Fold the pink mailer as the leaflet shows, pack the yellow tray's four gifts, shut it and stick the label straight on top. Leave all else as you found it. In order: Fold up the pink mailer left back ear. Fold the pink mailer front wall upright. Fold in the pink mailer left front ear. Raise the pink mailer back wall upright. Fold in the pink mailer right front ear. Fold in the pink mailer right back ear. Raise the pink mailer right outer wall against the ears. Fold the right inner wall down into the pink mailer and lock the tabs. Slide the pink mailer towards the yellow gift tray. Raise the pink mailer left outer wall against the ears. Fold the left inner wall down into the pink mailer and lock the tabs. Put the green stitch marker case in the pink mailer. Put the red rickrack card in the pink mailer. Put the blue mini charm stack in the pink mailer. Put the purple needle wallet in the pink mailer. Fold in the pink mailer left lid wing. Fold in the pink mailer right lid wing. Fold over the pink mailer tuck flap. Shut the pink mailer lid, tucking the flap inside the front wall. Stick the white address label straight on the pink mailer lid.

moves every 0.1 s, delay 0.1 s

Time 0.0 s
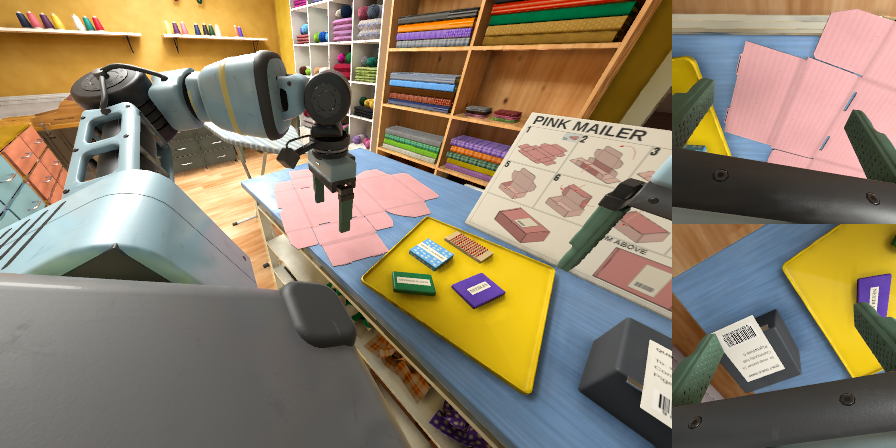C537 R566542277500600501455499590110e574505202 L495567347499600500456500590110e419515347 E564537

hold
R500497500 L500497500
R499491500e502502503 L500491500e499493500
R499482500e503500504 L499483500e499485500
R500476500e501493504 L500477500e499480500
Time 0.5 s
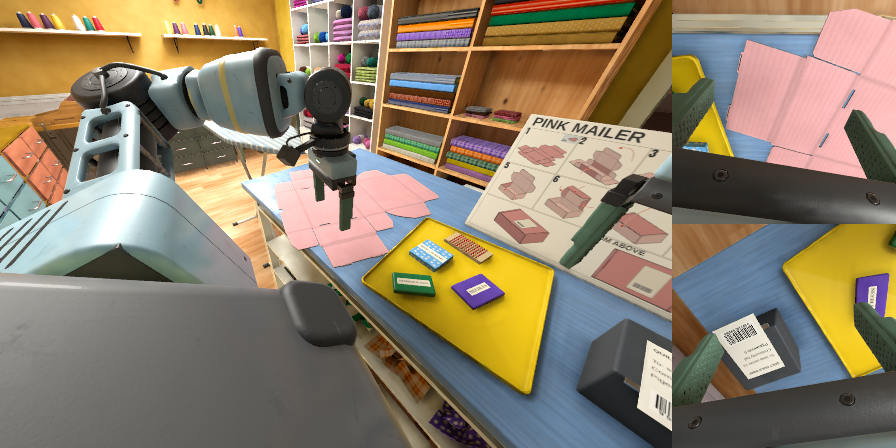C537 R566541277500600501455499590110e575507203 L496566348499600500456500590110e419516347 E564537

R500473499500500499500e498488504 L500473500500500499500e499478499
R500476500e498487503 L500476500e499479499
R500478500e497486503 L500477500e500479500
R500480500e497485502 L501479500e501480500
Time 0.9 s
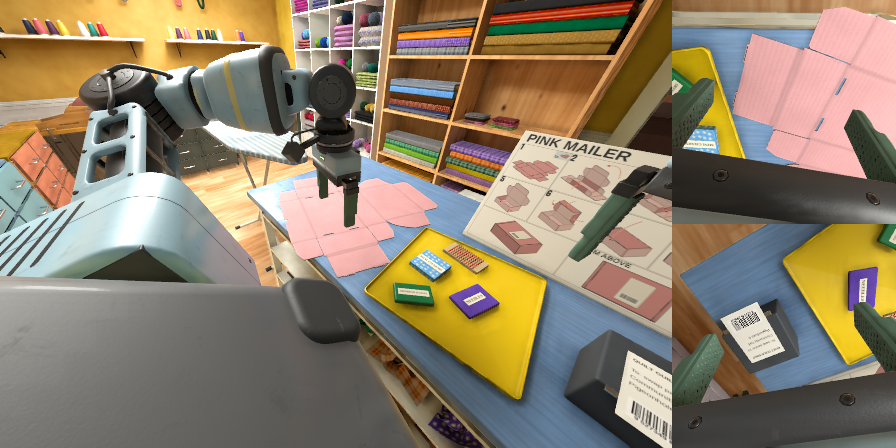C537 R568540278501600501455500590110e577512206 L498564349500600500456500590110e421517348 E564537

R500482500e498486501 L500482500e501481500
R500482500e498486502 L500482500e500481500
R501484501e498487502 L500483500e501481501
R501490501500500501500e500492501 L500490500500500501500e501485502
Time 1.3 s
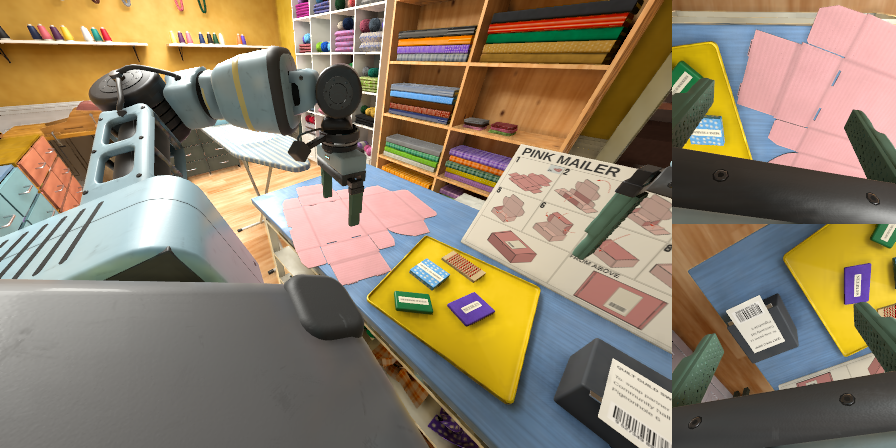C537 R571540279501600501455500590110e578515208 L500565350500600500456500590110e423517349 E564537

R501498500e501498502
R500502500
L500500500
R499498500
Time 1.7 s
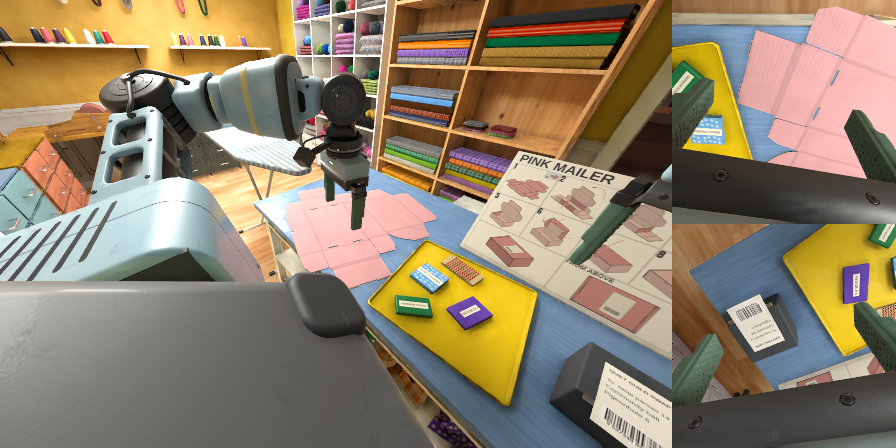C537 R572543280500600501456499590110e579517208 L501567350499600500456500590110e425517350 E564537

hold
hold
B500502500
B499504500
B499506499
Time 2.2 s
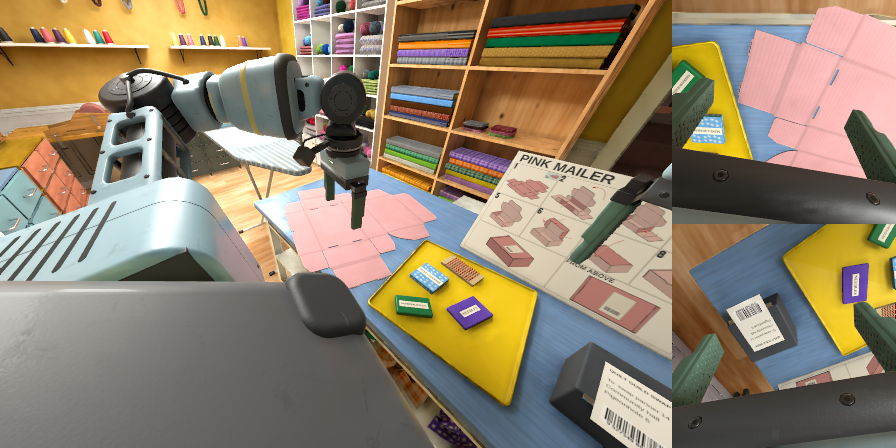C537 R572543280500600501455499590110e579517209 L501567350499600500456499590110e424517350 E564537

B499508499
B499510499
B498512499
B498514499
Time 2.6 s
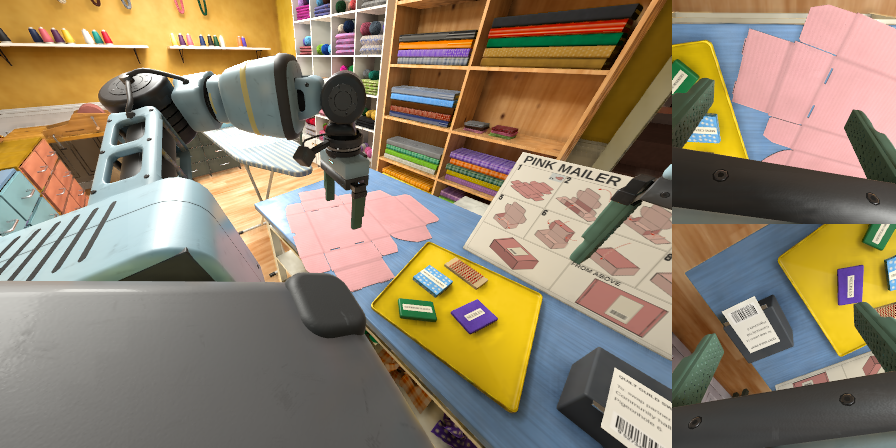C537 R572543280500600501455499590110e579517209 L501567350499600500456499590110e424517350 E564537

B498516499
B497519498
B497521498
B497522498
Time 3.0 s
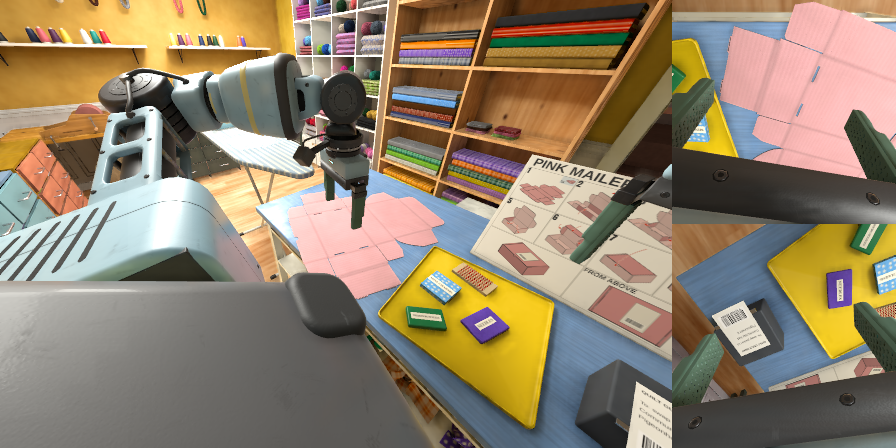C537 R572543280500600501455499590110e579517209 L501567350499600500456499590110e424517350 E564537

B497524498
B496525498
B496527498
B496529497
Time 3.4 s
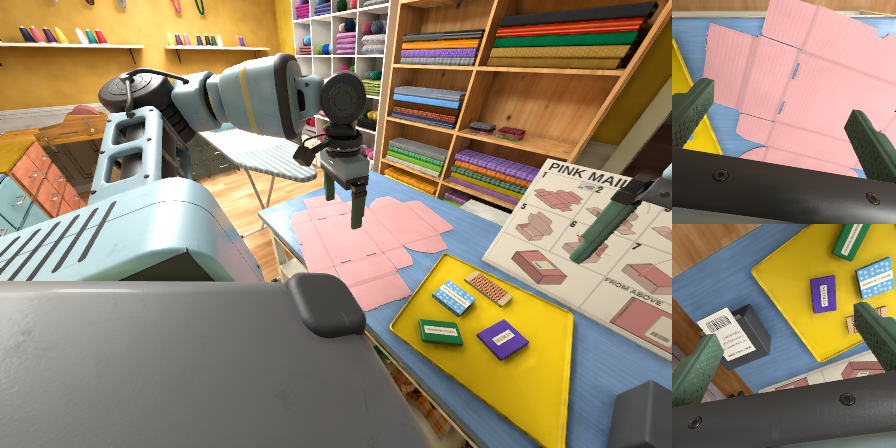C537 R572543280500600501455499590110e578517210 L501567350499600500456499590110e424517351 E564537

B496531497
B496532497
B495533497
B495534497
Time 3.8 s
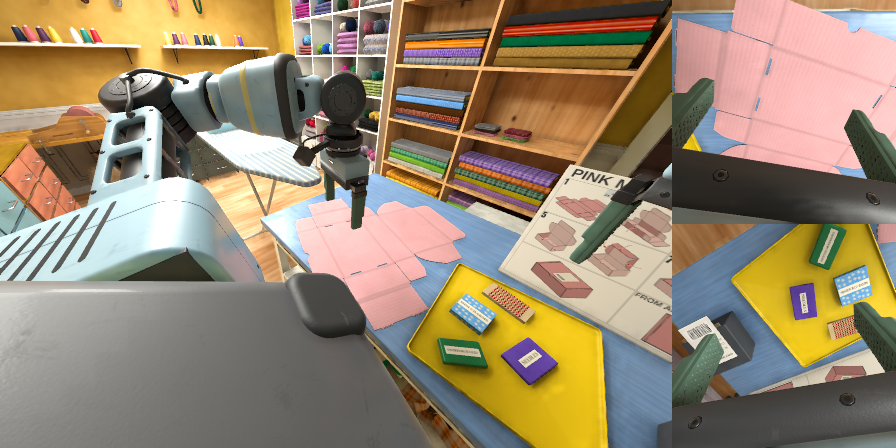C537 R572543280500600501455499590110e579517208 L501567350499600500456499590110e425517350 E564537

B495535497
B495536497
B495537497
B495538496
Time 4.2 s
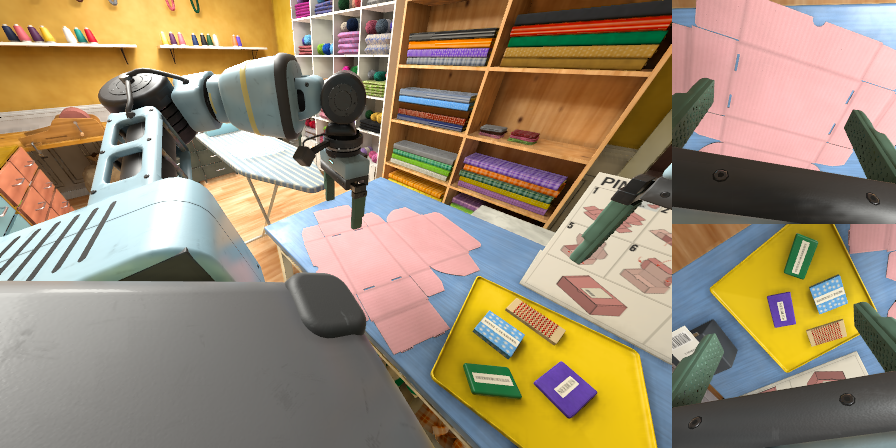C537 R572543280500600501455499590110e579517208 L501567350499600500456499590110e425517350 E564537

B494539496
B494539497
B494540497
B495540496
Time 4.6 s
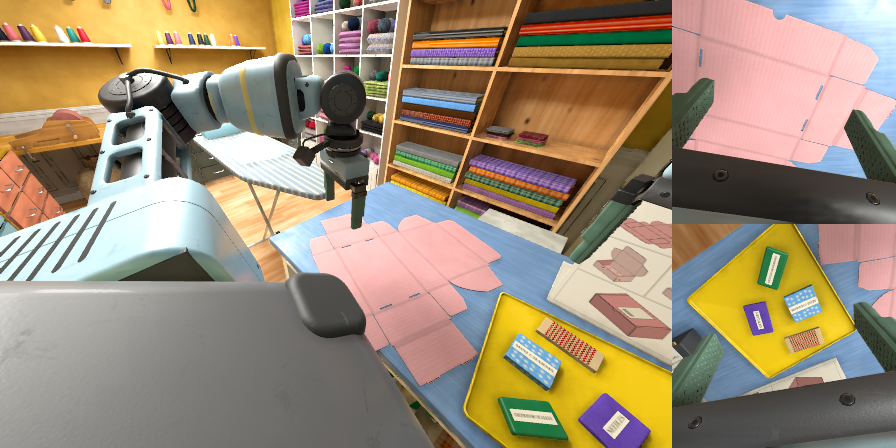C537 R572543280500600501455499590110e579517208 L501567350499600500456499590110e425517350 E564537

B495540496
B494540496
B494541497
B494541497
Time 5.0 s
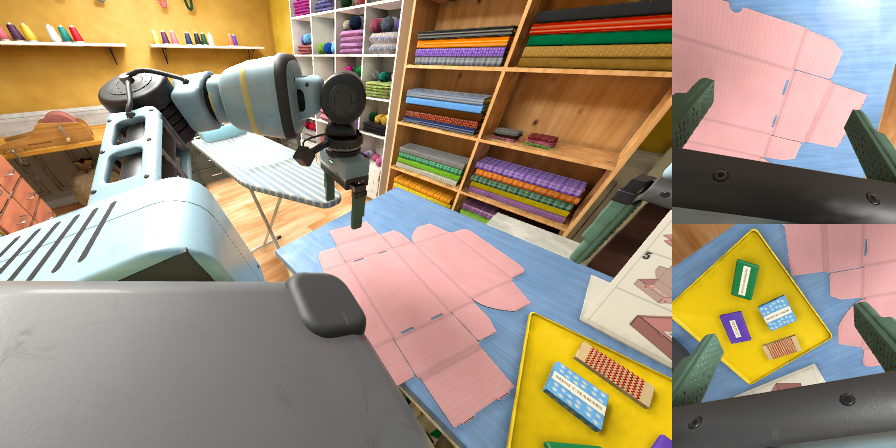C537 R572543280500600501455499590110e579517208 L501567350499600500456499590110e424517350 E564537

B495540496
B495539496
B494539497
B494539497
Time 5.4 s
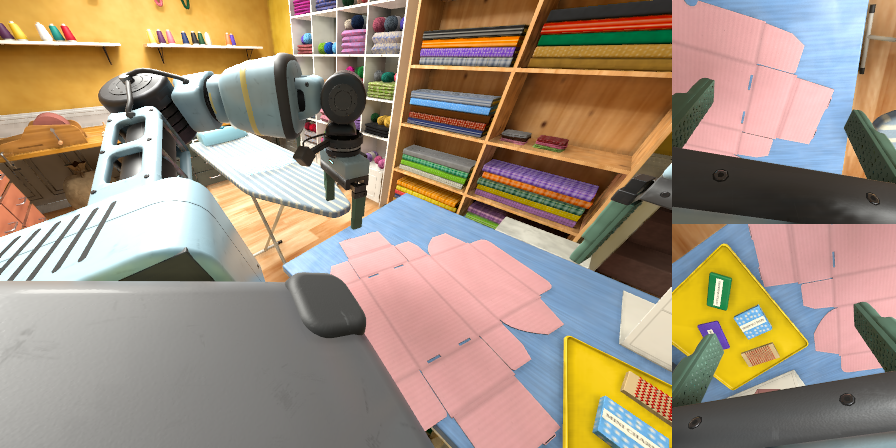C537 R572543280500600501455499590110e578517210 L501567350499600500456499590110e423517352 E564537

B495538496
B495537496
B495536497
B495536497
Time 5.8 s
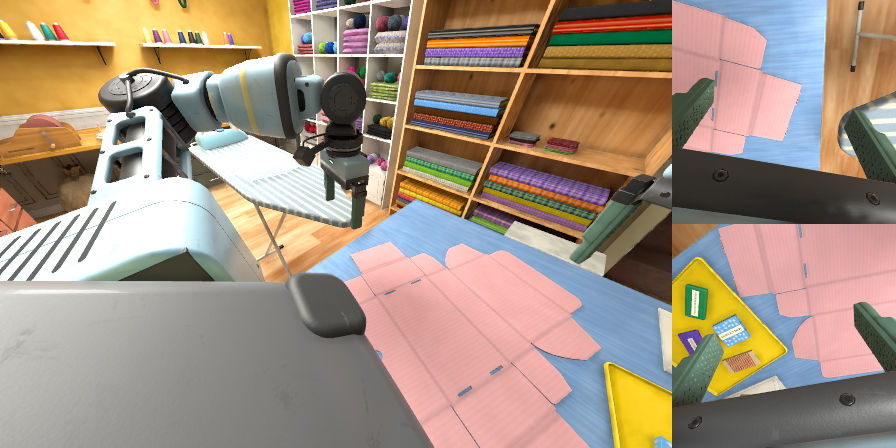C537 R572543280500600501456499590110e579517208 L501567350499600500456499590110e425517350 E564537

B495534497
B495533497
B496532497
B496531497
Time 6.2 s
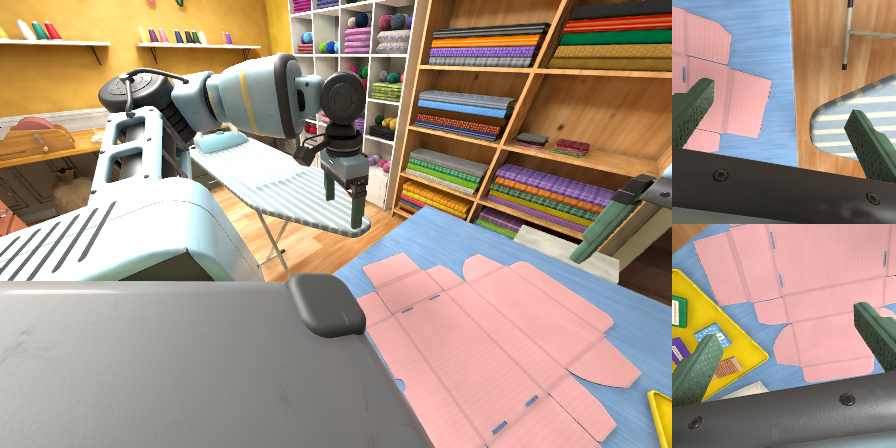C537 R572543280500600501455499590110e579517208 L501567350499600500456500590110e425517350 E564537

B496529498
B496527498
B496525498
B497523498
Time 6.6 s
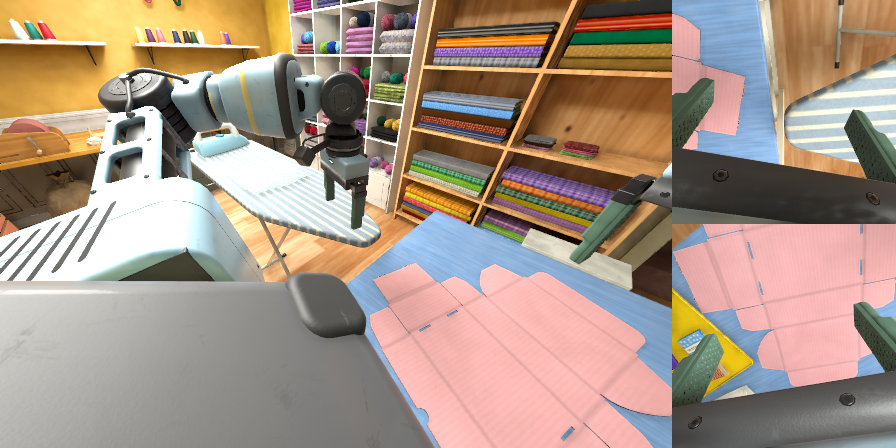C537 R572543280500600501455499590110e579517208 L501567350499600500456500590110e425517350 E564537

B497522498
B497520498
B497518498
B498516498
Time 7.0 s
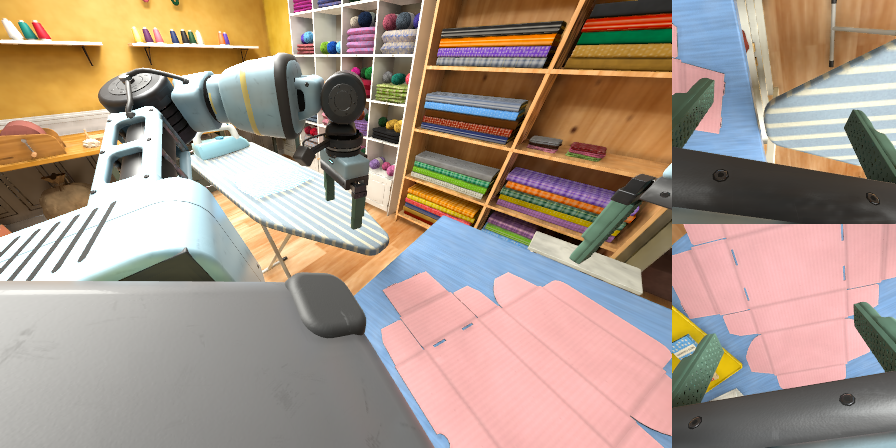C537 R572543280500600501455499590110e579517208 L501567350499600500456500590110e425517350 E564537

B498515499
B498513499
B499510499
B499508499
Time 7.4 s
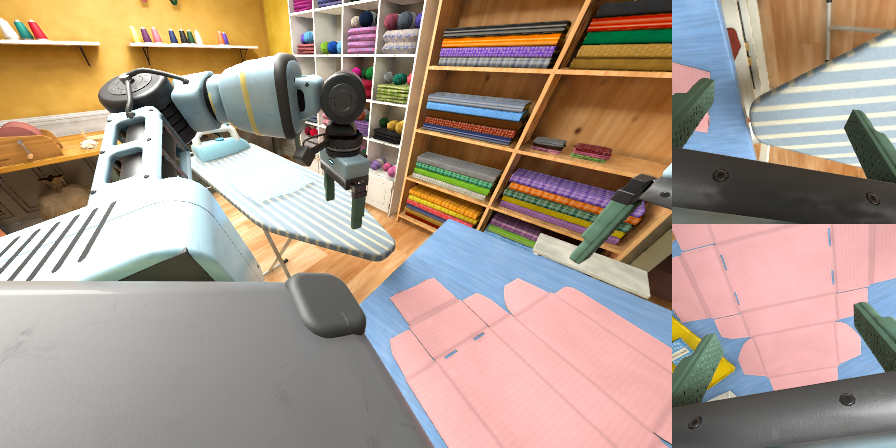C537 R572543280500600501455499590110e579517208 L501567350499600500456499590110e425517350 E564537

B499506500
hold
B500501500
hold
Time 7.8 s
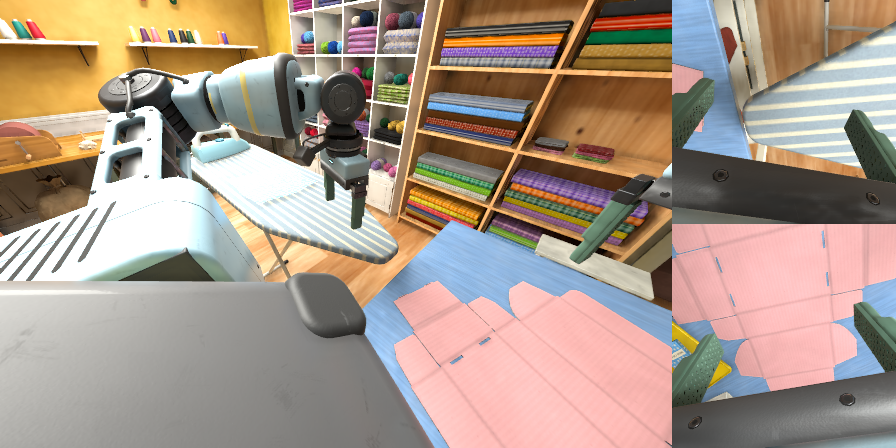C537 R572543280500600501455499590110e579517208 L501567350500600500456500590110e425517350 E564537

hold
hold
E499500
E486504
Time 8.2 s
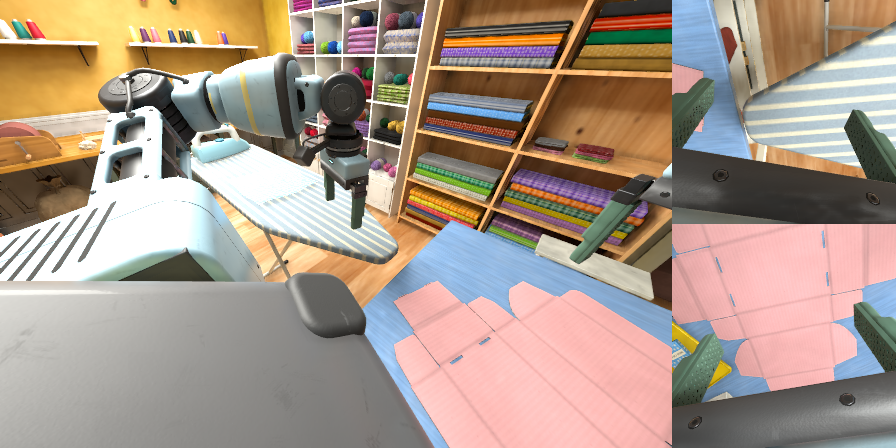C537 R572543280500600501455499590110e579517208 L501567350499600500456499590110e425517350 E564537

E460511
E426521
E394530
E370537
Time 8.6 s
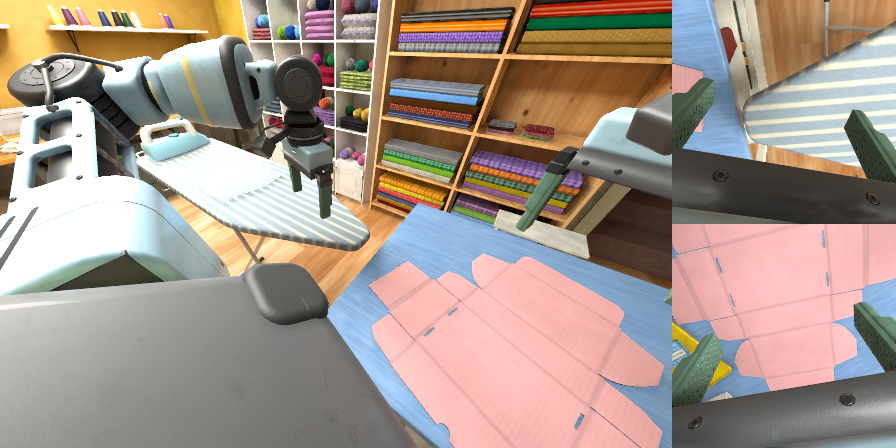C540 R560541294500600501439499579110e581516225 L478566349499600500439499579110e402516334 E553540

E357540
E358540
E371536
E397529
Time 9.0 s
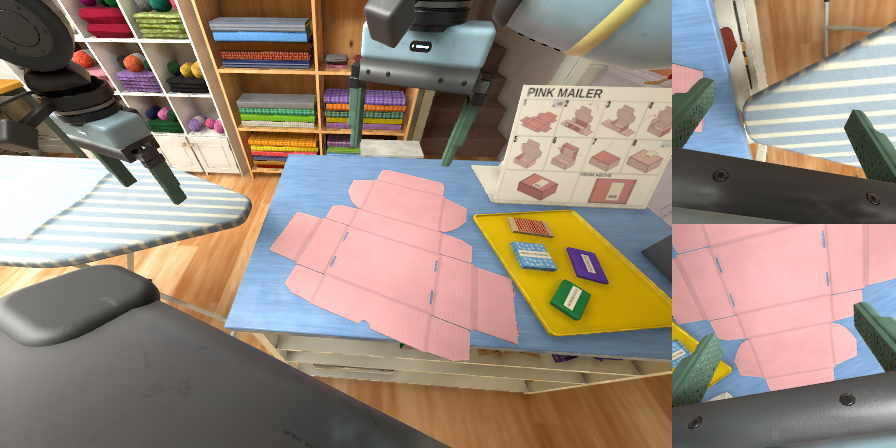C551 R506538321499600501403499524110e566512280 L407562313499600500403499525110e358512255 E514551

E432519
hold
hold
hold
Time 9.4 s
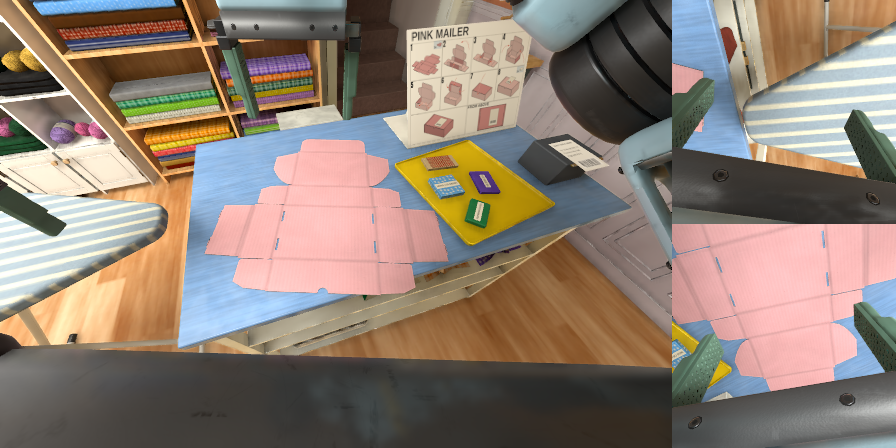C554 R486537322499600501400499502110e553511295 L391561291499600500400499502110e356511223 E501554

hold
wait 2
R501503501499502501496
R506516504496510504500e516502502
R511530508493520507493e529504503
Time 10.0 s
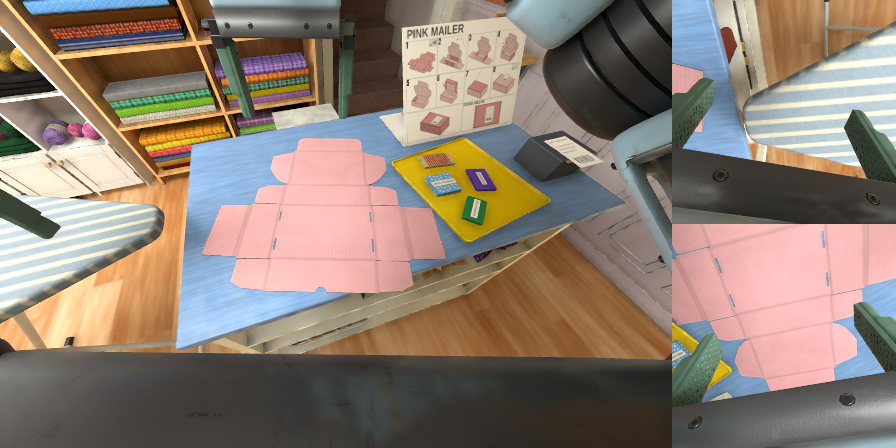C554 R485538322498600500400498504106e555511296 L391561290499600500400499501110e356511222 E501555

R514536511491525509500e533513505
R514538511490525510496
R513538511490525510500
R512536511491525510496
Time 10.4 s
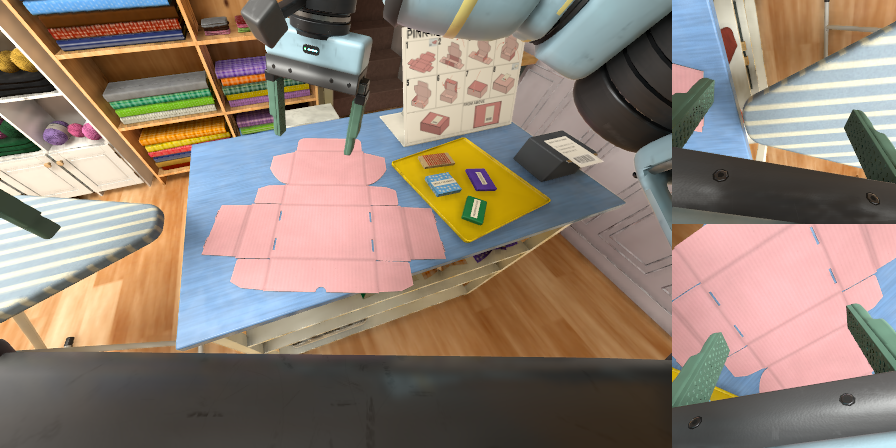C554 R490551326485598490407489535099e566517298 L391561290500600500400500501110e356511222 E501555

R513536511491525509500
R513536512491524509496
R513536512491524510500
R513537512491525510497
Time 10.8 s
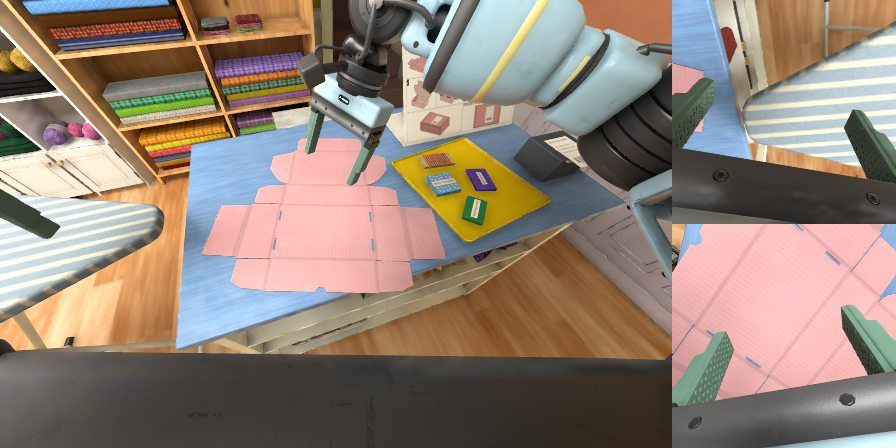C554 R496567331466593486429484568091e579530299 L391560290500600500400500501110e356511222 E501555

R513536513490525510500
R513536513490525509496
R513536514491525509500e524524489
R513536514491524509496
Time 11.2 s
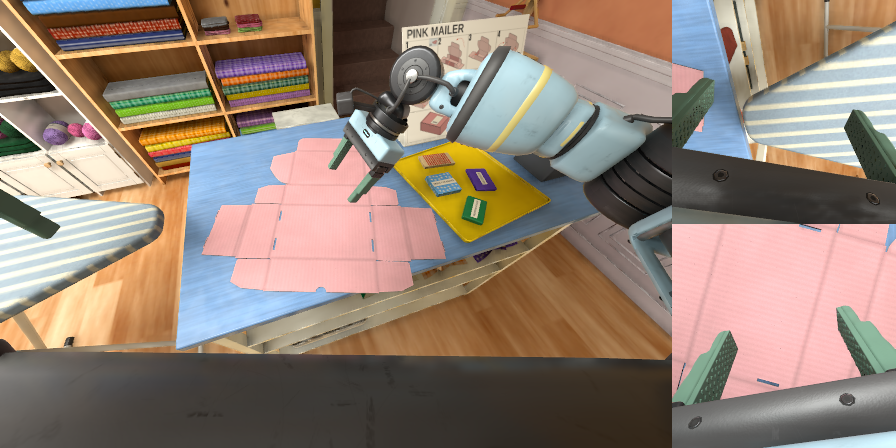C554 R502583336448585489462488592084e591544295 L391560290499600500400499501110e356511222 E501555

R514536514491524510500
R513533513492523509500
R508520508495515505500
R503507503
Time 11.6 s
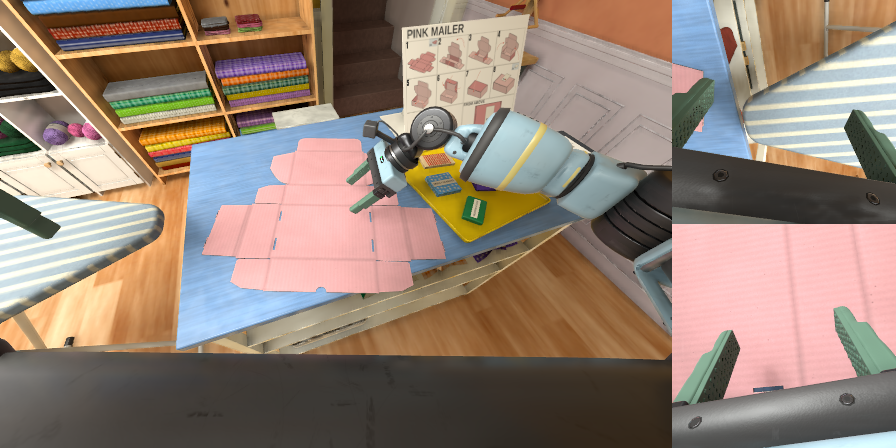C554 R507598343434575500498499600080e600554290 L391561290499600500400499501110e356511222 E501555

R500500500
hold
hold
L500500501
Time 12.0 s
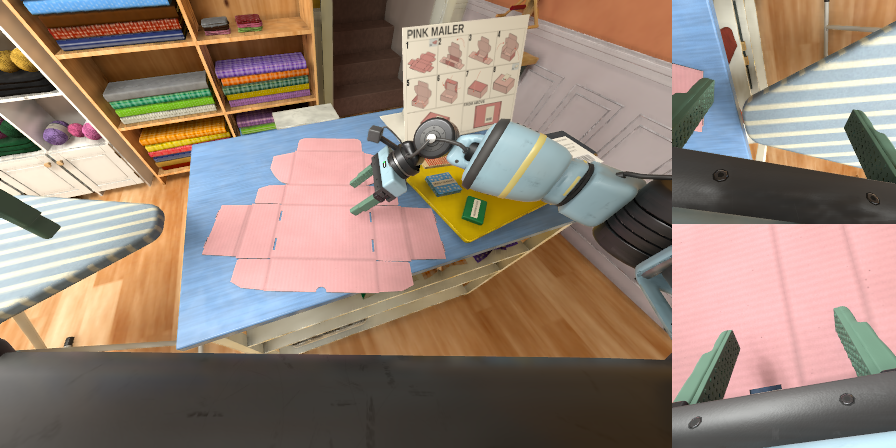C554 R508600343433575502503500600080e601555289 L391561290499600500400499501110e356511222 E501555

L499501503502500500500
L498503506503500500500
L497504509505501500500
L496505512506501500500
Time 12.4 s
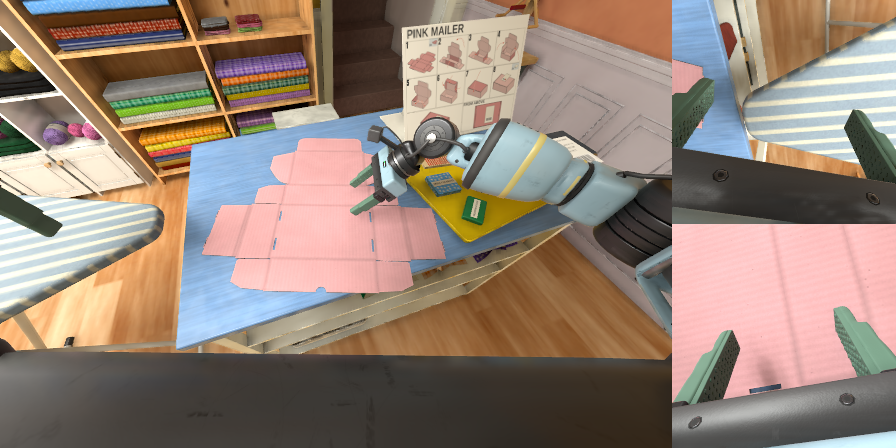C554 R508600343434575502503500600080e601555289 L390561292499600502400499501110e356511222 E501555

L496506515508501499500
L495507519510501499500
L495507522512502500500
L496507525513502501500
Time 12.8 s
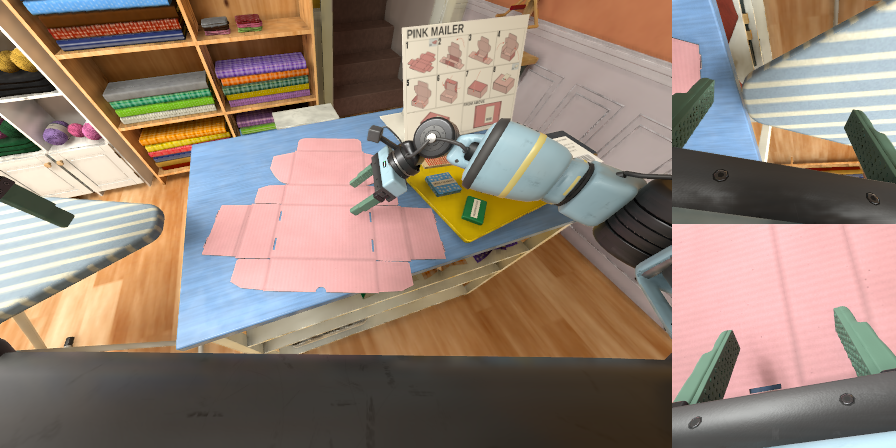C554 R508600343434575502503500600080e601555289 L389564298501599514400500503110e354517222 E501555

L497507528514503501500e496520504
L498507532515504500500e496523506
L499505535517505501500e496526506
L502503537519505502500e497527507
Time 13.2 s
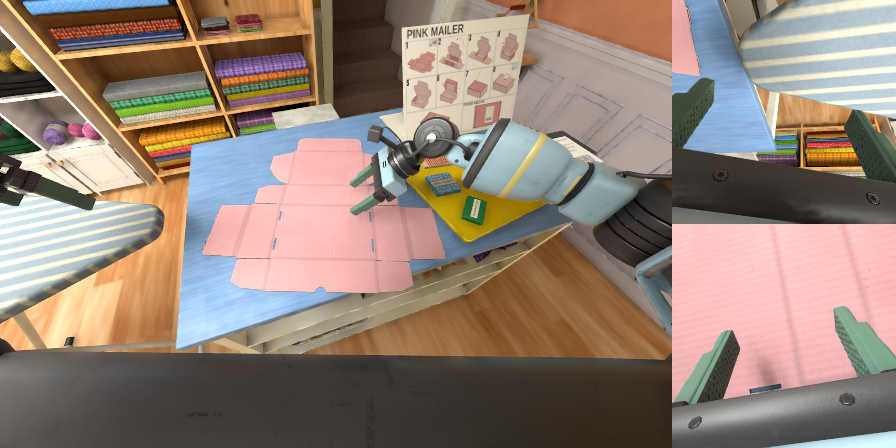C554 R508600343434575502503500600080e600555289 L387567311502594534400499508110e352526224 E501555

L506500539520506502500e498527511
L510497541521508502500e500526512
L514493543522509503500e501526516
L519490543523510504500e503527518
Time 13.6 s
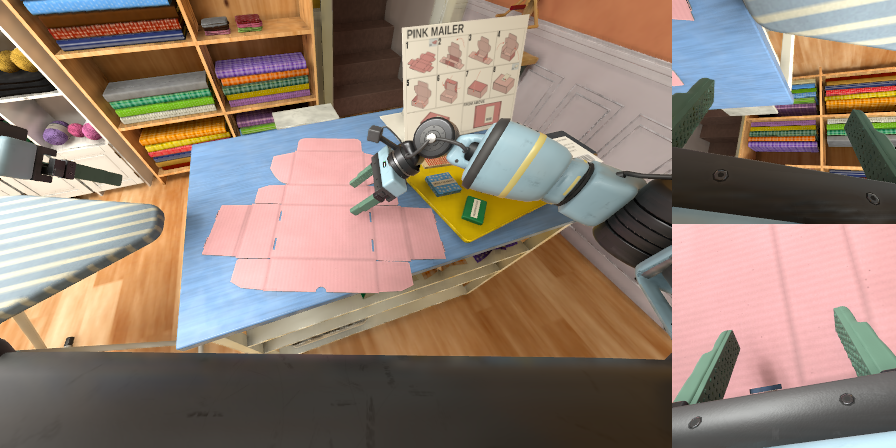C554 R508600343434575502503500600080e601555289 L390567328505580560402493516110e352538228 E501555

L524485543525511505500e505525520
L528482541526512506500e507525521
L533477539527513507500e508523522
L536475537527514509500e510520525
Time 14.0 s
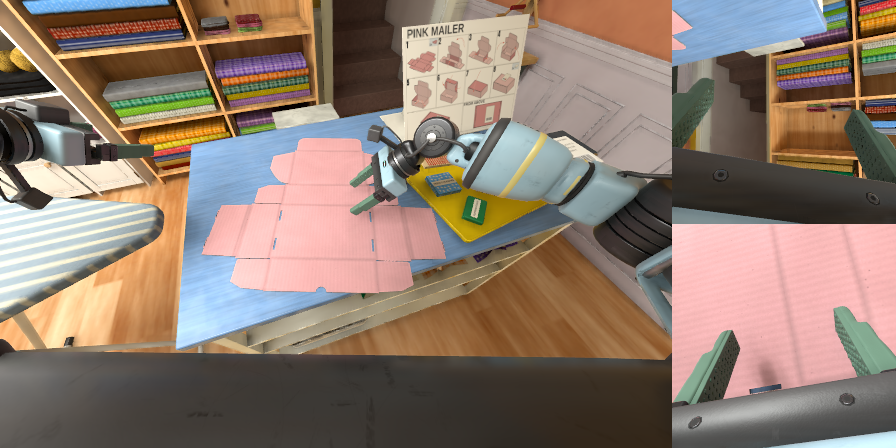C554 R508600343434575502503500600080e601555289 L400560346512554583406479527110e354550237 E501555

L538473533528514512500e511519525
L540473528528514514500e512517525
L542475524528515516500e513513525
L543478519529516519500e513512523
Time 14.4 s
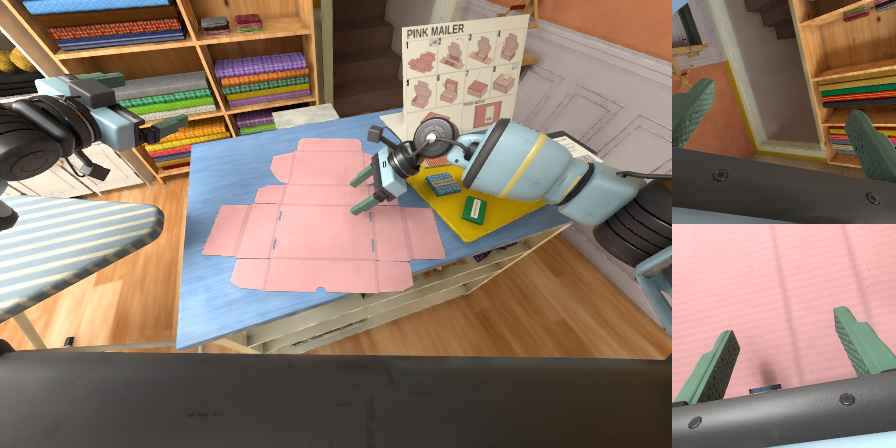C554 R508600343434575502503500600080e601555289 L417549360525520595419451532110e359558248 E501555

L545482513530516523500e514511522
L548488507530516526500e514508522
L552492502530517528500
L555501496530519531500
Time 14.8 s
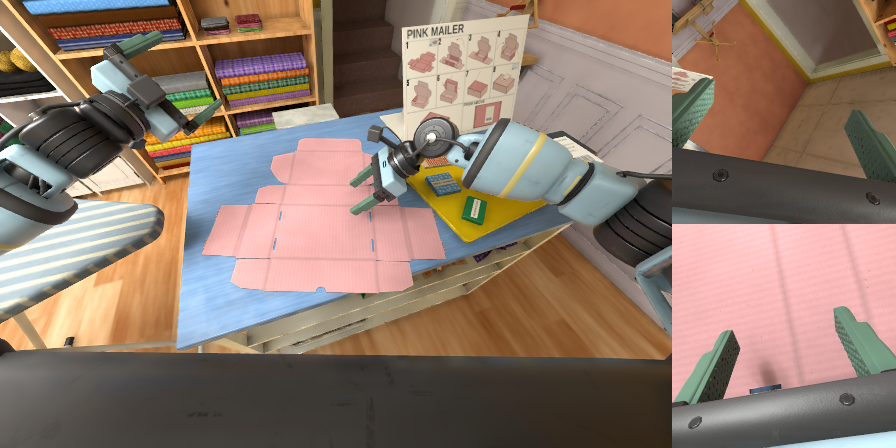C554 R508600343434575502503500600080e601555289 L436541366547490588448417518110e365562258 E501555

L556508491530520533500
L556515486531520534500
L555523481530521534500e515495522
L551531478529523535500e516492522
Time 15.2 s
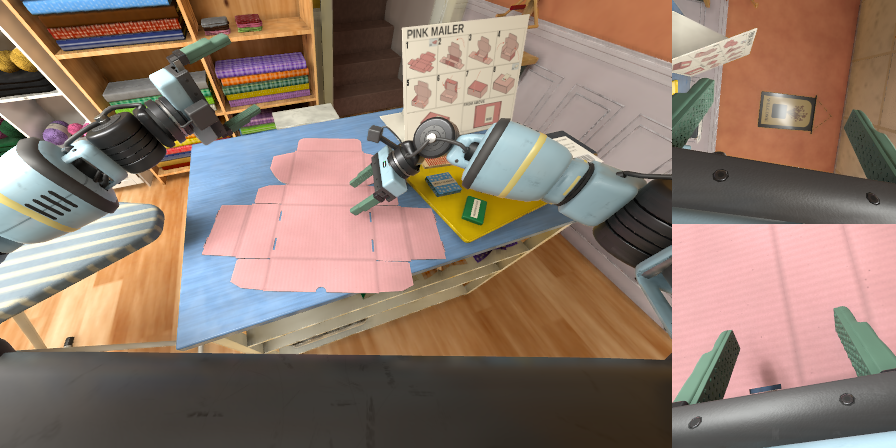C554 R508600343434575502503500600080e601555289 L461544363576484563494402483110e371562268 E501555

L543537477529524536500
L534542477528525537500
L524547479525525536500
L513549482523524535500
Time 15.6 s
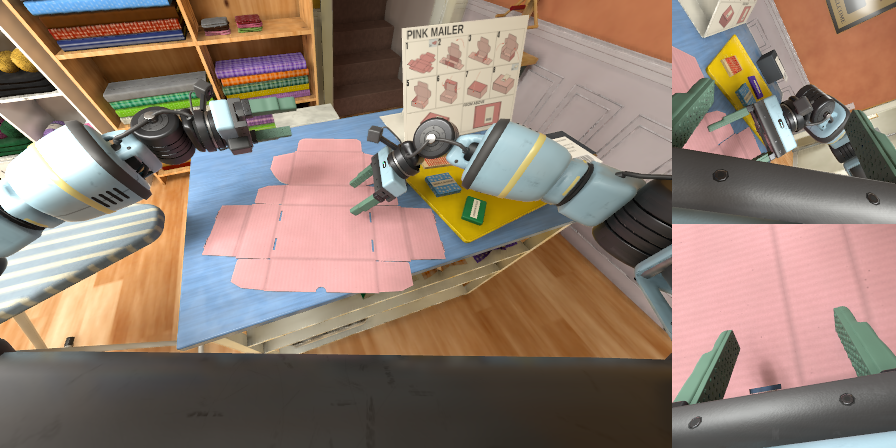C554 R508600343434575502503500600080e600555289 L480560353595510530528427438110e378557278 E501555

L502550486521524535500
L490547490519524534500e513479515
L481543494517523533500e513477514
L474537498514521533500
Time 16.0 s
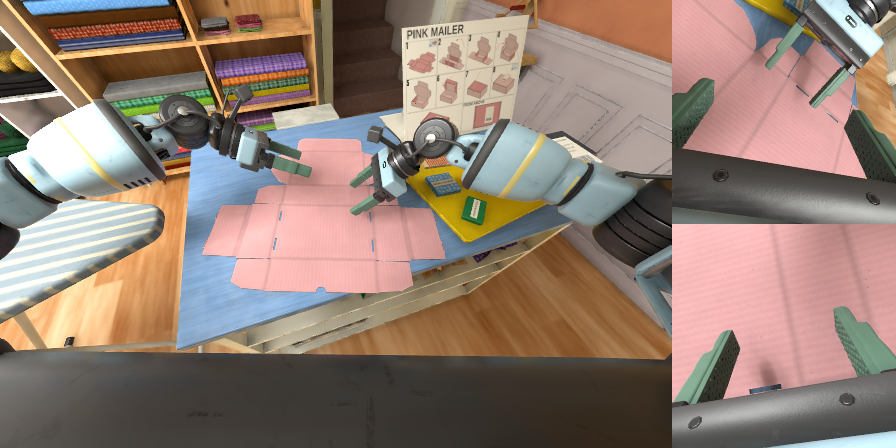C554 R508600343434575502503500600080e600555289 L481581347585552506527468409110e384550285 E501555

L468531502512519532500
L464525504509518530500
L461518506507516528500
L462512507506514525500
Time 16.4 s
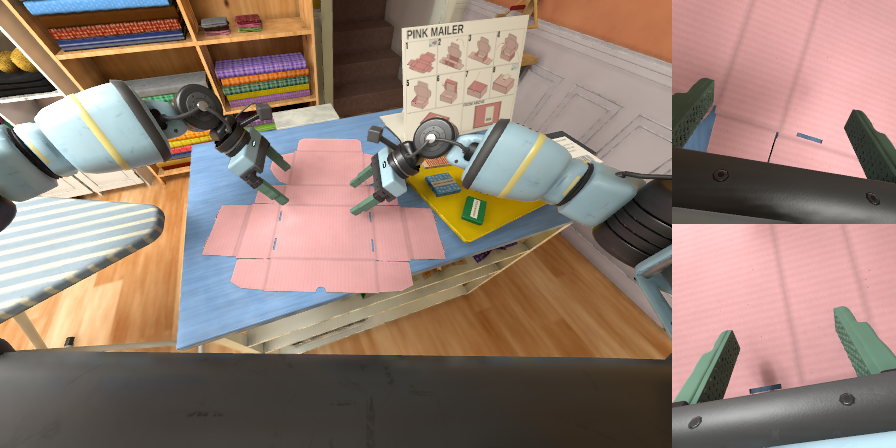C554 R508600343434575502503500600080e600555289 L467596347552585498506495400110e389542289 E501555

L463507508505512523500
L465502508503510521500
L469499507502508519500
L474497506502506516500
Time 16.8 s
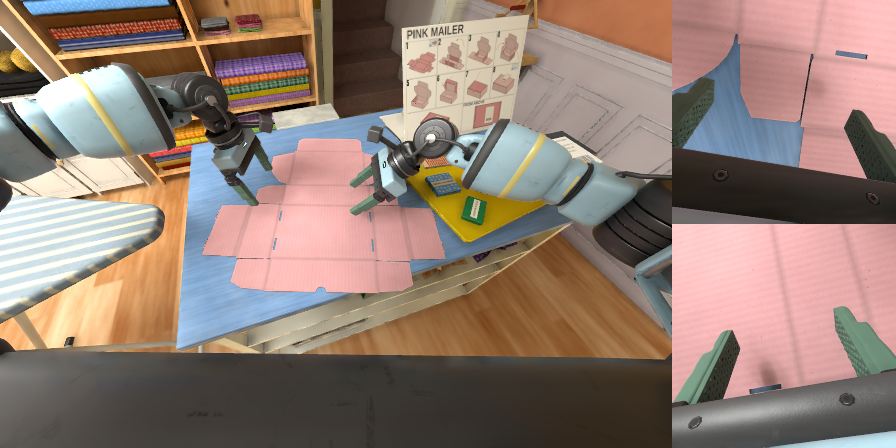C554 R508600343434575502503500600080e600555289 L451599351520598499487501401110e393536292 E501555

L478497505502505513500
L483496504501503509500
L488497503500502507500
L494498502
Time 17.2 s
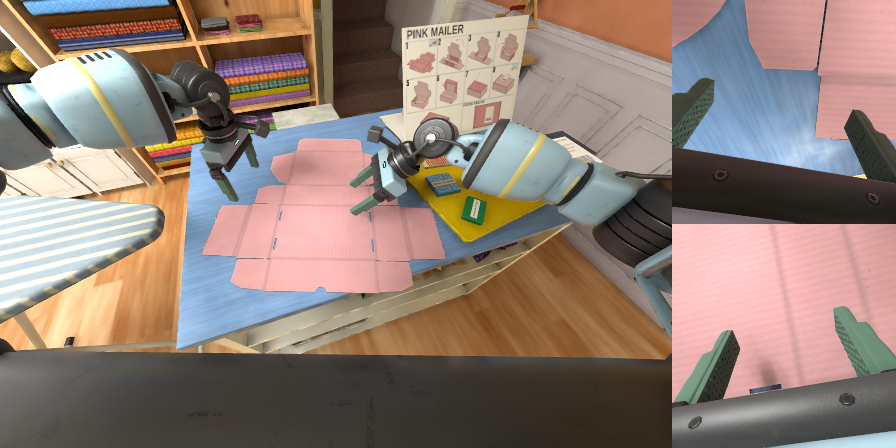C554 R508600343434575502503500600080e600555289 L441598353500600501479501402110e395532292 E501555

hold
hold
R500502500 L500501500500500500478
R500514500500500501500 L500505499
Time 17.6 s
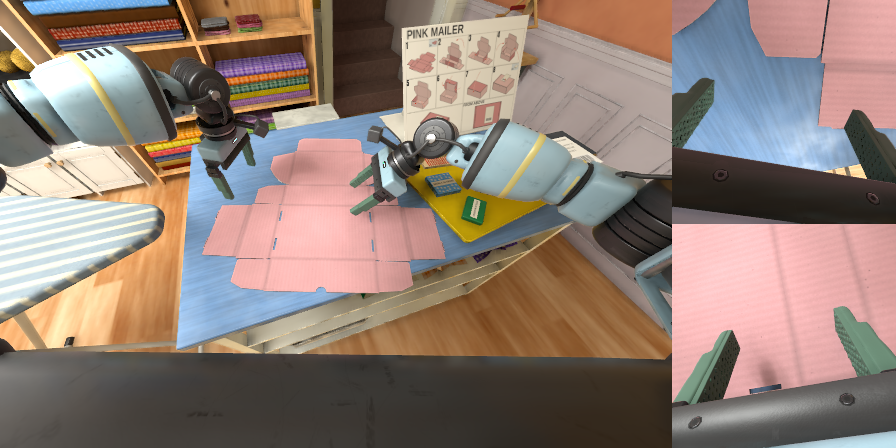C554 R508600343434575502503500600080e600555289 L439597354497600500478500402110e395532293 E501555

R500525500 L501509499501500500460
R500526500 L501512499
R499518500 L501511499500500500468
R501516499 L501511499
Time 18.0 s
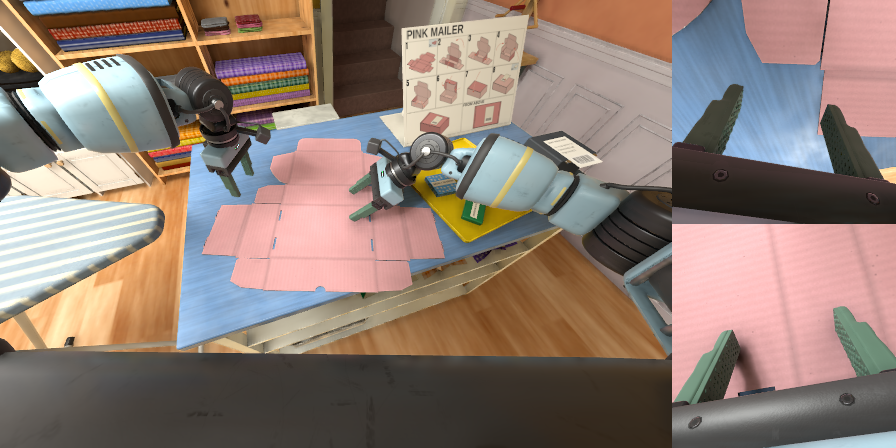C554 R508607344432573503503499600080e600560289 L440601353497600501478501402060e395533293 E501555

L501512501500500500471
L500513501
L500513501
L500515501e502504502
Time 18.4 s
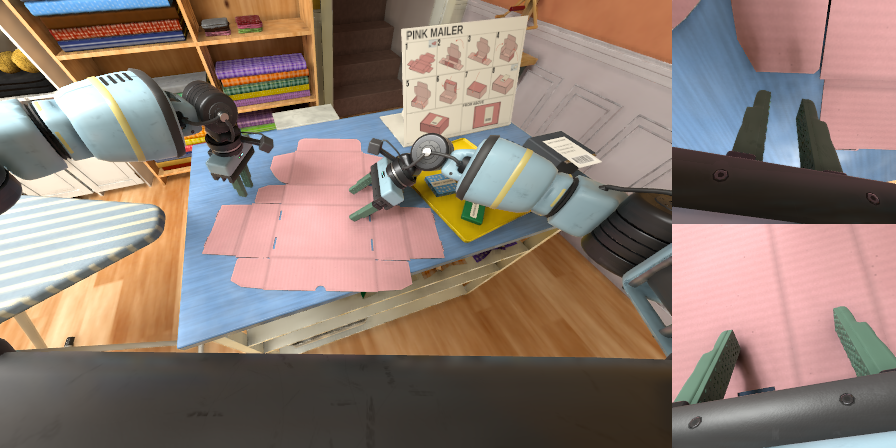C554 R508607344431573503503499600080e600560289 L440606353497600501478501402024e395536293 E501555

L501516502e503504502
L500510502
L500504502
hold
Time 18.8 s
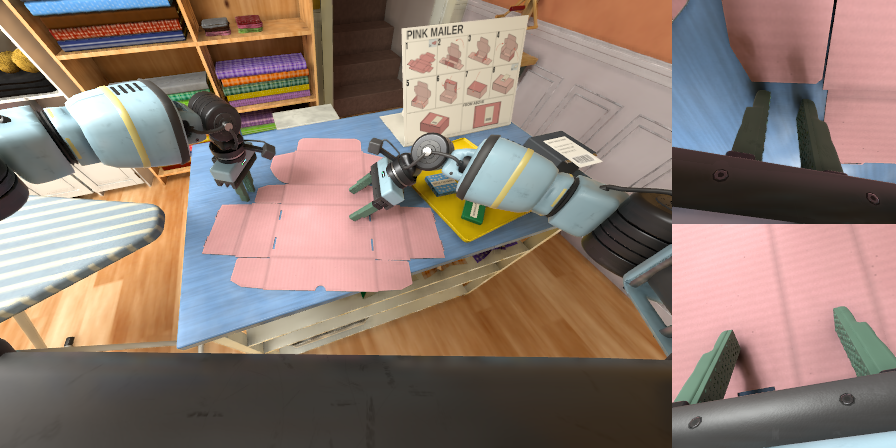C554 R508607344431572503503499600080e600560289 L440610353497600501478500402024e396537294 E501555

hold
L506503502
L511501501
R500516499 L512501501
L507501502
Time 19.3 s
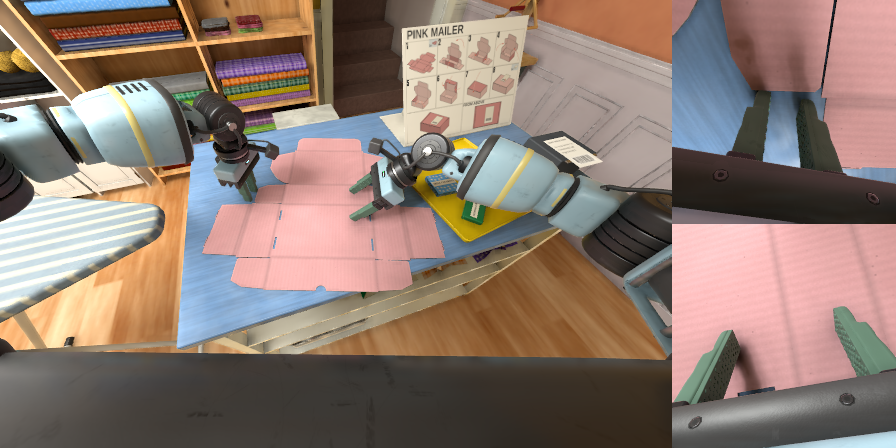C554 R508607344431573503503499600080e600560289 L442610353496600501478500402023e397537294 E501555

L505499502504501498500
L505497502508501496500
L505496502513501494500
L505495502516499492500
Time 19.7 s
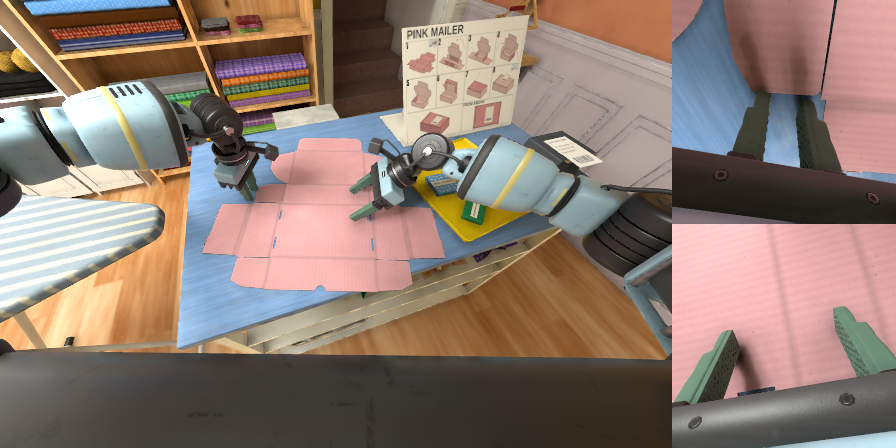C554 R508607344431573503503499600080e600560289 L443609353498600509479509403023e395536293 E501555

L506495500513489488500
L507494499506481482500
L509491499497488477500
L511486500491499475500
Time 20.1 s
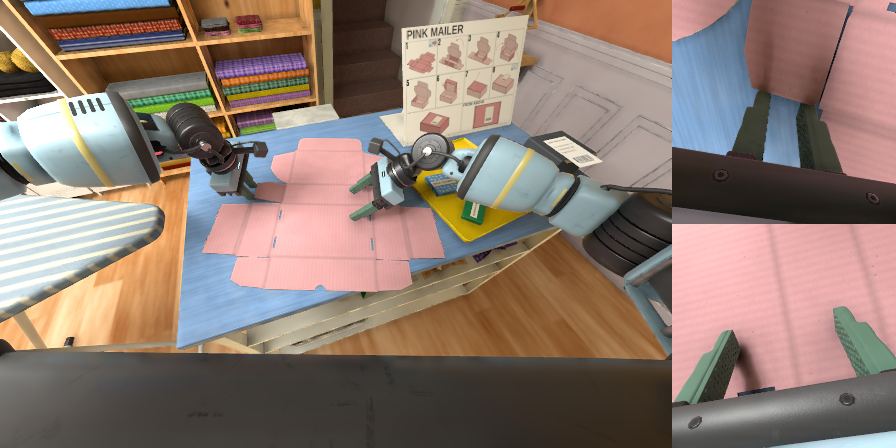C554 R508607344431573503503499600080e600560289 L445606352519595523502523403024e383538285 E501555

L516482501488504481500
L520482500487504490483
L525486501489504498500
L526492502491504504483e529491520
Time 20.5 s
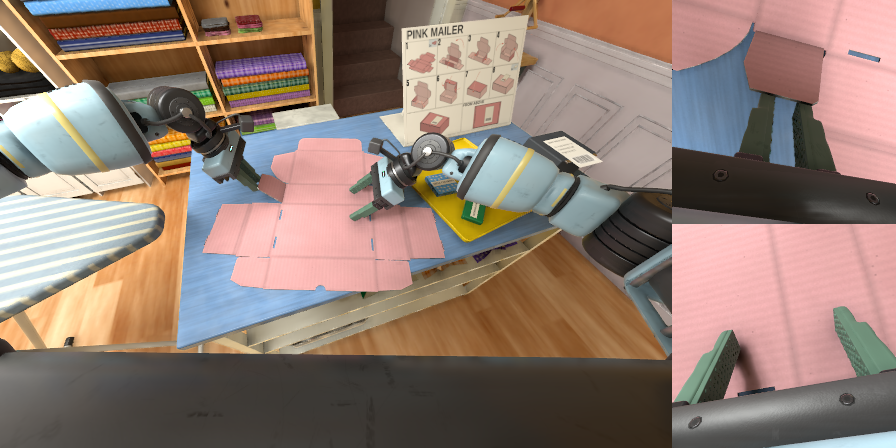C554 R508607344431573503503499600080e600560289 L452599352536593506500506400004e387539288 E501555

L528496502494502508500e532489520
L531499502497501509500e532489517
L531504502500501508500
L530511501500500507500
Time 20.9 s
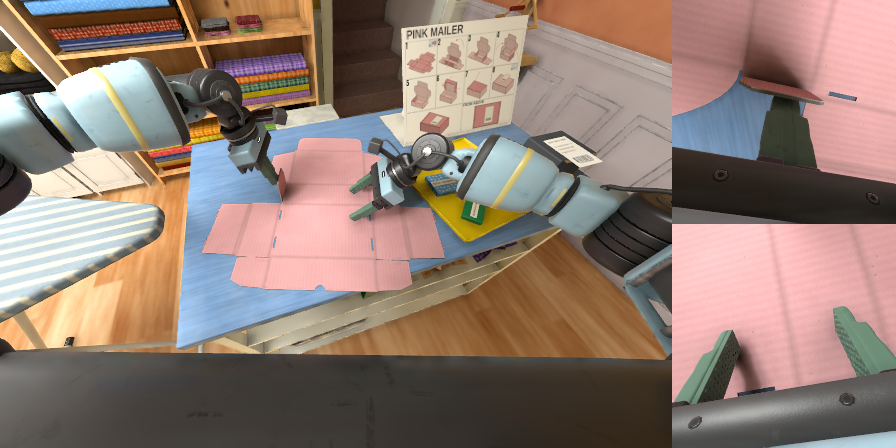C554 R508607344431573503503499600080e600560289 L463598352526597500497500400000e397536294 E501555

L526521501500500506500
L521527501500500505500
L511519501500500503500
L504507501
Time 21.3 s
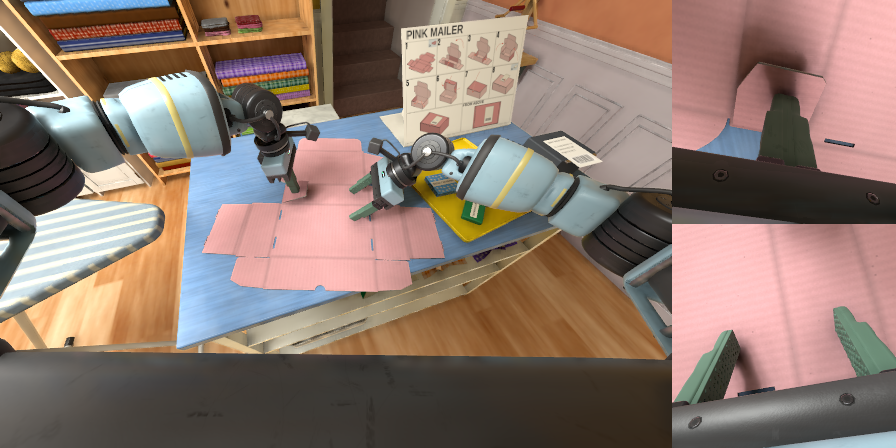C554 R508607344431573503503499600080e600560289 L473606352517599500497500400000e409537299 E501555

hold
hold
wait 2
L500503503
hold
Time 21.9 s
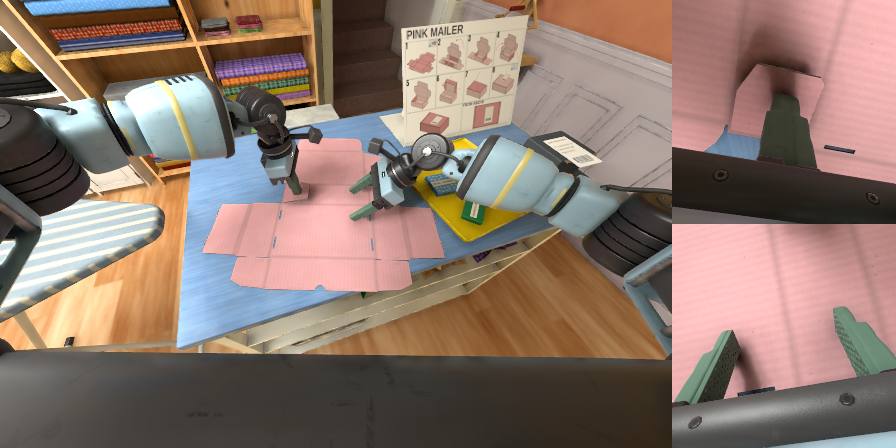C554 R508607344431573503503499600080e600560289 L474606352517599500497501400000e410538300 E501555

hold
hold
L499498488500500495510
L498495474500500490507
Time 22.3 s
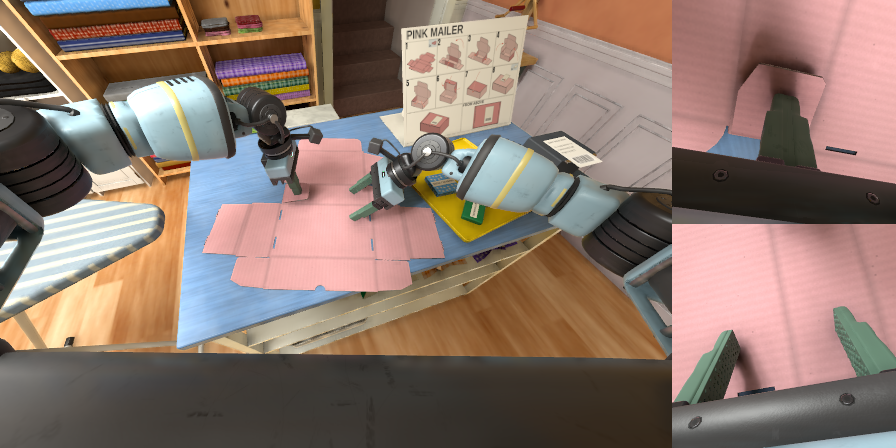C554 R508607344431573503503499600080e600560289 L474607352518598500497501400000e410538300 E501555

L497494467499500489500
R500514498 L498495468499500489518
R499505497 L499497476499500488500
R496496494499500496503 L499498483499500488536
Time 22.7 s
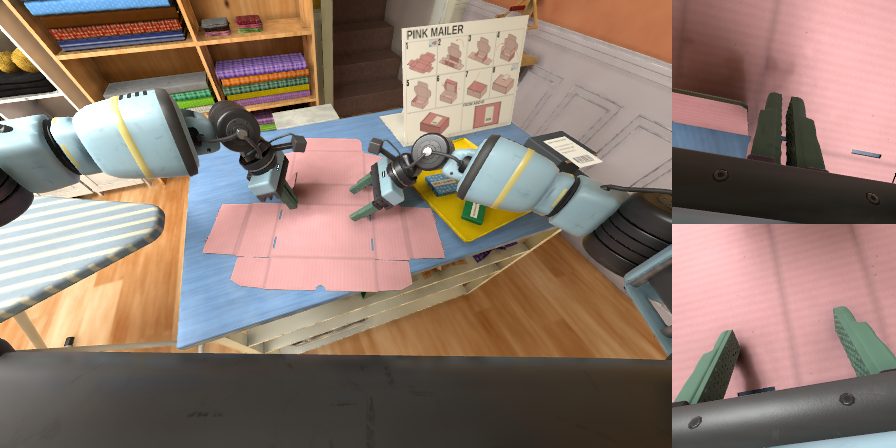C554 R508607344432573503503499600080e600560288 L473604337534594500497501400014e395539293 E501555

R488493482499500490500 L500499486499500487500
R480492469500501485504 L500499485500500487525
R476495460501501481500e483468514 L498499484500500487500e480508484
R475497458501501480503e473468517 L498500485500500488524
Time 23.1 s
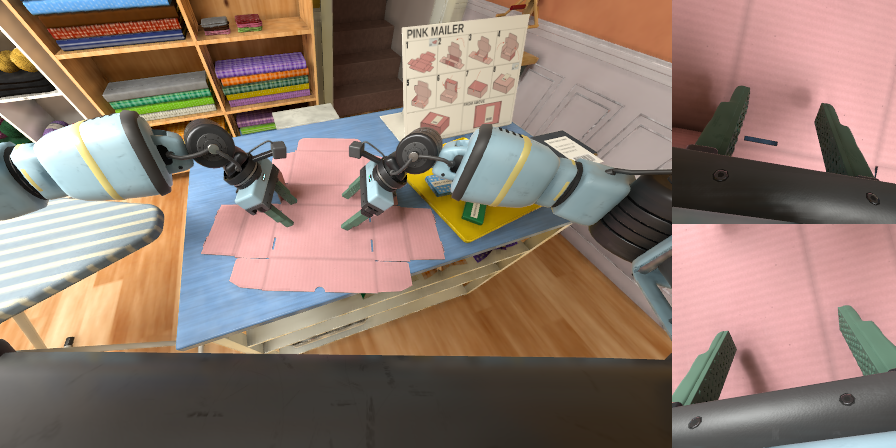C554 R502604334444583503504499600087e598554291 L473603330551586500498501400060e385543286 E501555

R474498458500501480500 L499500486499500487500
R475499457500502480500 L499500486499500488500
R475497459501502480500 L499499491500500492500
R476497460500502481506
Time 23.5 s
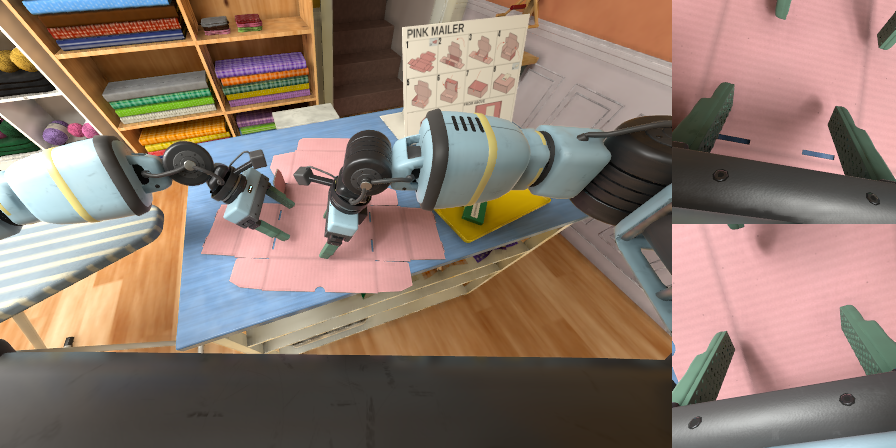C554 R491603315472596505505496600090e584541298 L472602324566575499498500400080e377548279 E501555

R476497459500501481500
R477497460500501482500
R485497475500501488500e459487499
R495499492e485494499
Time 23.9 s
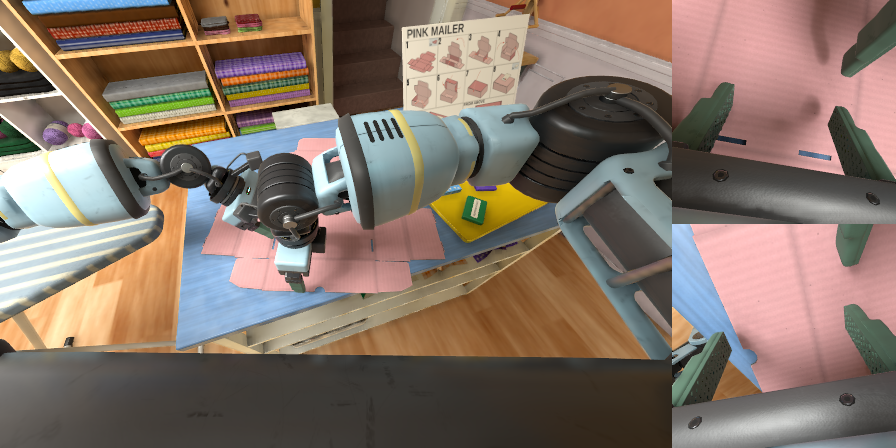C554 R481602298499600506506494600096e560534301 L472602324567574499498501400080e376548278 E501555

hold
hold
hold
hold
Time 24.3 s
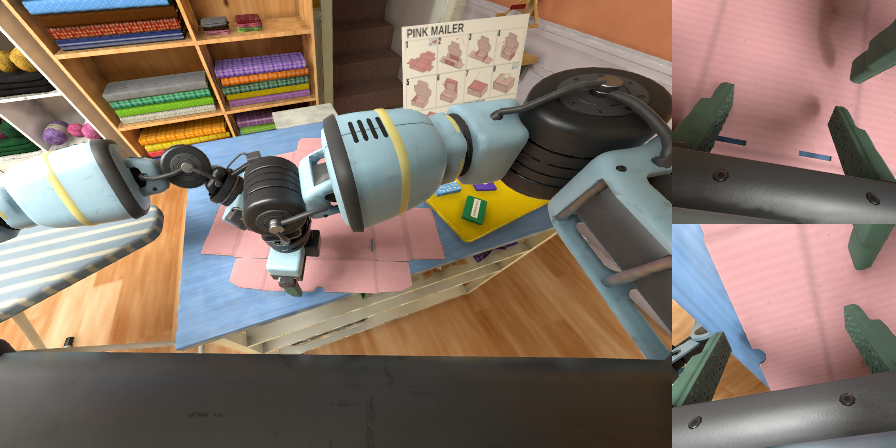C554 R480602298500600505507494600096e555532301 L472602324567575499498500400080e376548278 E501555

L500501499
L500500498
L500500498
hold
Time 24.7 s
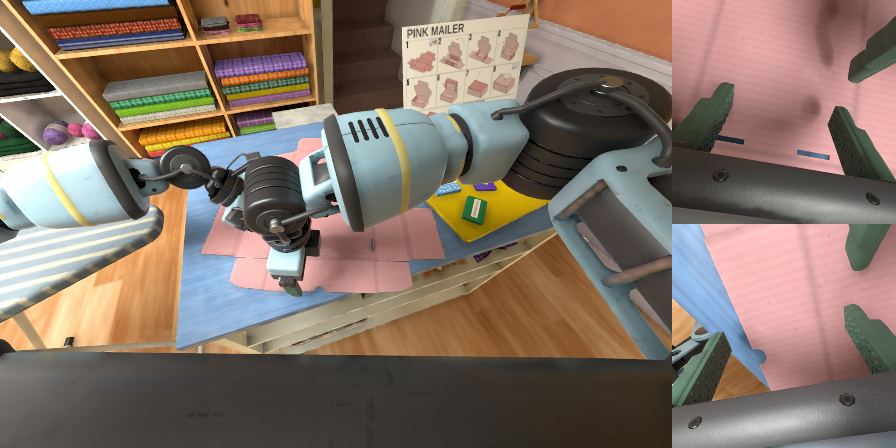C554 R481602298500600505507495600096e556532301 L472602323567575499498500400080e376548278 E501555

hold
R499507500 L499511500
R499513501 L499521500500501500500
R499516501 L499525500
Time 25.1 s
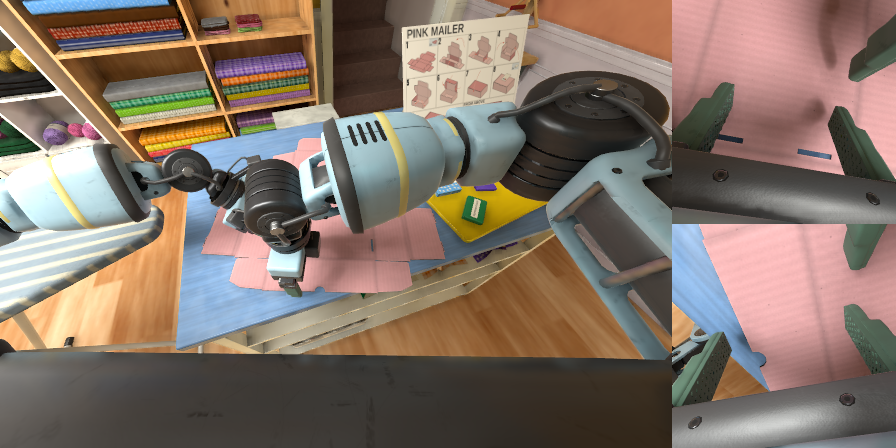C554 R480604298500600505507495600096e555533301 L472605323567575499497500400080e376549278 E501555

R499515501 L500522500
R499510501 L499523499
hold
hold
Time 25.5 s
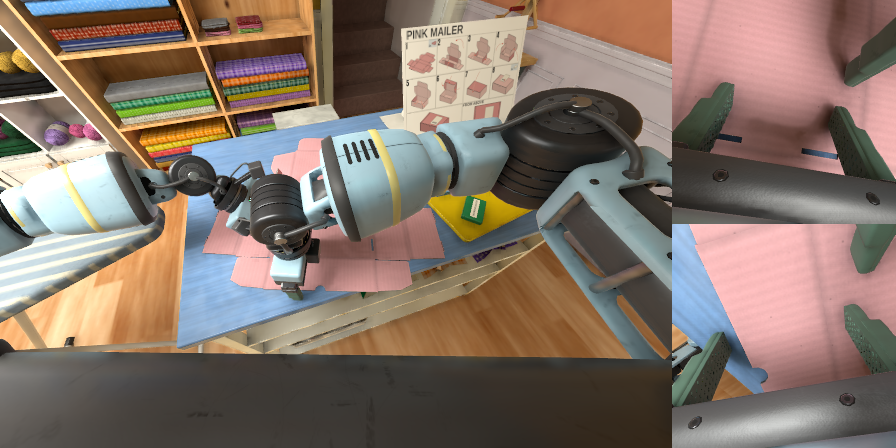C554 R480609299500600505507495600096e554537302 L472607324569573497497499400080e376552278 E501555

R500502509500501500500
R500503515
R500503517
R500502514
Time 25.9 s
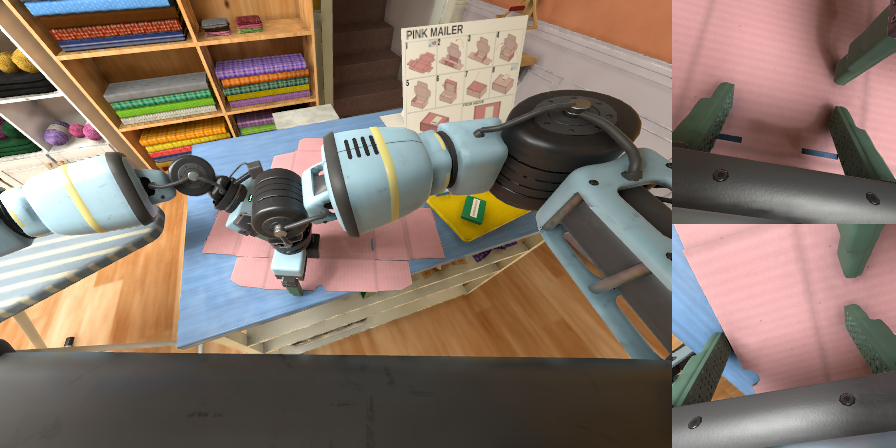C554 R480609301500600504507496600097e555537302 L472607324569572497497499400080e376553278 E501555

R500502513
R500500512
R500496511
R500492511503502500506
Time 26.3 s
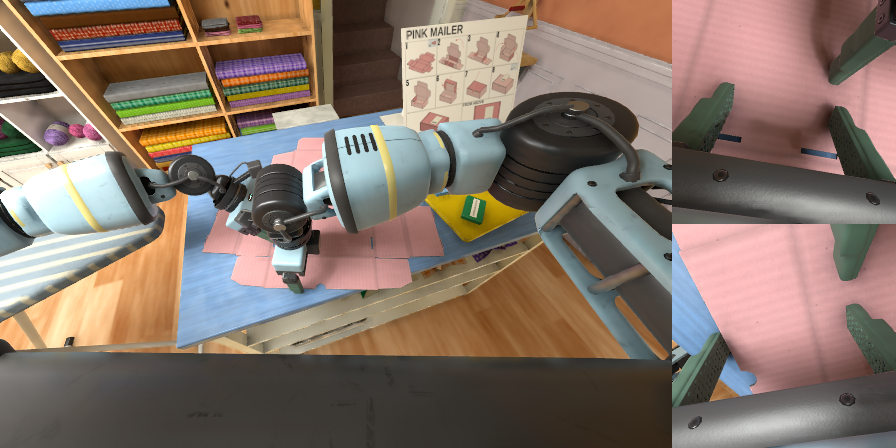C554 R480609302500600503506497600099e555538302 L472607325569572498498499400080e376553278 E501555

R500486512
R500482514
R500480517
R500482518503502502500
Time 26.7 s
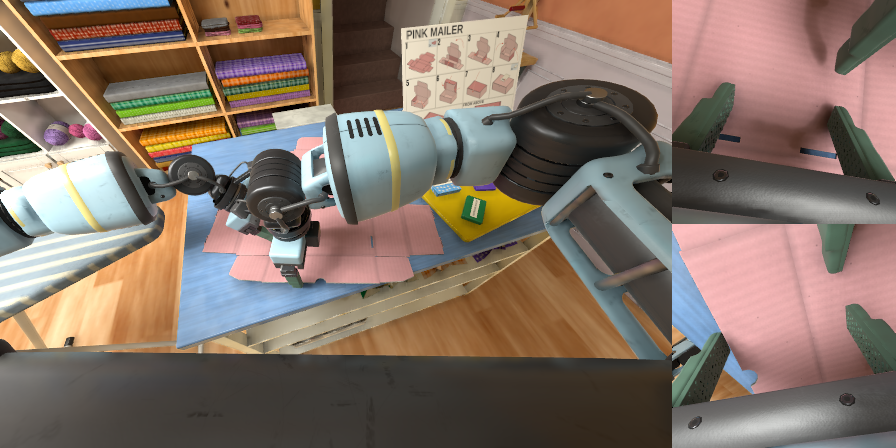C554 R480602304501600503506497600099e555534302 L472607325569572498498499400079e376553278 E501555

R499492507506500508500
R498503493510497515500
R498510489510495518510
R498511491508494518500
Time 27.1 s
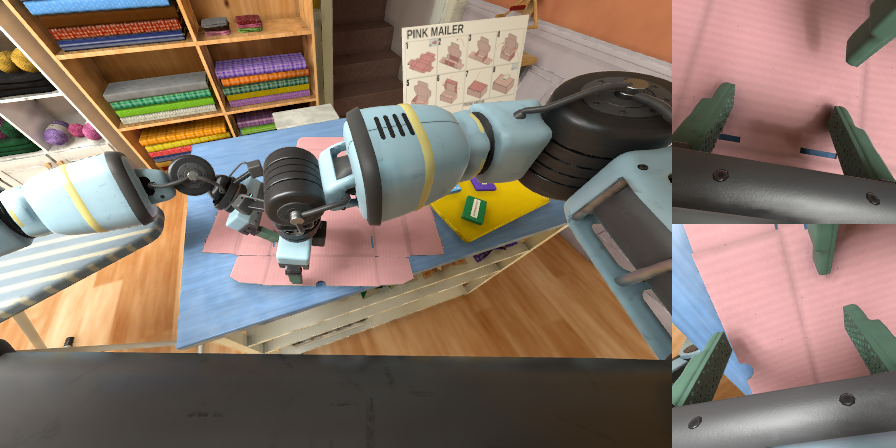C554 R480601303486598513504488599096e562533301 L472607325569572498498499400079e376552278 E501555

R498511495507493518492e530516497
R498510497506493517500e530517496
R499506504503496511500e520511497
R500502510501499504500
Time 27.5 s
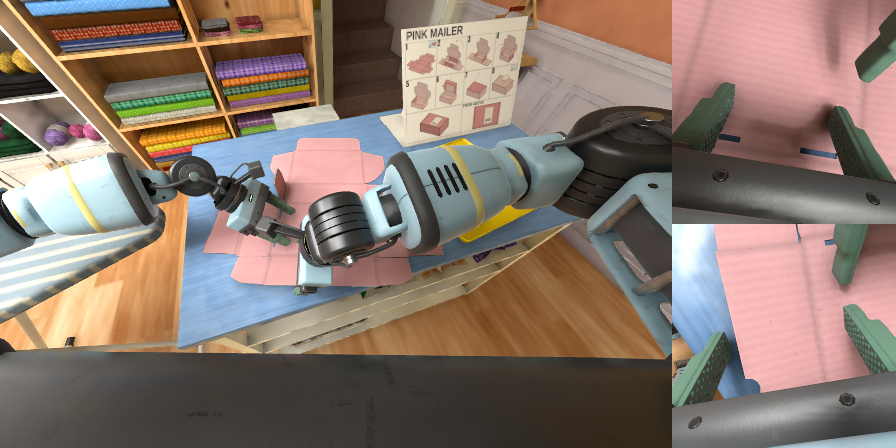C554 R479605301459589520499478598095e576541300 L472608325569572498498499400079e376553278 E501555

R500493512502500501500
R500487509503500500500
R500483511505501500500
R500483513505501500500
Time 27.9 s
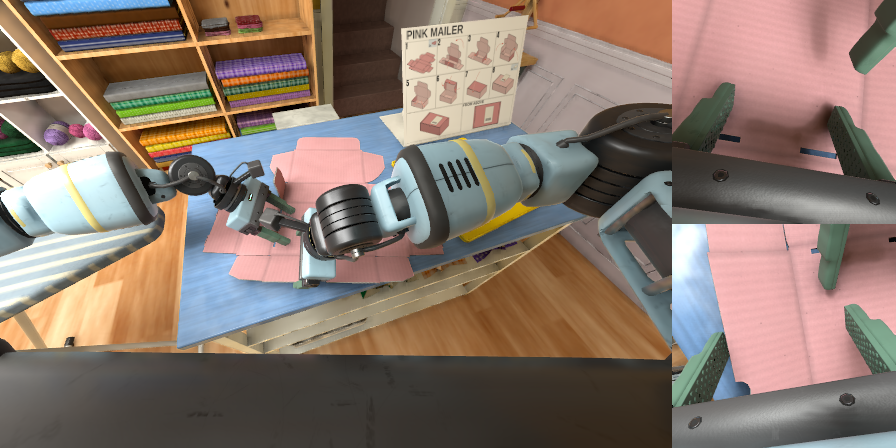C554 R479601303458588522498475597096e577539300 L472607325569572498498499400079e376553278 E501555

R500482516505501500500
R501484519502502500500
R506493524493511501500
R510503527483522503500e506505499
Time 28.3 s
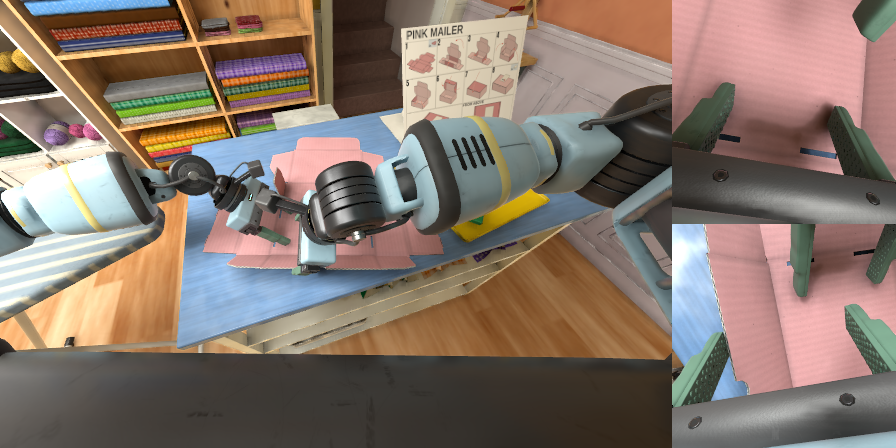C554 R479594308458588525501473596097e578535300 L472607325569572498498499400079e376553278 E501555

R508510524478529504500e504511499 Le502502502
R503513518478531504500e500515500
R497514510479529506500e498517500
R494514504481526507500
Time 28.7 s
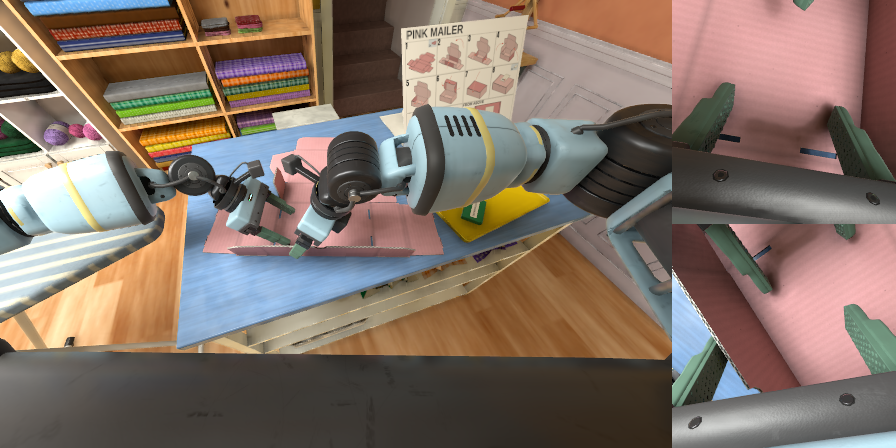C554 R482598315460591512540506591095e580539299 L472607325569572498498499400079e376552278 E501555

R493513501483522507500
R493515500486519506500
R495519500491512504500
R498522502
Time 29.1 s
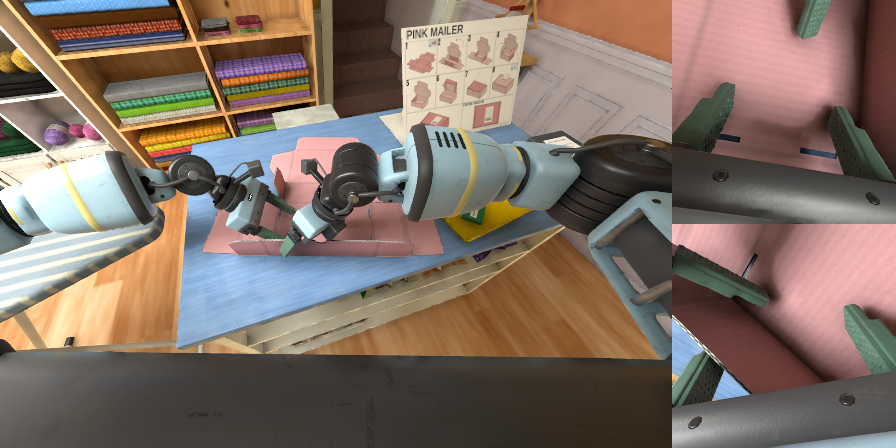C554 R479603315453588504563530572095e580547299 L472607325569572498498499400079e376552278 E501555

R500519502
hold
hold
hold
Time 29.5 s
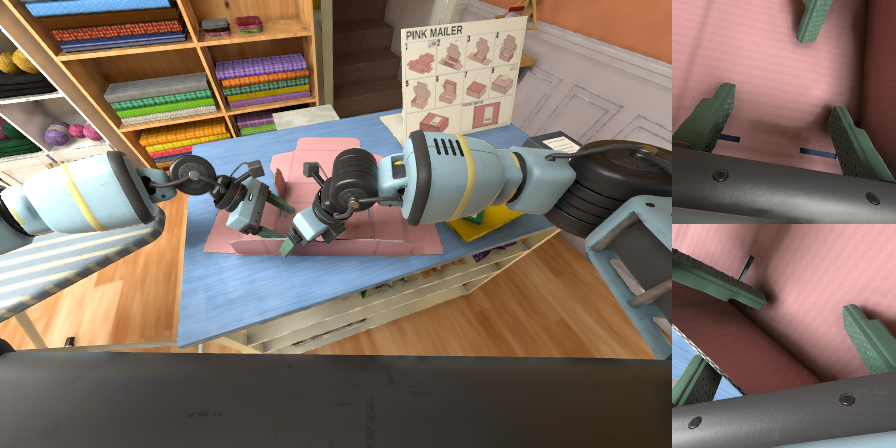C554 R479604315453588507564529572094e580549299 L472608326569572498498499400078e376552279 E501555

hold
R500518502 L480501494501501500481
R500518502496501500496 L461481492501500497479
R501518502 L453468495502499497500
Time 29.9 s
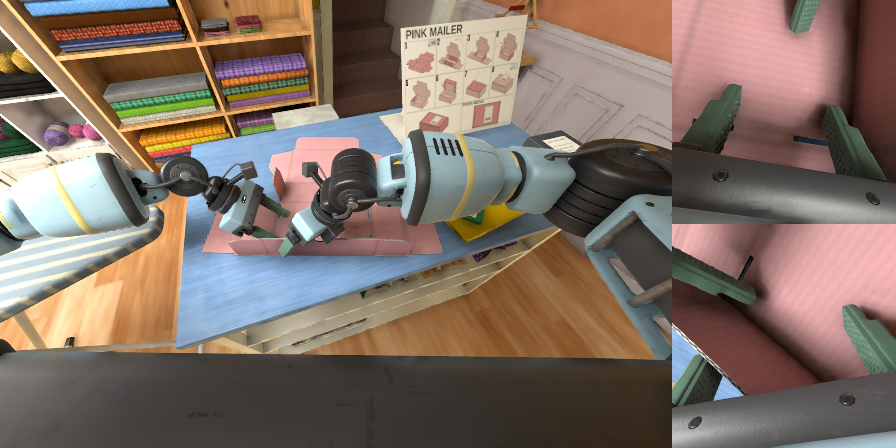C554 R479604315453588507564528572093e580548299 L466606323570572497498499400061e374552276 E501555

L457468494502500498503
R501517500 L458474491
L459477485500500500503
L468486470499497500500
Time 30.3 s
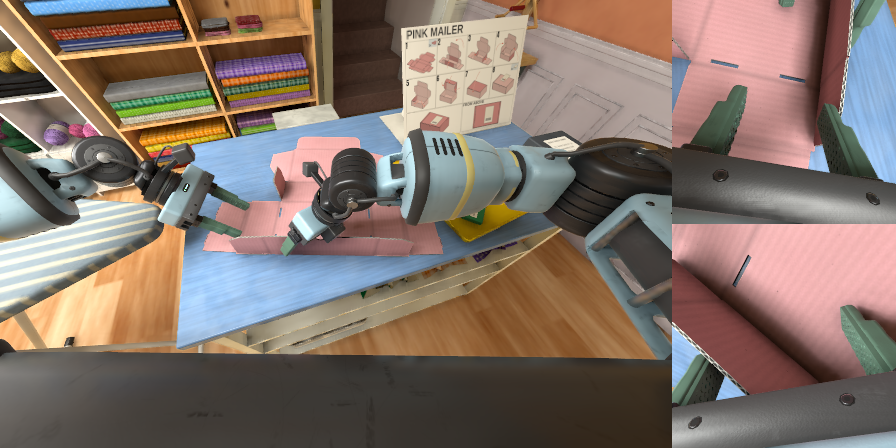C554 R479604316454588508564527572090e580548299 L448593319572570500498501400063e362547261 E501555

L483497460499496500487
L505514474500500500500
L522526495500504500466e506505515
L524526504
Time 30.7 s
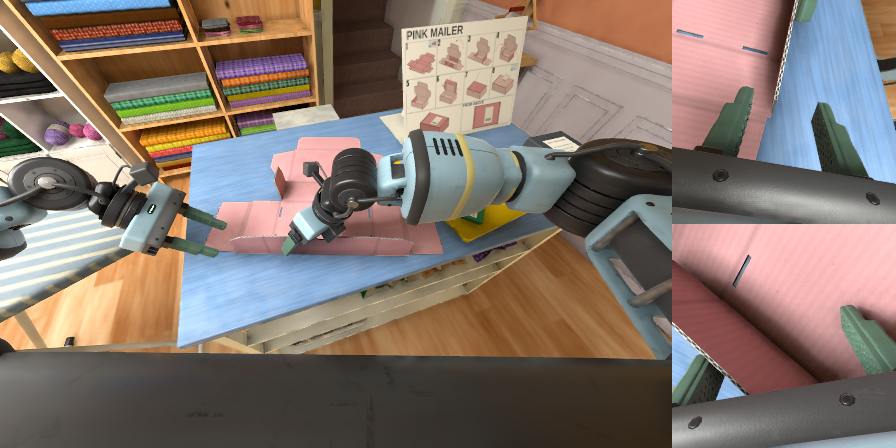C554 R480604316454588508564527572090e580548299 L444594307572569501500501400044e356544247 E501555

L516517504499501500474
L510513502
L509512502500503501493
L507508507500517503500
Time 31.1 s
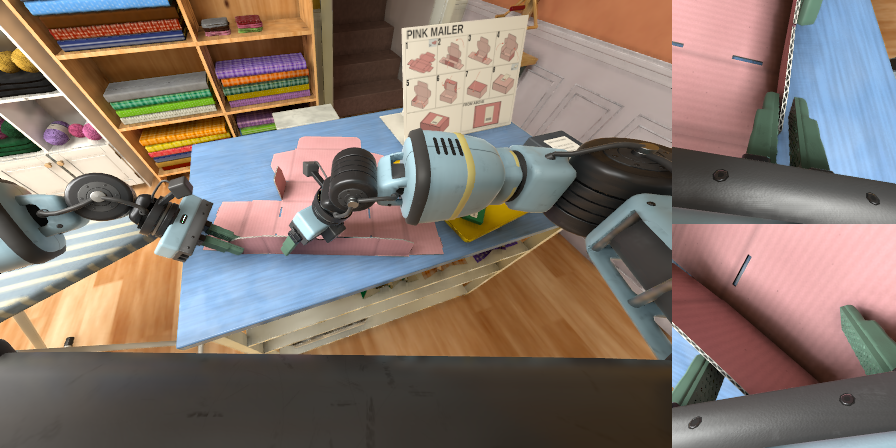C554 R480604316454588508564527572090e580548299 L451601307572569499498501400006e359547254 E501555

L505503512500533504497
L507501514501540504500
L508500511501543505504
L511499509502543505500e546499551
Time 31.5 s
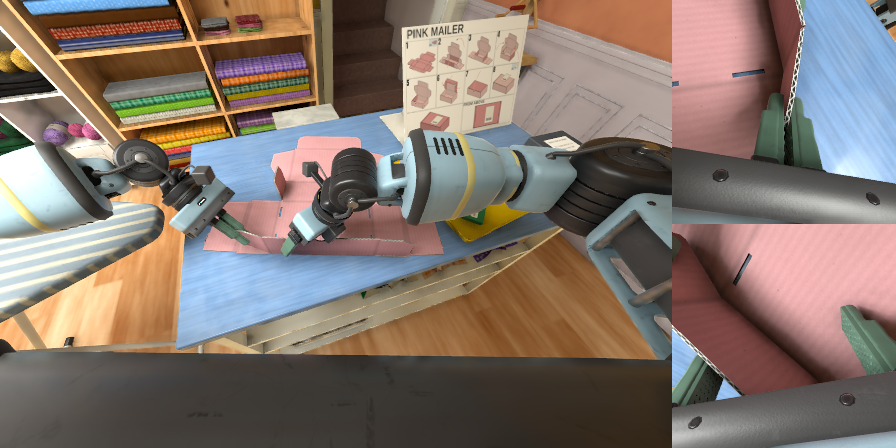C554 R480604315454589508564527572090e580548299 L453601313557574465447501415006e372550274 E501555

L512499511502541504503e548495546
L513499512502534503500
L514500515501521501515
L516501520496493496500
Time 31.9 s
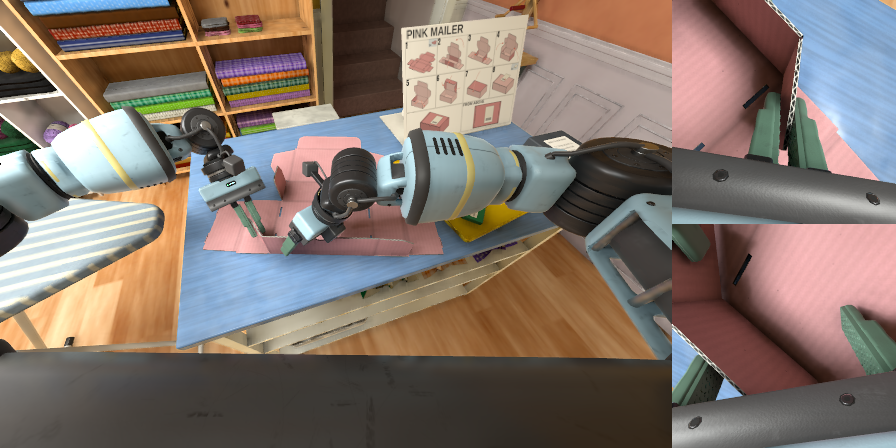C554 R479604316454589508564527572090e580548299 L457601317534578447415501447015e387549288 E501555

L517502524491466493500
L517503519493452494500
R500517498 L519502508498450497500e461499470
L518501495500455499500
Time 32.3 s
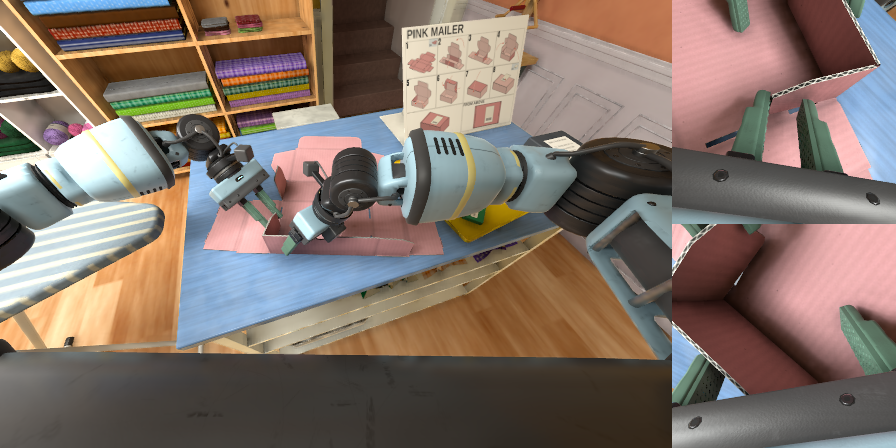C554 R480604316454589508564527572089e580548299 L465602324562570465451500413024e386553286 E501555

L516500486500463500500
L512501480500476499500
L509500479500487499500
L504500487
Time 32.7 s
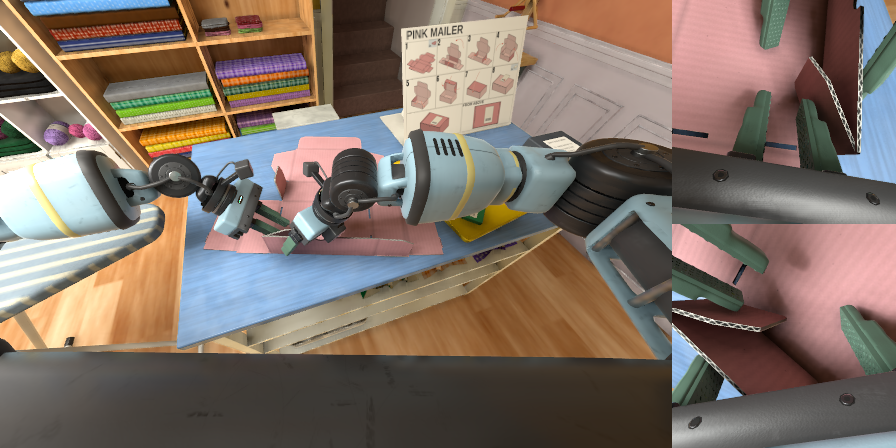C554 R480605316454588508564527572090e580548299 L471602317572570497495501400023e372550274 E501555

L499500499
L487498517
L473496534500500500507
L461495537
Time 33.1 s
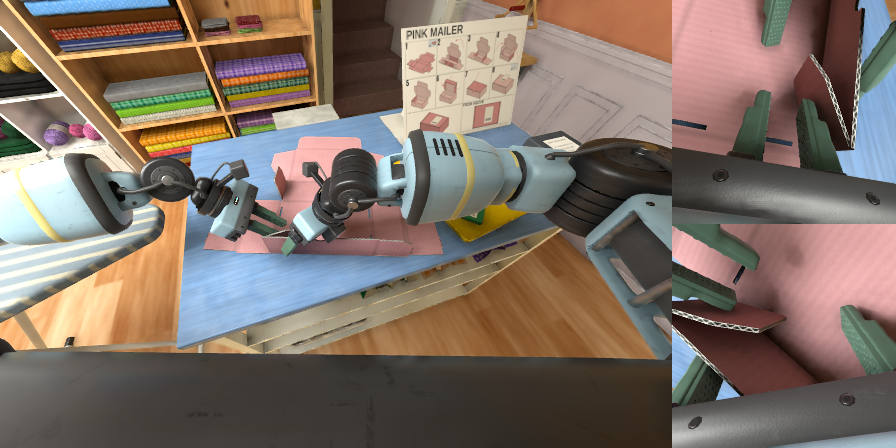C554 R479605316454588508564527573090e580548299 L468600320572570499498501400023e370549273 E501555

L459495531499500499520
L472496528499500496500
L489499528500500492518e506506506
L499502528500500489500
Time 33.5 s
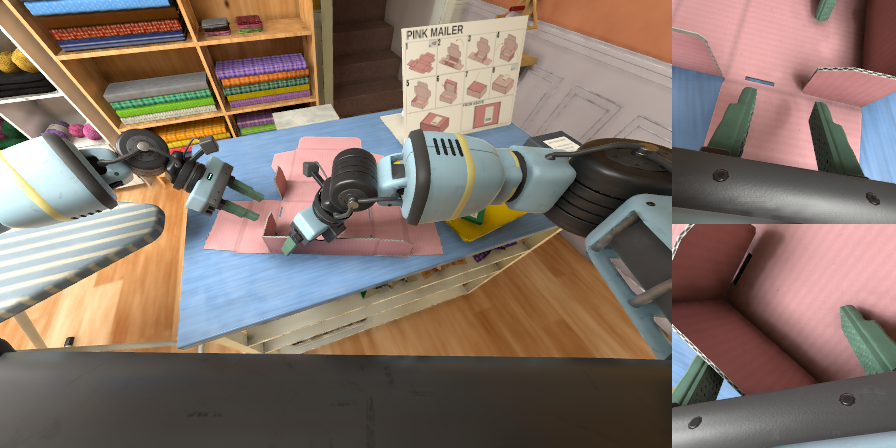C554 R480605316454588508564527572090e580548299 L455598333575567499499500400052e370550271 E501555

L502503528500500488522
L502506527500500488500
L503507527500500486524
L503507528499500486500
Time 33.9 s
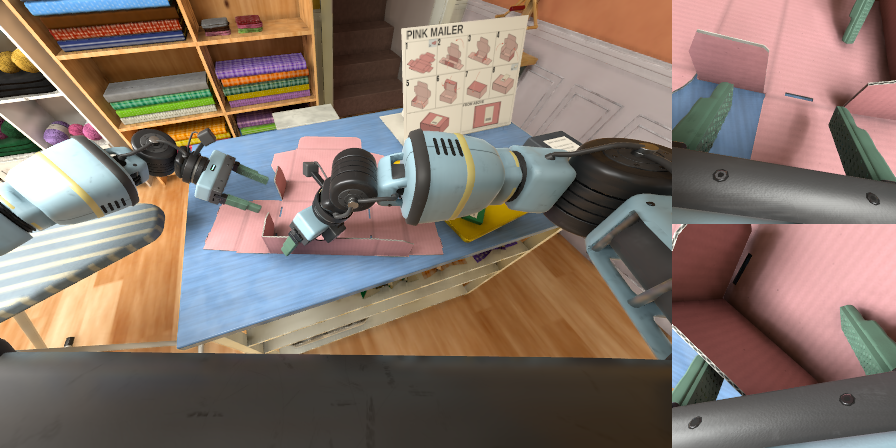C554 R480605316454588508564527572090e580548299 L455599345585552499498501400088e376556276 E501555

L503506526499500487500
L502504517500500492500
hold
L500501502500499499500
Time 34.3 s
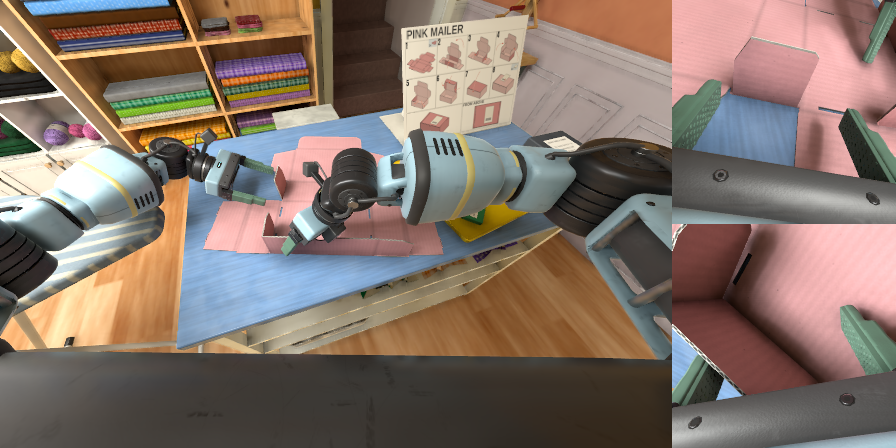C554 R480605316454588508564527572090e580548299 L456601353592538498498500400100e385564282 E501555

hold
hold
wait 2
L500501503
L500502504
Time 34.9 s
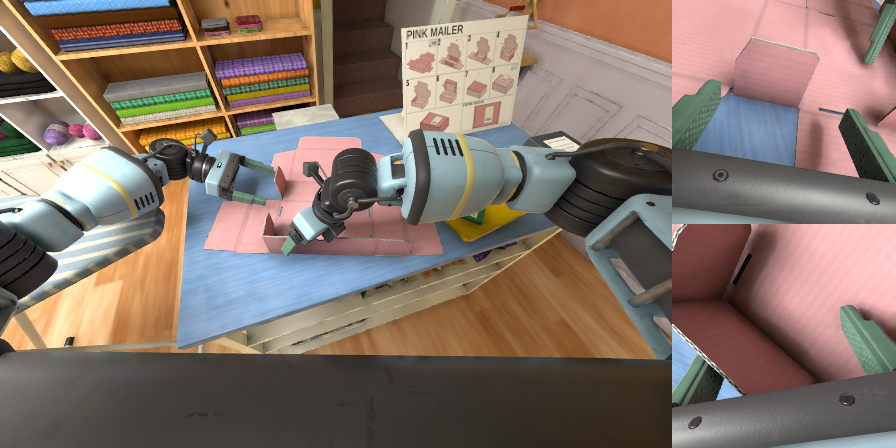C554 R480605316454588508564527572090e580548299 L457601353593537499499500400100e385565282 E501555

L500502503
hold
hold
R501517499494501501497 L512503504500501500500
R501518500494501501493 L524504507
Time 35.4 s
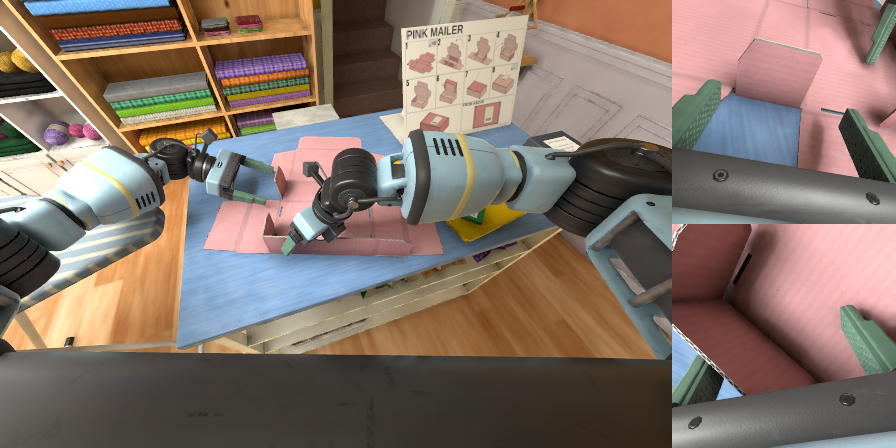C554 R480605316454588508564527572090e580548299 L457601354593537499498500400100e387565283 E501555

R502518500 L530505509
R502518501 L527504508500501500500
L516502501
L505498493500500499500e492497496
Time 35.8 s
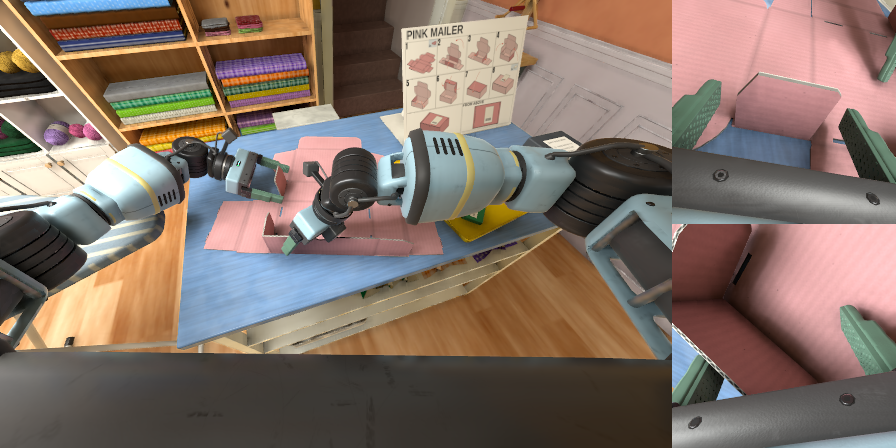C554 R480605316454589508564527572089e580548299 L468602356593537497497501400100e393566287 E501555

L498491488499500498500
L498483488499500497500
L499481486500500496500
L499482483500500496500
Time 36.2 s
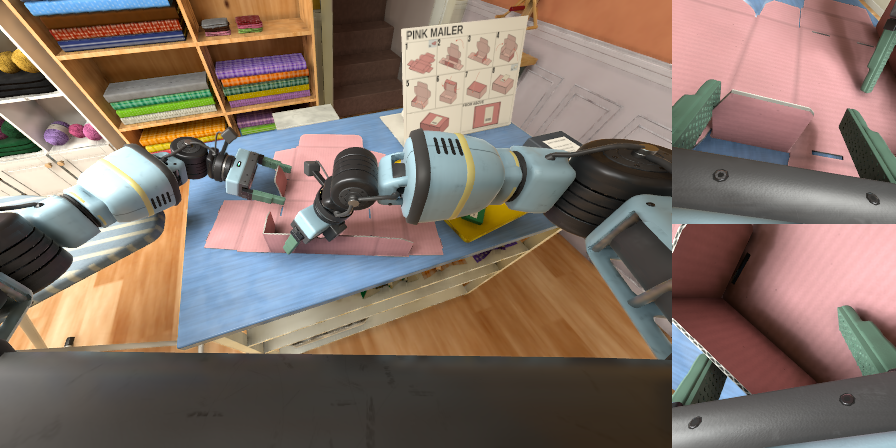C554 R480605317454588508564527572086e580548299 L469597351594534497497500400100e386564282 E501555

R501518498495501501507 L499486481
L499490479500501499497
L499496477
R501518498494501501500 L499501475499501500488
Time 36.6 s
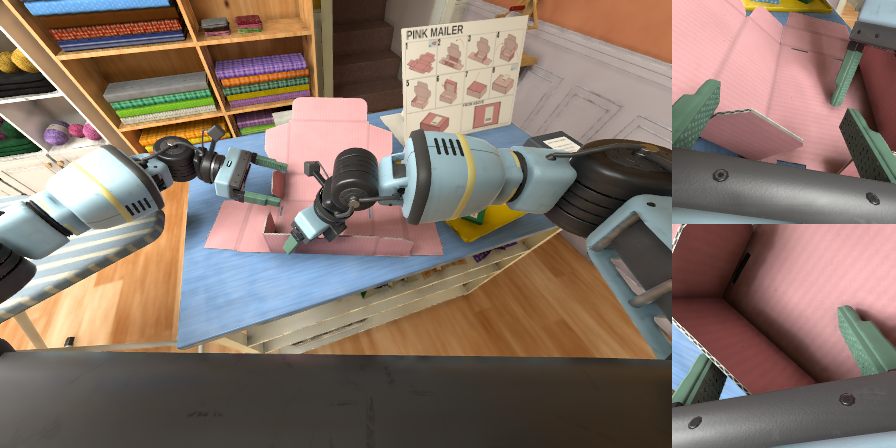C554 R480605317454588508564527572086e581548299 L468591343595532498497501400099e380563278 E501555

L500507474
L500514475498501500493
L499519482
L500522490
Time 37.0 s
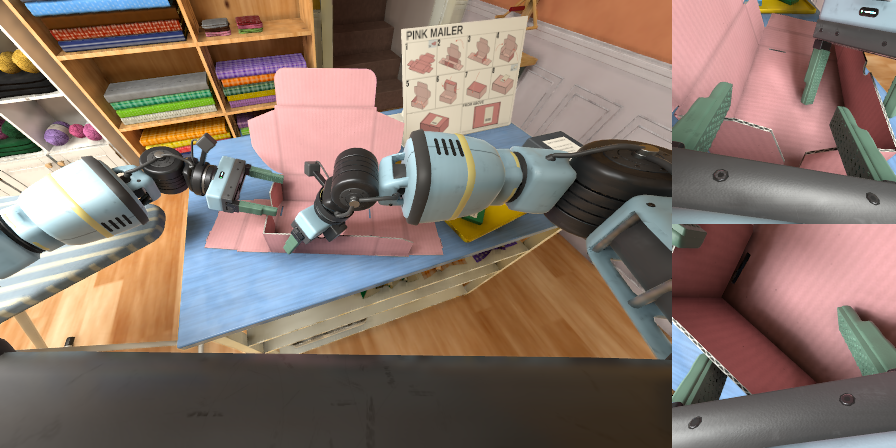C554 R480605317454588508564527572086e581549299 L468590333595530498497503400082e373563272 E501555

L503523497e502503501
L506523500
L506524501
hold
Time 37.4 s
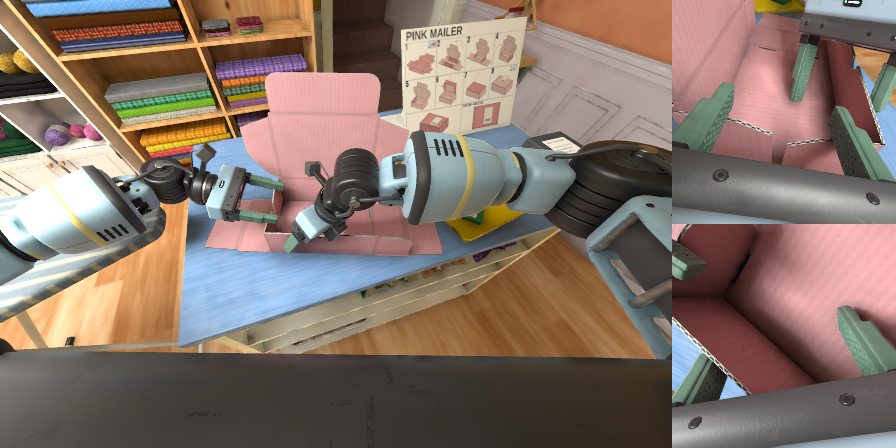C554 R480605317453588508564527572085e581549299 L469591330596529498496504400079e372563271 E501555

hold
L500523502
hold
R501516498
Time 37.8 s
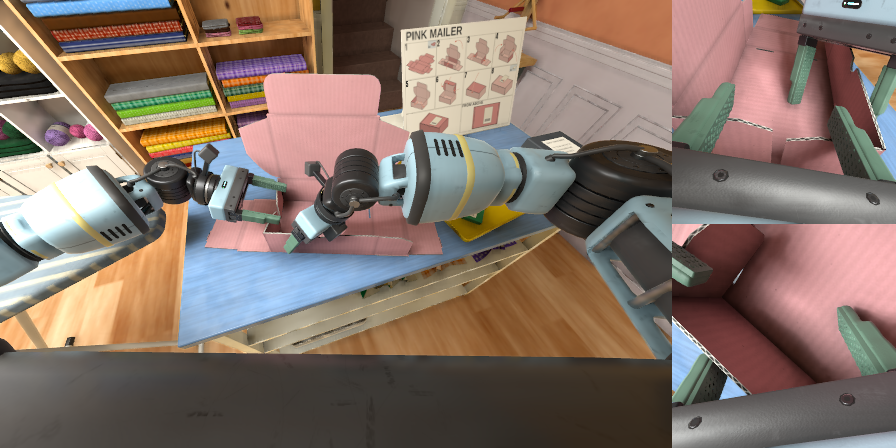C554 R480605317453588509563527573085e581549299 L470591330596529497496504400079e373564271 E501555

R506505496
R513495494495499500490
R530492491502487496484
R543491492512473493473
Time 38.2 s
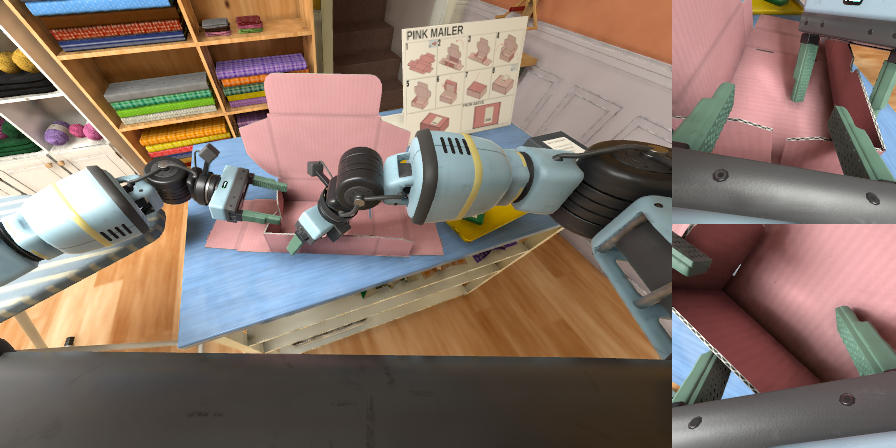C554 R484603315454589506561527575070e587547297 L470591330596528497495504400079e373563271 E501555

R552497491517465490500e537482487
R556499491518463490478e541482482
R555499494514470492500e542487478
R553500497509481494474e542492474
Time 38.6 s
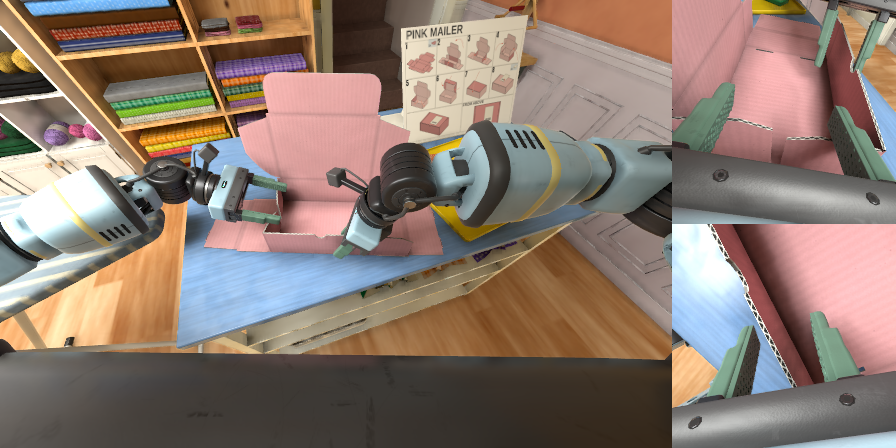C554 R504601310462592508523501597037e600541292 L470591330596528497496504400079e373563271 E501555

R551502498504491497500e542496470
R547501501501494498491
R530502507499483493500
R510500514500469488500
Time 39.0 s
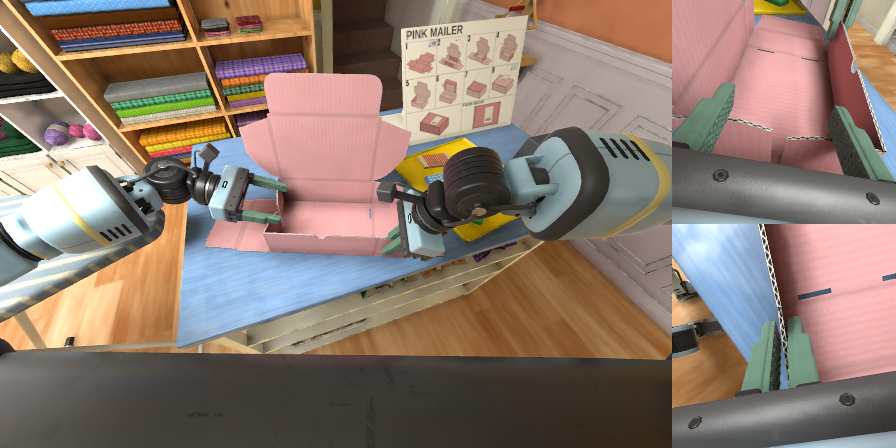C554 R526601309466593510503491600008e617539280 L470591330596528497496504400079e373563271 E501555

R498500518502460485500
R494499519505457485500e465488525
R492499518506458486500e466487522
R490500517507459487500e469489518
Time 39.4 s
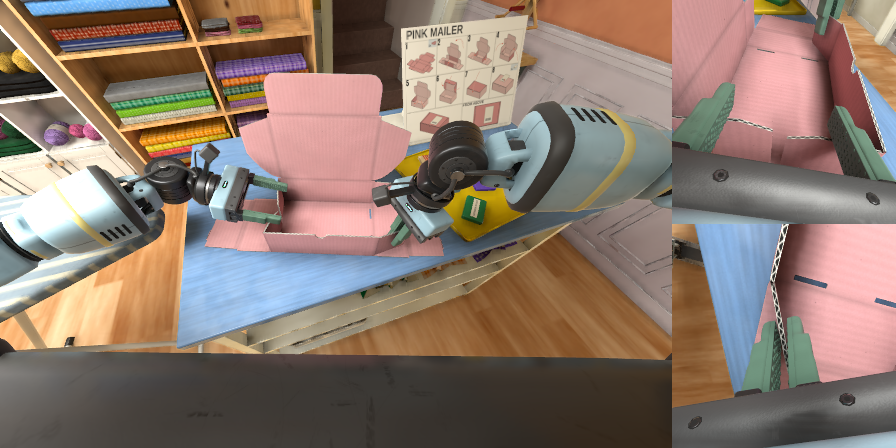C554 R528600314484599500450492586008e608535287 L471591330596528497496504400079e373563271 E501555

R488501515508460489500
R486500513510460491500
R484500511510460493500
R482501509510459494500
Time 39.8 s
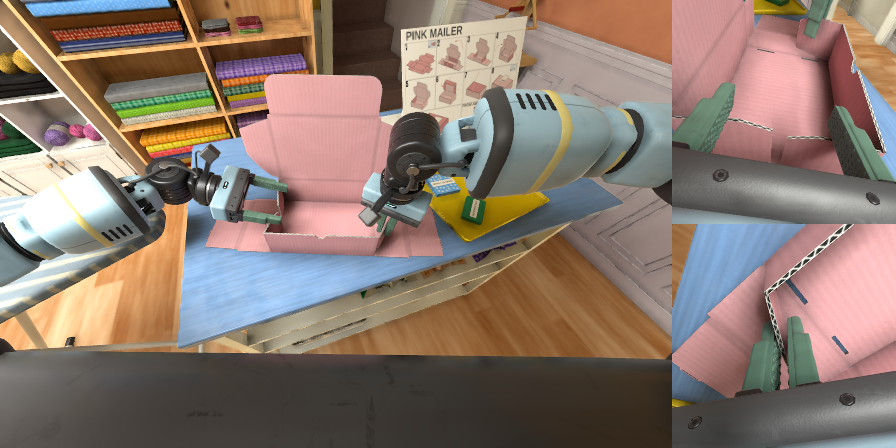C554 R523600320499600507409496541008e596532294 L471592330596528497496504400079e373564271 E501555

R482502506511460496500e489495504
R481502503511459498500e496493501
R480502499511458499500
R481501499509462501507
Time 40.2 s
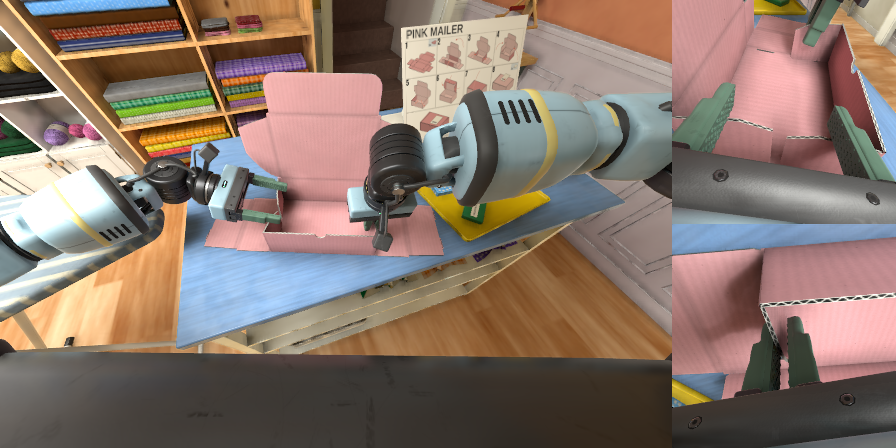C554 R516600321497597524402502481008e591529296 L470591330596528497496503400078e373563271 E501555

R493500505502487501500
R505497515496515500515
R509495519493528499500
R512495518492531500526
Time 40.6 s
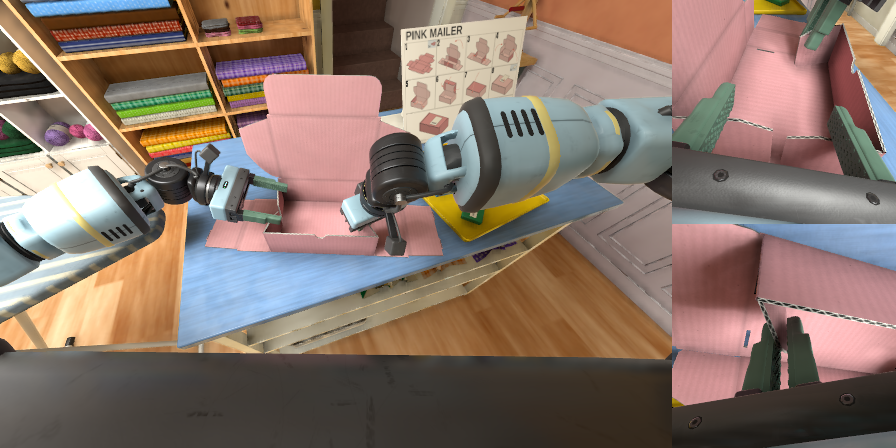C554 R513599323491596528408503461008e591530296 L470591330596528497496503400079e373564271 E501555

R521497514490535502500
R530499511488540505522e515500494
R534499510488543506500e521501491
R535500510487542506512
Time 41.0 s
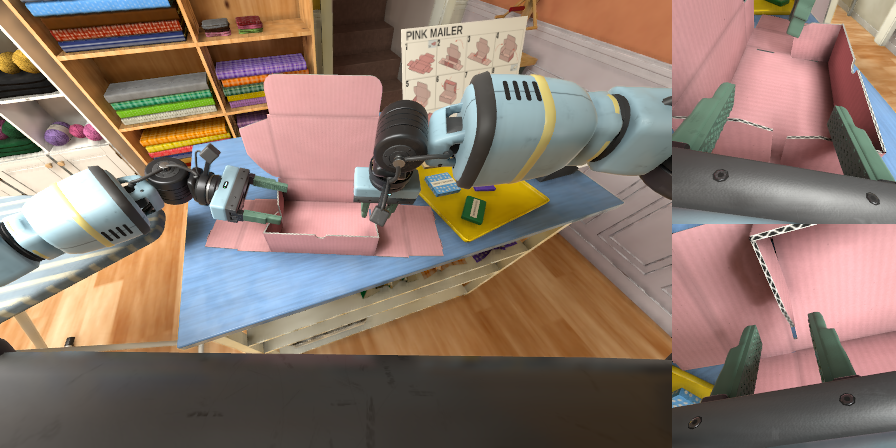C554 R522597328499599515401497513045e593529295 L471591330596528497496503400079e373564271 E501555

R538505512482538510500
R542510514477534516513
R544512517474531520500
R541511517476528520500
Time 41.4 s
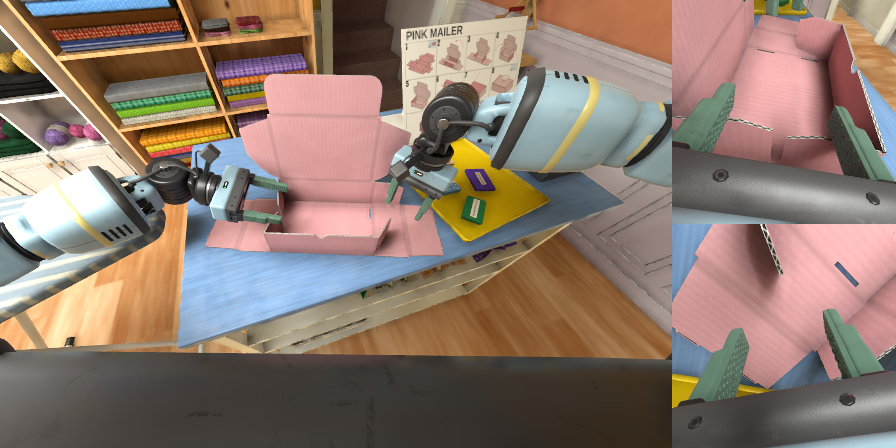C554 R539598333485599492426495567069e605535289 L471591330596528497496503400079e373564271 E501555

R525507512485518512500
hold
hold
hold
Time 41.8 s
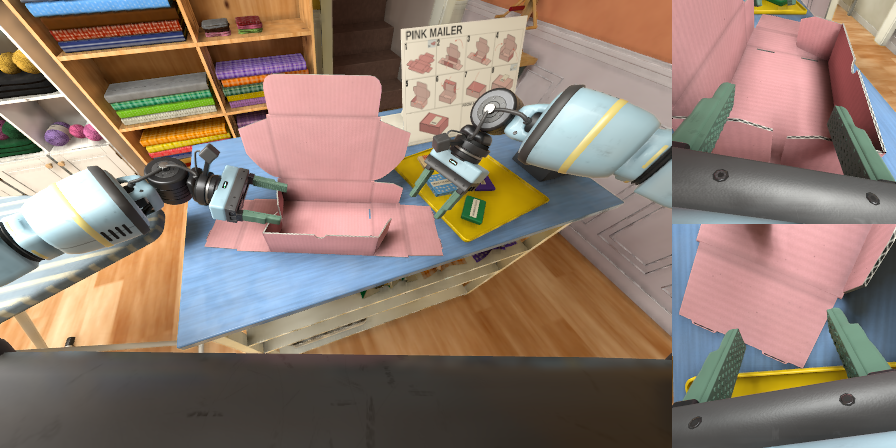C554 R550600337462590476447500585070e610542285 L470591330596528497496503400079e373564271 E501555

hold
hold
R499502503
R498503504
R499503504
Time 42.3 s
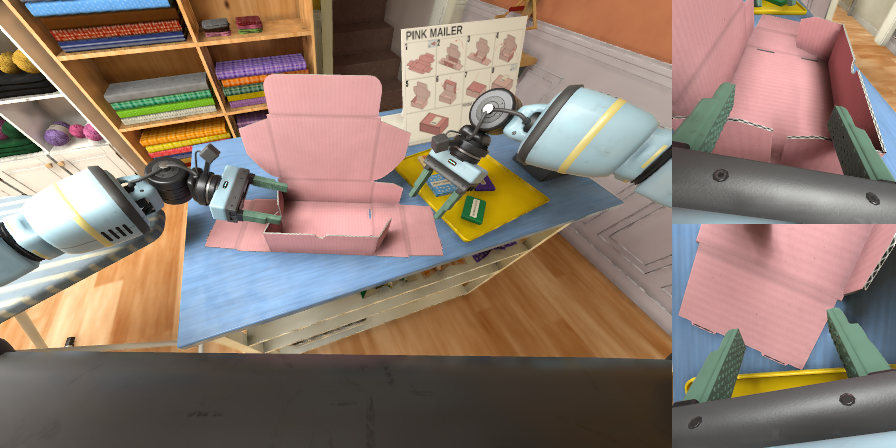C554 R550600337463590477447500585070e610542285 L470591330596528497496503400079e373564271 E501555

hold
hold
hold
R493503505497517509513
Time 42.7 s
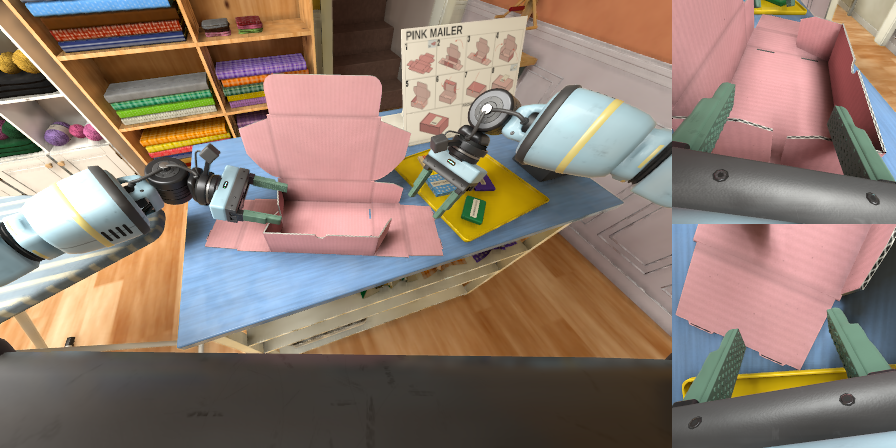C554 R550601337463590477447500585070e610543286 L471591330596528497496503400079e373564271 E501555

R488503508495534517525e524512480
R488503509494541521500e529513474
R486501508495538521511
R475501501496524520500
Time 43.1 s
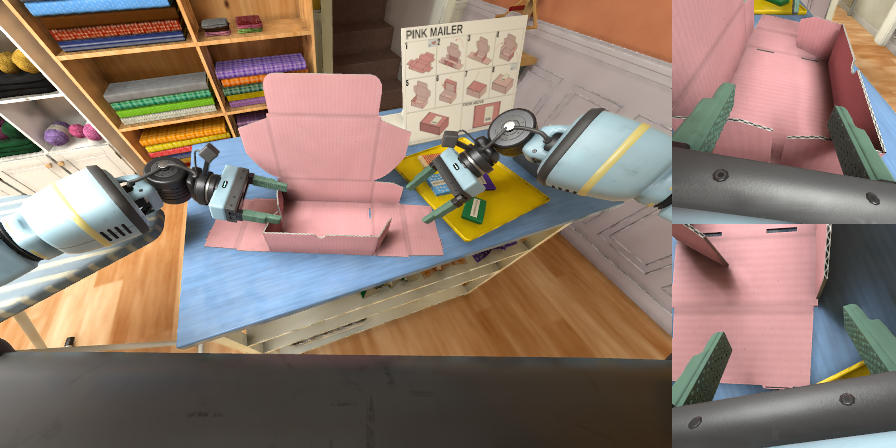C554 R546601340436576495491498600100e618546279 L470591330596528497496503400079e373563271 E501555

R465502492499509517503
R471503485500501511500
R483501481
R489501480
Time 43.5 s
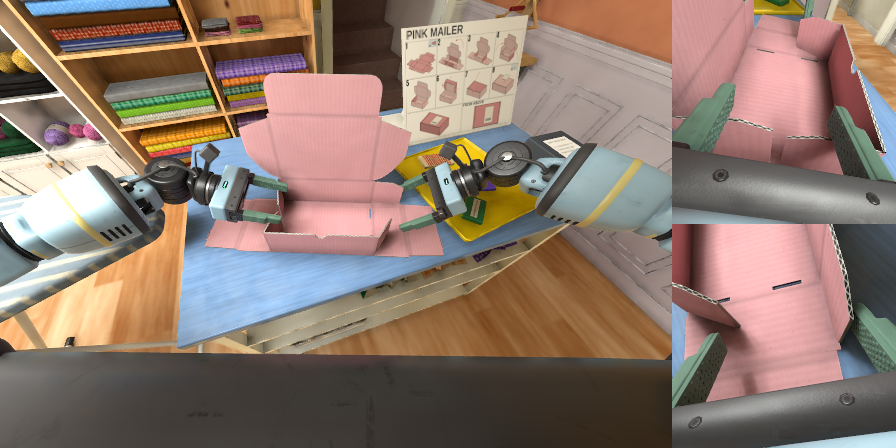C554 R535601335421562504505500600103e622553273 L471591330596528497496503400079e373563271 E501555

R490502482500500500483
R490502489
R490502497499500500465 L497523502497499504503
R489502501
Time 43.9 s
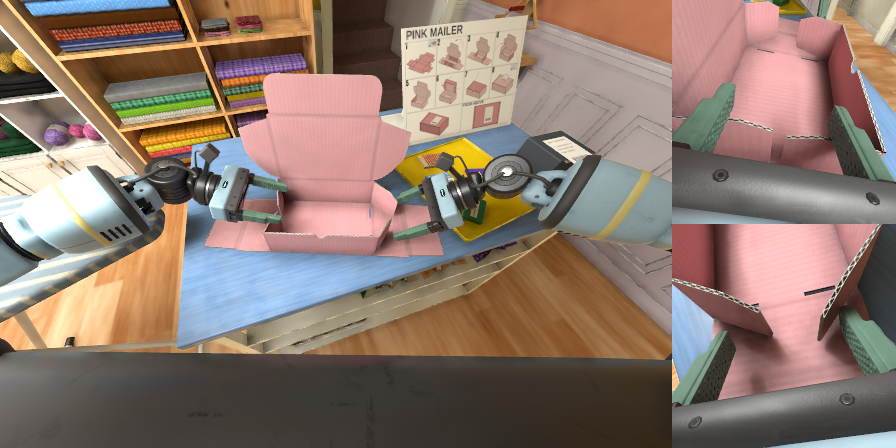C554 R530601328421561505506500600081e625552270 L470591330596528497496503400078e373563271 E501555

R487502503499499500473
R482501504 L497522502497499503500
R477501504500500500500e489497513
R472501503e486497515
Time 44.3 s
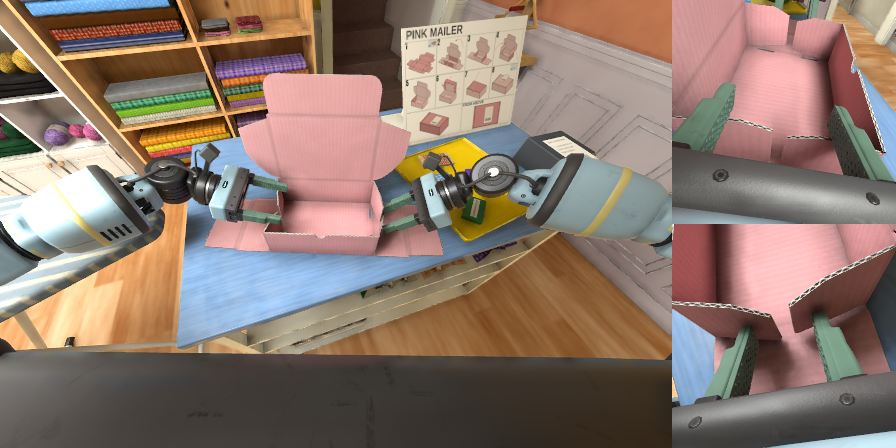C554 R523601328421561504505500600047e621552275 L470591330596529497496503400078e373563271 E501555

R470501504500500500522e484498516
R475502504
R482502503500500500540
R488502503500500500528
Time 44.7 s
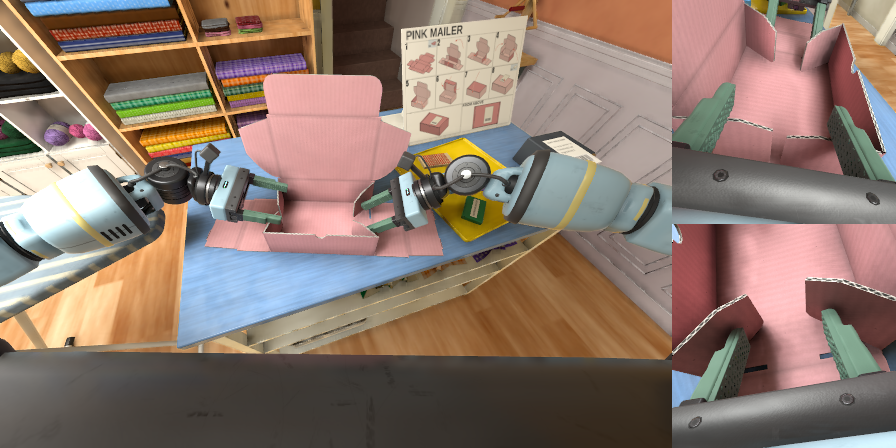C554 R513601329421561504505500600069e616552280 L471591330596528497496503400078e373563271 E501555

R490502503500500500534
R492502503
R493501503
R495501502
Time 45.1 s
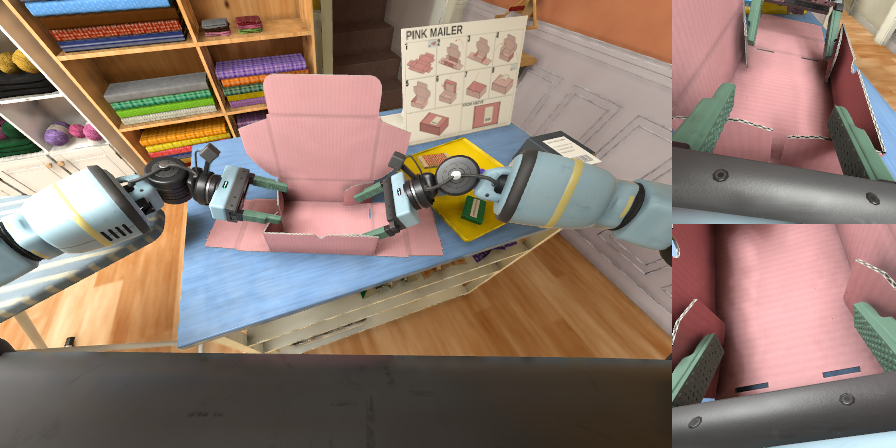C554 R509601329421561504505500600110e613552282 L470591330596529497496503400078e373563271 E501555

R498501502499500500490
R503502502499500500490
R507502502500500500463
R511502501
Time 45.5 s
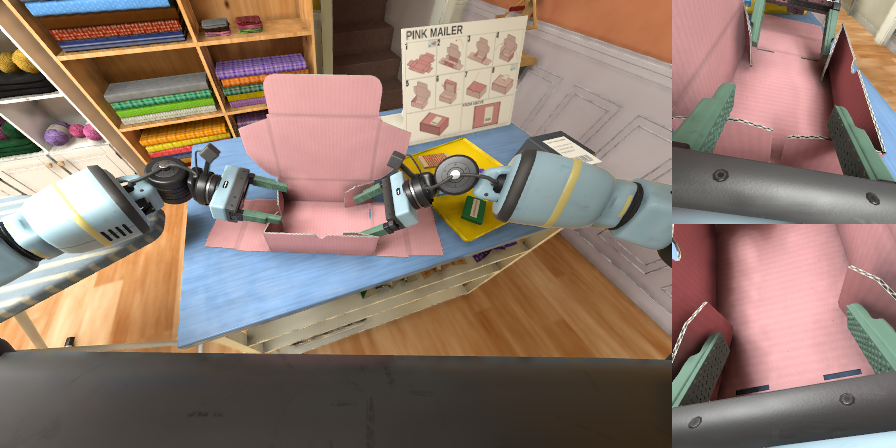C554 R510601329421561504505500600099e613552282 L471591330596529497496503400078e373563271 E501555

R512502501499500500460
R511502502499500500461
R513501502500500500474
R526498502
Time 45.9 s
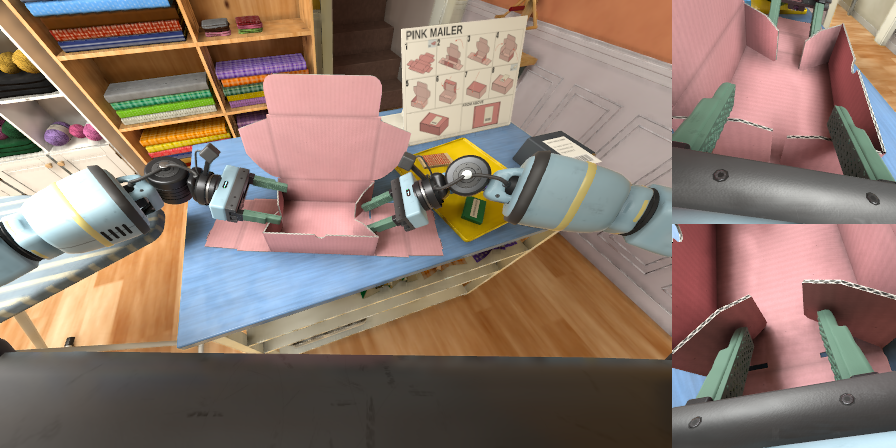C554 R516601328421561504505500600044e617553278 L471591330596529497496503400078e373563271 E501555

R540496501500499499500
R540498499503493497500
R531500499507485493500e508492493
R523503499512476489500e498489505
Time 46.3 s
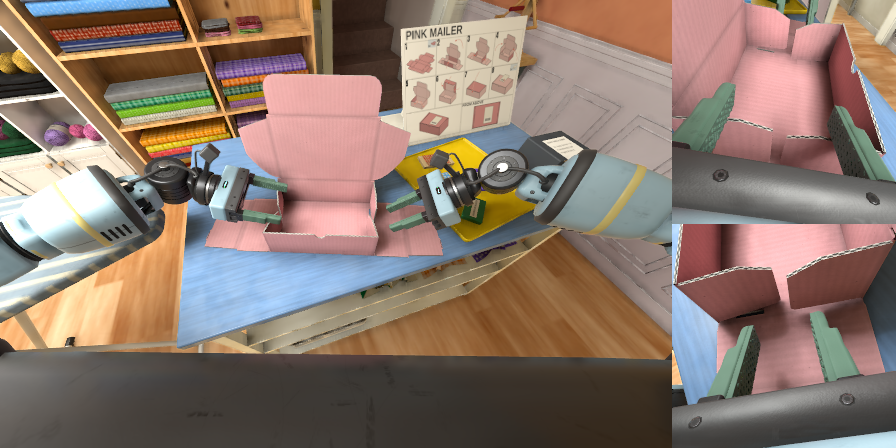C554 R530600327423564501498496600044e623552272 L470591330596529497496503400078e373563271 E501555

R518504499516469486503
R518505500517466484500
R518505501517466483500
R519505501518467484500
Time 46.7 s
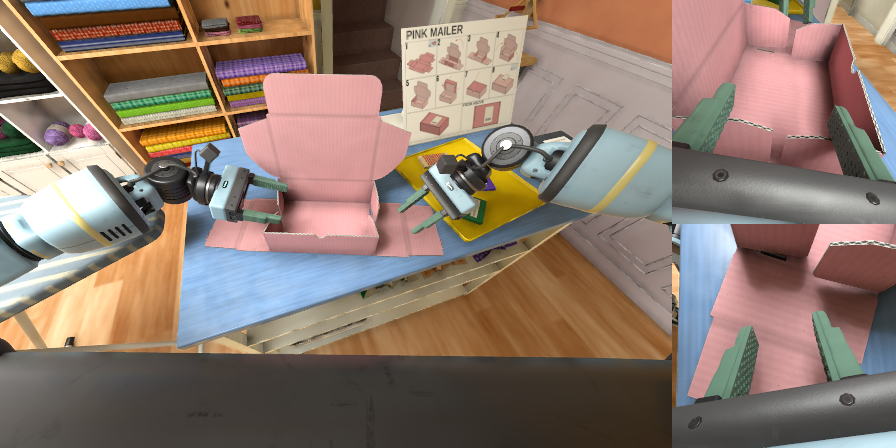C554 R539601326442580487452479585047e621548275 L471591330596529497496503400078e373563271 E501555

R519505501518467484500
R519504502517466484500e494486507
R518504503517466484503e496486505
R519503505517466484500e497488503
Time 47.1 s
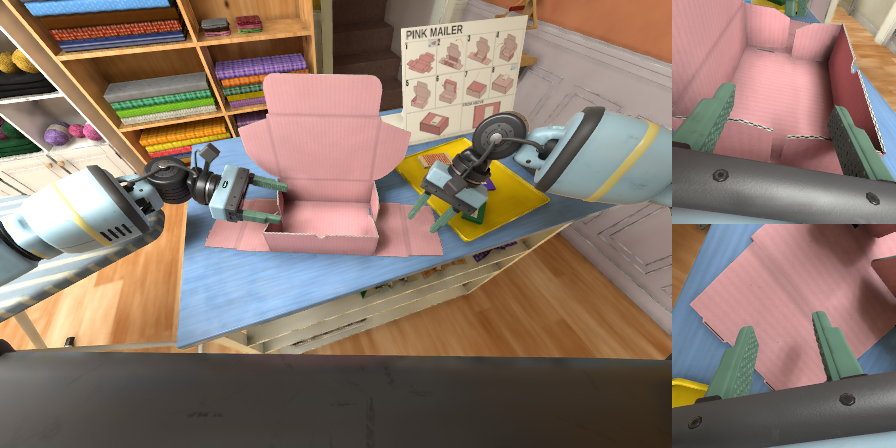C554 R548602326470595489413478543047e618543279 L471591330596529497496503400078e373563271 E501555

R518503505516469485500
R510502504510481491500
R503502502503493496500
hold
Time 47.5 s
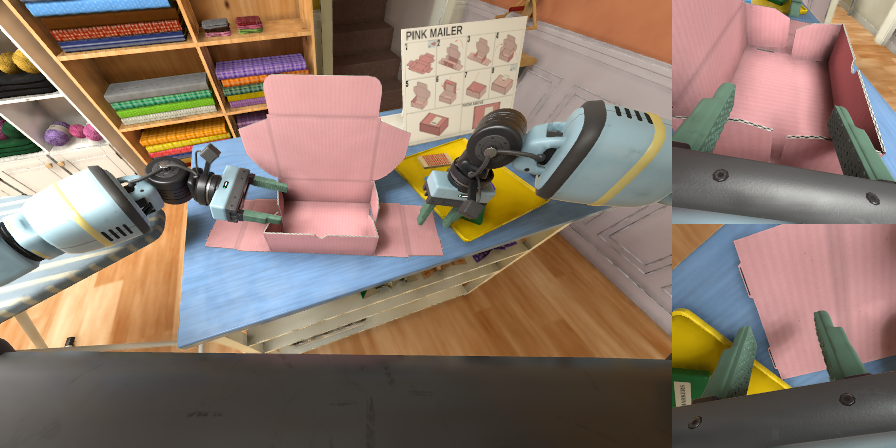C554 R554603327489599500401489505050e618539279 L471591330596529497496503400078e373564271 E501555

hold
R500511503
R500519504
R500518503
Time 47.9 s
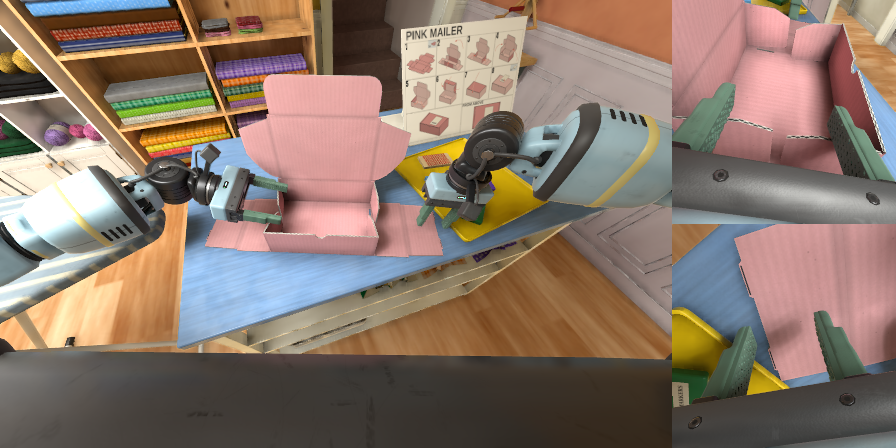C554 R554606327490600500401490505050e618540279 L471591330596529497496503400078e373564271 E501555

R500512502
R500507502
hold
hold
R495504502
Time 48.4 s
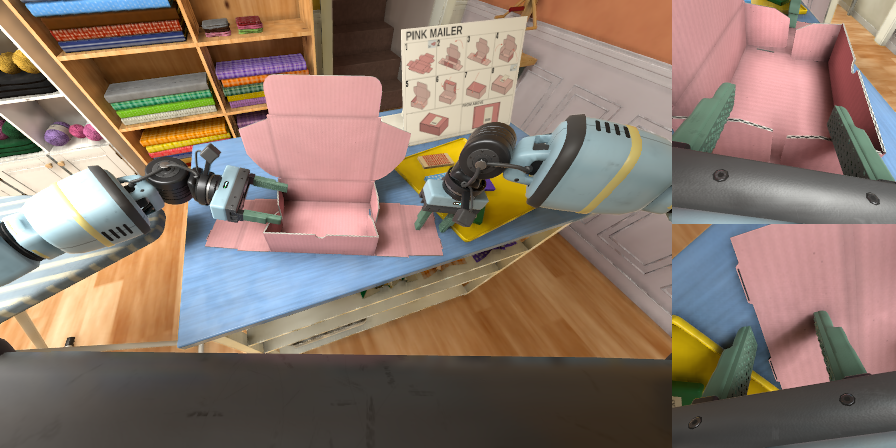C554 R554609327490600501401490505049e618542279 L471591330596529497496503400078e373564271 E501555

R490504503
R489504503
R491503502
R494498502
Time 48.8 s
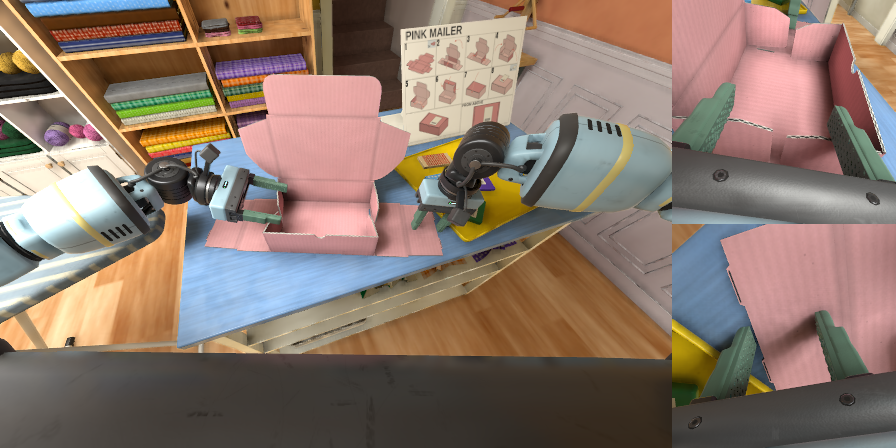C554 R552609327491600500401491505051e616542281 L470591330596529497496503400078e373564271 E501555

R494493502
R493487502
R491483502 L497522501
R488481503
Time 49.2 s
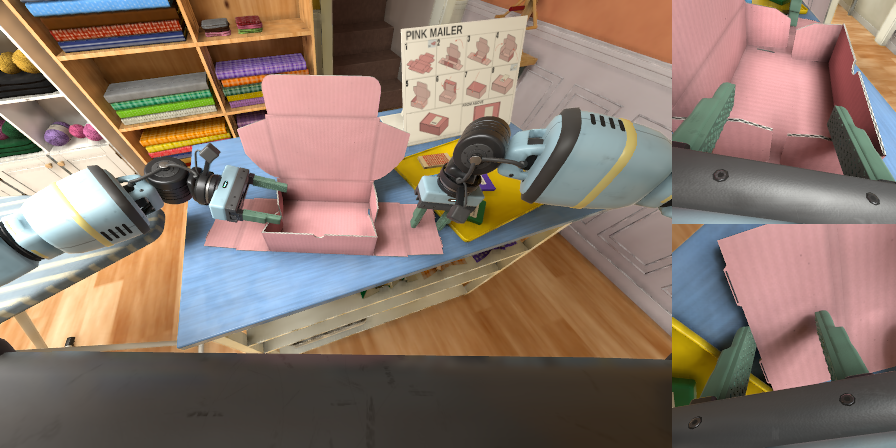C554 R550605327491600500401491505051e615540281 L470591330596529497496502400079e373563271 E501555

R485481503e493489506
R482482503e490489508
R483486502500500504500
R499496501500500516500
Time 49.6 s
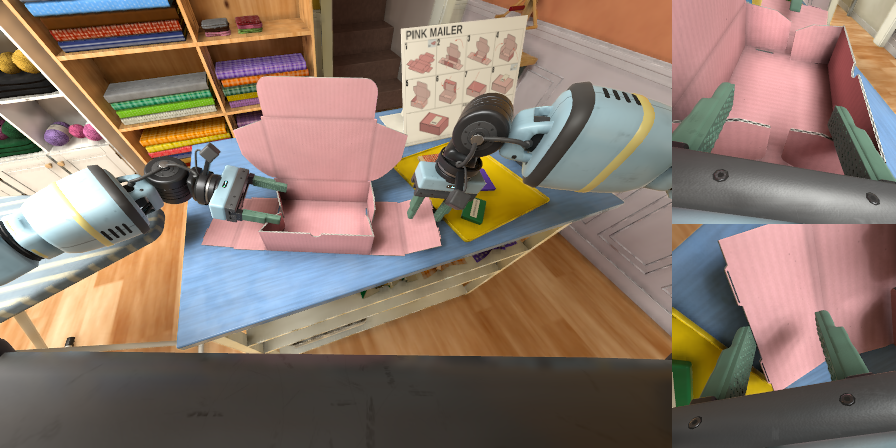C554 R546598328491600500401491505051e613536283 L470592330596529497496501400079e373563271 E501555

R519507500500500529500
R527519499501500535500
R523525500503501535490
R509517502508505530500
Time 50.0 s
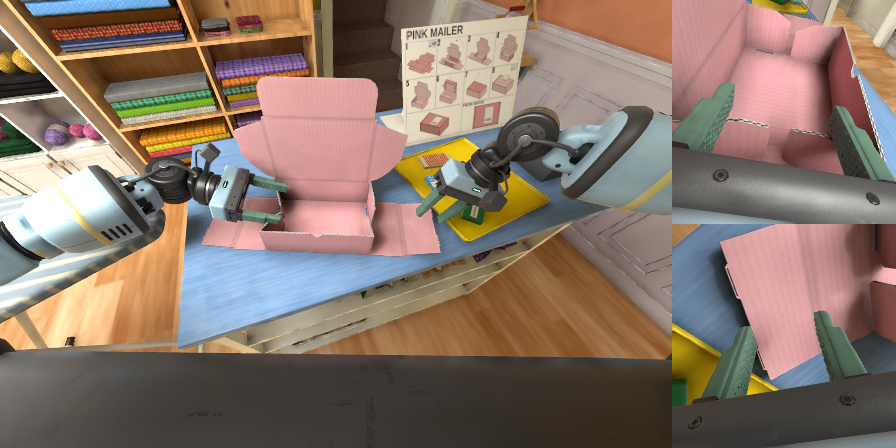C554 R553601327451587502413451504049e629548265 L470592330596529497496501400080e373563271 E501555

R496504503513510524478
R485493502513512519500
R480489503511511516482e509502482
R478495502506507511500
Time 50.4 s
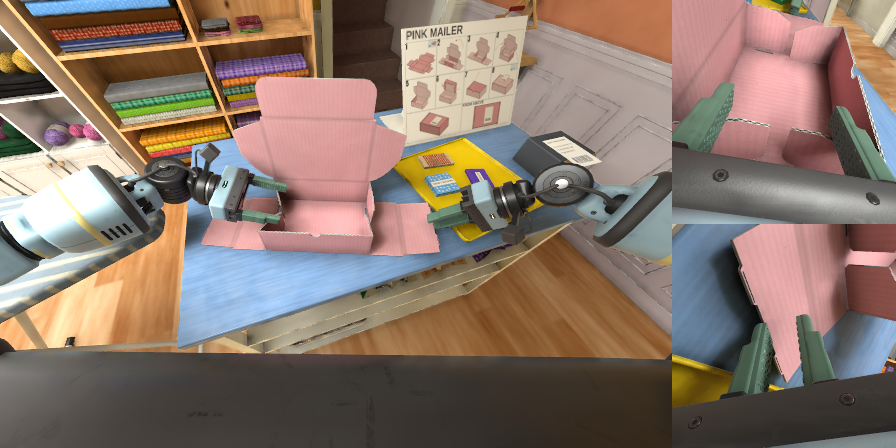C554 R553602327429567521432426504022e635552254 L470592330596529496496500400081e373563271 E501555

R479504501502502505491
R481510500499499492500
R484510500497498480500
R485509500497498473500
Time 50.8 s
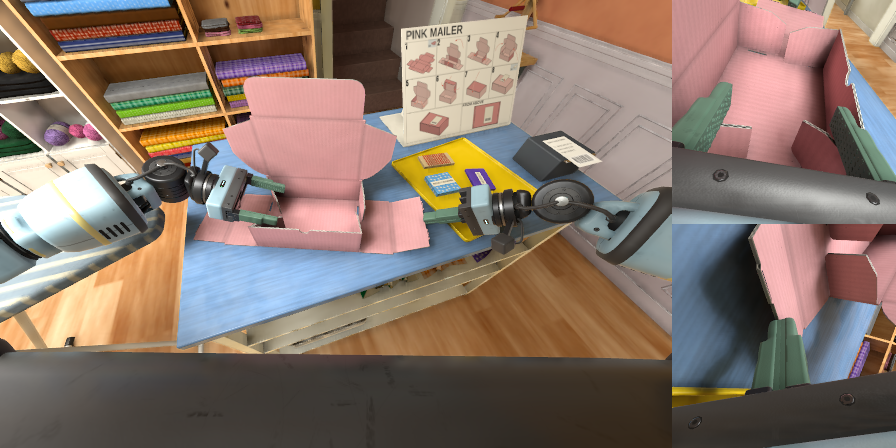C554 R548600328428562530436423503000e635551253 L469592330595530495496498400083e372563271 E501555

R484509501498499468500
R483509502498500465500
R486507504498500464500e458481554
R493502504499500465500e454478549
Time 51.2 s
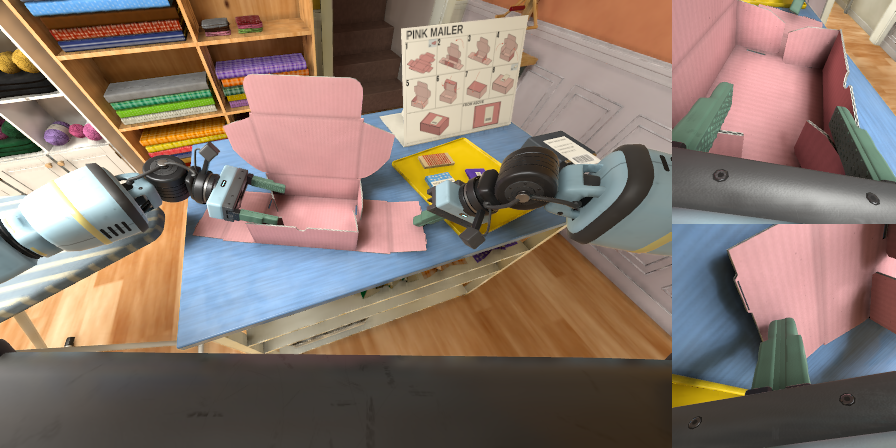C554 R543603327462589527409460505000e627545269 L469592330595530495495498400082e373563271 E501555

R495500503499500465500
R495500502499500467500
R495500502499500472500
R496493502499501482500
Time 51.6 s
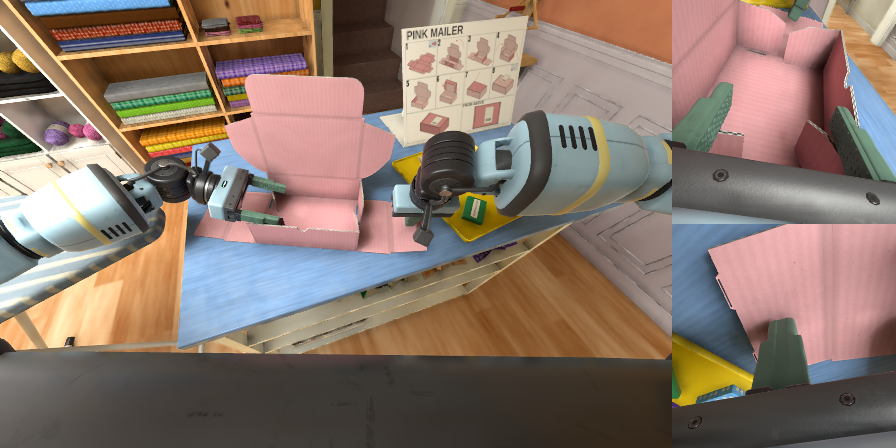C554 R541604327511596525401510505000e606537289 L469592330595530496496498400082e373563271 E501555

R496479502499501497500
R493469503500500504500
R488470502500500501500
R481474503499500495500
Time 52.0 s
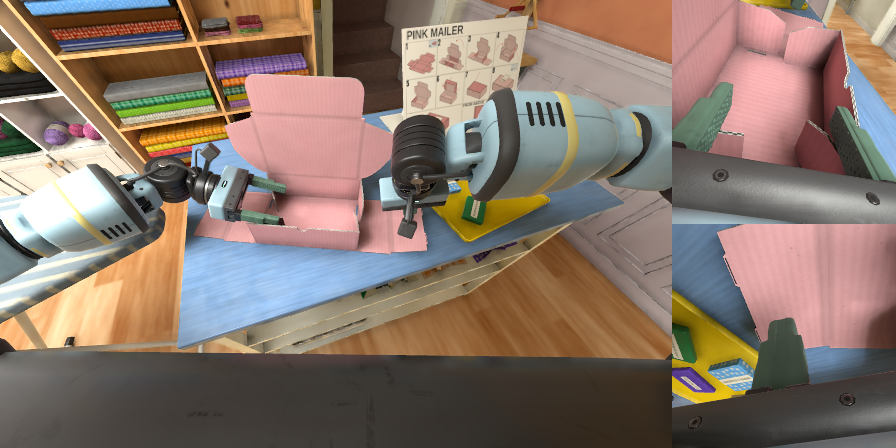C554 R538596328523594525403522506000e598532292 L469592330595530496496498400082e373563271 E501555

R477479503499500490500
R480485503500500491500e466486511
R489494502500500495500e482491504
hold
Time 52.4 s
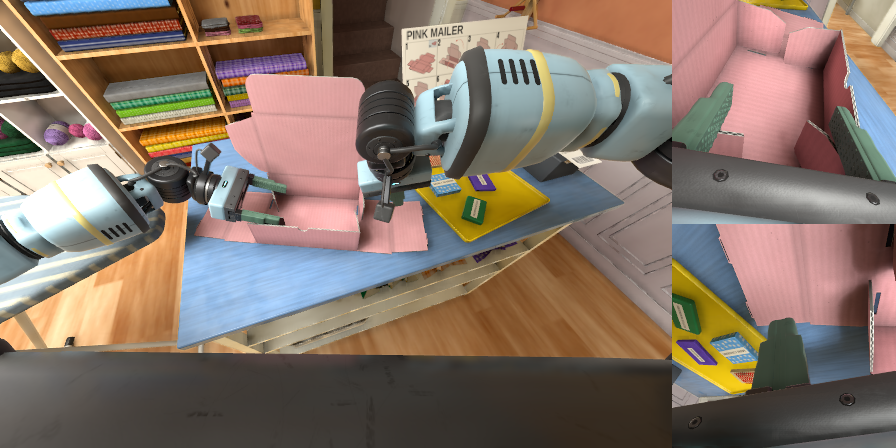C554 R530586328533591524405532506000e586525297 L470592330595530496496498400082e373563271 E501555

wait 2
R500501502
hold
R501501502
hold
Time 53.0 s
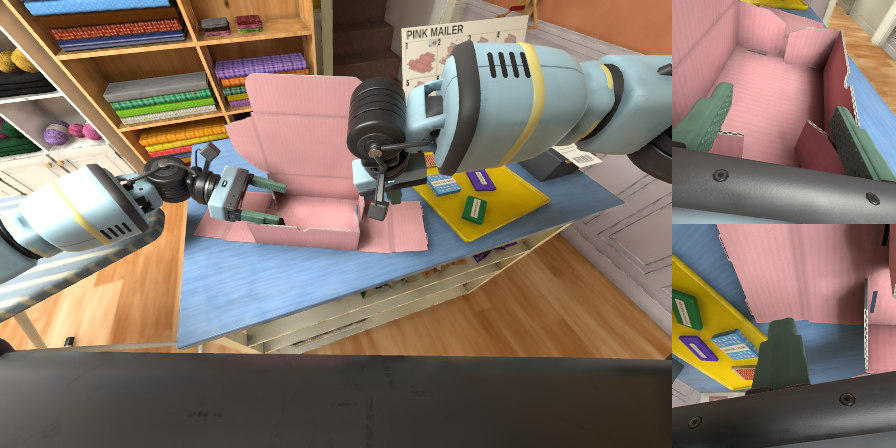C554 R529585328534591524406533506000e584524297 L470592330595530496496498400082e373563271 E501555

hold
hold
R511509502497501513515 L501519500
R522517502494501526530 L501520500
R529521502493502532500 L502522500
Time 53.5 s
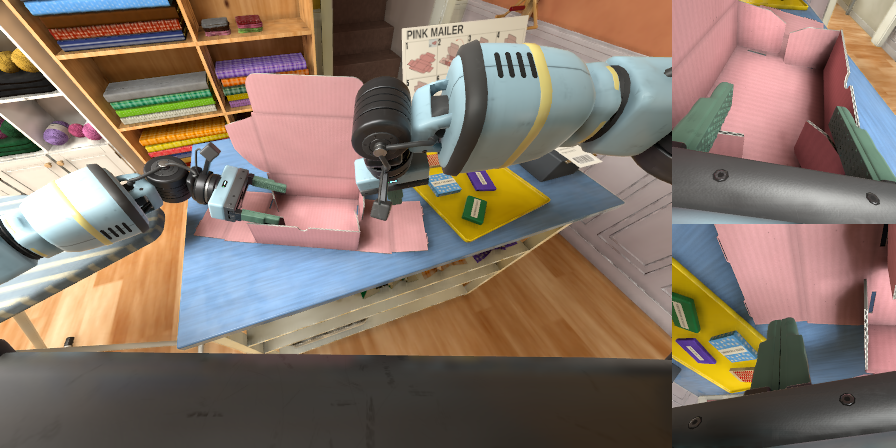C554 R531586328527594523404527505006e590526295 L470592330595530496496498400081e374563271 E501555

R527520501493502532524
R524519502493502531500
R522520502493501531500
R517525501493499535500
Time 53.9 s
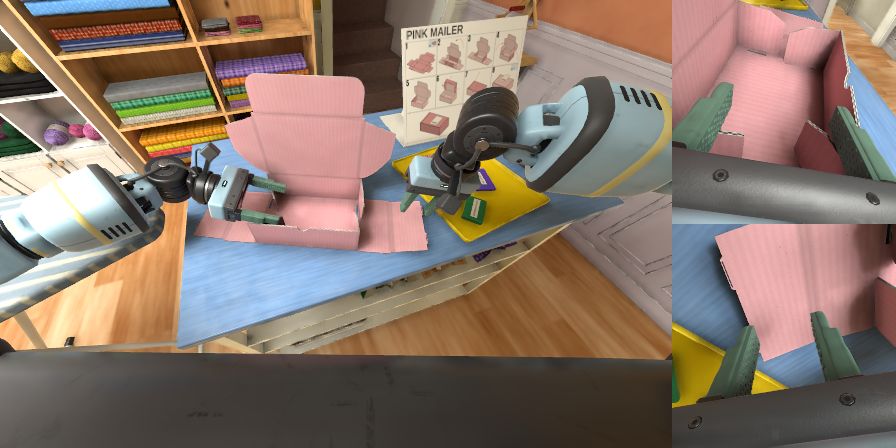C554 R542594328481597513402480507044e617539280 L469592330595530496496498400081e373563271 E501555

R511527501495497537496
R500518503499498531500e515525475
R488506504503501523480e507515486 L501522500
R482494504511510516500
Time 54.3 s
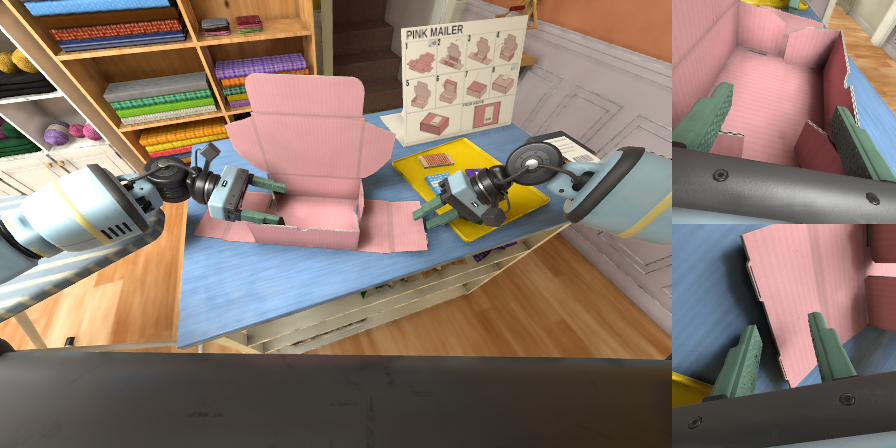C554 R547604328436577506423436508040e628552265 L469592330595530496496498400081e373563271 E501555

R482489503516517513481
R483492502513514510500
R485500502506507507500
R491503503502502504500
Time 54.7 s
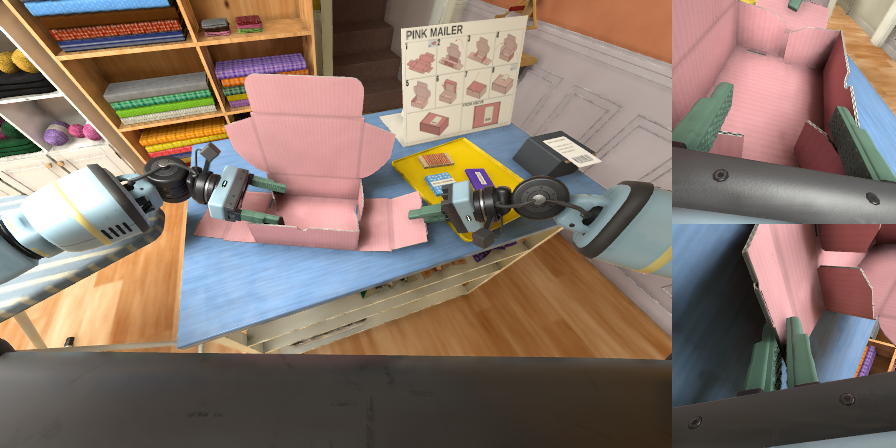C554 R540600329426559531439421506006e633554258 L469592330595530496496498400081e373563271 E501555

hold
hold
R499501502
R499502502499500498494
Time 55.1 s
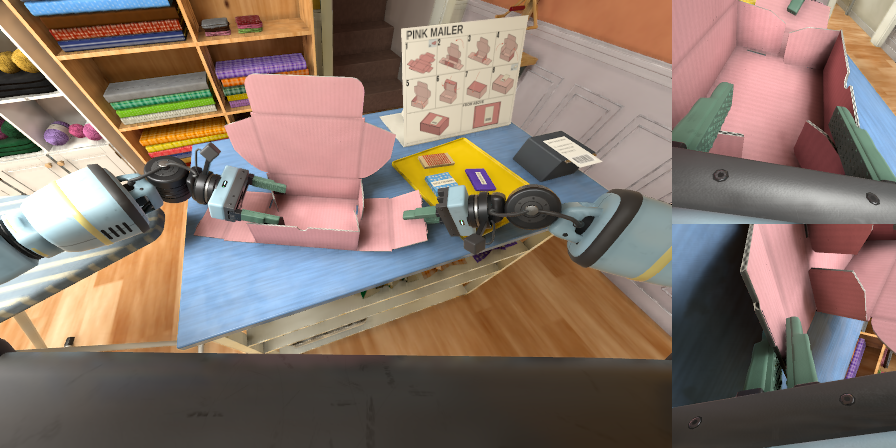C554 R538601329424556533442418506006e633555258 L469592330595530496496498400081e373563271 E501555

R497503501498500488500
R496504500498500477500
R494505500497500470500 L501522500
R493507502496500467500
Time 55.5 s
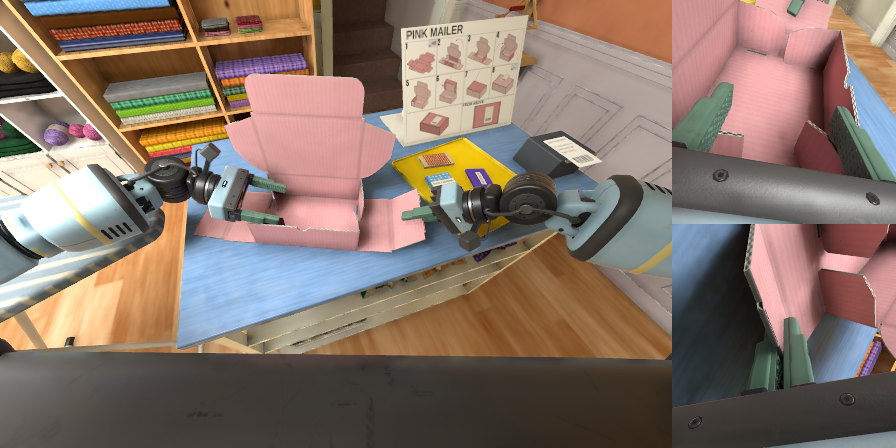C554 R537601329435569532429430507003e631551262 L469592330595530496496498400081e373563271 E501555

R492507503496500465500e463480547
R491507503496500465500e454477549
R492509503496500465500
R492510503496500465500
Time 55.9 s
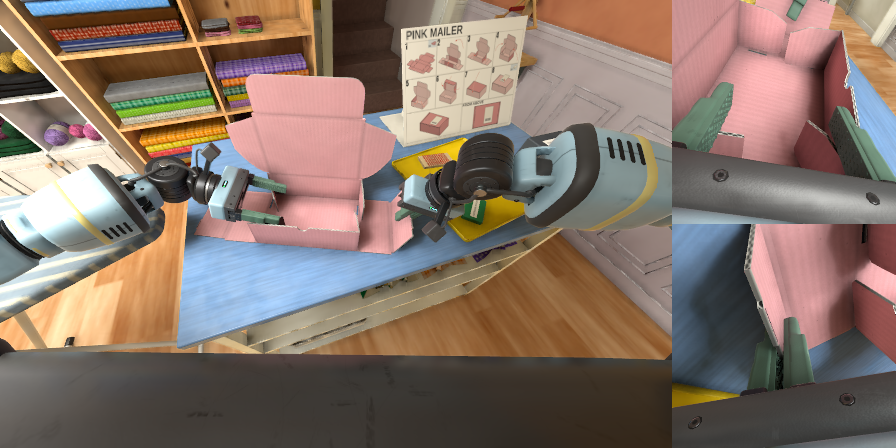C554 R534601329477593529404473510003e616542281 L470592330595530496496498400081e373563271 E501555

R494510503496500468500
R496510503497500473500
R498501503498500484500
R499486503499500498500
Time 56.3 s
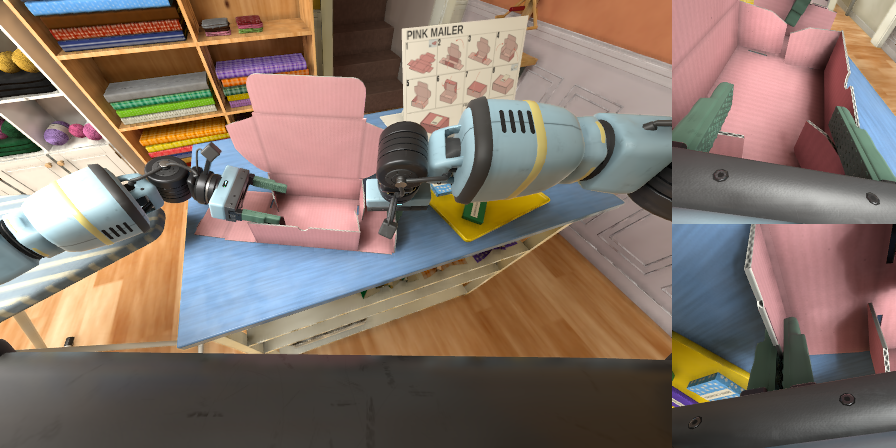C554 R531601329522595524402520510002e592535296 L470592330595530496496498400081e374563271 E501555

R495472503
R488469503499501499500
R481474504499501493500
R476478505499500490500
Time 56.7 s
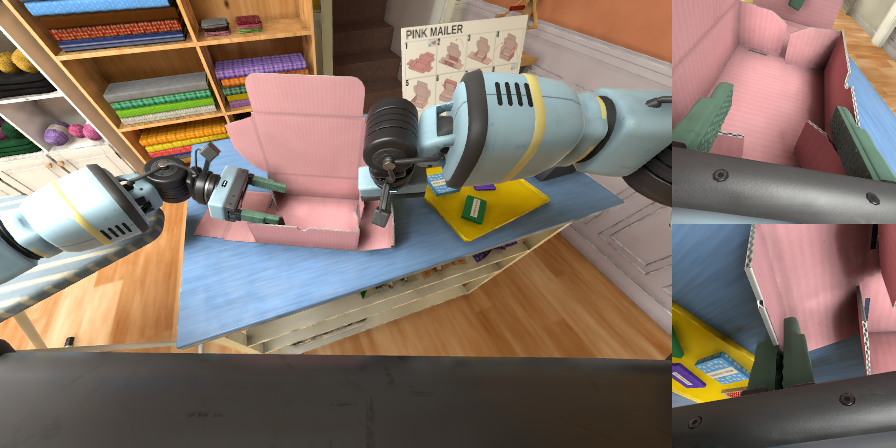C554 R528592329524594523403522510002e588530297 L469592330595530496497498400081e373563271 E501555

R480485504499500491500
R490494503
hold
R500501502
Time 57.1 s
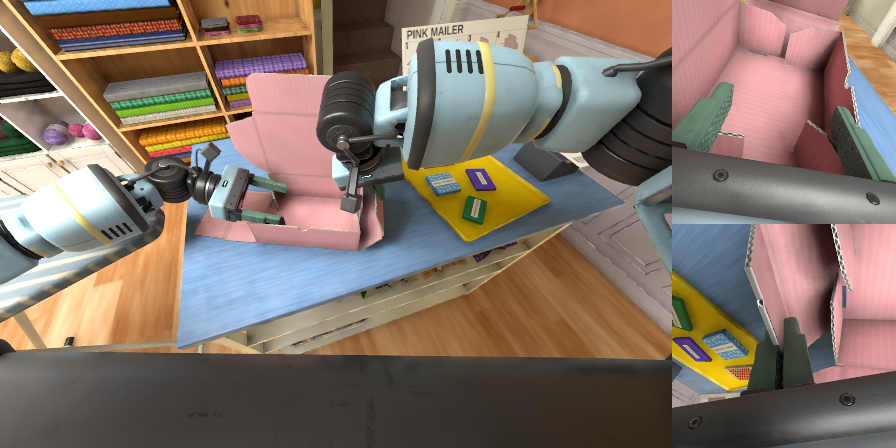C554 R521585330535591522406534509002e576526299 L470592330595530496496498400081e373563271 E501555

hold
hold
R505506503502500514514
R510511504503500528531
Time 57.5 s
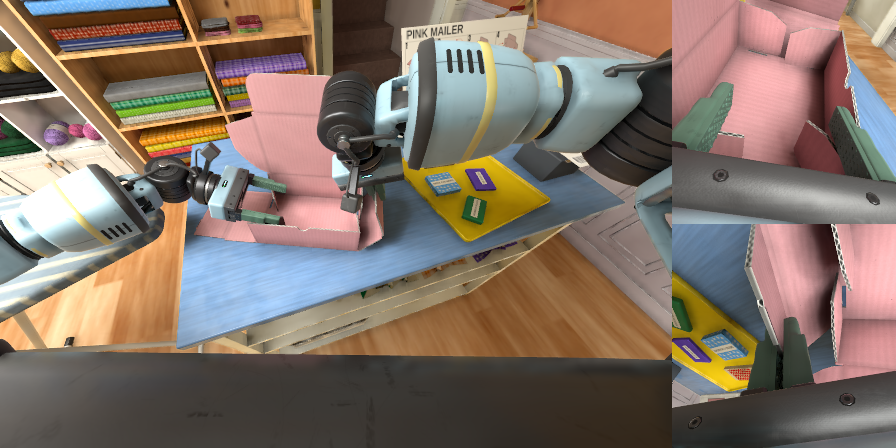C554 R521585330533592522405531509004e576526299 L470592330595530496497498400081e373563271 E501555

R513513504503501534500
R511512503503501534525e567524470
R510511503503500534500
R510509503503500534522
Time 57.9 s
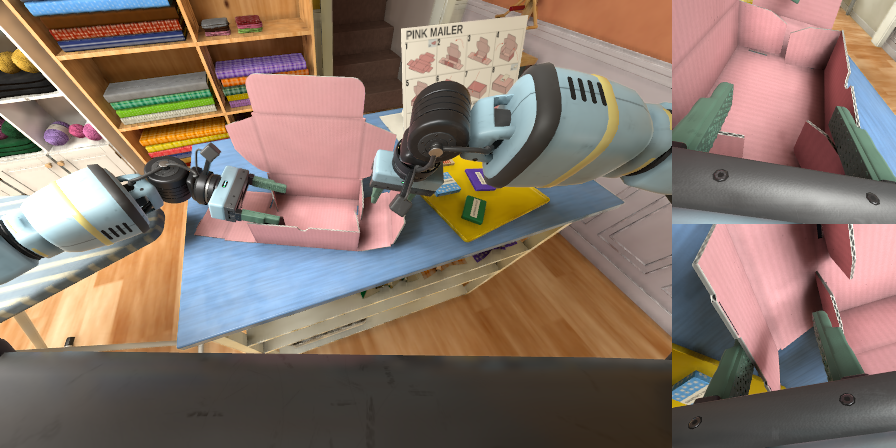C554 R526590331485595527402482511050e602535290 L470593330595530496496498400081e373563271 E501555

R507508502503500534500
R502505502503500534526
R499503502503500533500
R497502502503500533527
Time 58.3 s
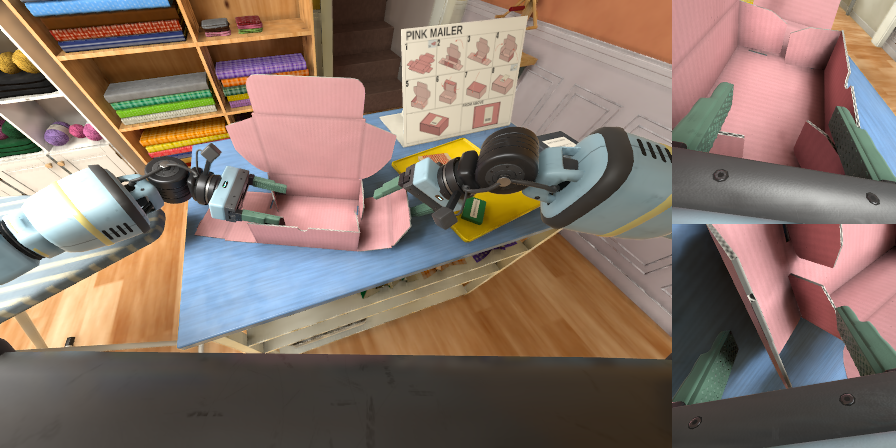C554 R528592331437570532428431508090e626551269 L470593330595530496497498400081e373563271 E501555

R490503503503500532500
R484504504503500530500
R485499505502501521500
R489491504501501510500e498507501
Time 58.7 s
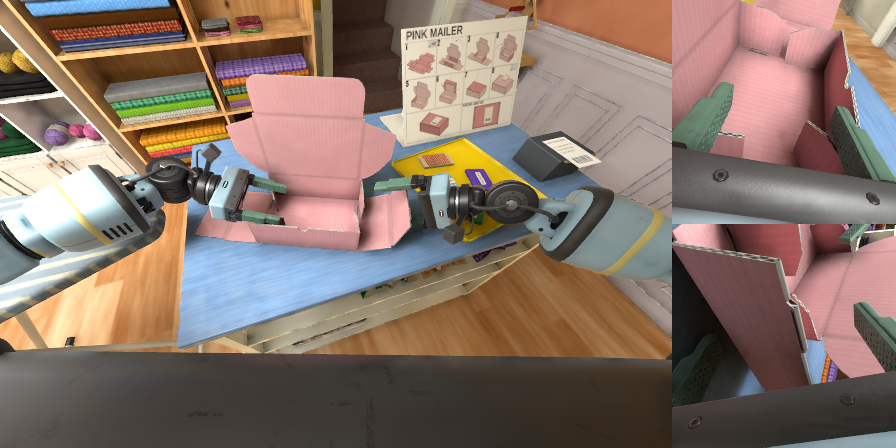C554 R524593332415540534459409505110e628561262 L470593330595530496497498400081e373563271 E501555

R489485503501500505500
R488484503501500505500
R486484503501500507500
R485487503500500508500
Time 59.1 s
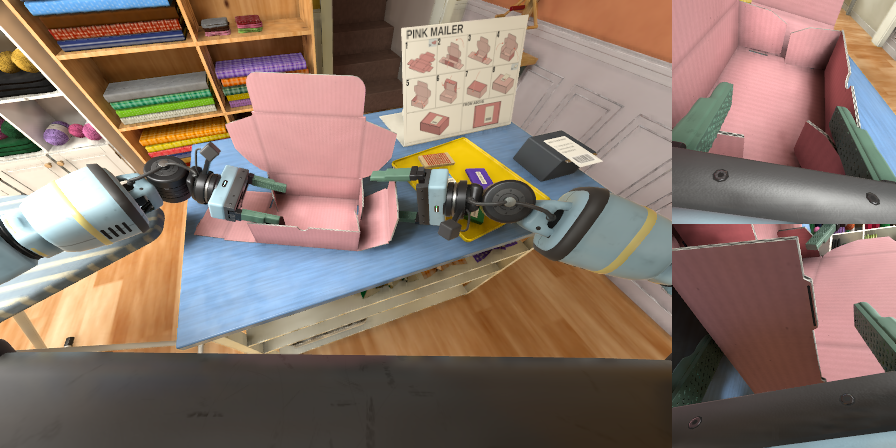C554 R520586332412531535468405503110e627562263 L470592330595530496496498400082e373563271 E501555

R484490503500500509500
R483493503501500510482
R487502503501500505500
R493510503500501498472
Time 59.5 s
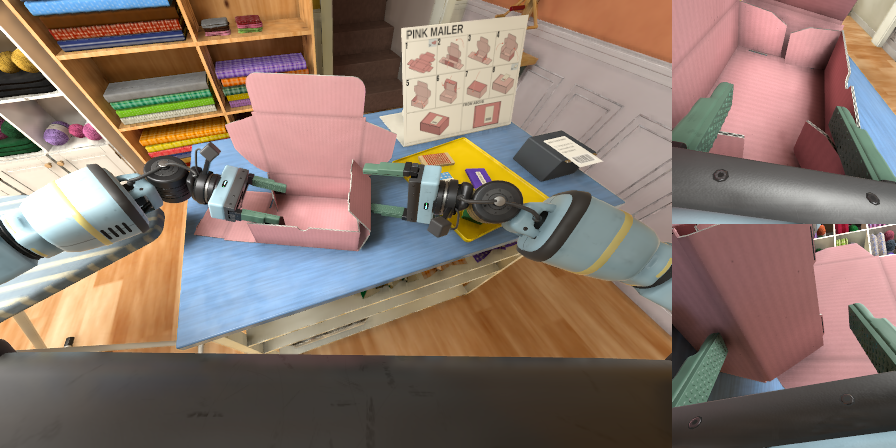C554 R514582333409519535480402502095e624568264 L470592330595530496497498400081e373563271 E501555

R497515503499502493500
R498516502500503492479
R499517502500503492500
R499515502499502492500
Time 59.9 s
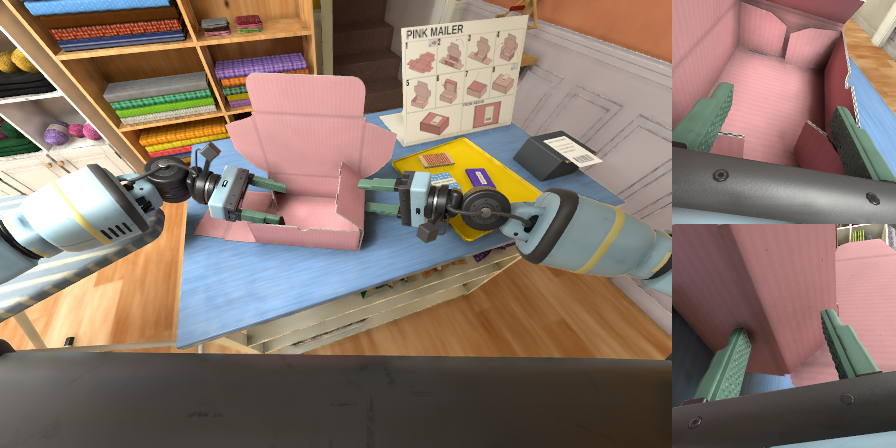C554 R512588333413529539470405503057e623560269 L470592330595530496497498400081e373563271 E501555

R498512501499501491503e496480511
R497507502499501490500e494490509
R496505503499502488500e494498507
R496504504500502488500
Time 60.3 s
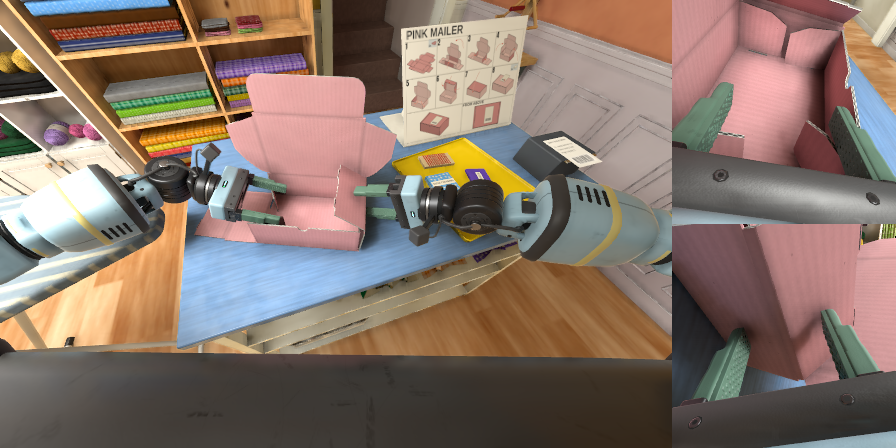C554 R512591333418540540458409504060e622555272 L470592330595530496497498400081e373563271 E501555

R497504503500502488500
R497504503499502486500e491502509
R495505503499503479500e483496518
R494508503499503472495e474487527
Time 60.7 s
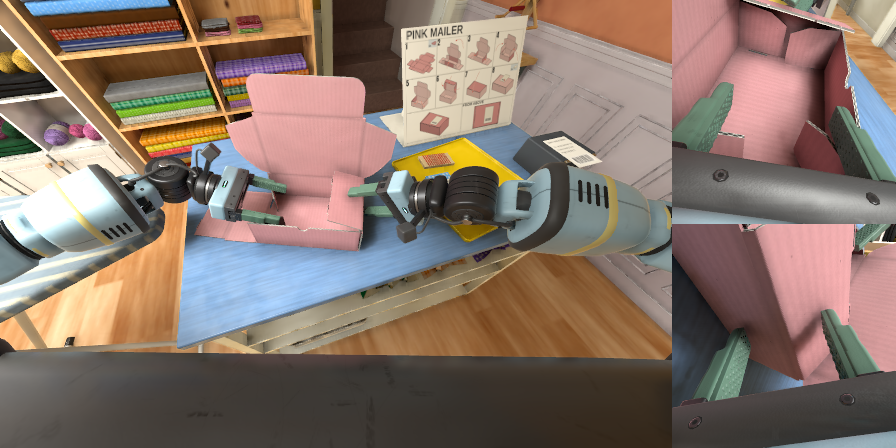C554 R510593333432560543436423507061e617554278 L470592330595530496497498400081e373563271 E501555

R495510503500503468500e464478533
R498513502500503465487
R502515502500502462500
R504518501501502463490
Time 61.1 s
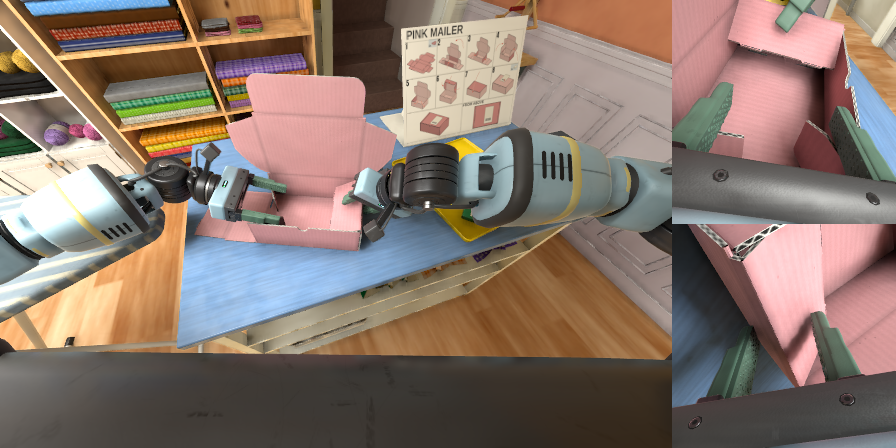C554 R509596333466582546410457509043e605547289 L470592330595530496497498400082e373563271 E501555

R508520501504502470479
R510520502505501478475
R510517506504501486500
R508515509502501491494
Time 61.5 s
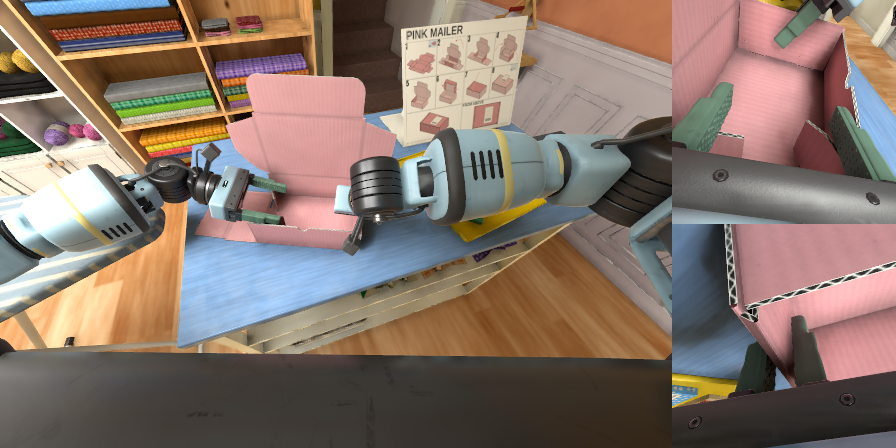C554 R512602334501586552401495510012e587541298 L470592330595530496497498400081e373563272 E501555

R506510508
hold
hold
R503509505 L500512500
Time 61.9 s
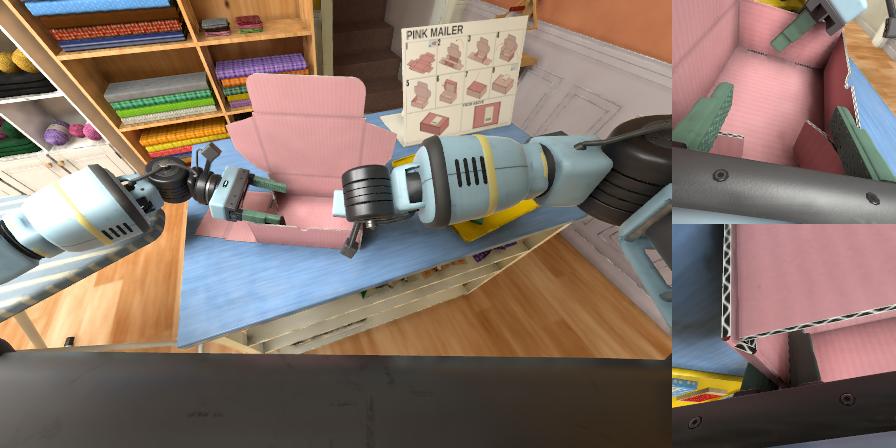C554 R512603335505584553401500510009e584541299 L470592330595530496497498400081e373563271 E501555

R502512505 L500503501
L499493501
R502508501499500499497 L495484503504501502494
L479483509509505508500
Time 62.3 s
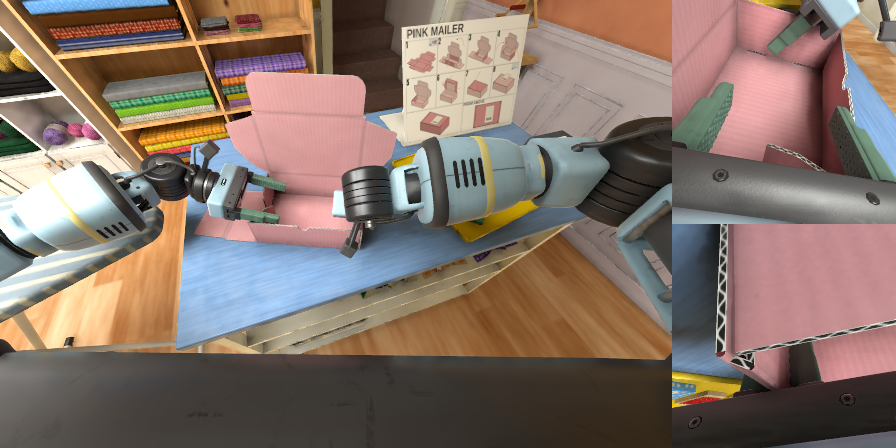C554 R512604335505585553400500510009e584542298 L469589330595532497496500400076e372560270 E501555

R501508500499501500500 L462488515513510514495
R501511500 L453492518515512517500
R501515500499500500504 L453495517516512518495e499478505
R502517500 L462501513517514517500e501482505
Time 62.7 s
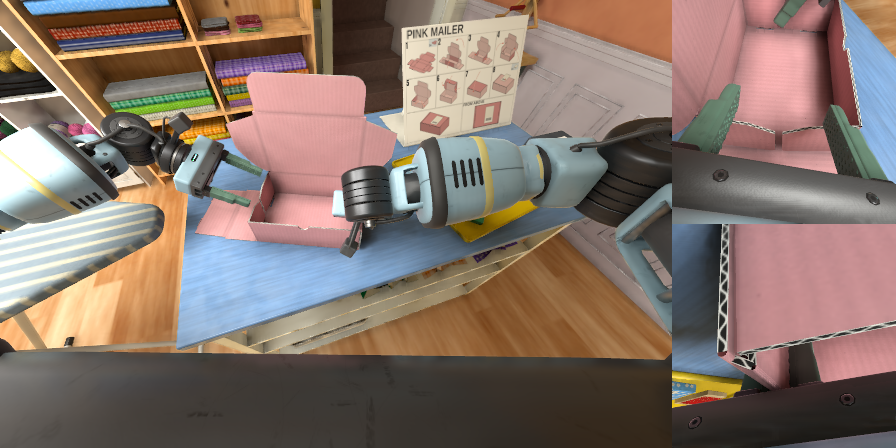C554 R512605335505585553401500510009e584542298 L453585336585551492481517403066e371554272 E501555

R502518500 L471507508518517517494e503486506
R503520500500501499495 L475512506519519518500
R503521500 L474514506520520519495
R502522500 L474513506520520519500
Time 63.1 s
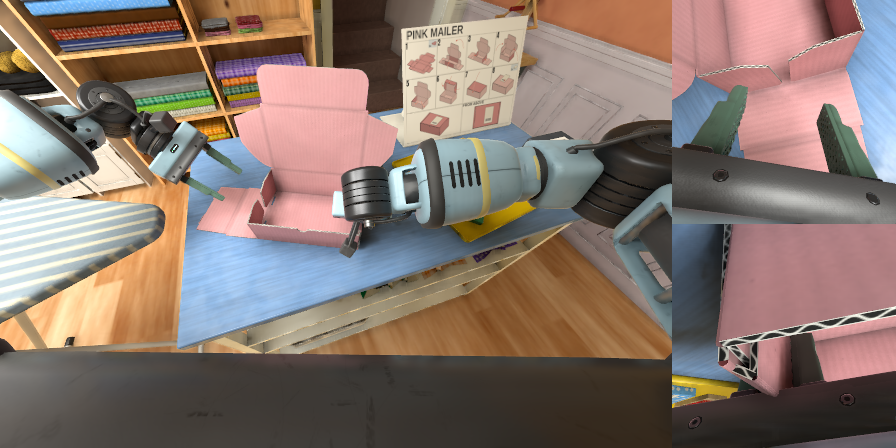C554 R512606335505585552401500511012e584543298 L440588339567574491451534420055e372548274 E501555

R502523501 L477511506517518516500
L486507505510511510500
R502522501502499500496
R502521501502499500509
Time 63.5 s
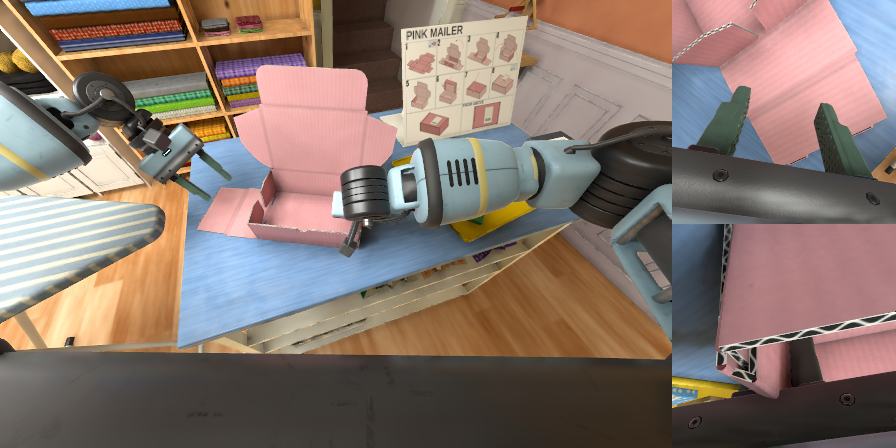C554 R512606335506586551401500511009e584543299 L432591341550587495429538441055e372545275 E501555

hold
hold
hold
hold
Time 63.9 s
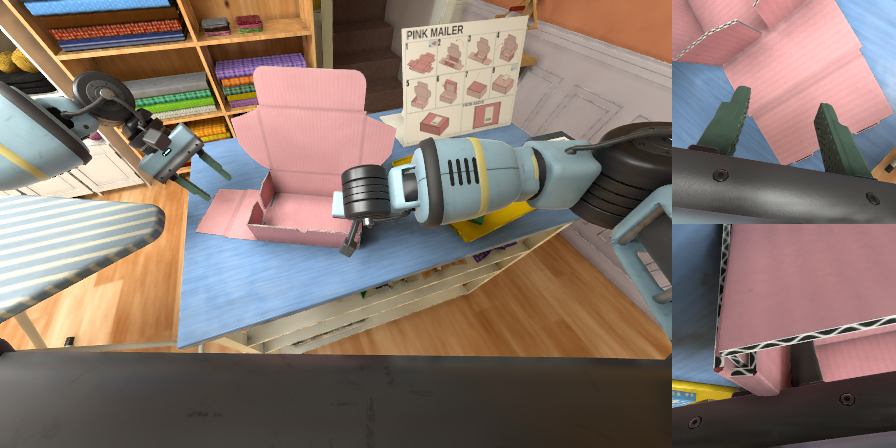C554 R512607335505587550401499511011e584543298 L432591341550587495429538440055e372545275 E501555

hold
R503515502 L505505497502504503500
R503510502503499499503 L509508493504509506500
R503506502 L511509491504511507500
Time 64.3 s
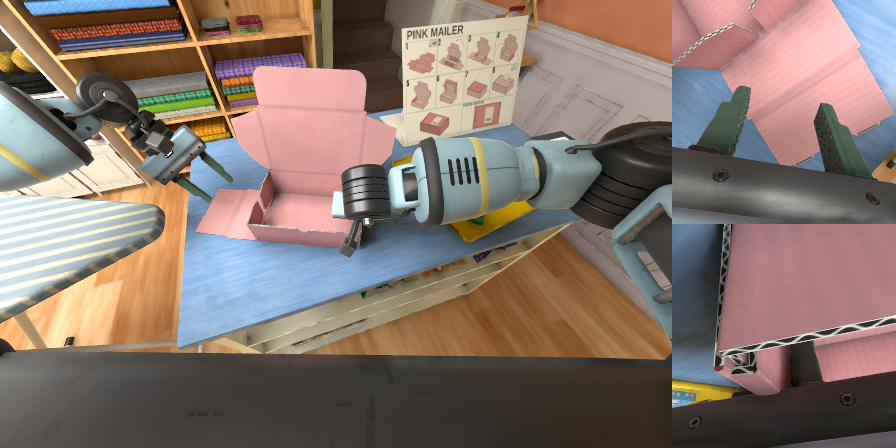C554 R512607335505587549401500511011e584543298 L433592340547588495426537444055e372545274 E501555

R504502502504499499495 L511509491504510508500
R514502502504498499500 L511509490504510508500
R525503501503496500500 L511508490504511507497
R531504500502495500500 L511508490504511507500
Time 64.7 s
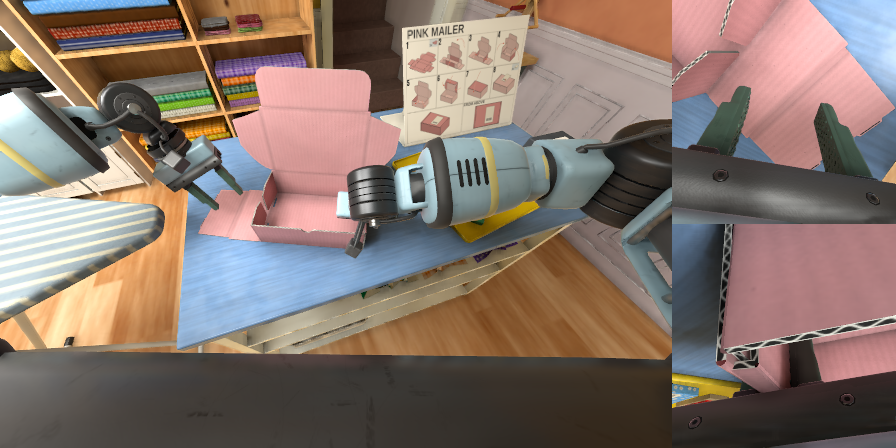C554 R516606335505586551400501509010e586542297 L438596335536593495414531459054e373545275 E501555

R531504499502495500500 L511508491504510508500
R530504499501495500497 L511509491504510508500
R531504499501494500500e530495484 L511508491505510507500
R531504499501494500500 L510508491505510507500e506497506
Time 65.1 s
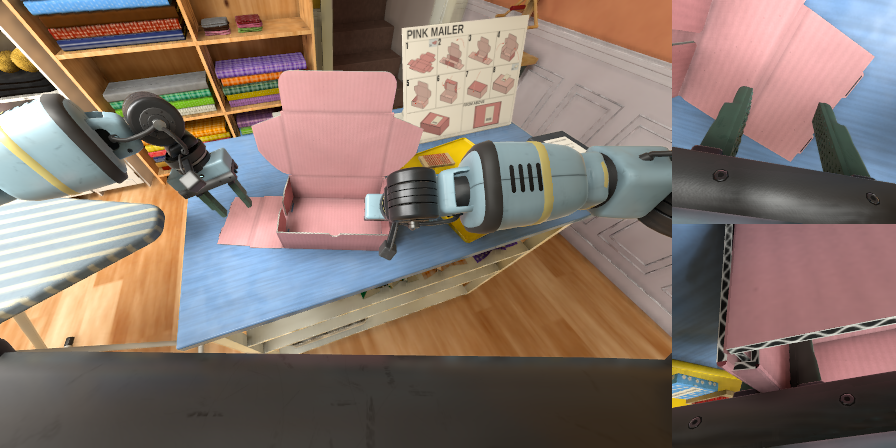C554 R528606334501586551400500502009e599541292 L443599331524597496406523475052e375545278 E501555

R529505499502495500500 L510508491504511507500e507496507
R518510500502497500500 L511507491504511507500
R508516500 L510508491504510507500
R503516500 L506505495502506505500
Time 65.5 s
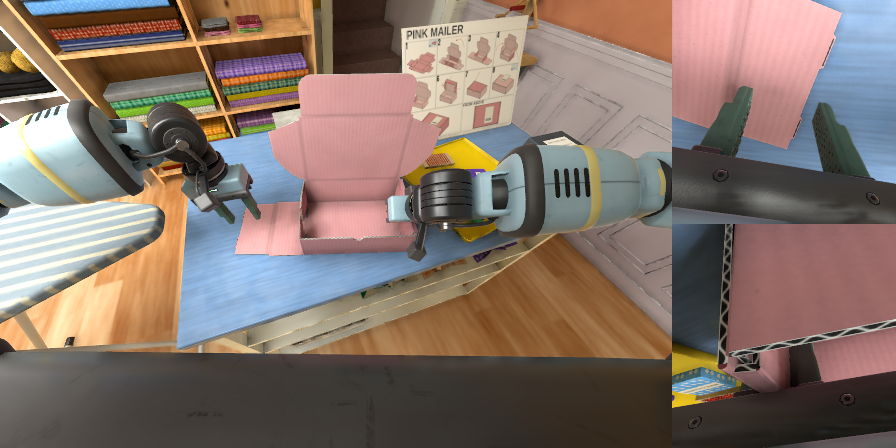C554 R537606334498585552400500496010e610539286 L447602327514599500401514492052e378544281 E501555

hold
L501501502500500500500
hold
L500502501
L497510501500501500500
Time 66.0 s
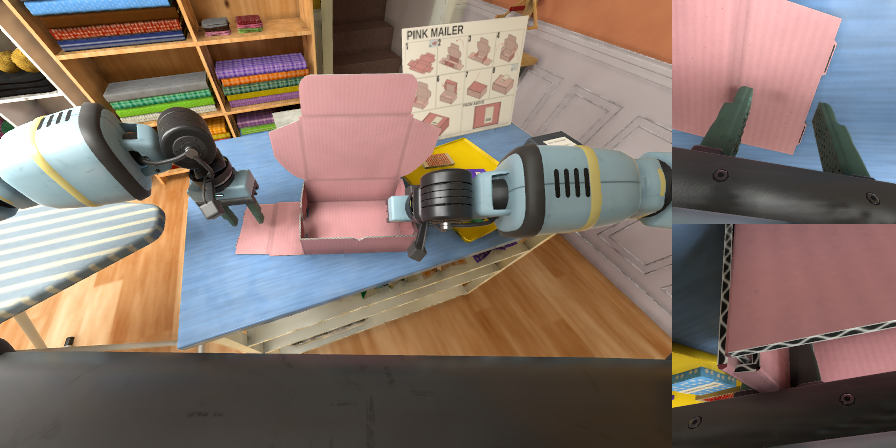C554 R537606334498585552400500496009e610539286 L448603326511599501401511496052e379544282 E501555

L494518502500502500500
L495517502
L498511502
L500506501
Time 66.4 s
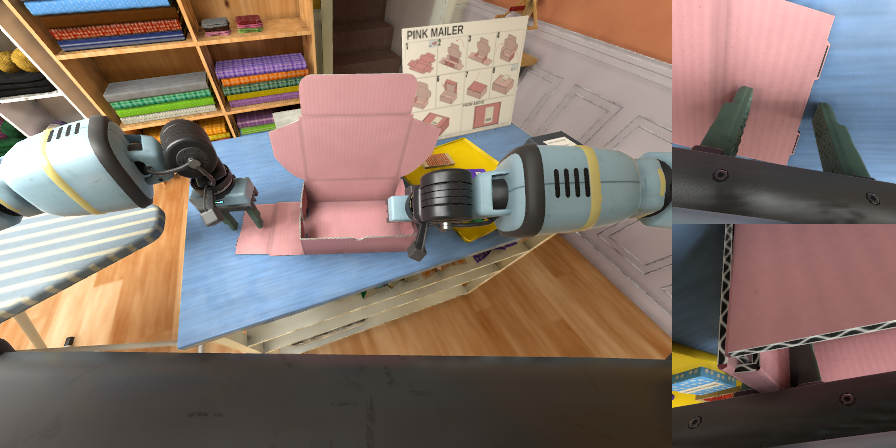C554 R537606334498585552400500496009e610539286 L446609326511599501401511498052e379546281 E501555

L501504501
hold
hold
L506504501
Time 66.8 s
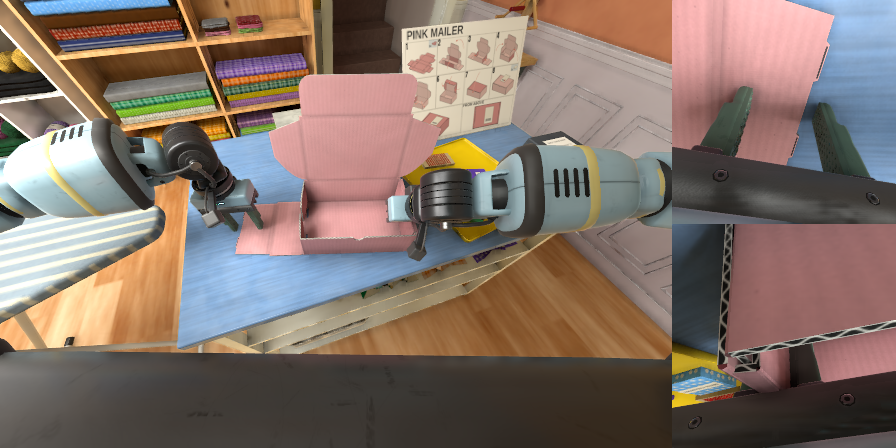C554 R537606334498585552400500496009e610539286 L446609326511599501401511498052e379546281 E501555

L510504502
L511504502499501499497
L510503501
L508498501
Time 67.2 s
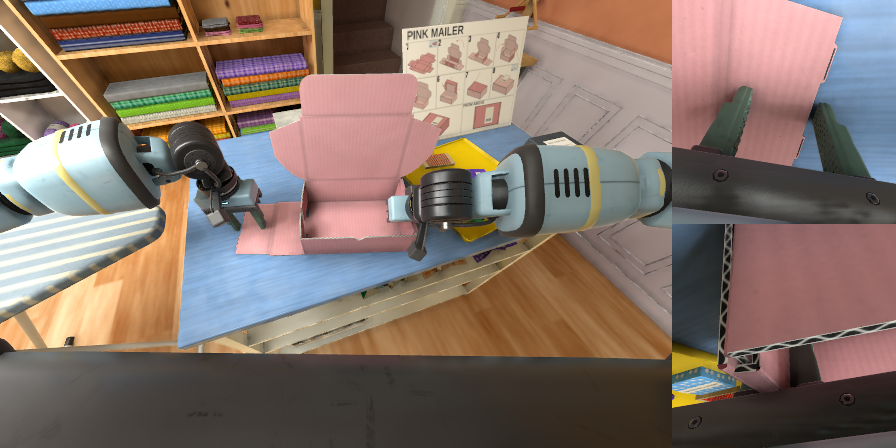C554 R537606334498585552400500496009e610539286 L448609326509600500400509498052e381547283 E501555

L506493501
L508486501
L510483501
L514481502
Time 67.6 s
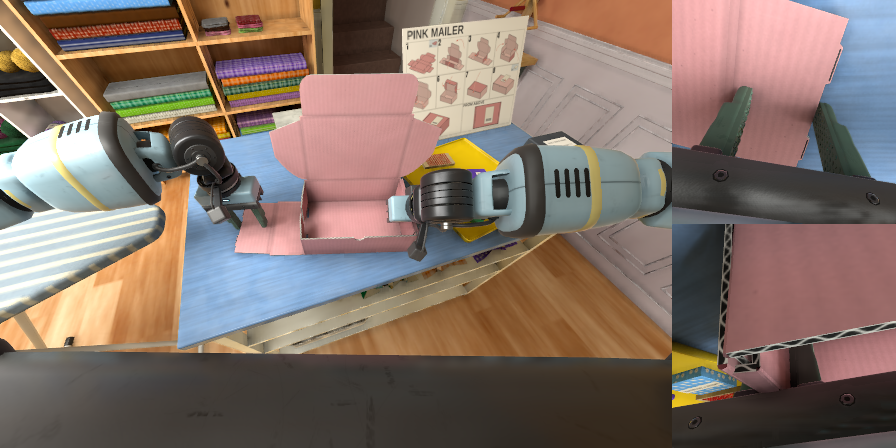C554 R538606334498585552400500496009e610539286 L449606326509600500400509498052e381546283 E501555

L517480502
L521482501
L520487501500500496500
L503497501500500483507e480505483
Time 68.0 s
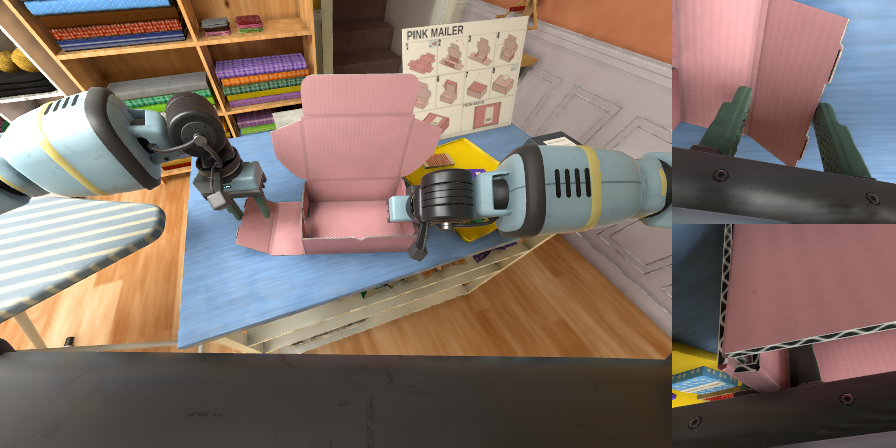C554 R538606334499585552400501496009e610539286 L453598327509600501400509498053e384542286 E501555

L483508500500501469490
L472522500501501463500
L474527500501500465500
L483519502501499478503
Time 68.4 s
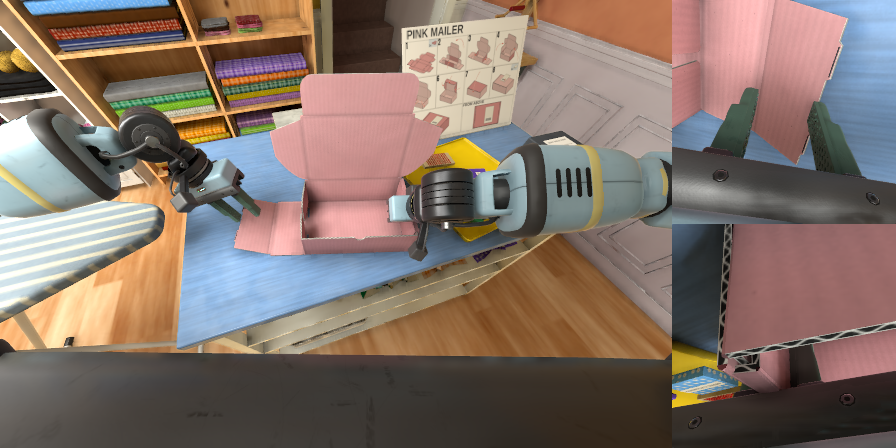C554 R538606334498585552400500496009e610539286 L449600326544590500410544499043e370548272 E501555

hold
hold
hold
hold
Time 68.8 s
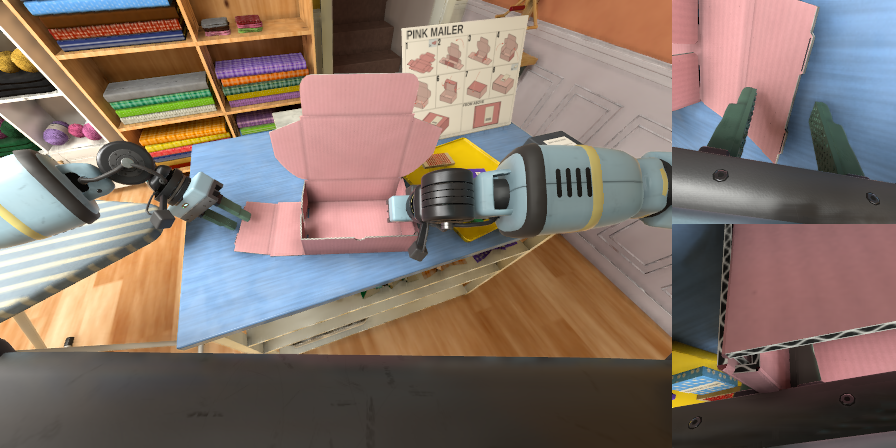C554 R537606334498585552400500496009e610539286 L444604326561579501421561499046e365553264 E501555

L500501501
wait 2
L504502501500500495497
L508502500501499491494
L509501500502498490500
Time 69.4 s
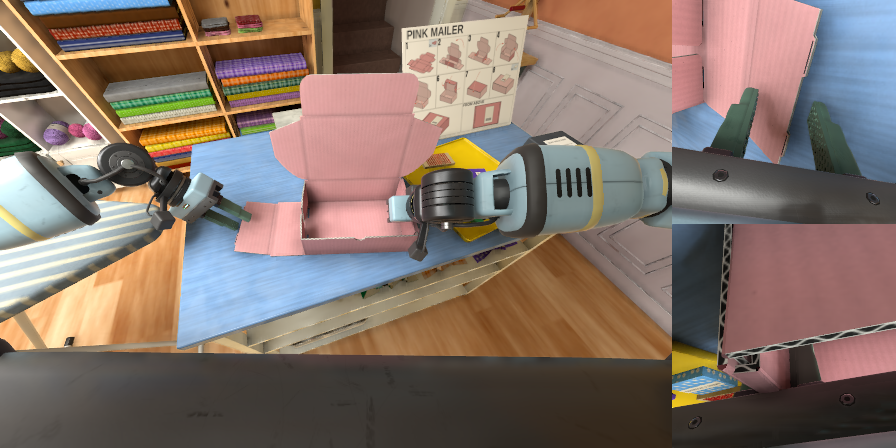C554 R538606334498585552400500496009e610539286 L445604326564577502423564499040e365553264 E501555

L510499501504496490482
L513493502510490489500
L515487502514484488482
L514492502511488490500
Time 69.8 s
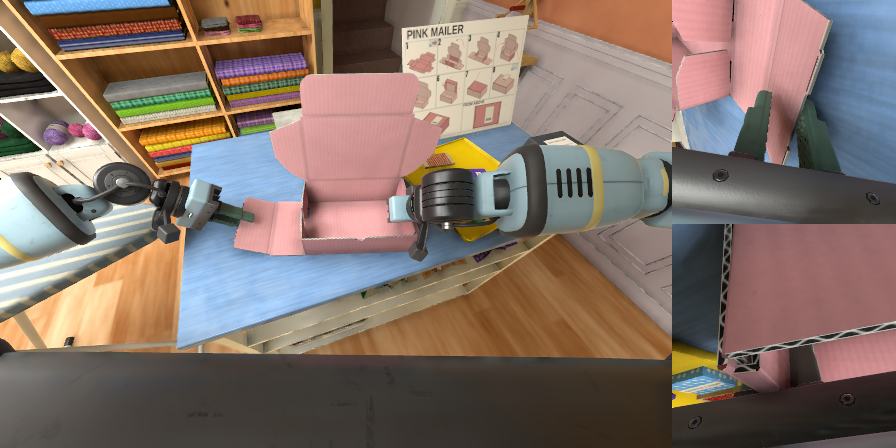C554 R538606334498585552400500496009e610539285 L450602326575564517435576499015e363555259 E501555

L513501501505495495492e499500498
L510506502501499508500
L510504501499501520500
L511504501499501527500
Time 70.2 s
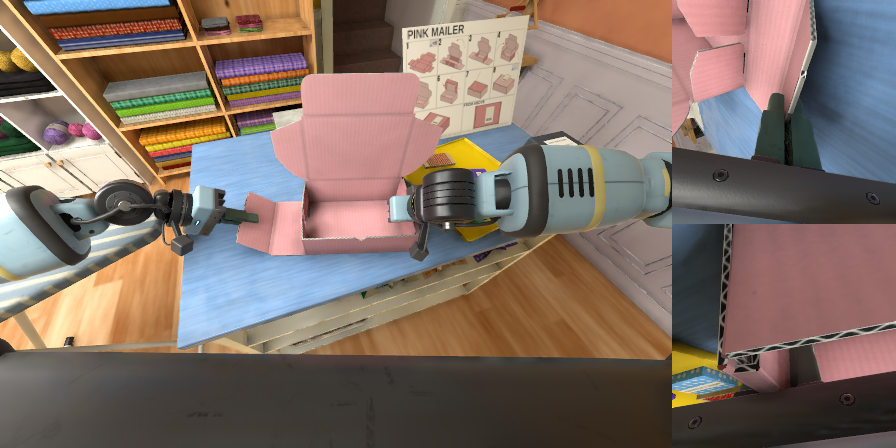C554 R538606334498585552400500496009e611539285 L454602326571565528433574498003e361554256 E501555

L512506501499501531500
L513510501498501534500
L513513500498501535500
L512515500498501536500e549489552
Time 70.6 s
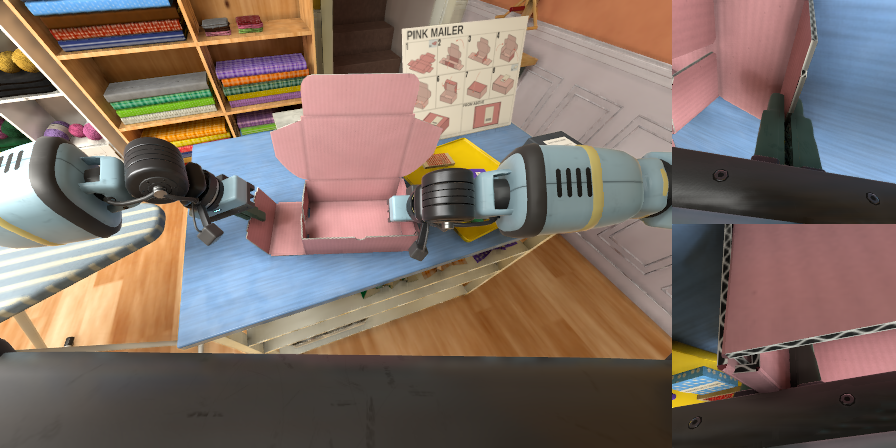C554 R538606335498585552400500496009e610539286 L457600327527592528404529497003e374547277 E501555

L511517500497501536500e557488550
L508517499497501534500
L505516499497501529500
L503509499497501518500
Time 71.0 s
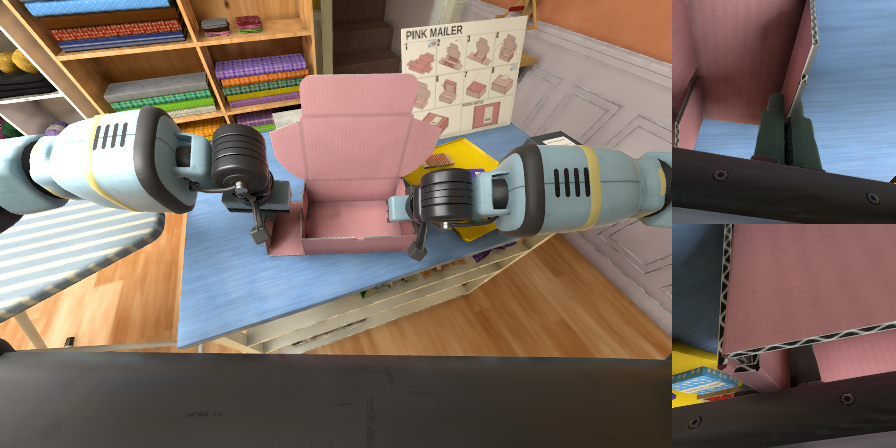C554 R537606334498585552400500496009e609539286 L461601327486595528401486497003e392542292 E501555

L501494499497501504500
L504479499497501497500
L512470500498500500500
L520472501498500506500
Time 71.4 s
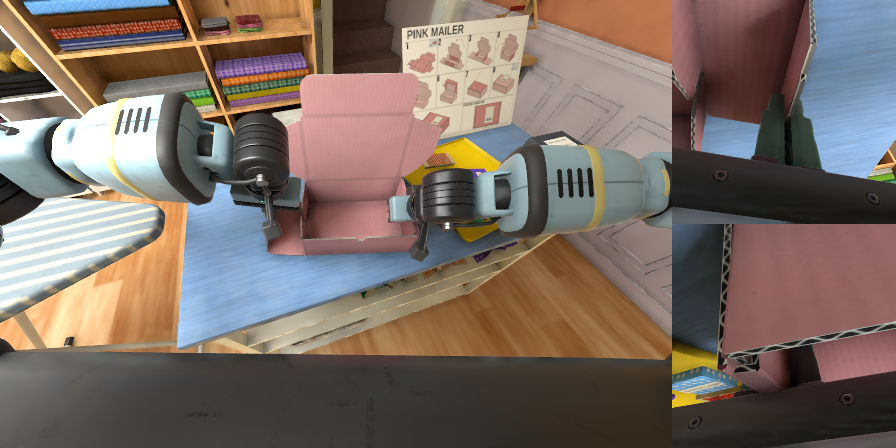C554 R538606334498585552400500495009e611539285 L464593326477594527403477497002e402537296 E501555

L526477501498501509500e537474512
L524484501498501507500e536472509
L515494501
hold
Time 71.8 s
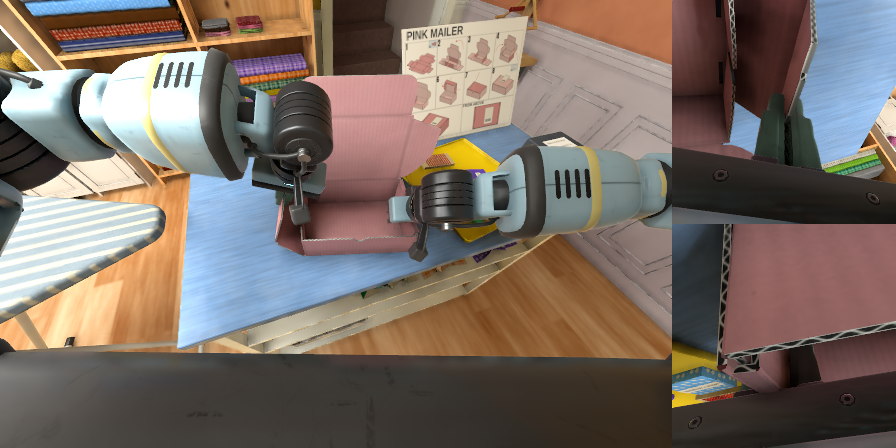C554 R538606334498585552400500495009e610539286 L471586327466590526406466497003e413528300 E501555

L503503500499502498500
hold
L502505501499501492514
L498510503500501479500
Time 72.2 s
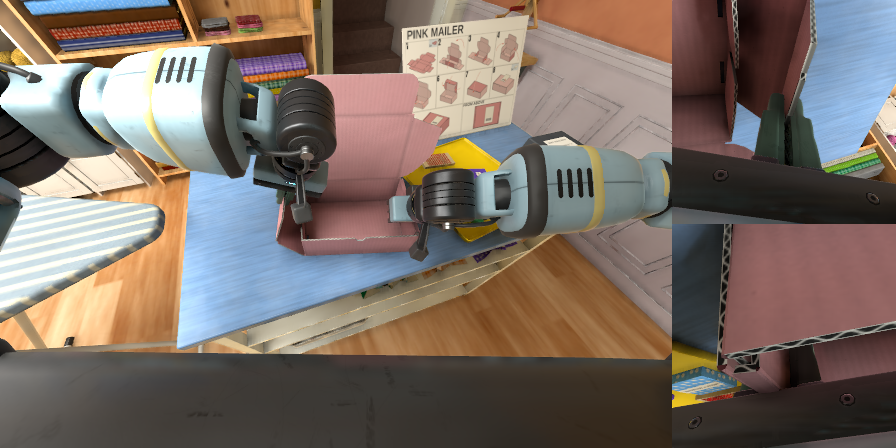C554 R538606334498585552400500495009e610539285 L471585326467591526406467497003e414527300 E501555

L491512505501501469524
L489511506501501465500
L490510506501500465519
L491510505501500466500
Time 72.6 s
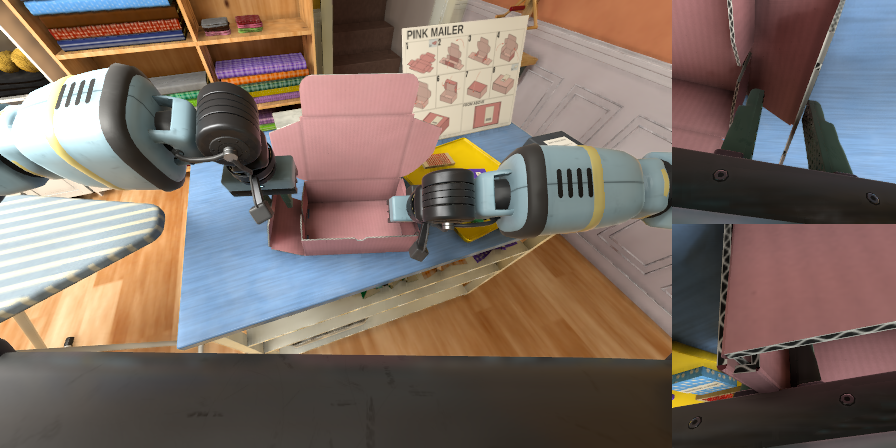C554 R538606334498585552400500495009e610539285 L468590327511596526401512498040e393536292 E501555

L492508504501501466522
L495506503501501466500
L498504502501500467526e471520462
L500503502501500467500e478518466
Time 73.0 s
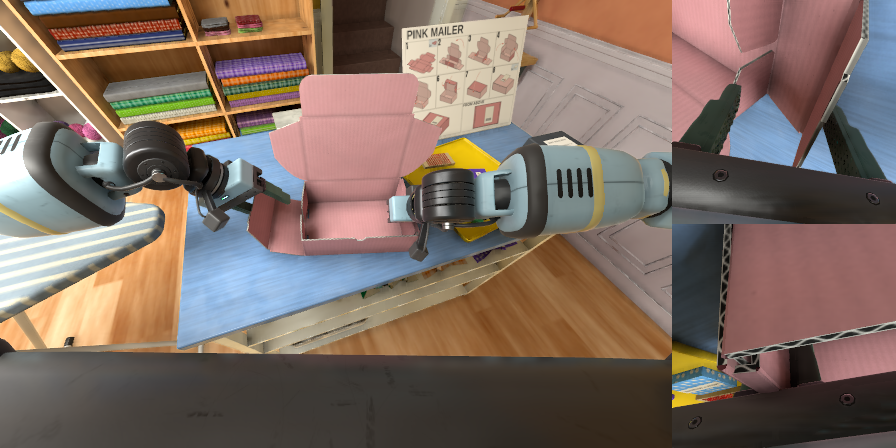C554 R538606334498585552400500495009e610539285 L465593328556578527419558499076e372548274 E501555

L504502502501500467527
L512504502501500469500
L516503503501499473500
L514496503501499483500
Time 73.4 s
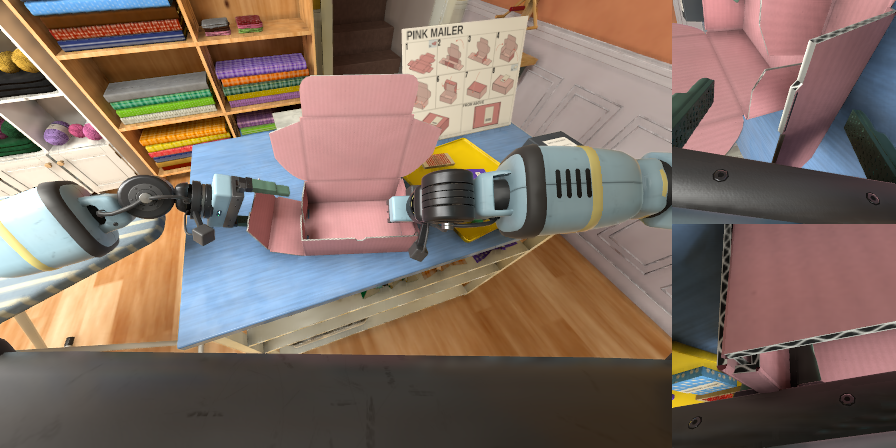C554 R538606334498585552400500495009e610539286 L469594328585544527454589499110e365558262 E501555

L511488502501500492500
L511484502500500495500
L512484502500500495500
L514485501500500493500
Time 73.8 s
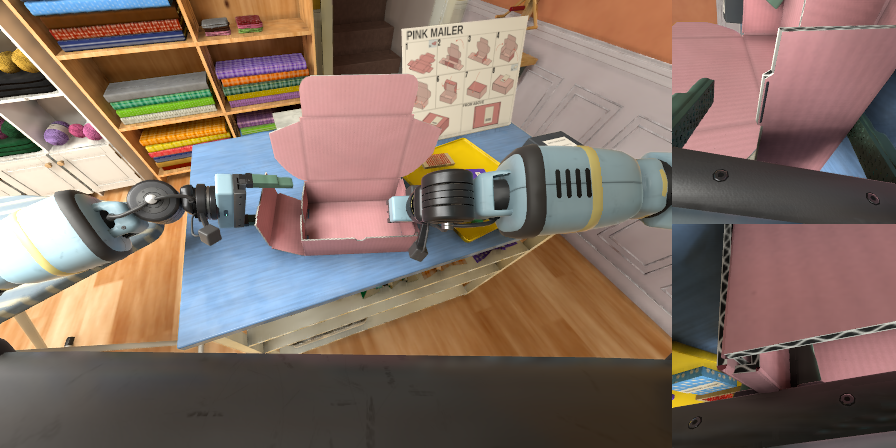C554 R538606334498585552400500495009e610539286 L473588329590532528467594499110e367564261 E501555

L515487501500500491500
L516491501500500490500
L516496502500500491482
L512505501500500497500e505505505
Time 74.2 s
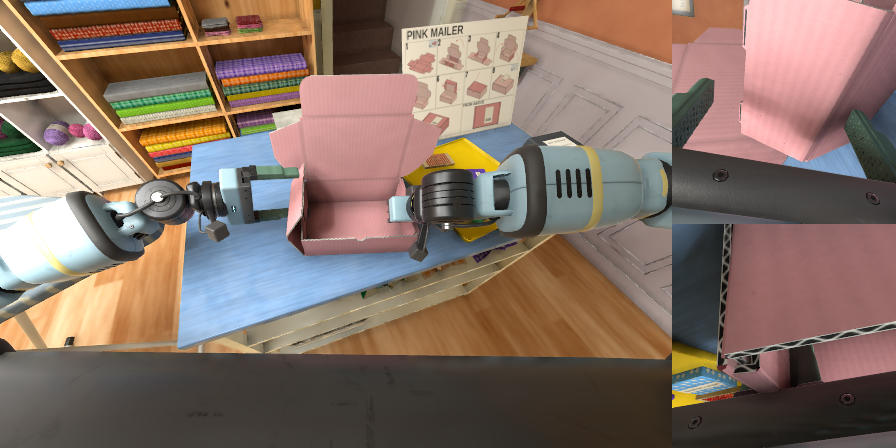C554 R538606334498585552400500495009e610539286 L479583329594520529479598500110e369568262 E501555

L506513501500499504465e500491507
L503515501500498508500e498484508
L502515501500498509477e499482509
L502516501500498508500e500481510
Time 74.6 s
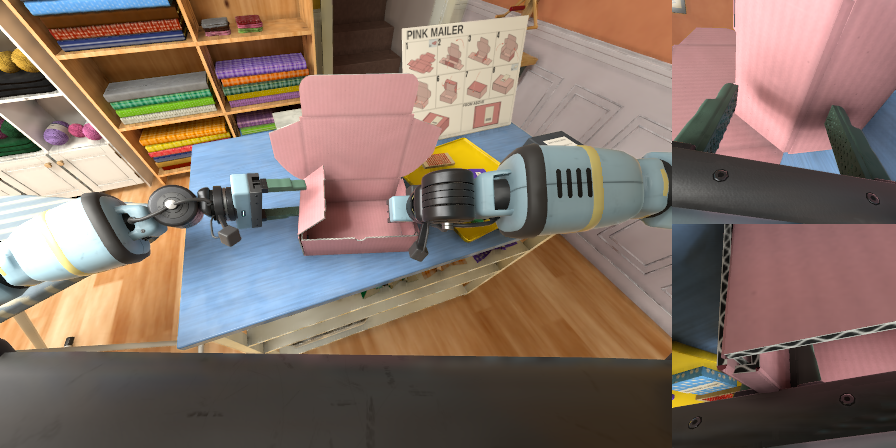C554 R538606334498585552400500495009e610539286 L481587328592526531473596500067e370566265 E501555

L502514502500498508500e501478512
L503510502500498510503e503472515
L504504501501499511500
L504503501501499511500
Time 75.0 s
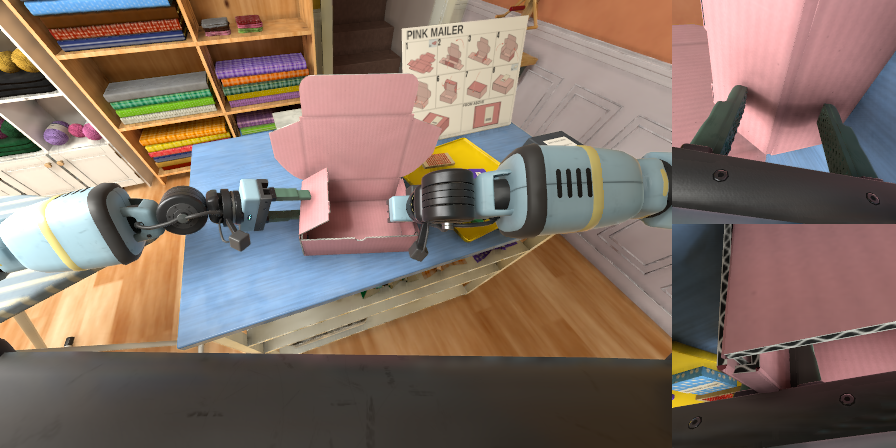C554 R538606334498585552400500495009e610539286 L482592328586538534460592500060e371556270 E501555

L503504502500498512500
L503504502500498513500
L505505502500497517500
L507506502501496524495
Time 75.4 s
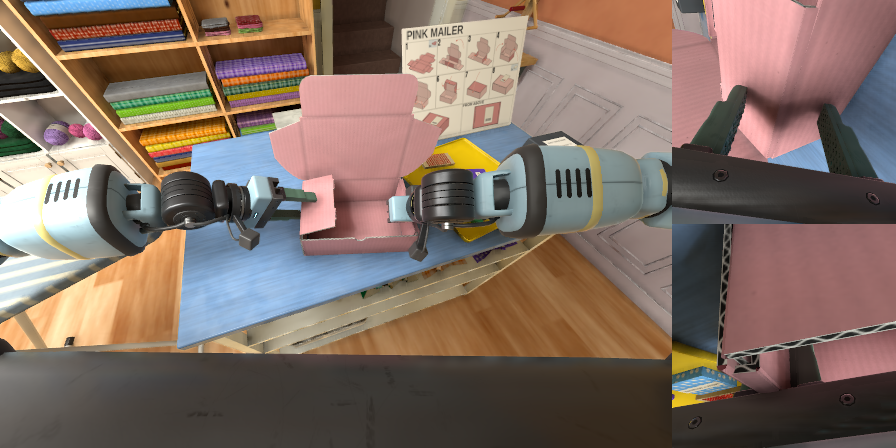C554 R538606334498585552400500495009e610539286 L483593328577553536443582500060e373551275 E501555

L506508502502496530500
L505510502502497533490
L503513502502498536487
L501515501503498537490
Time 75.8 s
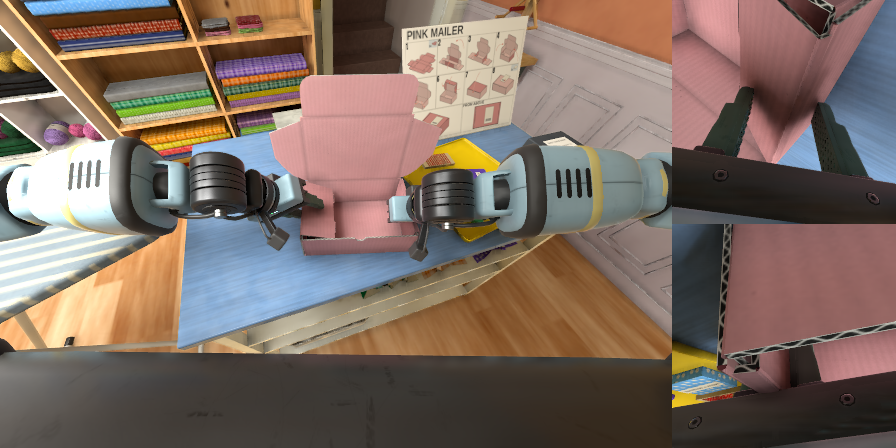C554 R538606334498585552400500496009e610539286 L484597329543579543413549498045e384547286 E501555

L498519500504499532479
L494523501506499525490
L495521503505500516490
L493517508503500510479
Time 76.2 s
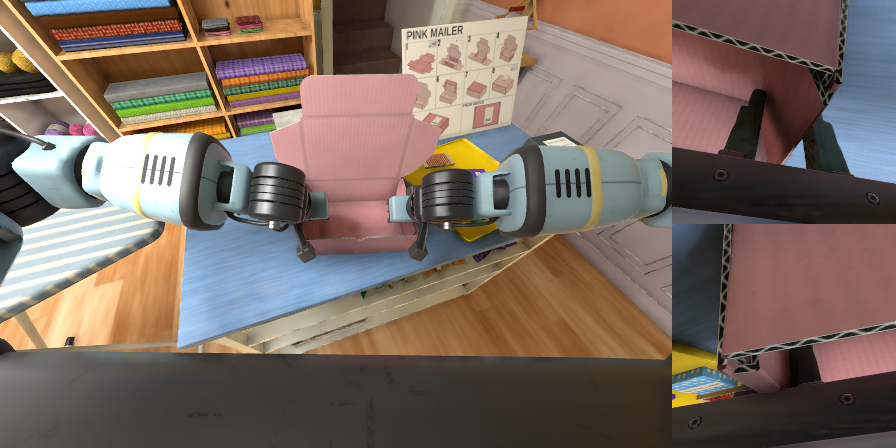C554 R537606334498585552400500496009e610539286 L482603329504585552400505498025e405541298 E501555

L493511508501500506500
L498507505500500502500
R500516500 L499506503
L499505502499500500497
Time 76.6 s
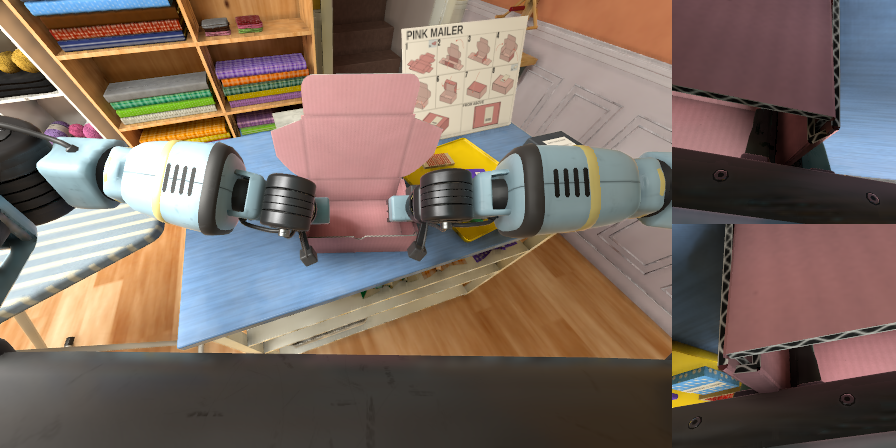C554 R538606334499586552400501497009e610539286 L481605331499584554400500498011e407541299 E501555

hold
hold
hold
L500508502
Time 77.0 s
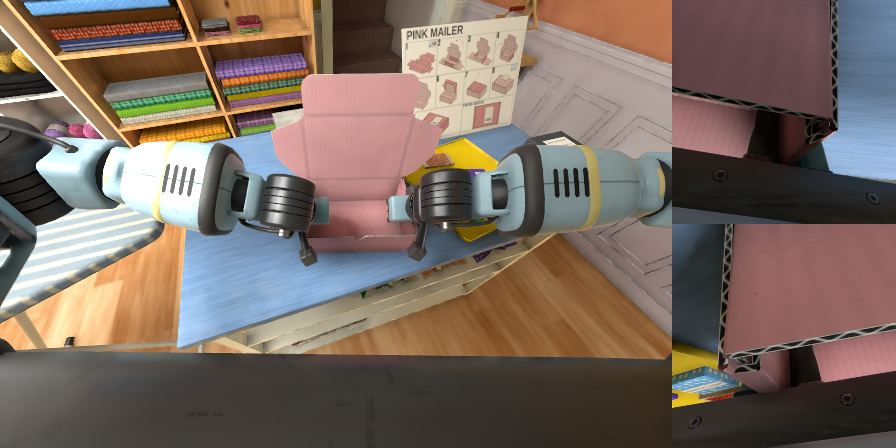C554 R538606334499586552400501497009e610539286 L481605331499584554400500498010e407541299 E501555

L500510502
L500510502
hold
L500508502498500500497
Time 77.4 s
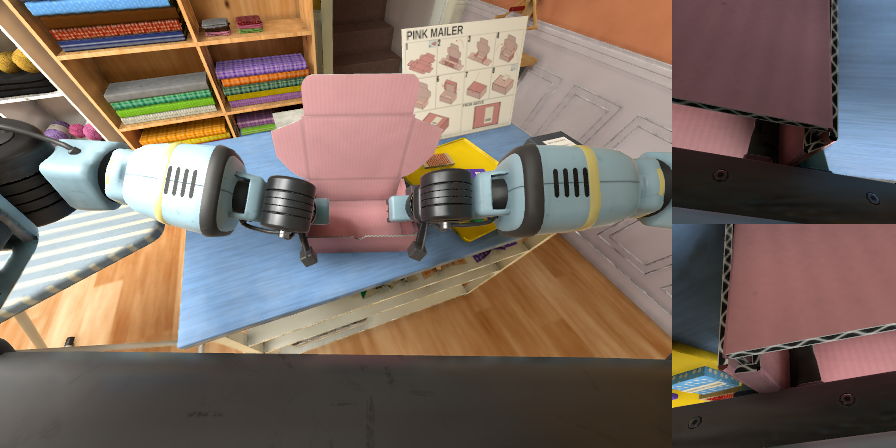C554 R538606334499586552400501497009e610539286 L481605331499584554400500498009e407542299 E501555

hold
L500508502
L500509502
L500512502
L500516502499501500504
L500518502
L499519502
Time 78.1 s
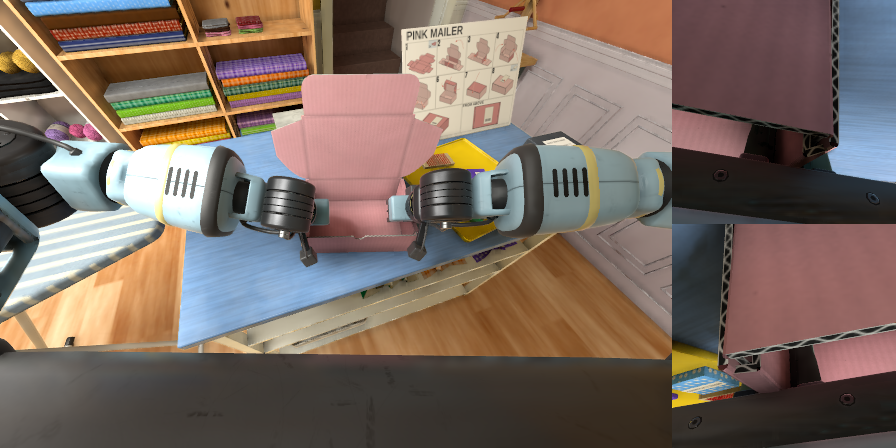C554 R538606335499586552400501497009e610539286 L481606331500584554400501498013e406542299 E501555

L499519502
L499520503
L498521503
L498522503501500502503
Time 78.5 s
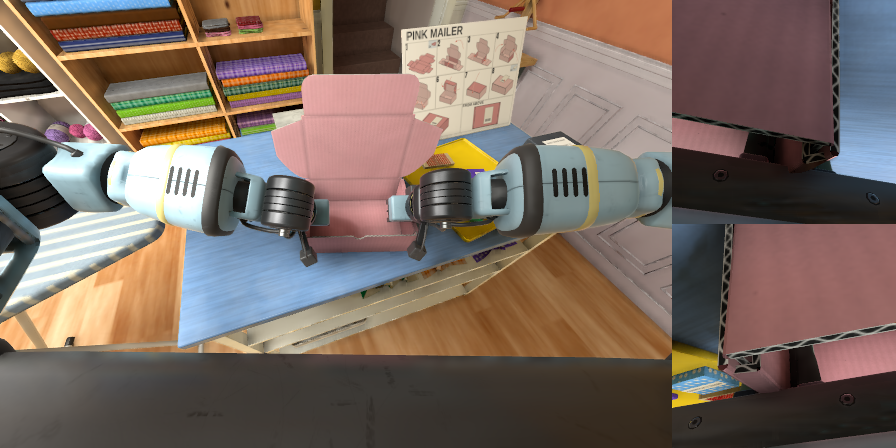C554 R538606335499586552400501497009e610539287 L481607331501585552400502498013e406543299 E501555

L498522503502500502497
hold
hold
hold
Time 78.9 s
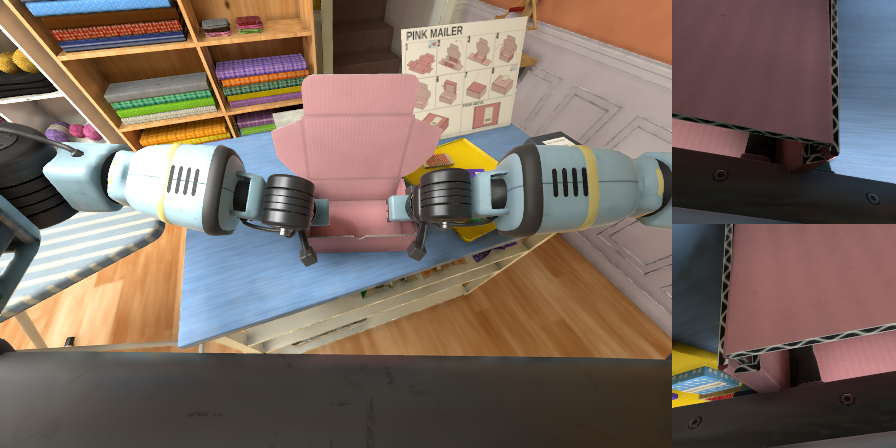C554 R538606335499586552400501497009e610539287 L481607331500586551400501498012e406543299 E501555

hold
hold
L498523504
L497525504
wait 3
L497514504
L496505504503500501497e500498500
L496503504503500501504
L497503504503500501504
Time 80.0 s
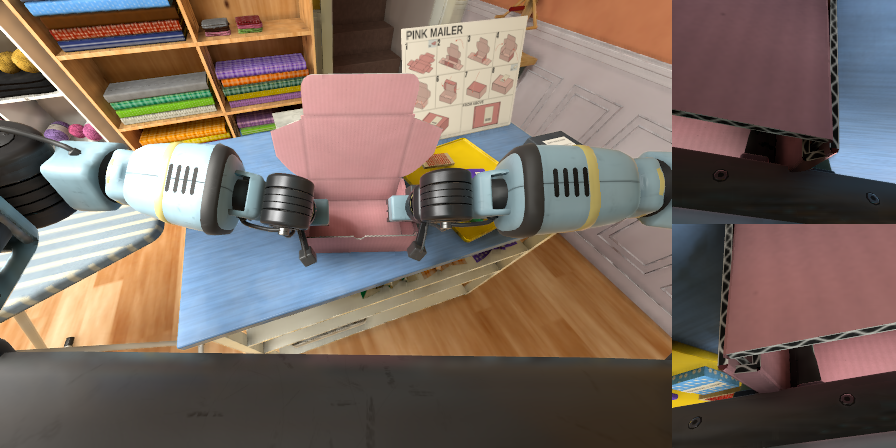C554 R538606334499586552400500497009e609539286 L481607330500586551400501498011e406541298 E501555

hold
L498505503
L498508503
L498511503
L498515503
L498518503502500501510
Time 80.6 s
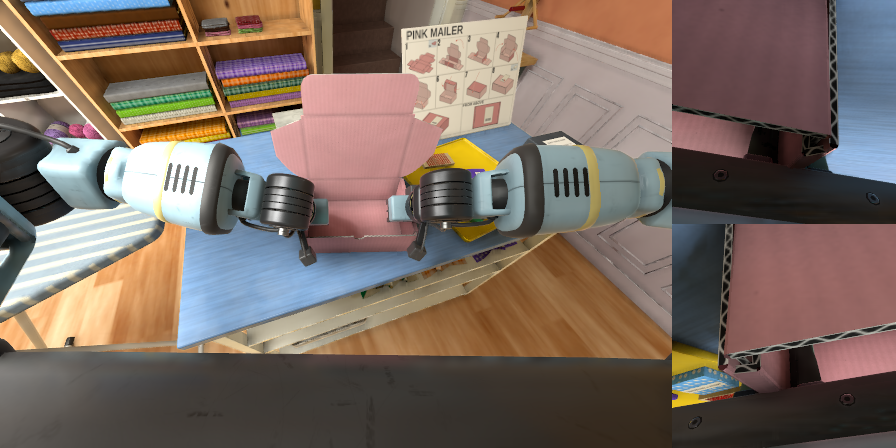C554 R538606334499586552400500497009e610539286 L480607330499586552400501498009e406541299 E501555

L498520503
L498521503
L497522503
L497524503
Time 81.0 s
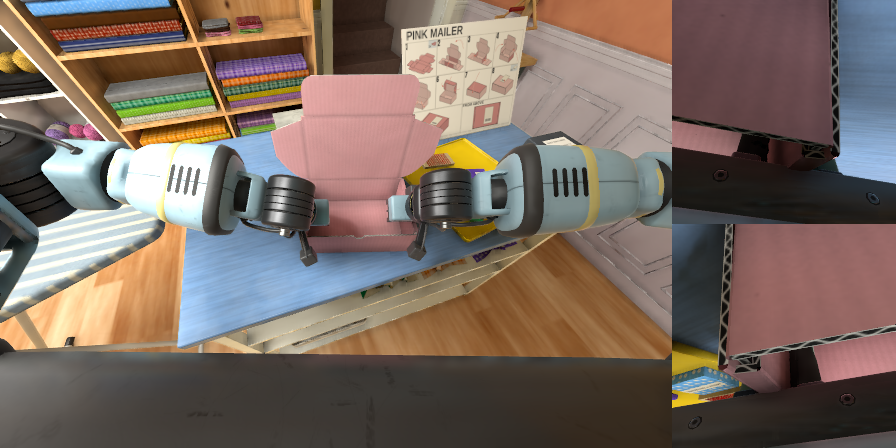C554 R538606335499586552400500497009e610539286 L481607331499586552400501498019e407542299 E501555

L497524504503500501491
hold
hold
hold
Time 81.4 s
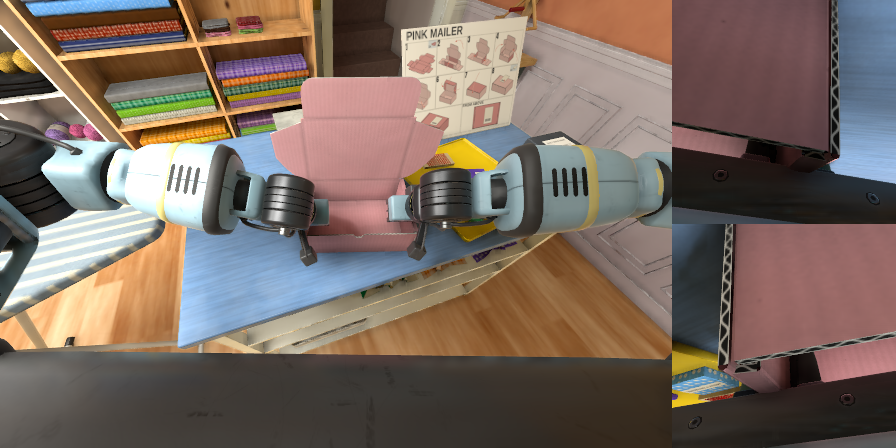C554 R538606335499586552400500497009e610539287 L481607331500586551400501498011e406542299 E501555

hold
R500511500501500500505 L497516507503501501505
R501505501501501500513 L498510511503502501509
R501495502502502501500 L498503514
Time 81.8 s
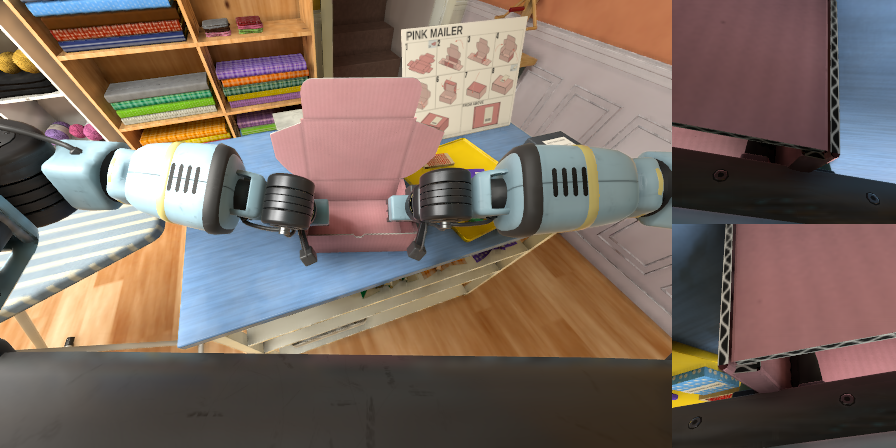C554 R538606334499586551400501498014e609539287 L481607331500587550400501498016e406542299 E501555

R501484502502502501504 L498496511503501501506
R500469498497501501500 L500480504500501500500
R500459493491501500504 L500462497496501500504
R501456490487500500500 L499450491489500500500
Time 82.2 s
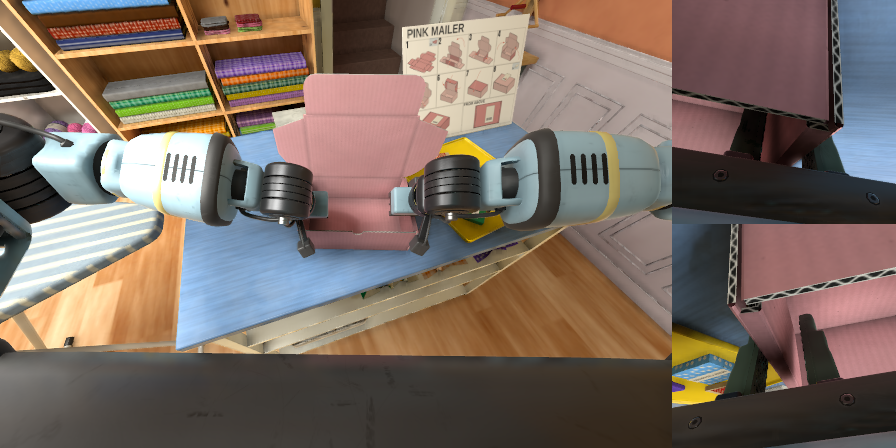C554 R538596333500588548400500500030e610532284 L480600333500587550400500500030e405536297 E501555

R507461490486500500500 L498451489483499498500
R531474492493504501500 L495467493482492492500
R554489494500508502503 L491486497483483487496
R557501497500510503500e538505462 L488496499483477484500
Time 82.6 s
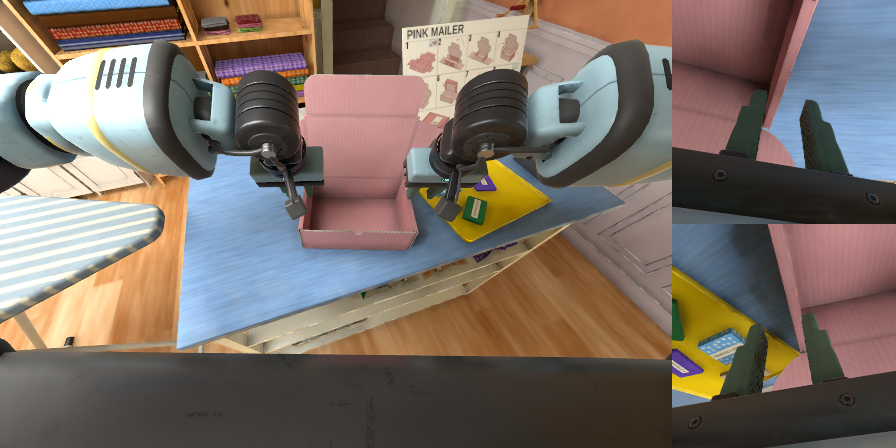C554 R544582329501594535400500503030e615526280 L479584330503595532400504495030e403529296 E501555

R549507502497511503519e525505472 L486499501482475482500e476509489
R542515507490514503500e513507485 L483500502481474481500e476511488
R540522511483518503529 L484499503481474481496
R542528514478521504500 L485499503482474482500
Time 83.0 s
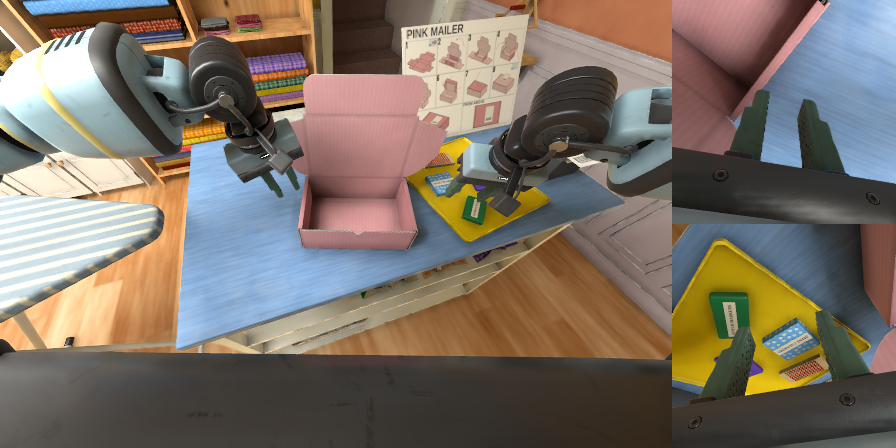C554 R566584330502595530402496520052e627529268 L473582330520598510413522456026e393533292 E501555

R542529516477522505500 L486497503483475482500
R528520510485515503500 L486497503483475482500
R510507504 L485497504482474482495
R501500500 L485496504482474481500
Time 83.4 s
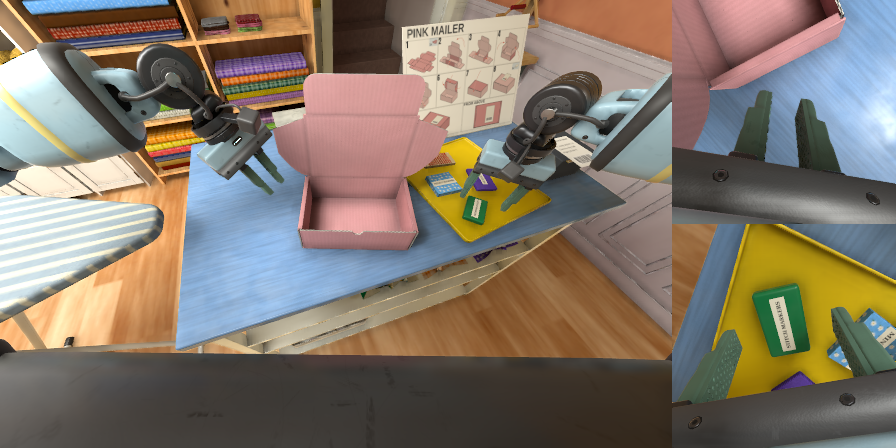C555 R582595335500600500412500547076e624533271 L467580331545589497444525421022e383539285 E501555

R500500500500500500500 L485495505482474481500
L485496506482474482500e480509479
L485496506483476483500
L490498504489484488500
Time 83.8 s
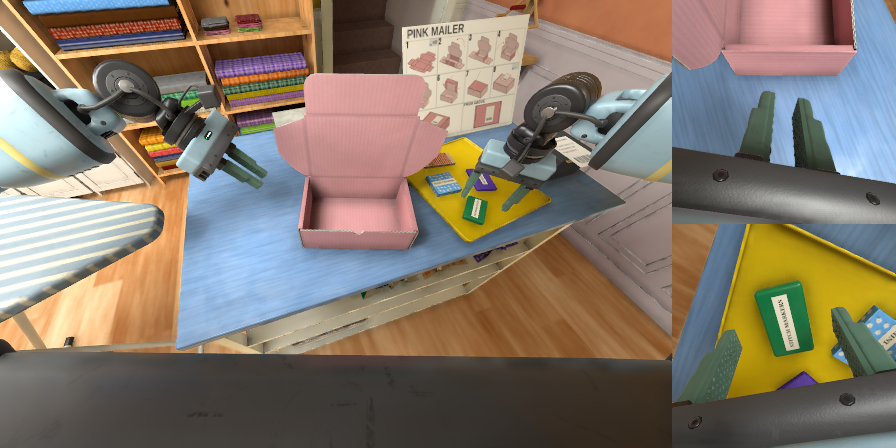C554 R583595336500600499412500548076e624533271 L461578333569572497485510402017e374545276 E501555

L496499502496494495497
L500500500499499499497
R500501500
hold
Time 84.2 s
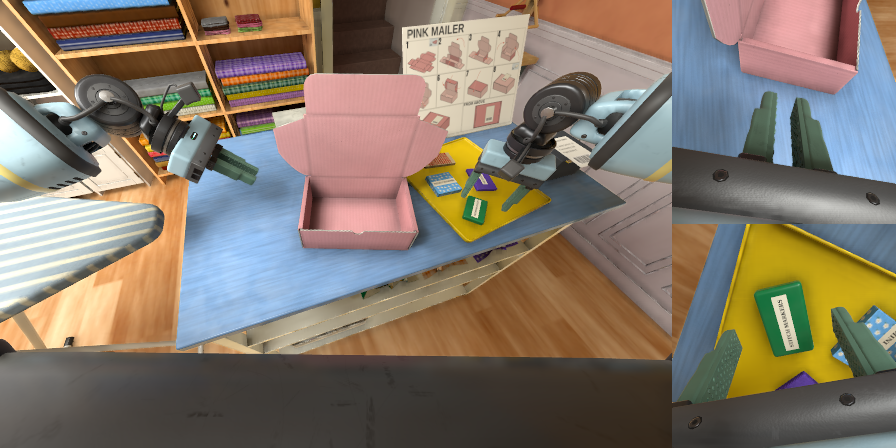C554 R582595336500600499412500548076e624533271 L458577334577564500501500400014e371547272 E501555

hold
hold
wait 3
R500500499 L501499499
R500499498
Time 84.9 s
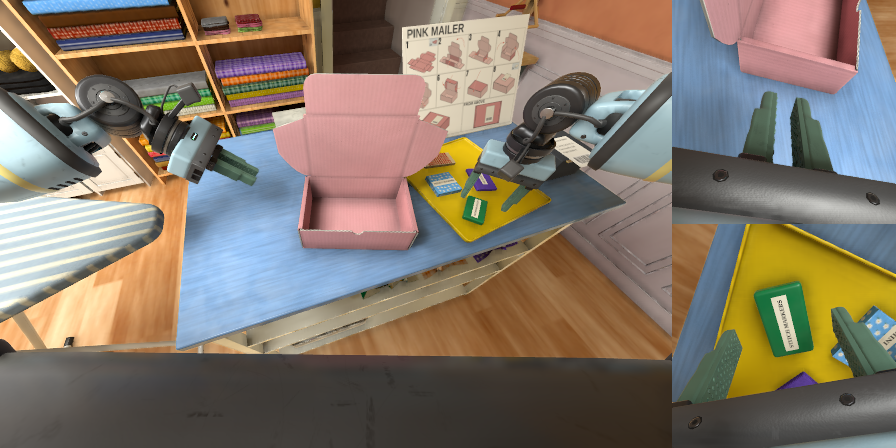C554 R582595335500600499412500548076e624533271 L458578334577564500500500400014e371547272 E501555

hold
hold
hold
R504515507500500500495
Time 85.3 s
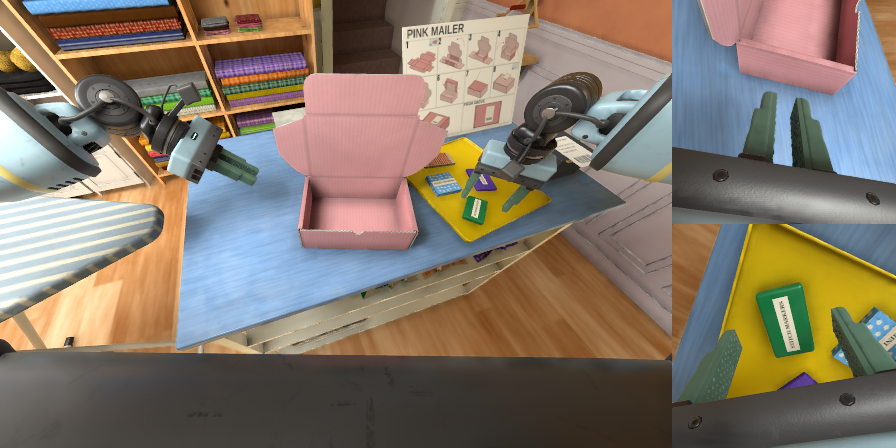C554 R582595335500600499412500548076e625533271 L458577334577564500500500400014e371547272 E501555

R508529513
R507532510500500500495
R503524504e496506505
R500513500
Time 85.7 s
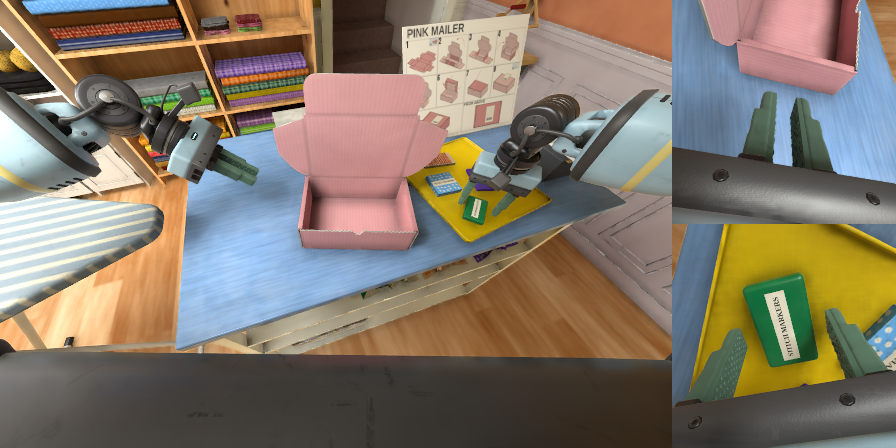C555 R585606339500600499412500548067e623537273 L458577334577564500500500400014e371547272 E501555

R499504500
R500501500
R500500500500500500495
hold
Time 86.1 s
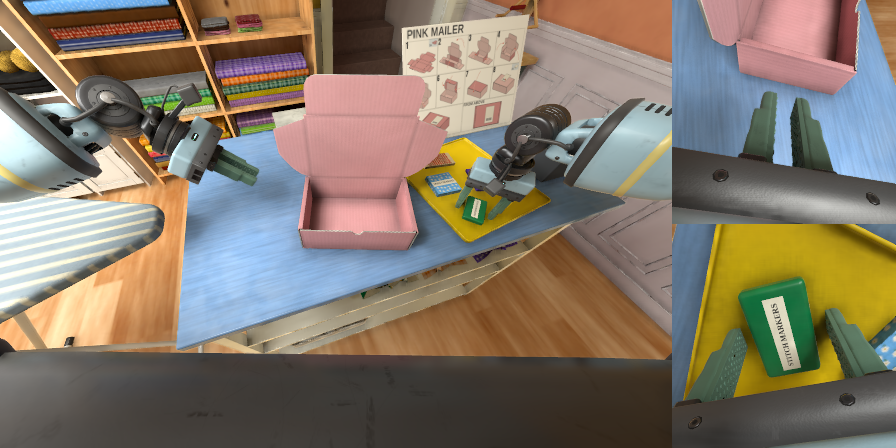C554 R585608339500600500412500548062e622538274 L458578334577564500500500400014e371547272 E501555

R500500500500500500495
hold
R500500500500500500495
hold
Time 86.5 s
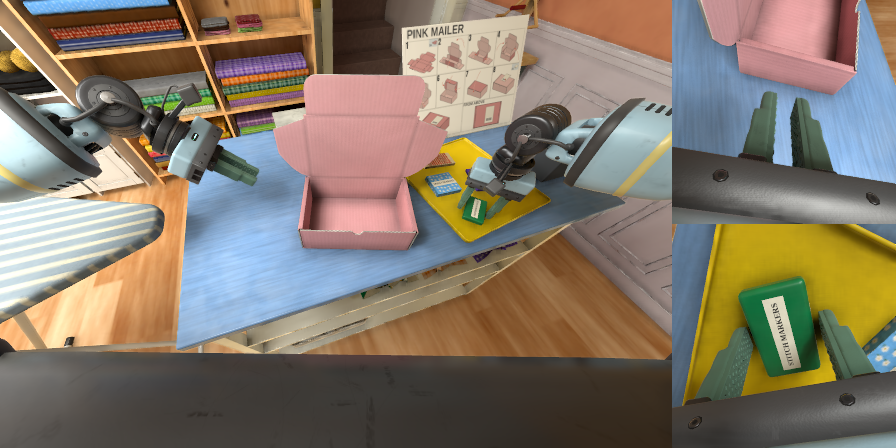C554 R585608339500600500412500548052e622538274 L458578334577564500500500400014e371547272 E501555

R500500500500500500495
hold
R500500500500500500495
hold
R500498500500500500495
R500489500
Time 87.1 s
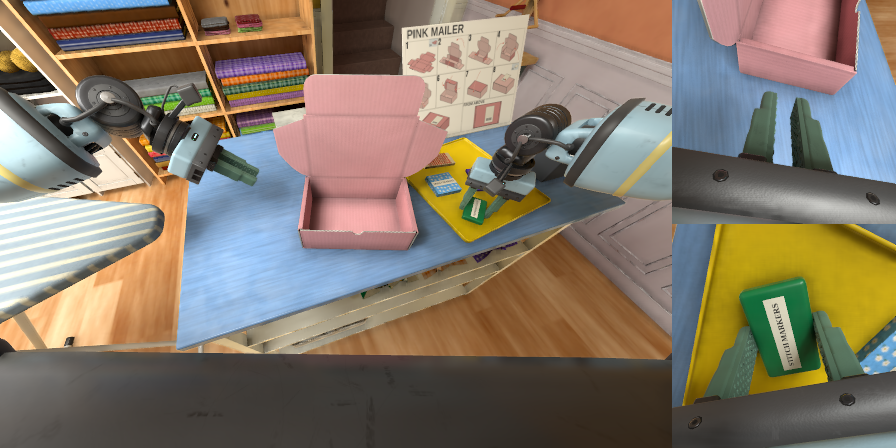C554 R585608339500600500412500548047e623538274 L458578334577564500500500400014e371547272 E501555

R500480500
R500475500
R500476500
R500486500
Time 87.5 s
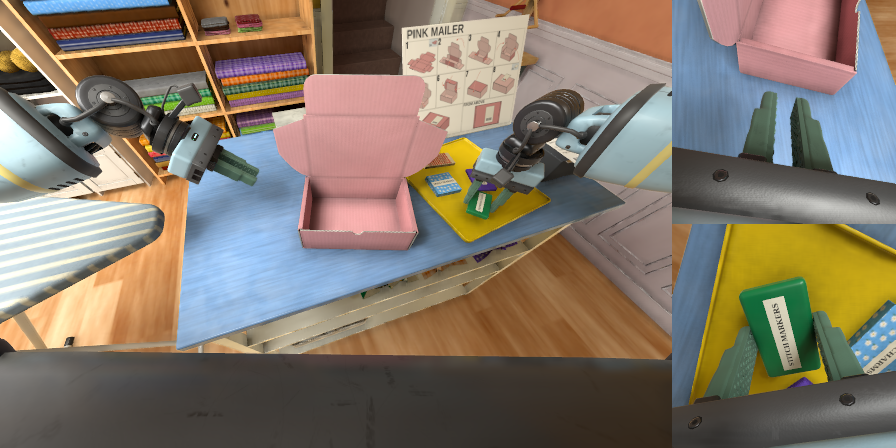C554 R585601339500600500412500548047e623535273 L458578334577564500500500400014e371547272 E501555

R500496500
hold
hold
R480486489500492500500
R461472478500483500500
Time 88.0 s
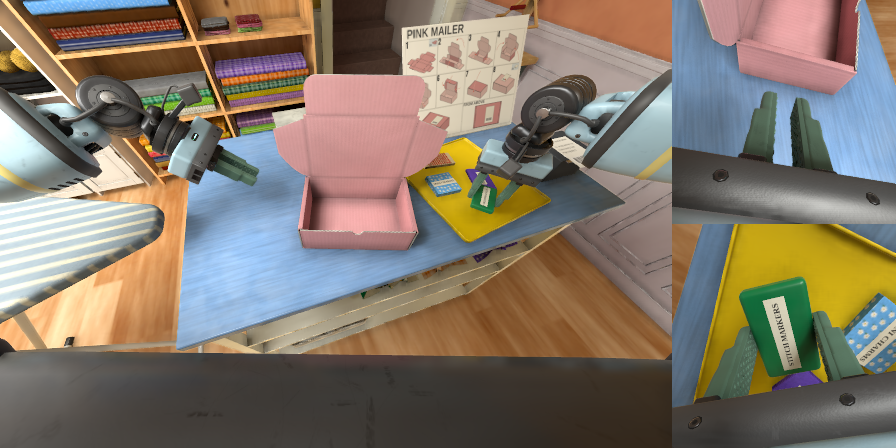C554 R585597339500600500412500548047e623534273 L458578334577564500500500400014e371547272 E501555

R455468474500481500500
R456473477499483500500e491486508
R455481483499486500500e484487515
R451488490500490500500e477488519
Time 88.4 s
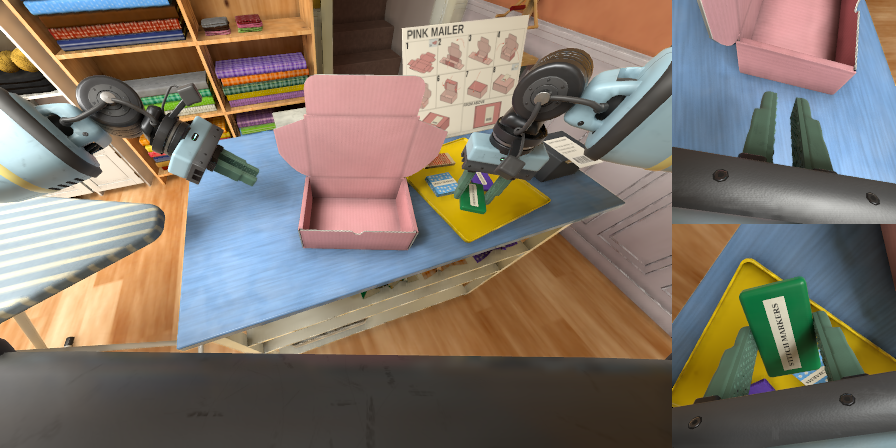C554 R567585329500600500403500525047e621529275 L458578334577564500500500400014e371547272 E501555

R438495497500493500500
R427499502500495500500
R421502504500495500500
R421503504500495501500e437499532
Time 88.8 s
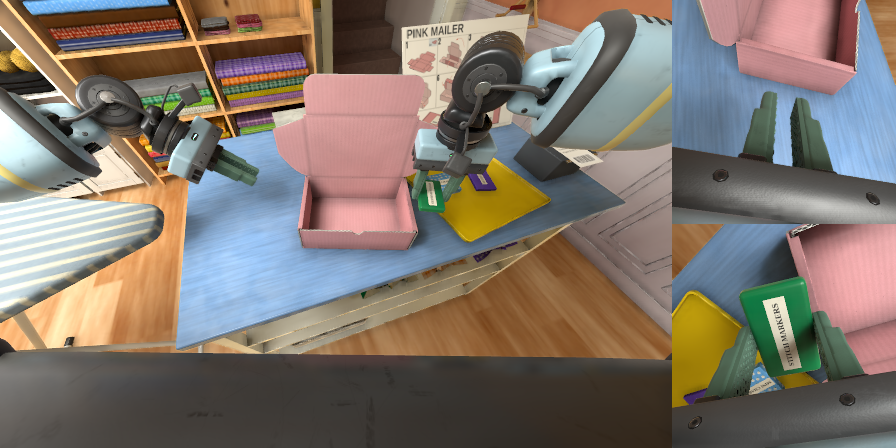C554 R541582327501600500401501513047e606525287 L458577334577564500500500400014e371547272 E501555

R421503504500495501500e434497525
R426503504500495501500
R447508502
R471514501501498500500
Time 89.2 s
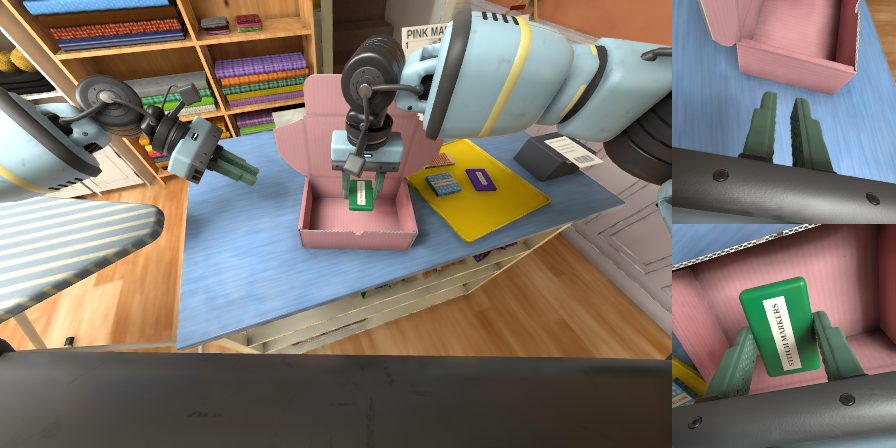C554 R504584329501600499400501504047e573526299 L458578334577564500500500400014e371547272 E501555

R489524502
R497533501
R499539500
R500539500
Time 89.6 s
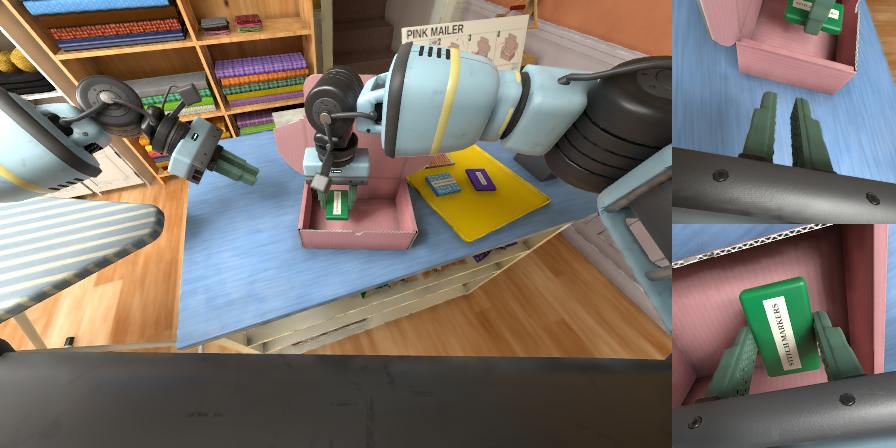C554 R499593329501600500400501503047e569531300 L458578334577564500500500400014e371547272 E501555

R501533500
R500524500500500501512
R500513500
hold
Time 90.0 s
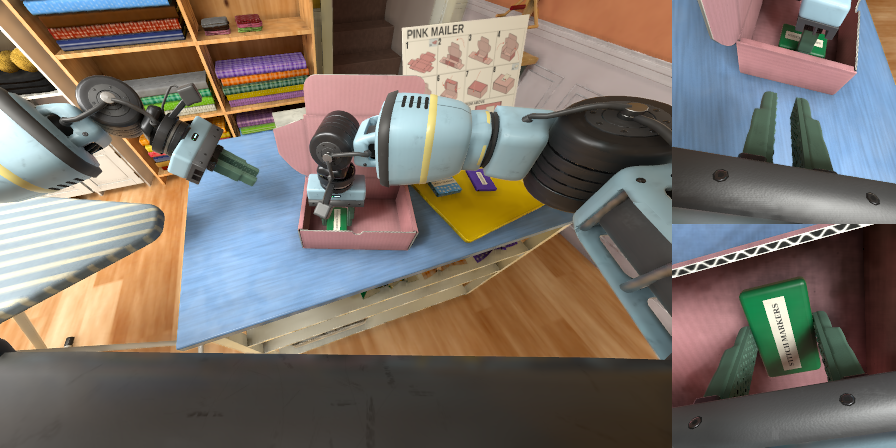C554 R499608329500600499400500503049e568539301 L458578334577564500500500400014e371547272 E501555

hold
hold
hold
R500480500
R501459501
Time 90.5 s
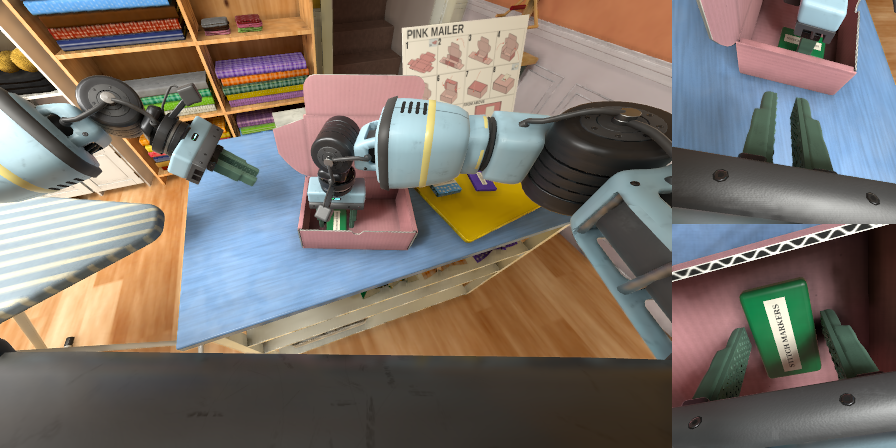C554 R499608329500600499400500503059e569539301 L458578334577564500500500400014e371547272 E501555

R502451501e504471498
R505457499
R514469499501500500500
R527482500502499500500
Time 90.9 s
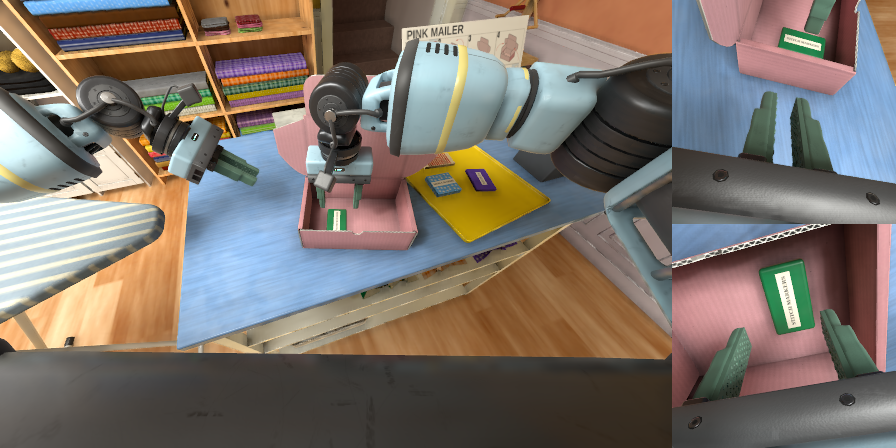C554 R500589329500600500400500503059e571529300 L458578334577564500500500400014e371547272 E501555

R548491500503499500500
R565495498504498500500
R573496498504498500500e566497475
R573496498504498500500e563497468
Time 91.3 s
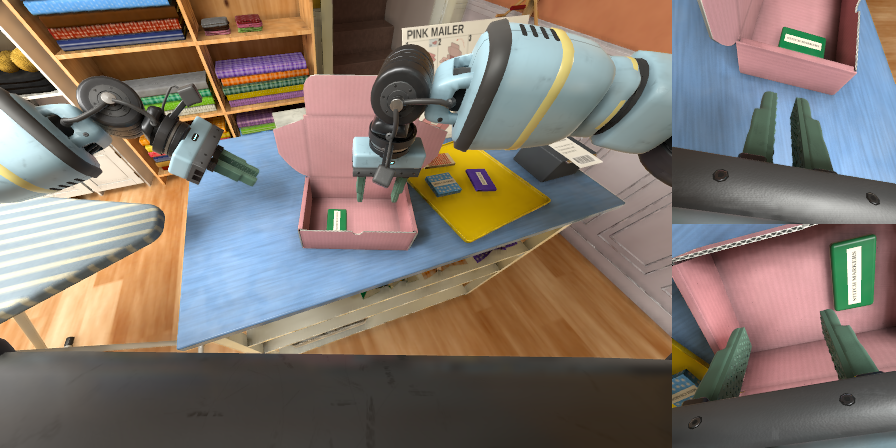C554 R523585328500600505400500501059e590526295 L458578334577564500500500400014e371547272 E501555

R573496497504498500500e560501463
R573496498504498500500e555503459
R572496499504498500500e550506456
R567497502504498500504e541507458
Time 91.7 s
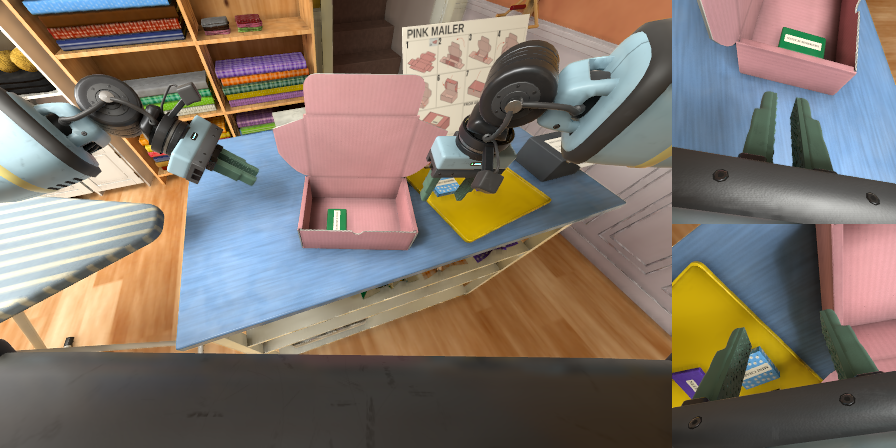C554 R559582327498599513400499497059e621527274 L458577334577564500500500400014e371547272 E501555

R549500509505498500500e525505471
R529504520505498500516
R514510542508497500500
R506515562511496500516
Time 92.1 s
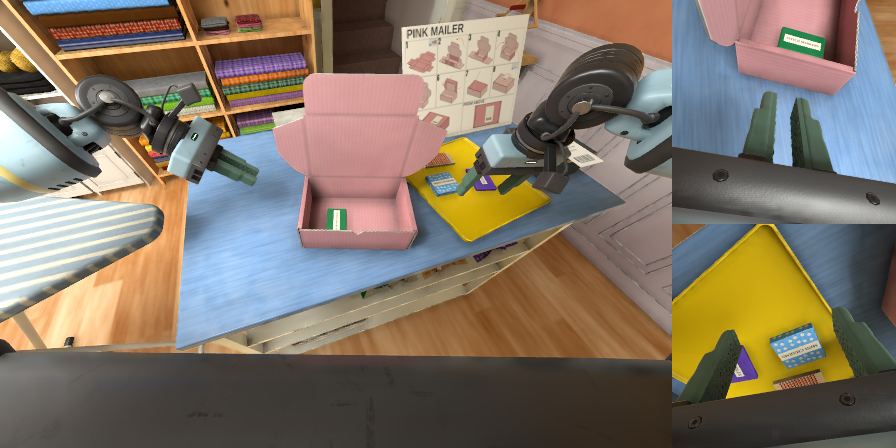C554 R574583334497598520400498494078e628529266 L458577334577564500500500400014e371547272 E501555

R502519571512495500500
R500519574513495501518e474511529 L500500500
R499519575513495501500e468512532
R499518574513495501500
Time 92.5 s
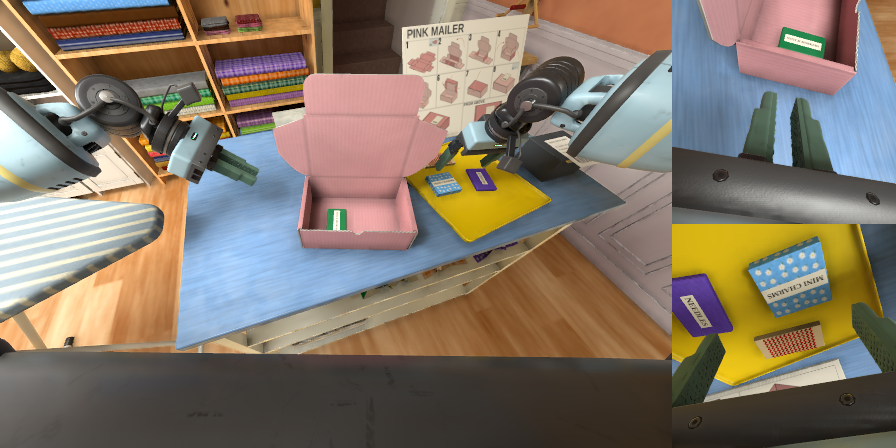C554 R575591364494593537401499487110e619533277 L458577334577564500500500400014e371547272 E501555

R499513550509497501500
R499505520505499500500
hold
hold
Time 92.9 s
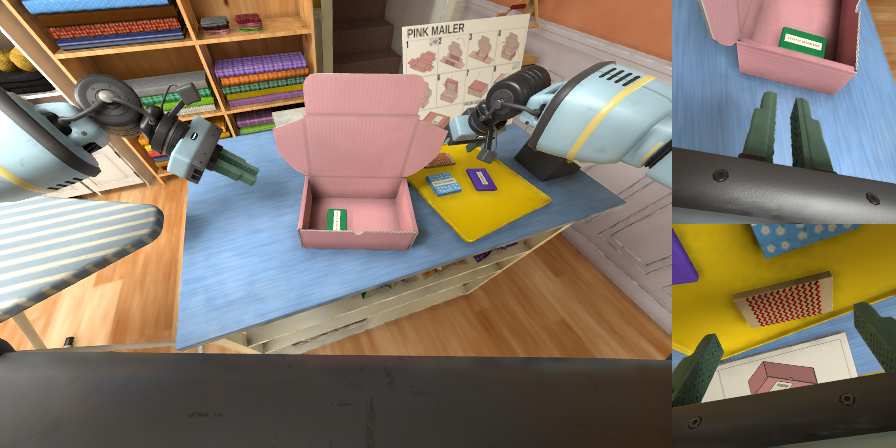C554 R575595381492589546401500483110e609538286 L458577334577564500500500400014e371547272 E501555

hold
hold
hold
R499500501
hold
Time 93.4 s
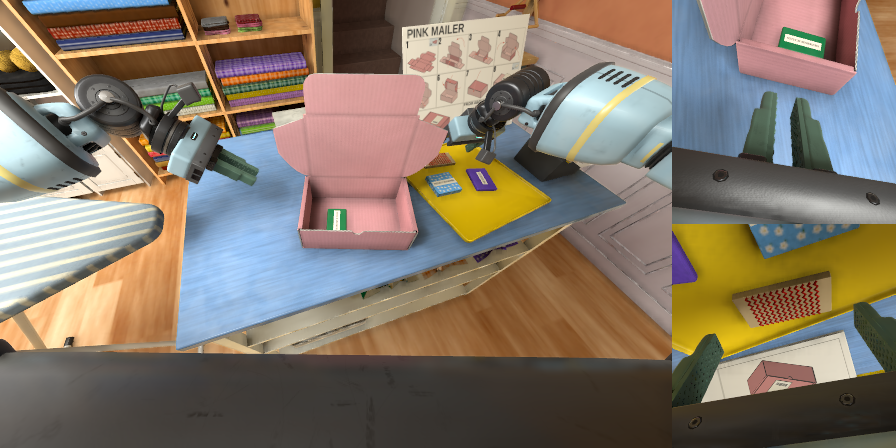C554 R575595381492588546401500483110e609538286 L458577334577564500500500400014e371547272 E501555

hold
hold
R497514513
R495527524
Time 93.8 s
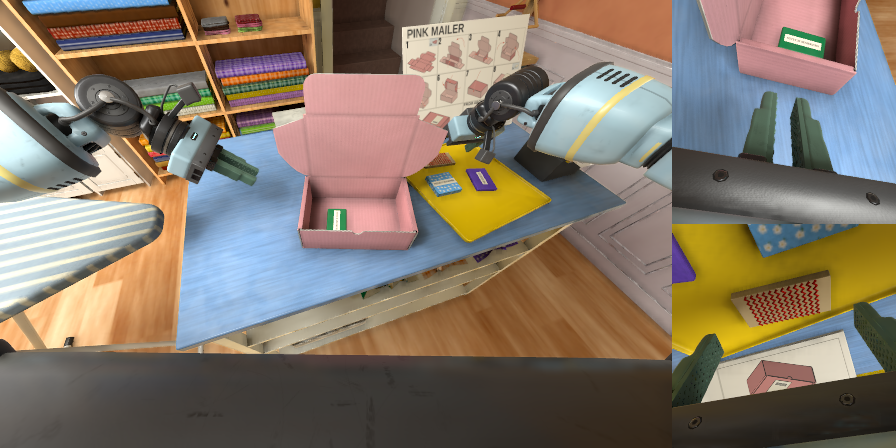C554 R575595382492588546401500483110e609538286 L458577334577564500500500400014e371547272 E501555

R495529518
R498522507
R501512501
hold
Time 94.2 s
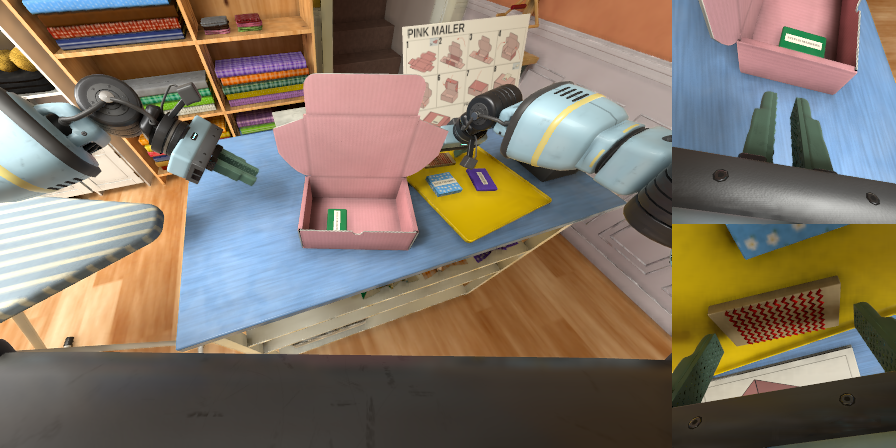C555 R573605388492589546401500483110e601545290 L458577334577564500500500400014e371547272 E501555

hold
R500501500500500500495
hold
R500500499500500500495
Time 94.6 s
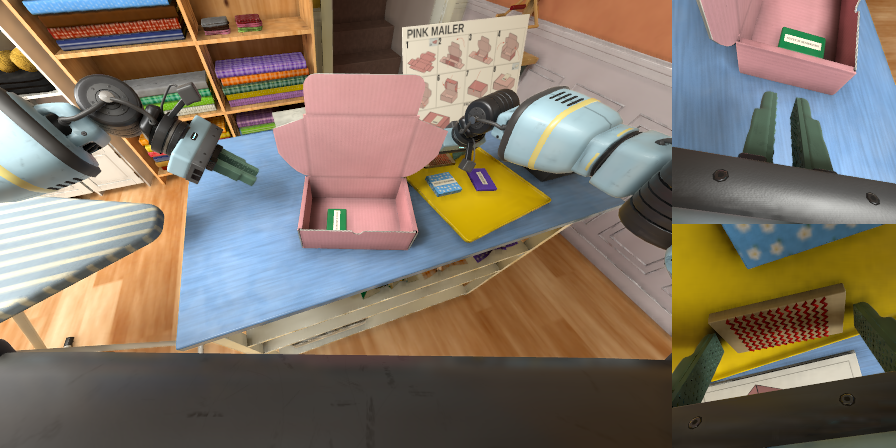C554 R573607389492588546401500483105e600545291 L458577334577564500500500400014e371547272 E501555

hold
R500500500500500500495
hold
R500500500500500500495
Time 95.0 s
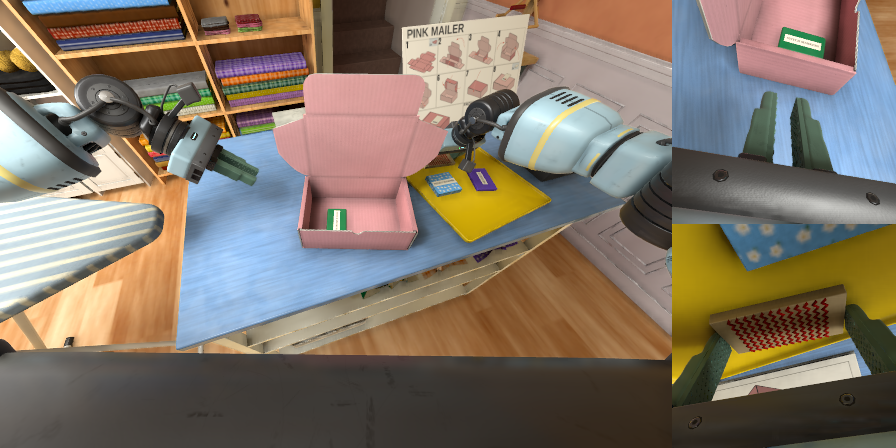C554 R573607388492588546401500483095e601545291 L458577334577564500500500400014e371547272 E501555

hold
R500498500500500500495
R500489500
R500480501
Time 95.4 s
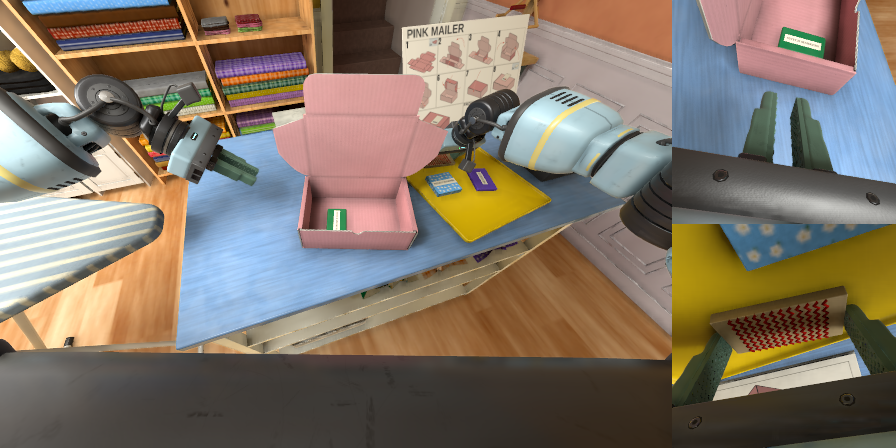C554 R573606388492588546401500483094e601545291 L458577334577564500500500400014e371547272 E501555

R500475500
R500476500
R500486500
R500495500
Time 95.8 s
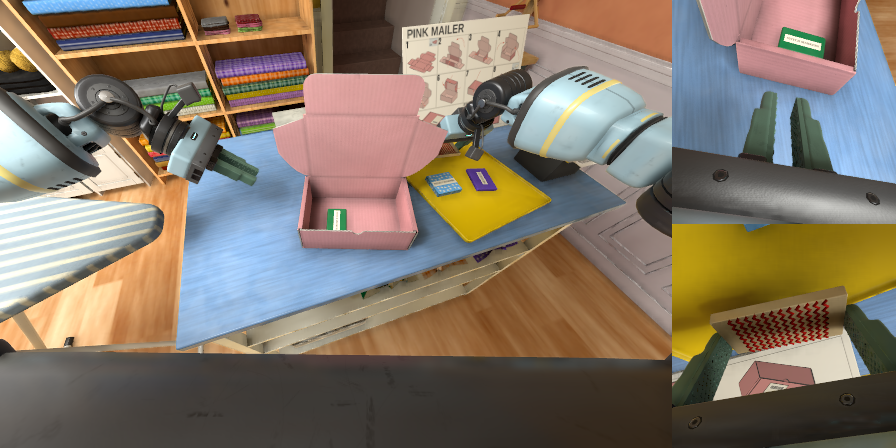C554 R573597388492588546401500483094e602541290 L458577334577564500500500400014e371547272 E501555

R500500500
hold
hold
hold
R500495482500501500500
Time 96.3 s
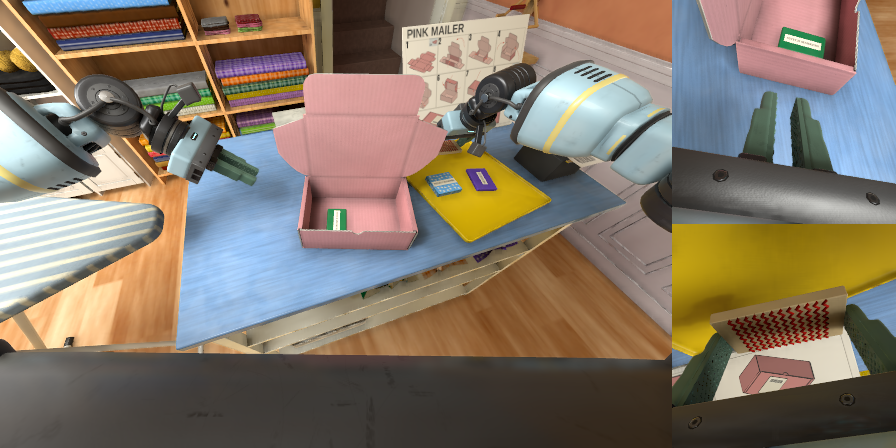C554 R573596388492588546401500483094e602540290 L458577334577564500500500400014e371547272 E501555

R501490462500503500500
R502487451500504500500
R501486444499504500500e538484467
R501484437499504500500
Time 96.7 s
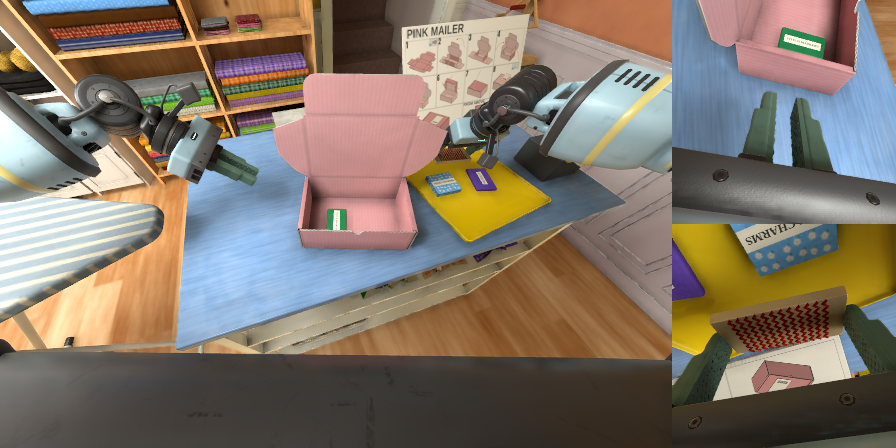C554 R573592372494588547401500487094e613537282 L458577334577564500500500400014e370547272 E501555

R501482432499504500500
R501483430499505500500
R499484437499505500500
R495487449499504500500
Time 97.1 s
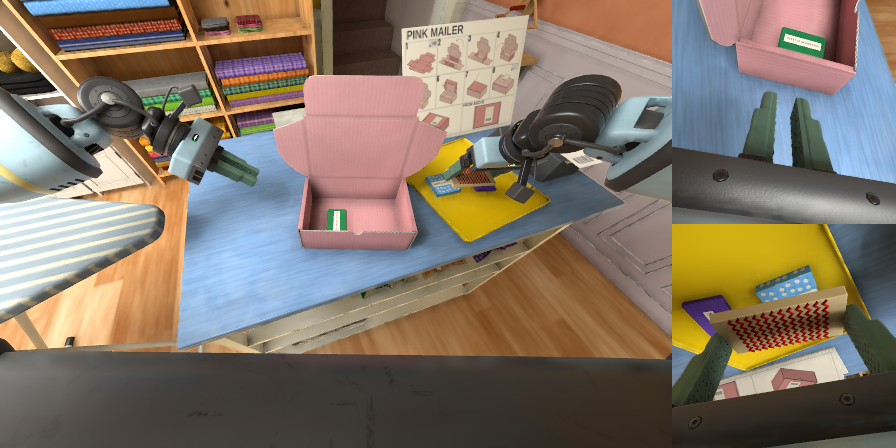C554 R574585344498588547400500494094e629533266 L458578334577564500500500400014e371547272 E501555

R488492465499503500500
R475495478e495493508
R453498489500502500500e477489531
R433501496500502500500e462488549
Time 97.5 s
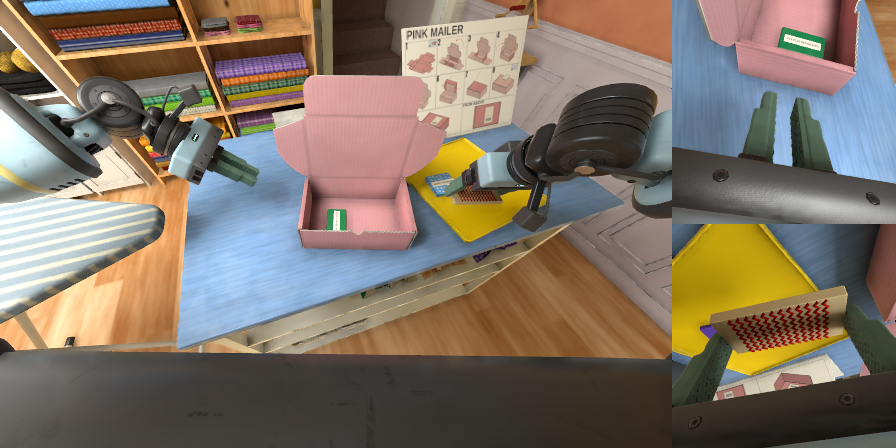C554 R565581330499588547400500498094e631531261 L458578334577564500500500400014e370547272 E501555

R422502500500502500500
R420502501500502500500
R423503500500502500500
R433505499500502501500e439497535
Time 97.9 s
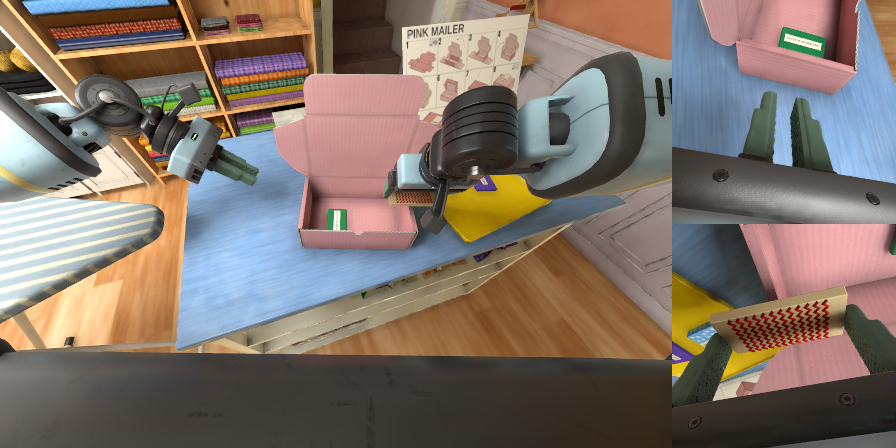C554 R528582329502589546400501502094e603527289 L458577334577564500500500400014e371547272 E501555

R455511499e457503521
R478519500e479510510
R493534500e490520506
R498543500e495523504
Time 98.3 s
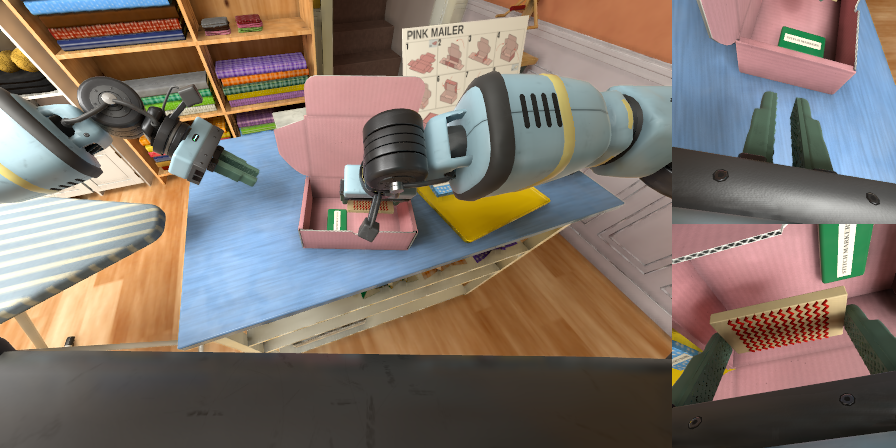C554 R516589330502589546400500503094e591529295 L458578335577564500500500400014e371547272 E501555

R500541499500500500500
R500525500501500500510 L500497500501500500500
R501515499500500500507 L500501499
L500500500
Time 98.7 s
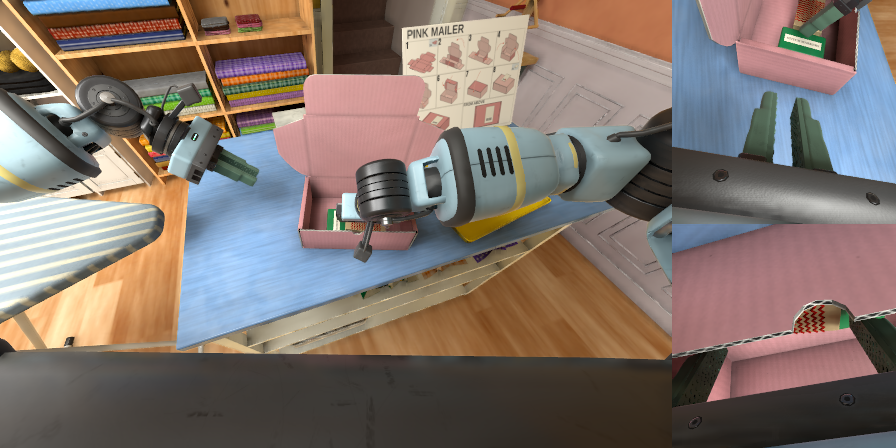C554 R515604329502589546400500503104e589537296 L458578334577564501500500400014e371547272 E501555

hold
hold
hold
hold
hold
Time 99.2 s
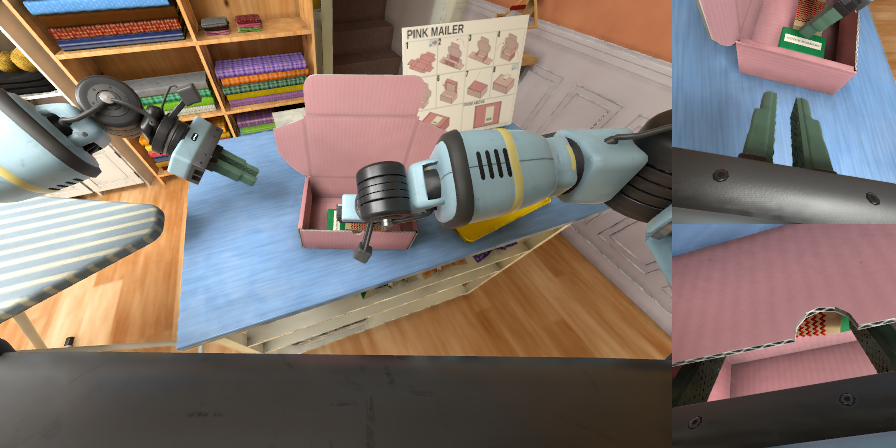C554 R515604329501589546400500503101e589538296 L458578334577564501500500400014e371547272 E501555

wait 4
R501500500
hold
hold
R500473500
R501449500
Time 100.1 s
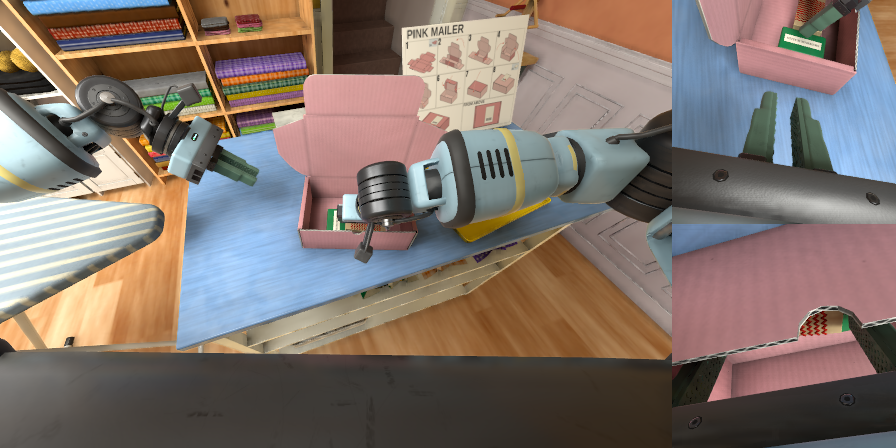C554 R516604329501589546400500503101e589538296 L458578334577564501500500400014e371547272 E501555

R505453500
R514473499499499499500
R535485500497499499500
R556491499495498500500
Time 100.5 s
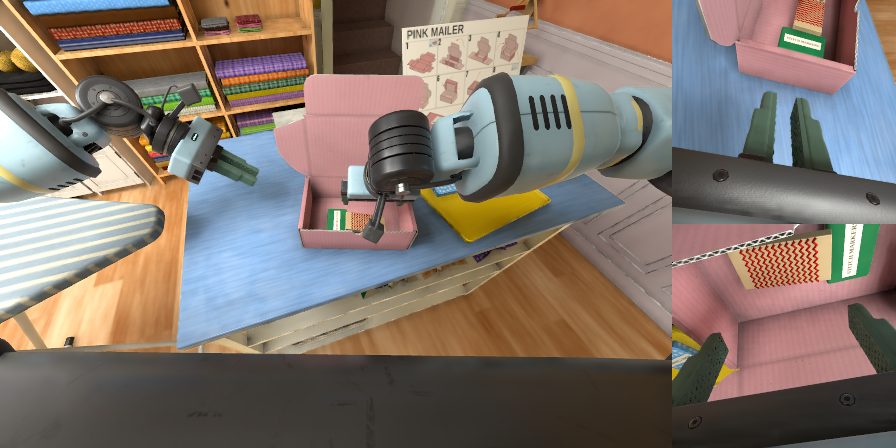C554 R519586329502589546400500503101e594528294 L458578334577564501500500400014e371547272 E501555

R569494498494497500500
R573495498494496499500e557500456
R574495498493496499500e551501453
R571496499493497499500e543504454
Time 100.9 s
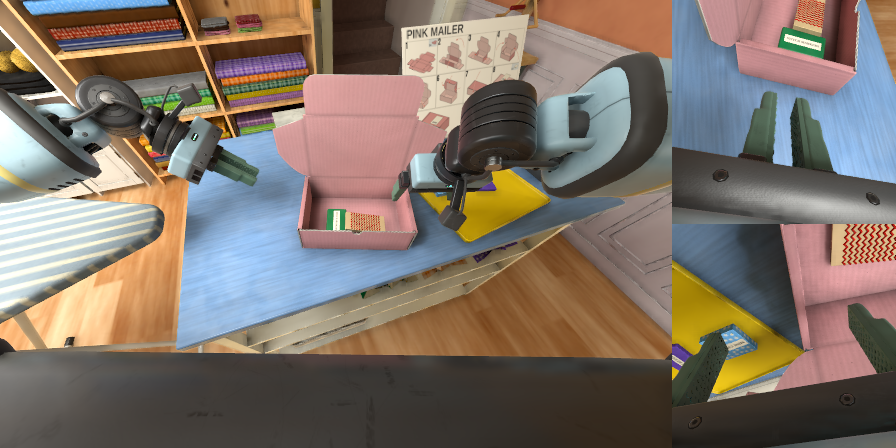C554 R546583329500592539400501498101e617528278 L458578334577564501500500400014e370547272 E501555

R555499502495498499500e528505467
R536501507496498499500e513503484
R521505513494497499500e501502500
R512508520492495499500e493501511
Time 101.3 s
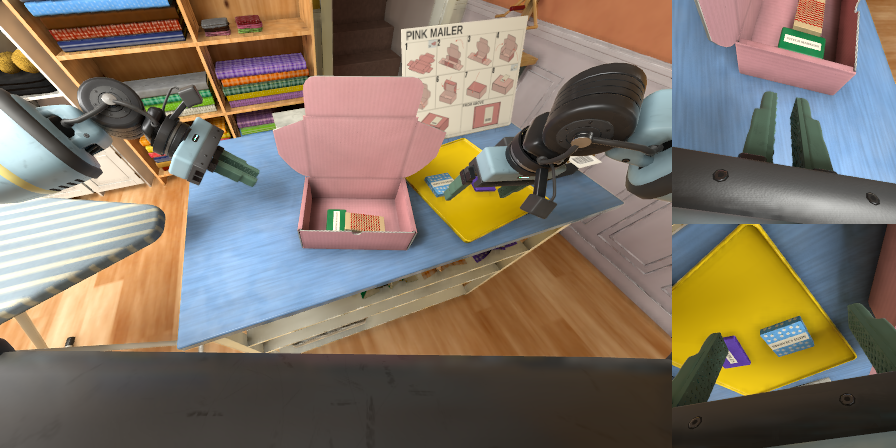C554 R570583330499595532400501494101e630530264 L458578334576564501500500400014e370547272 E501555

R504514532489494498500e480501527
R499519543487493498500e467503540
R496520544487493498500e461505542
R496518540489493498500e460506537
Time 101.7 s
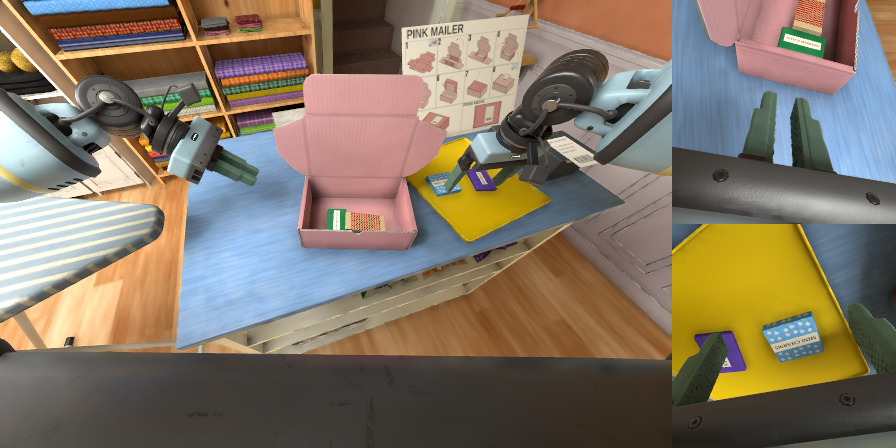C554 R573588343499599516401501485101e622531274 L458577334576564501500500400014e370547272 E501555

R497517536490494498500
R497513529492495499500
R497508515
R499502505
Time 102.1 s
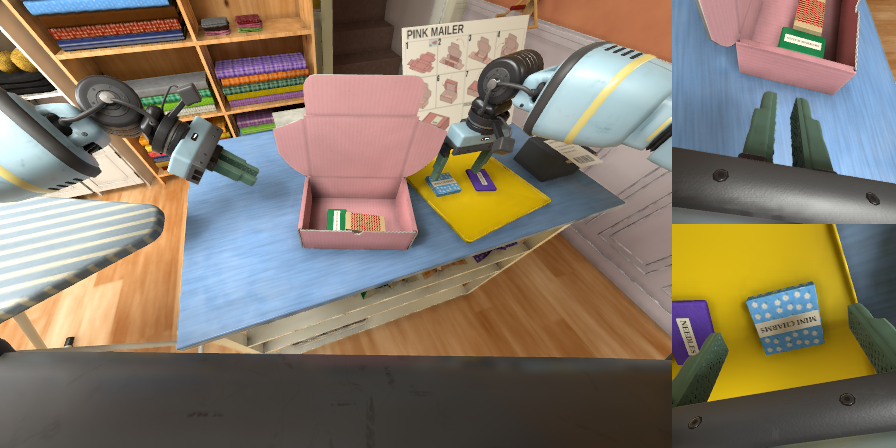C554 R572595358500600500403500476101e604534289 L458578334576564501500500400014e371547272 E501555

hold
hold
R499515505500500500488
R499530509
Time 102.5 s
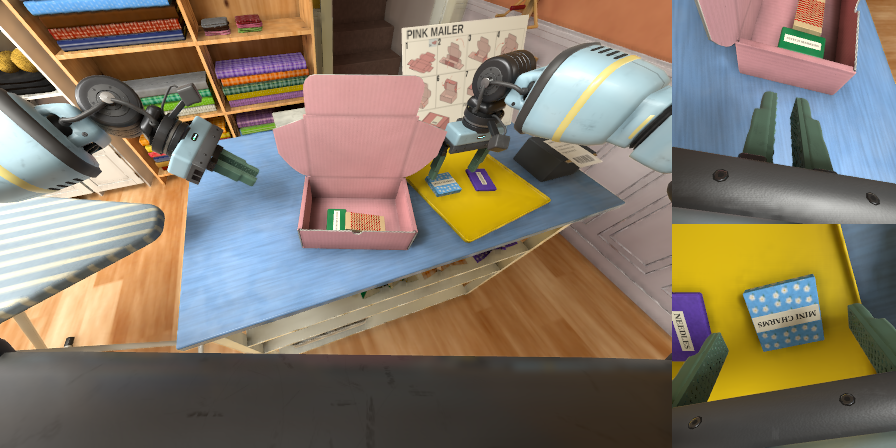C554 R572595359500600500403500475101e603535290 L458578334576564501500500400014e370547272 E501555

R499534507
R500526503
R500514500
hold
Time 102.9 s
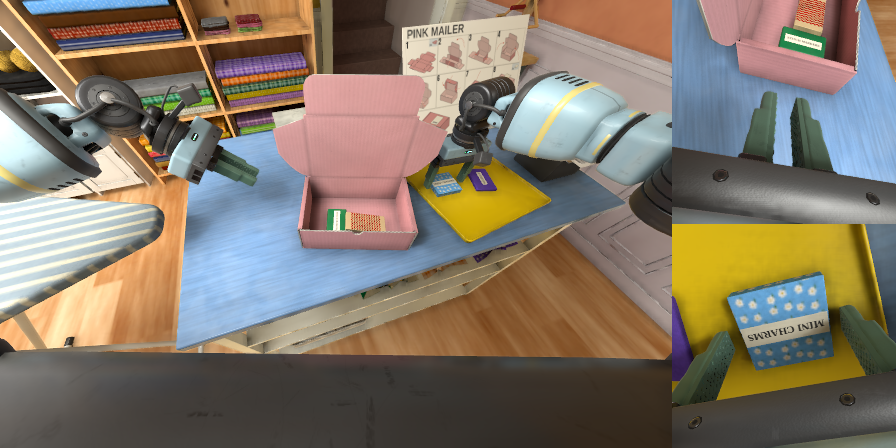C554 R571608362500600499403500475089e599541292 L458578334576564500500500400014e371547272 E501555

hold
hold
R500500500
R500499500500500499482
hold
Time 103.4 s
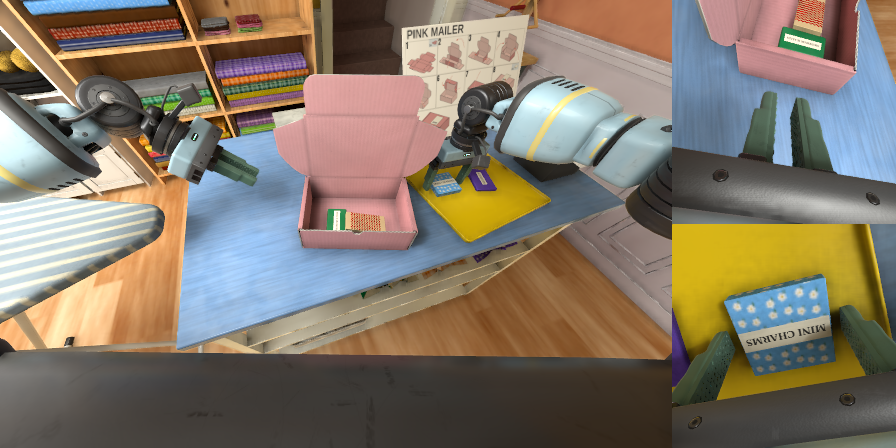C554 R571608362500600500403500475089e599541292 L458578334577564501500500400014e371547272 E501555

hold
hold
R500500500500500500481
hold
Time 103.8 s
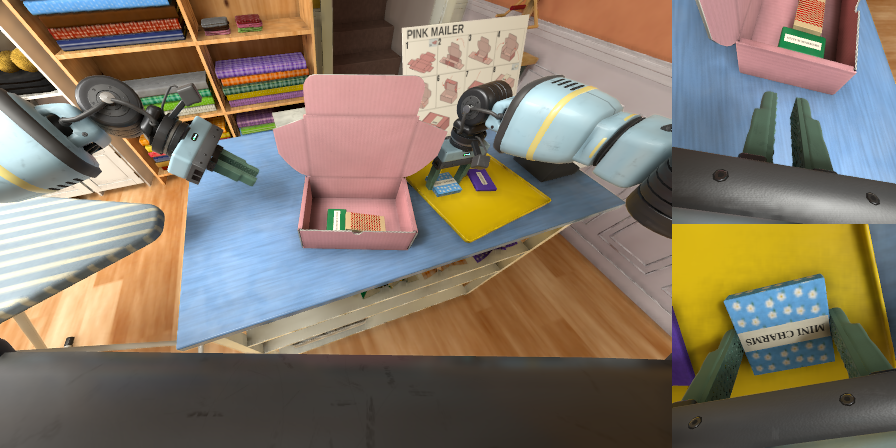C554 R571608362501600500403501475057e599541292 L458578334577564501500500400014e371547272 E501555

hold
hold
R500500500500500500490
R500500500500500500490
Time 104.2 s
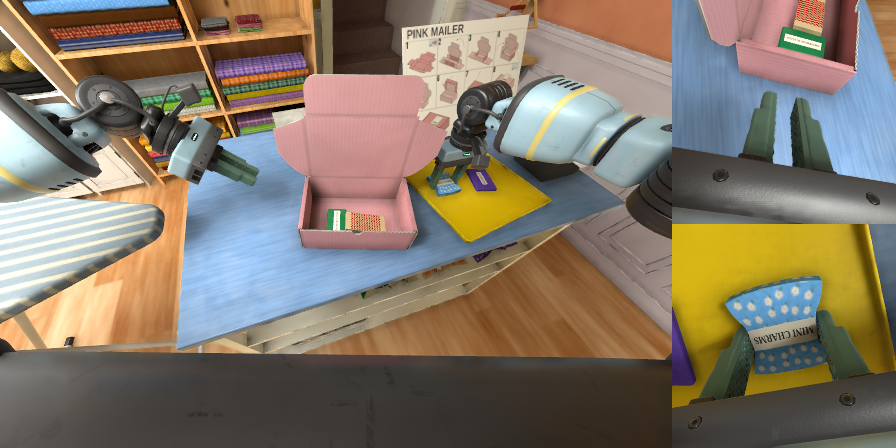C554 R571608362501600500403501475046e599541292 L458578334577564501500500400014e371547272 E501555

R500500500500500500490
hold
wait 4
R500499500
R500490500
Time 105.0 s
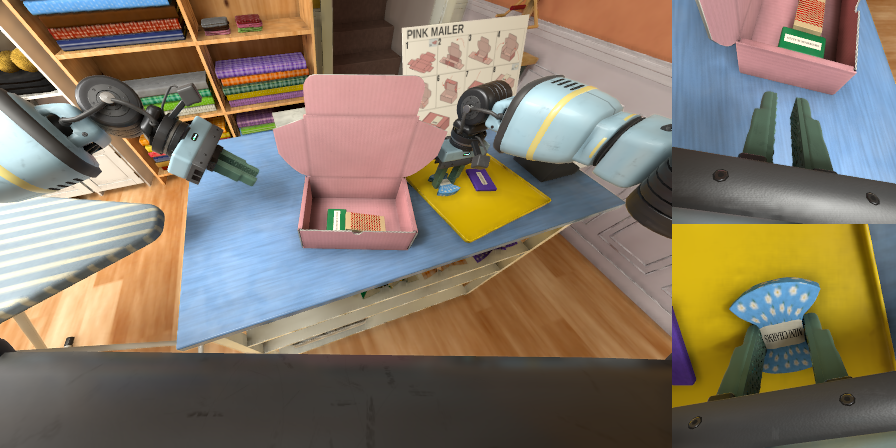C554 R571608362501600500403501475033e599541292 L458578334577564501500500400014e371547272 E501555

R500479500
R500473500
R500475500
R500485500
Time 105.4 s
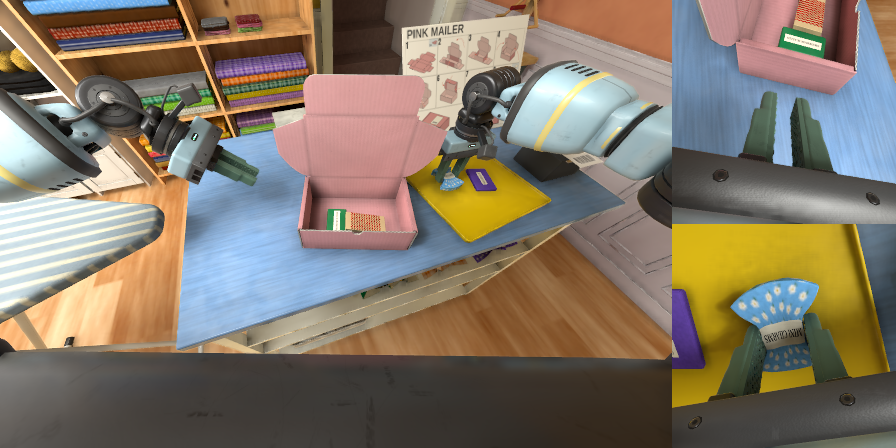C554 R571601362501600500403501475033e600538291 L458578334577564501500500400014e371547272 E501555

hold
hold
hold
R502491479500503500500
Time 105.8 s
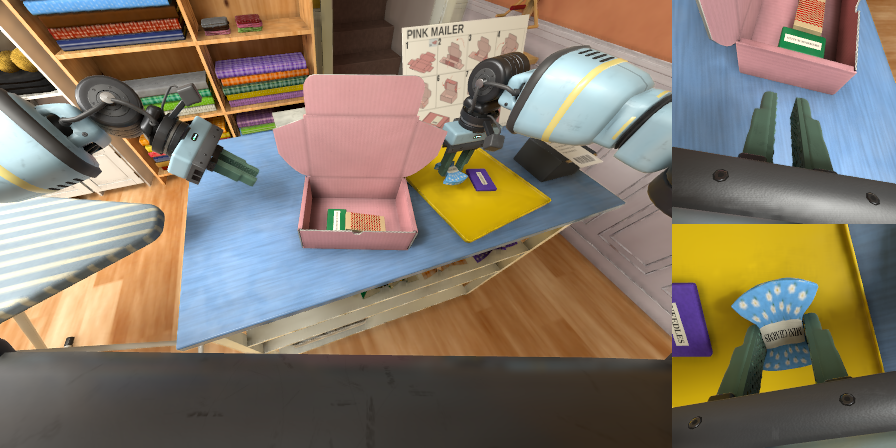C554 R571597362501600500403501475033e600536291 L458578334577564500500500400014e371547272 E501555

R503482458500507500500
R506476446500509500500e544482467
R506475440500509500500
R503476443499509500500
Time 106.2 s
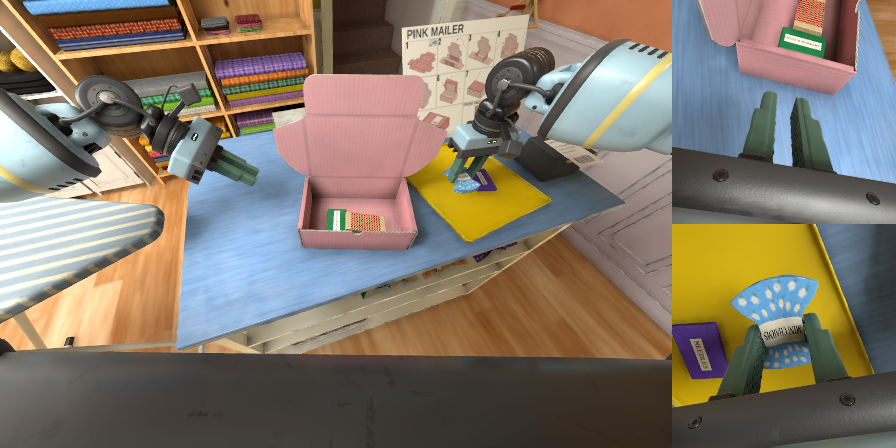C554 R573589344501600500401501485033e617530278 L458577334577564500500500400014e370547272 E501555

R497482457499508501500
R490489473499506501500
R481493483499503500500
R467496491499502500500
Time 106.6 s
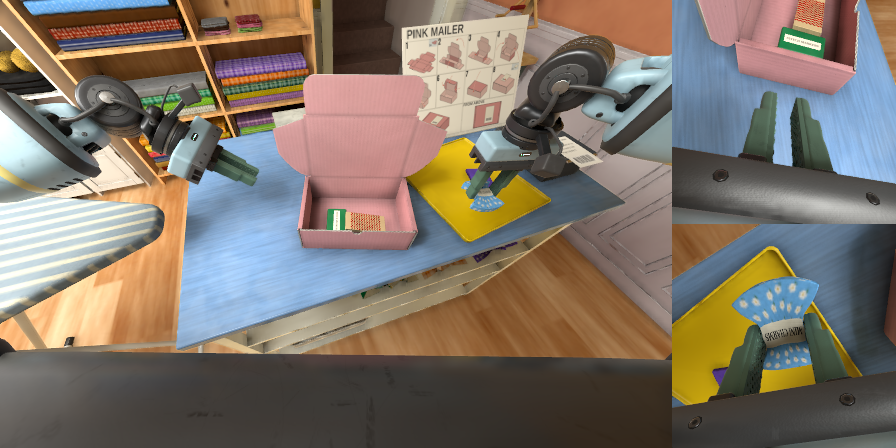C554 R571583329500600500400500494033e623528272 L458577334577564501500500400014e370547272 E501555

R447499498500502500500e472491526
R432501502500502500500
R424501504500502500500
R422502504500503500500
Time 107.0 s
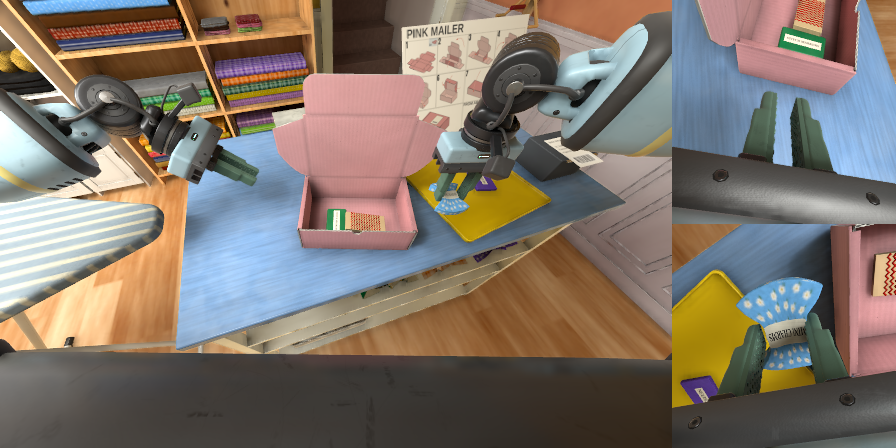C554 R550582327500600500400500498033e612525282 L458577334576564500500500400014e370547272 E501555

R422502503500503500500e438498532
R423502503e435497526
R427503503501502501500e437498519
R441507503
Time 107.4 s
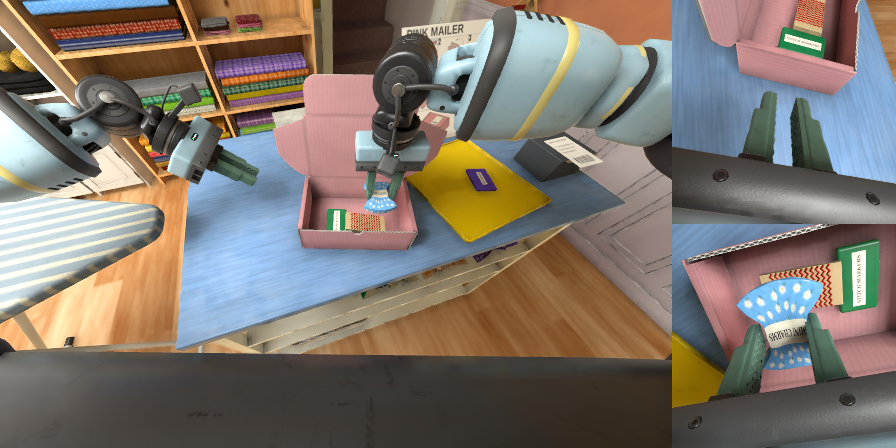C554 R516583328501600499400501501033e585524296 L458577334576564501500500400014e371547272 E501555

R465512502500501500500
R485521501
R496532501
R499537501
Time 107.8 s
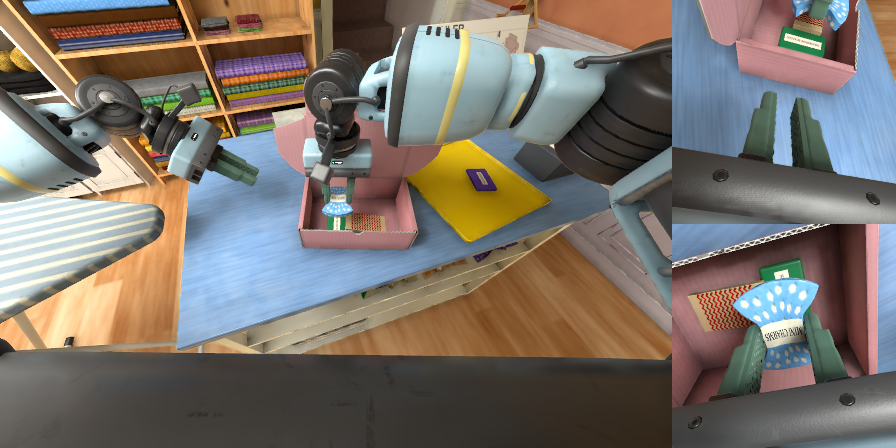C554 R498590329501600499400501503033e569529300 L458577334576564501500500400014e371547272 E501555

R500533500
R500522500501500501540
R500510500501500501540
R501502500500500500540
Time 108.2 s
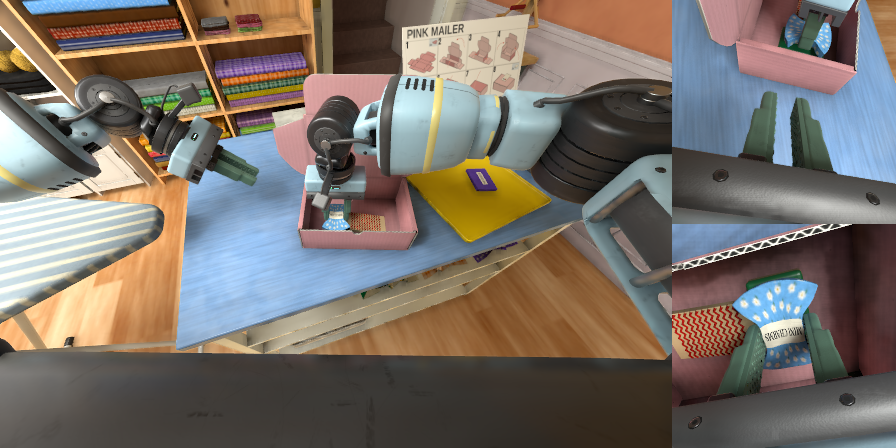C554 R498602329500600500400500503034e568535301 L458577334576564500500500400014e371547272 E501555

R501500500500500500528
R500500500
hold
hold
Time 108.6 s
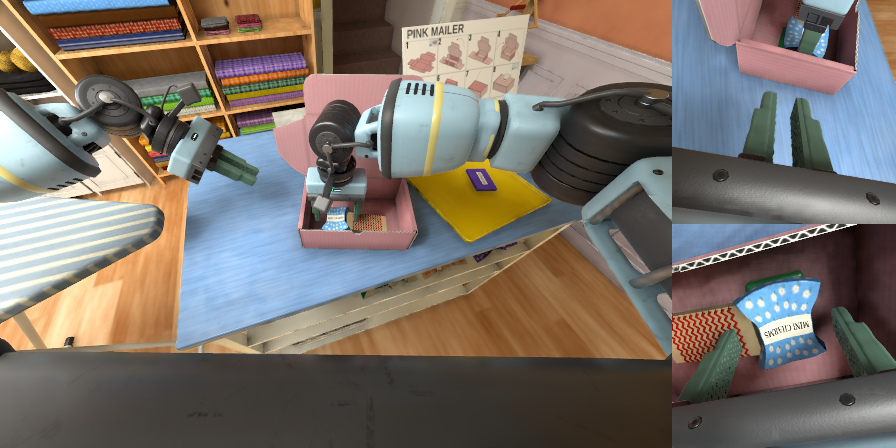C554 R498602329500600500400500503077e569535301 L458577334577564501500500400014e371547272 E501555

hold
R500477500
R501457500
R507458500500503500500
R516473499499508499500
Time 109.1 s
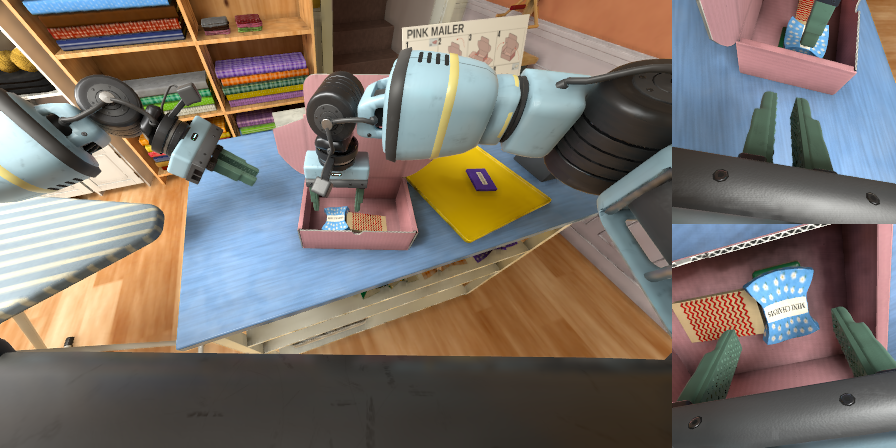C554 R499591329500600500400500504077e570530300 L458577334577564501500500400014e371547272 E501555

R535485499500517500500e532486493
R553492498500526500500
R563494497500530500500
R565495496500531500500
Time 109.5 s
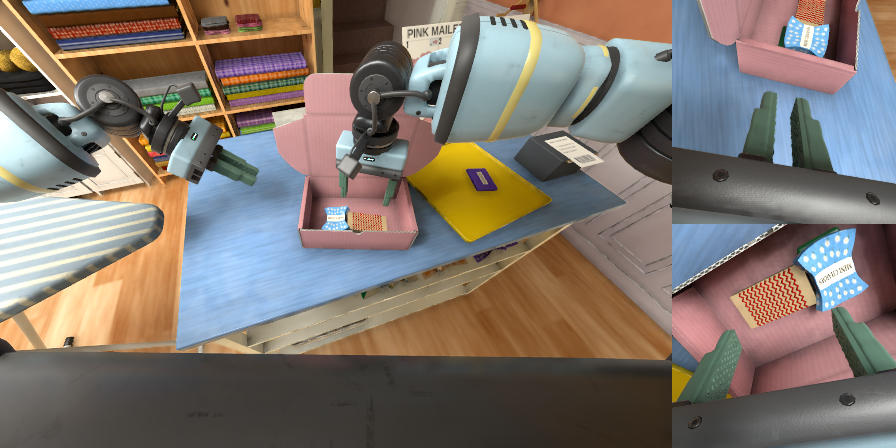C554 R516584328500600500406500533077e583524297 L458577334577564500500500400014e371547272 E501555

R564496497499531500500
R564496497499531499500e548496472
R563496498500531499500e545496469
R561497500500531499500e539500470
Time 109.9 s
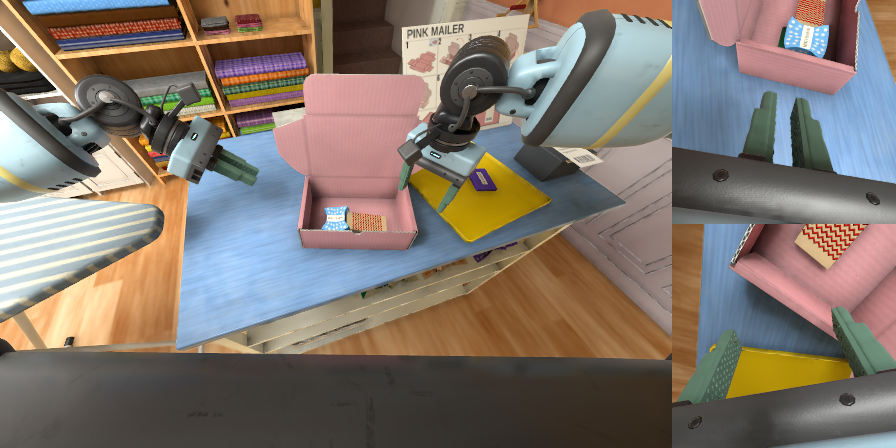C554 R544583327500600500431500572077e606524286 L458577334577564501500500400014e370547272 E501555

R551500505499530500500e528504477
R540502512500530500503e517503485
R532505519500533499500e507503494
R527508524500536499500e500504501
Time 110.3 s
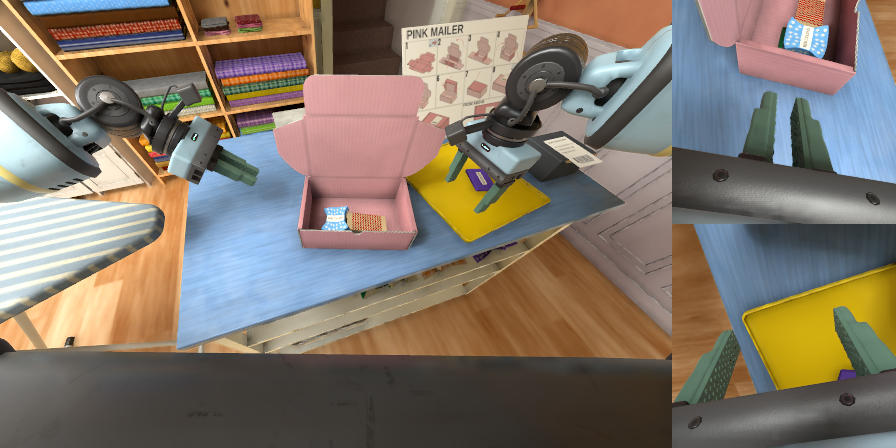C554 R565583330499600500471500596080e619524276 L458578334577564501500500400014e370547272 E501555

R525509527500537499500e496504505
R524509529500538499500e494502506
R525509531501540499500
R526510532501541499504
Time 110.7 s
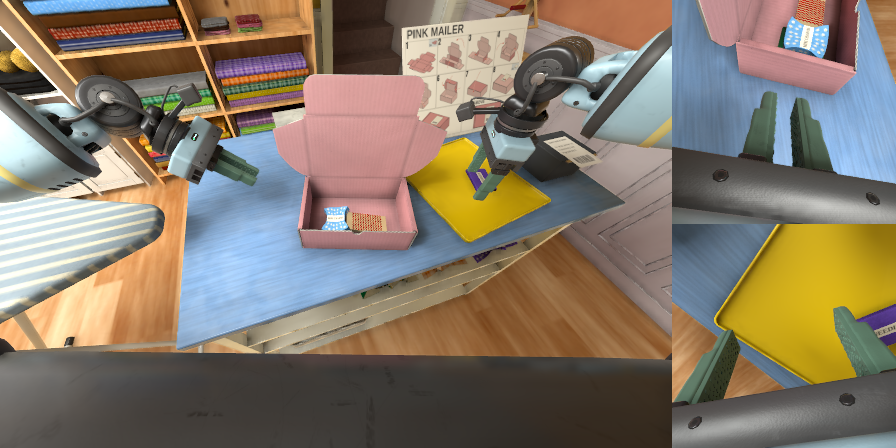C554 R576587342499600499528501596080e618526277 L458578334576564501500500400014e371547272 E501555

R527511532500542499500
R527510532500542500500
R526510532501542499500
R526510532501541499503
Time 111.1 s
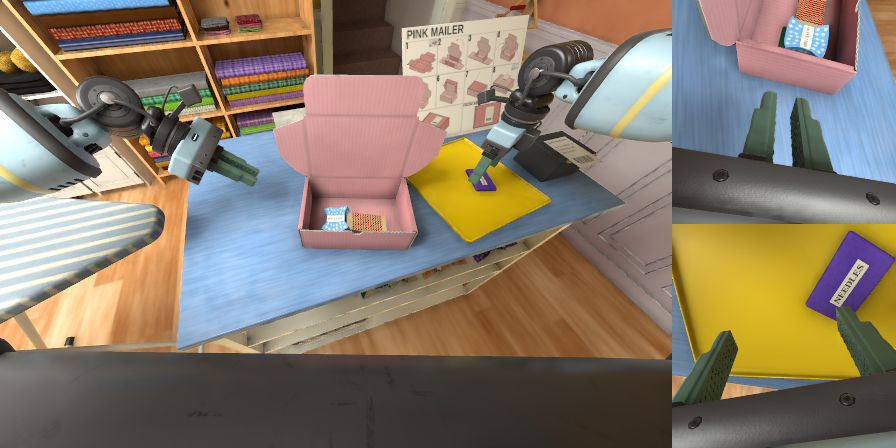C554 R588591356499600499580501560084e612529282 L458578334576564501500500400014e371547272 E501555

R522508528501536499500
R518507523501530499500
R516506520501526499500
R510504514500517500500
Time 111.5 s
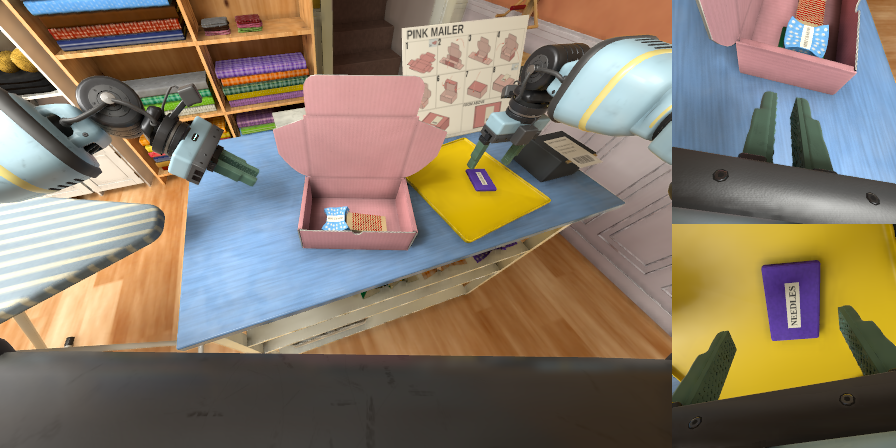C554 R598595368500600500599500512087e602534290 L458578334576564501500500400014e371547272 E501555

R504502506500506500500
hold
hold
R500515494501500500487
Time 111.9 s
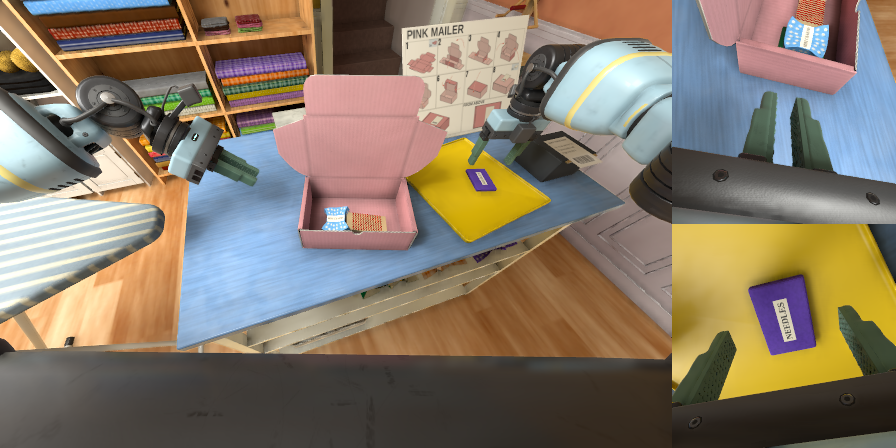C554 R600596370499600500600501502087e596536293 L458578334576564501500500400014e371547272 E501555

R500530490
R501533491
R500525497
R499514499
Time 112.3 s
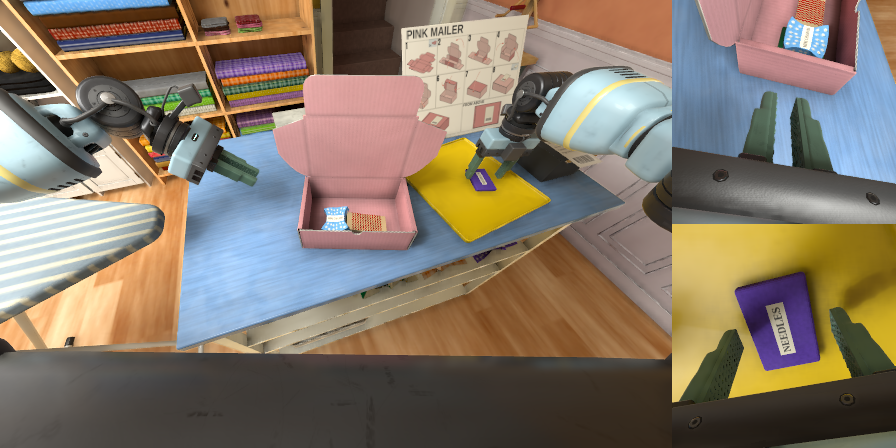C554 R600607367499600501600501502074e601540291 L458578334576564501500500400014e370547272 E501555

R499505500
hold
hold
R500500500
R500499500499500500483
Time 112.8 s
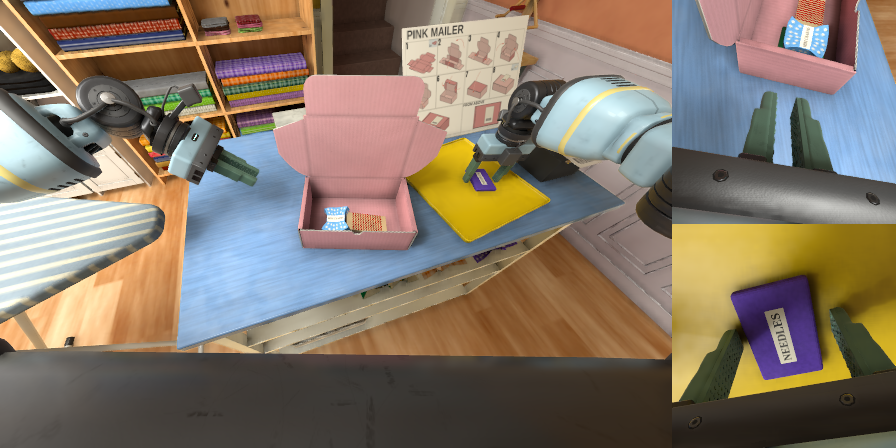C554 R600609367500600501600500502074e601541291 L458578334577564501500500400014e371547272 E501555

hold
R500499500
hold
R500500500500500500484
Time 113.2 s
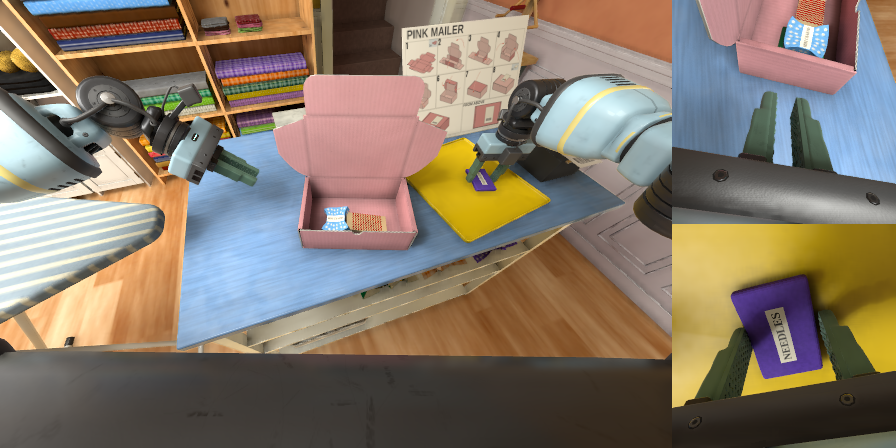C554 R600608367500600500600500502057e601541291 L458578334577564500500500400014e371547272 E501555

hold
R500500500500500500496
hold
R500500500500500500490
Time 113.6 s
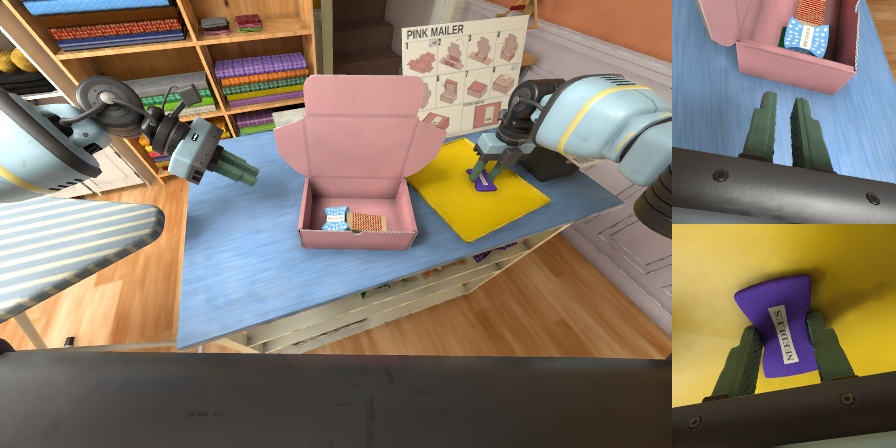C554 R600608367500600500600500502039e601541291 L458578334577564501500500400014e371547272 E501555

R500500500500500500490
R500500500500500500490
R500500500500500500490
R500500500500500500503
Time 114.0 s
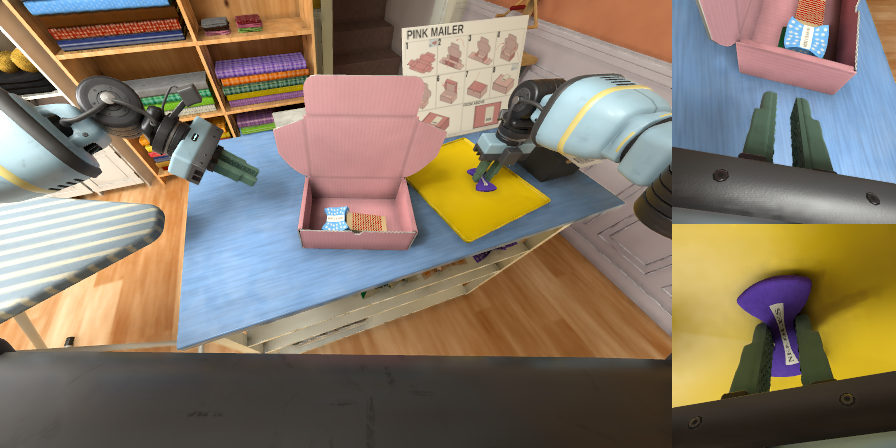C554 R600608367500600500600500502020e601541291 L458578334577564501500500400014e371547272 E501555

hold
R500499500
R500490500
R500479500
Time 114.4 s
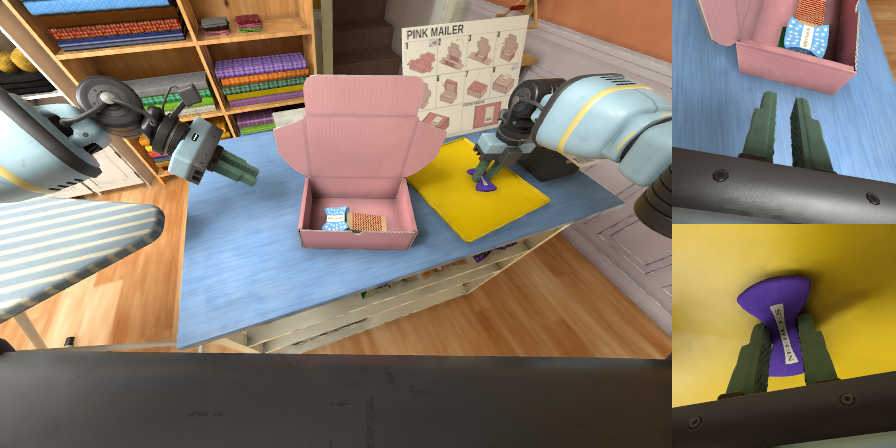C554 R600608367500600500600500502024e601541291 L458578334577564500500500400014e371547272 E501555

R500473500
R500475500
R500485500e500489500
hold
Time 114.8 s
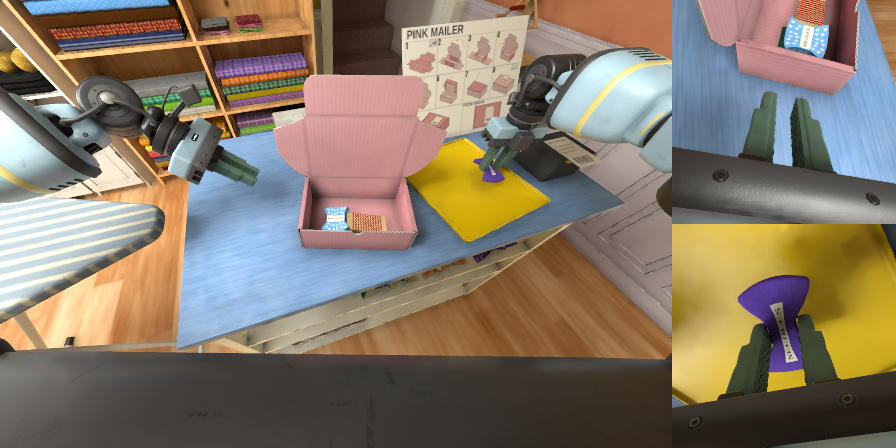C554 R600597367500600500600500502024e602536290 L458578334577564501500500400014e371547272 E501555

hold
hold
hold
hold
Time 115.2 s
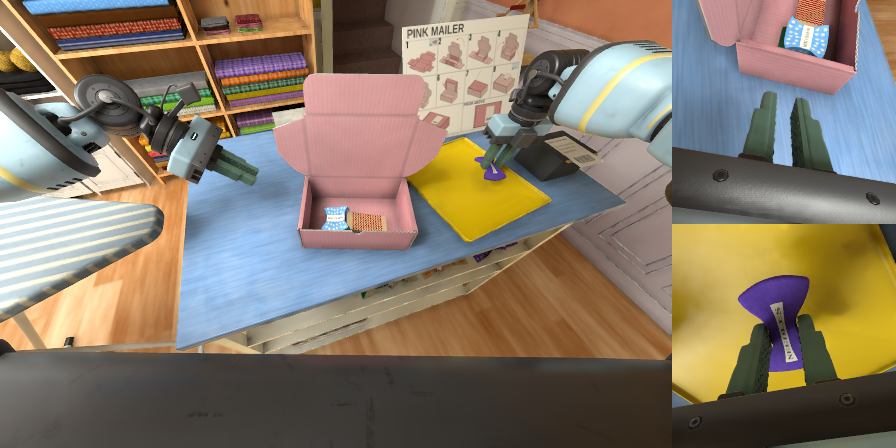C554 R600597367500600500600500502024e602534290 L458577334577564501500500400014e370547272 E501555

R490496489500491500500
R480491477500482500500
R475488471500479500500
R470487466500476500500
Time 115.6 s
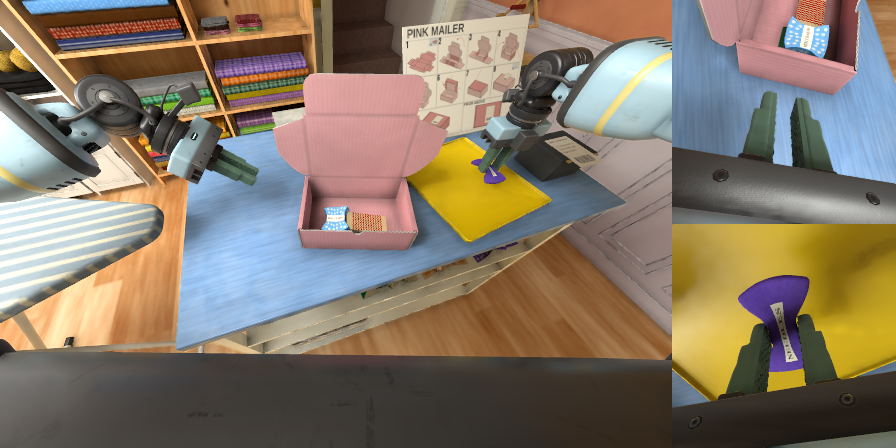C554 R594594361500600500598500519024e607531286 L458577334577564500500500400014e370547272 E501555

R464485460500471501500
R461484456500468501500
R459483455499466501500
R459483457499466500500e507487490
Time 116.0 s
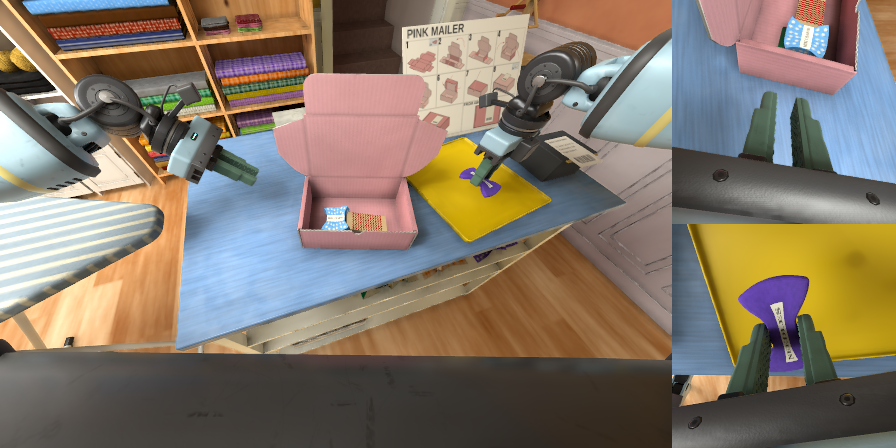C554 R576587341500600501577500564024e618525276 L458577334577564500500500400014e370547272 E501555

R459485459499468500500
R459489468499472501500
R458493480499477501500
R446498493499479500500
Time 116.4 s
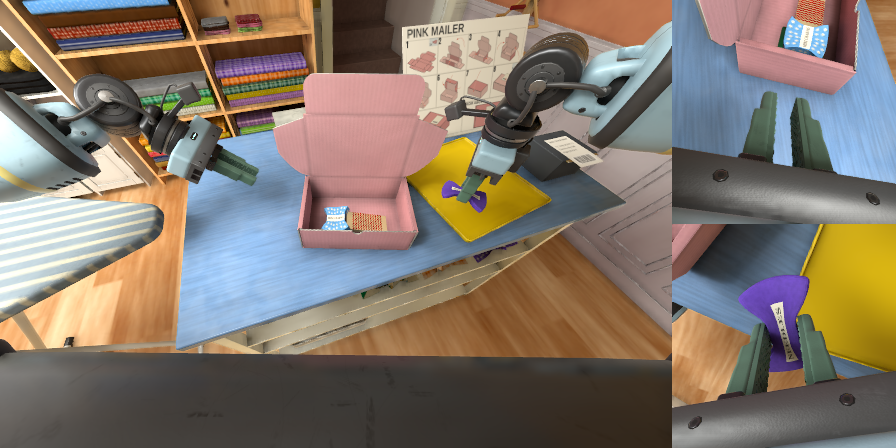C554 R561582328499600501547499588024e619522275 L458577334577564500500500400014e370547272 E501555

R432502501499477500500e455494534
R426504504499476500500
R430505505500478501500
R450510503500485501500
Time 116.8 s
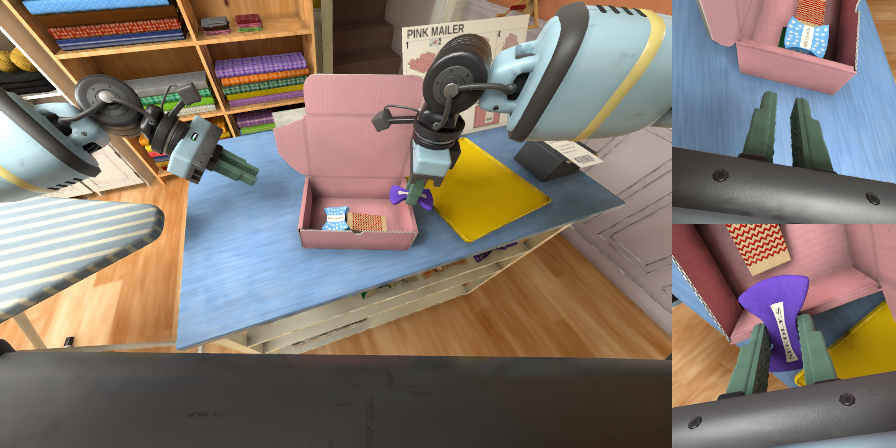C554 R532583328500600500515500599024e601520288 L458577334577564501500500400014e371547272 E501555

R474515502500492501500
R490528501
R497540501
R500541500500500500500
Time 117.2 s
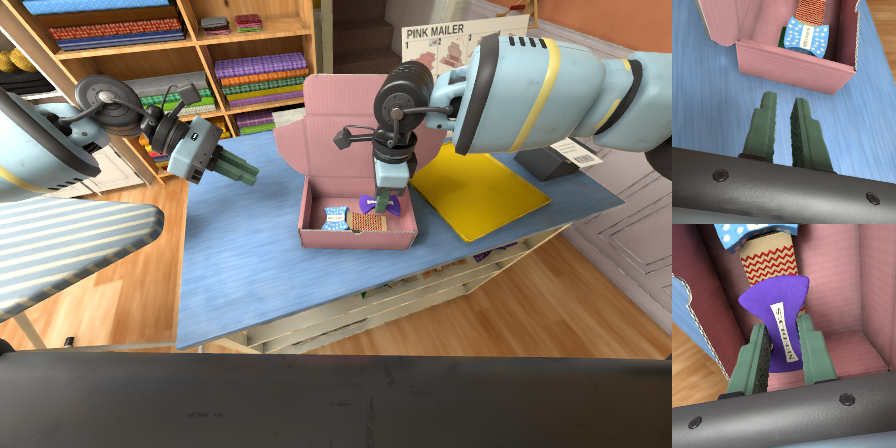C554 R521593329499600499503501600024e589525295 L458577334576564501500500400014e370547272 E501555

R500531500501500500540e498511502
R500517499501500500540e499506501
R500506500500500500537e500501500
hold
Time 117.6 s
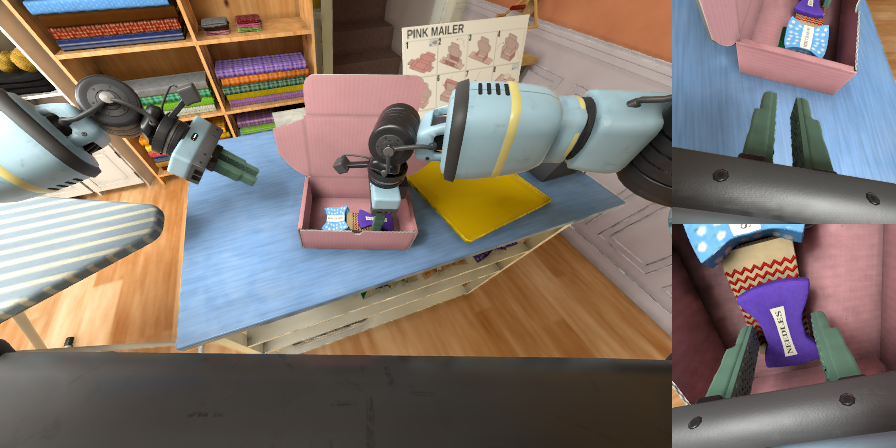C554 R521604329500600500503500600052e588531296 L458577334576564500500500400014e371546272 E501555

hold
hold
hold
hold
R500474500
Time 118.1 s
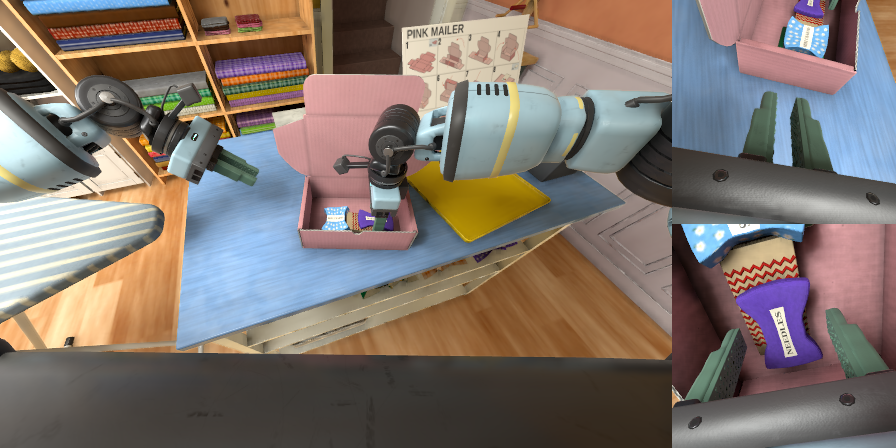C554 R521604329500600500503500600068e588531296 L458577334577564501500500400014e371547272 E501555

R500451500500500500497
R497454497500500501500
R492473492500500504482
R479485484500500513500
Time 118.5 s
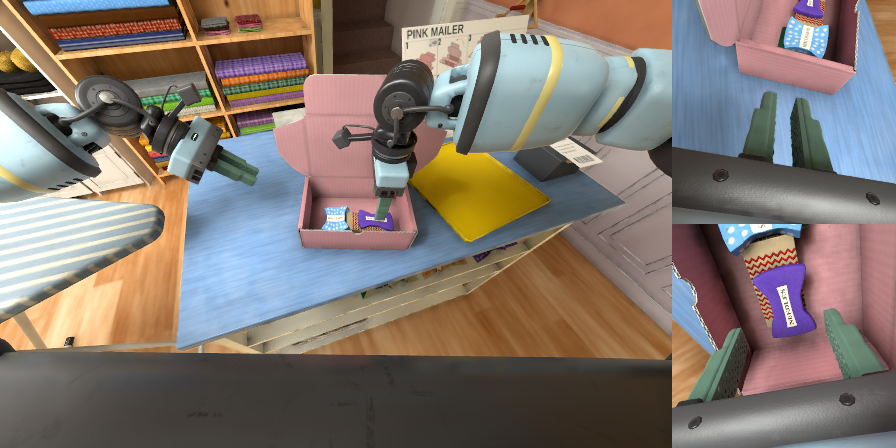C554 R520588328498600500503500600058e589524295 L458577334577564501500500400014e371547272 E501555

R467493474500500521479
R459497467501500526500
R458496466501500527500e518516494
R473497478500500517500
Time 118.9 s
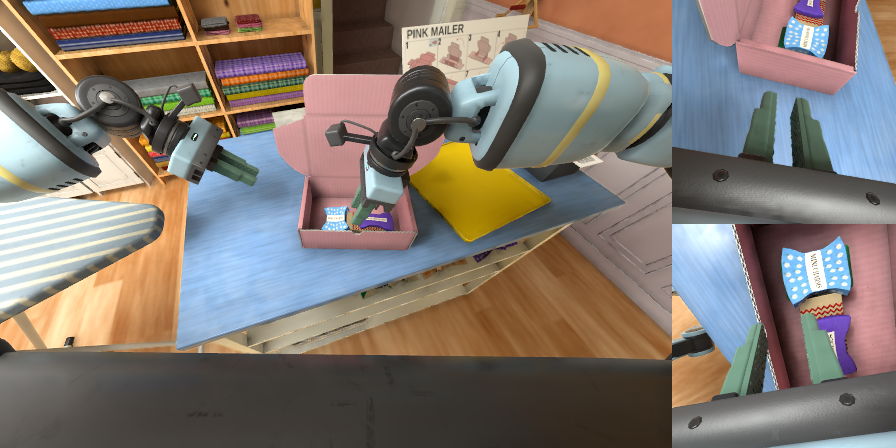C554 R505585316467594501503500600030e596527293 L458577334577564500500500400014e370547272 E501555

R490499492500500507500
hold
hold
R500512500500500500493 L502495517500501494496
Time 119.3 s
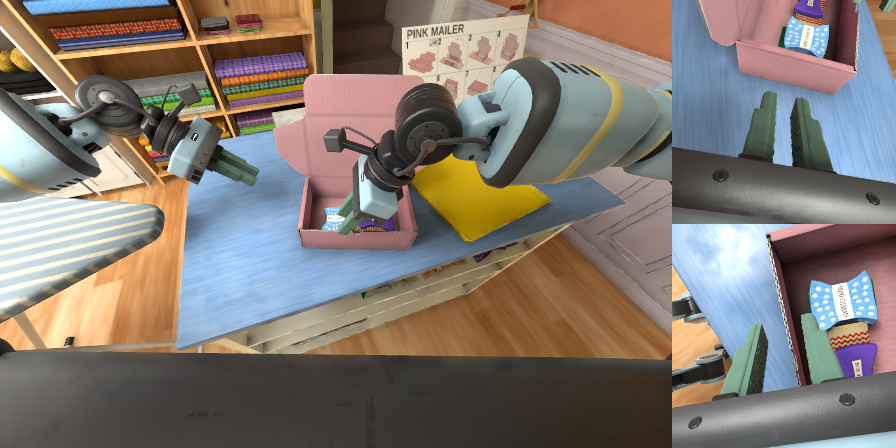C554 R501584312457590501503500600030e598530291 L458578334577564500500500400014e371547272 E501555

R499523501500500500486 L504490534500502488493
R499529502 L504489541500502486500
R499526501500500500484 L504488540500501487495
R500516499 L506489533500501488500
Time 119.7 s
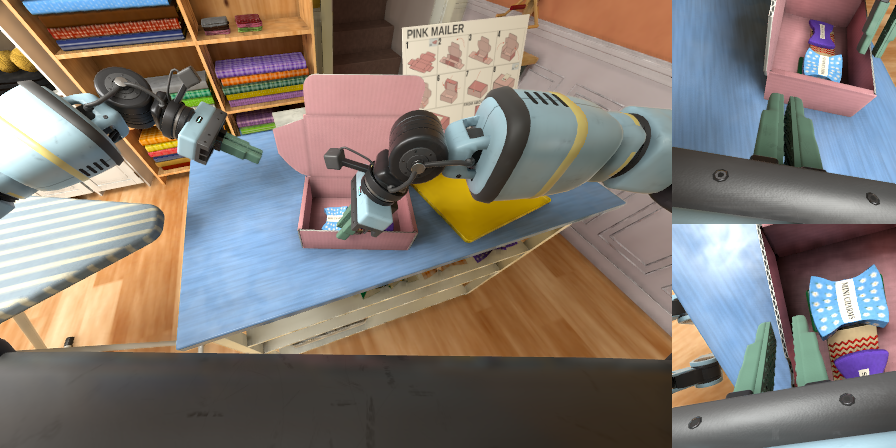C554 R500594313457590501503500600009e598534292 L460573348586551498498500400000e377550279 E501555

L510491525500501489500
R501507499 L523494510500500491500
R501510499499500499500 L534496497500499492500
L524497494
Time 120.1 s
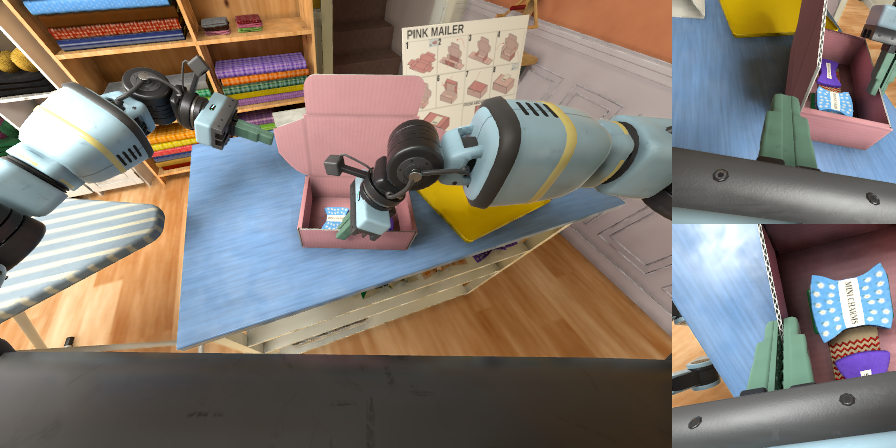C554 R500595313457590502503499600003e598536292 L467569356593537497497500400000e387554286 E501555

L508500498
hold
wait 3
L500501502
hold
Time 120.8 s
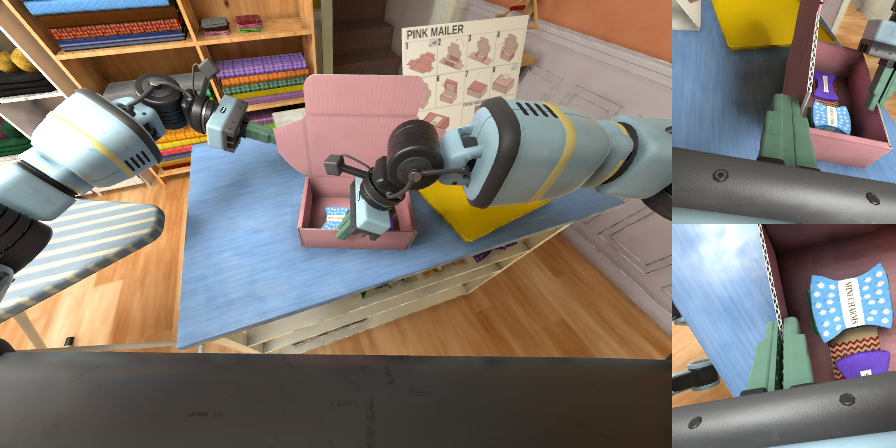C554 R500595313456590502503499600003e598536293 L471569355594535498497500400000e388556287 E501555

hold
hold
L501500494500500500510e494497497
L503500487500500500529
L505500487
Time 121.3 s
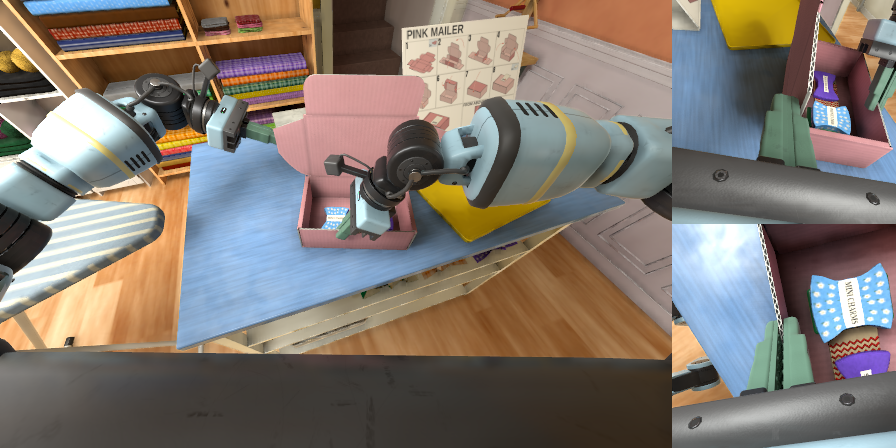C554 R500595313456590502503499600003e598536293 L471569354594535498497500400000e387556286 E501555

L510501490500501499531
L519501492
R501510500 L527501493499500500509
L531500493
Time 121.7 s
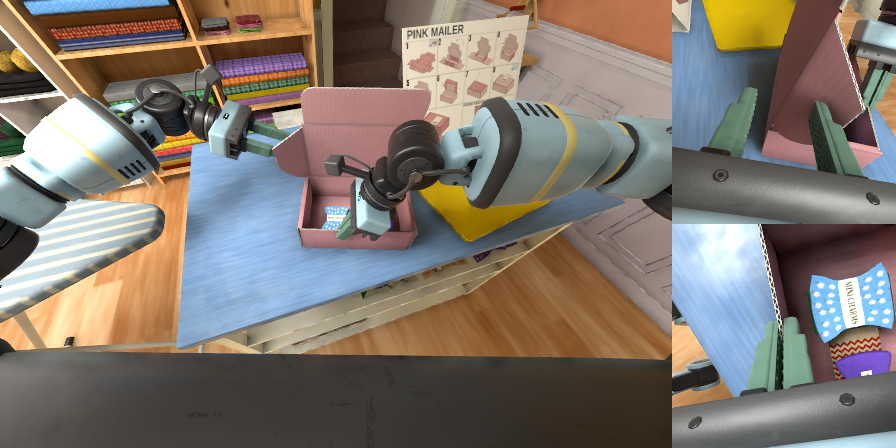C554 R500595313456590502503499600003e598536293 L475569349594534497497501400045e385556284 E501555

L531500494500500500482
L529500498
L527500504500500500467
L522500509
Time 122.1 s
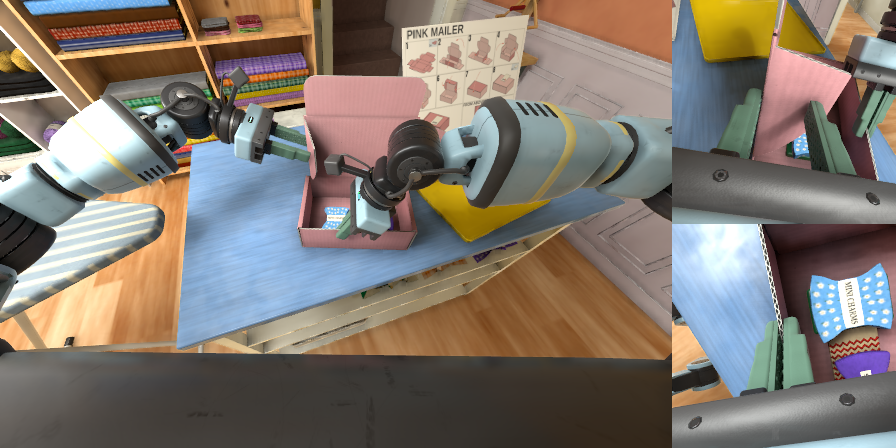C554 R500595313456590502503500600003e598536293 L487569346594535497497500400033e389557287 E501555

L518501511
L511501507500500500497
L505501503
hold
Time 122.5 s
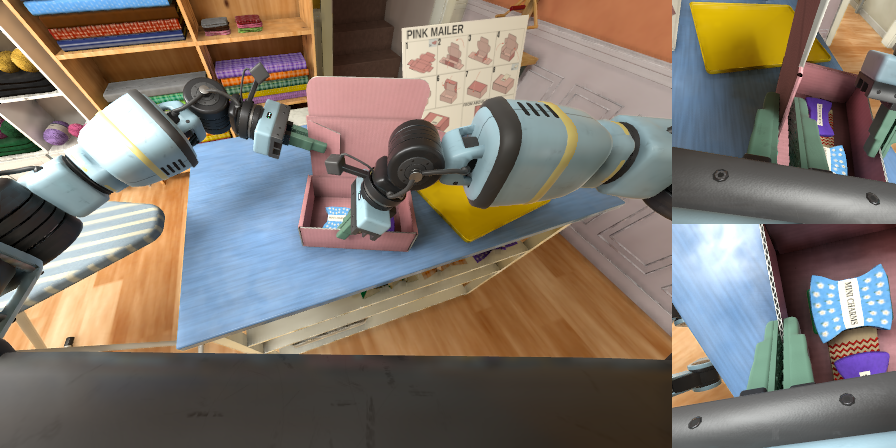C554 R500595313457590502505500600003e598536293 L494569350594535497497501400010e395557291 E501555

L502501502500500500495
L502501501500500500495
hold
hold
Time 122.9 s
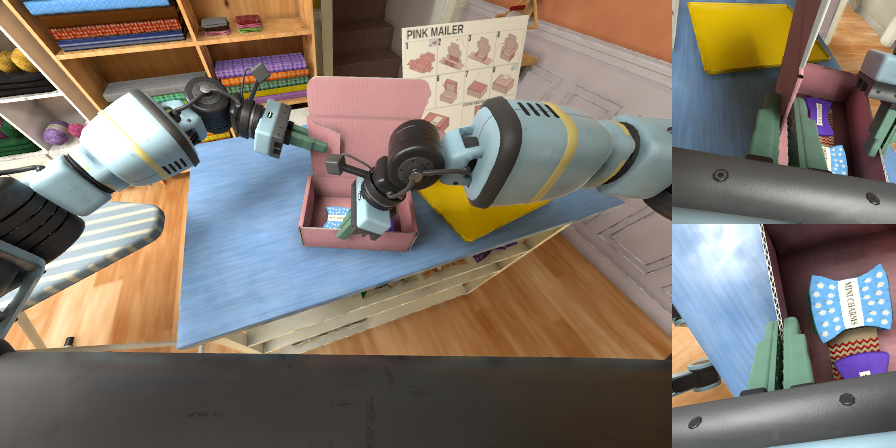C554 R500595314457590502505500600003e598536293 L494569350594535496496501400008e396557291 E501555

R500508499499498499517
R500502499
R501481499 L501501502
R505457501e507475495 L499501501
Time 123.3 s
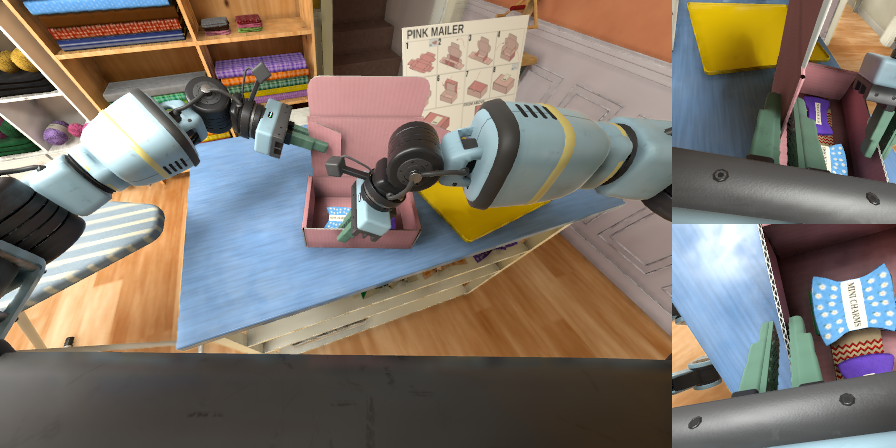C554 R501595313457590501504501600020e598535292 L495569349594535497496501400007e396556291 E501555

R521463502501500504500
R537481505500500508500
R550493507499500511500
R555495508500500512500
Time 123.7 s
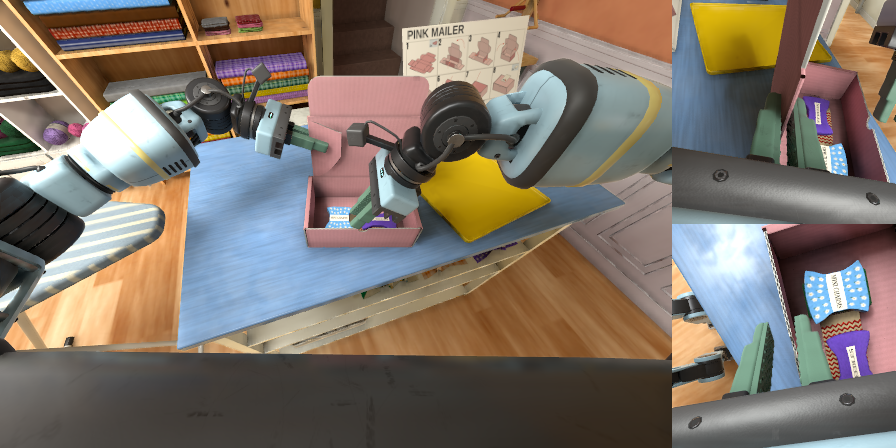C554 R509582314452588502503500600020e608532286 L494569350594535497497501400007e396557291 E501555

R556496507500500512500
R555496507500500511500
R549496510500500510500e526508466
R543496515500500509497e517505475
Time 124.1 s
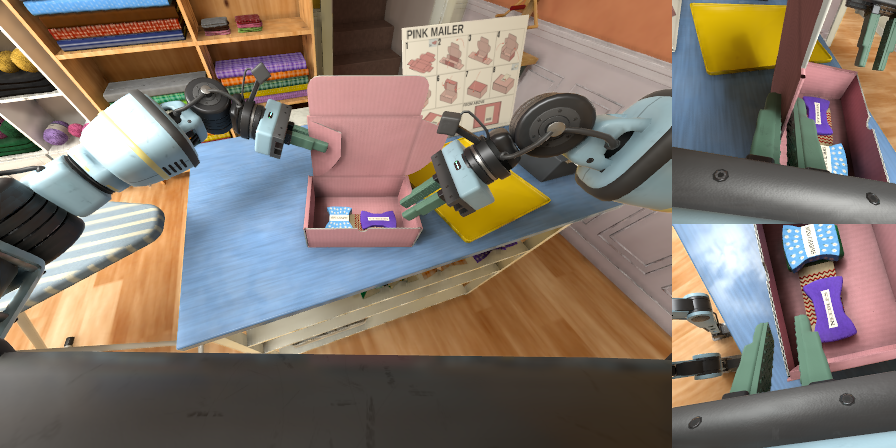C554 R533580317437578502504500600020e627539268 L494569350594535497497501400007e396557291 E501555

R541496525500500508500e509505486
R542496533500500508496
R537497534500499508500
R530497535501499508493
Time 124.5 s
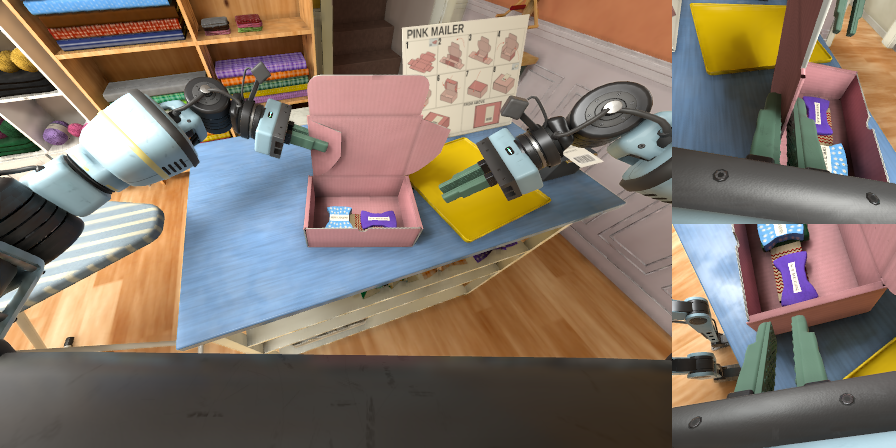C554 R552578327428569502504501600015e632541261 L494569350594535497497501400007e396557291 E501555

R517498540501500507500
R506499547500501507494
R497500547500500507500
R491500540500500505500
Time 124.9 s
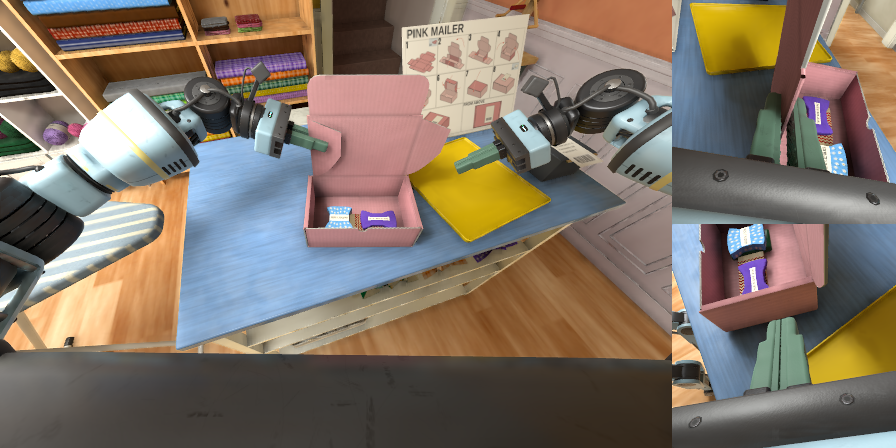C554 R561576347419559502503501600000e622546273 L494569350594535497497501400007e395557291 E501555

R477497523500501503500e479499521
R466494506
R475495499
hold
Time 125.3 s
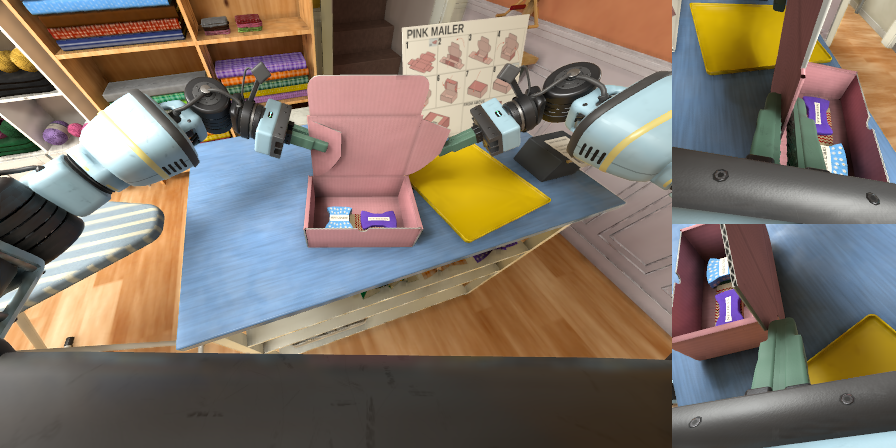C554 R552575355417555502503501600000e617546279 L494569350594535497497501400007e396557291 E501555

hold
hold
R499500490500500500510
R497500481500500500528
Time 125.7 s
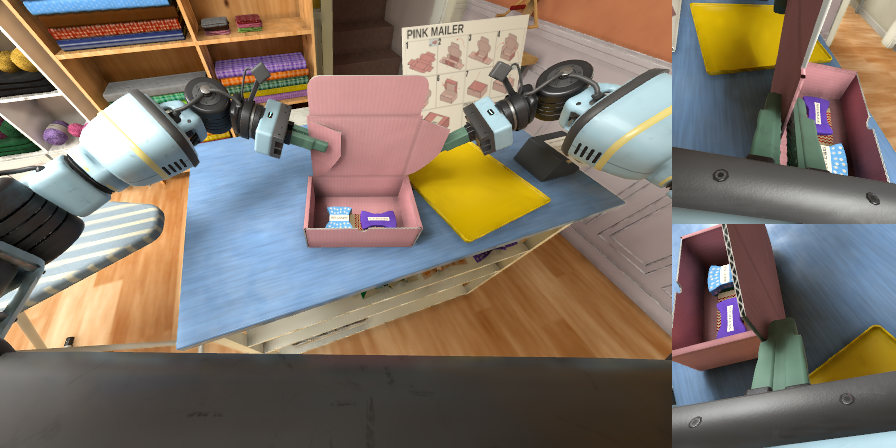C554 R550575355417555503503501600000e616546279 L494569350594535497497501400007e396557291 E501555

R494500482 L500501501500499500500
R489500488500499500525 L500501502
R481500492
R474500493500499500509
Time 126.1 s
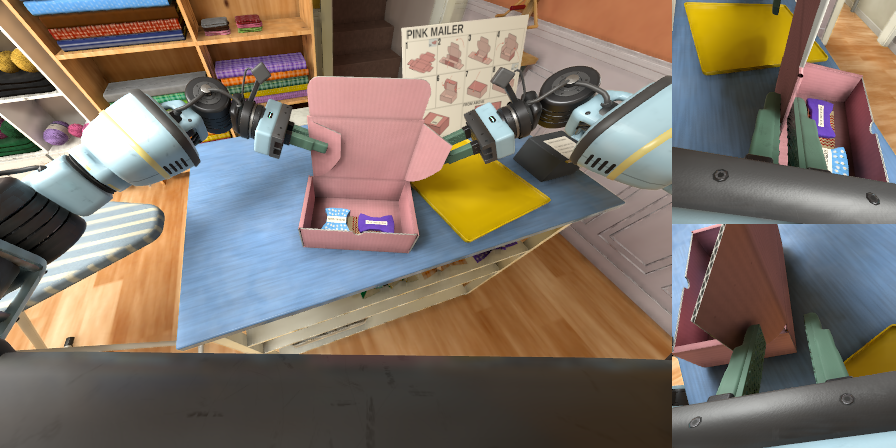C554 R547575348417556503504500600044e621546275 L494569349594535495495500400008e396557291 E501555

R469500494
R469500494500500500484
R472500499e491497509
R475500505500500500466e488497511
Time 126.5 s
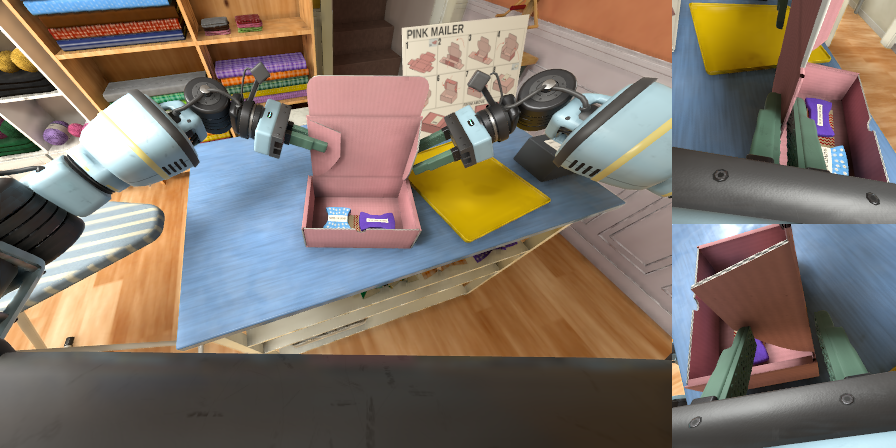C554 R536575346417556503503500600045e619546277 L494569350594534497496500400007e395557291 E501555

R478500509e484499515
R482500509499499501490
R489500506499499501487
hold
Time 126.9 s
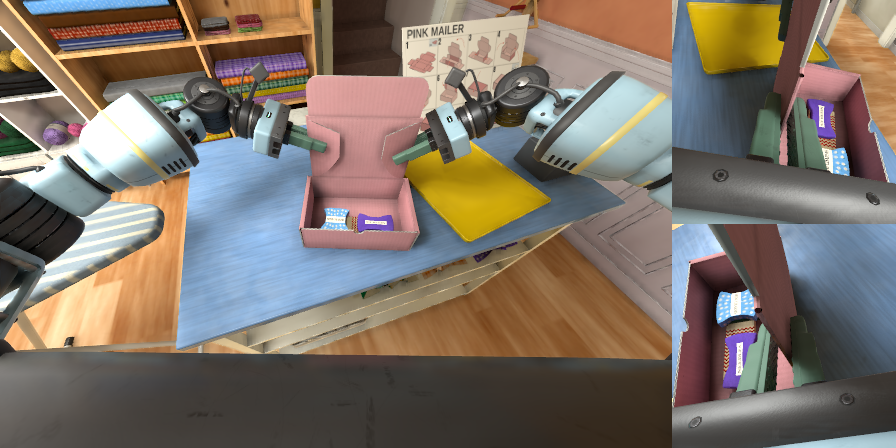C554 R528574350417556503503500600013e613545282 L494569349594534496496500400007e396557291 E501555

hold
hold
hold
R497500500500501500504
hold
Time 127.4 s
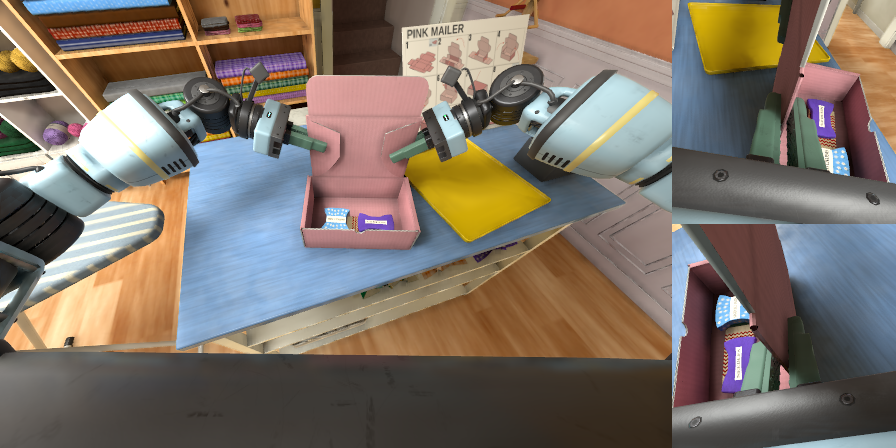C554 R528574350417556502503500600009e613546283 L494569349594534496496500400007e395557291 E501555

hold
hold
R508500499500500501516
R523499497
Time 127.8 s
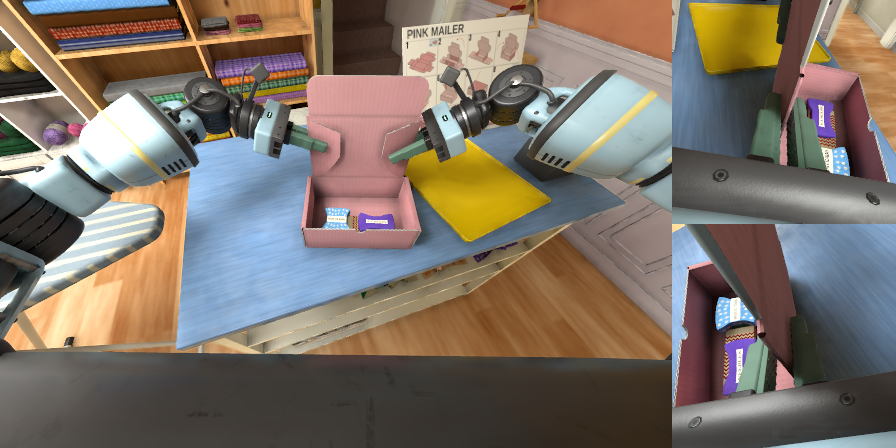C554 R527574350417556503503500600013e613545283 L494569349594534497496500400007e395557291 E501555

R539498496500500500505
R547498496
R538488503500500499504
R518469515500500498500
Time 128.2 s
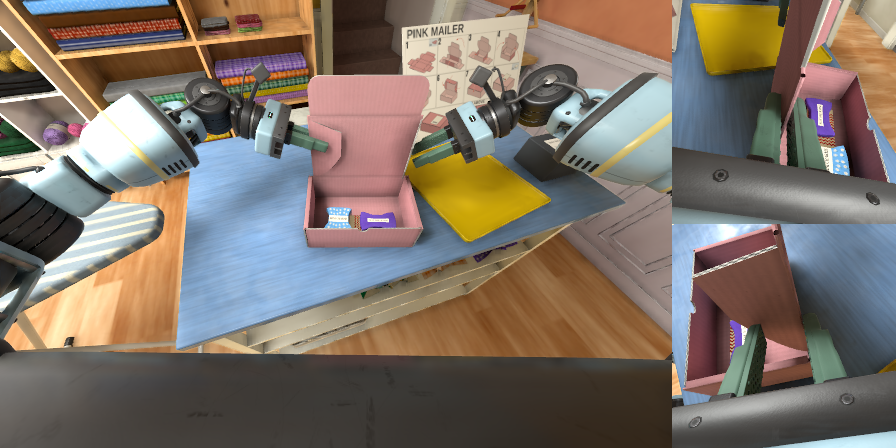C554 R541574348417556503503500600032e619546277 L494569350594534497497501400007e395557291 E501555

R502454524500500497503e481475519
R496450526499500497500e474470523
R496450526500500497504e470470523
R496451525500500497500e465469523
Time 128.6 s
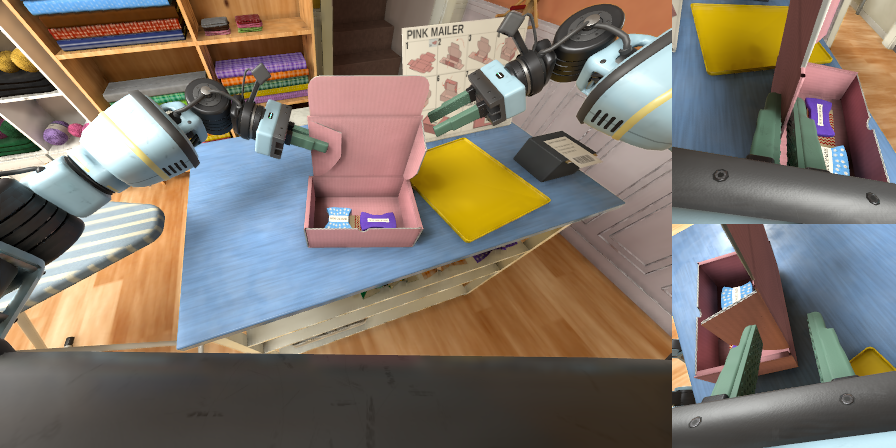C554 R546557356419558502503500600039e613537283 L494569350594534498497501400007e395557291 E501555

R489461521500500496506e464475519
R478480513500500496500e472483513
R466495508500500495508e475489511
R457500507500501495500
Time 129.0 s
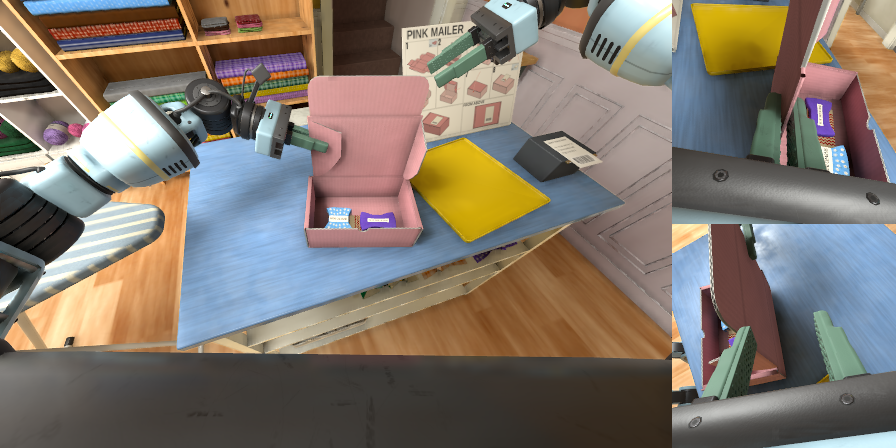C554 R541541365422563502503500600049e599526291 L494569350594534498497501400007e395557291 E501555

R452500507500500494509
R451501506500500494500
R461499498500500494500
R482497485500500495500
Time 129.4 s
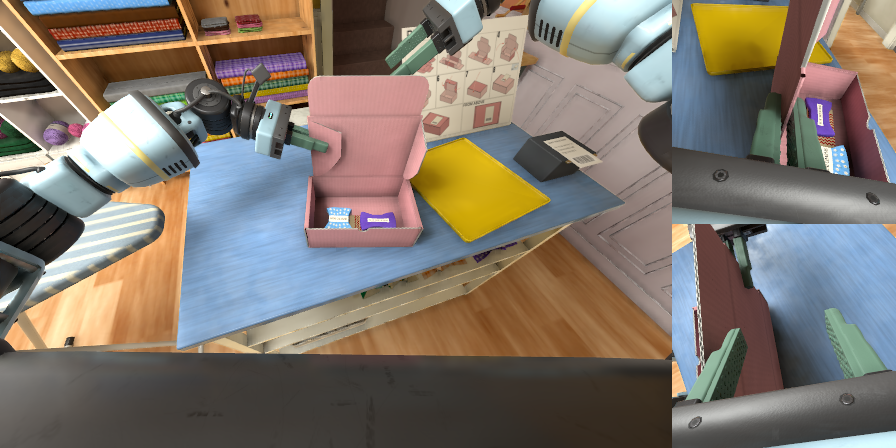C554 R521541368428569502503501600066e584523296 L494569350594534498497501400007e395557291 E501555

R497495476500500496500
R501495474500501497500
R499500472500500496500
R499508469500499494500
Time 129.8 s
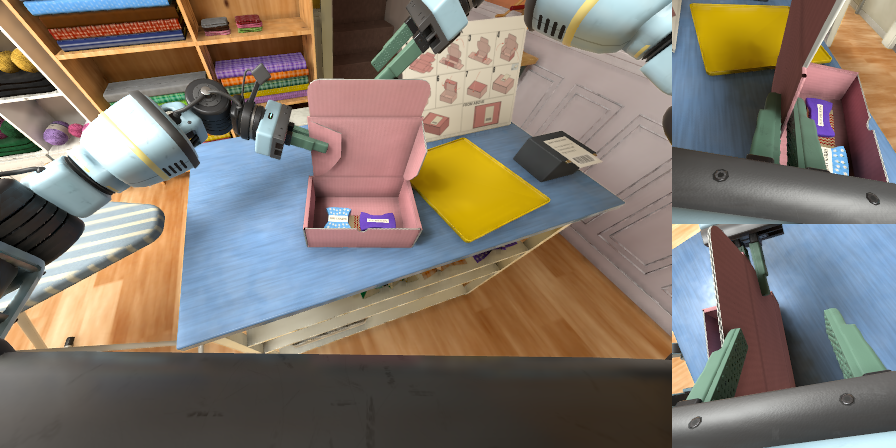C554 R516540359433574502504500600066e590520294 L494569349594534497496501400007e395557291 E501555

R499519470499499492500e518497491
R500530477498500492500e513499493 L499499504499497499495
R501536487498499494497 L499499504498497499495
R503535496497499497500 L499499503498498499495
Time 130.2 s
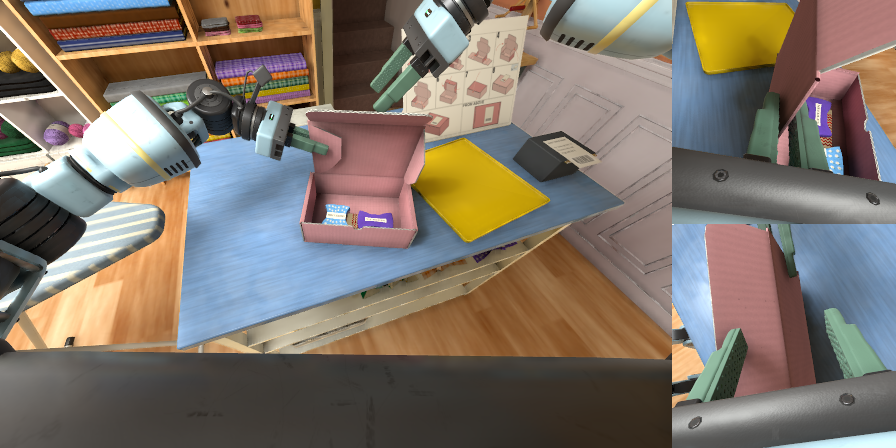C554 R515546348440580503504500600066e598519290 L494570349594535496495502400010e396557291 E501555

R504526500498499499489
R503516499501500499500
R502508497503500499492
R501505496504499499500
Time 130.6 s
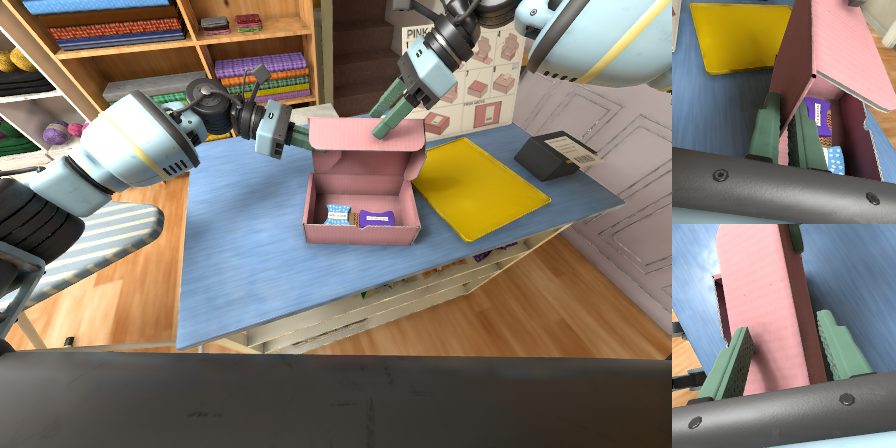C554 R516555346442581501504502600054e600522290 L494569349594534497497501400009e396557291 E501555

R501505497503499499500
hold
hold
hold
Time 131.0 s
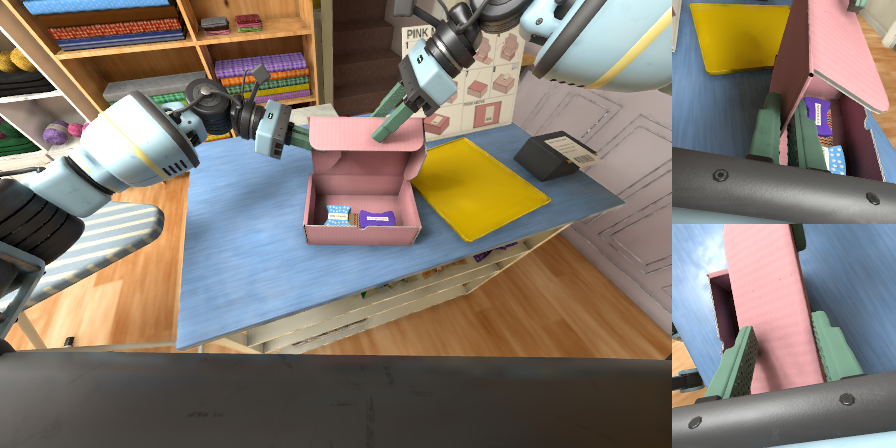C554 R516556345442581504503497600047e602522289 L494569350594534497497501400008e395557291 E501555

R502504501502500499500 L500500501499499500510
R503504501503500499500 L499500501499500500521
L491499501
R502502501501500500500 L482498501500500500509e489495495
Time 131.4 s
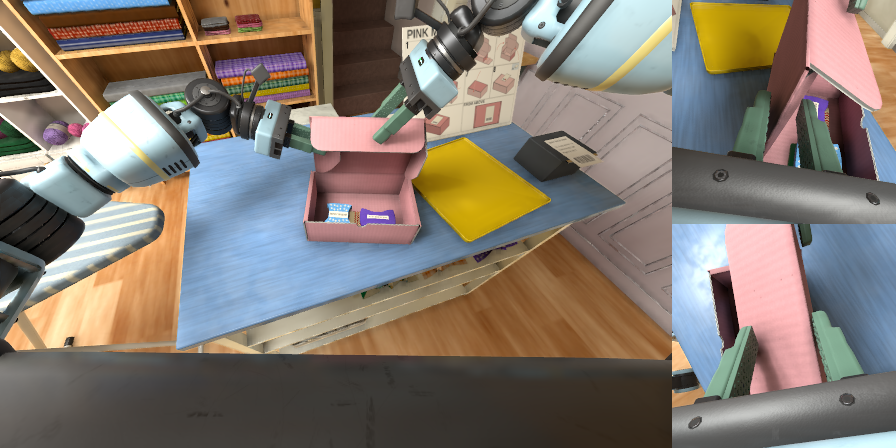C554 R516556345442581506504495600047e602522288 L494569350594534497496500400029e395557291 E501555

L466499502
L458502504500500502527
L472509520500501509500
R500502501 L494517536500502516540
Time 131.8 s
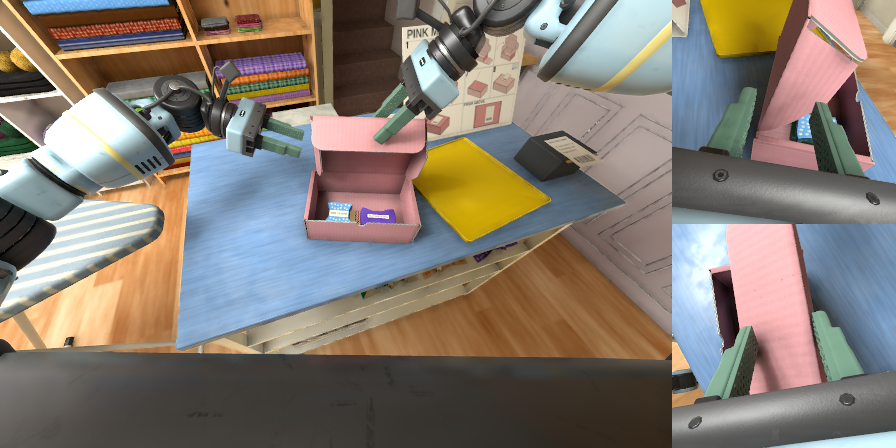C554 R517556345442581507504494600047e603522288 L479570352593537497497501400053e389555287 E501555

R501503500 L506518540500502518500
R501504500 L507517536501501517500
R501504498 L508515530501501515504
R500505496501500499500 L519517519500501511500
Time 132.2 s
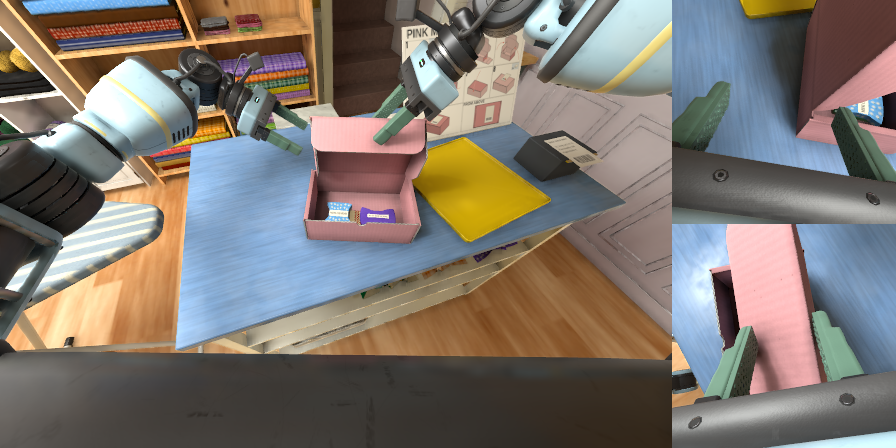C554 R517557344442581507504494600047e603522288 L481578369580560495494500400090e412547299 E501555

R500505493503500499500 L533521509500500506500
R500506491505500500500 L546525502501500503500
R500508489506500500500 L553528498
R500510486507500499500 L556529497
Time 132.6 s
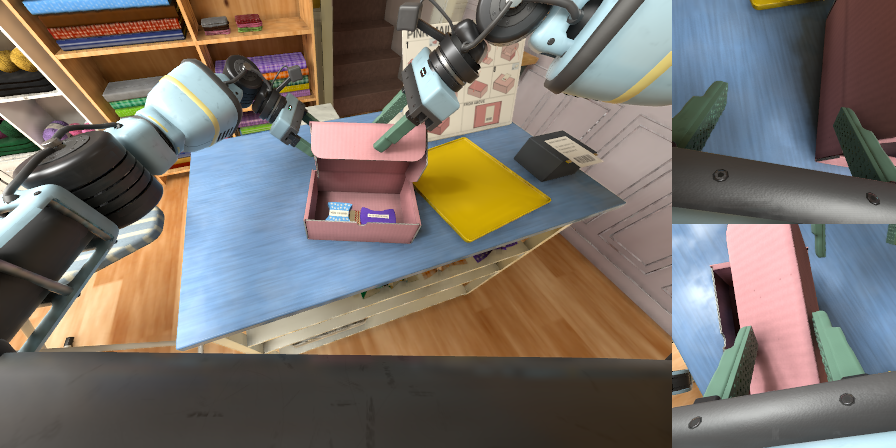C554 R516559340442581513504487599048e607523285 L499588371576565495493500400090e429549302 E501555

R500512485507499499500 L552527495
R500515483508500499500 L539521489
R500518482509500499500e514500489 L524514485
R499520483510500499500e512500490 L511506489
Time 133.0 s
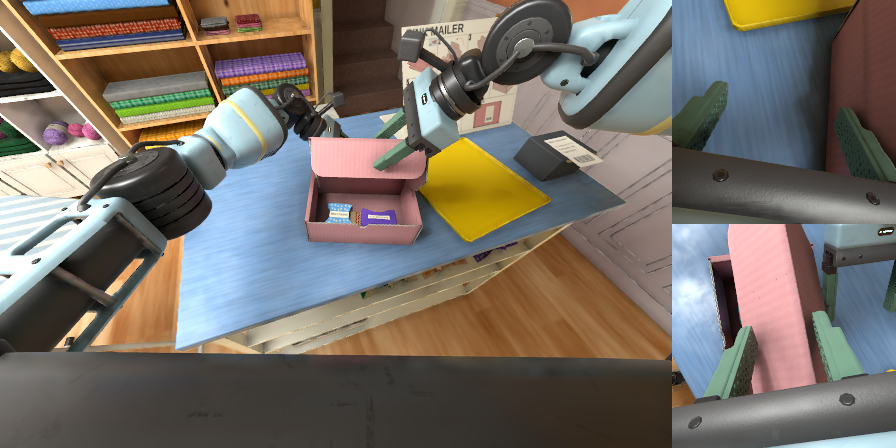C554 R516563334443579521504477597047e611523282 L515596368576565495493500400089e440553301 E501555

R500522484510500499503 L503502495
R500526487510500500500
R500526489510500500500
R500524493511500499500
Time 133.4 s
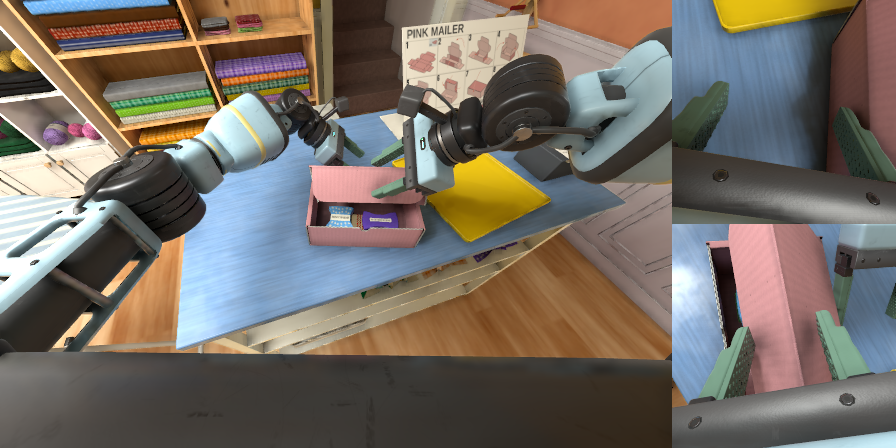C554 R516571326443576532503463593052e617524278 L516597366576565495494500400088e437554301 E501555

R500520496510500499500
R500512500
hold
hold
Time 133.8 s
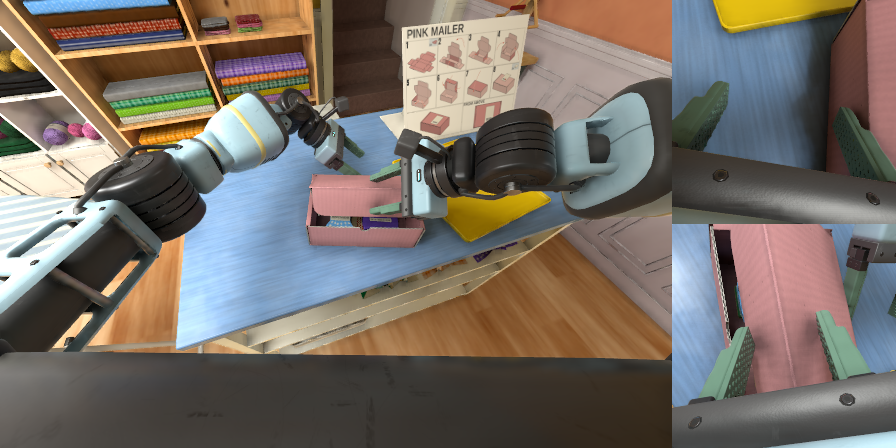C554 R516577324443572540503453588053e619528277 L516597366576565495494500400088e437554301 E501555

R501503503502501500500
R501508501507501500500
R500512500511500500500
R500513500510500499500e502511500
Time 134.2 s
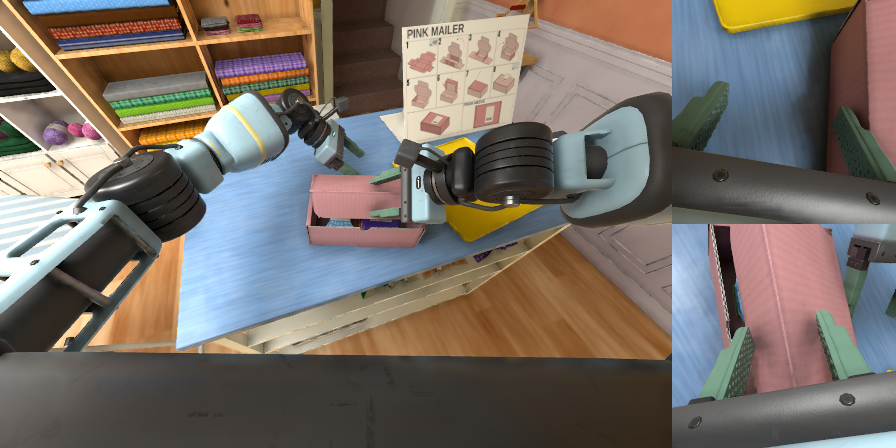C554 R516579323443570544503448585053e620529276 L516597366576565495494500400088e437554301 E501555

R500510500
R500509499494501500500
R500509497483500500505
R501506497476500500500
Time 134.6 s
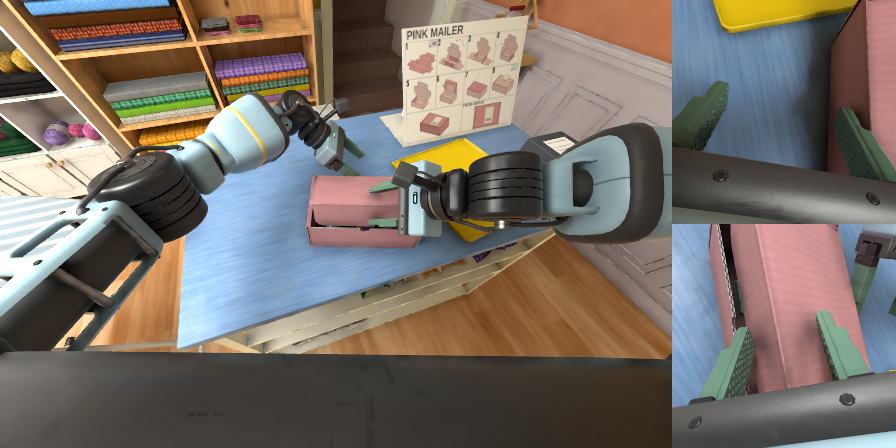C554 R516583321444570544503448586053e620532276 L516598366576565495493500400089e438555301 E501555

R500505497473501501513e493500507
R499504496472501501500
R500504493472500501500
R500503495475499501500
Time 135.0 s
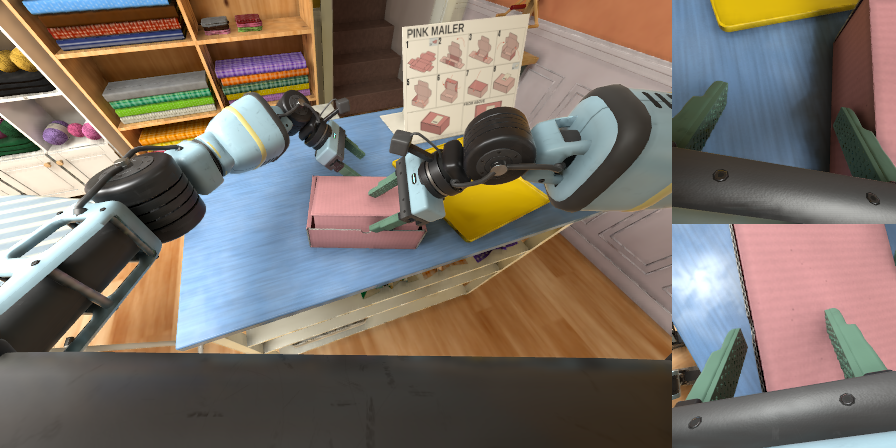C554 R516584319443581515504485599066e617530279 L517597365576565495493500400090e437555301 E501555

R500504497478499501496
R499504500482500500500
R499506502486500500500
R500508502491500500500
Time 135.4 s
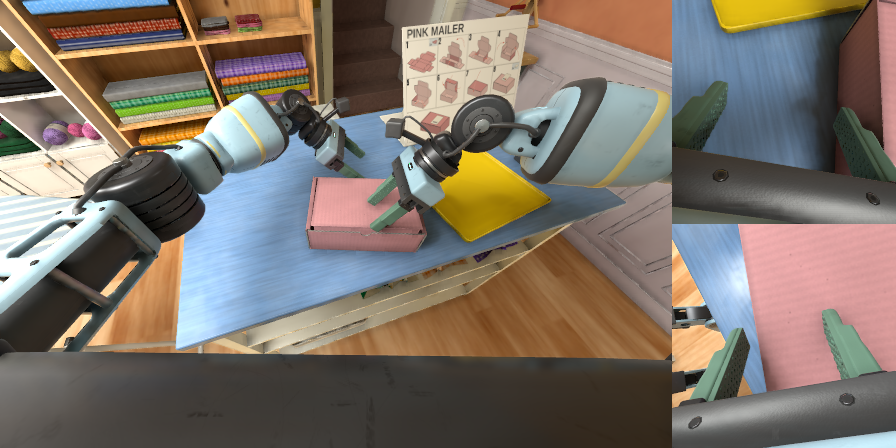C554 R516585318442581489503515599062e613534283 L517597365576565495493500400090e437555301 E501555

R501511502
R500509501
R500506500
hold
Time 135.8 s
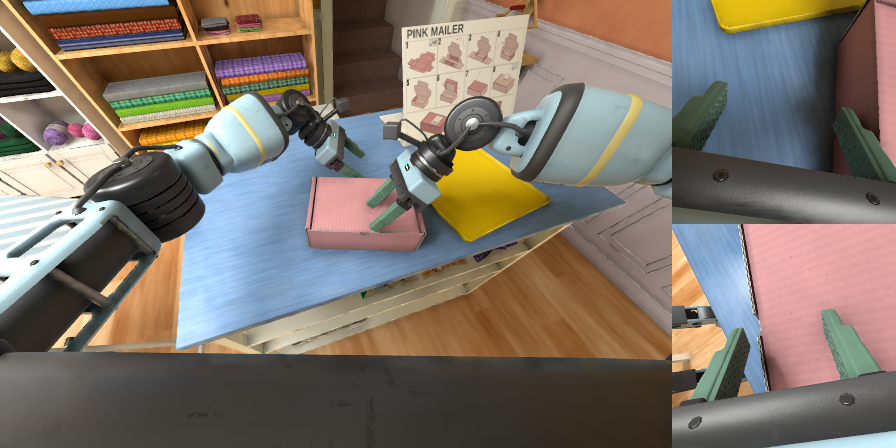C554 R516588319441580485503520598062e611536284 L517597366576565495493501400090e437555302 E501555

hold
R500504500 L500499501
R500498500e499507500 L500493501e503493499
R500489501e499510498 L500483501e506486497
R500478501500500500500e498507496 L501475501501500500500e507480496
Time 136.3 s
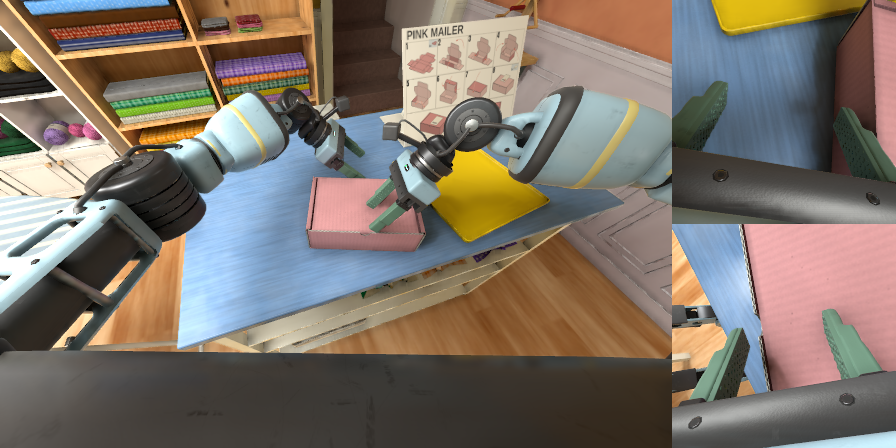C555 R516588320442580485503520598062e611539284 L517596366576565495493501400090e437555302 E501555

R500472500e497503496 L500472499e507478495
R500473500e496498495 L500473499e509476494
R500477500e495496495 L500478500e513476493
R500484500e494498494 L500486499e519478492
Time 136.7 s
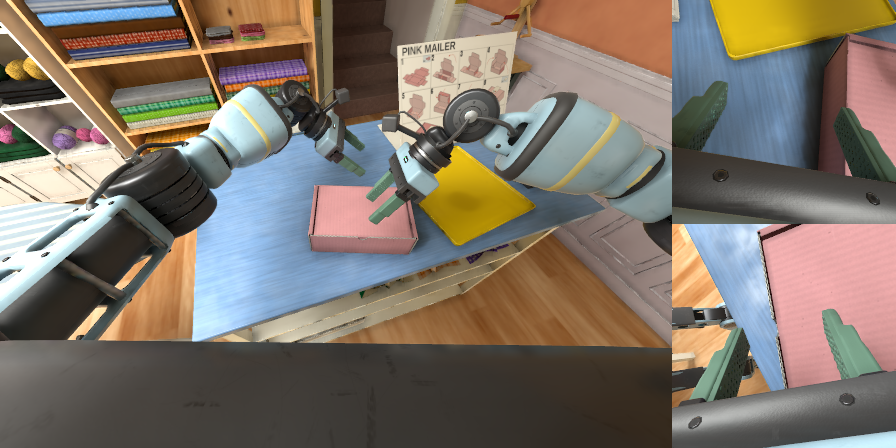C554 R516587324442580485503520598062e610551287 L517594370576565496493502400090e440556304 E501555

R500493500499500500500e493501493 L500495498499500500500e532477489
R499501500e494506496 L500503498e527486493
R500504499e498507498 L501506498499500500500e511498497
Le501503501
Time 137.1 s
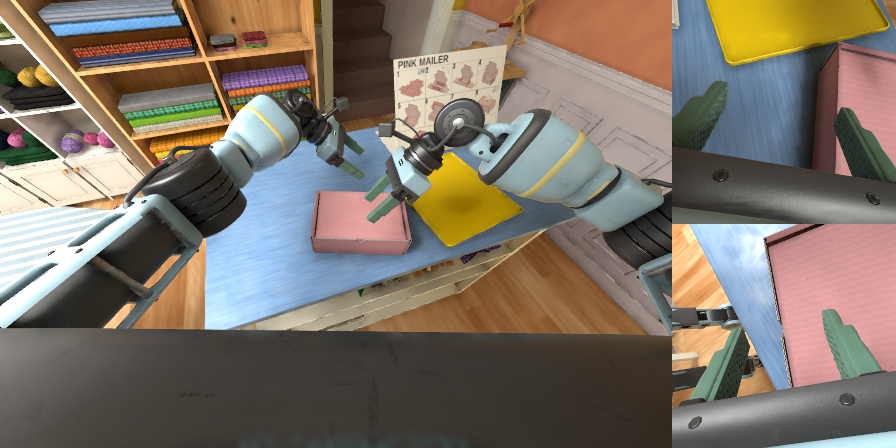C554 R516593328442580484503521598062e607559288 L517601374576564495493501400090e451555304 E501555

hold
hold
R507499502498503502497 L495498499500499501487
R513500504496506503500 L489498496500498501500
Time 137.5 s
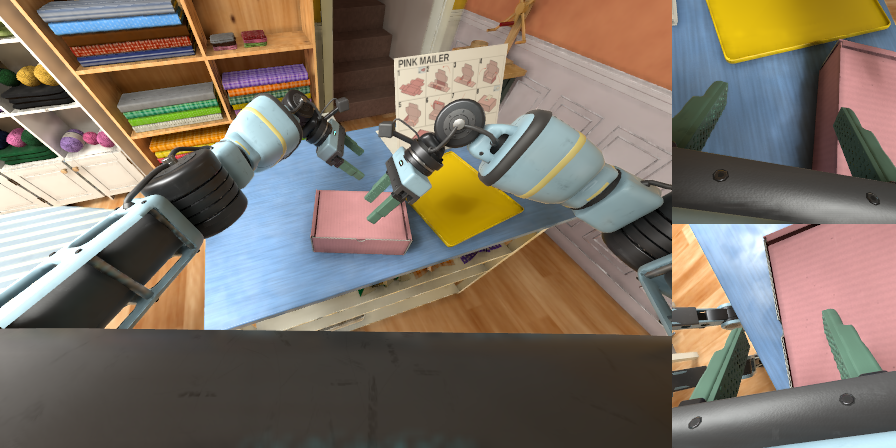C554 R516592327442580485503521598062e607560288 L517600374576564495493501400090e451555304 E501555

R515500505496507504500 L486500493500497500500
R514499504496506504500 L487499493500497500500
R516499504496506504500 L488499493500497500500
R516500504496506504500 L489498493500497500500
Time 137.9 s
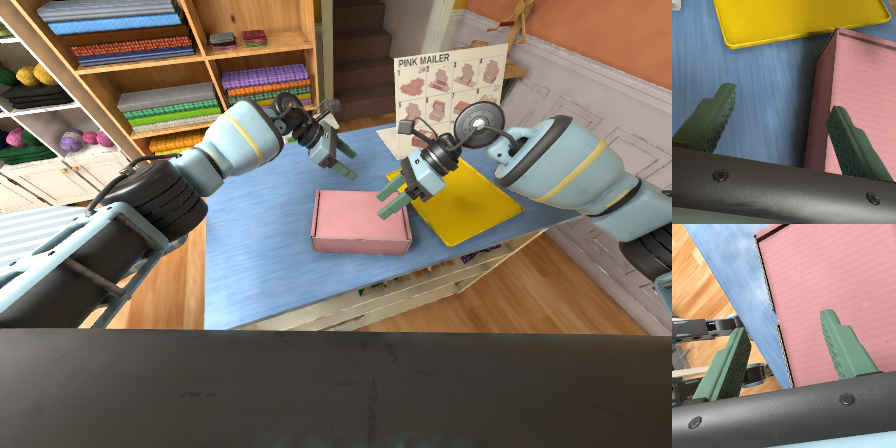C554 R524592329435574486512529595059e613561283 L511600370576565499499501400077e431561304 E501555

R520500506495509505496 L484499491500497501487
R531499510491514508500 L473498486500495501500
R543500513488518511496 L465498481499493501480
R549500515487520513500 L461497477499491501500e441498483
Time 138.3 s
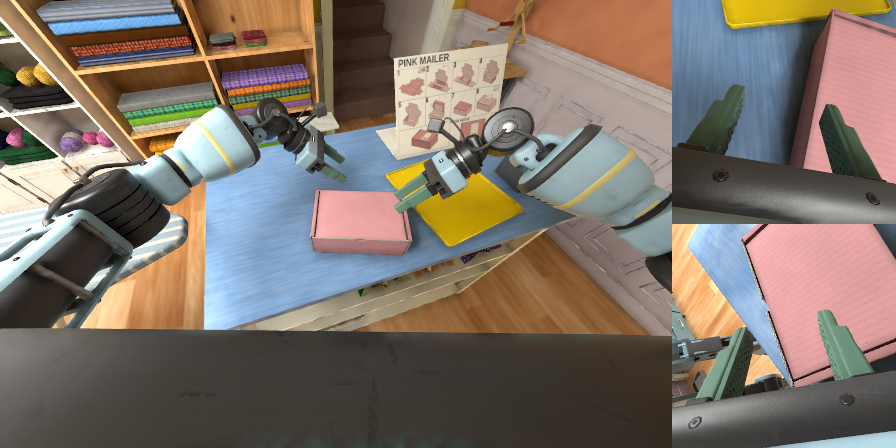C554 R534592333426567490524540589052e618562277 L502600365575566504505500400057e418562302 E501555

R551499516487521513497 L460497476500491501487e444494480
R552499516486521513500 L459497475500492501500
R552499517486521513497 L459497476499492501487
R552500517486522513500 L459499476499491502500
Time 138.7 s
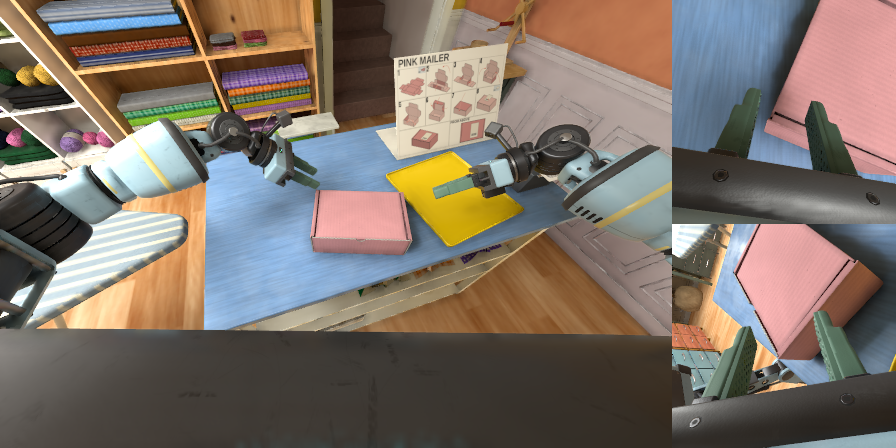C554 R557591340413550503538562568046e628564266 L484599355572568514519500402032e394561293 E501555

R553500518486522513497 L459498476499491502487
R553500518486521513500 L459497476499492502500
R553500518486521512496 L458498476499492502486
R553500518486522512500e506496492 L458498476500491501500
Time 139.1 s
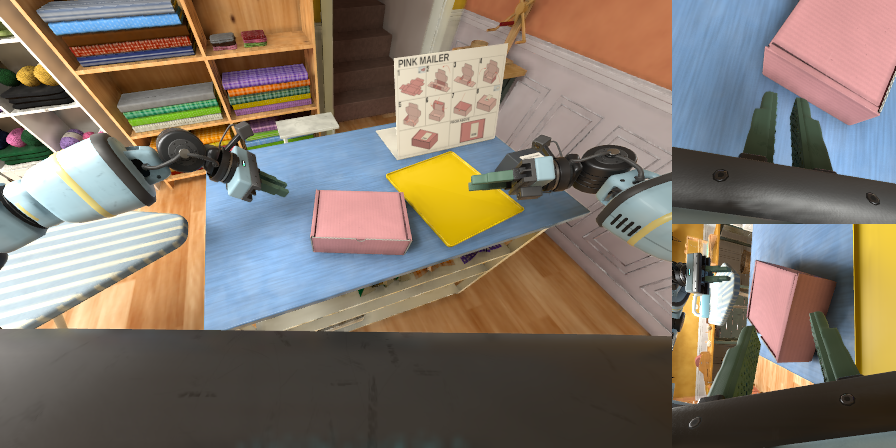C554 R583591348409533526541584535039e632565257 L464598343567570524534500406000e372556276 E501555

R554500518486522513497 L462498478500492501500
R555501518487521513500 L478499487
R555502518487521513497
R556502519486522513500
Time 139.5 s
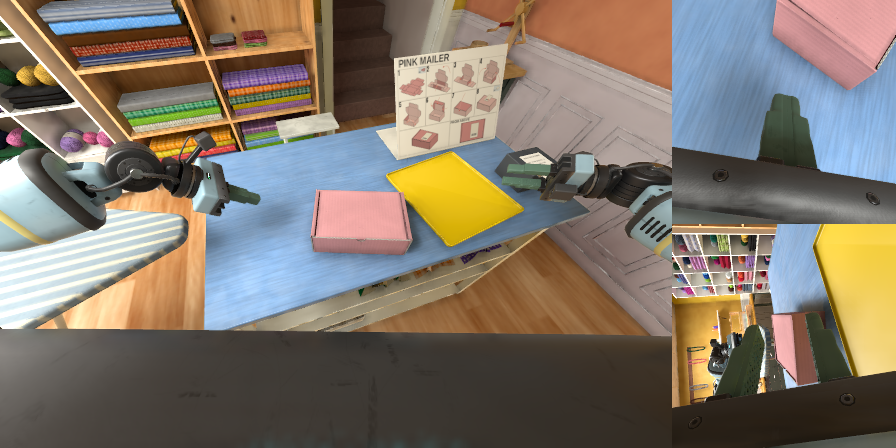C554 R604591355415524546531595509033e633564256 L453597337565570529540500409000e365554266 E501555

R556502518486522512497
R555501518486522512500
R550501516487520511500
R530502510492512507500 L500500500
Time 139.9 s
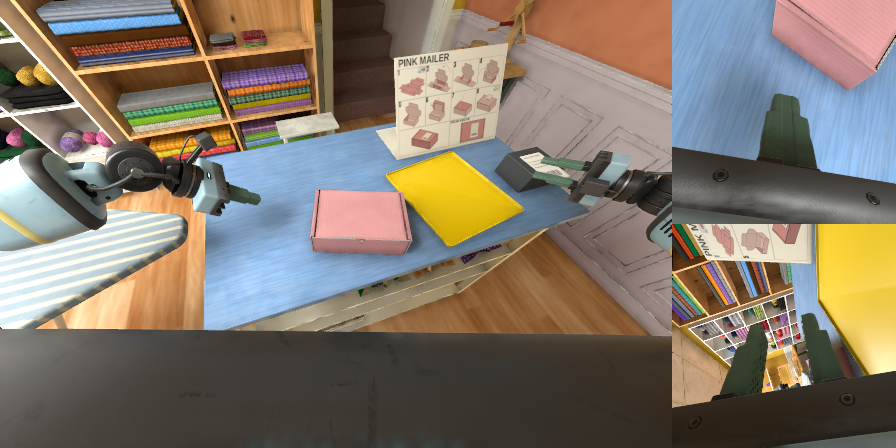C554 R631592363431521569508597478030e631564260 L453597337565571528540500408000e365554266 E501555

hold
hold
hold
R500500500
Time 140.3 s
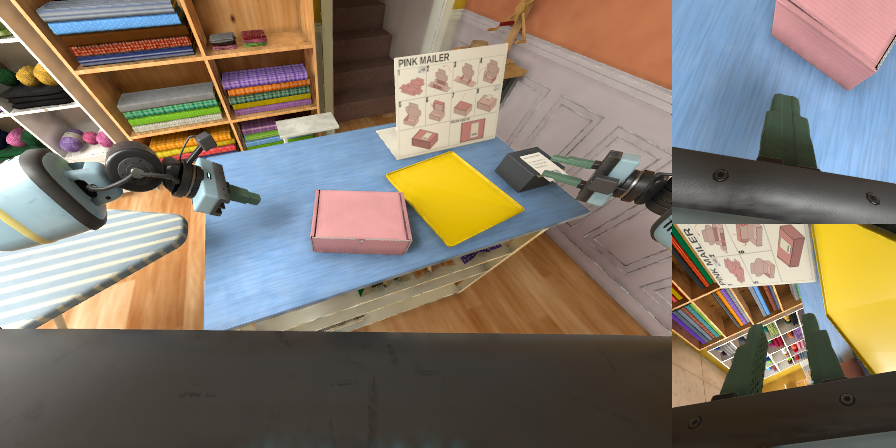C554 R633592364433521571505597476030e630564261 L454597337565571528540500408000e365554266 E501555

hold
hold
L500499499
hold
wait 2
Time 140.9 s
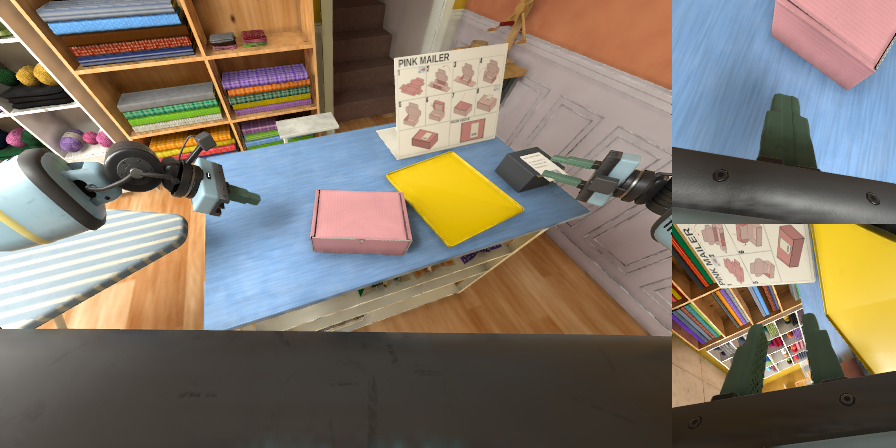C554 R633592364433521571505597476030e630564261 L453597337565571528540500408000e364554266 E501555

B500498500
B501494501
B502489503
B502483504
B502478504
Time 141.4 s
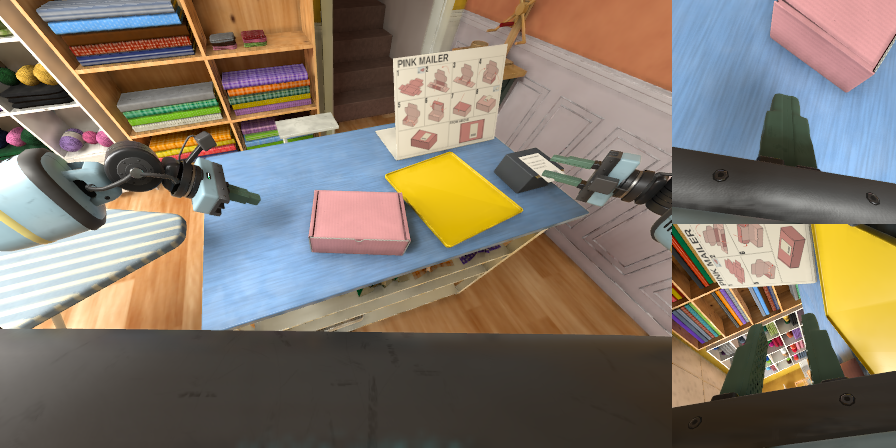C554 R634592364433521571505597476030e630564261 L454597337565571528540500408000e365554266 E501555

B503473505
B504470506
B505467507
B505465507
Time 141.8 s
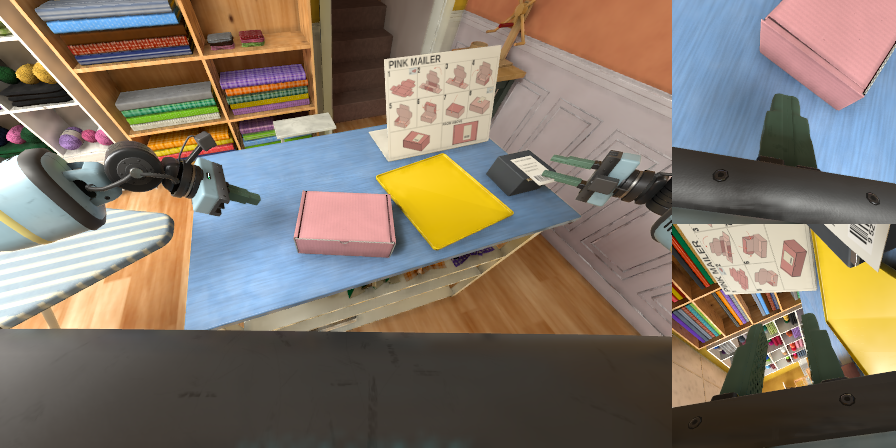C554 R633592364433521571505597476030e632564262 L454597337565571528540500408000e366554266 E501555

B504464508
B504464508
B504466507
B504468506
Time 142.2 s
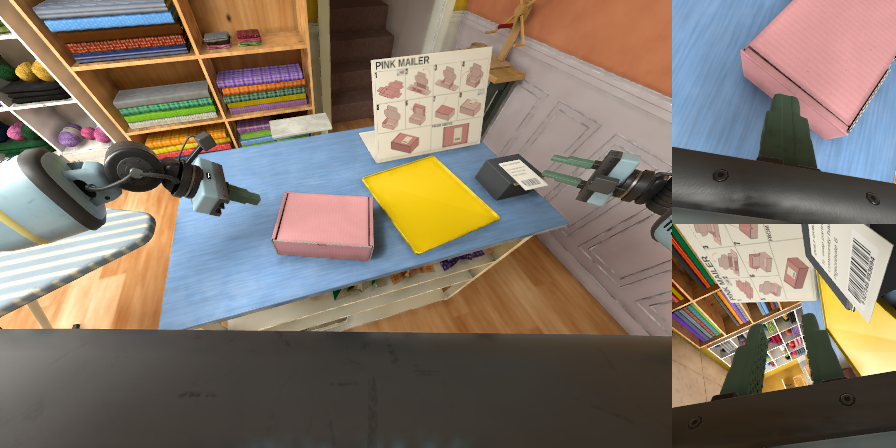C554 R633592364433521571505597476030e631564262 L453597337565571528540500408000e366554266 E501555

B504470506
B504473506
B503478505
B502484503
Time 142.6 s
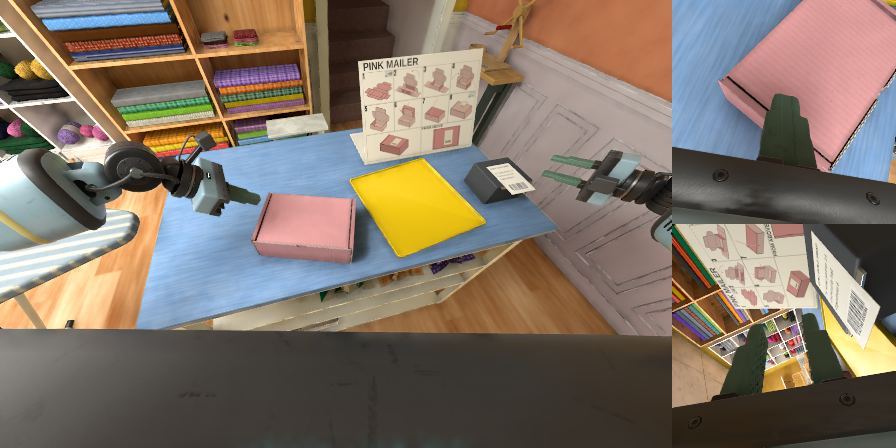C554 R633592364433521571505597476030e630564261 L453597337565571528540500408000e364554266 E501555

L498501500500499500500 B501489502
B501494501
hold
hold
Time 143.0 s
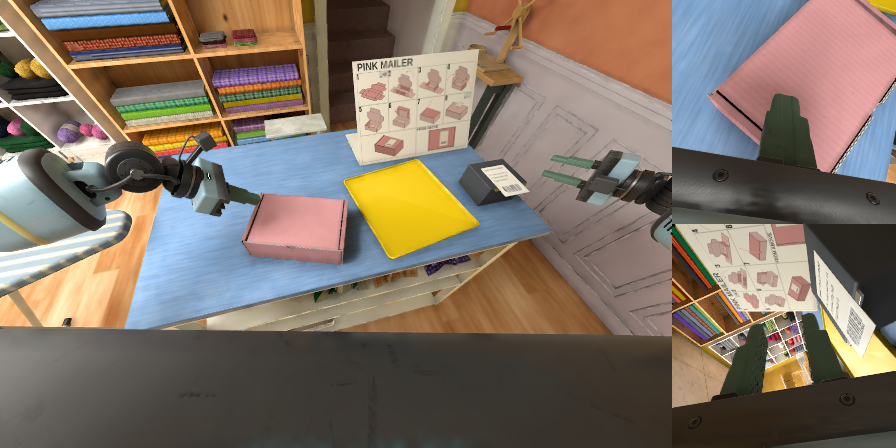C554 R633592364433521571505597476030e630564261 L453597337564571529541500409000e364554266 E501555

hold
hold
hold
hold
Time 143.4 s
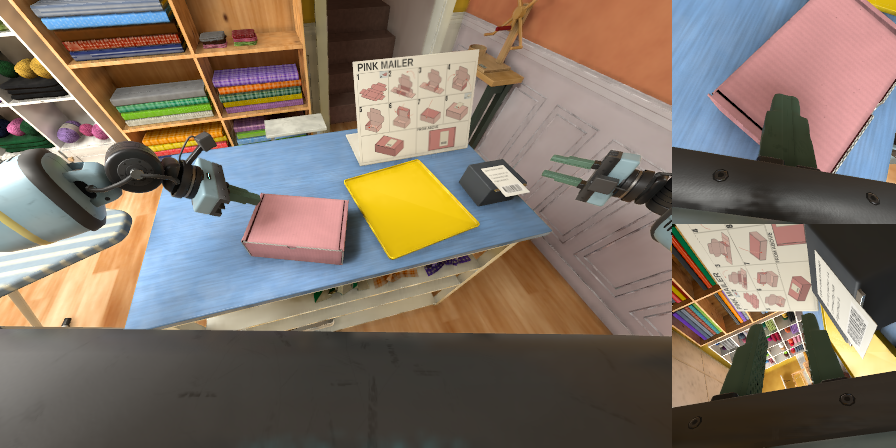C554 R633592364433521571505597476030e630564261 L453597337565571529541500409000e365554266 E501555

hold
R499501498
R493505488502500500500
R486510476503500501500
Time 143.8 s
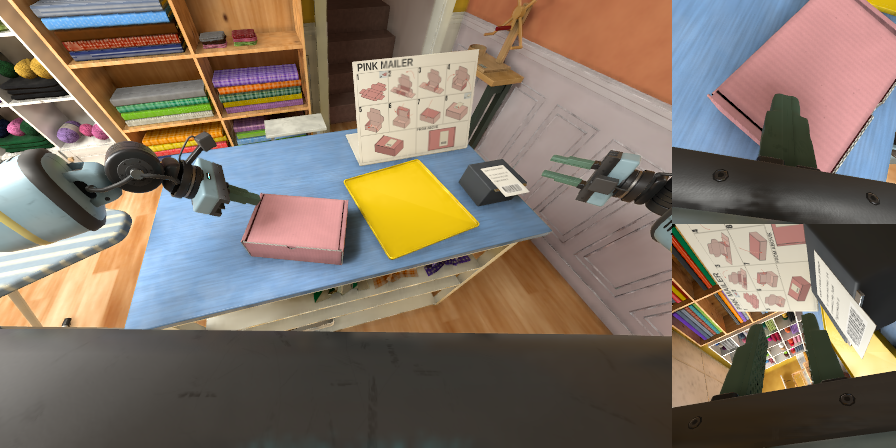C554 R633592364433521571505597476030e630564261 L453597337564571529541500409000e364554266 E501555

R482511470504500501500
R483513472504500501500
R484516475503500501500
R488523484e503503488
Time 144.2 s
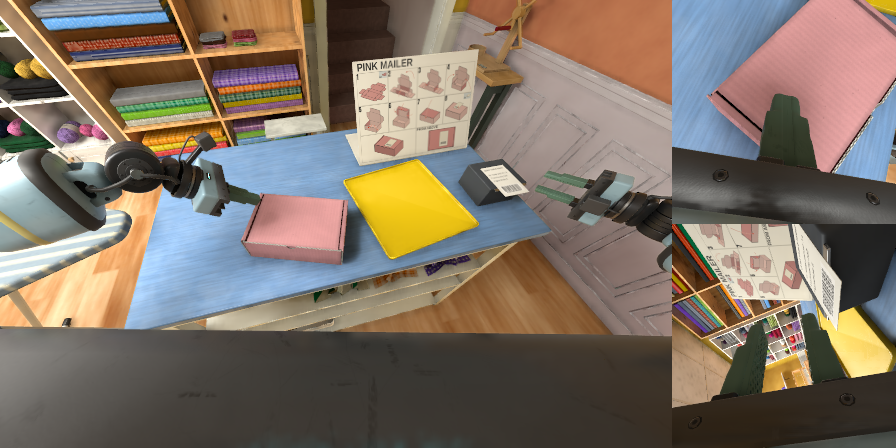C554 R626597353433517572504598481030e637565245 L453597337565571529541500409000e364554266 E501555

R493530495501499500497e495512504
R496526506501499500497
R496515514500500500496
R495505520
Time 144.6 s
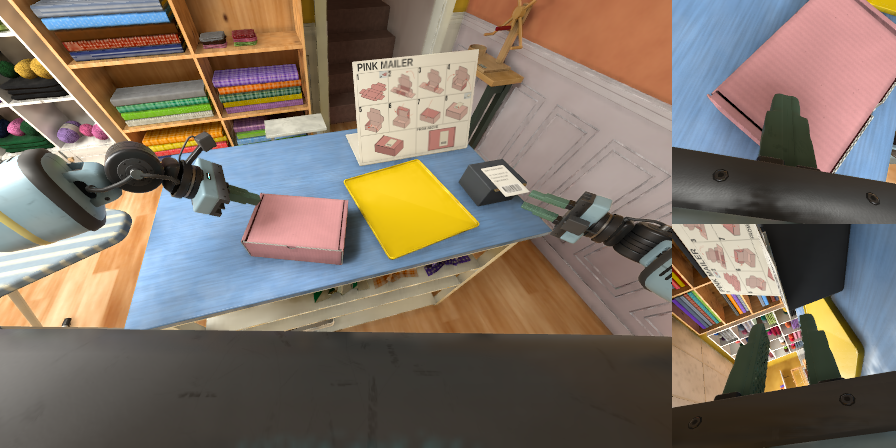C554 R623608350432515572504598483027e636569243 L453597337564571529541500409000e364554266 E501555

R494502522500500500474
R496501517
hold
hold
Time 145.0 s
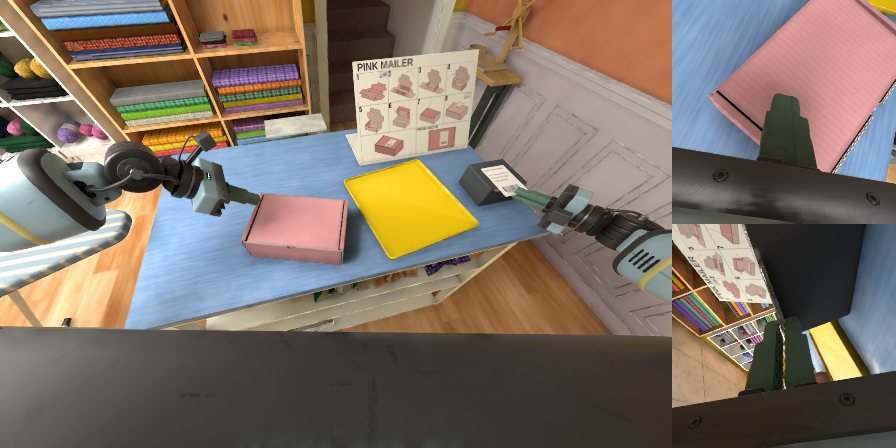C554 R621609357432515572504599483003e631573251 L453597337564571529541500409000e364554266 E501555

R501504502
hold
hold
R500498504495501499500
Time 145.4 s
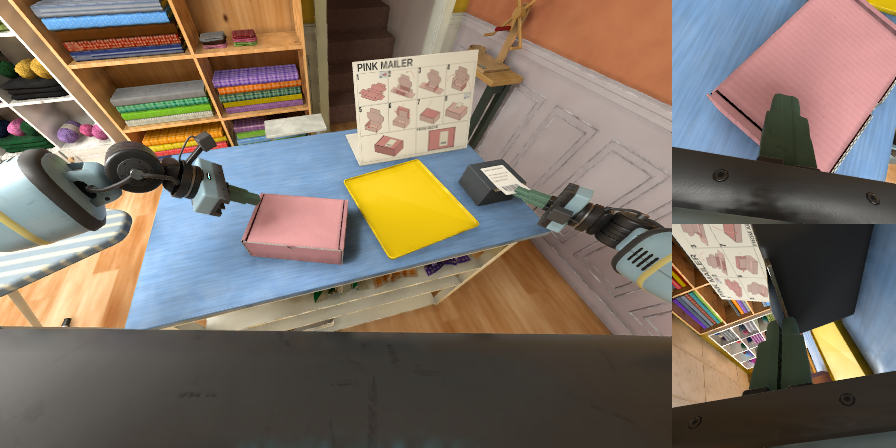C554 R621609358432514572504599484000e631573252 L453597337565571529541500409000e365554266 E501555

R500490506490501498500
R499478510487501497500
R497469511486500496500
R498461505490500497500
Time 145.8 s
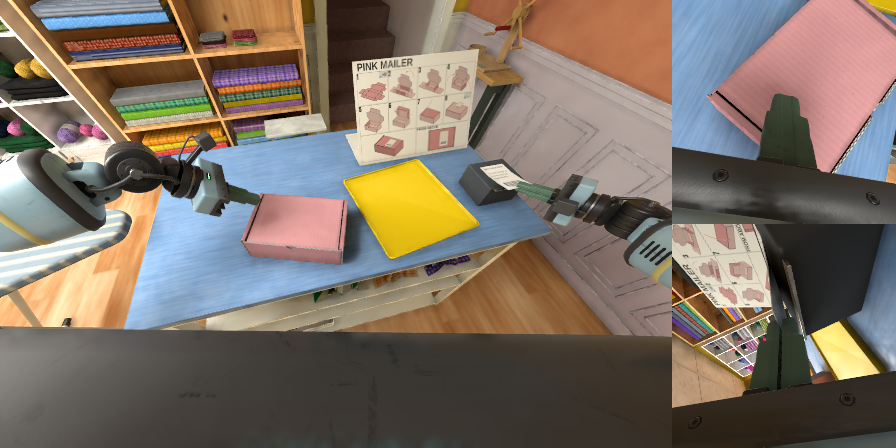C554 R620604360433524570506596473000e633567252 L453597337564571529541500409000e364554266 E501555

R496459499495501499500
R482473494499502500500
R465489491501502500500
R454498488502502500500
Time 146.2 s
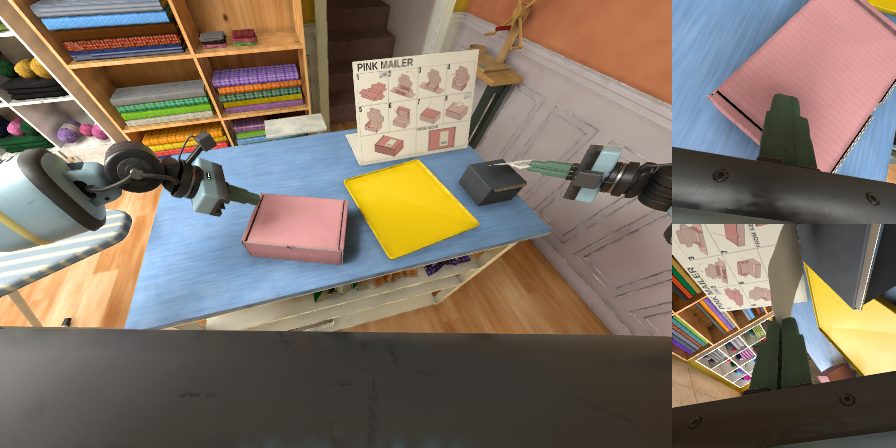C554 R617589360434532568508593464000e638557248 L453597337564571529541500409000e364554266 E501555

R450499487503503500500
R448500486503504500500
R447501486503503501500
R447501487502503501500
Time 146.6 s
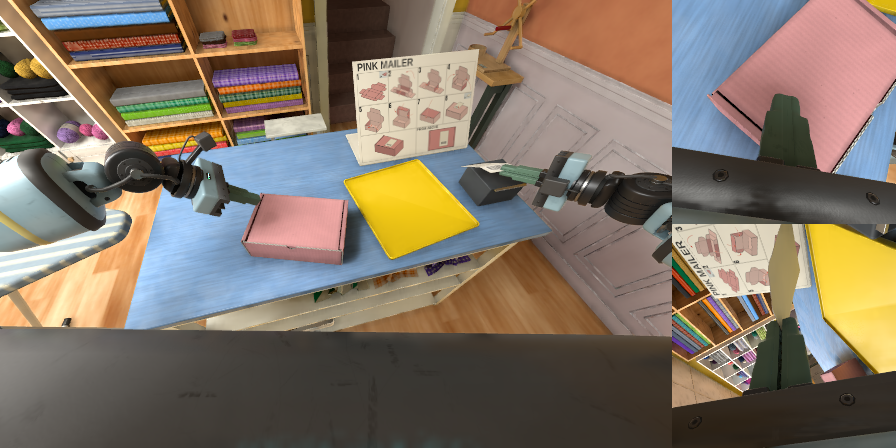C554 R595588355438530572507594467000e641555241 L453597337565571529541500409000e364554266 E501555

R448500487502503500500
R451498488503503500500
R453499488503503500500
R452500488502503500500e495492521
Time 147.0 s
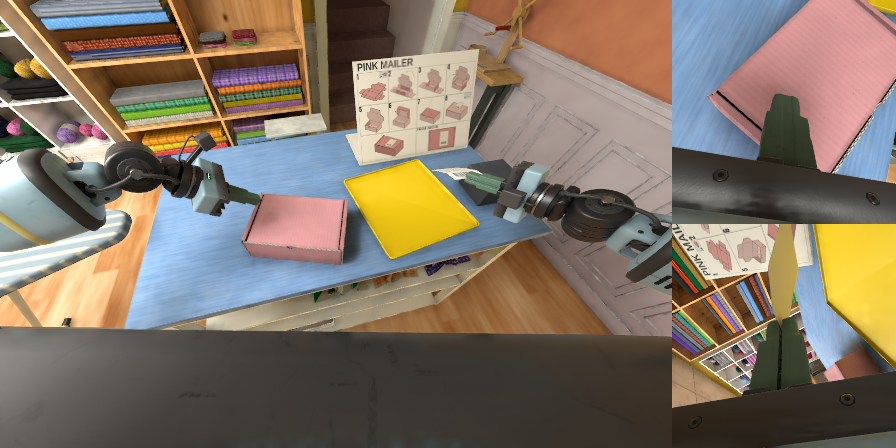C554 R573589349441527576504595470000e641553242 L453597337564571529541500409000e364554266 E501555

R448501487502504500500e493498524
R448503486502504500500
R449500487503503500500
R448501487502503500500
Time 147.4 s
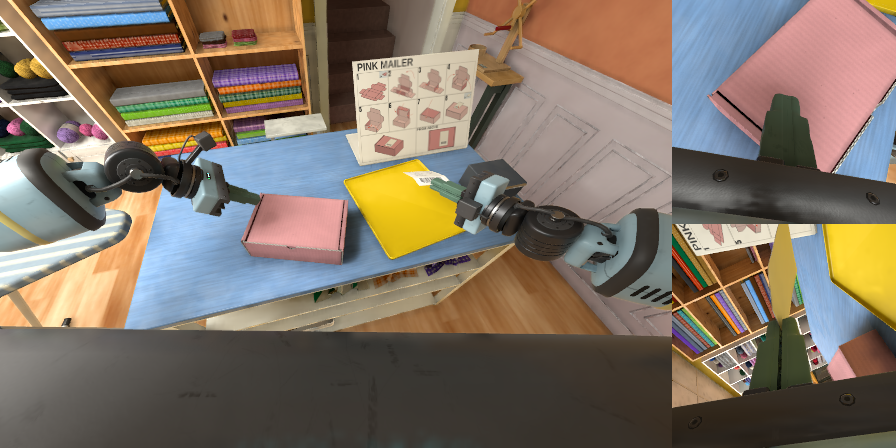C554 R551588344445523580502596474000e637552252 L453597337564571529541500409000e364554266 E501555

R448500487502504500500
R448500487503504500500e471519539
R448500487503503500500e465520539
R448500487503503500500e460523538
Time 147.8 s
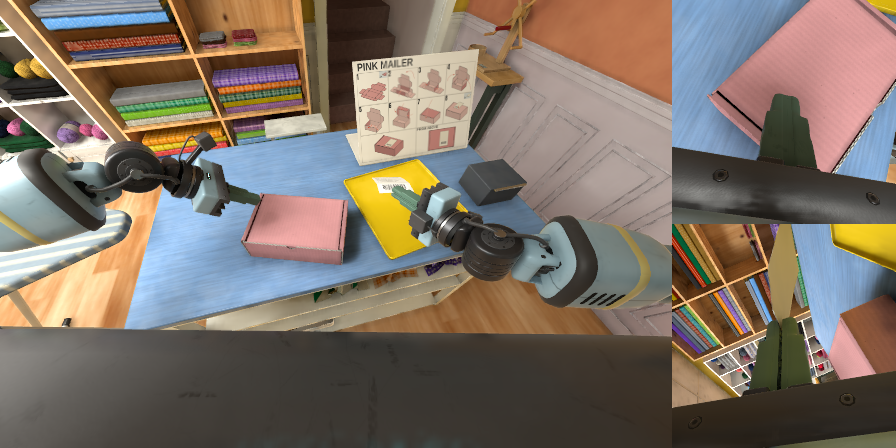C554 R528589338450521584501597477000e627560268 L453597337564571529541500409000e364554266 E501555

R448500486502504500500e454525536
R450500487502504500500e451524532
R453499488503504501500e450522526
R455501488502503500500e450522521
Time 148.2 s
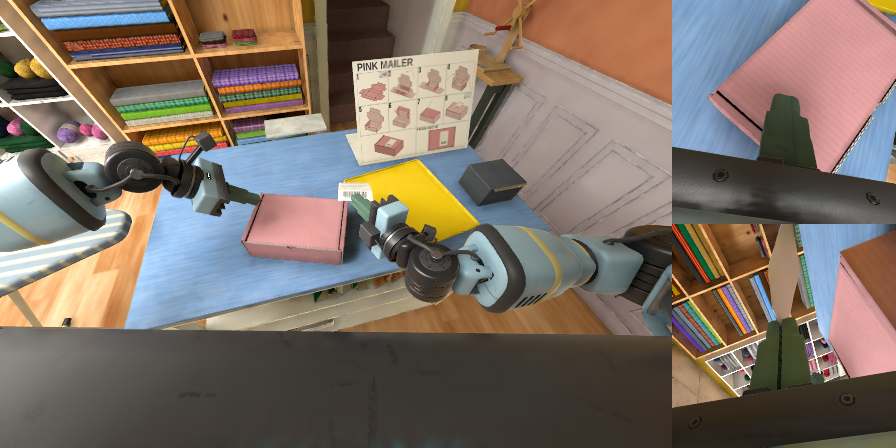C554 R506589332454518587500598480000e608570283 L453597337564571529541500409000e364554266 E501555

R455500488502503500500e448520517
R455500489502503500500e447518513
R455500488502503500500e447515509
R469500491502502500500
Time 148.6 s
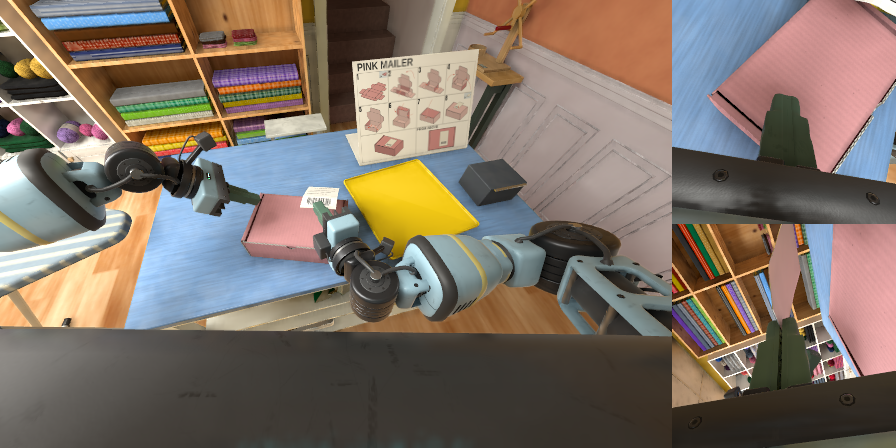C554 R484589327459514590499599484000e579581292 L453597337564571529541500409000e364554266 E501555

R487500496
hold
hold
R501508499499500500500 L509504505
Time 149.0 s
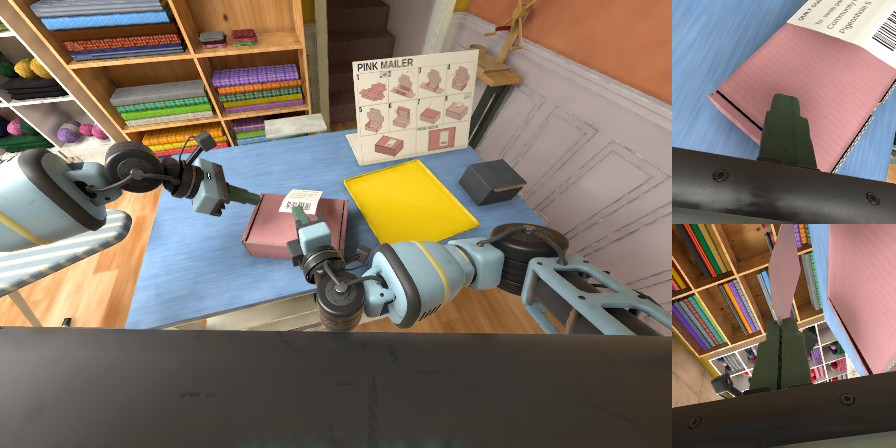C554 R478589325460513591499599485000e575582292 L453597337564571529541500409000e364554266 E501555

R500517498498500500500 L518508509
R500521498498500501500 L523510511
R500520498498500501500 L523509512
R500520496496500500500e500506496 L522509511
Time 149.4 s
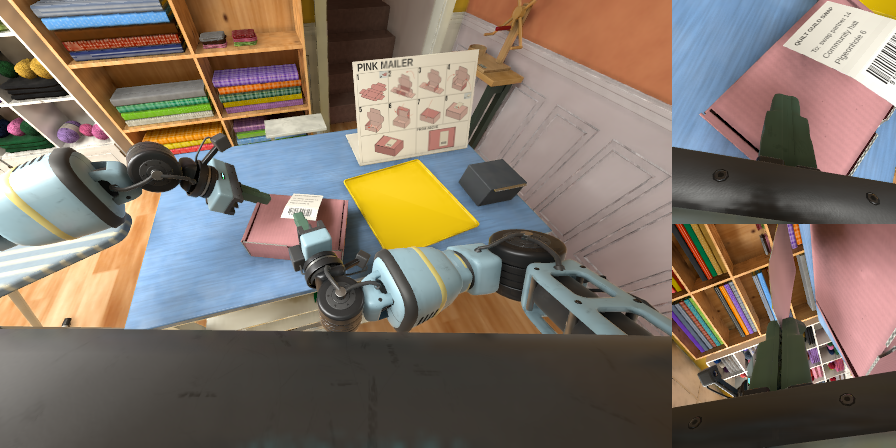C554 R478595324460515590498599483000e575585290 L460600340565571529541500409000e369556271 E501555

R500520495495500500500e500505497 L523508510
R500521495493500501500e500506496 L535508507
R500520495491500501500 L546508503
R500512497494500501500 L534510500
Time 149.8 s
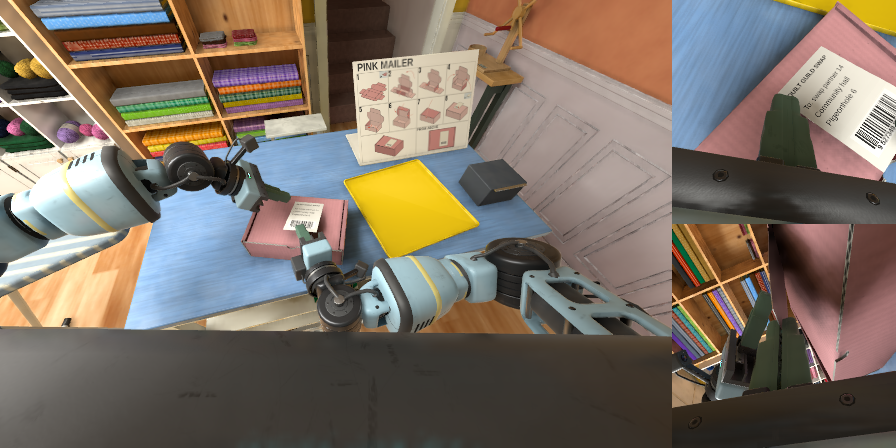C554 R478604322460521589497597476000e576588288 L472604344565571529541500409000e377559280 E501555

L514513499
R499500500499500500500 L502515500
L500514500
L499512500
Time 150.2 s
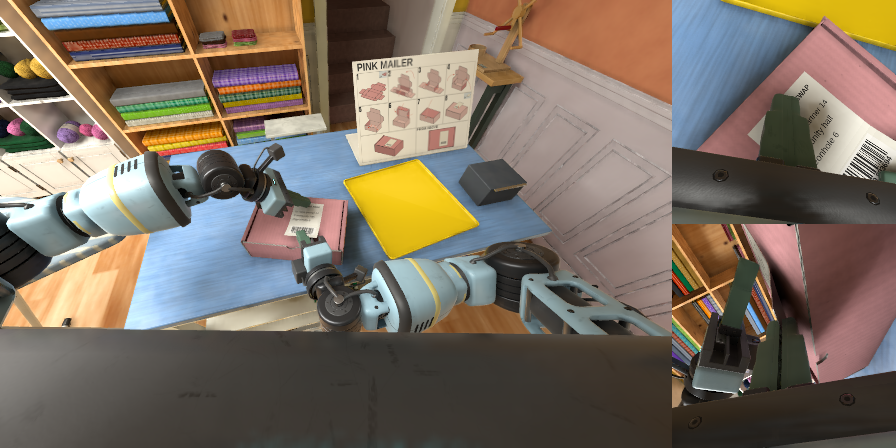C554 R478607322460526588497595470000e576589288 L481608344565570529541500409000e383563284 E501555

hold
hold
R500500499500499500510
hold
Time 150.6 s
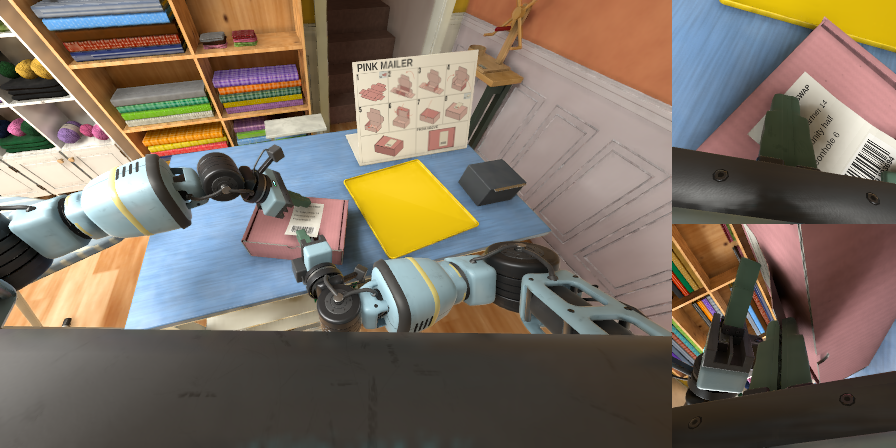C554 R478607322460526588496595470000e575589288 L481608344566569530541501409000e382564284 E501555

hold
hold
R500500500499500500500
R499497490494500500500
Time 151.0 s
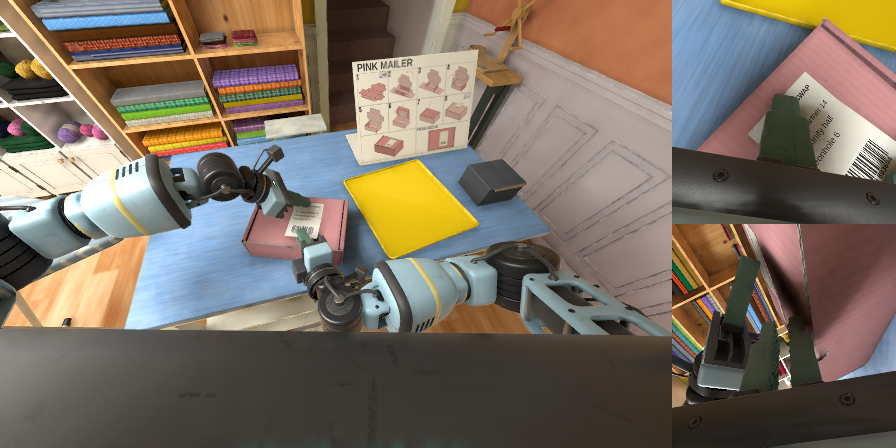C554 R478607322459526588497595470010e576589288 L481608345566569530541501409000e382564284 E501555

R498492482487500501490
R498488489482500502500
R499487504478501502500
R500493522477500502500e504482511
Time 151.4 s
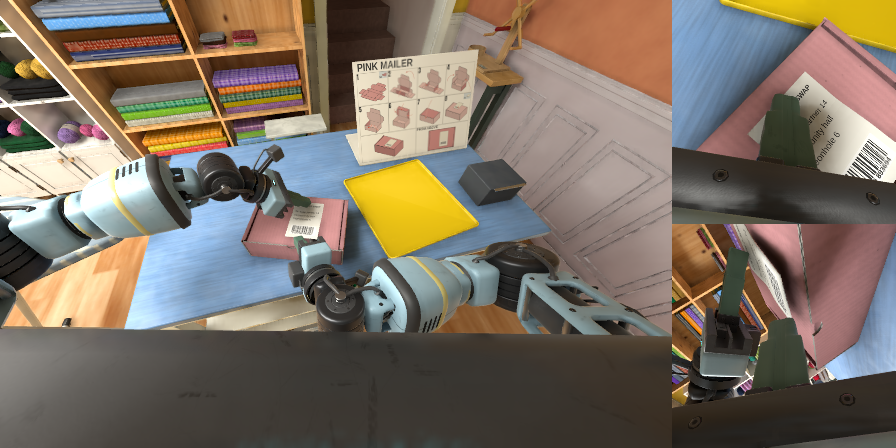C554 R477604317459539582495589455000e575589288 L481608345566569530541501409000e382564284 E501555

R500500535476500503500e507480511
R500506542476500503500e505481510
R500509541477500503500
R500514526485500502500
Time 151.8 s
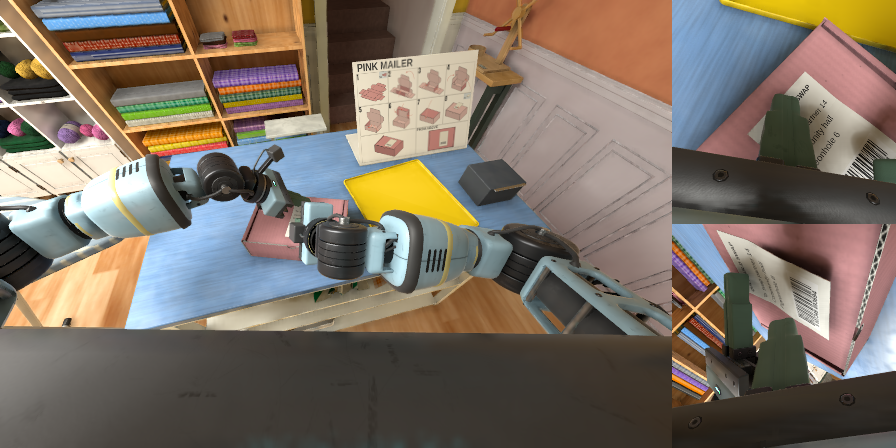C554 R477603329457564564492568427000e577581293 L481608345566569530541501409000e382564284 E501555

R500516510
R501512501
R501505501
hold
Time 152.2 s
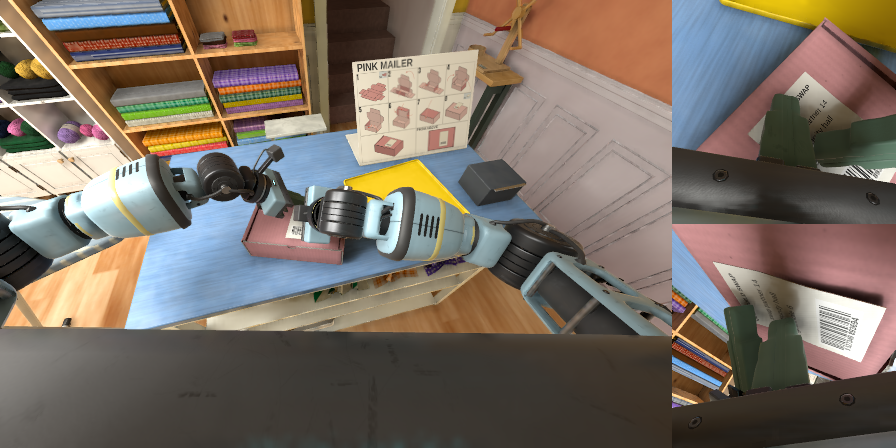C554 R477608336455571555491557419000e577580293 L481608345566569530541501409000e382564284 E501555

hold
R500503494
R499503487
R499504482
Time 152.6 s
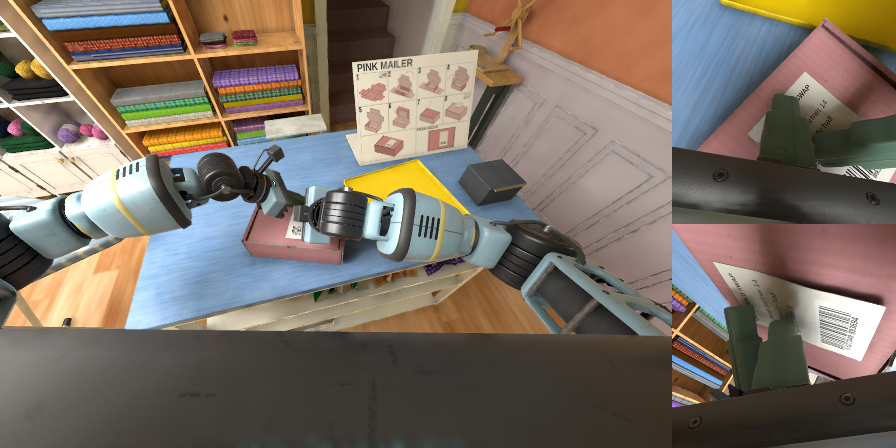C554 R477608335456570556490558419000e577581293 L481608345566569530541501409000e382564284 E501555

R498503481
R498503482
R498502483
R498501484
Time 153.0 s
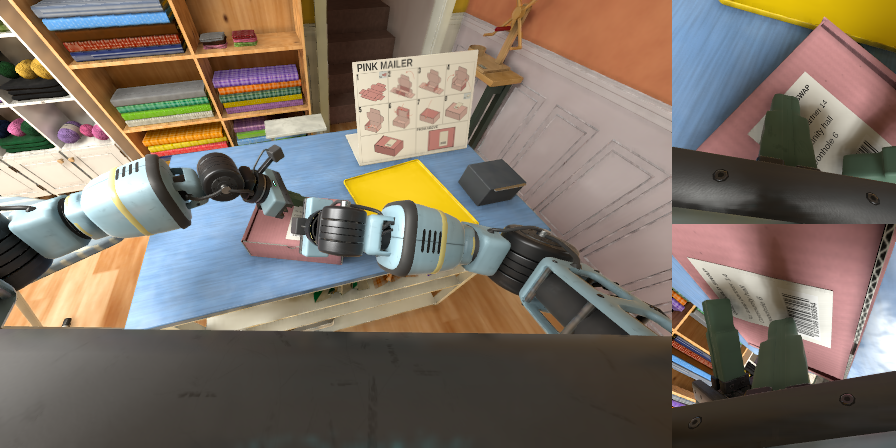C554 R476608328456571556491558419000e576583292 L481608344566569530541501409000e382564284 E501555

R498501486
R498500492
R499500498
hold
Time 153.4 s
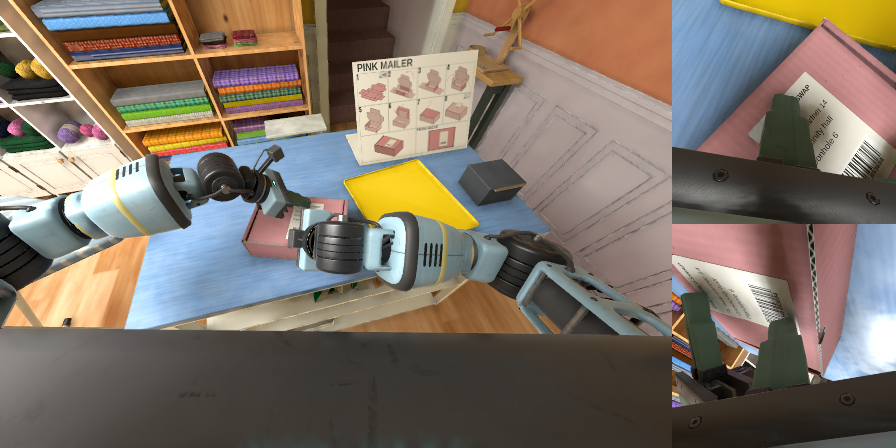C554 R476608322456571555491558419000e575585291 L481608345566569530541501409000e382564284 E501555

hold
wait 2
R500501502
hold
R500501502
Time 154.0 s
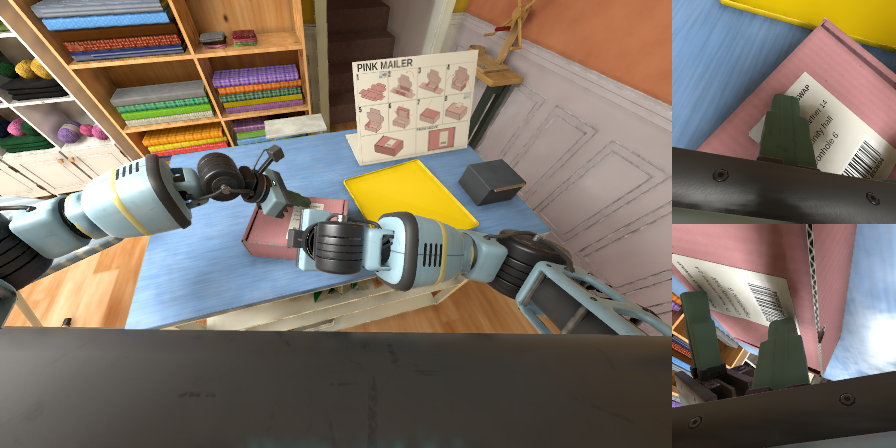C554 R475609322456571555491558419000e575585291 L481608345566569530541501409000e382564284 E501555

hold
hold
R501484500500500500510 L498494499498500502510
R503467498500500500523e499483511 L496477498498500501523e495485501
R506461493 L492463497500500500500e490479498
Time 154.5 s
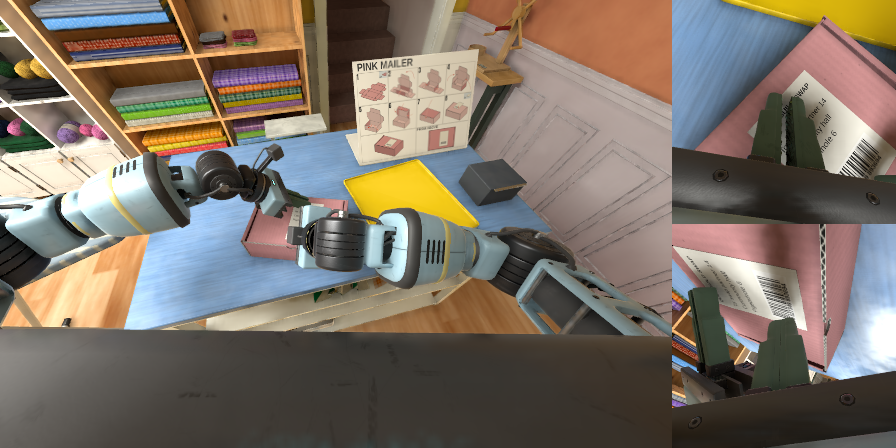C555 R476601321456571555491558419013e575581292 L480604344565570529541500409020e381561284 E501555

R509463488500500500532 L486463493500500500525
R511464486 L483462492
R511465487 L483464493
R507478492 L490478496
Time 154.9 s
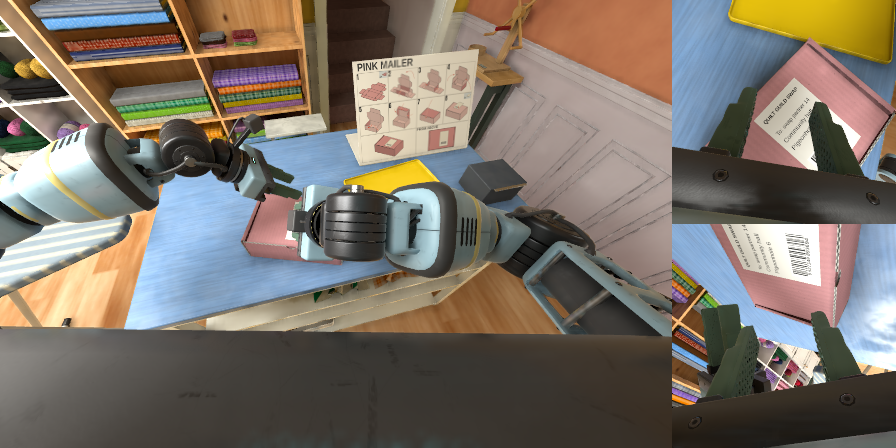C554 R480587316456571555491558419045e576576295 L474590341565570529541500409045e377555281 E501555

L497493498
hold
hold
hold
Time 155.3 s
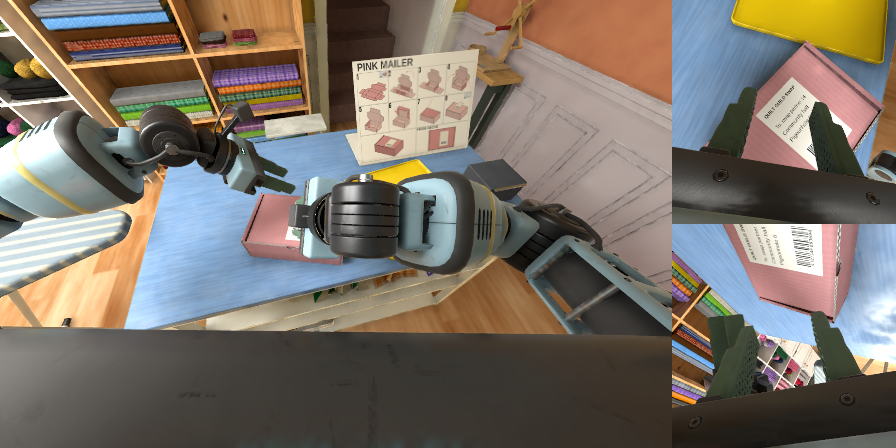C554 R481583315456571555491558419045e576573296 L473586340565570529541500409045e375552280 E501555

hold
R500501499
R499501498
R499500499
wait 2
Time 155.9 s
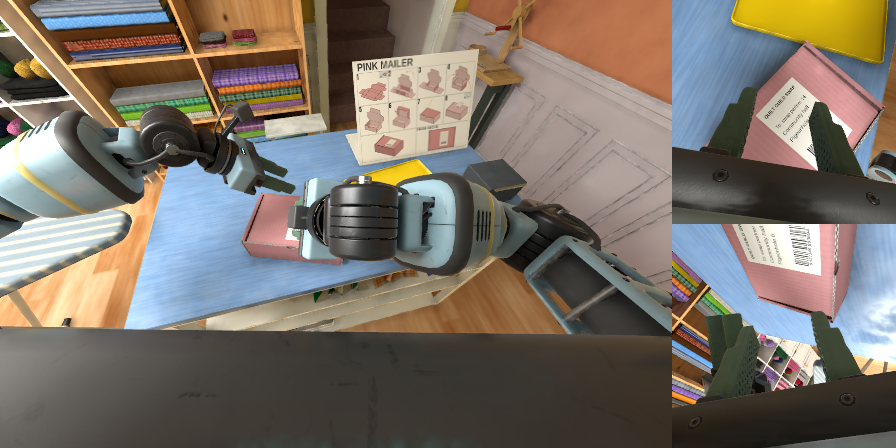C554 R481583315456571555491558419045e576573297 L473586340565570529541500409045e375552280 E501555

hold
hold
hold
hold
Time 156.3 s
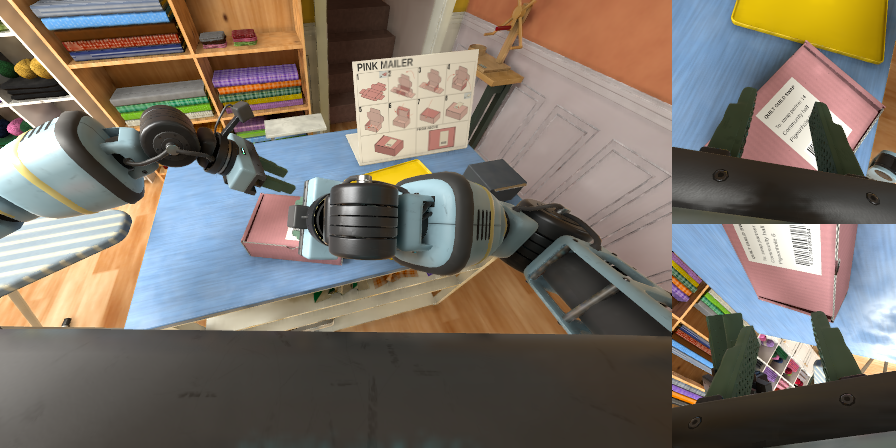C554 R481583315456571555491558419045e576573297 L473586340565570529541500409045e375552280 E501555

hold
hold
hold
hold
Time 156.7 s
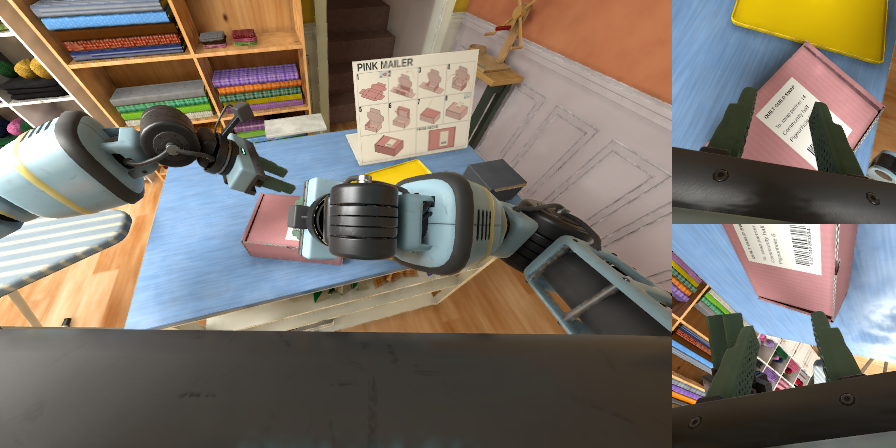C554 R481583315456571555491558419045e576573297 L473586340565570529541500409045e375552280 E501555

done
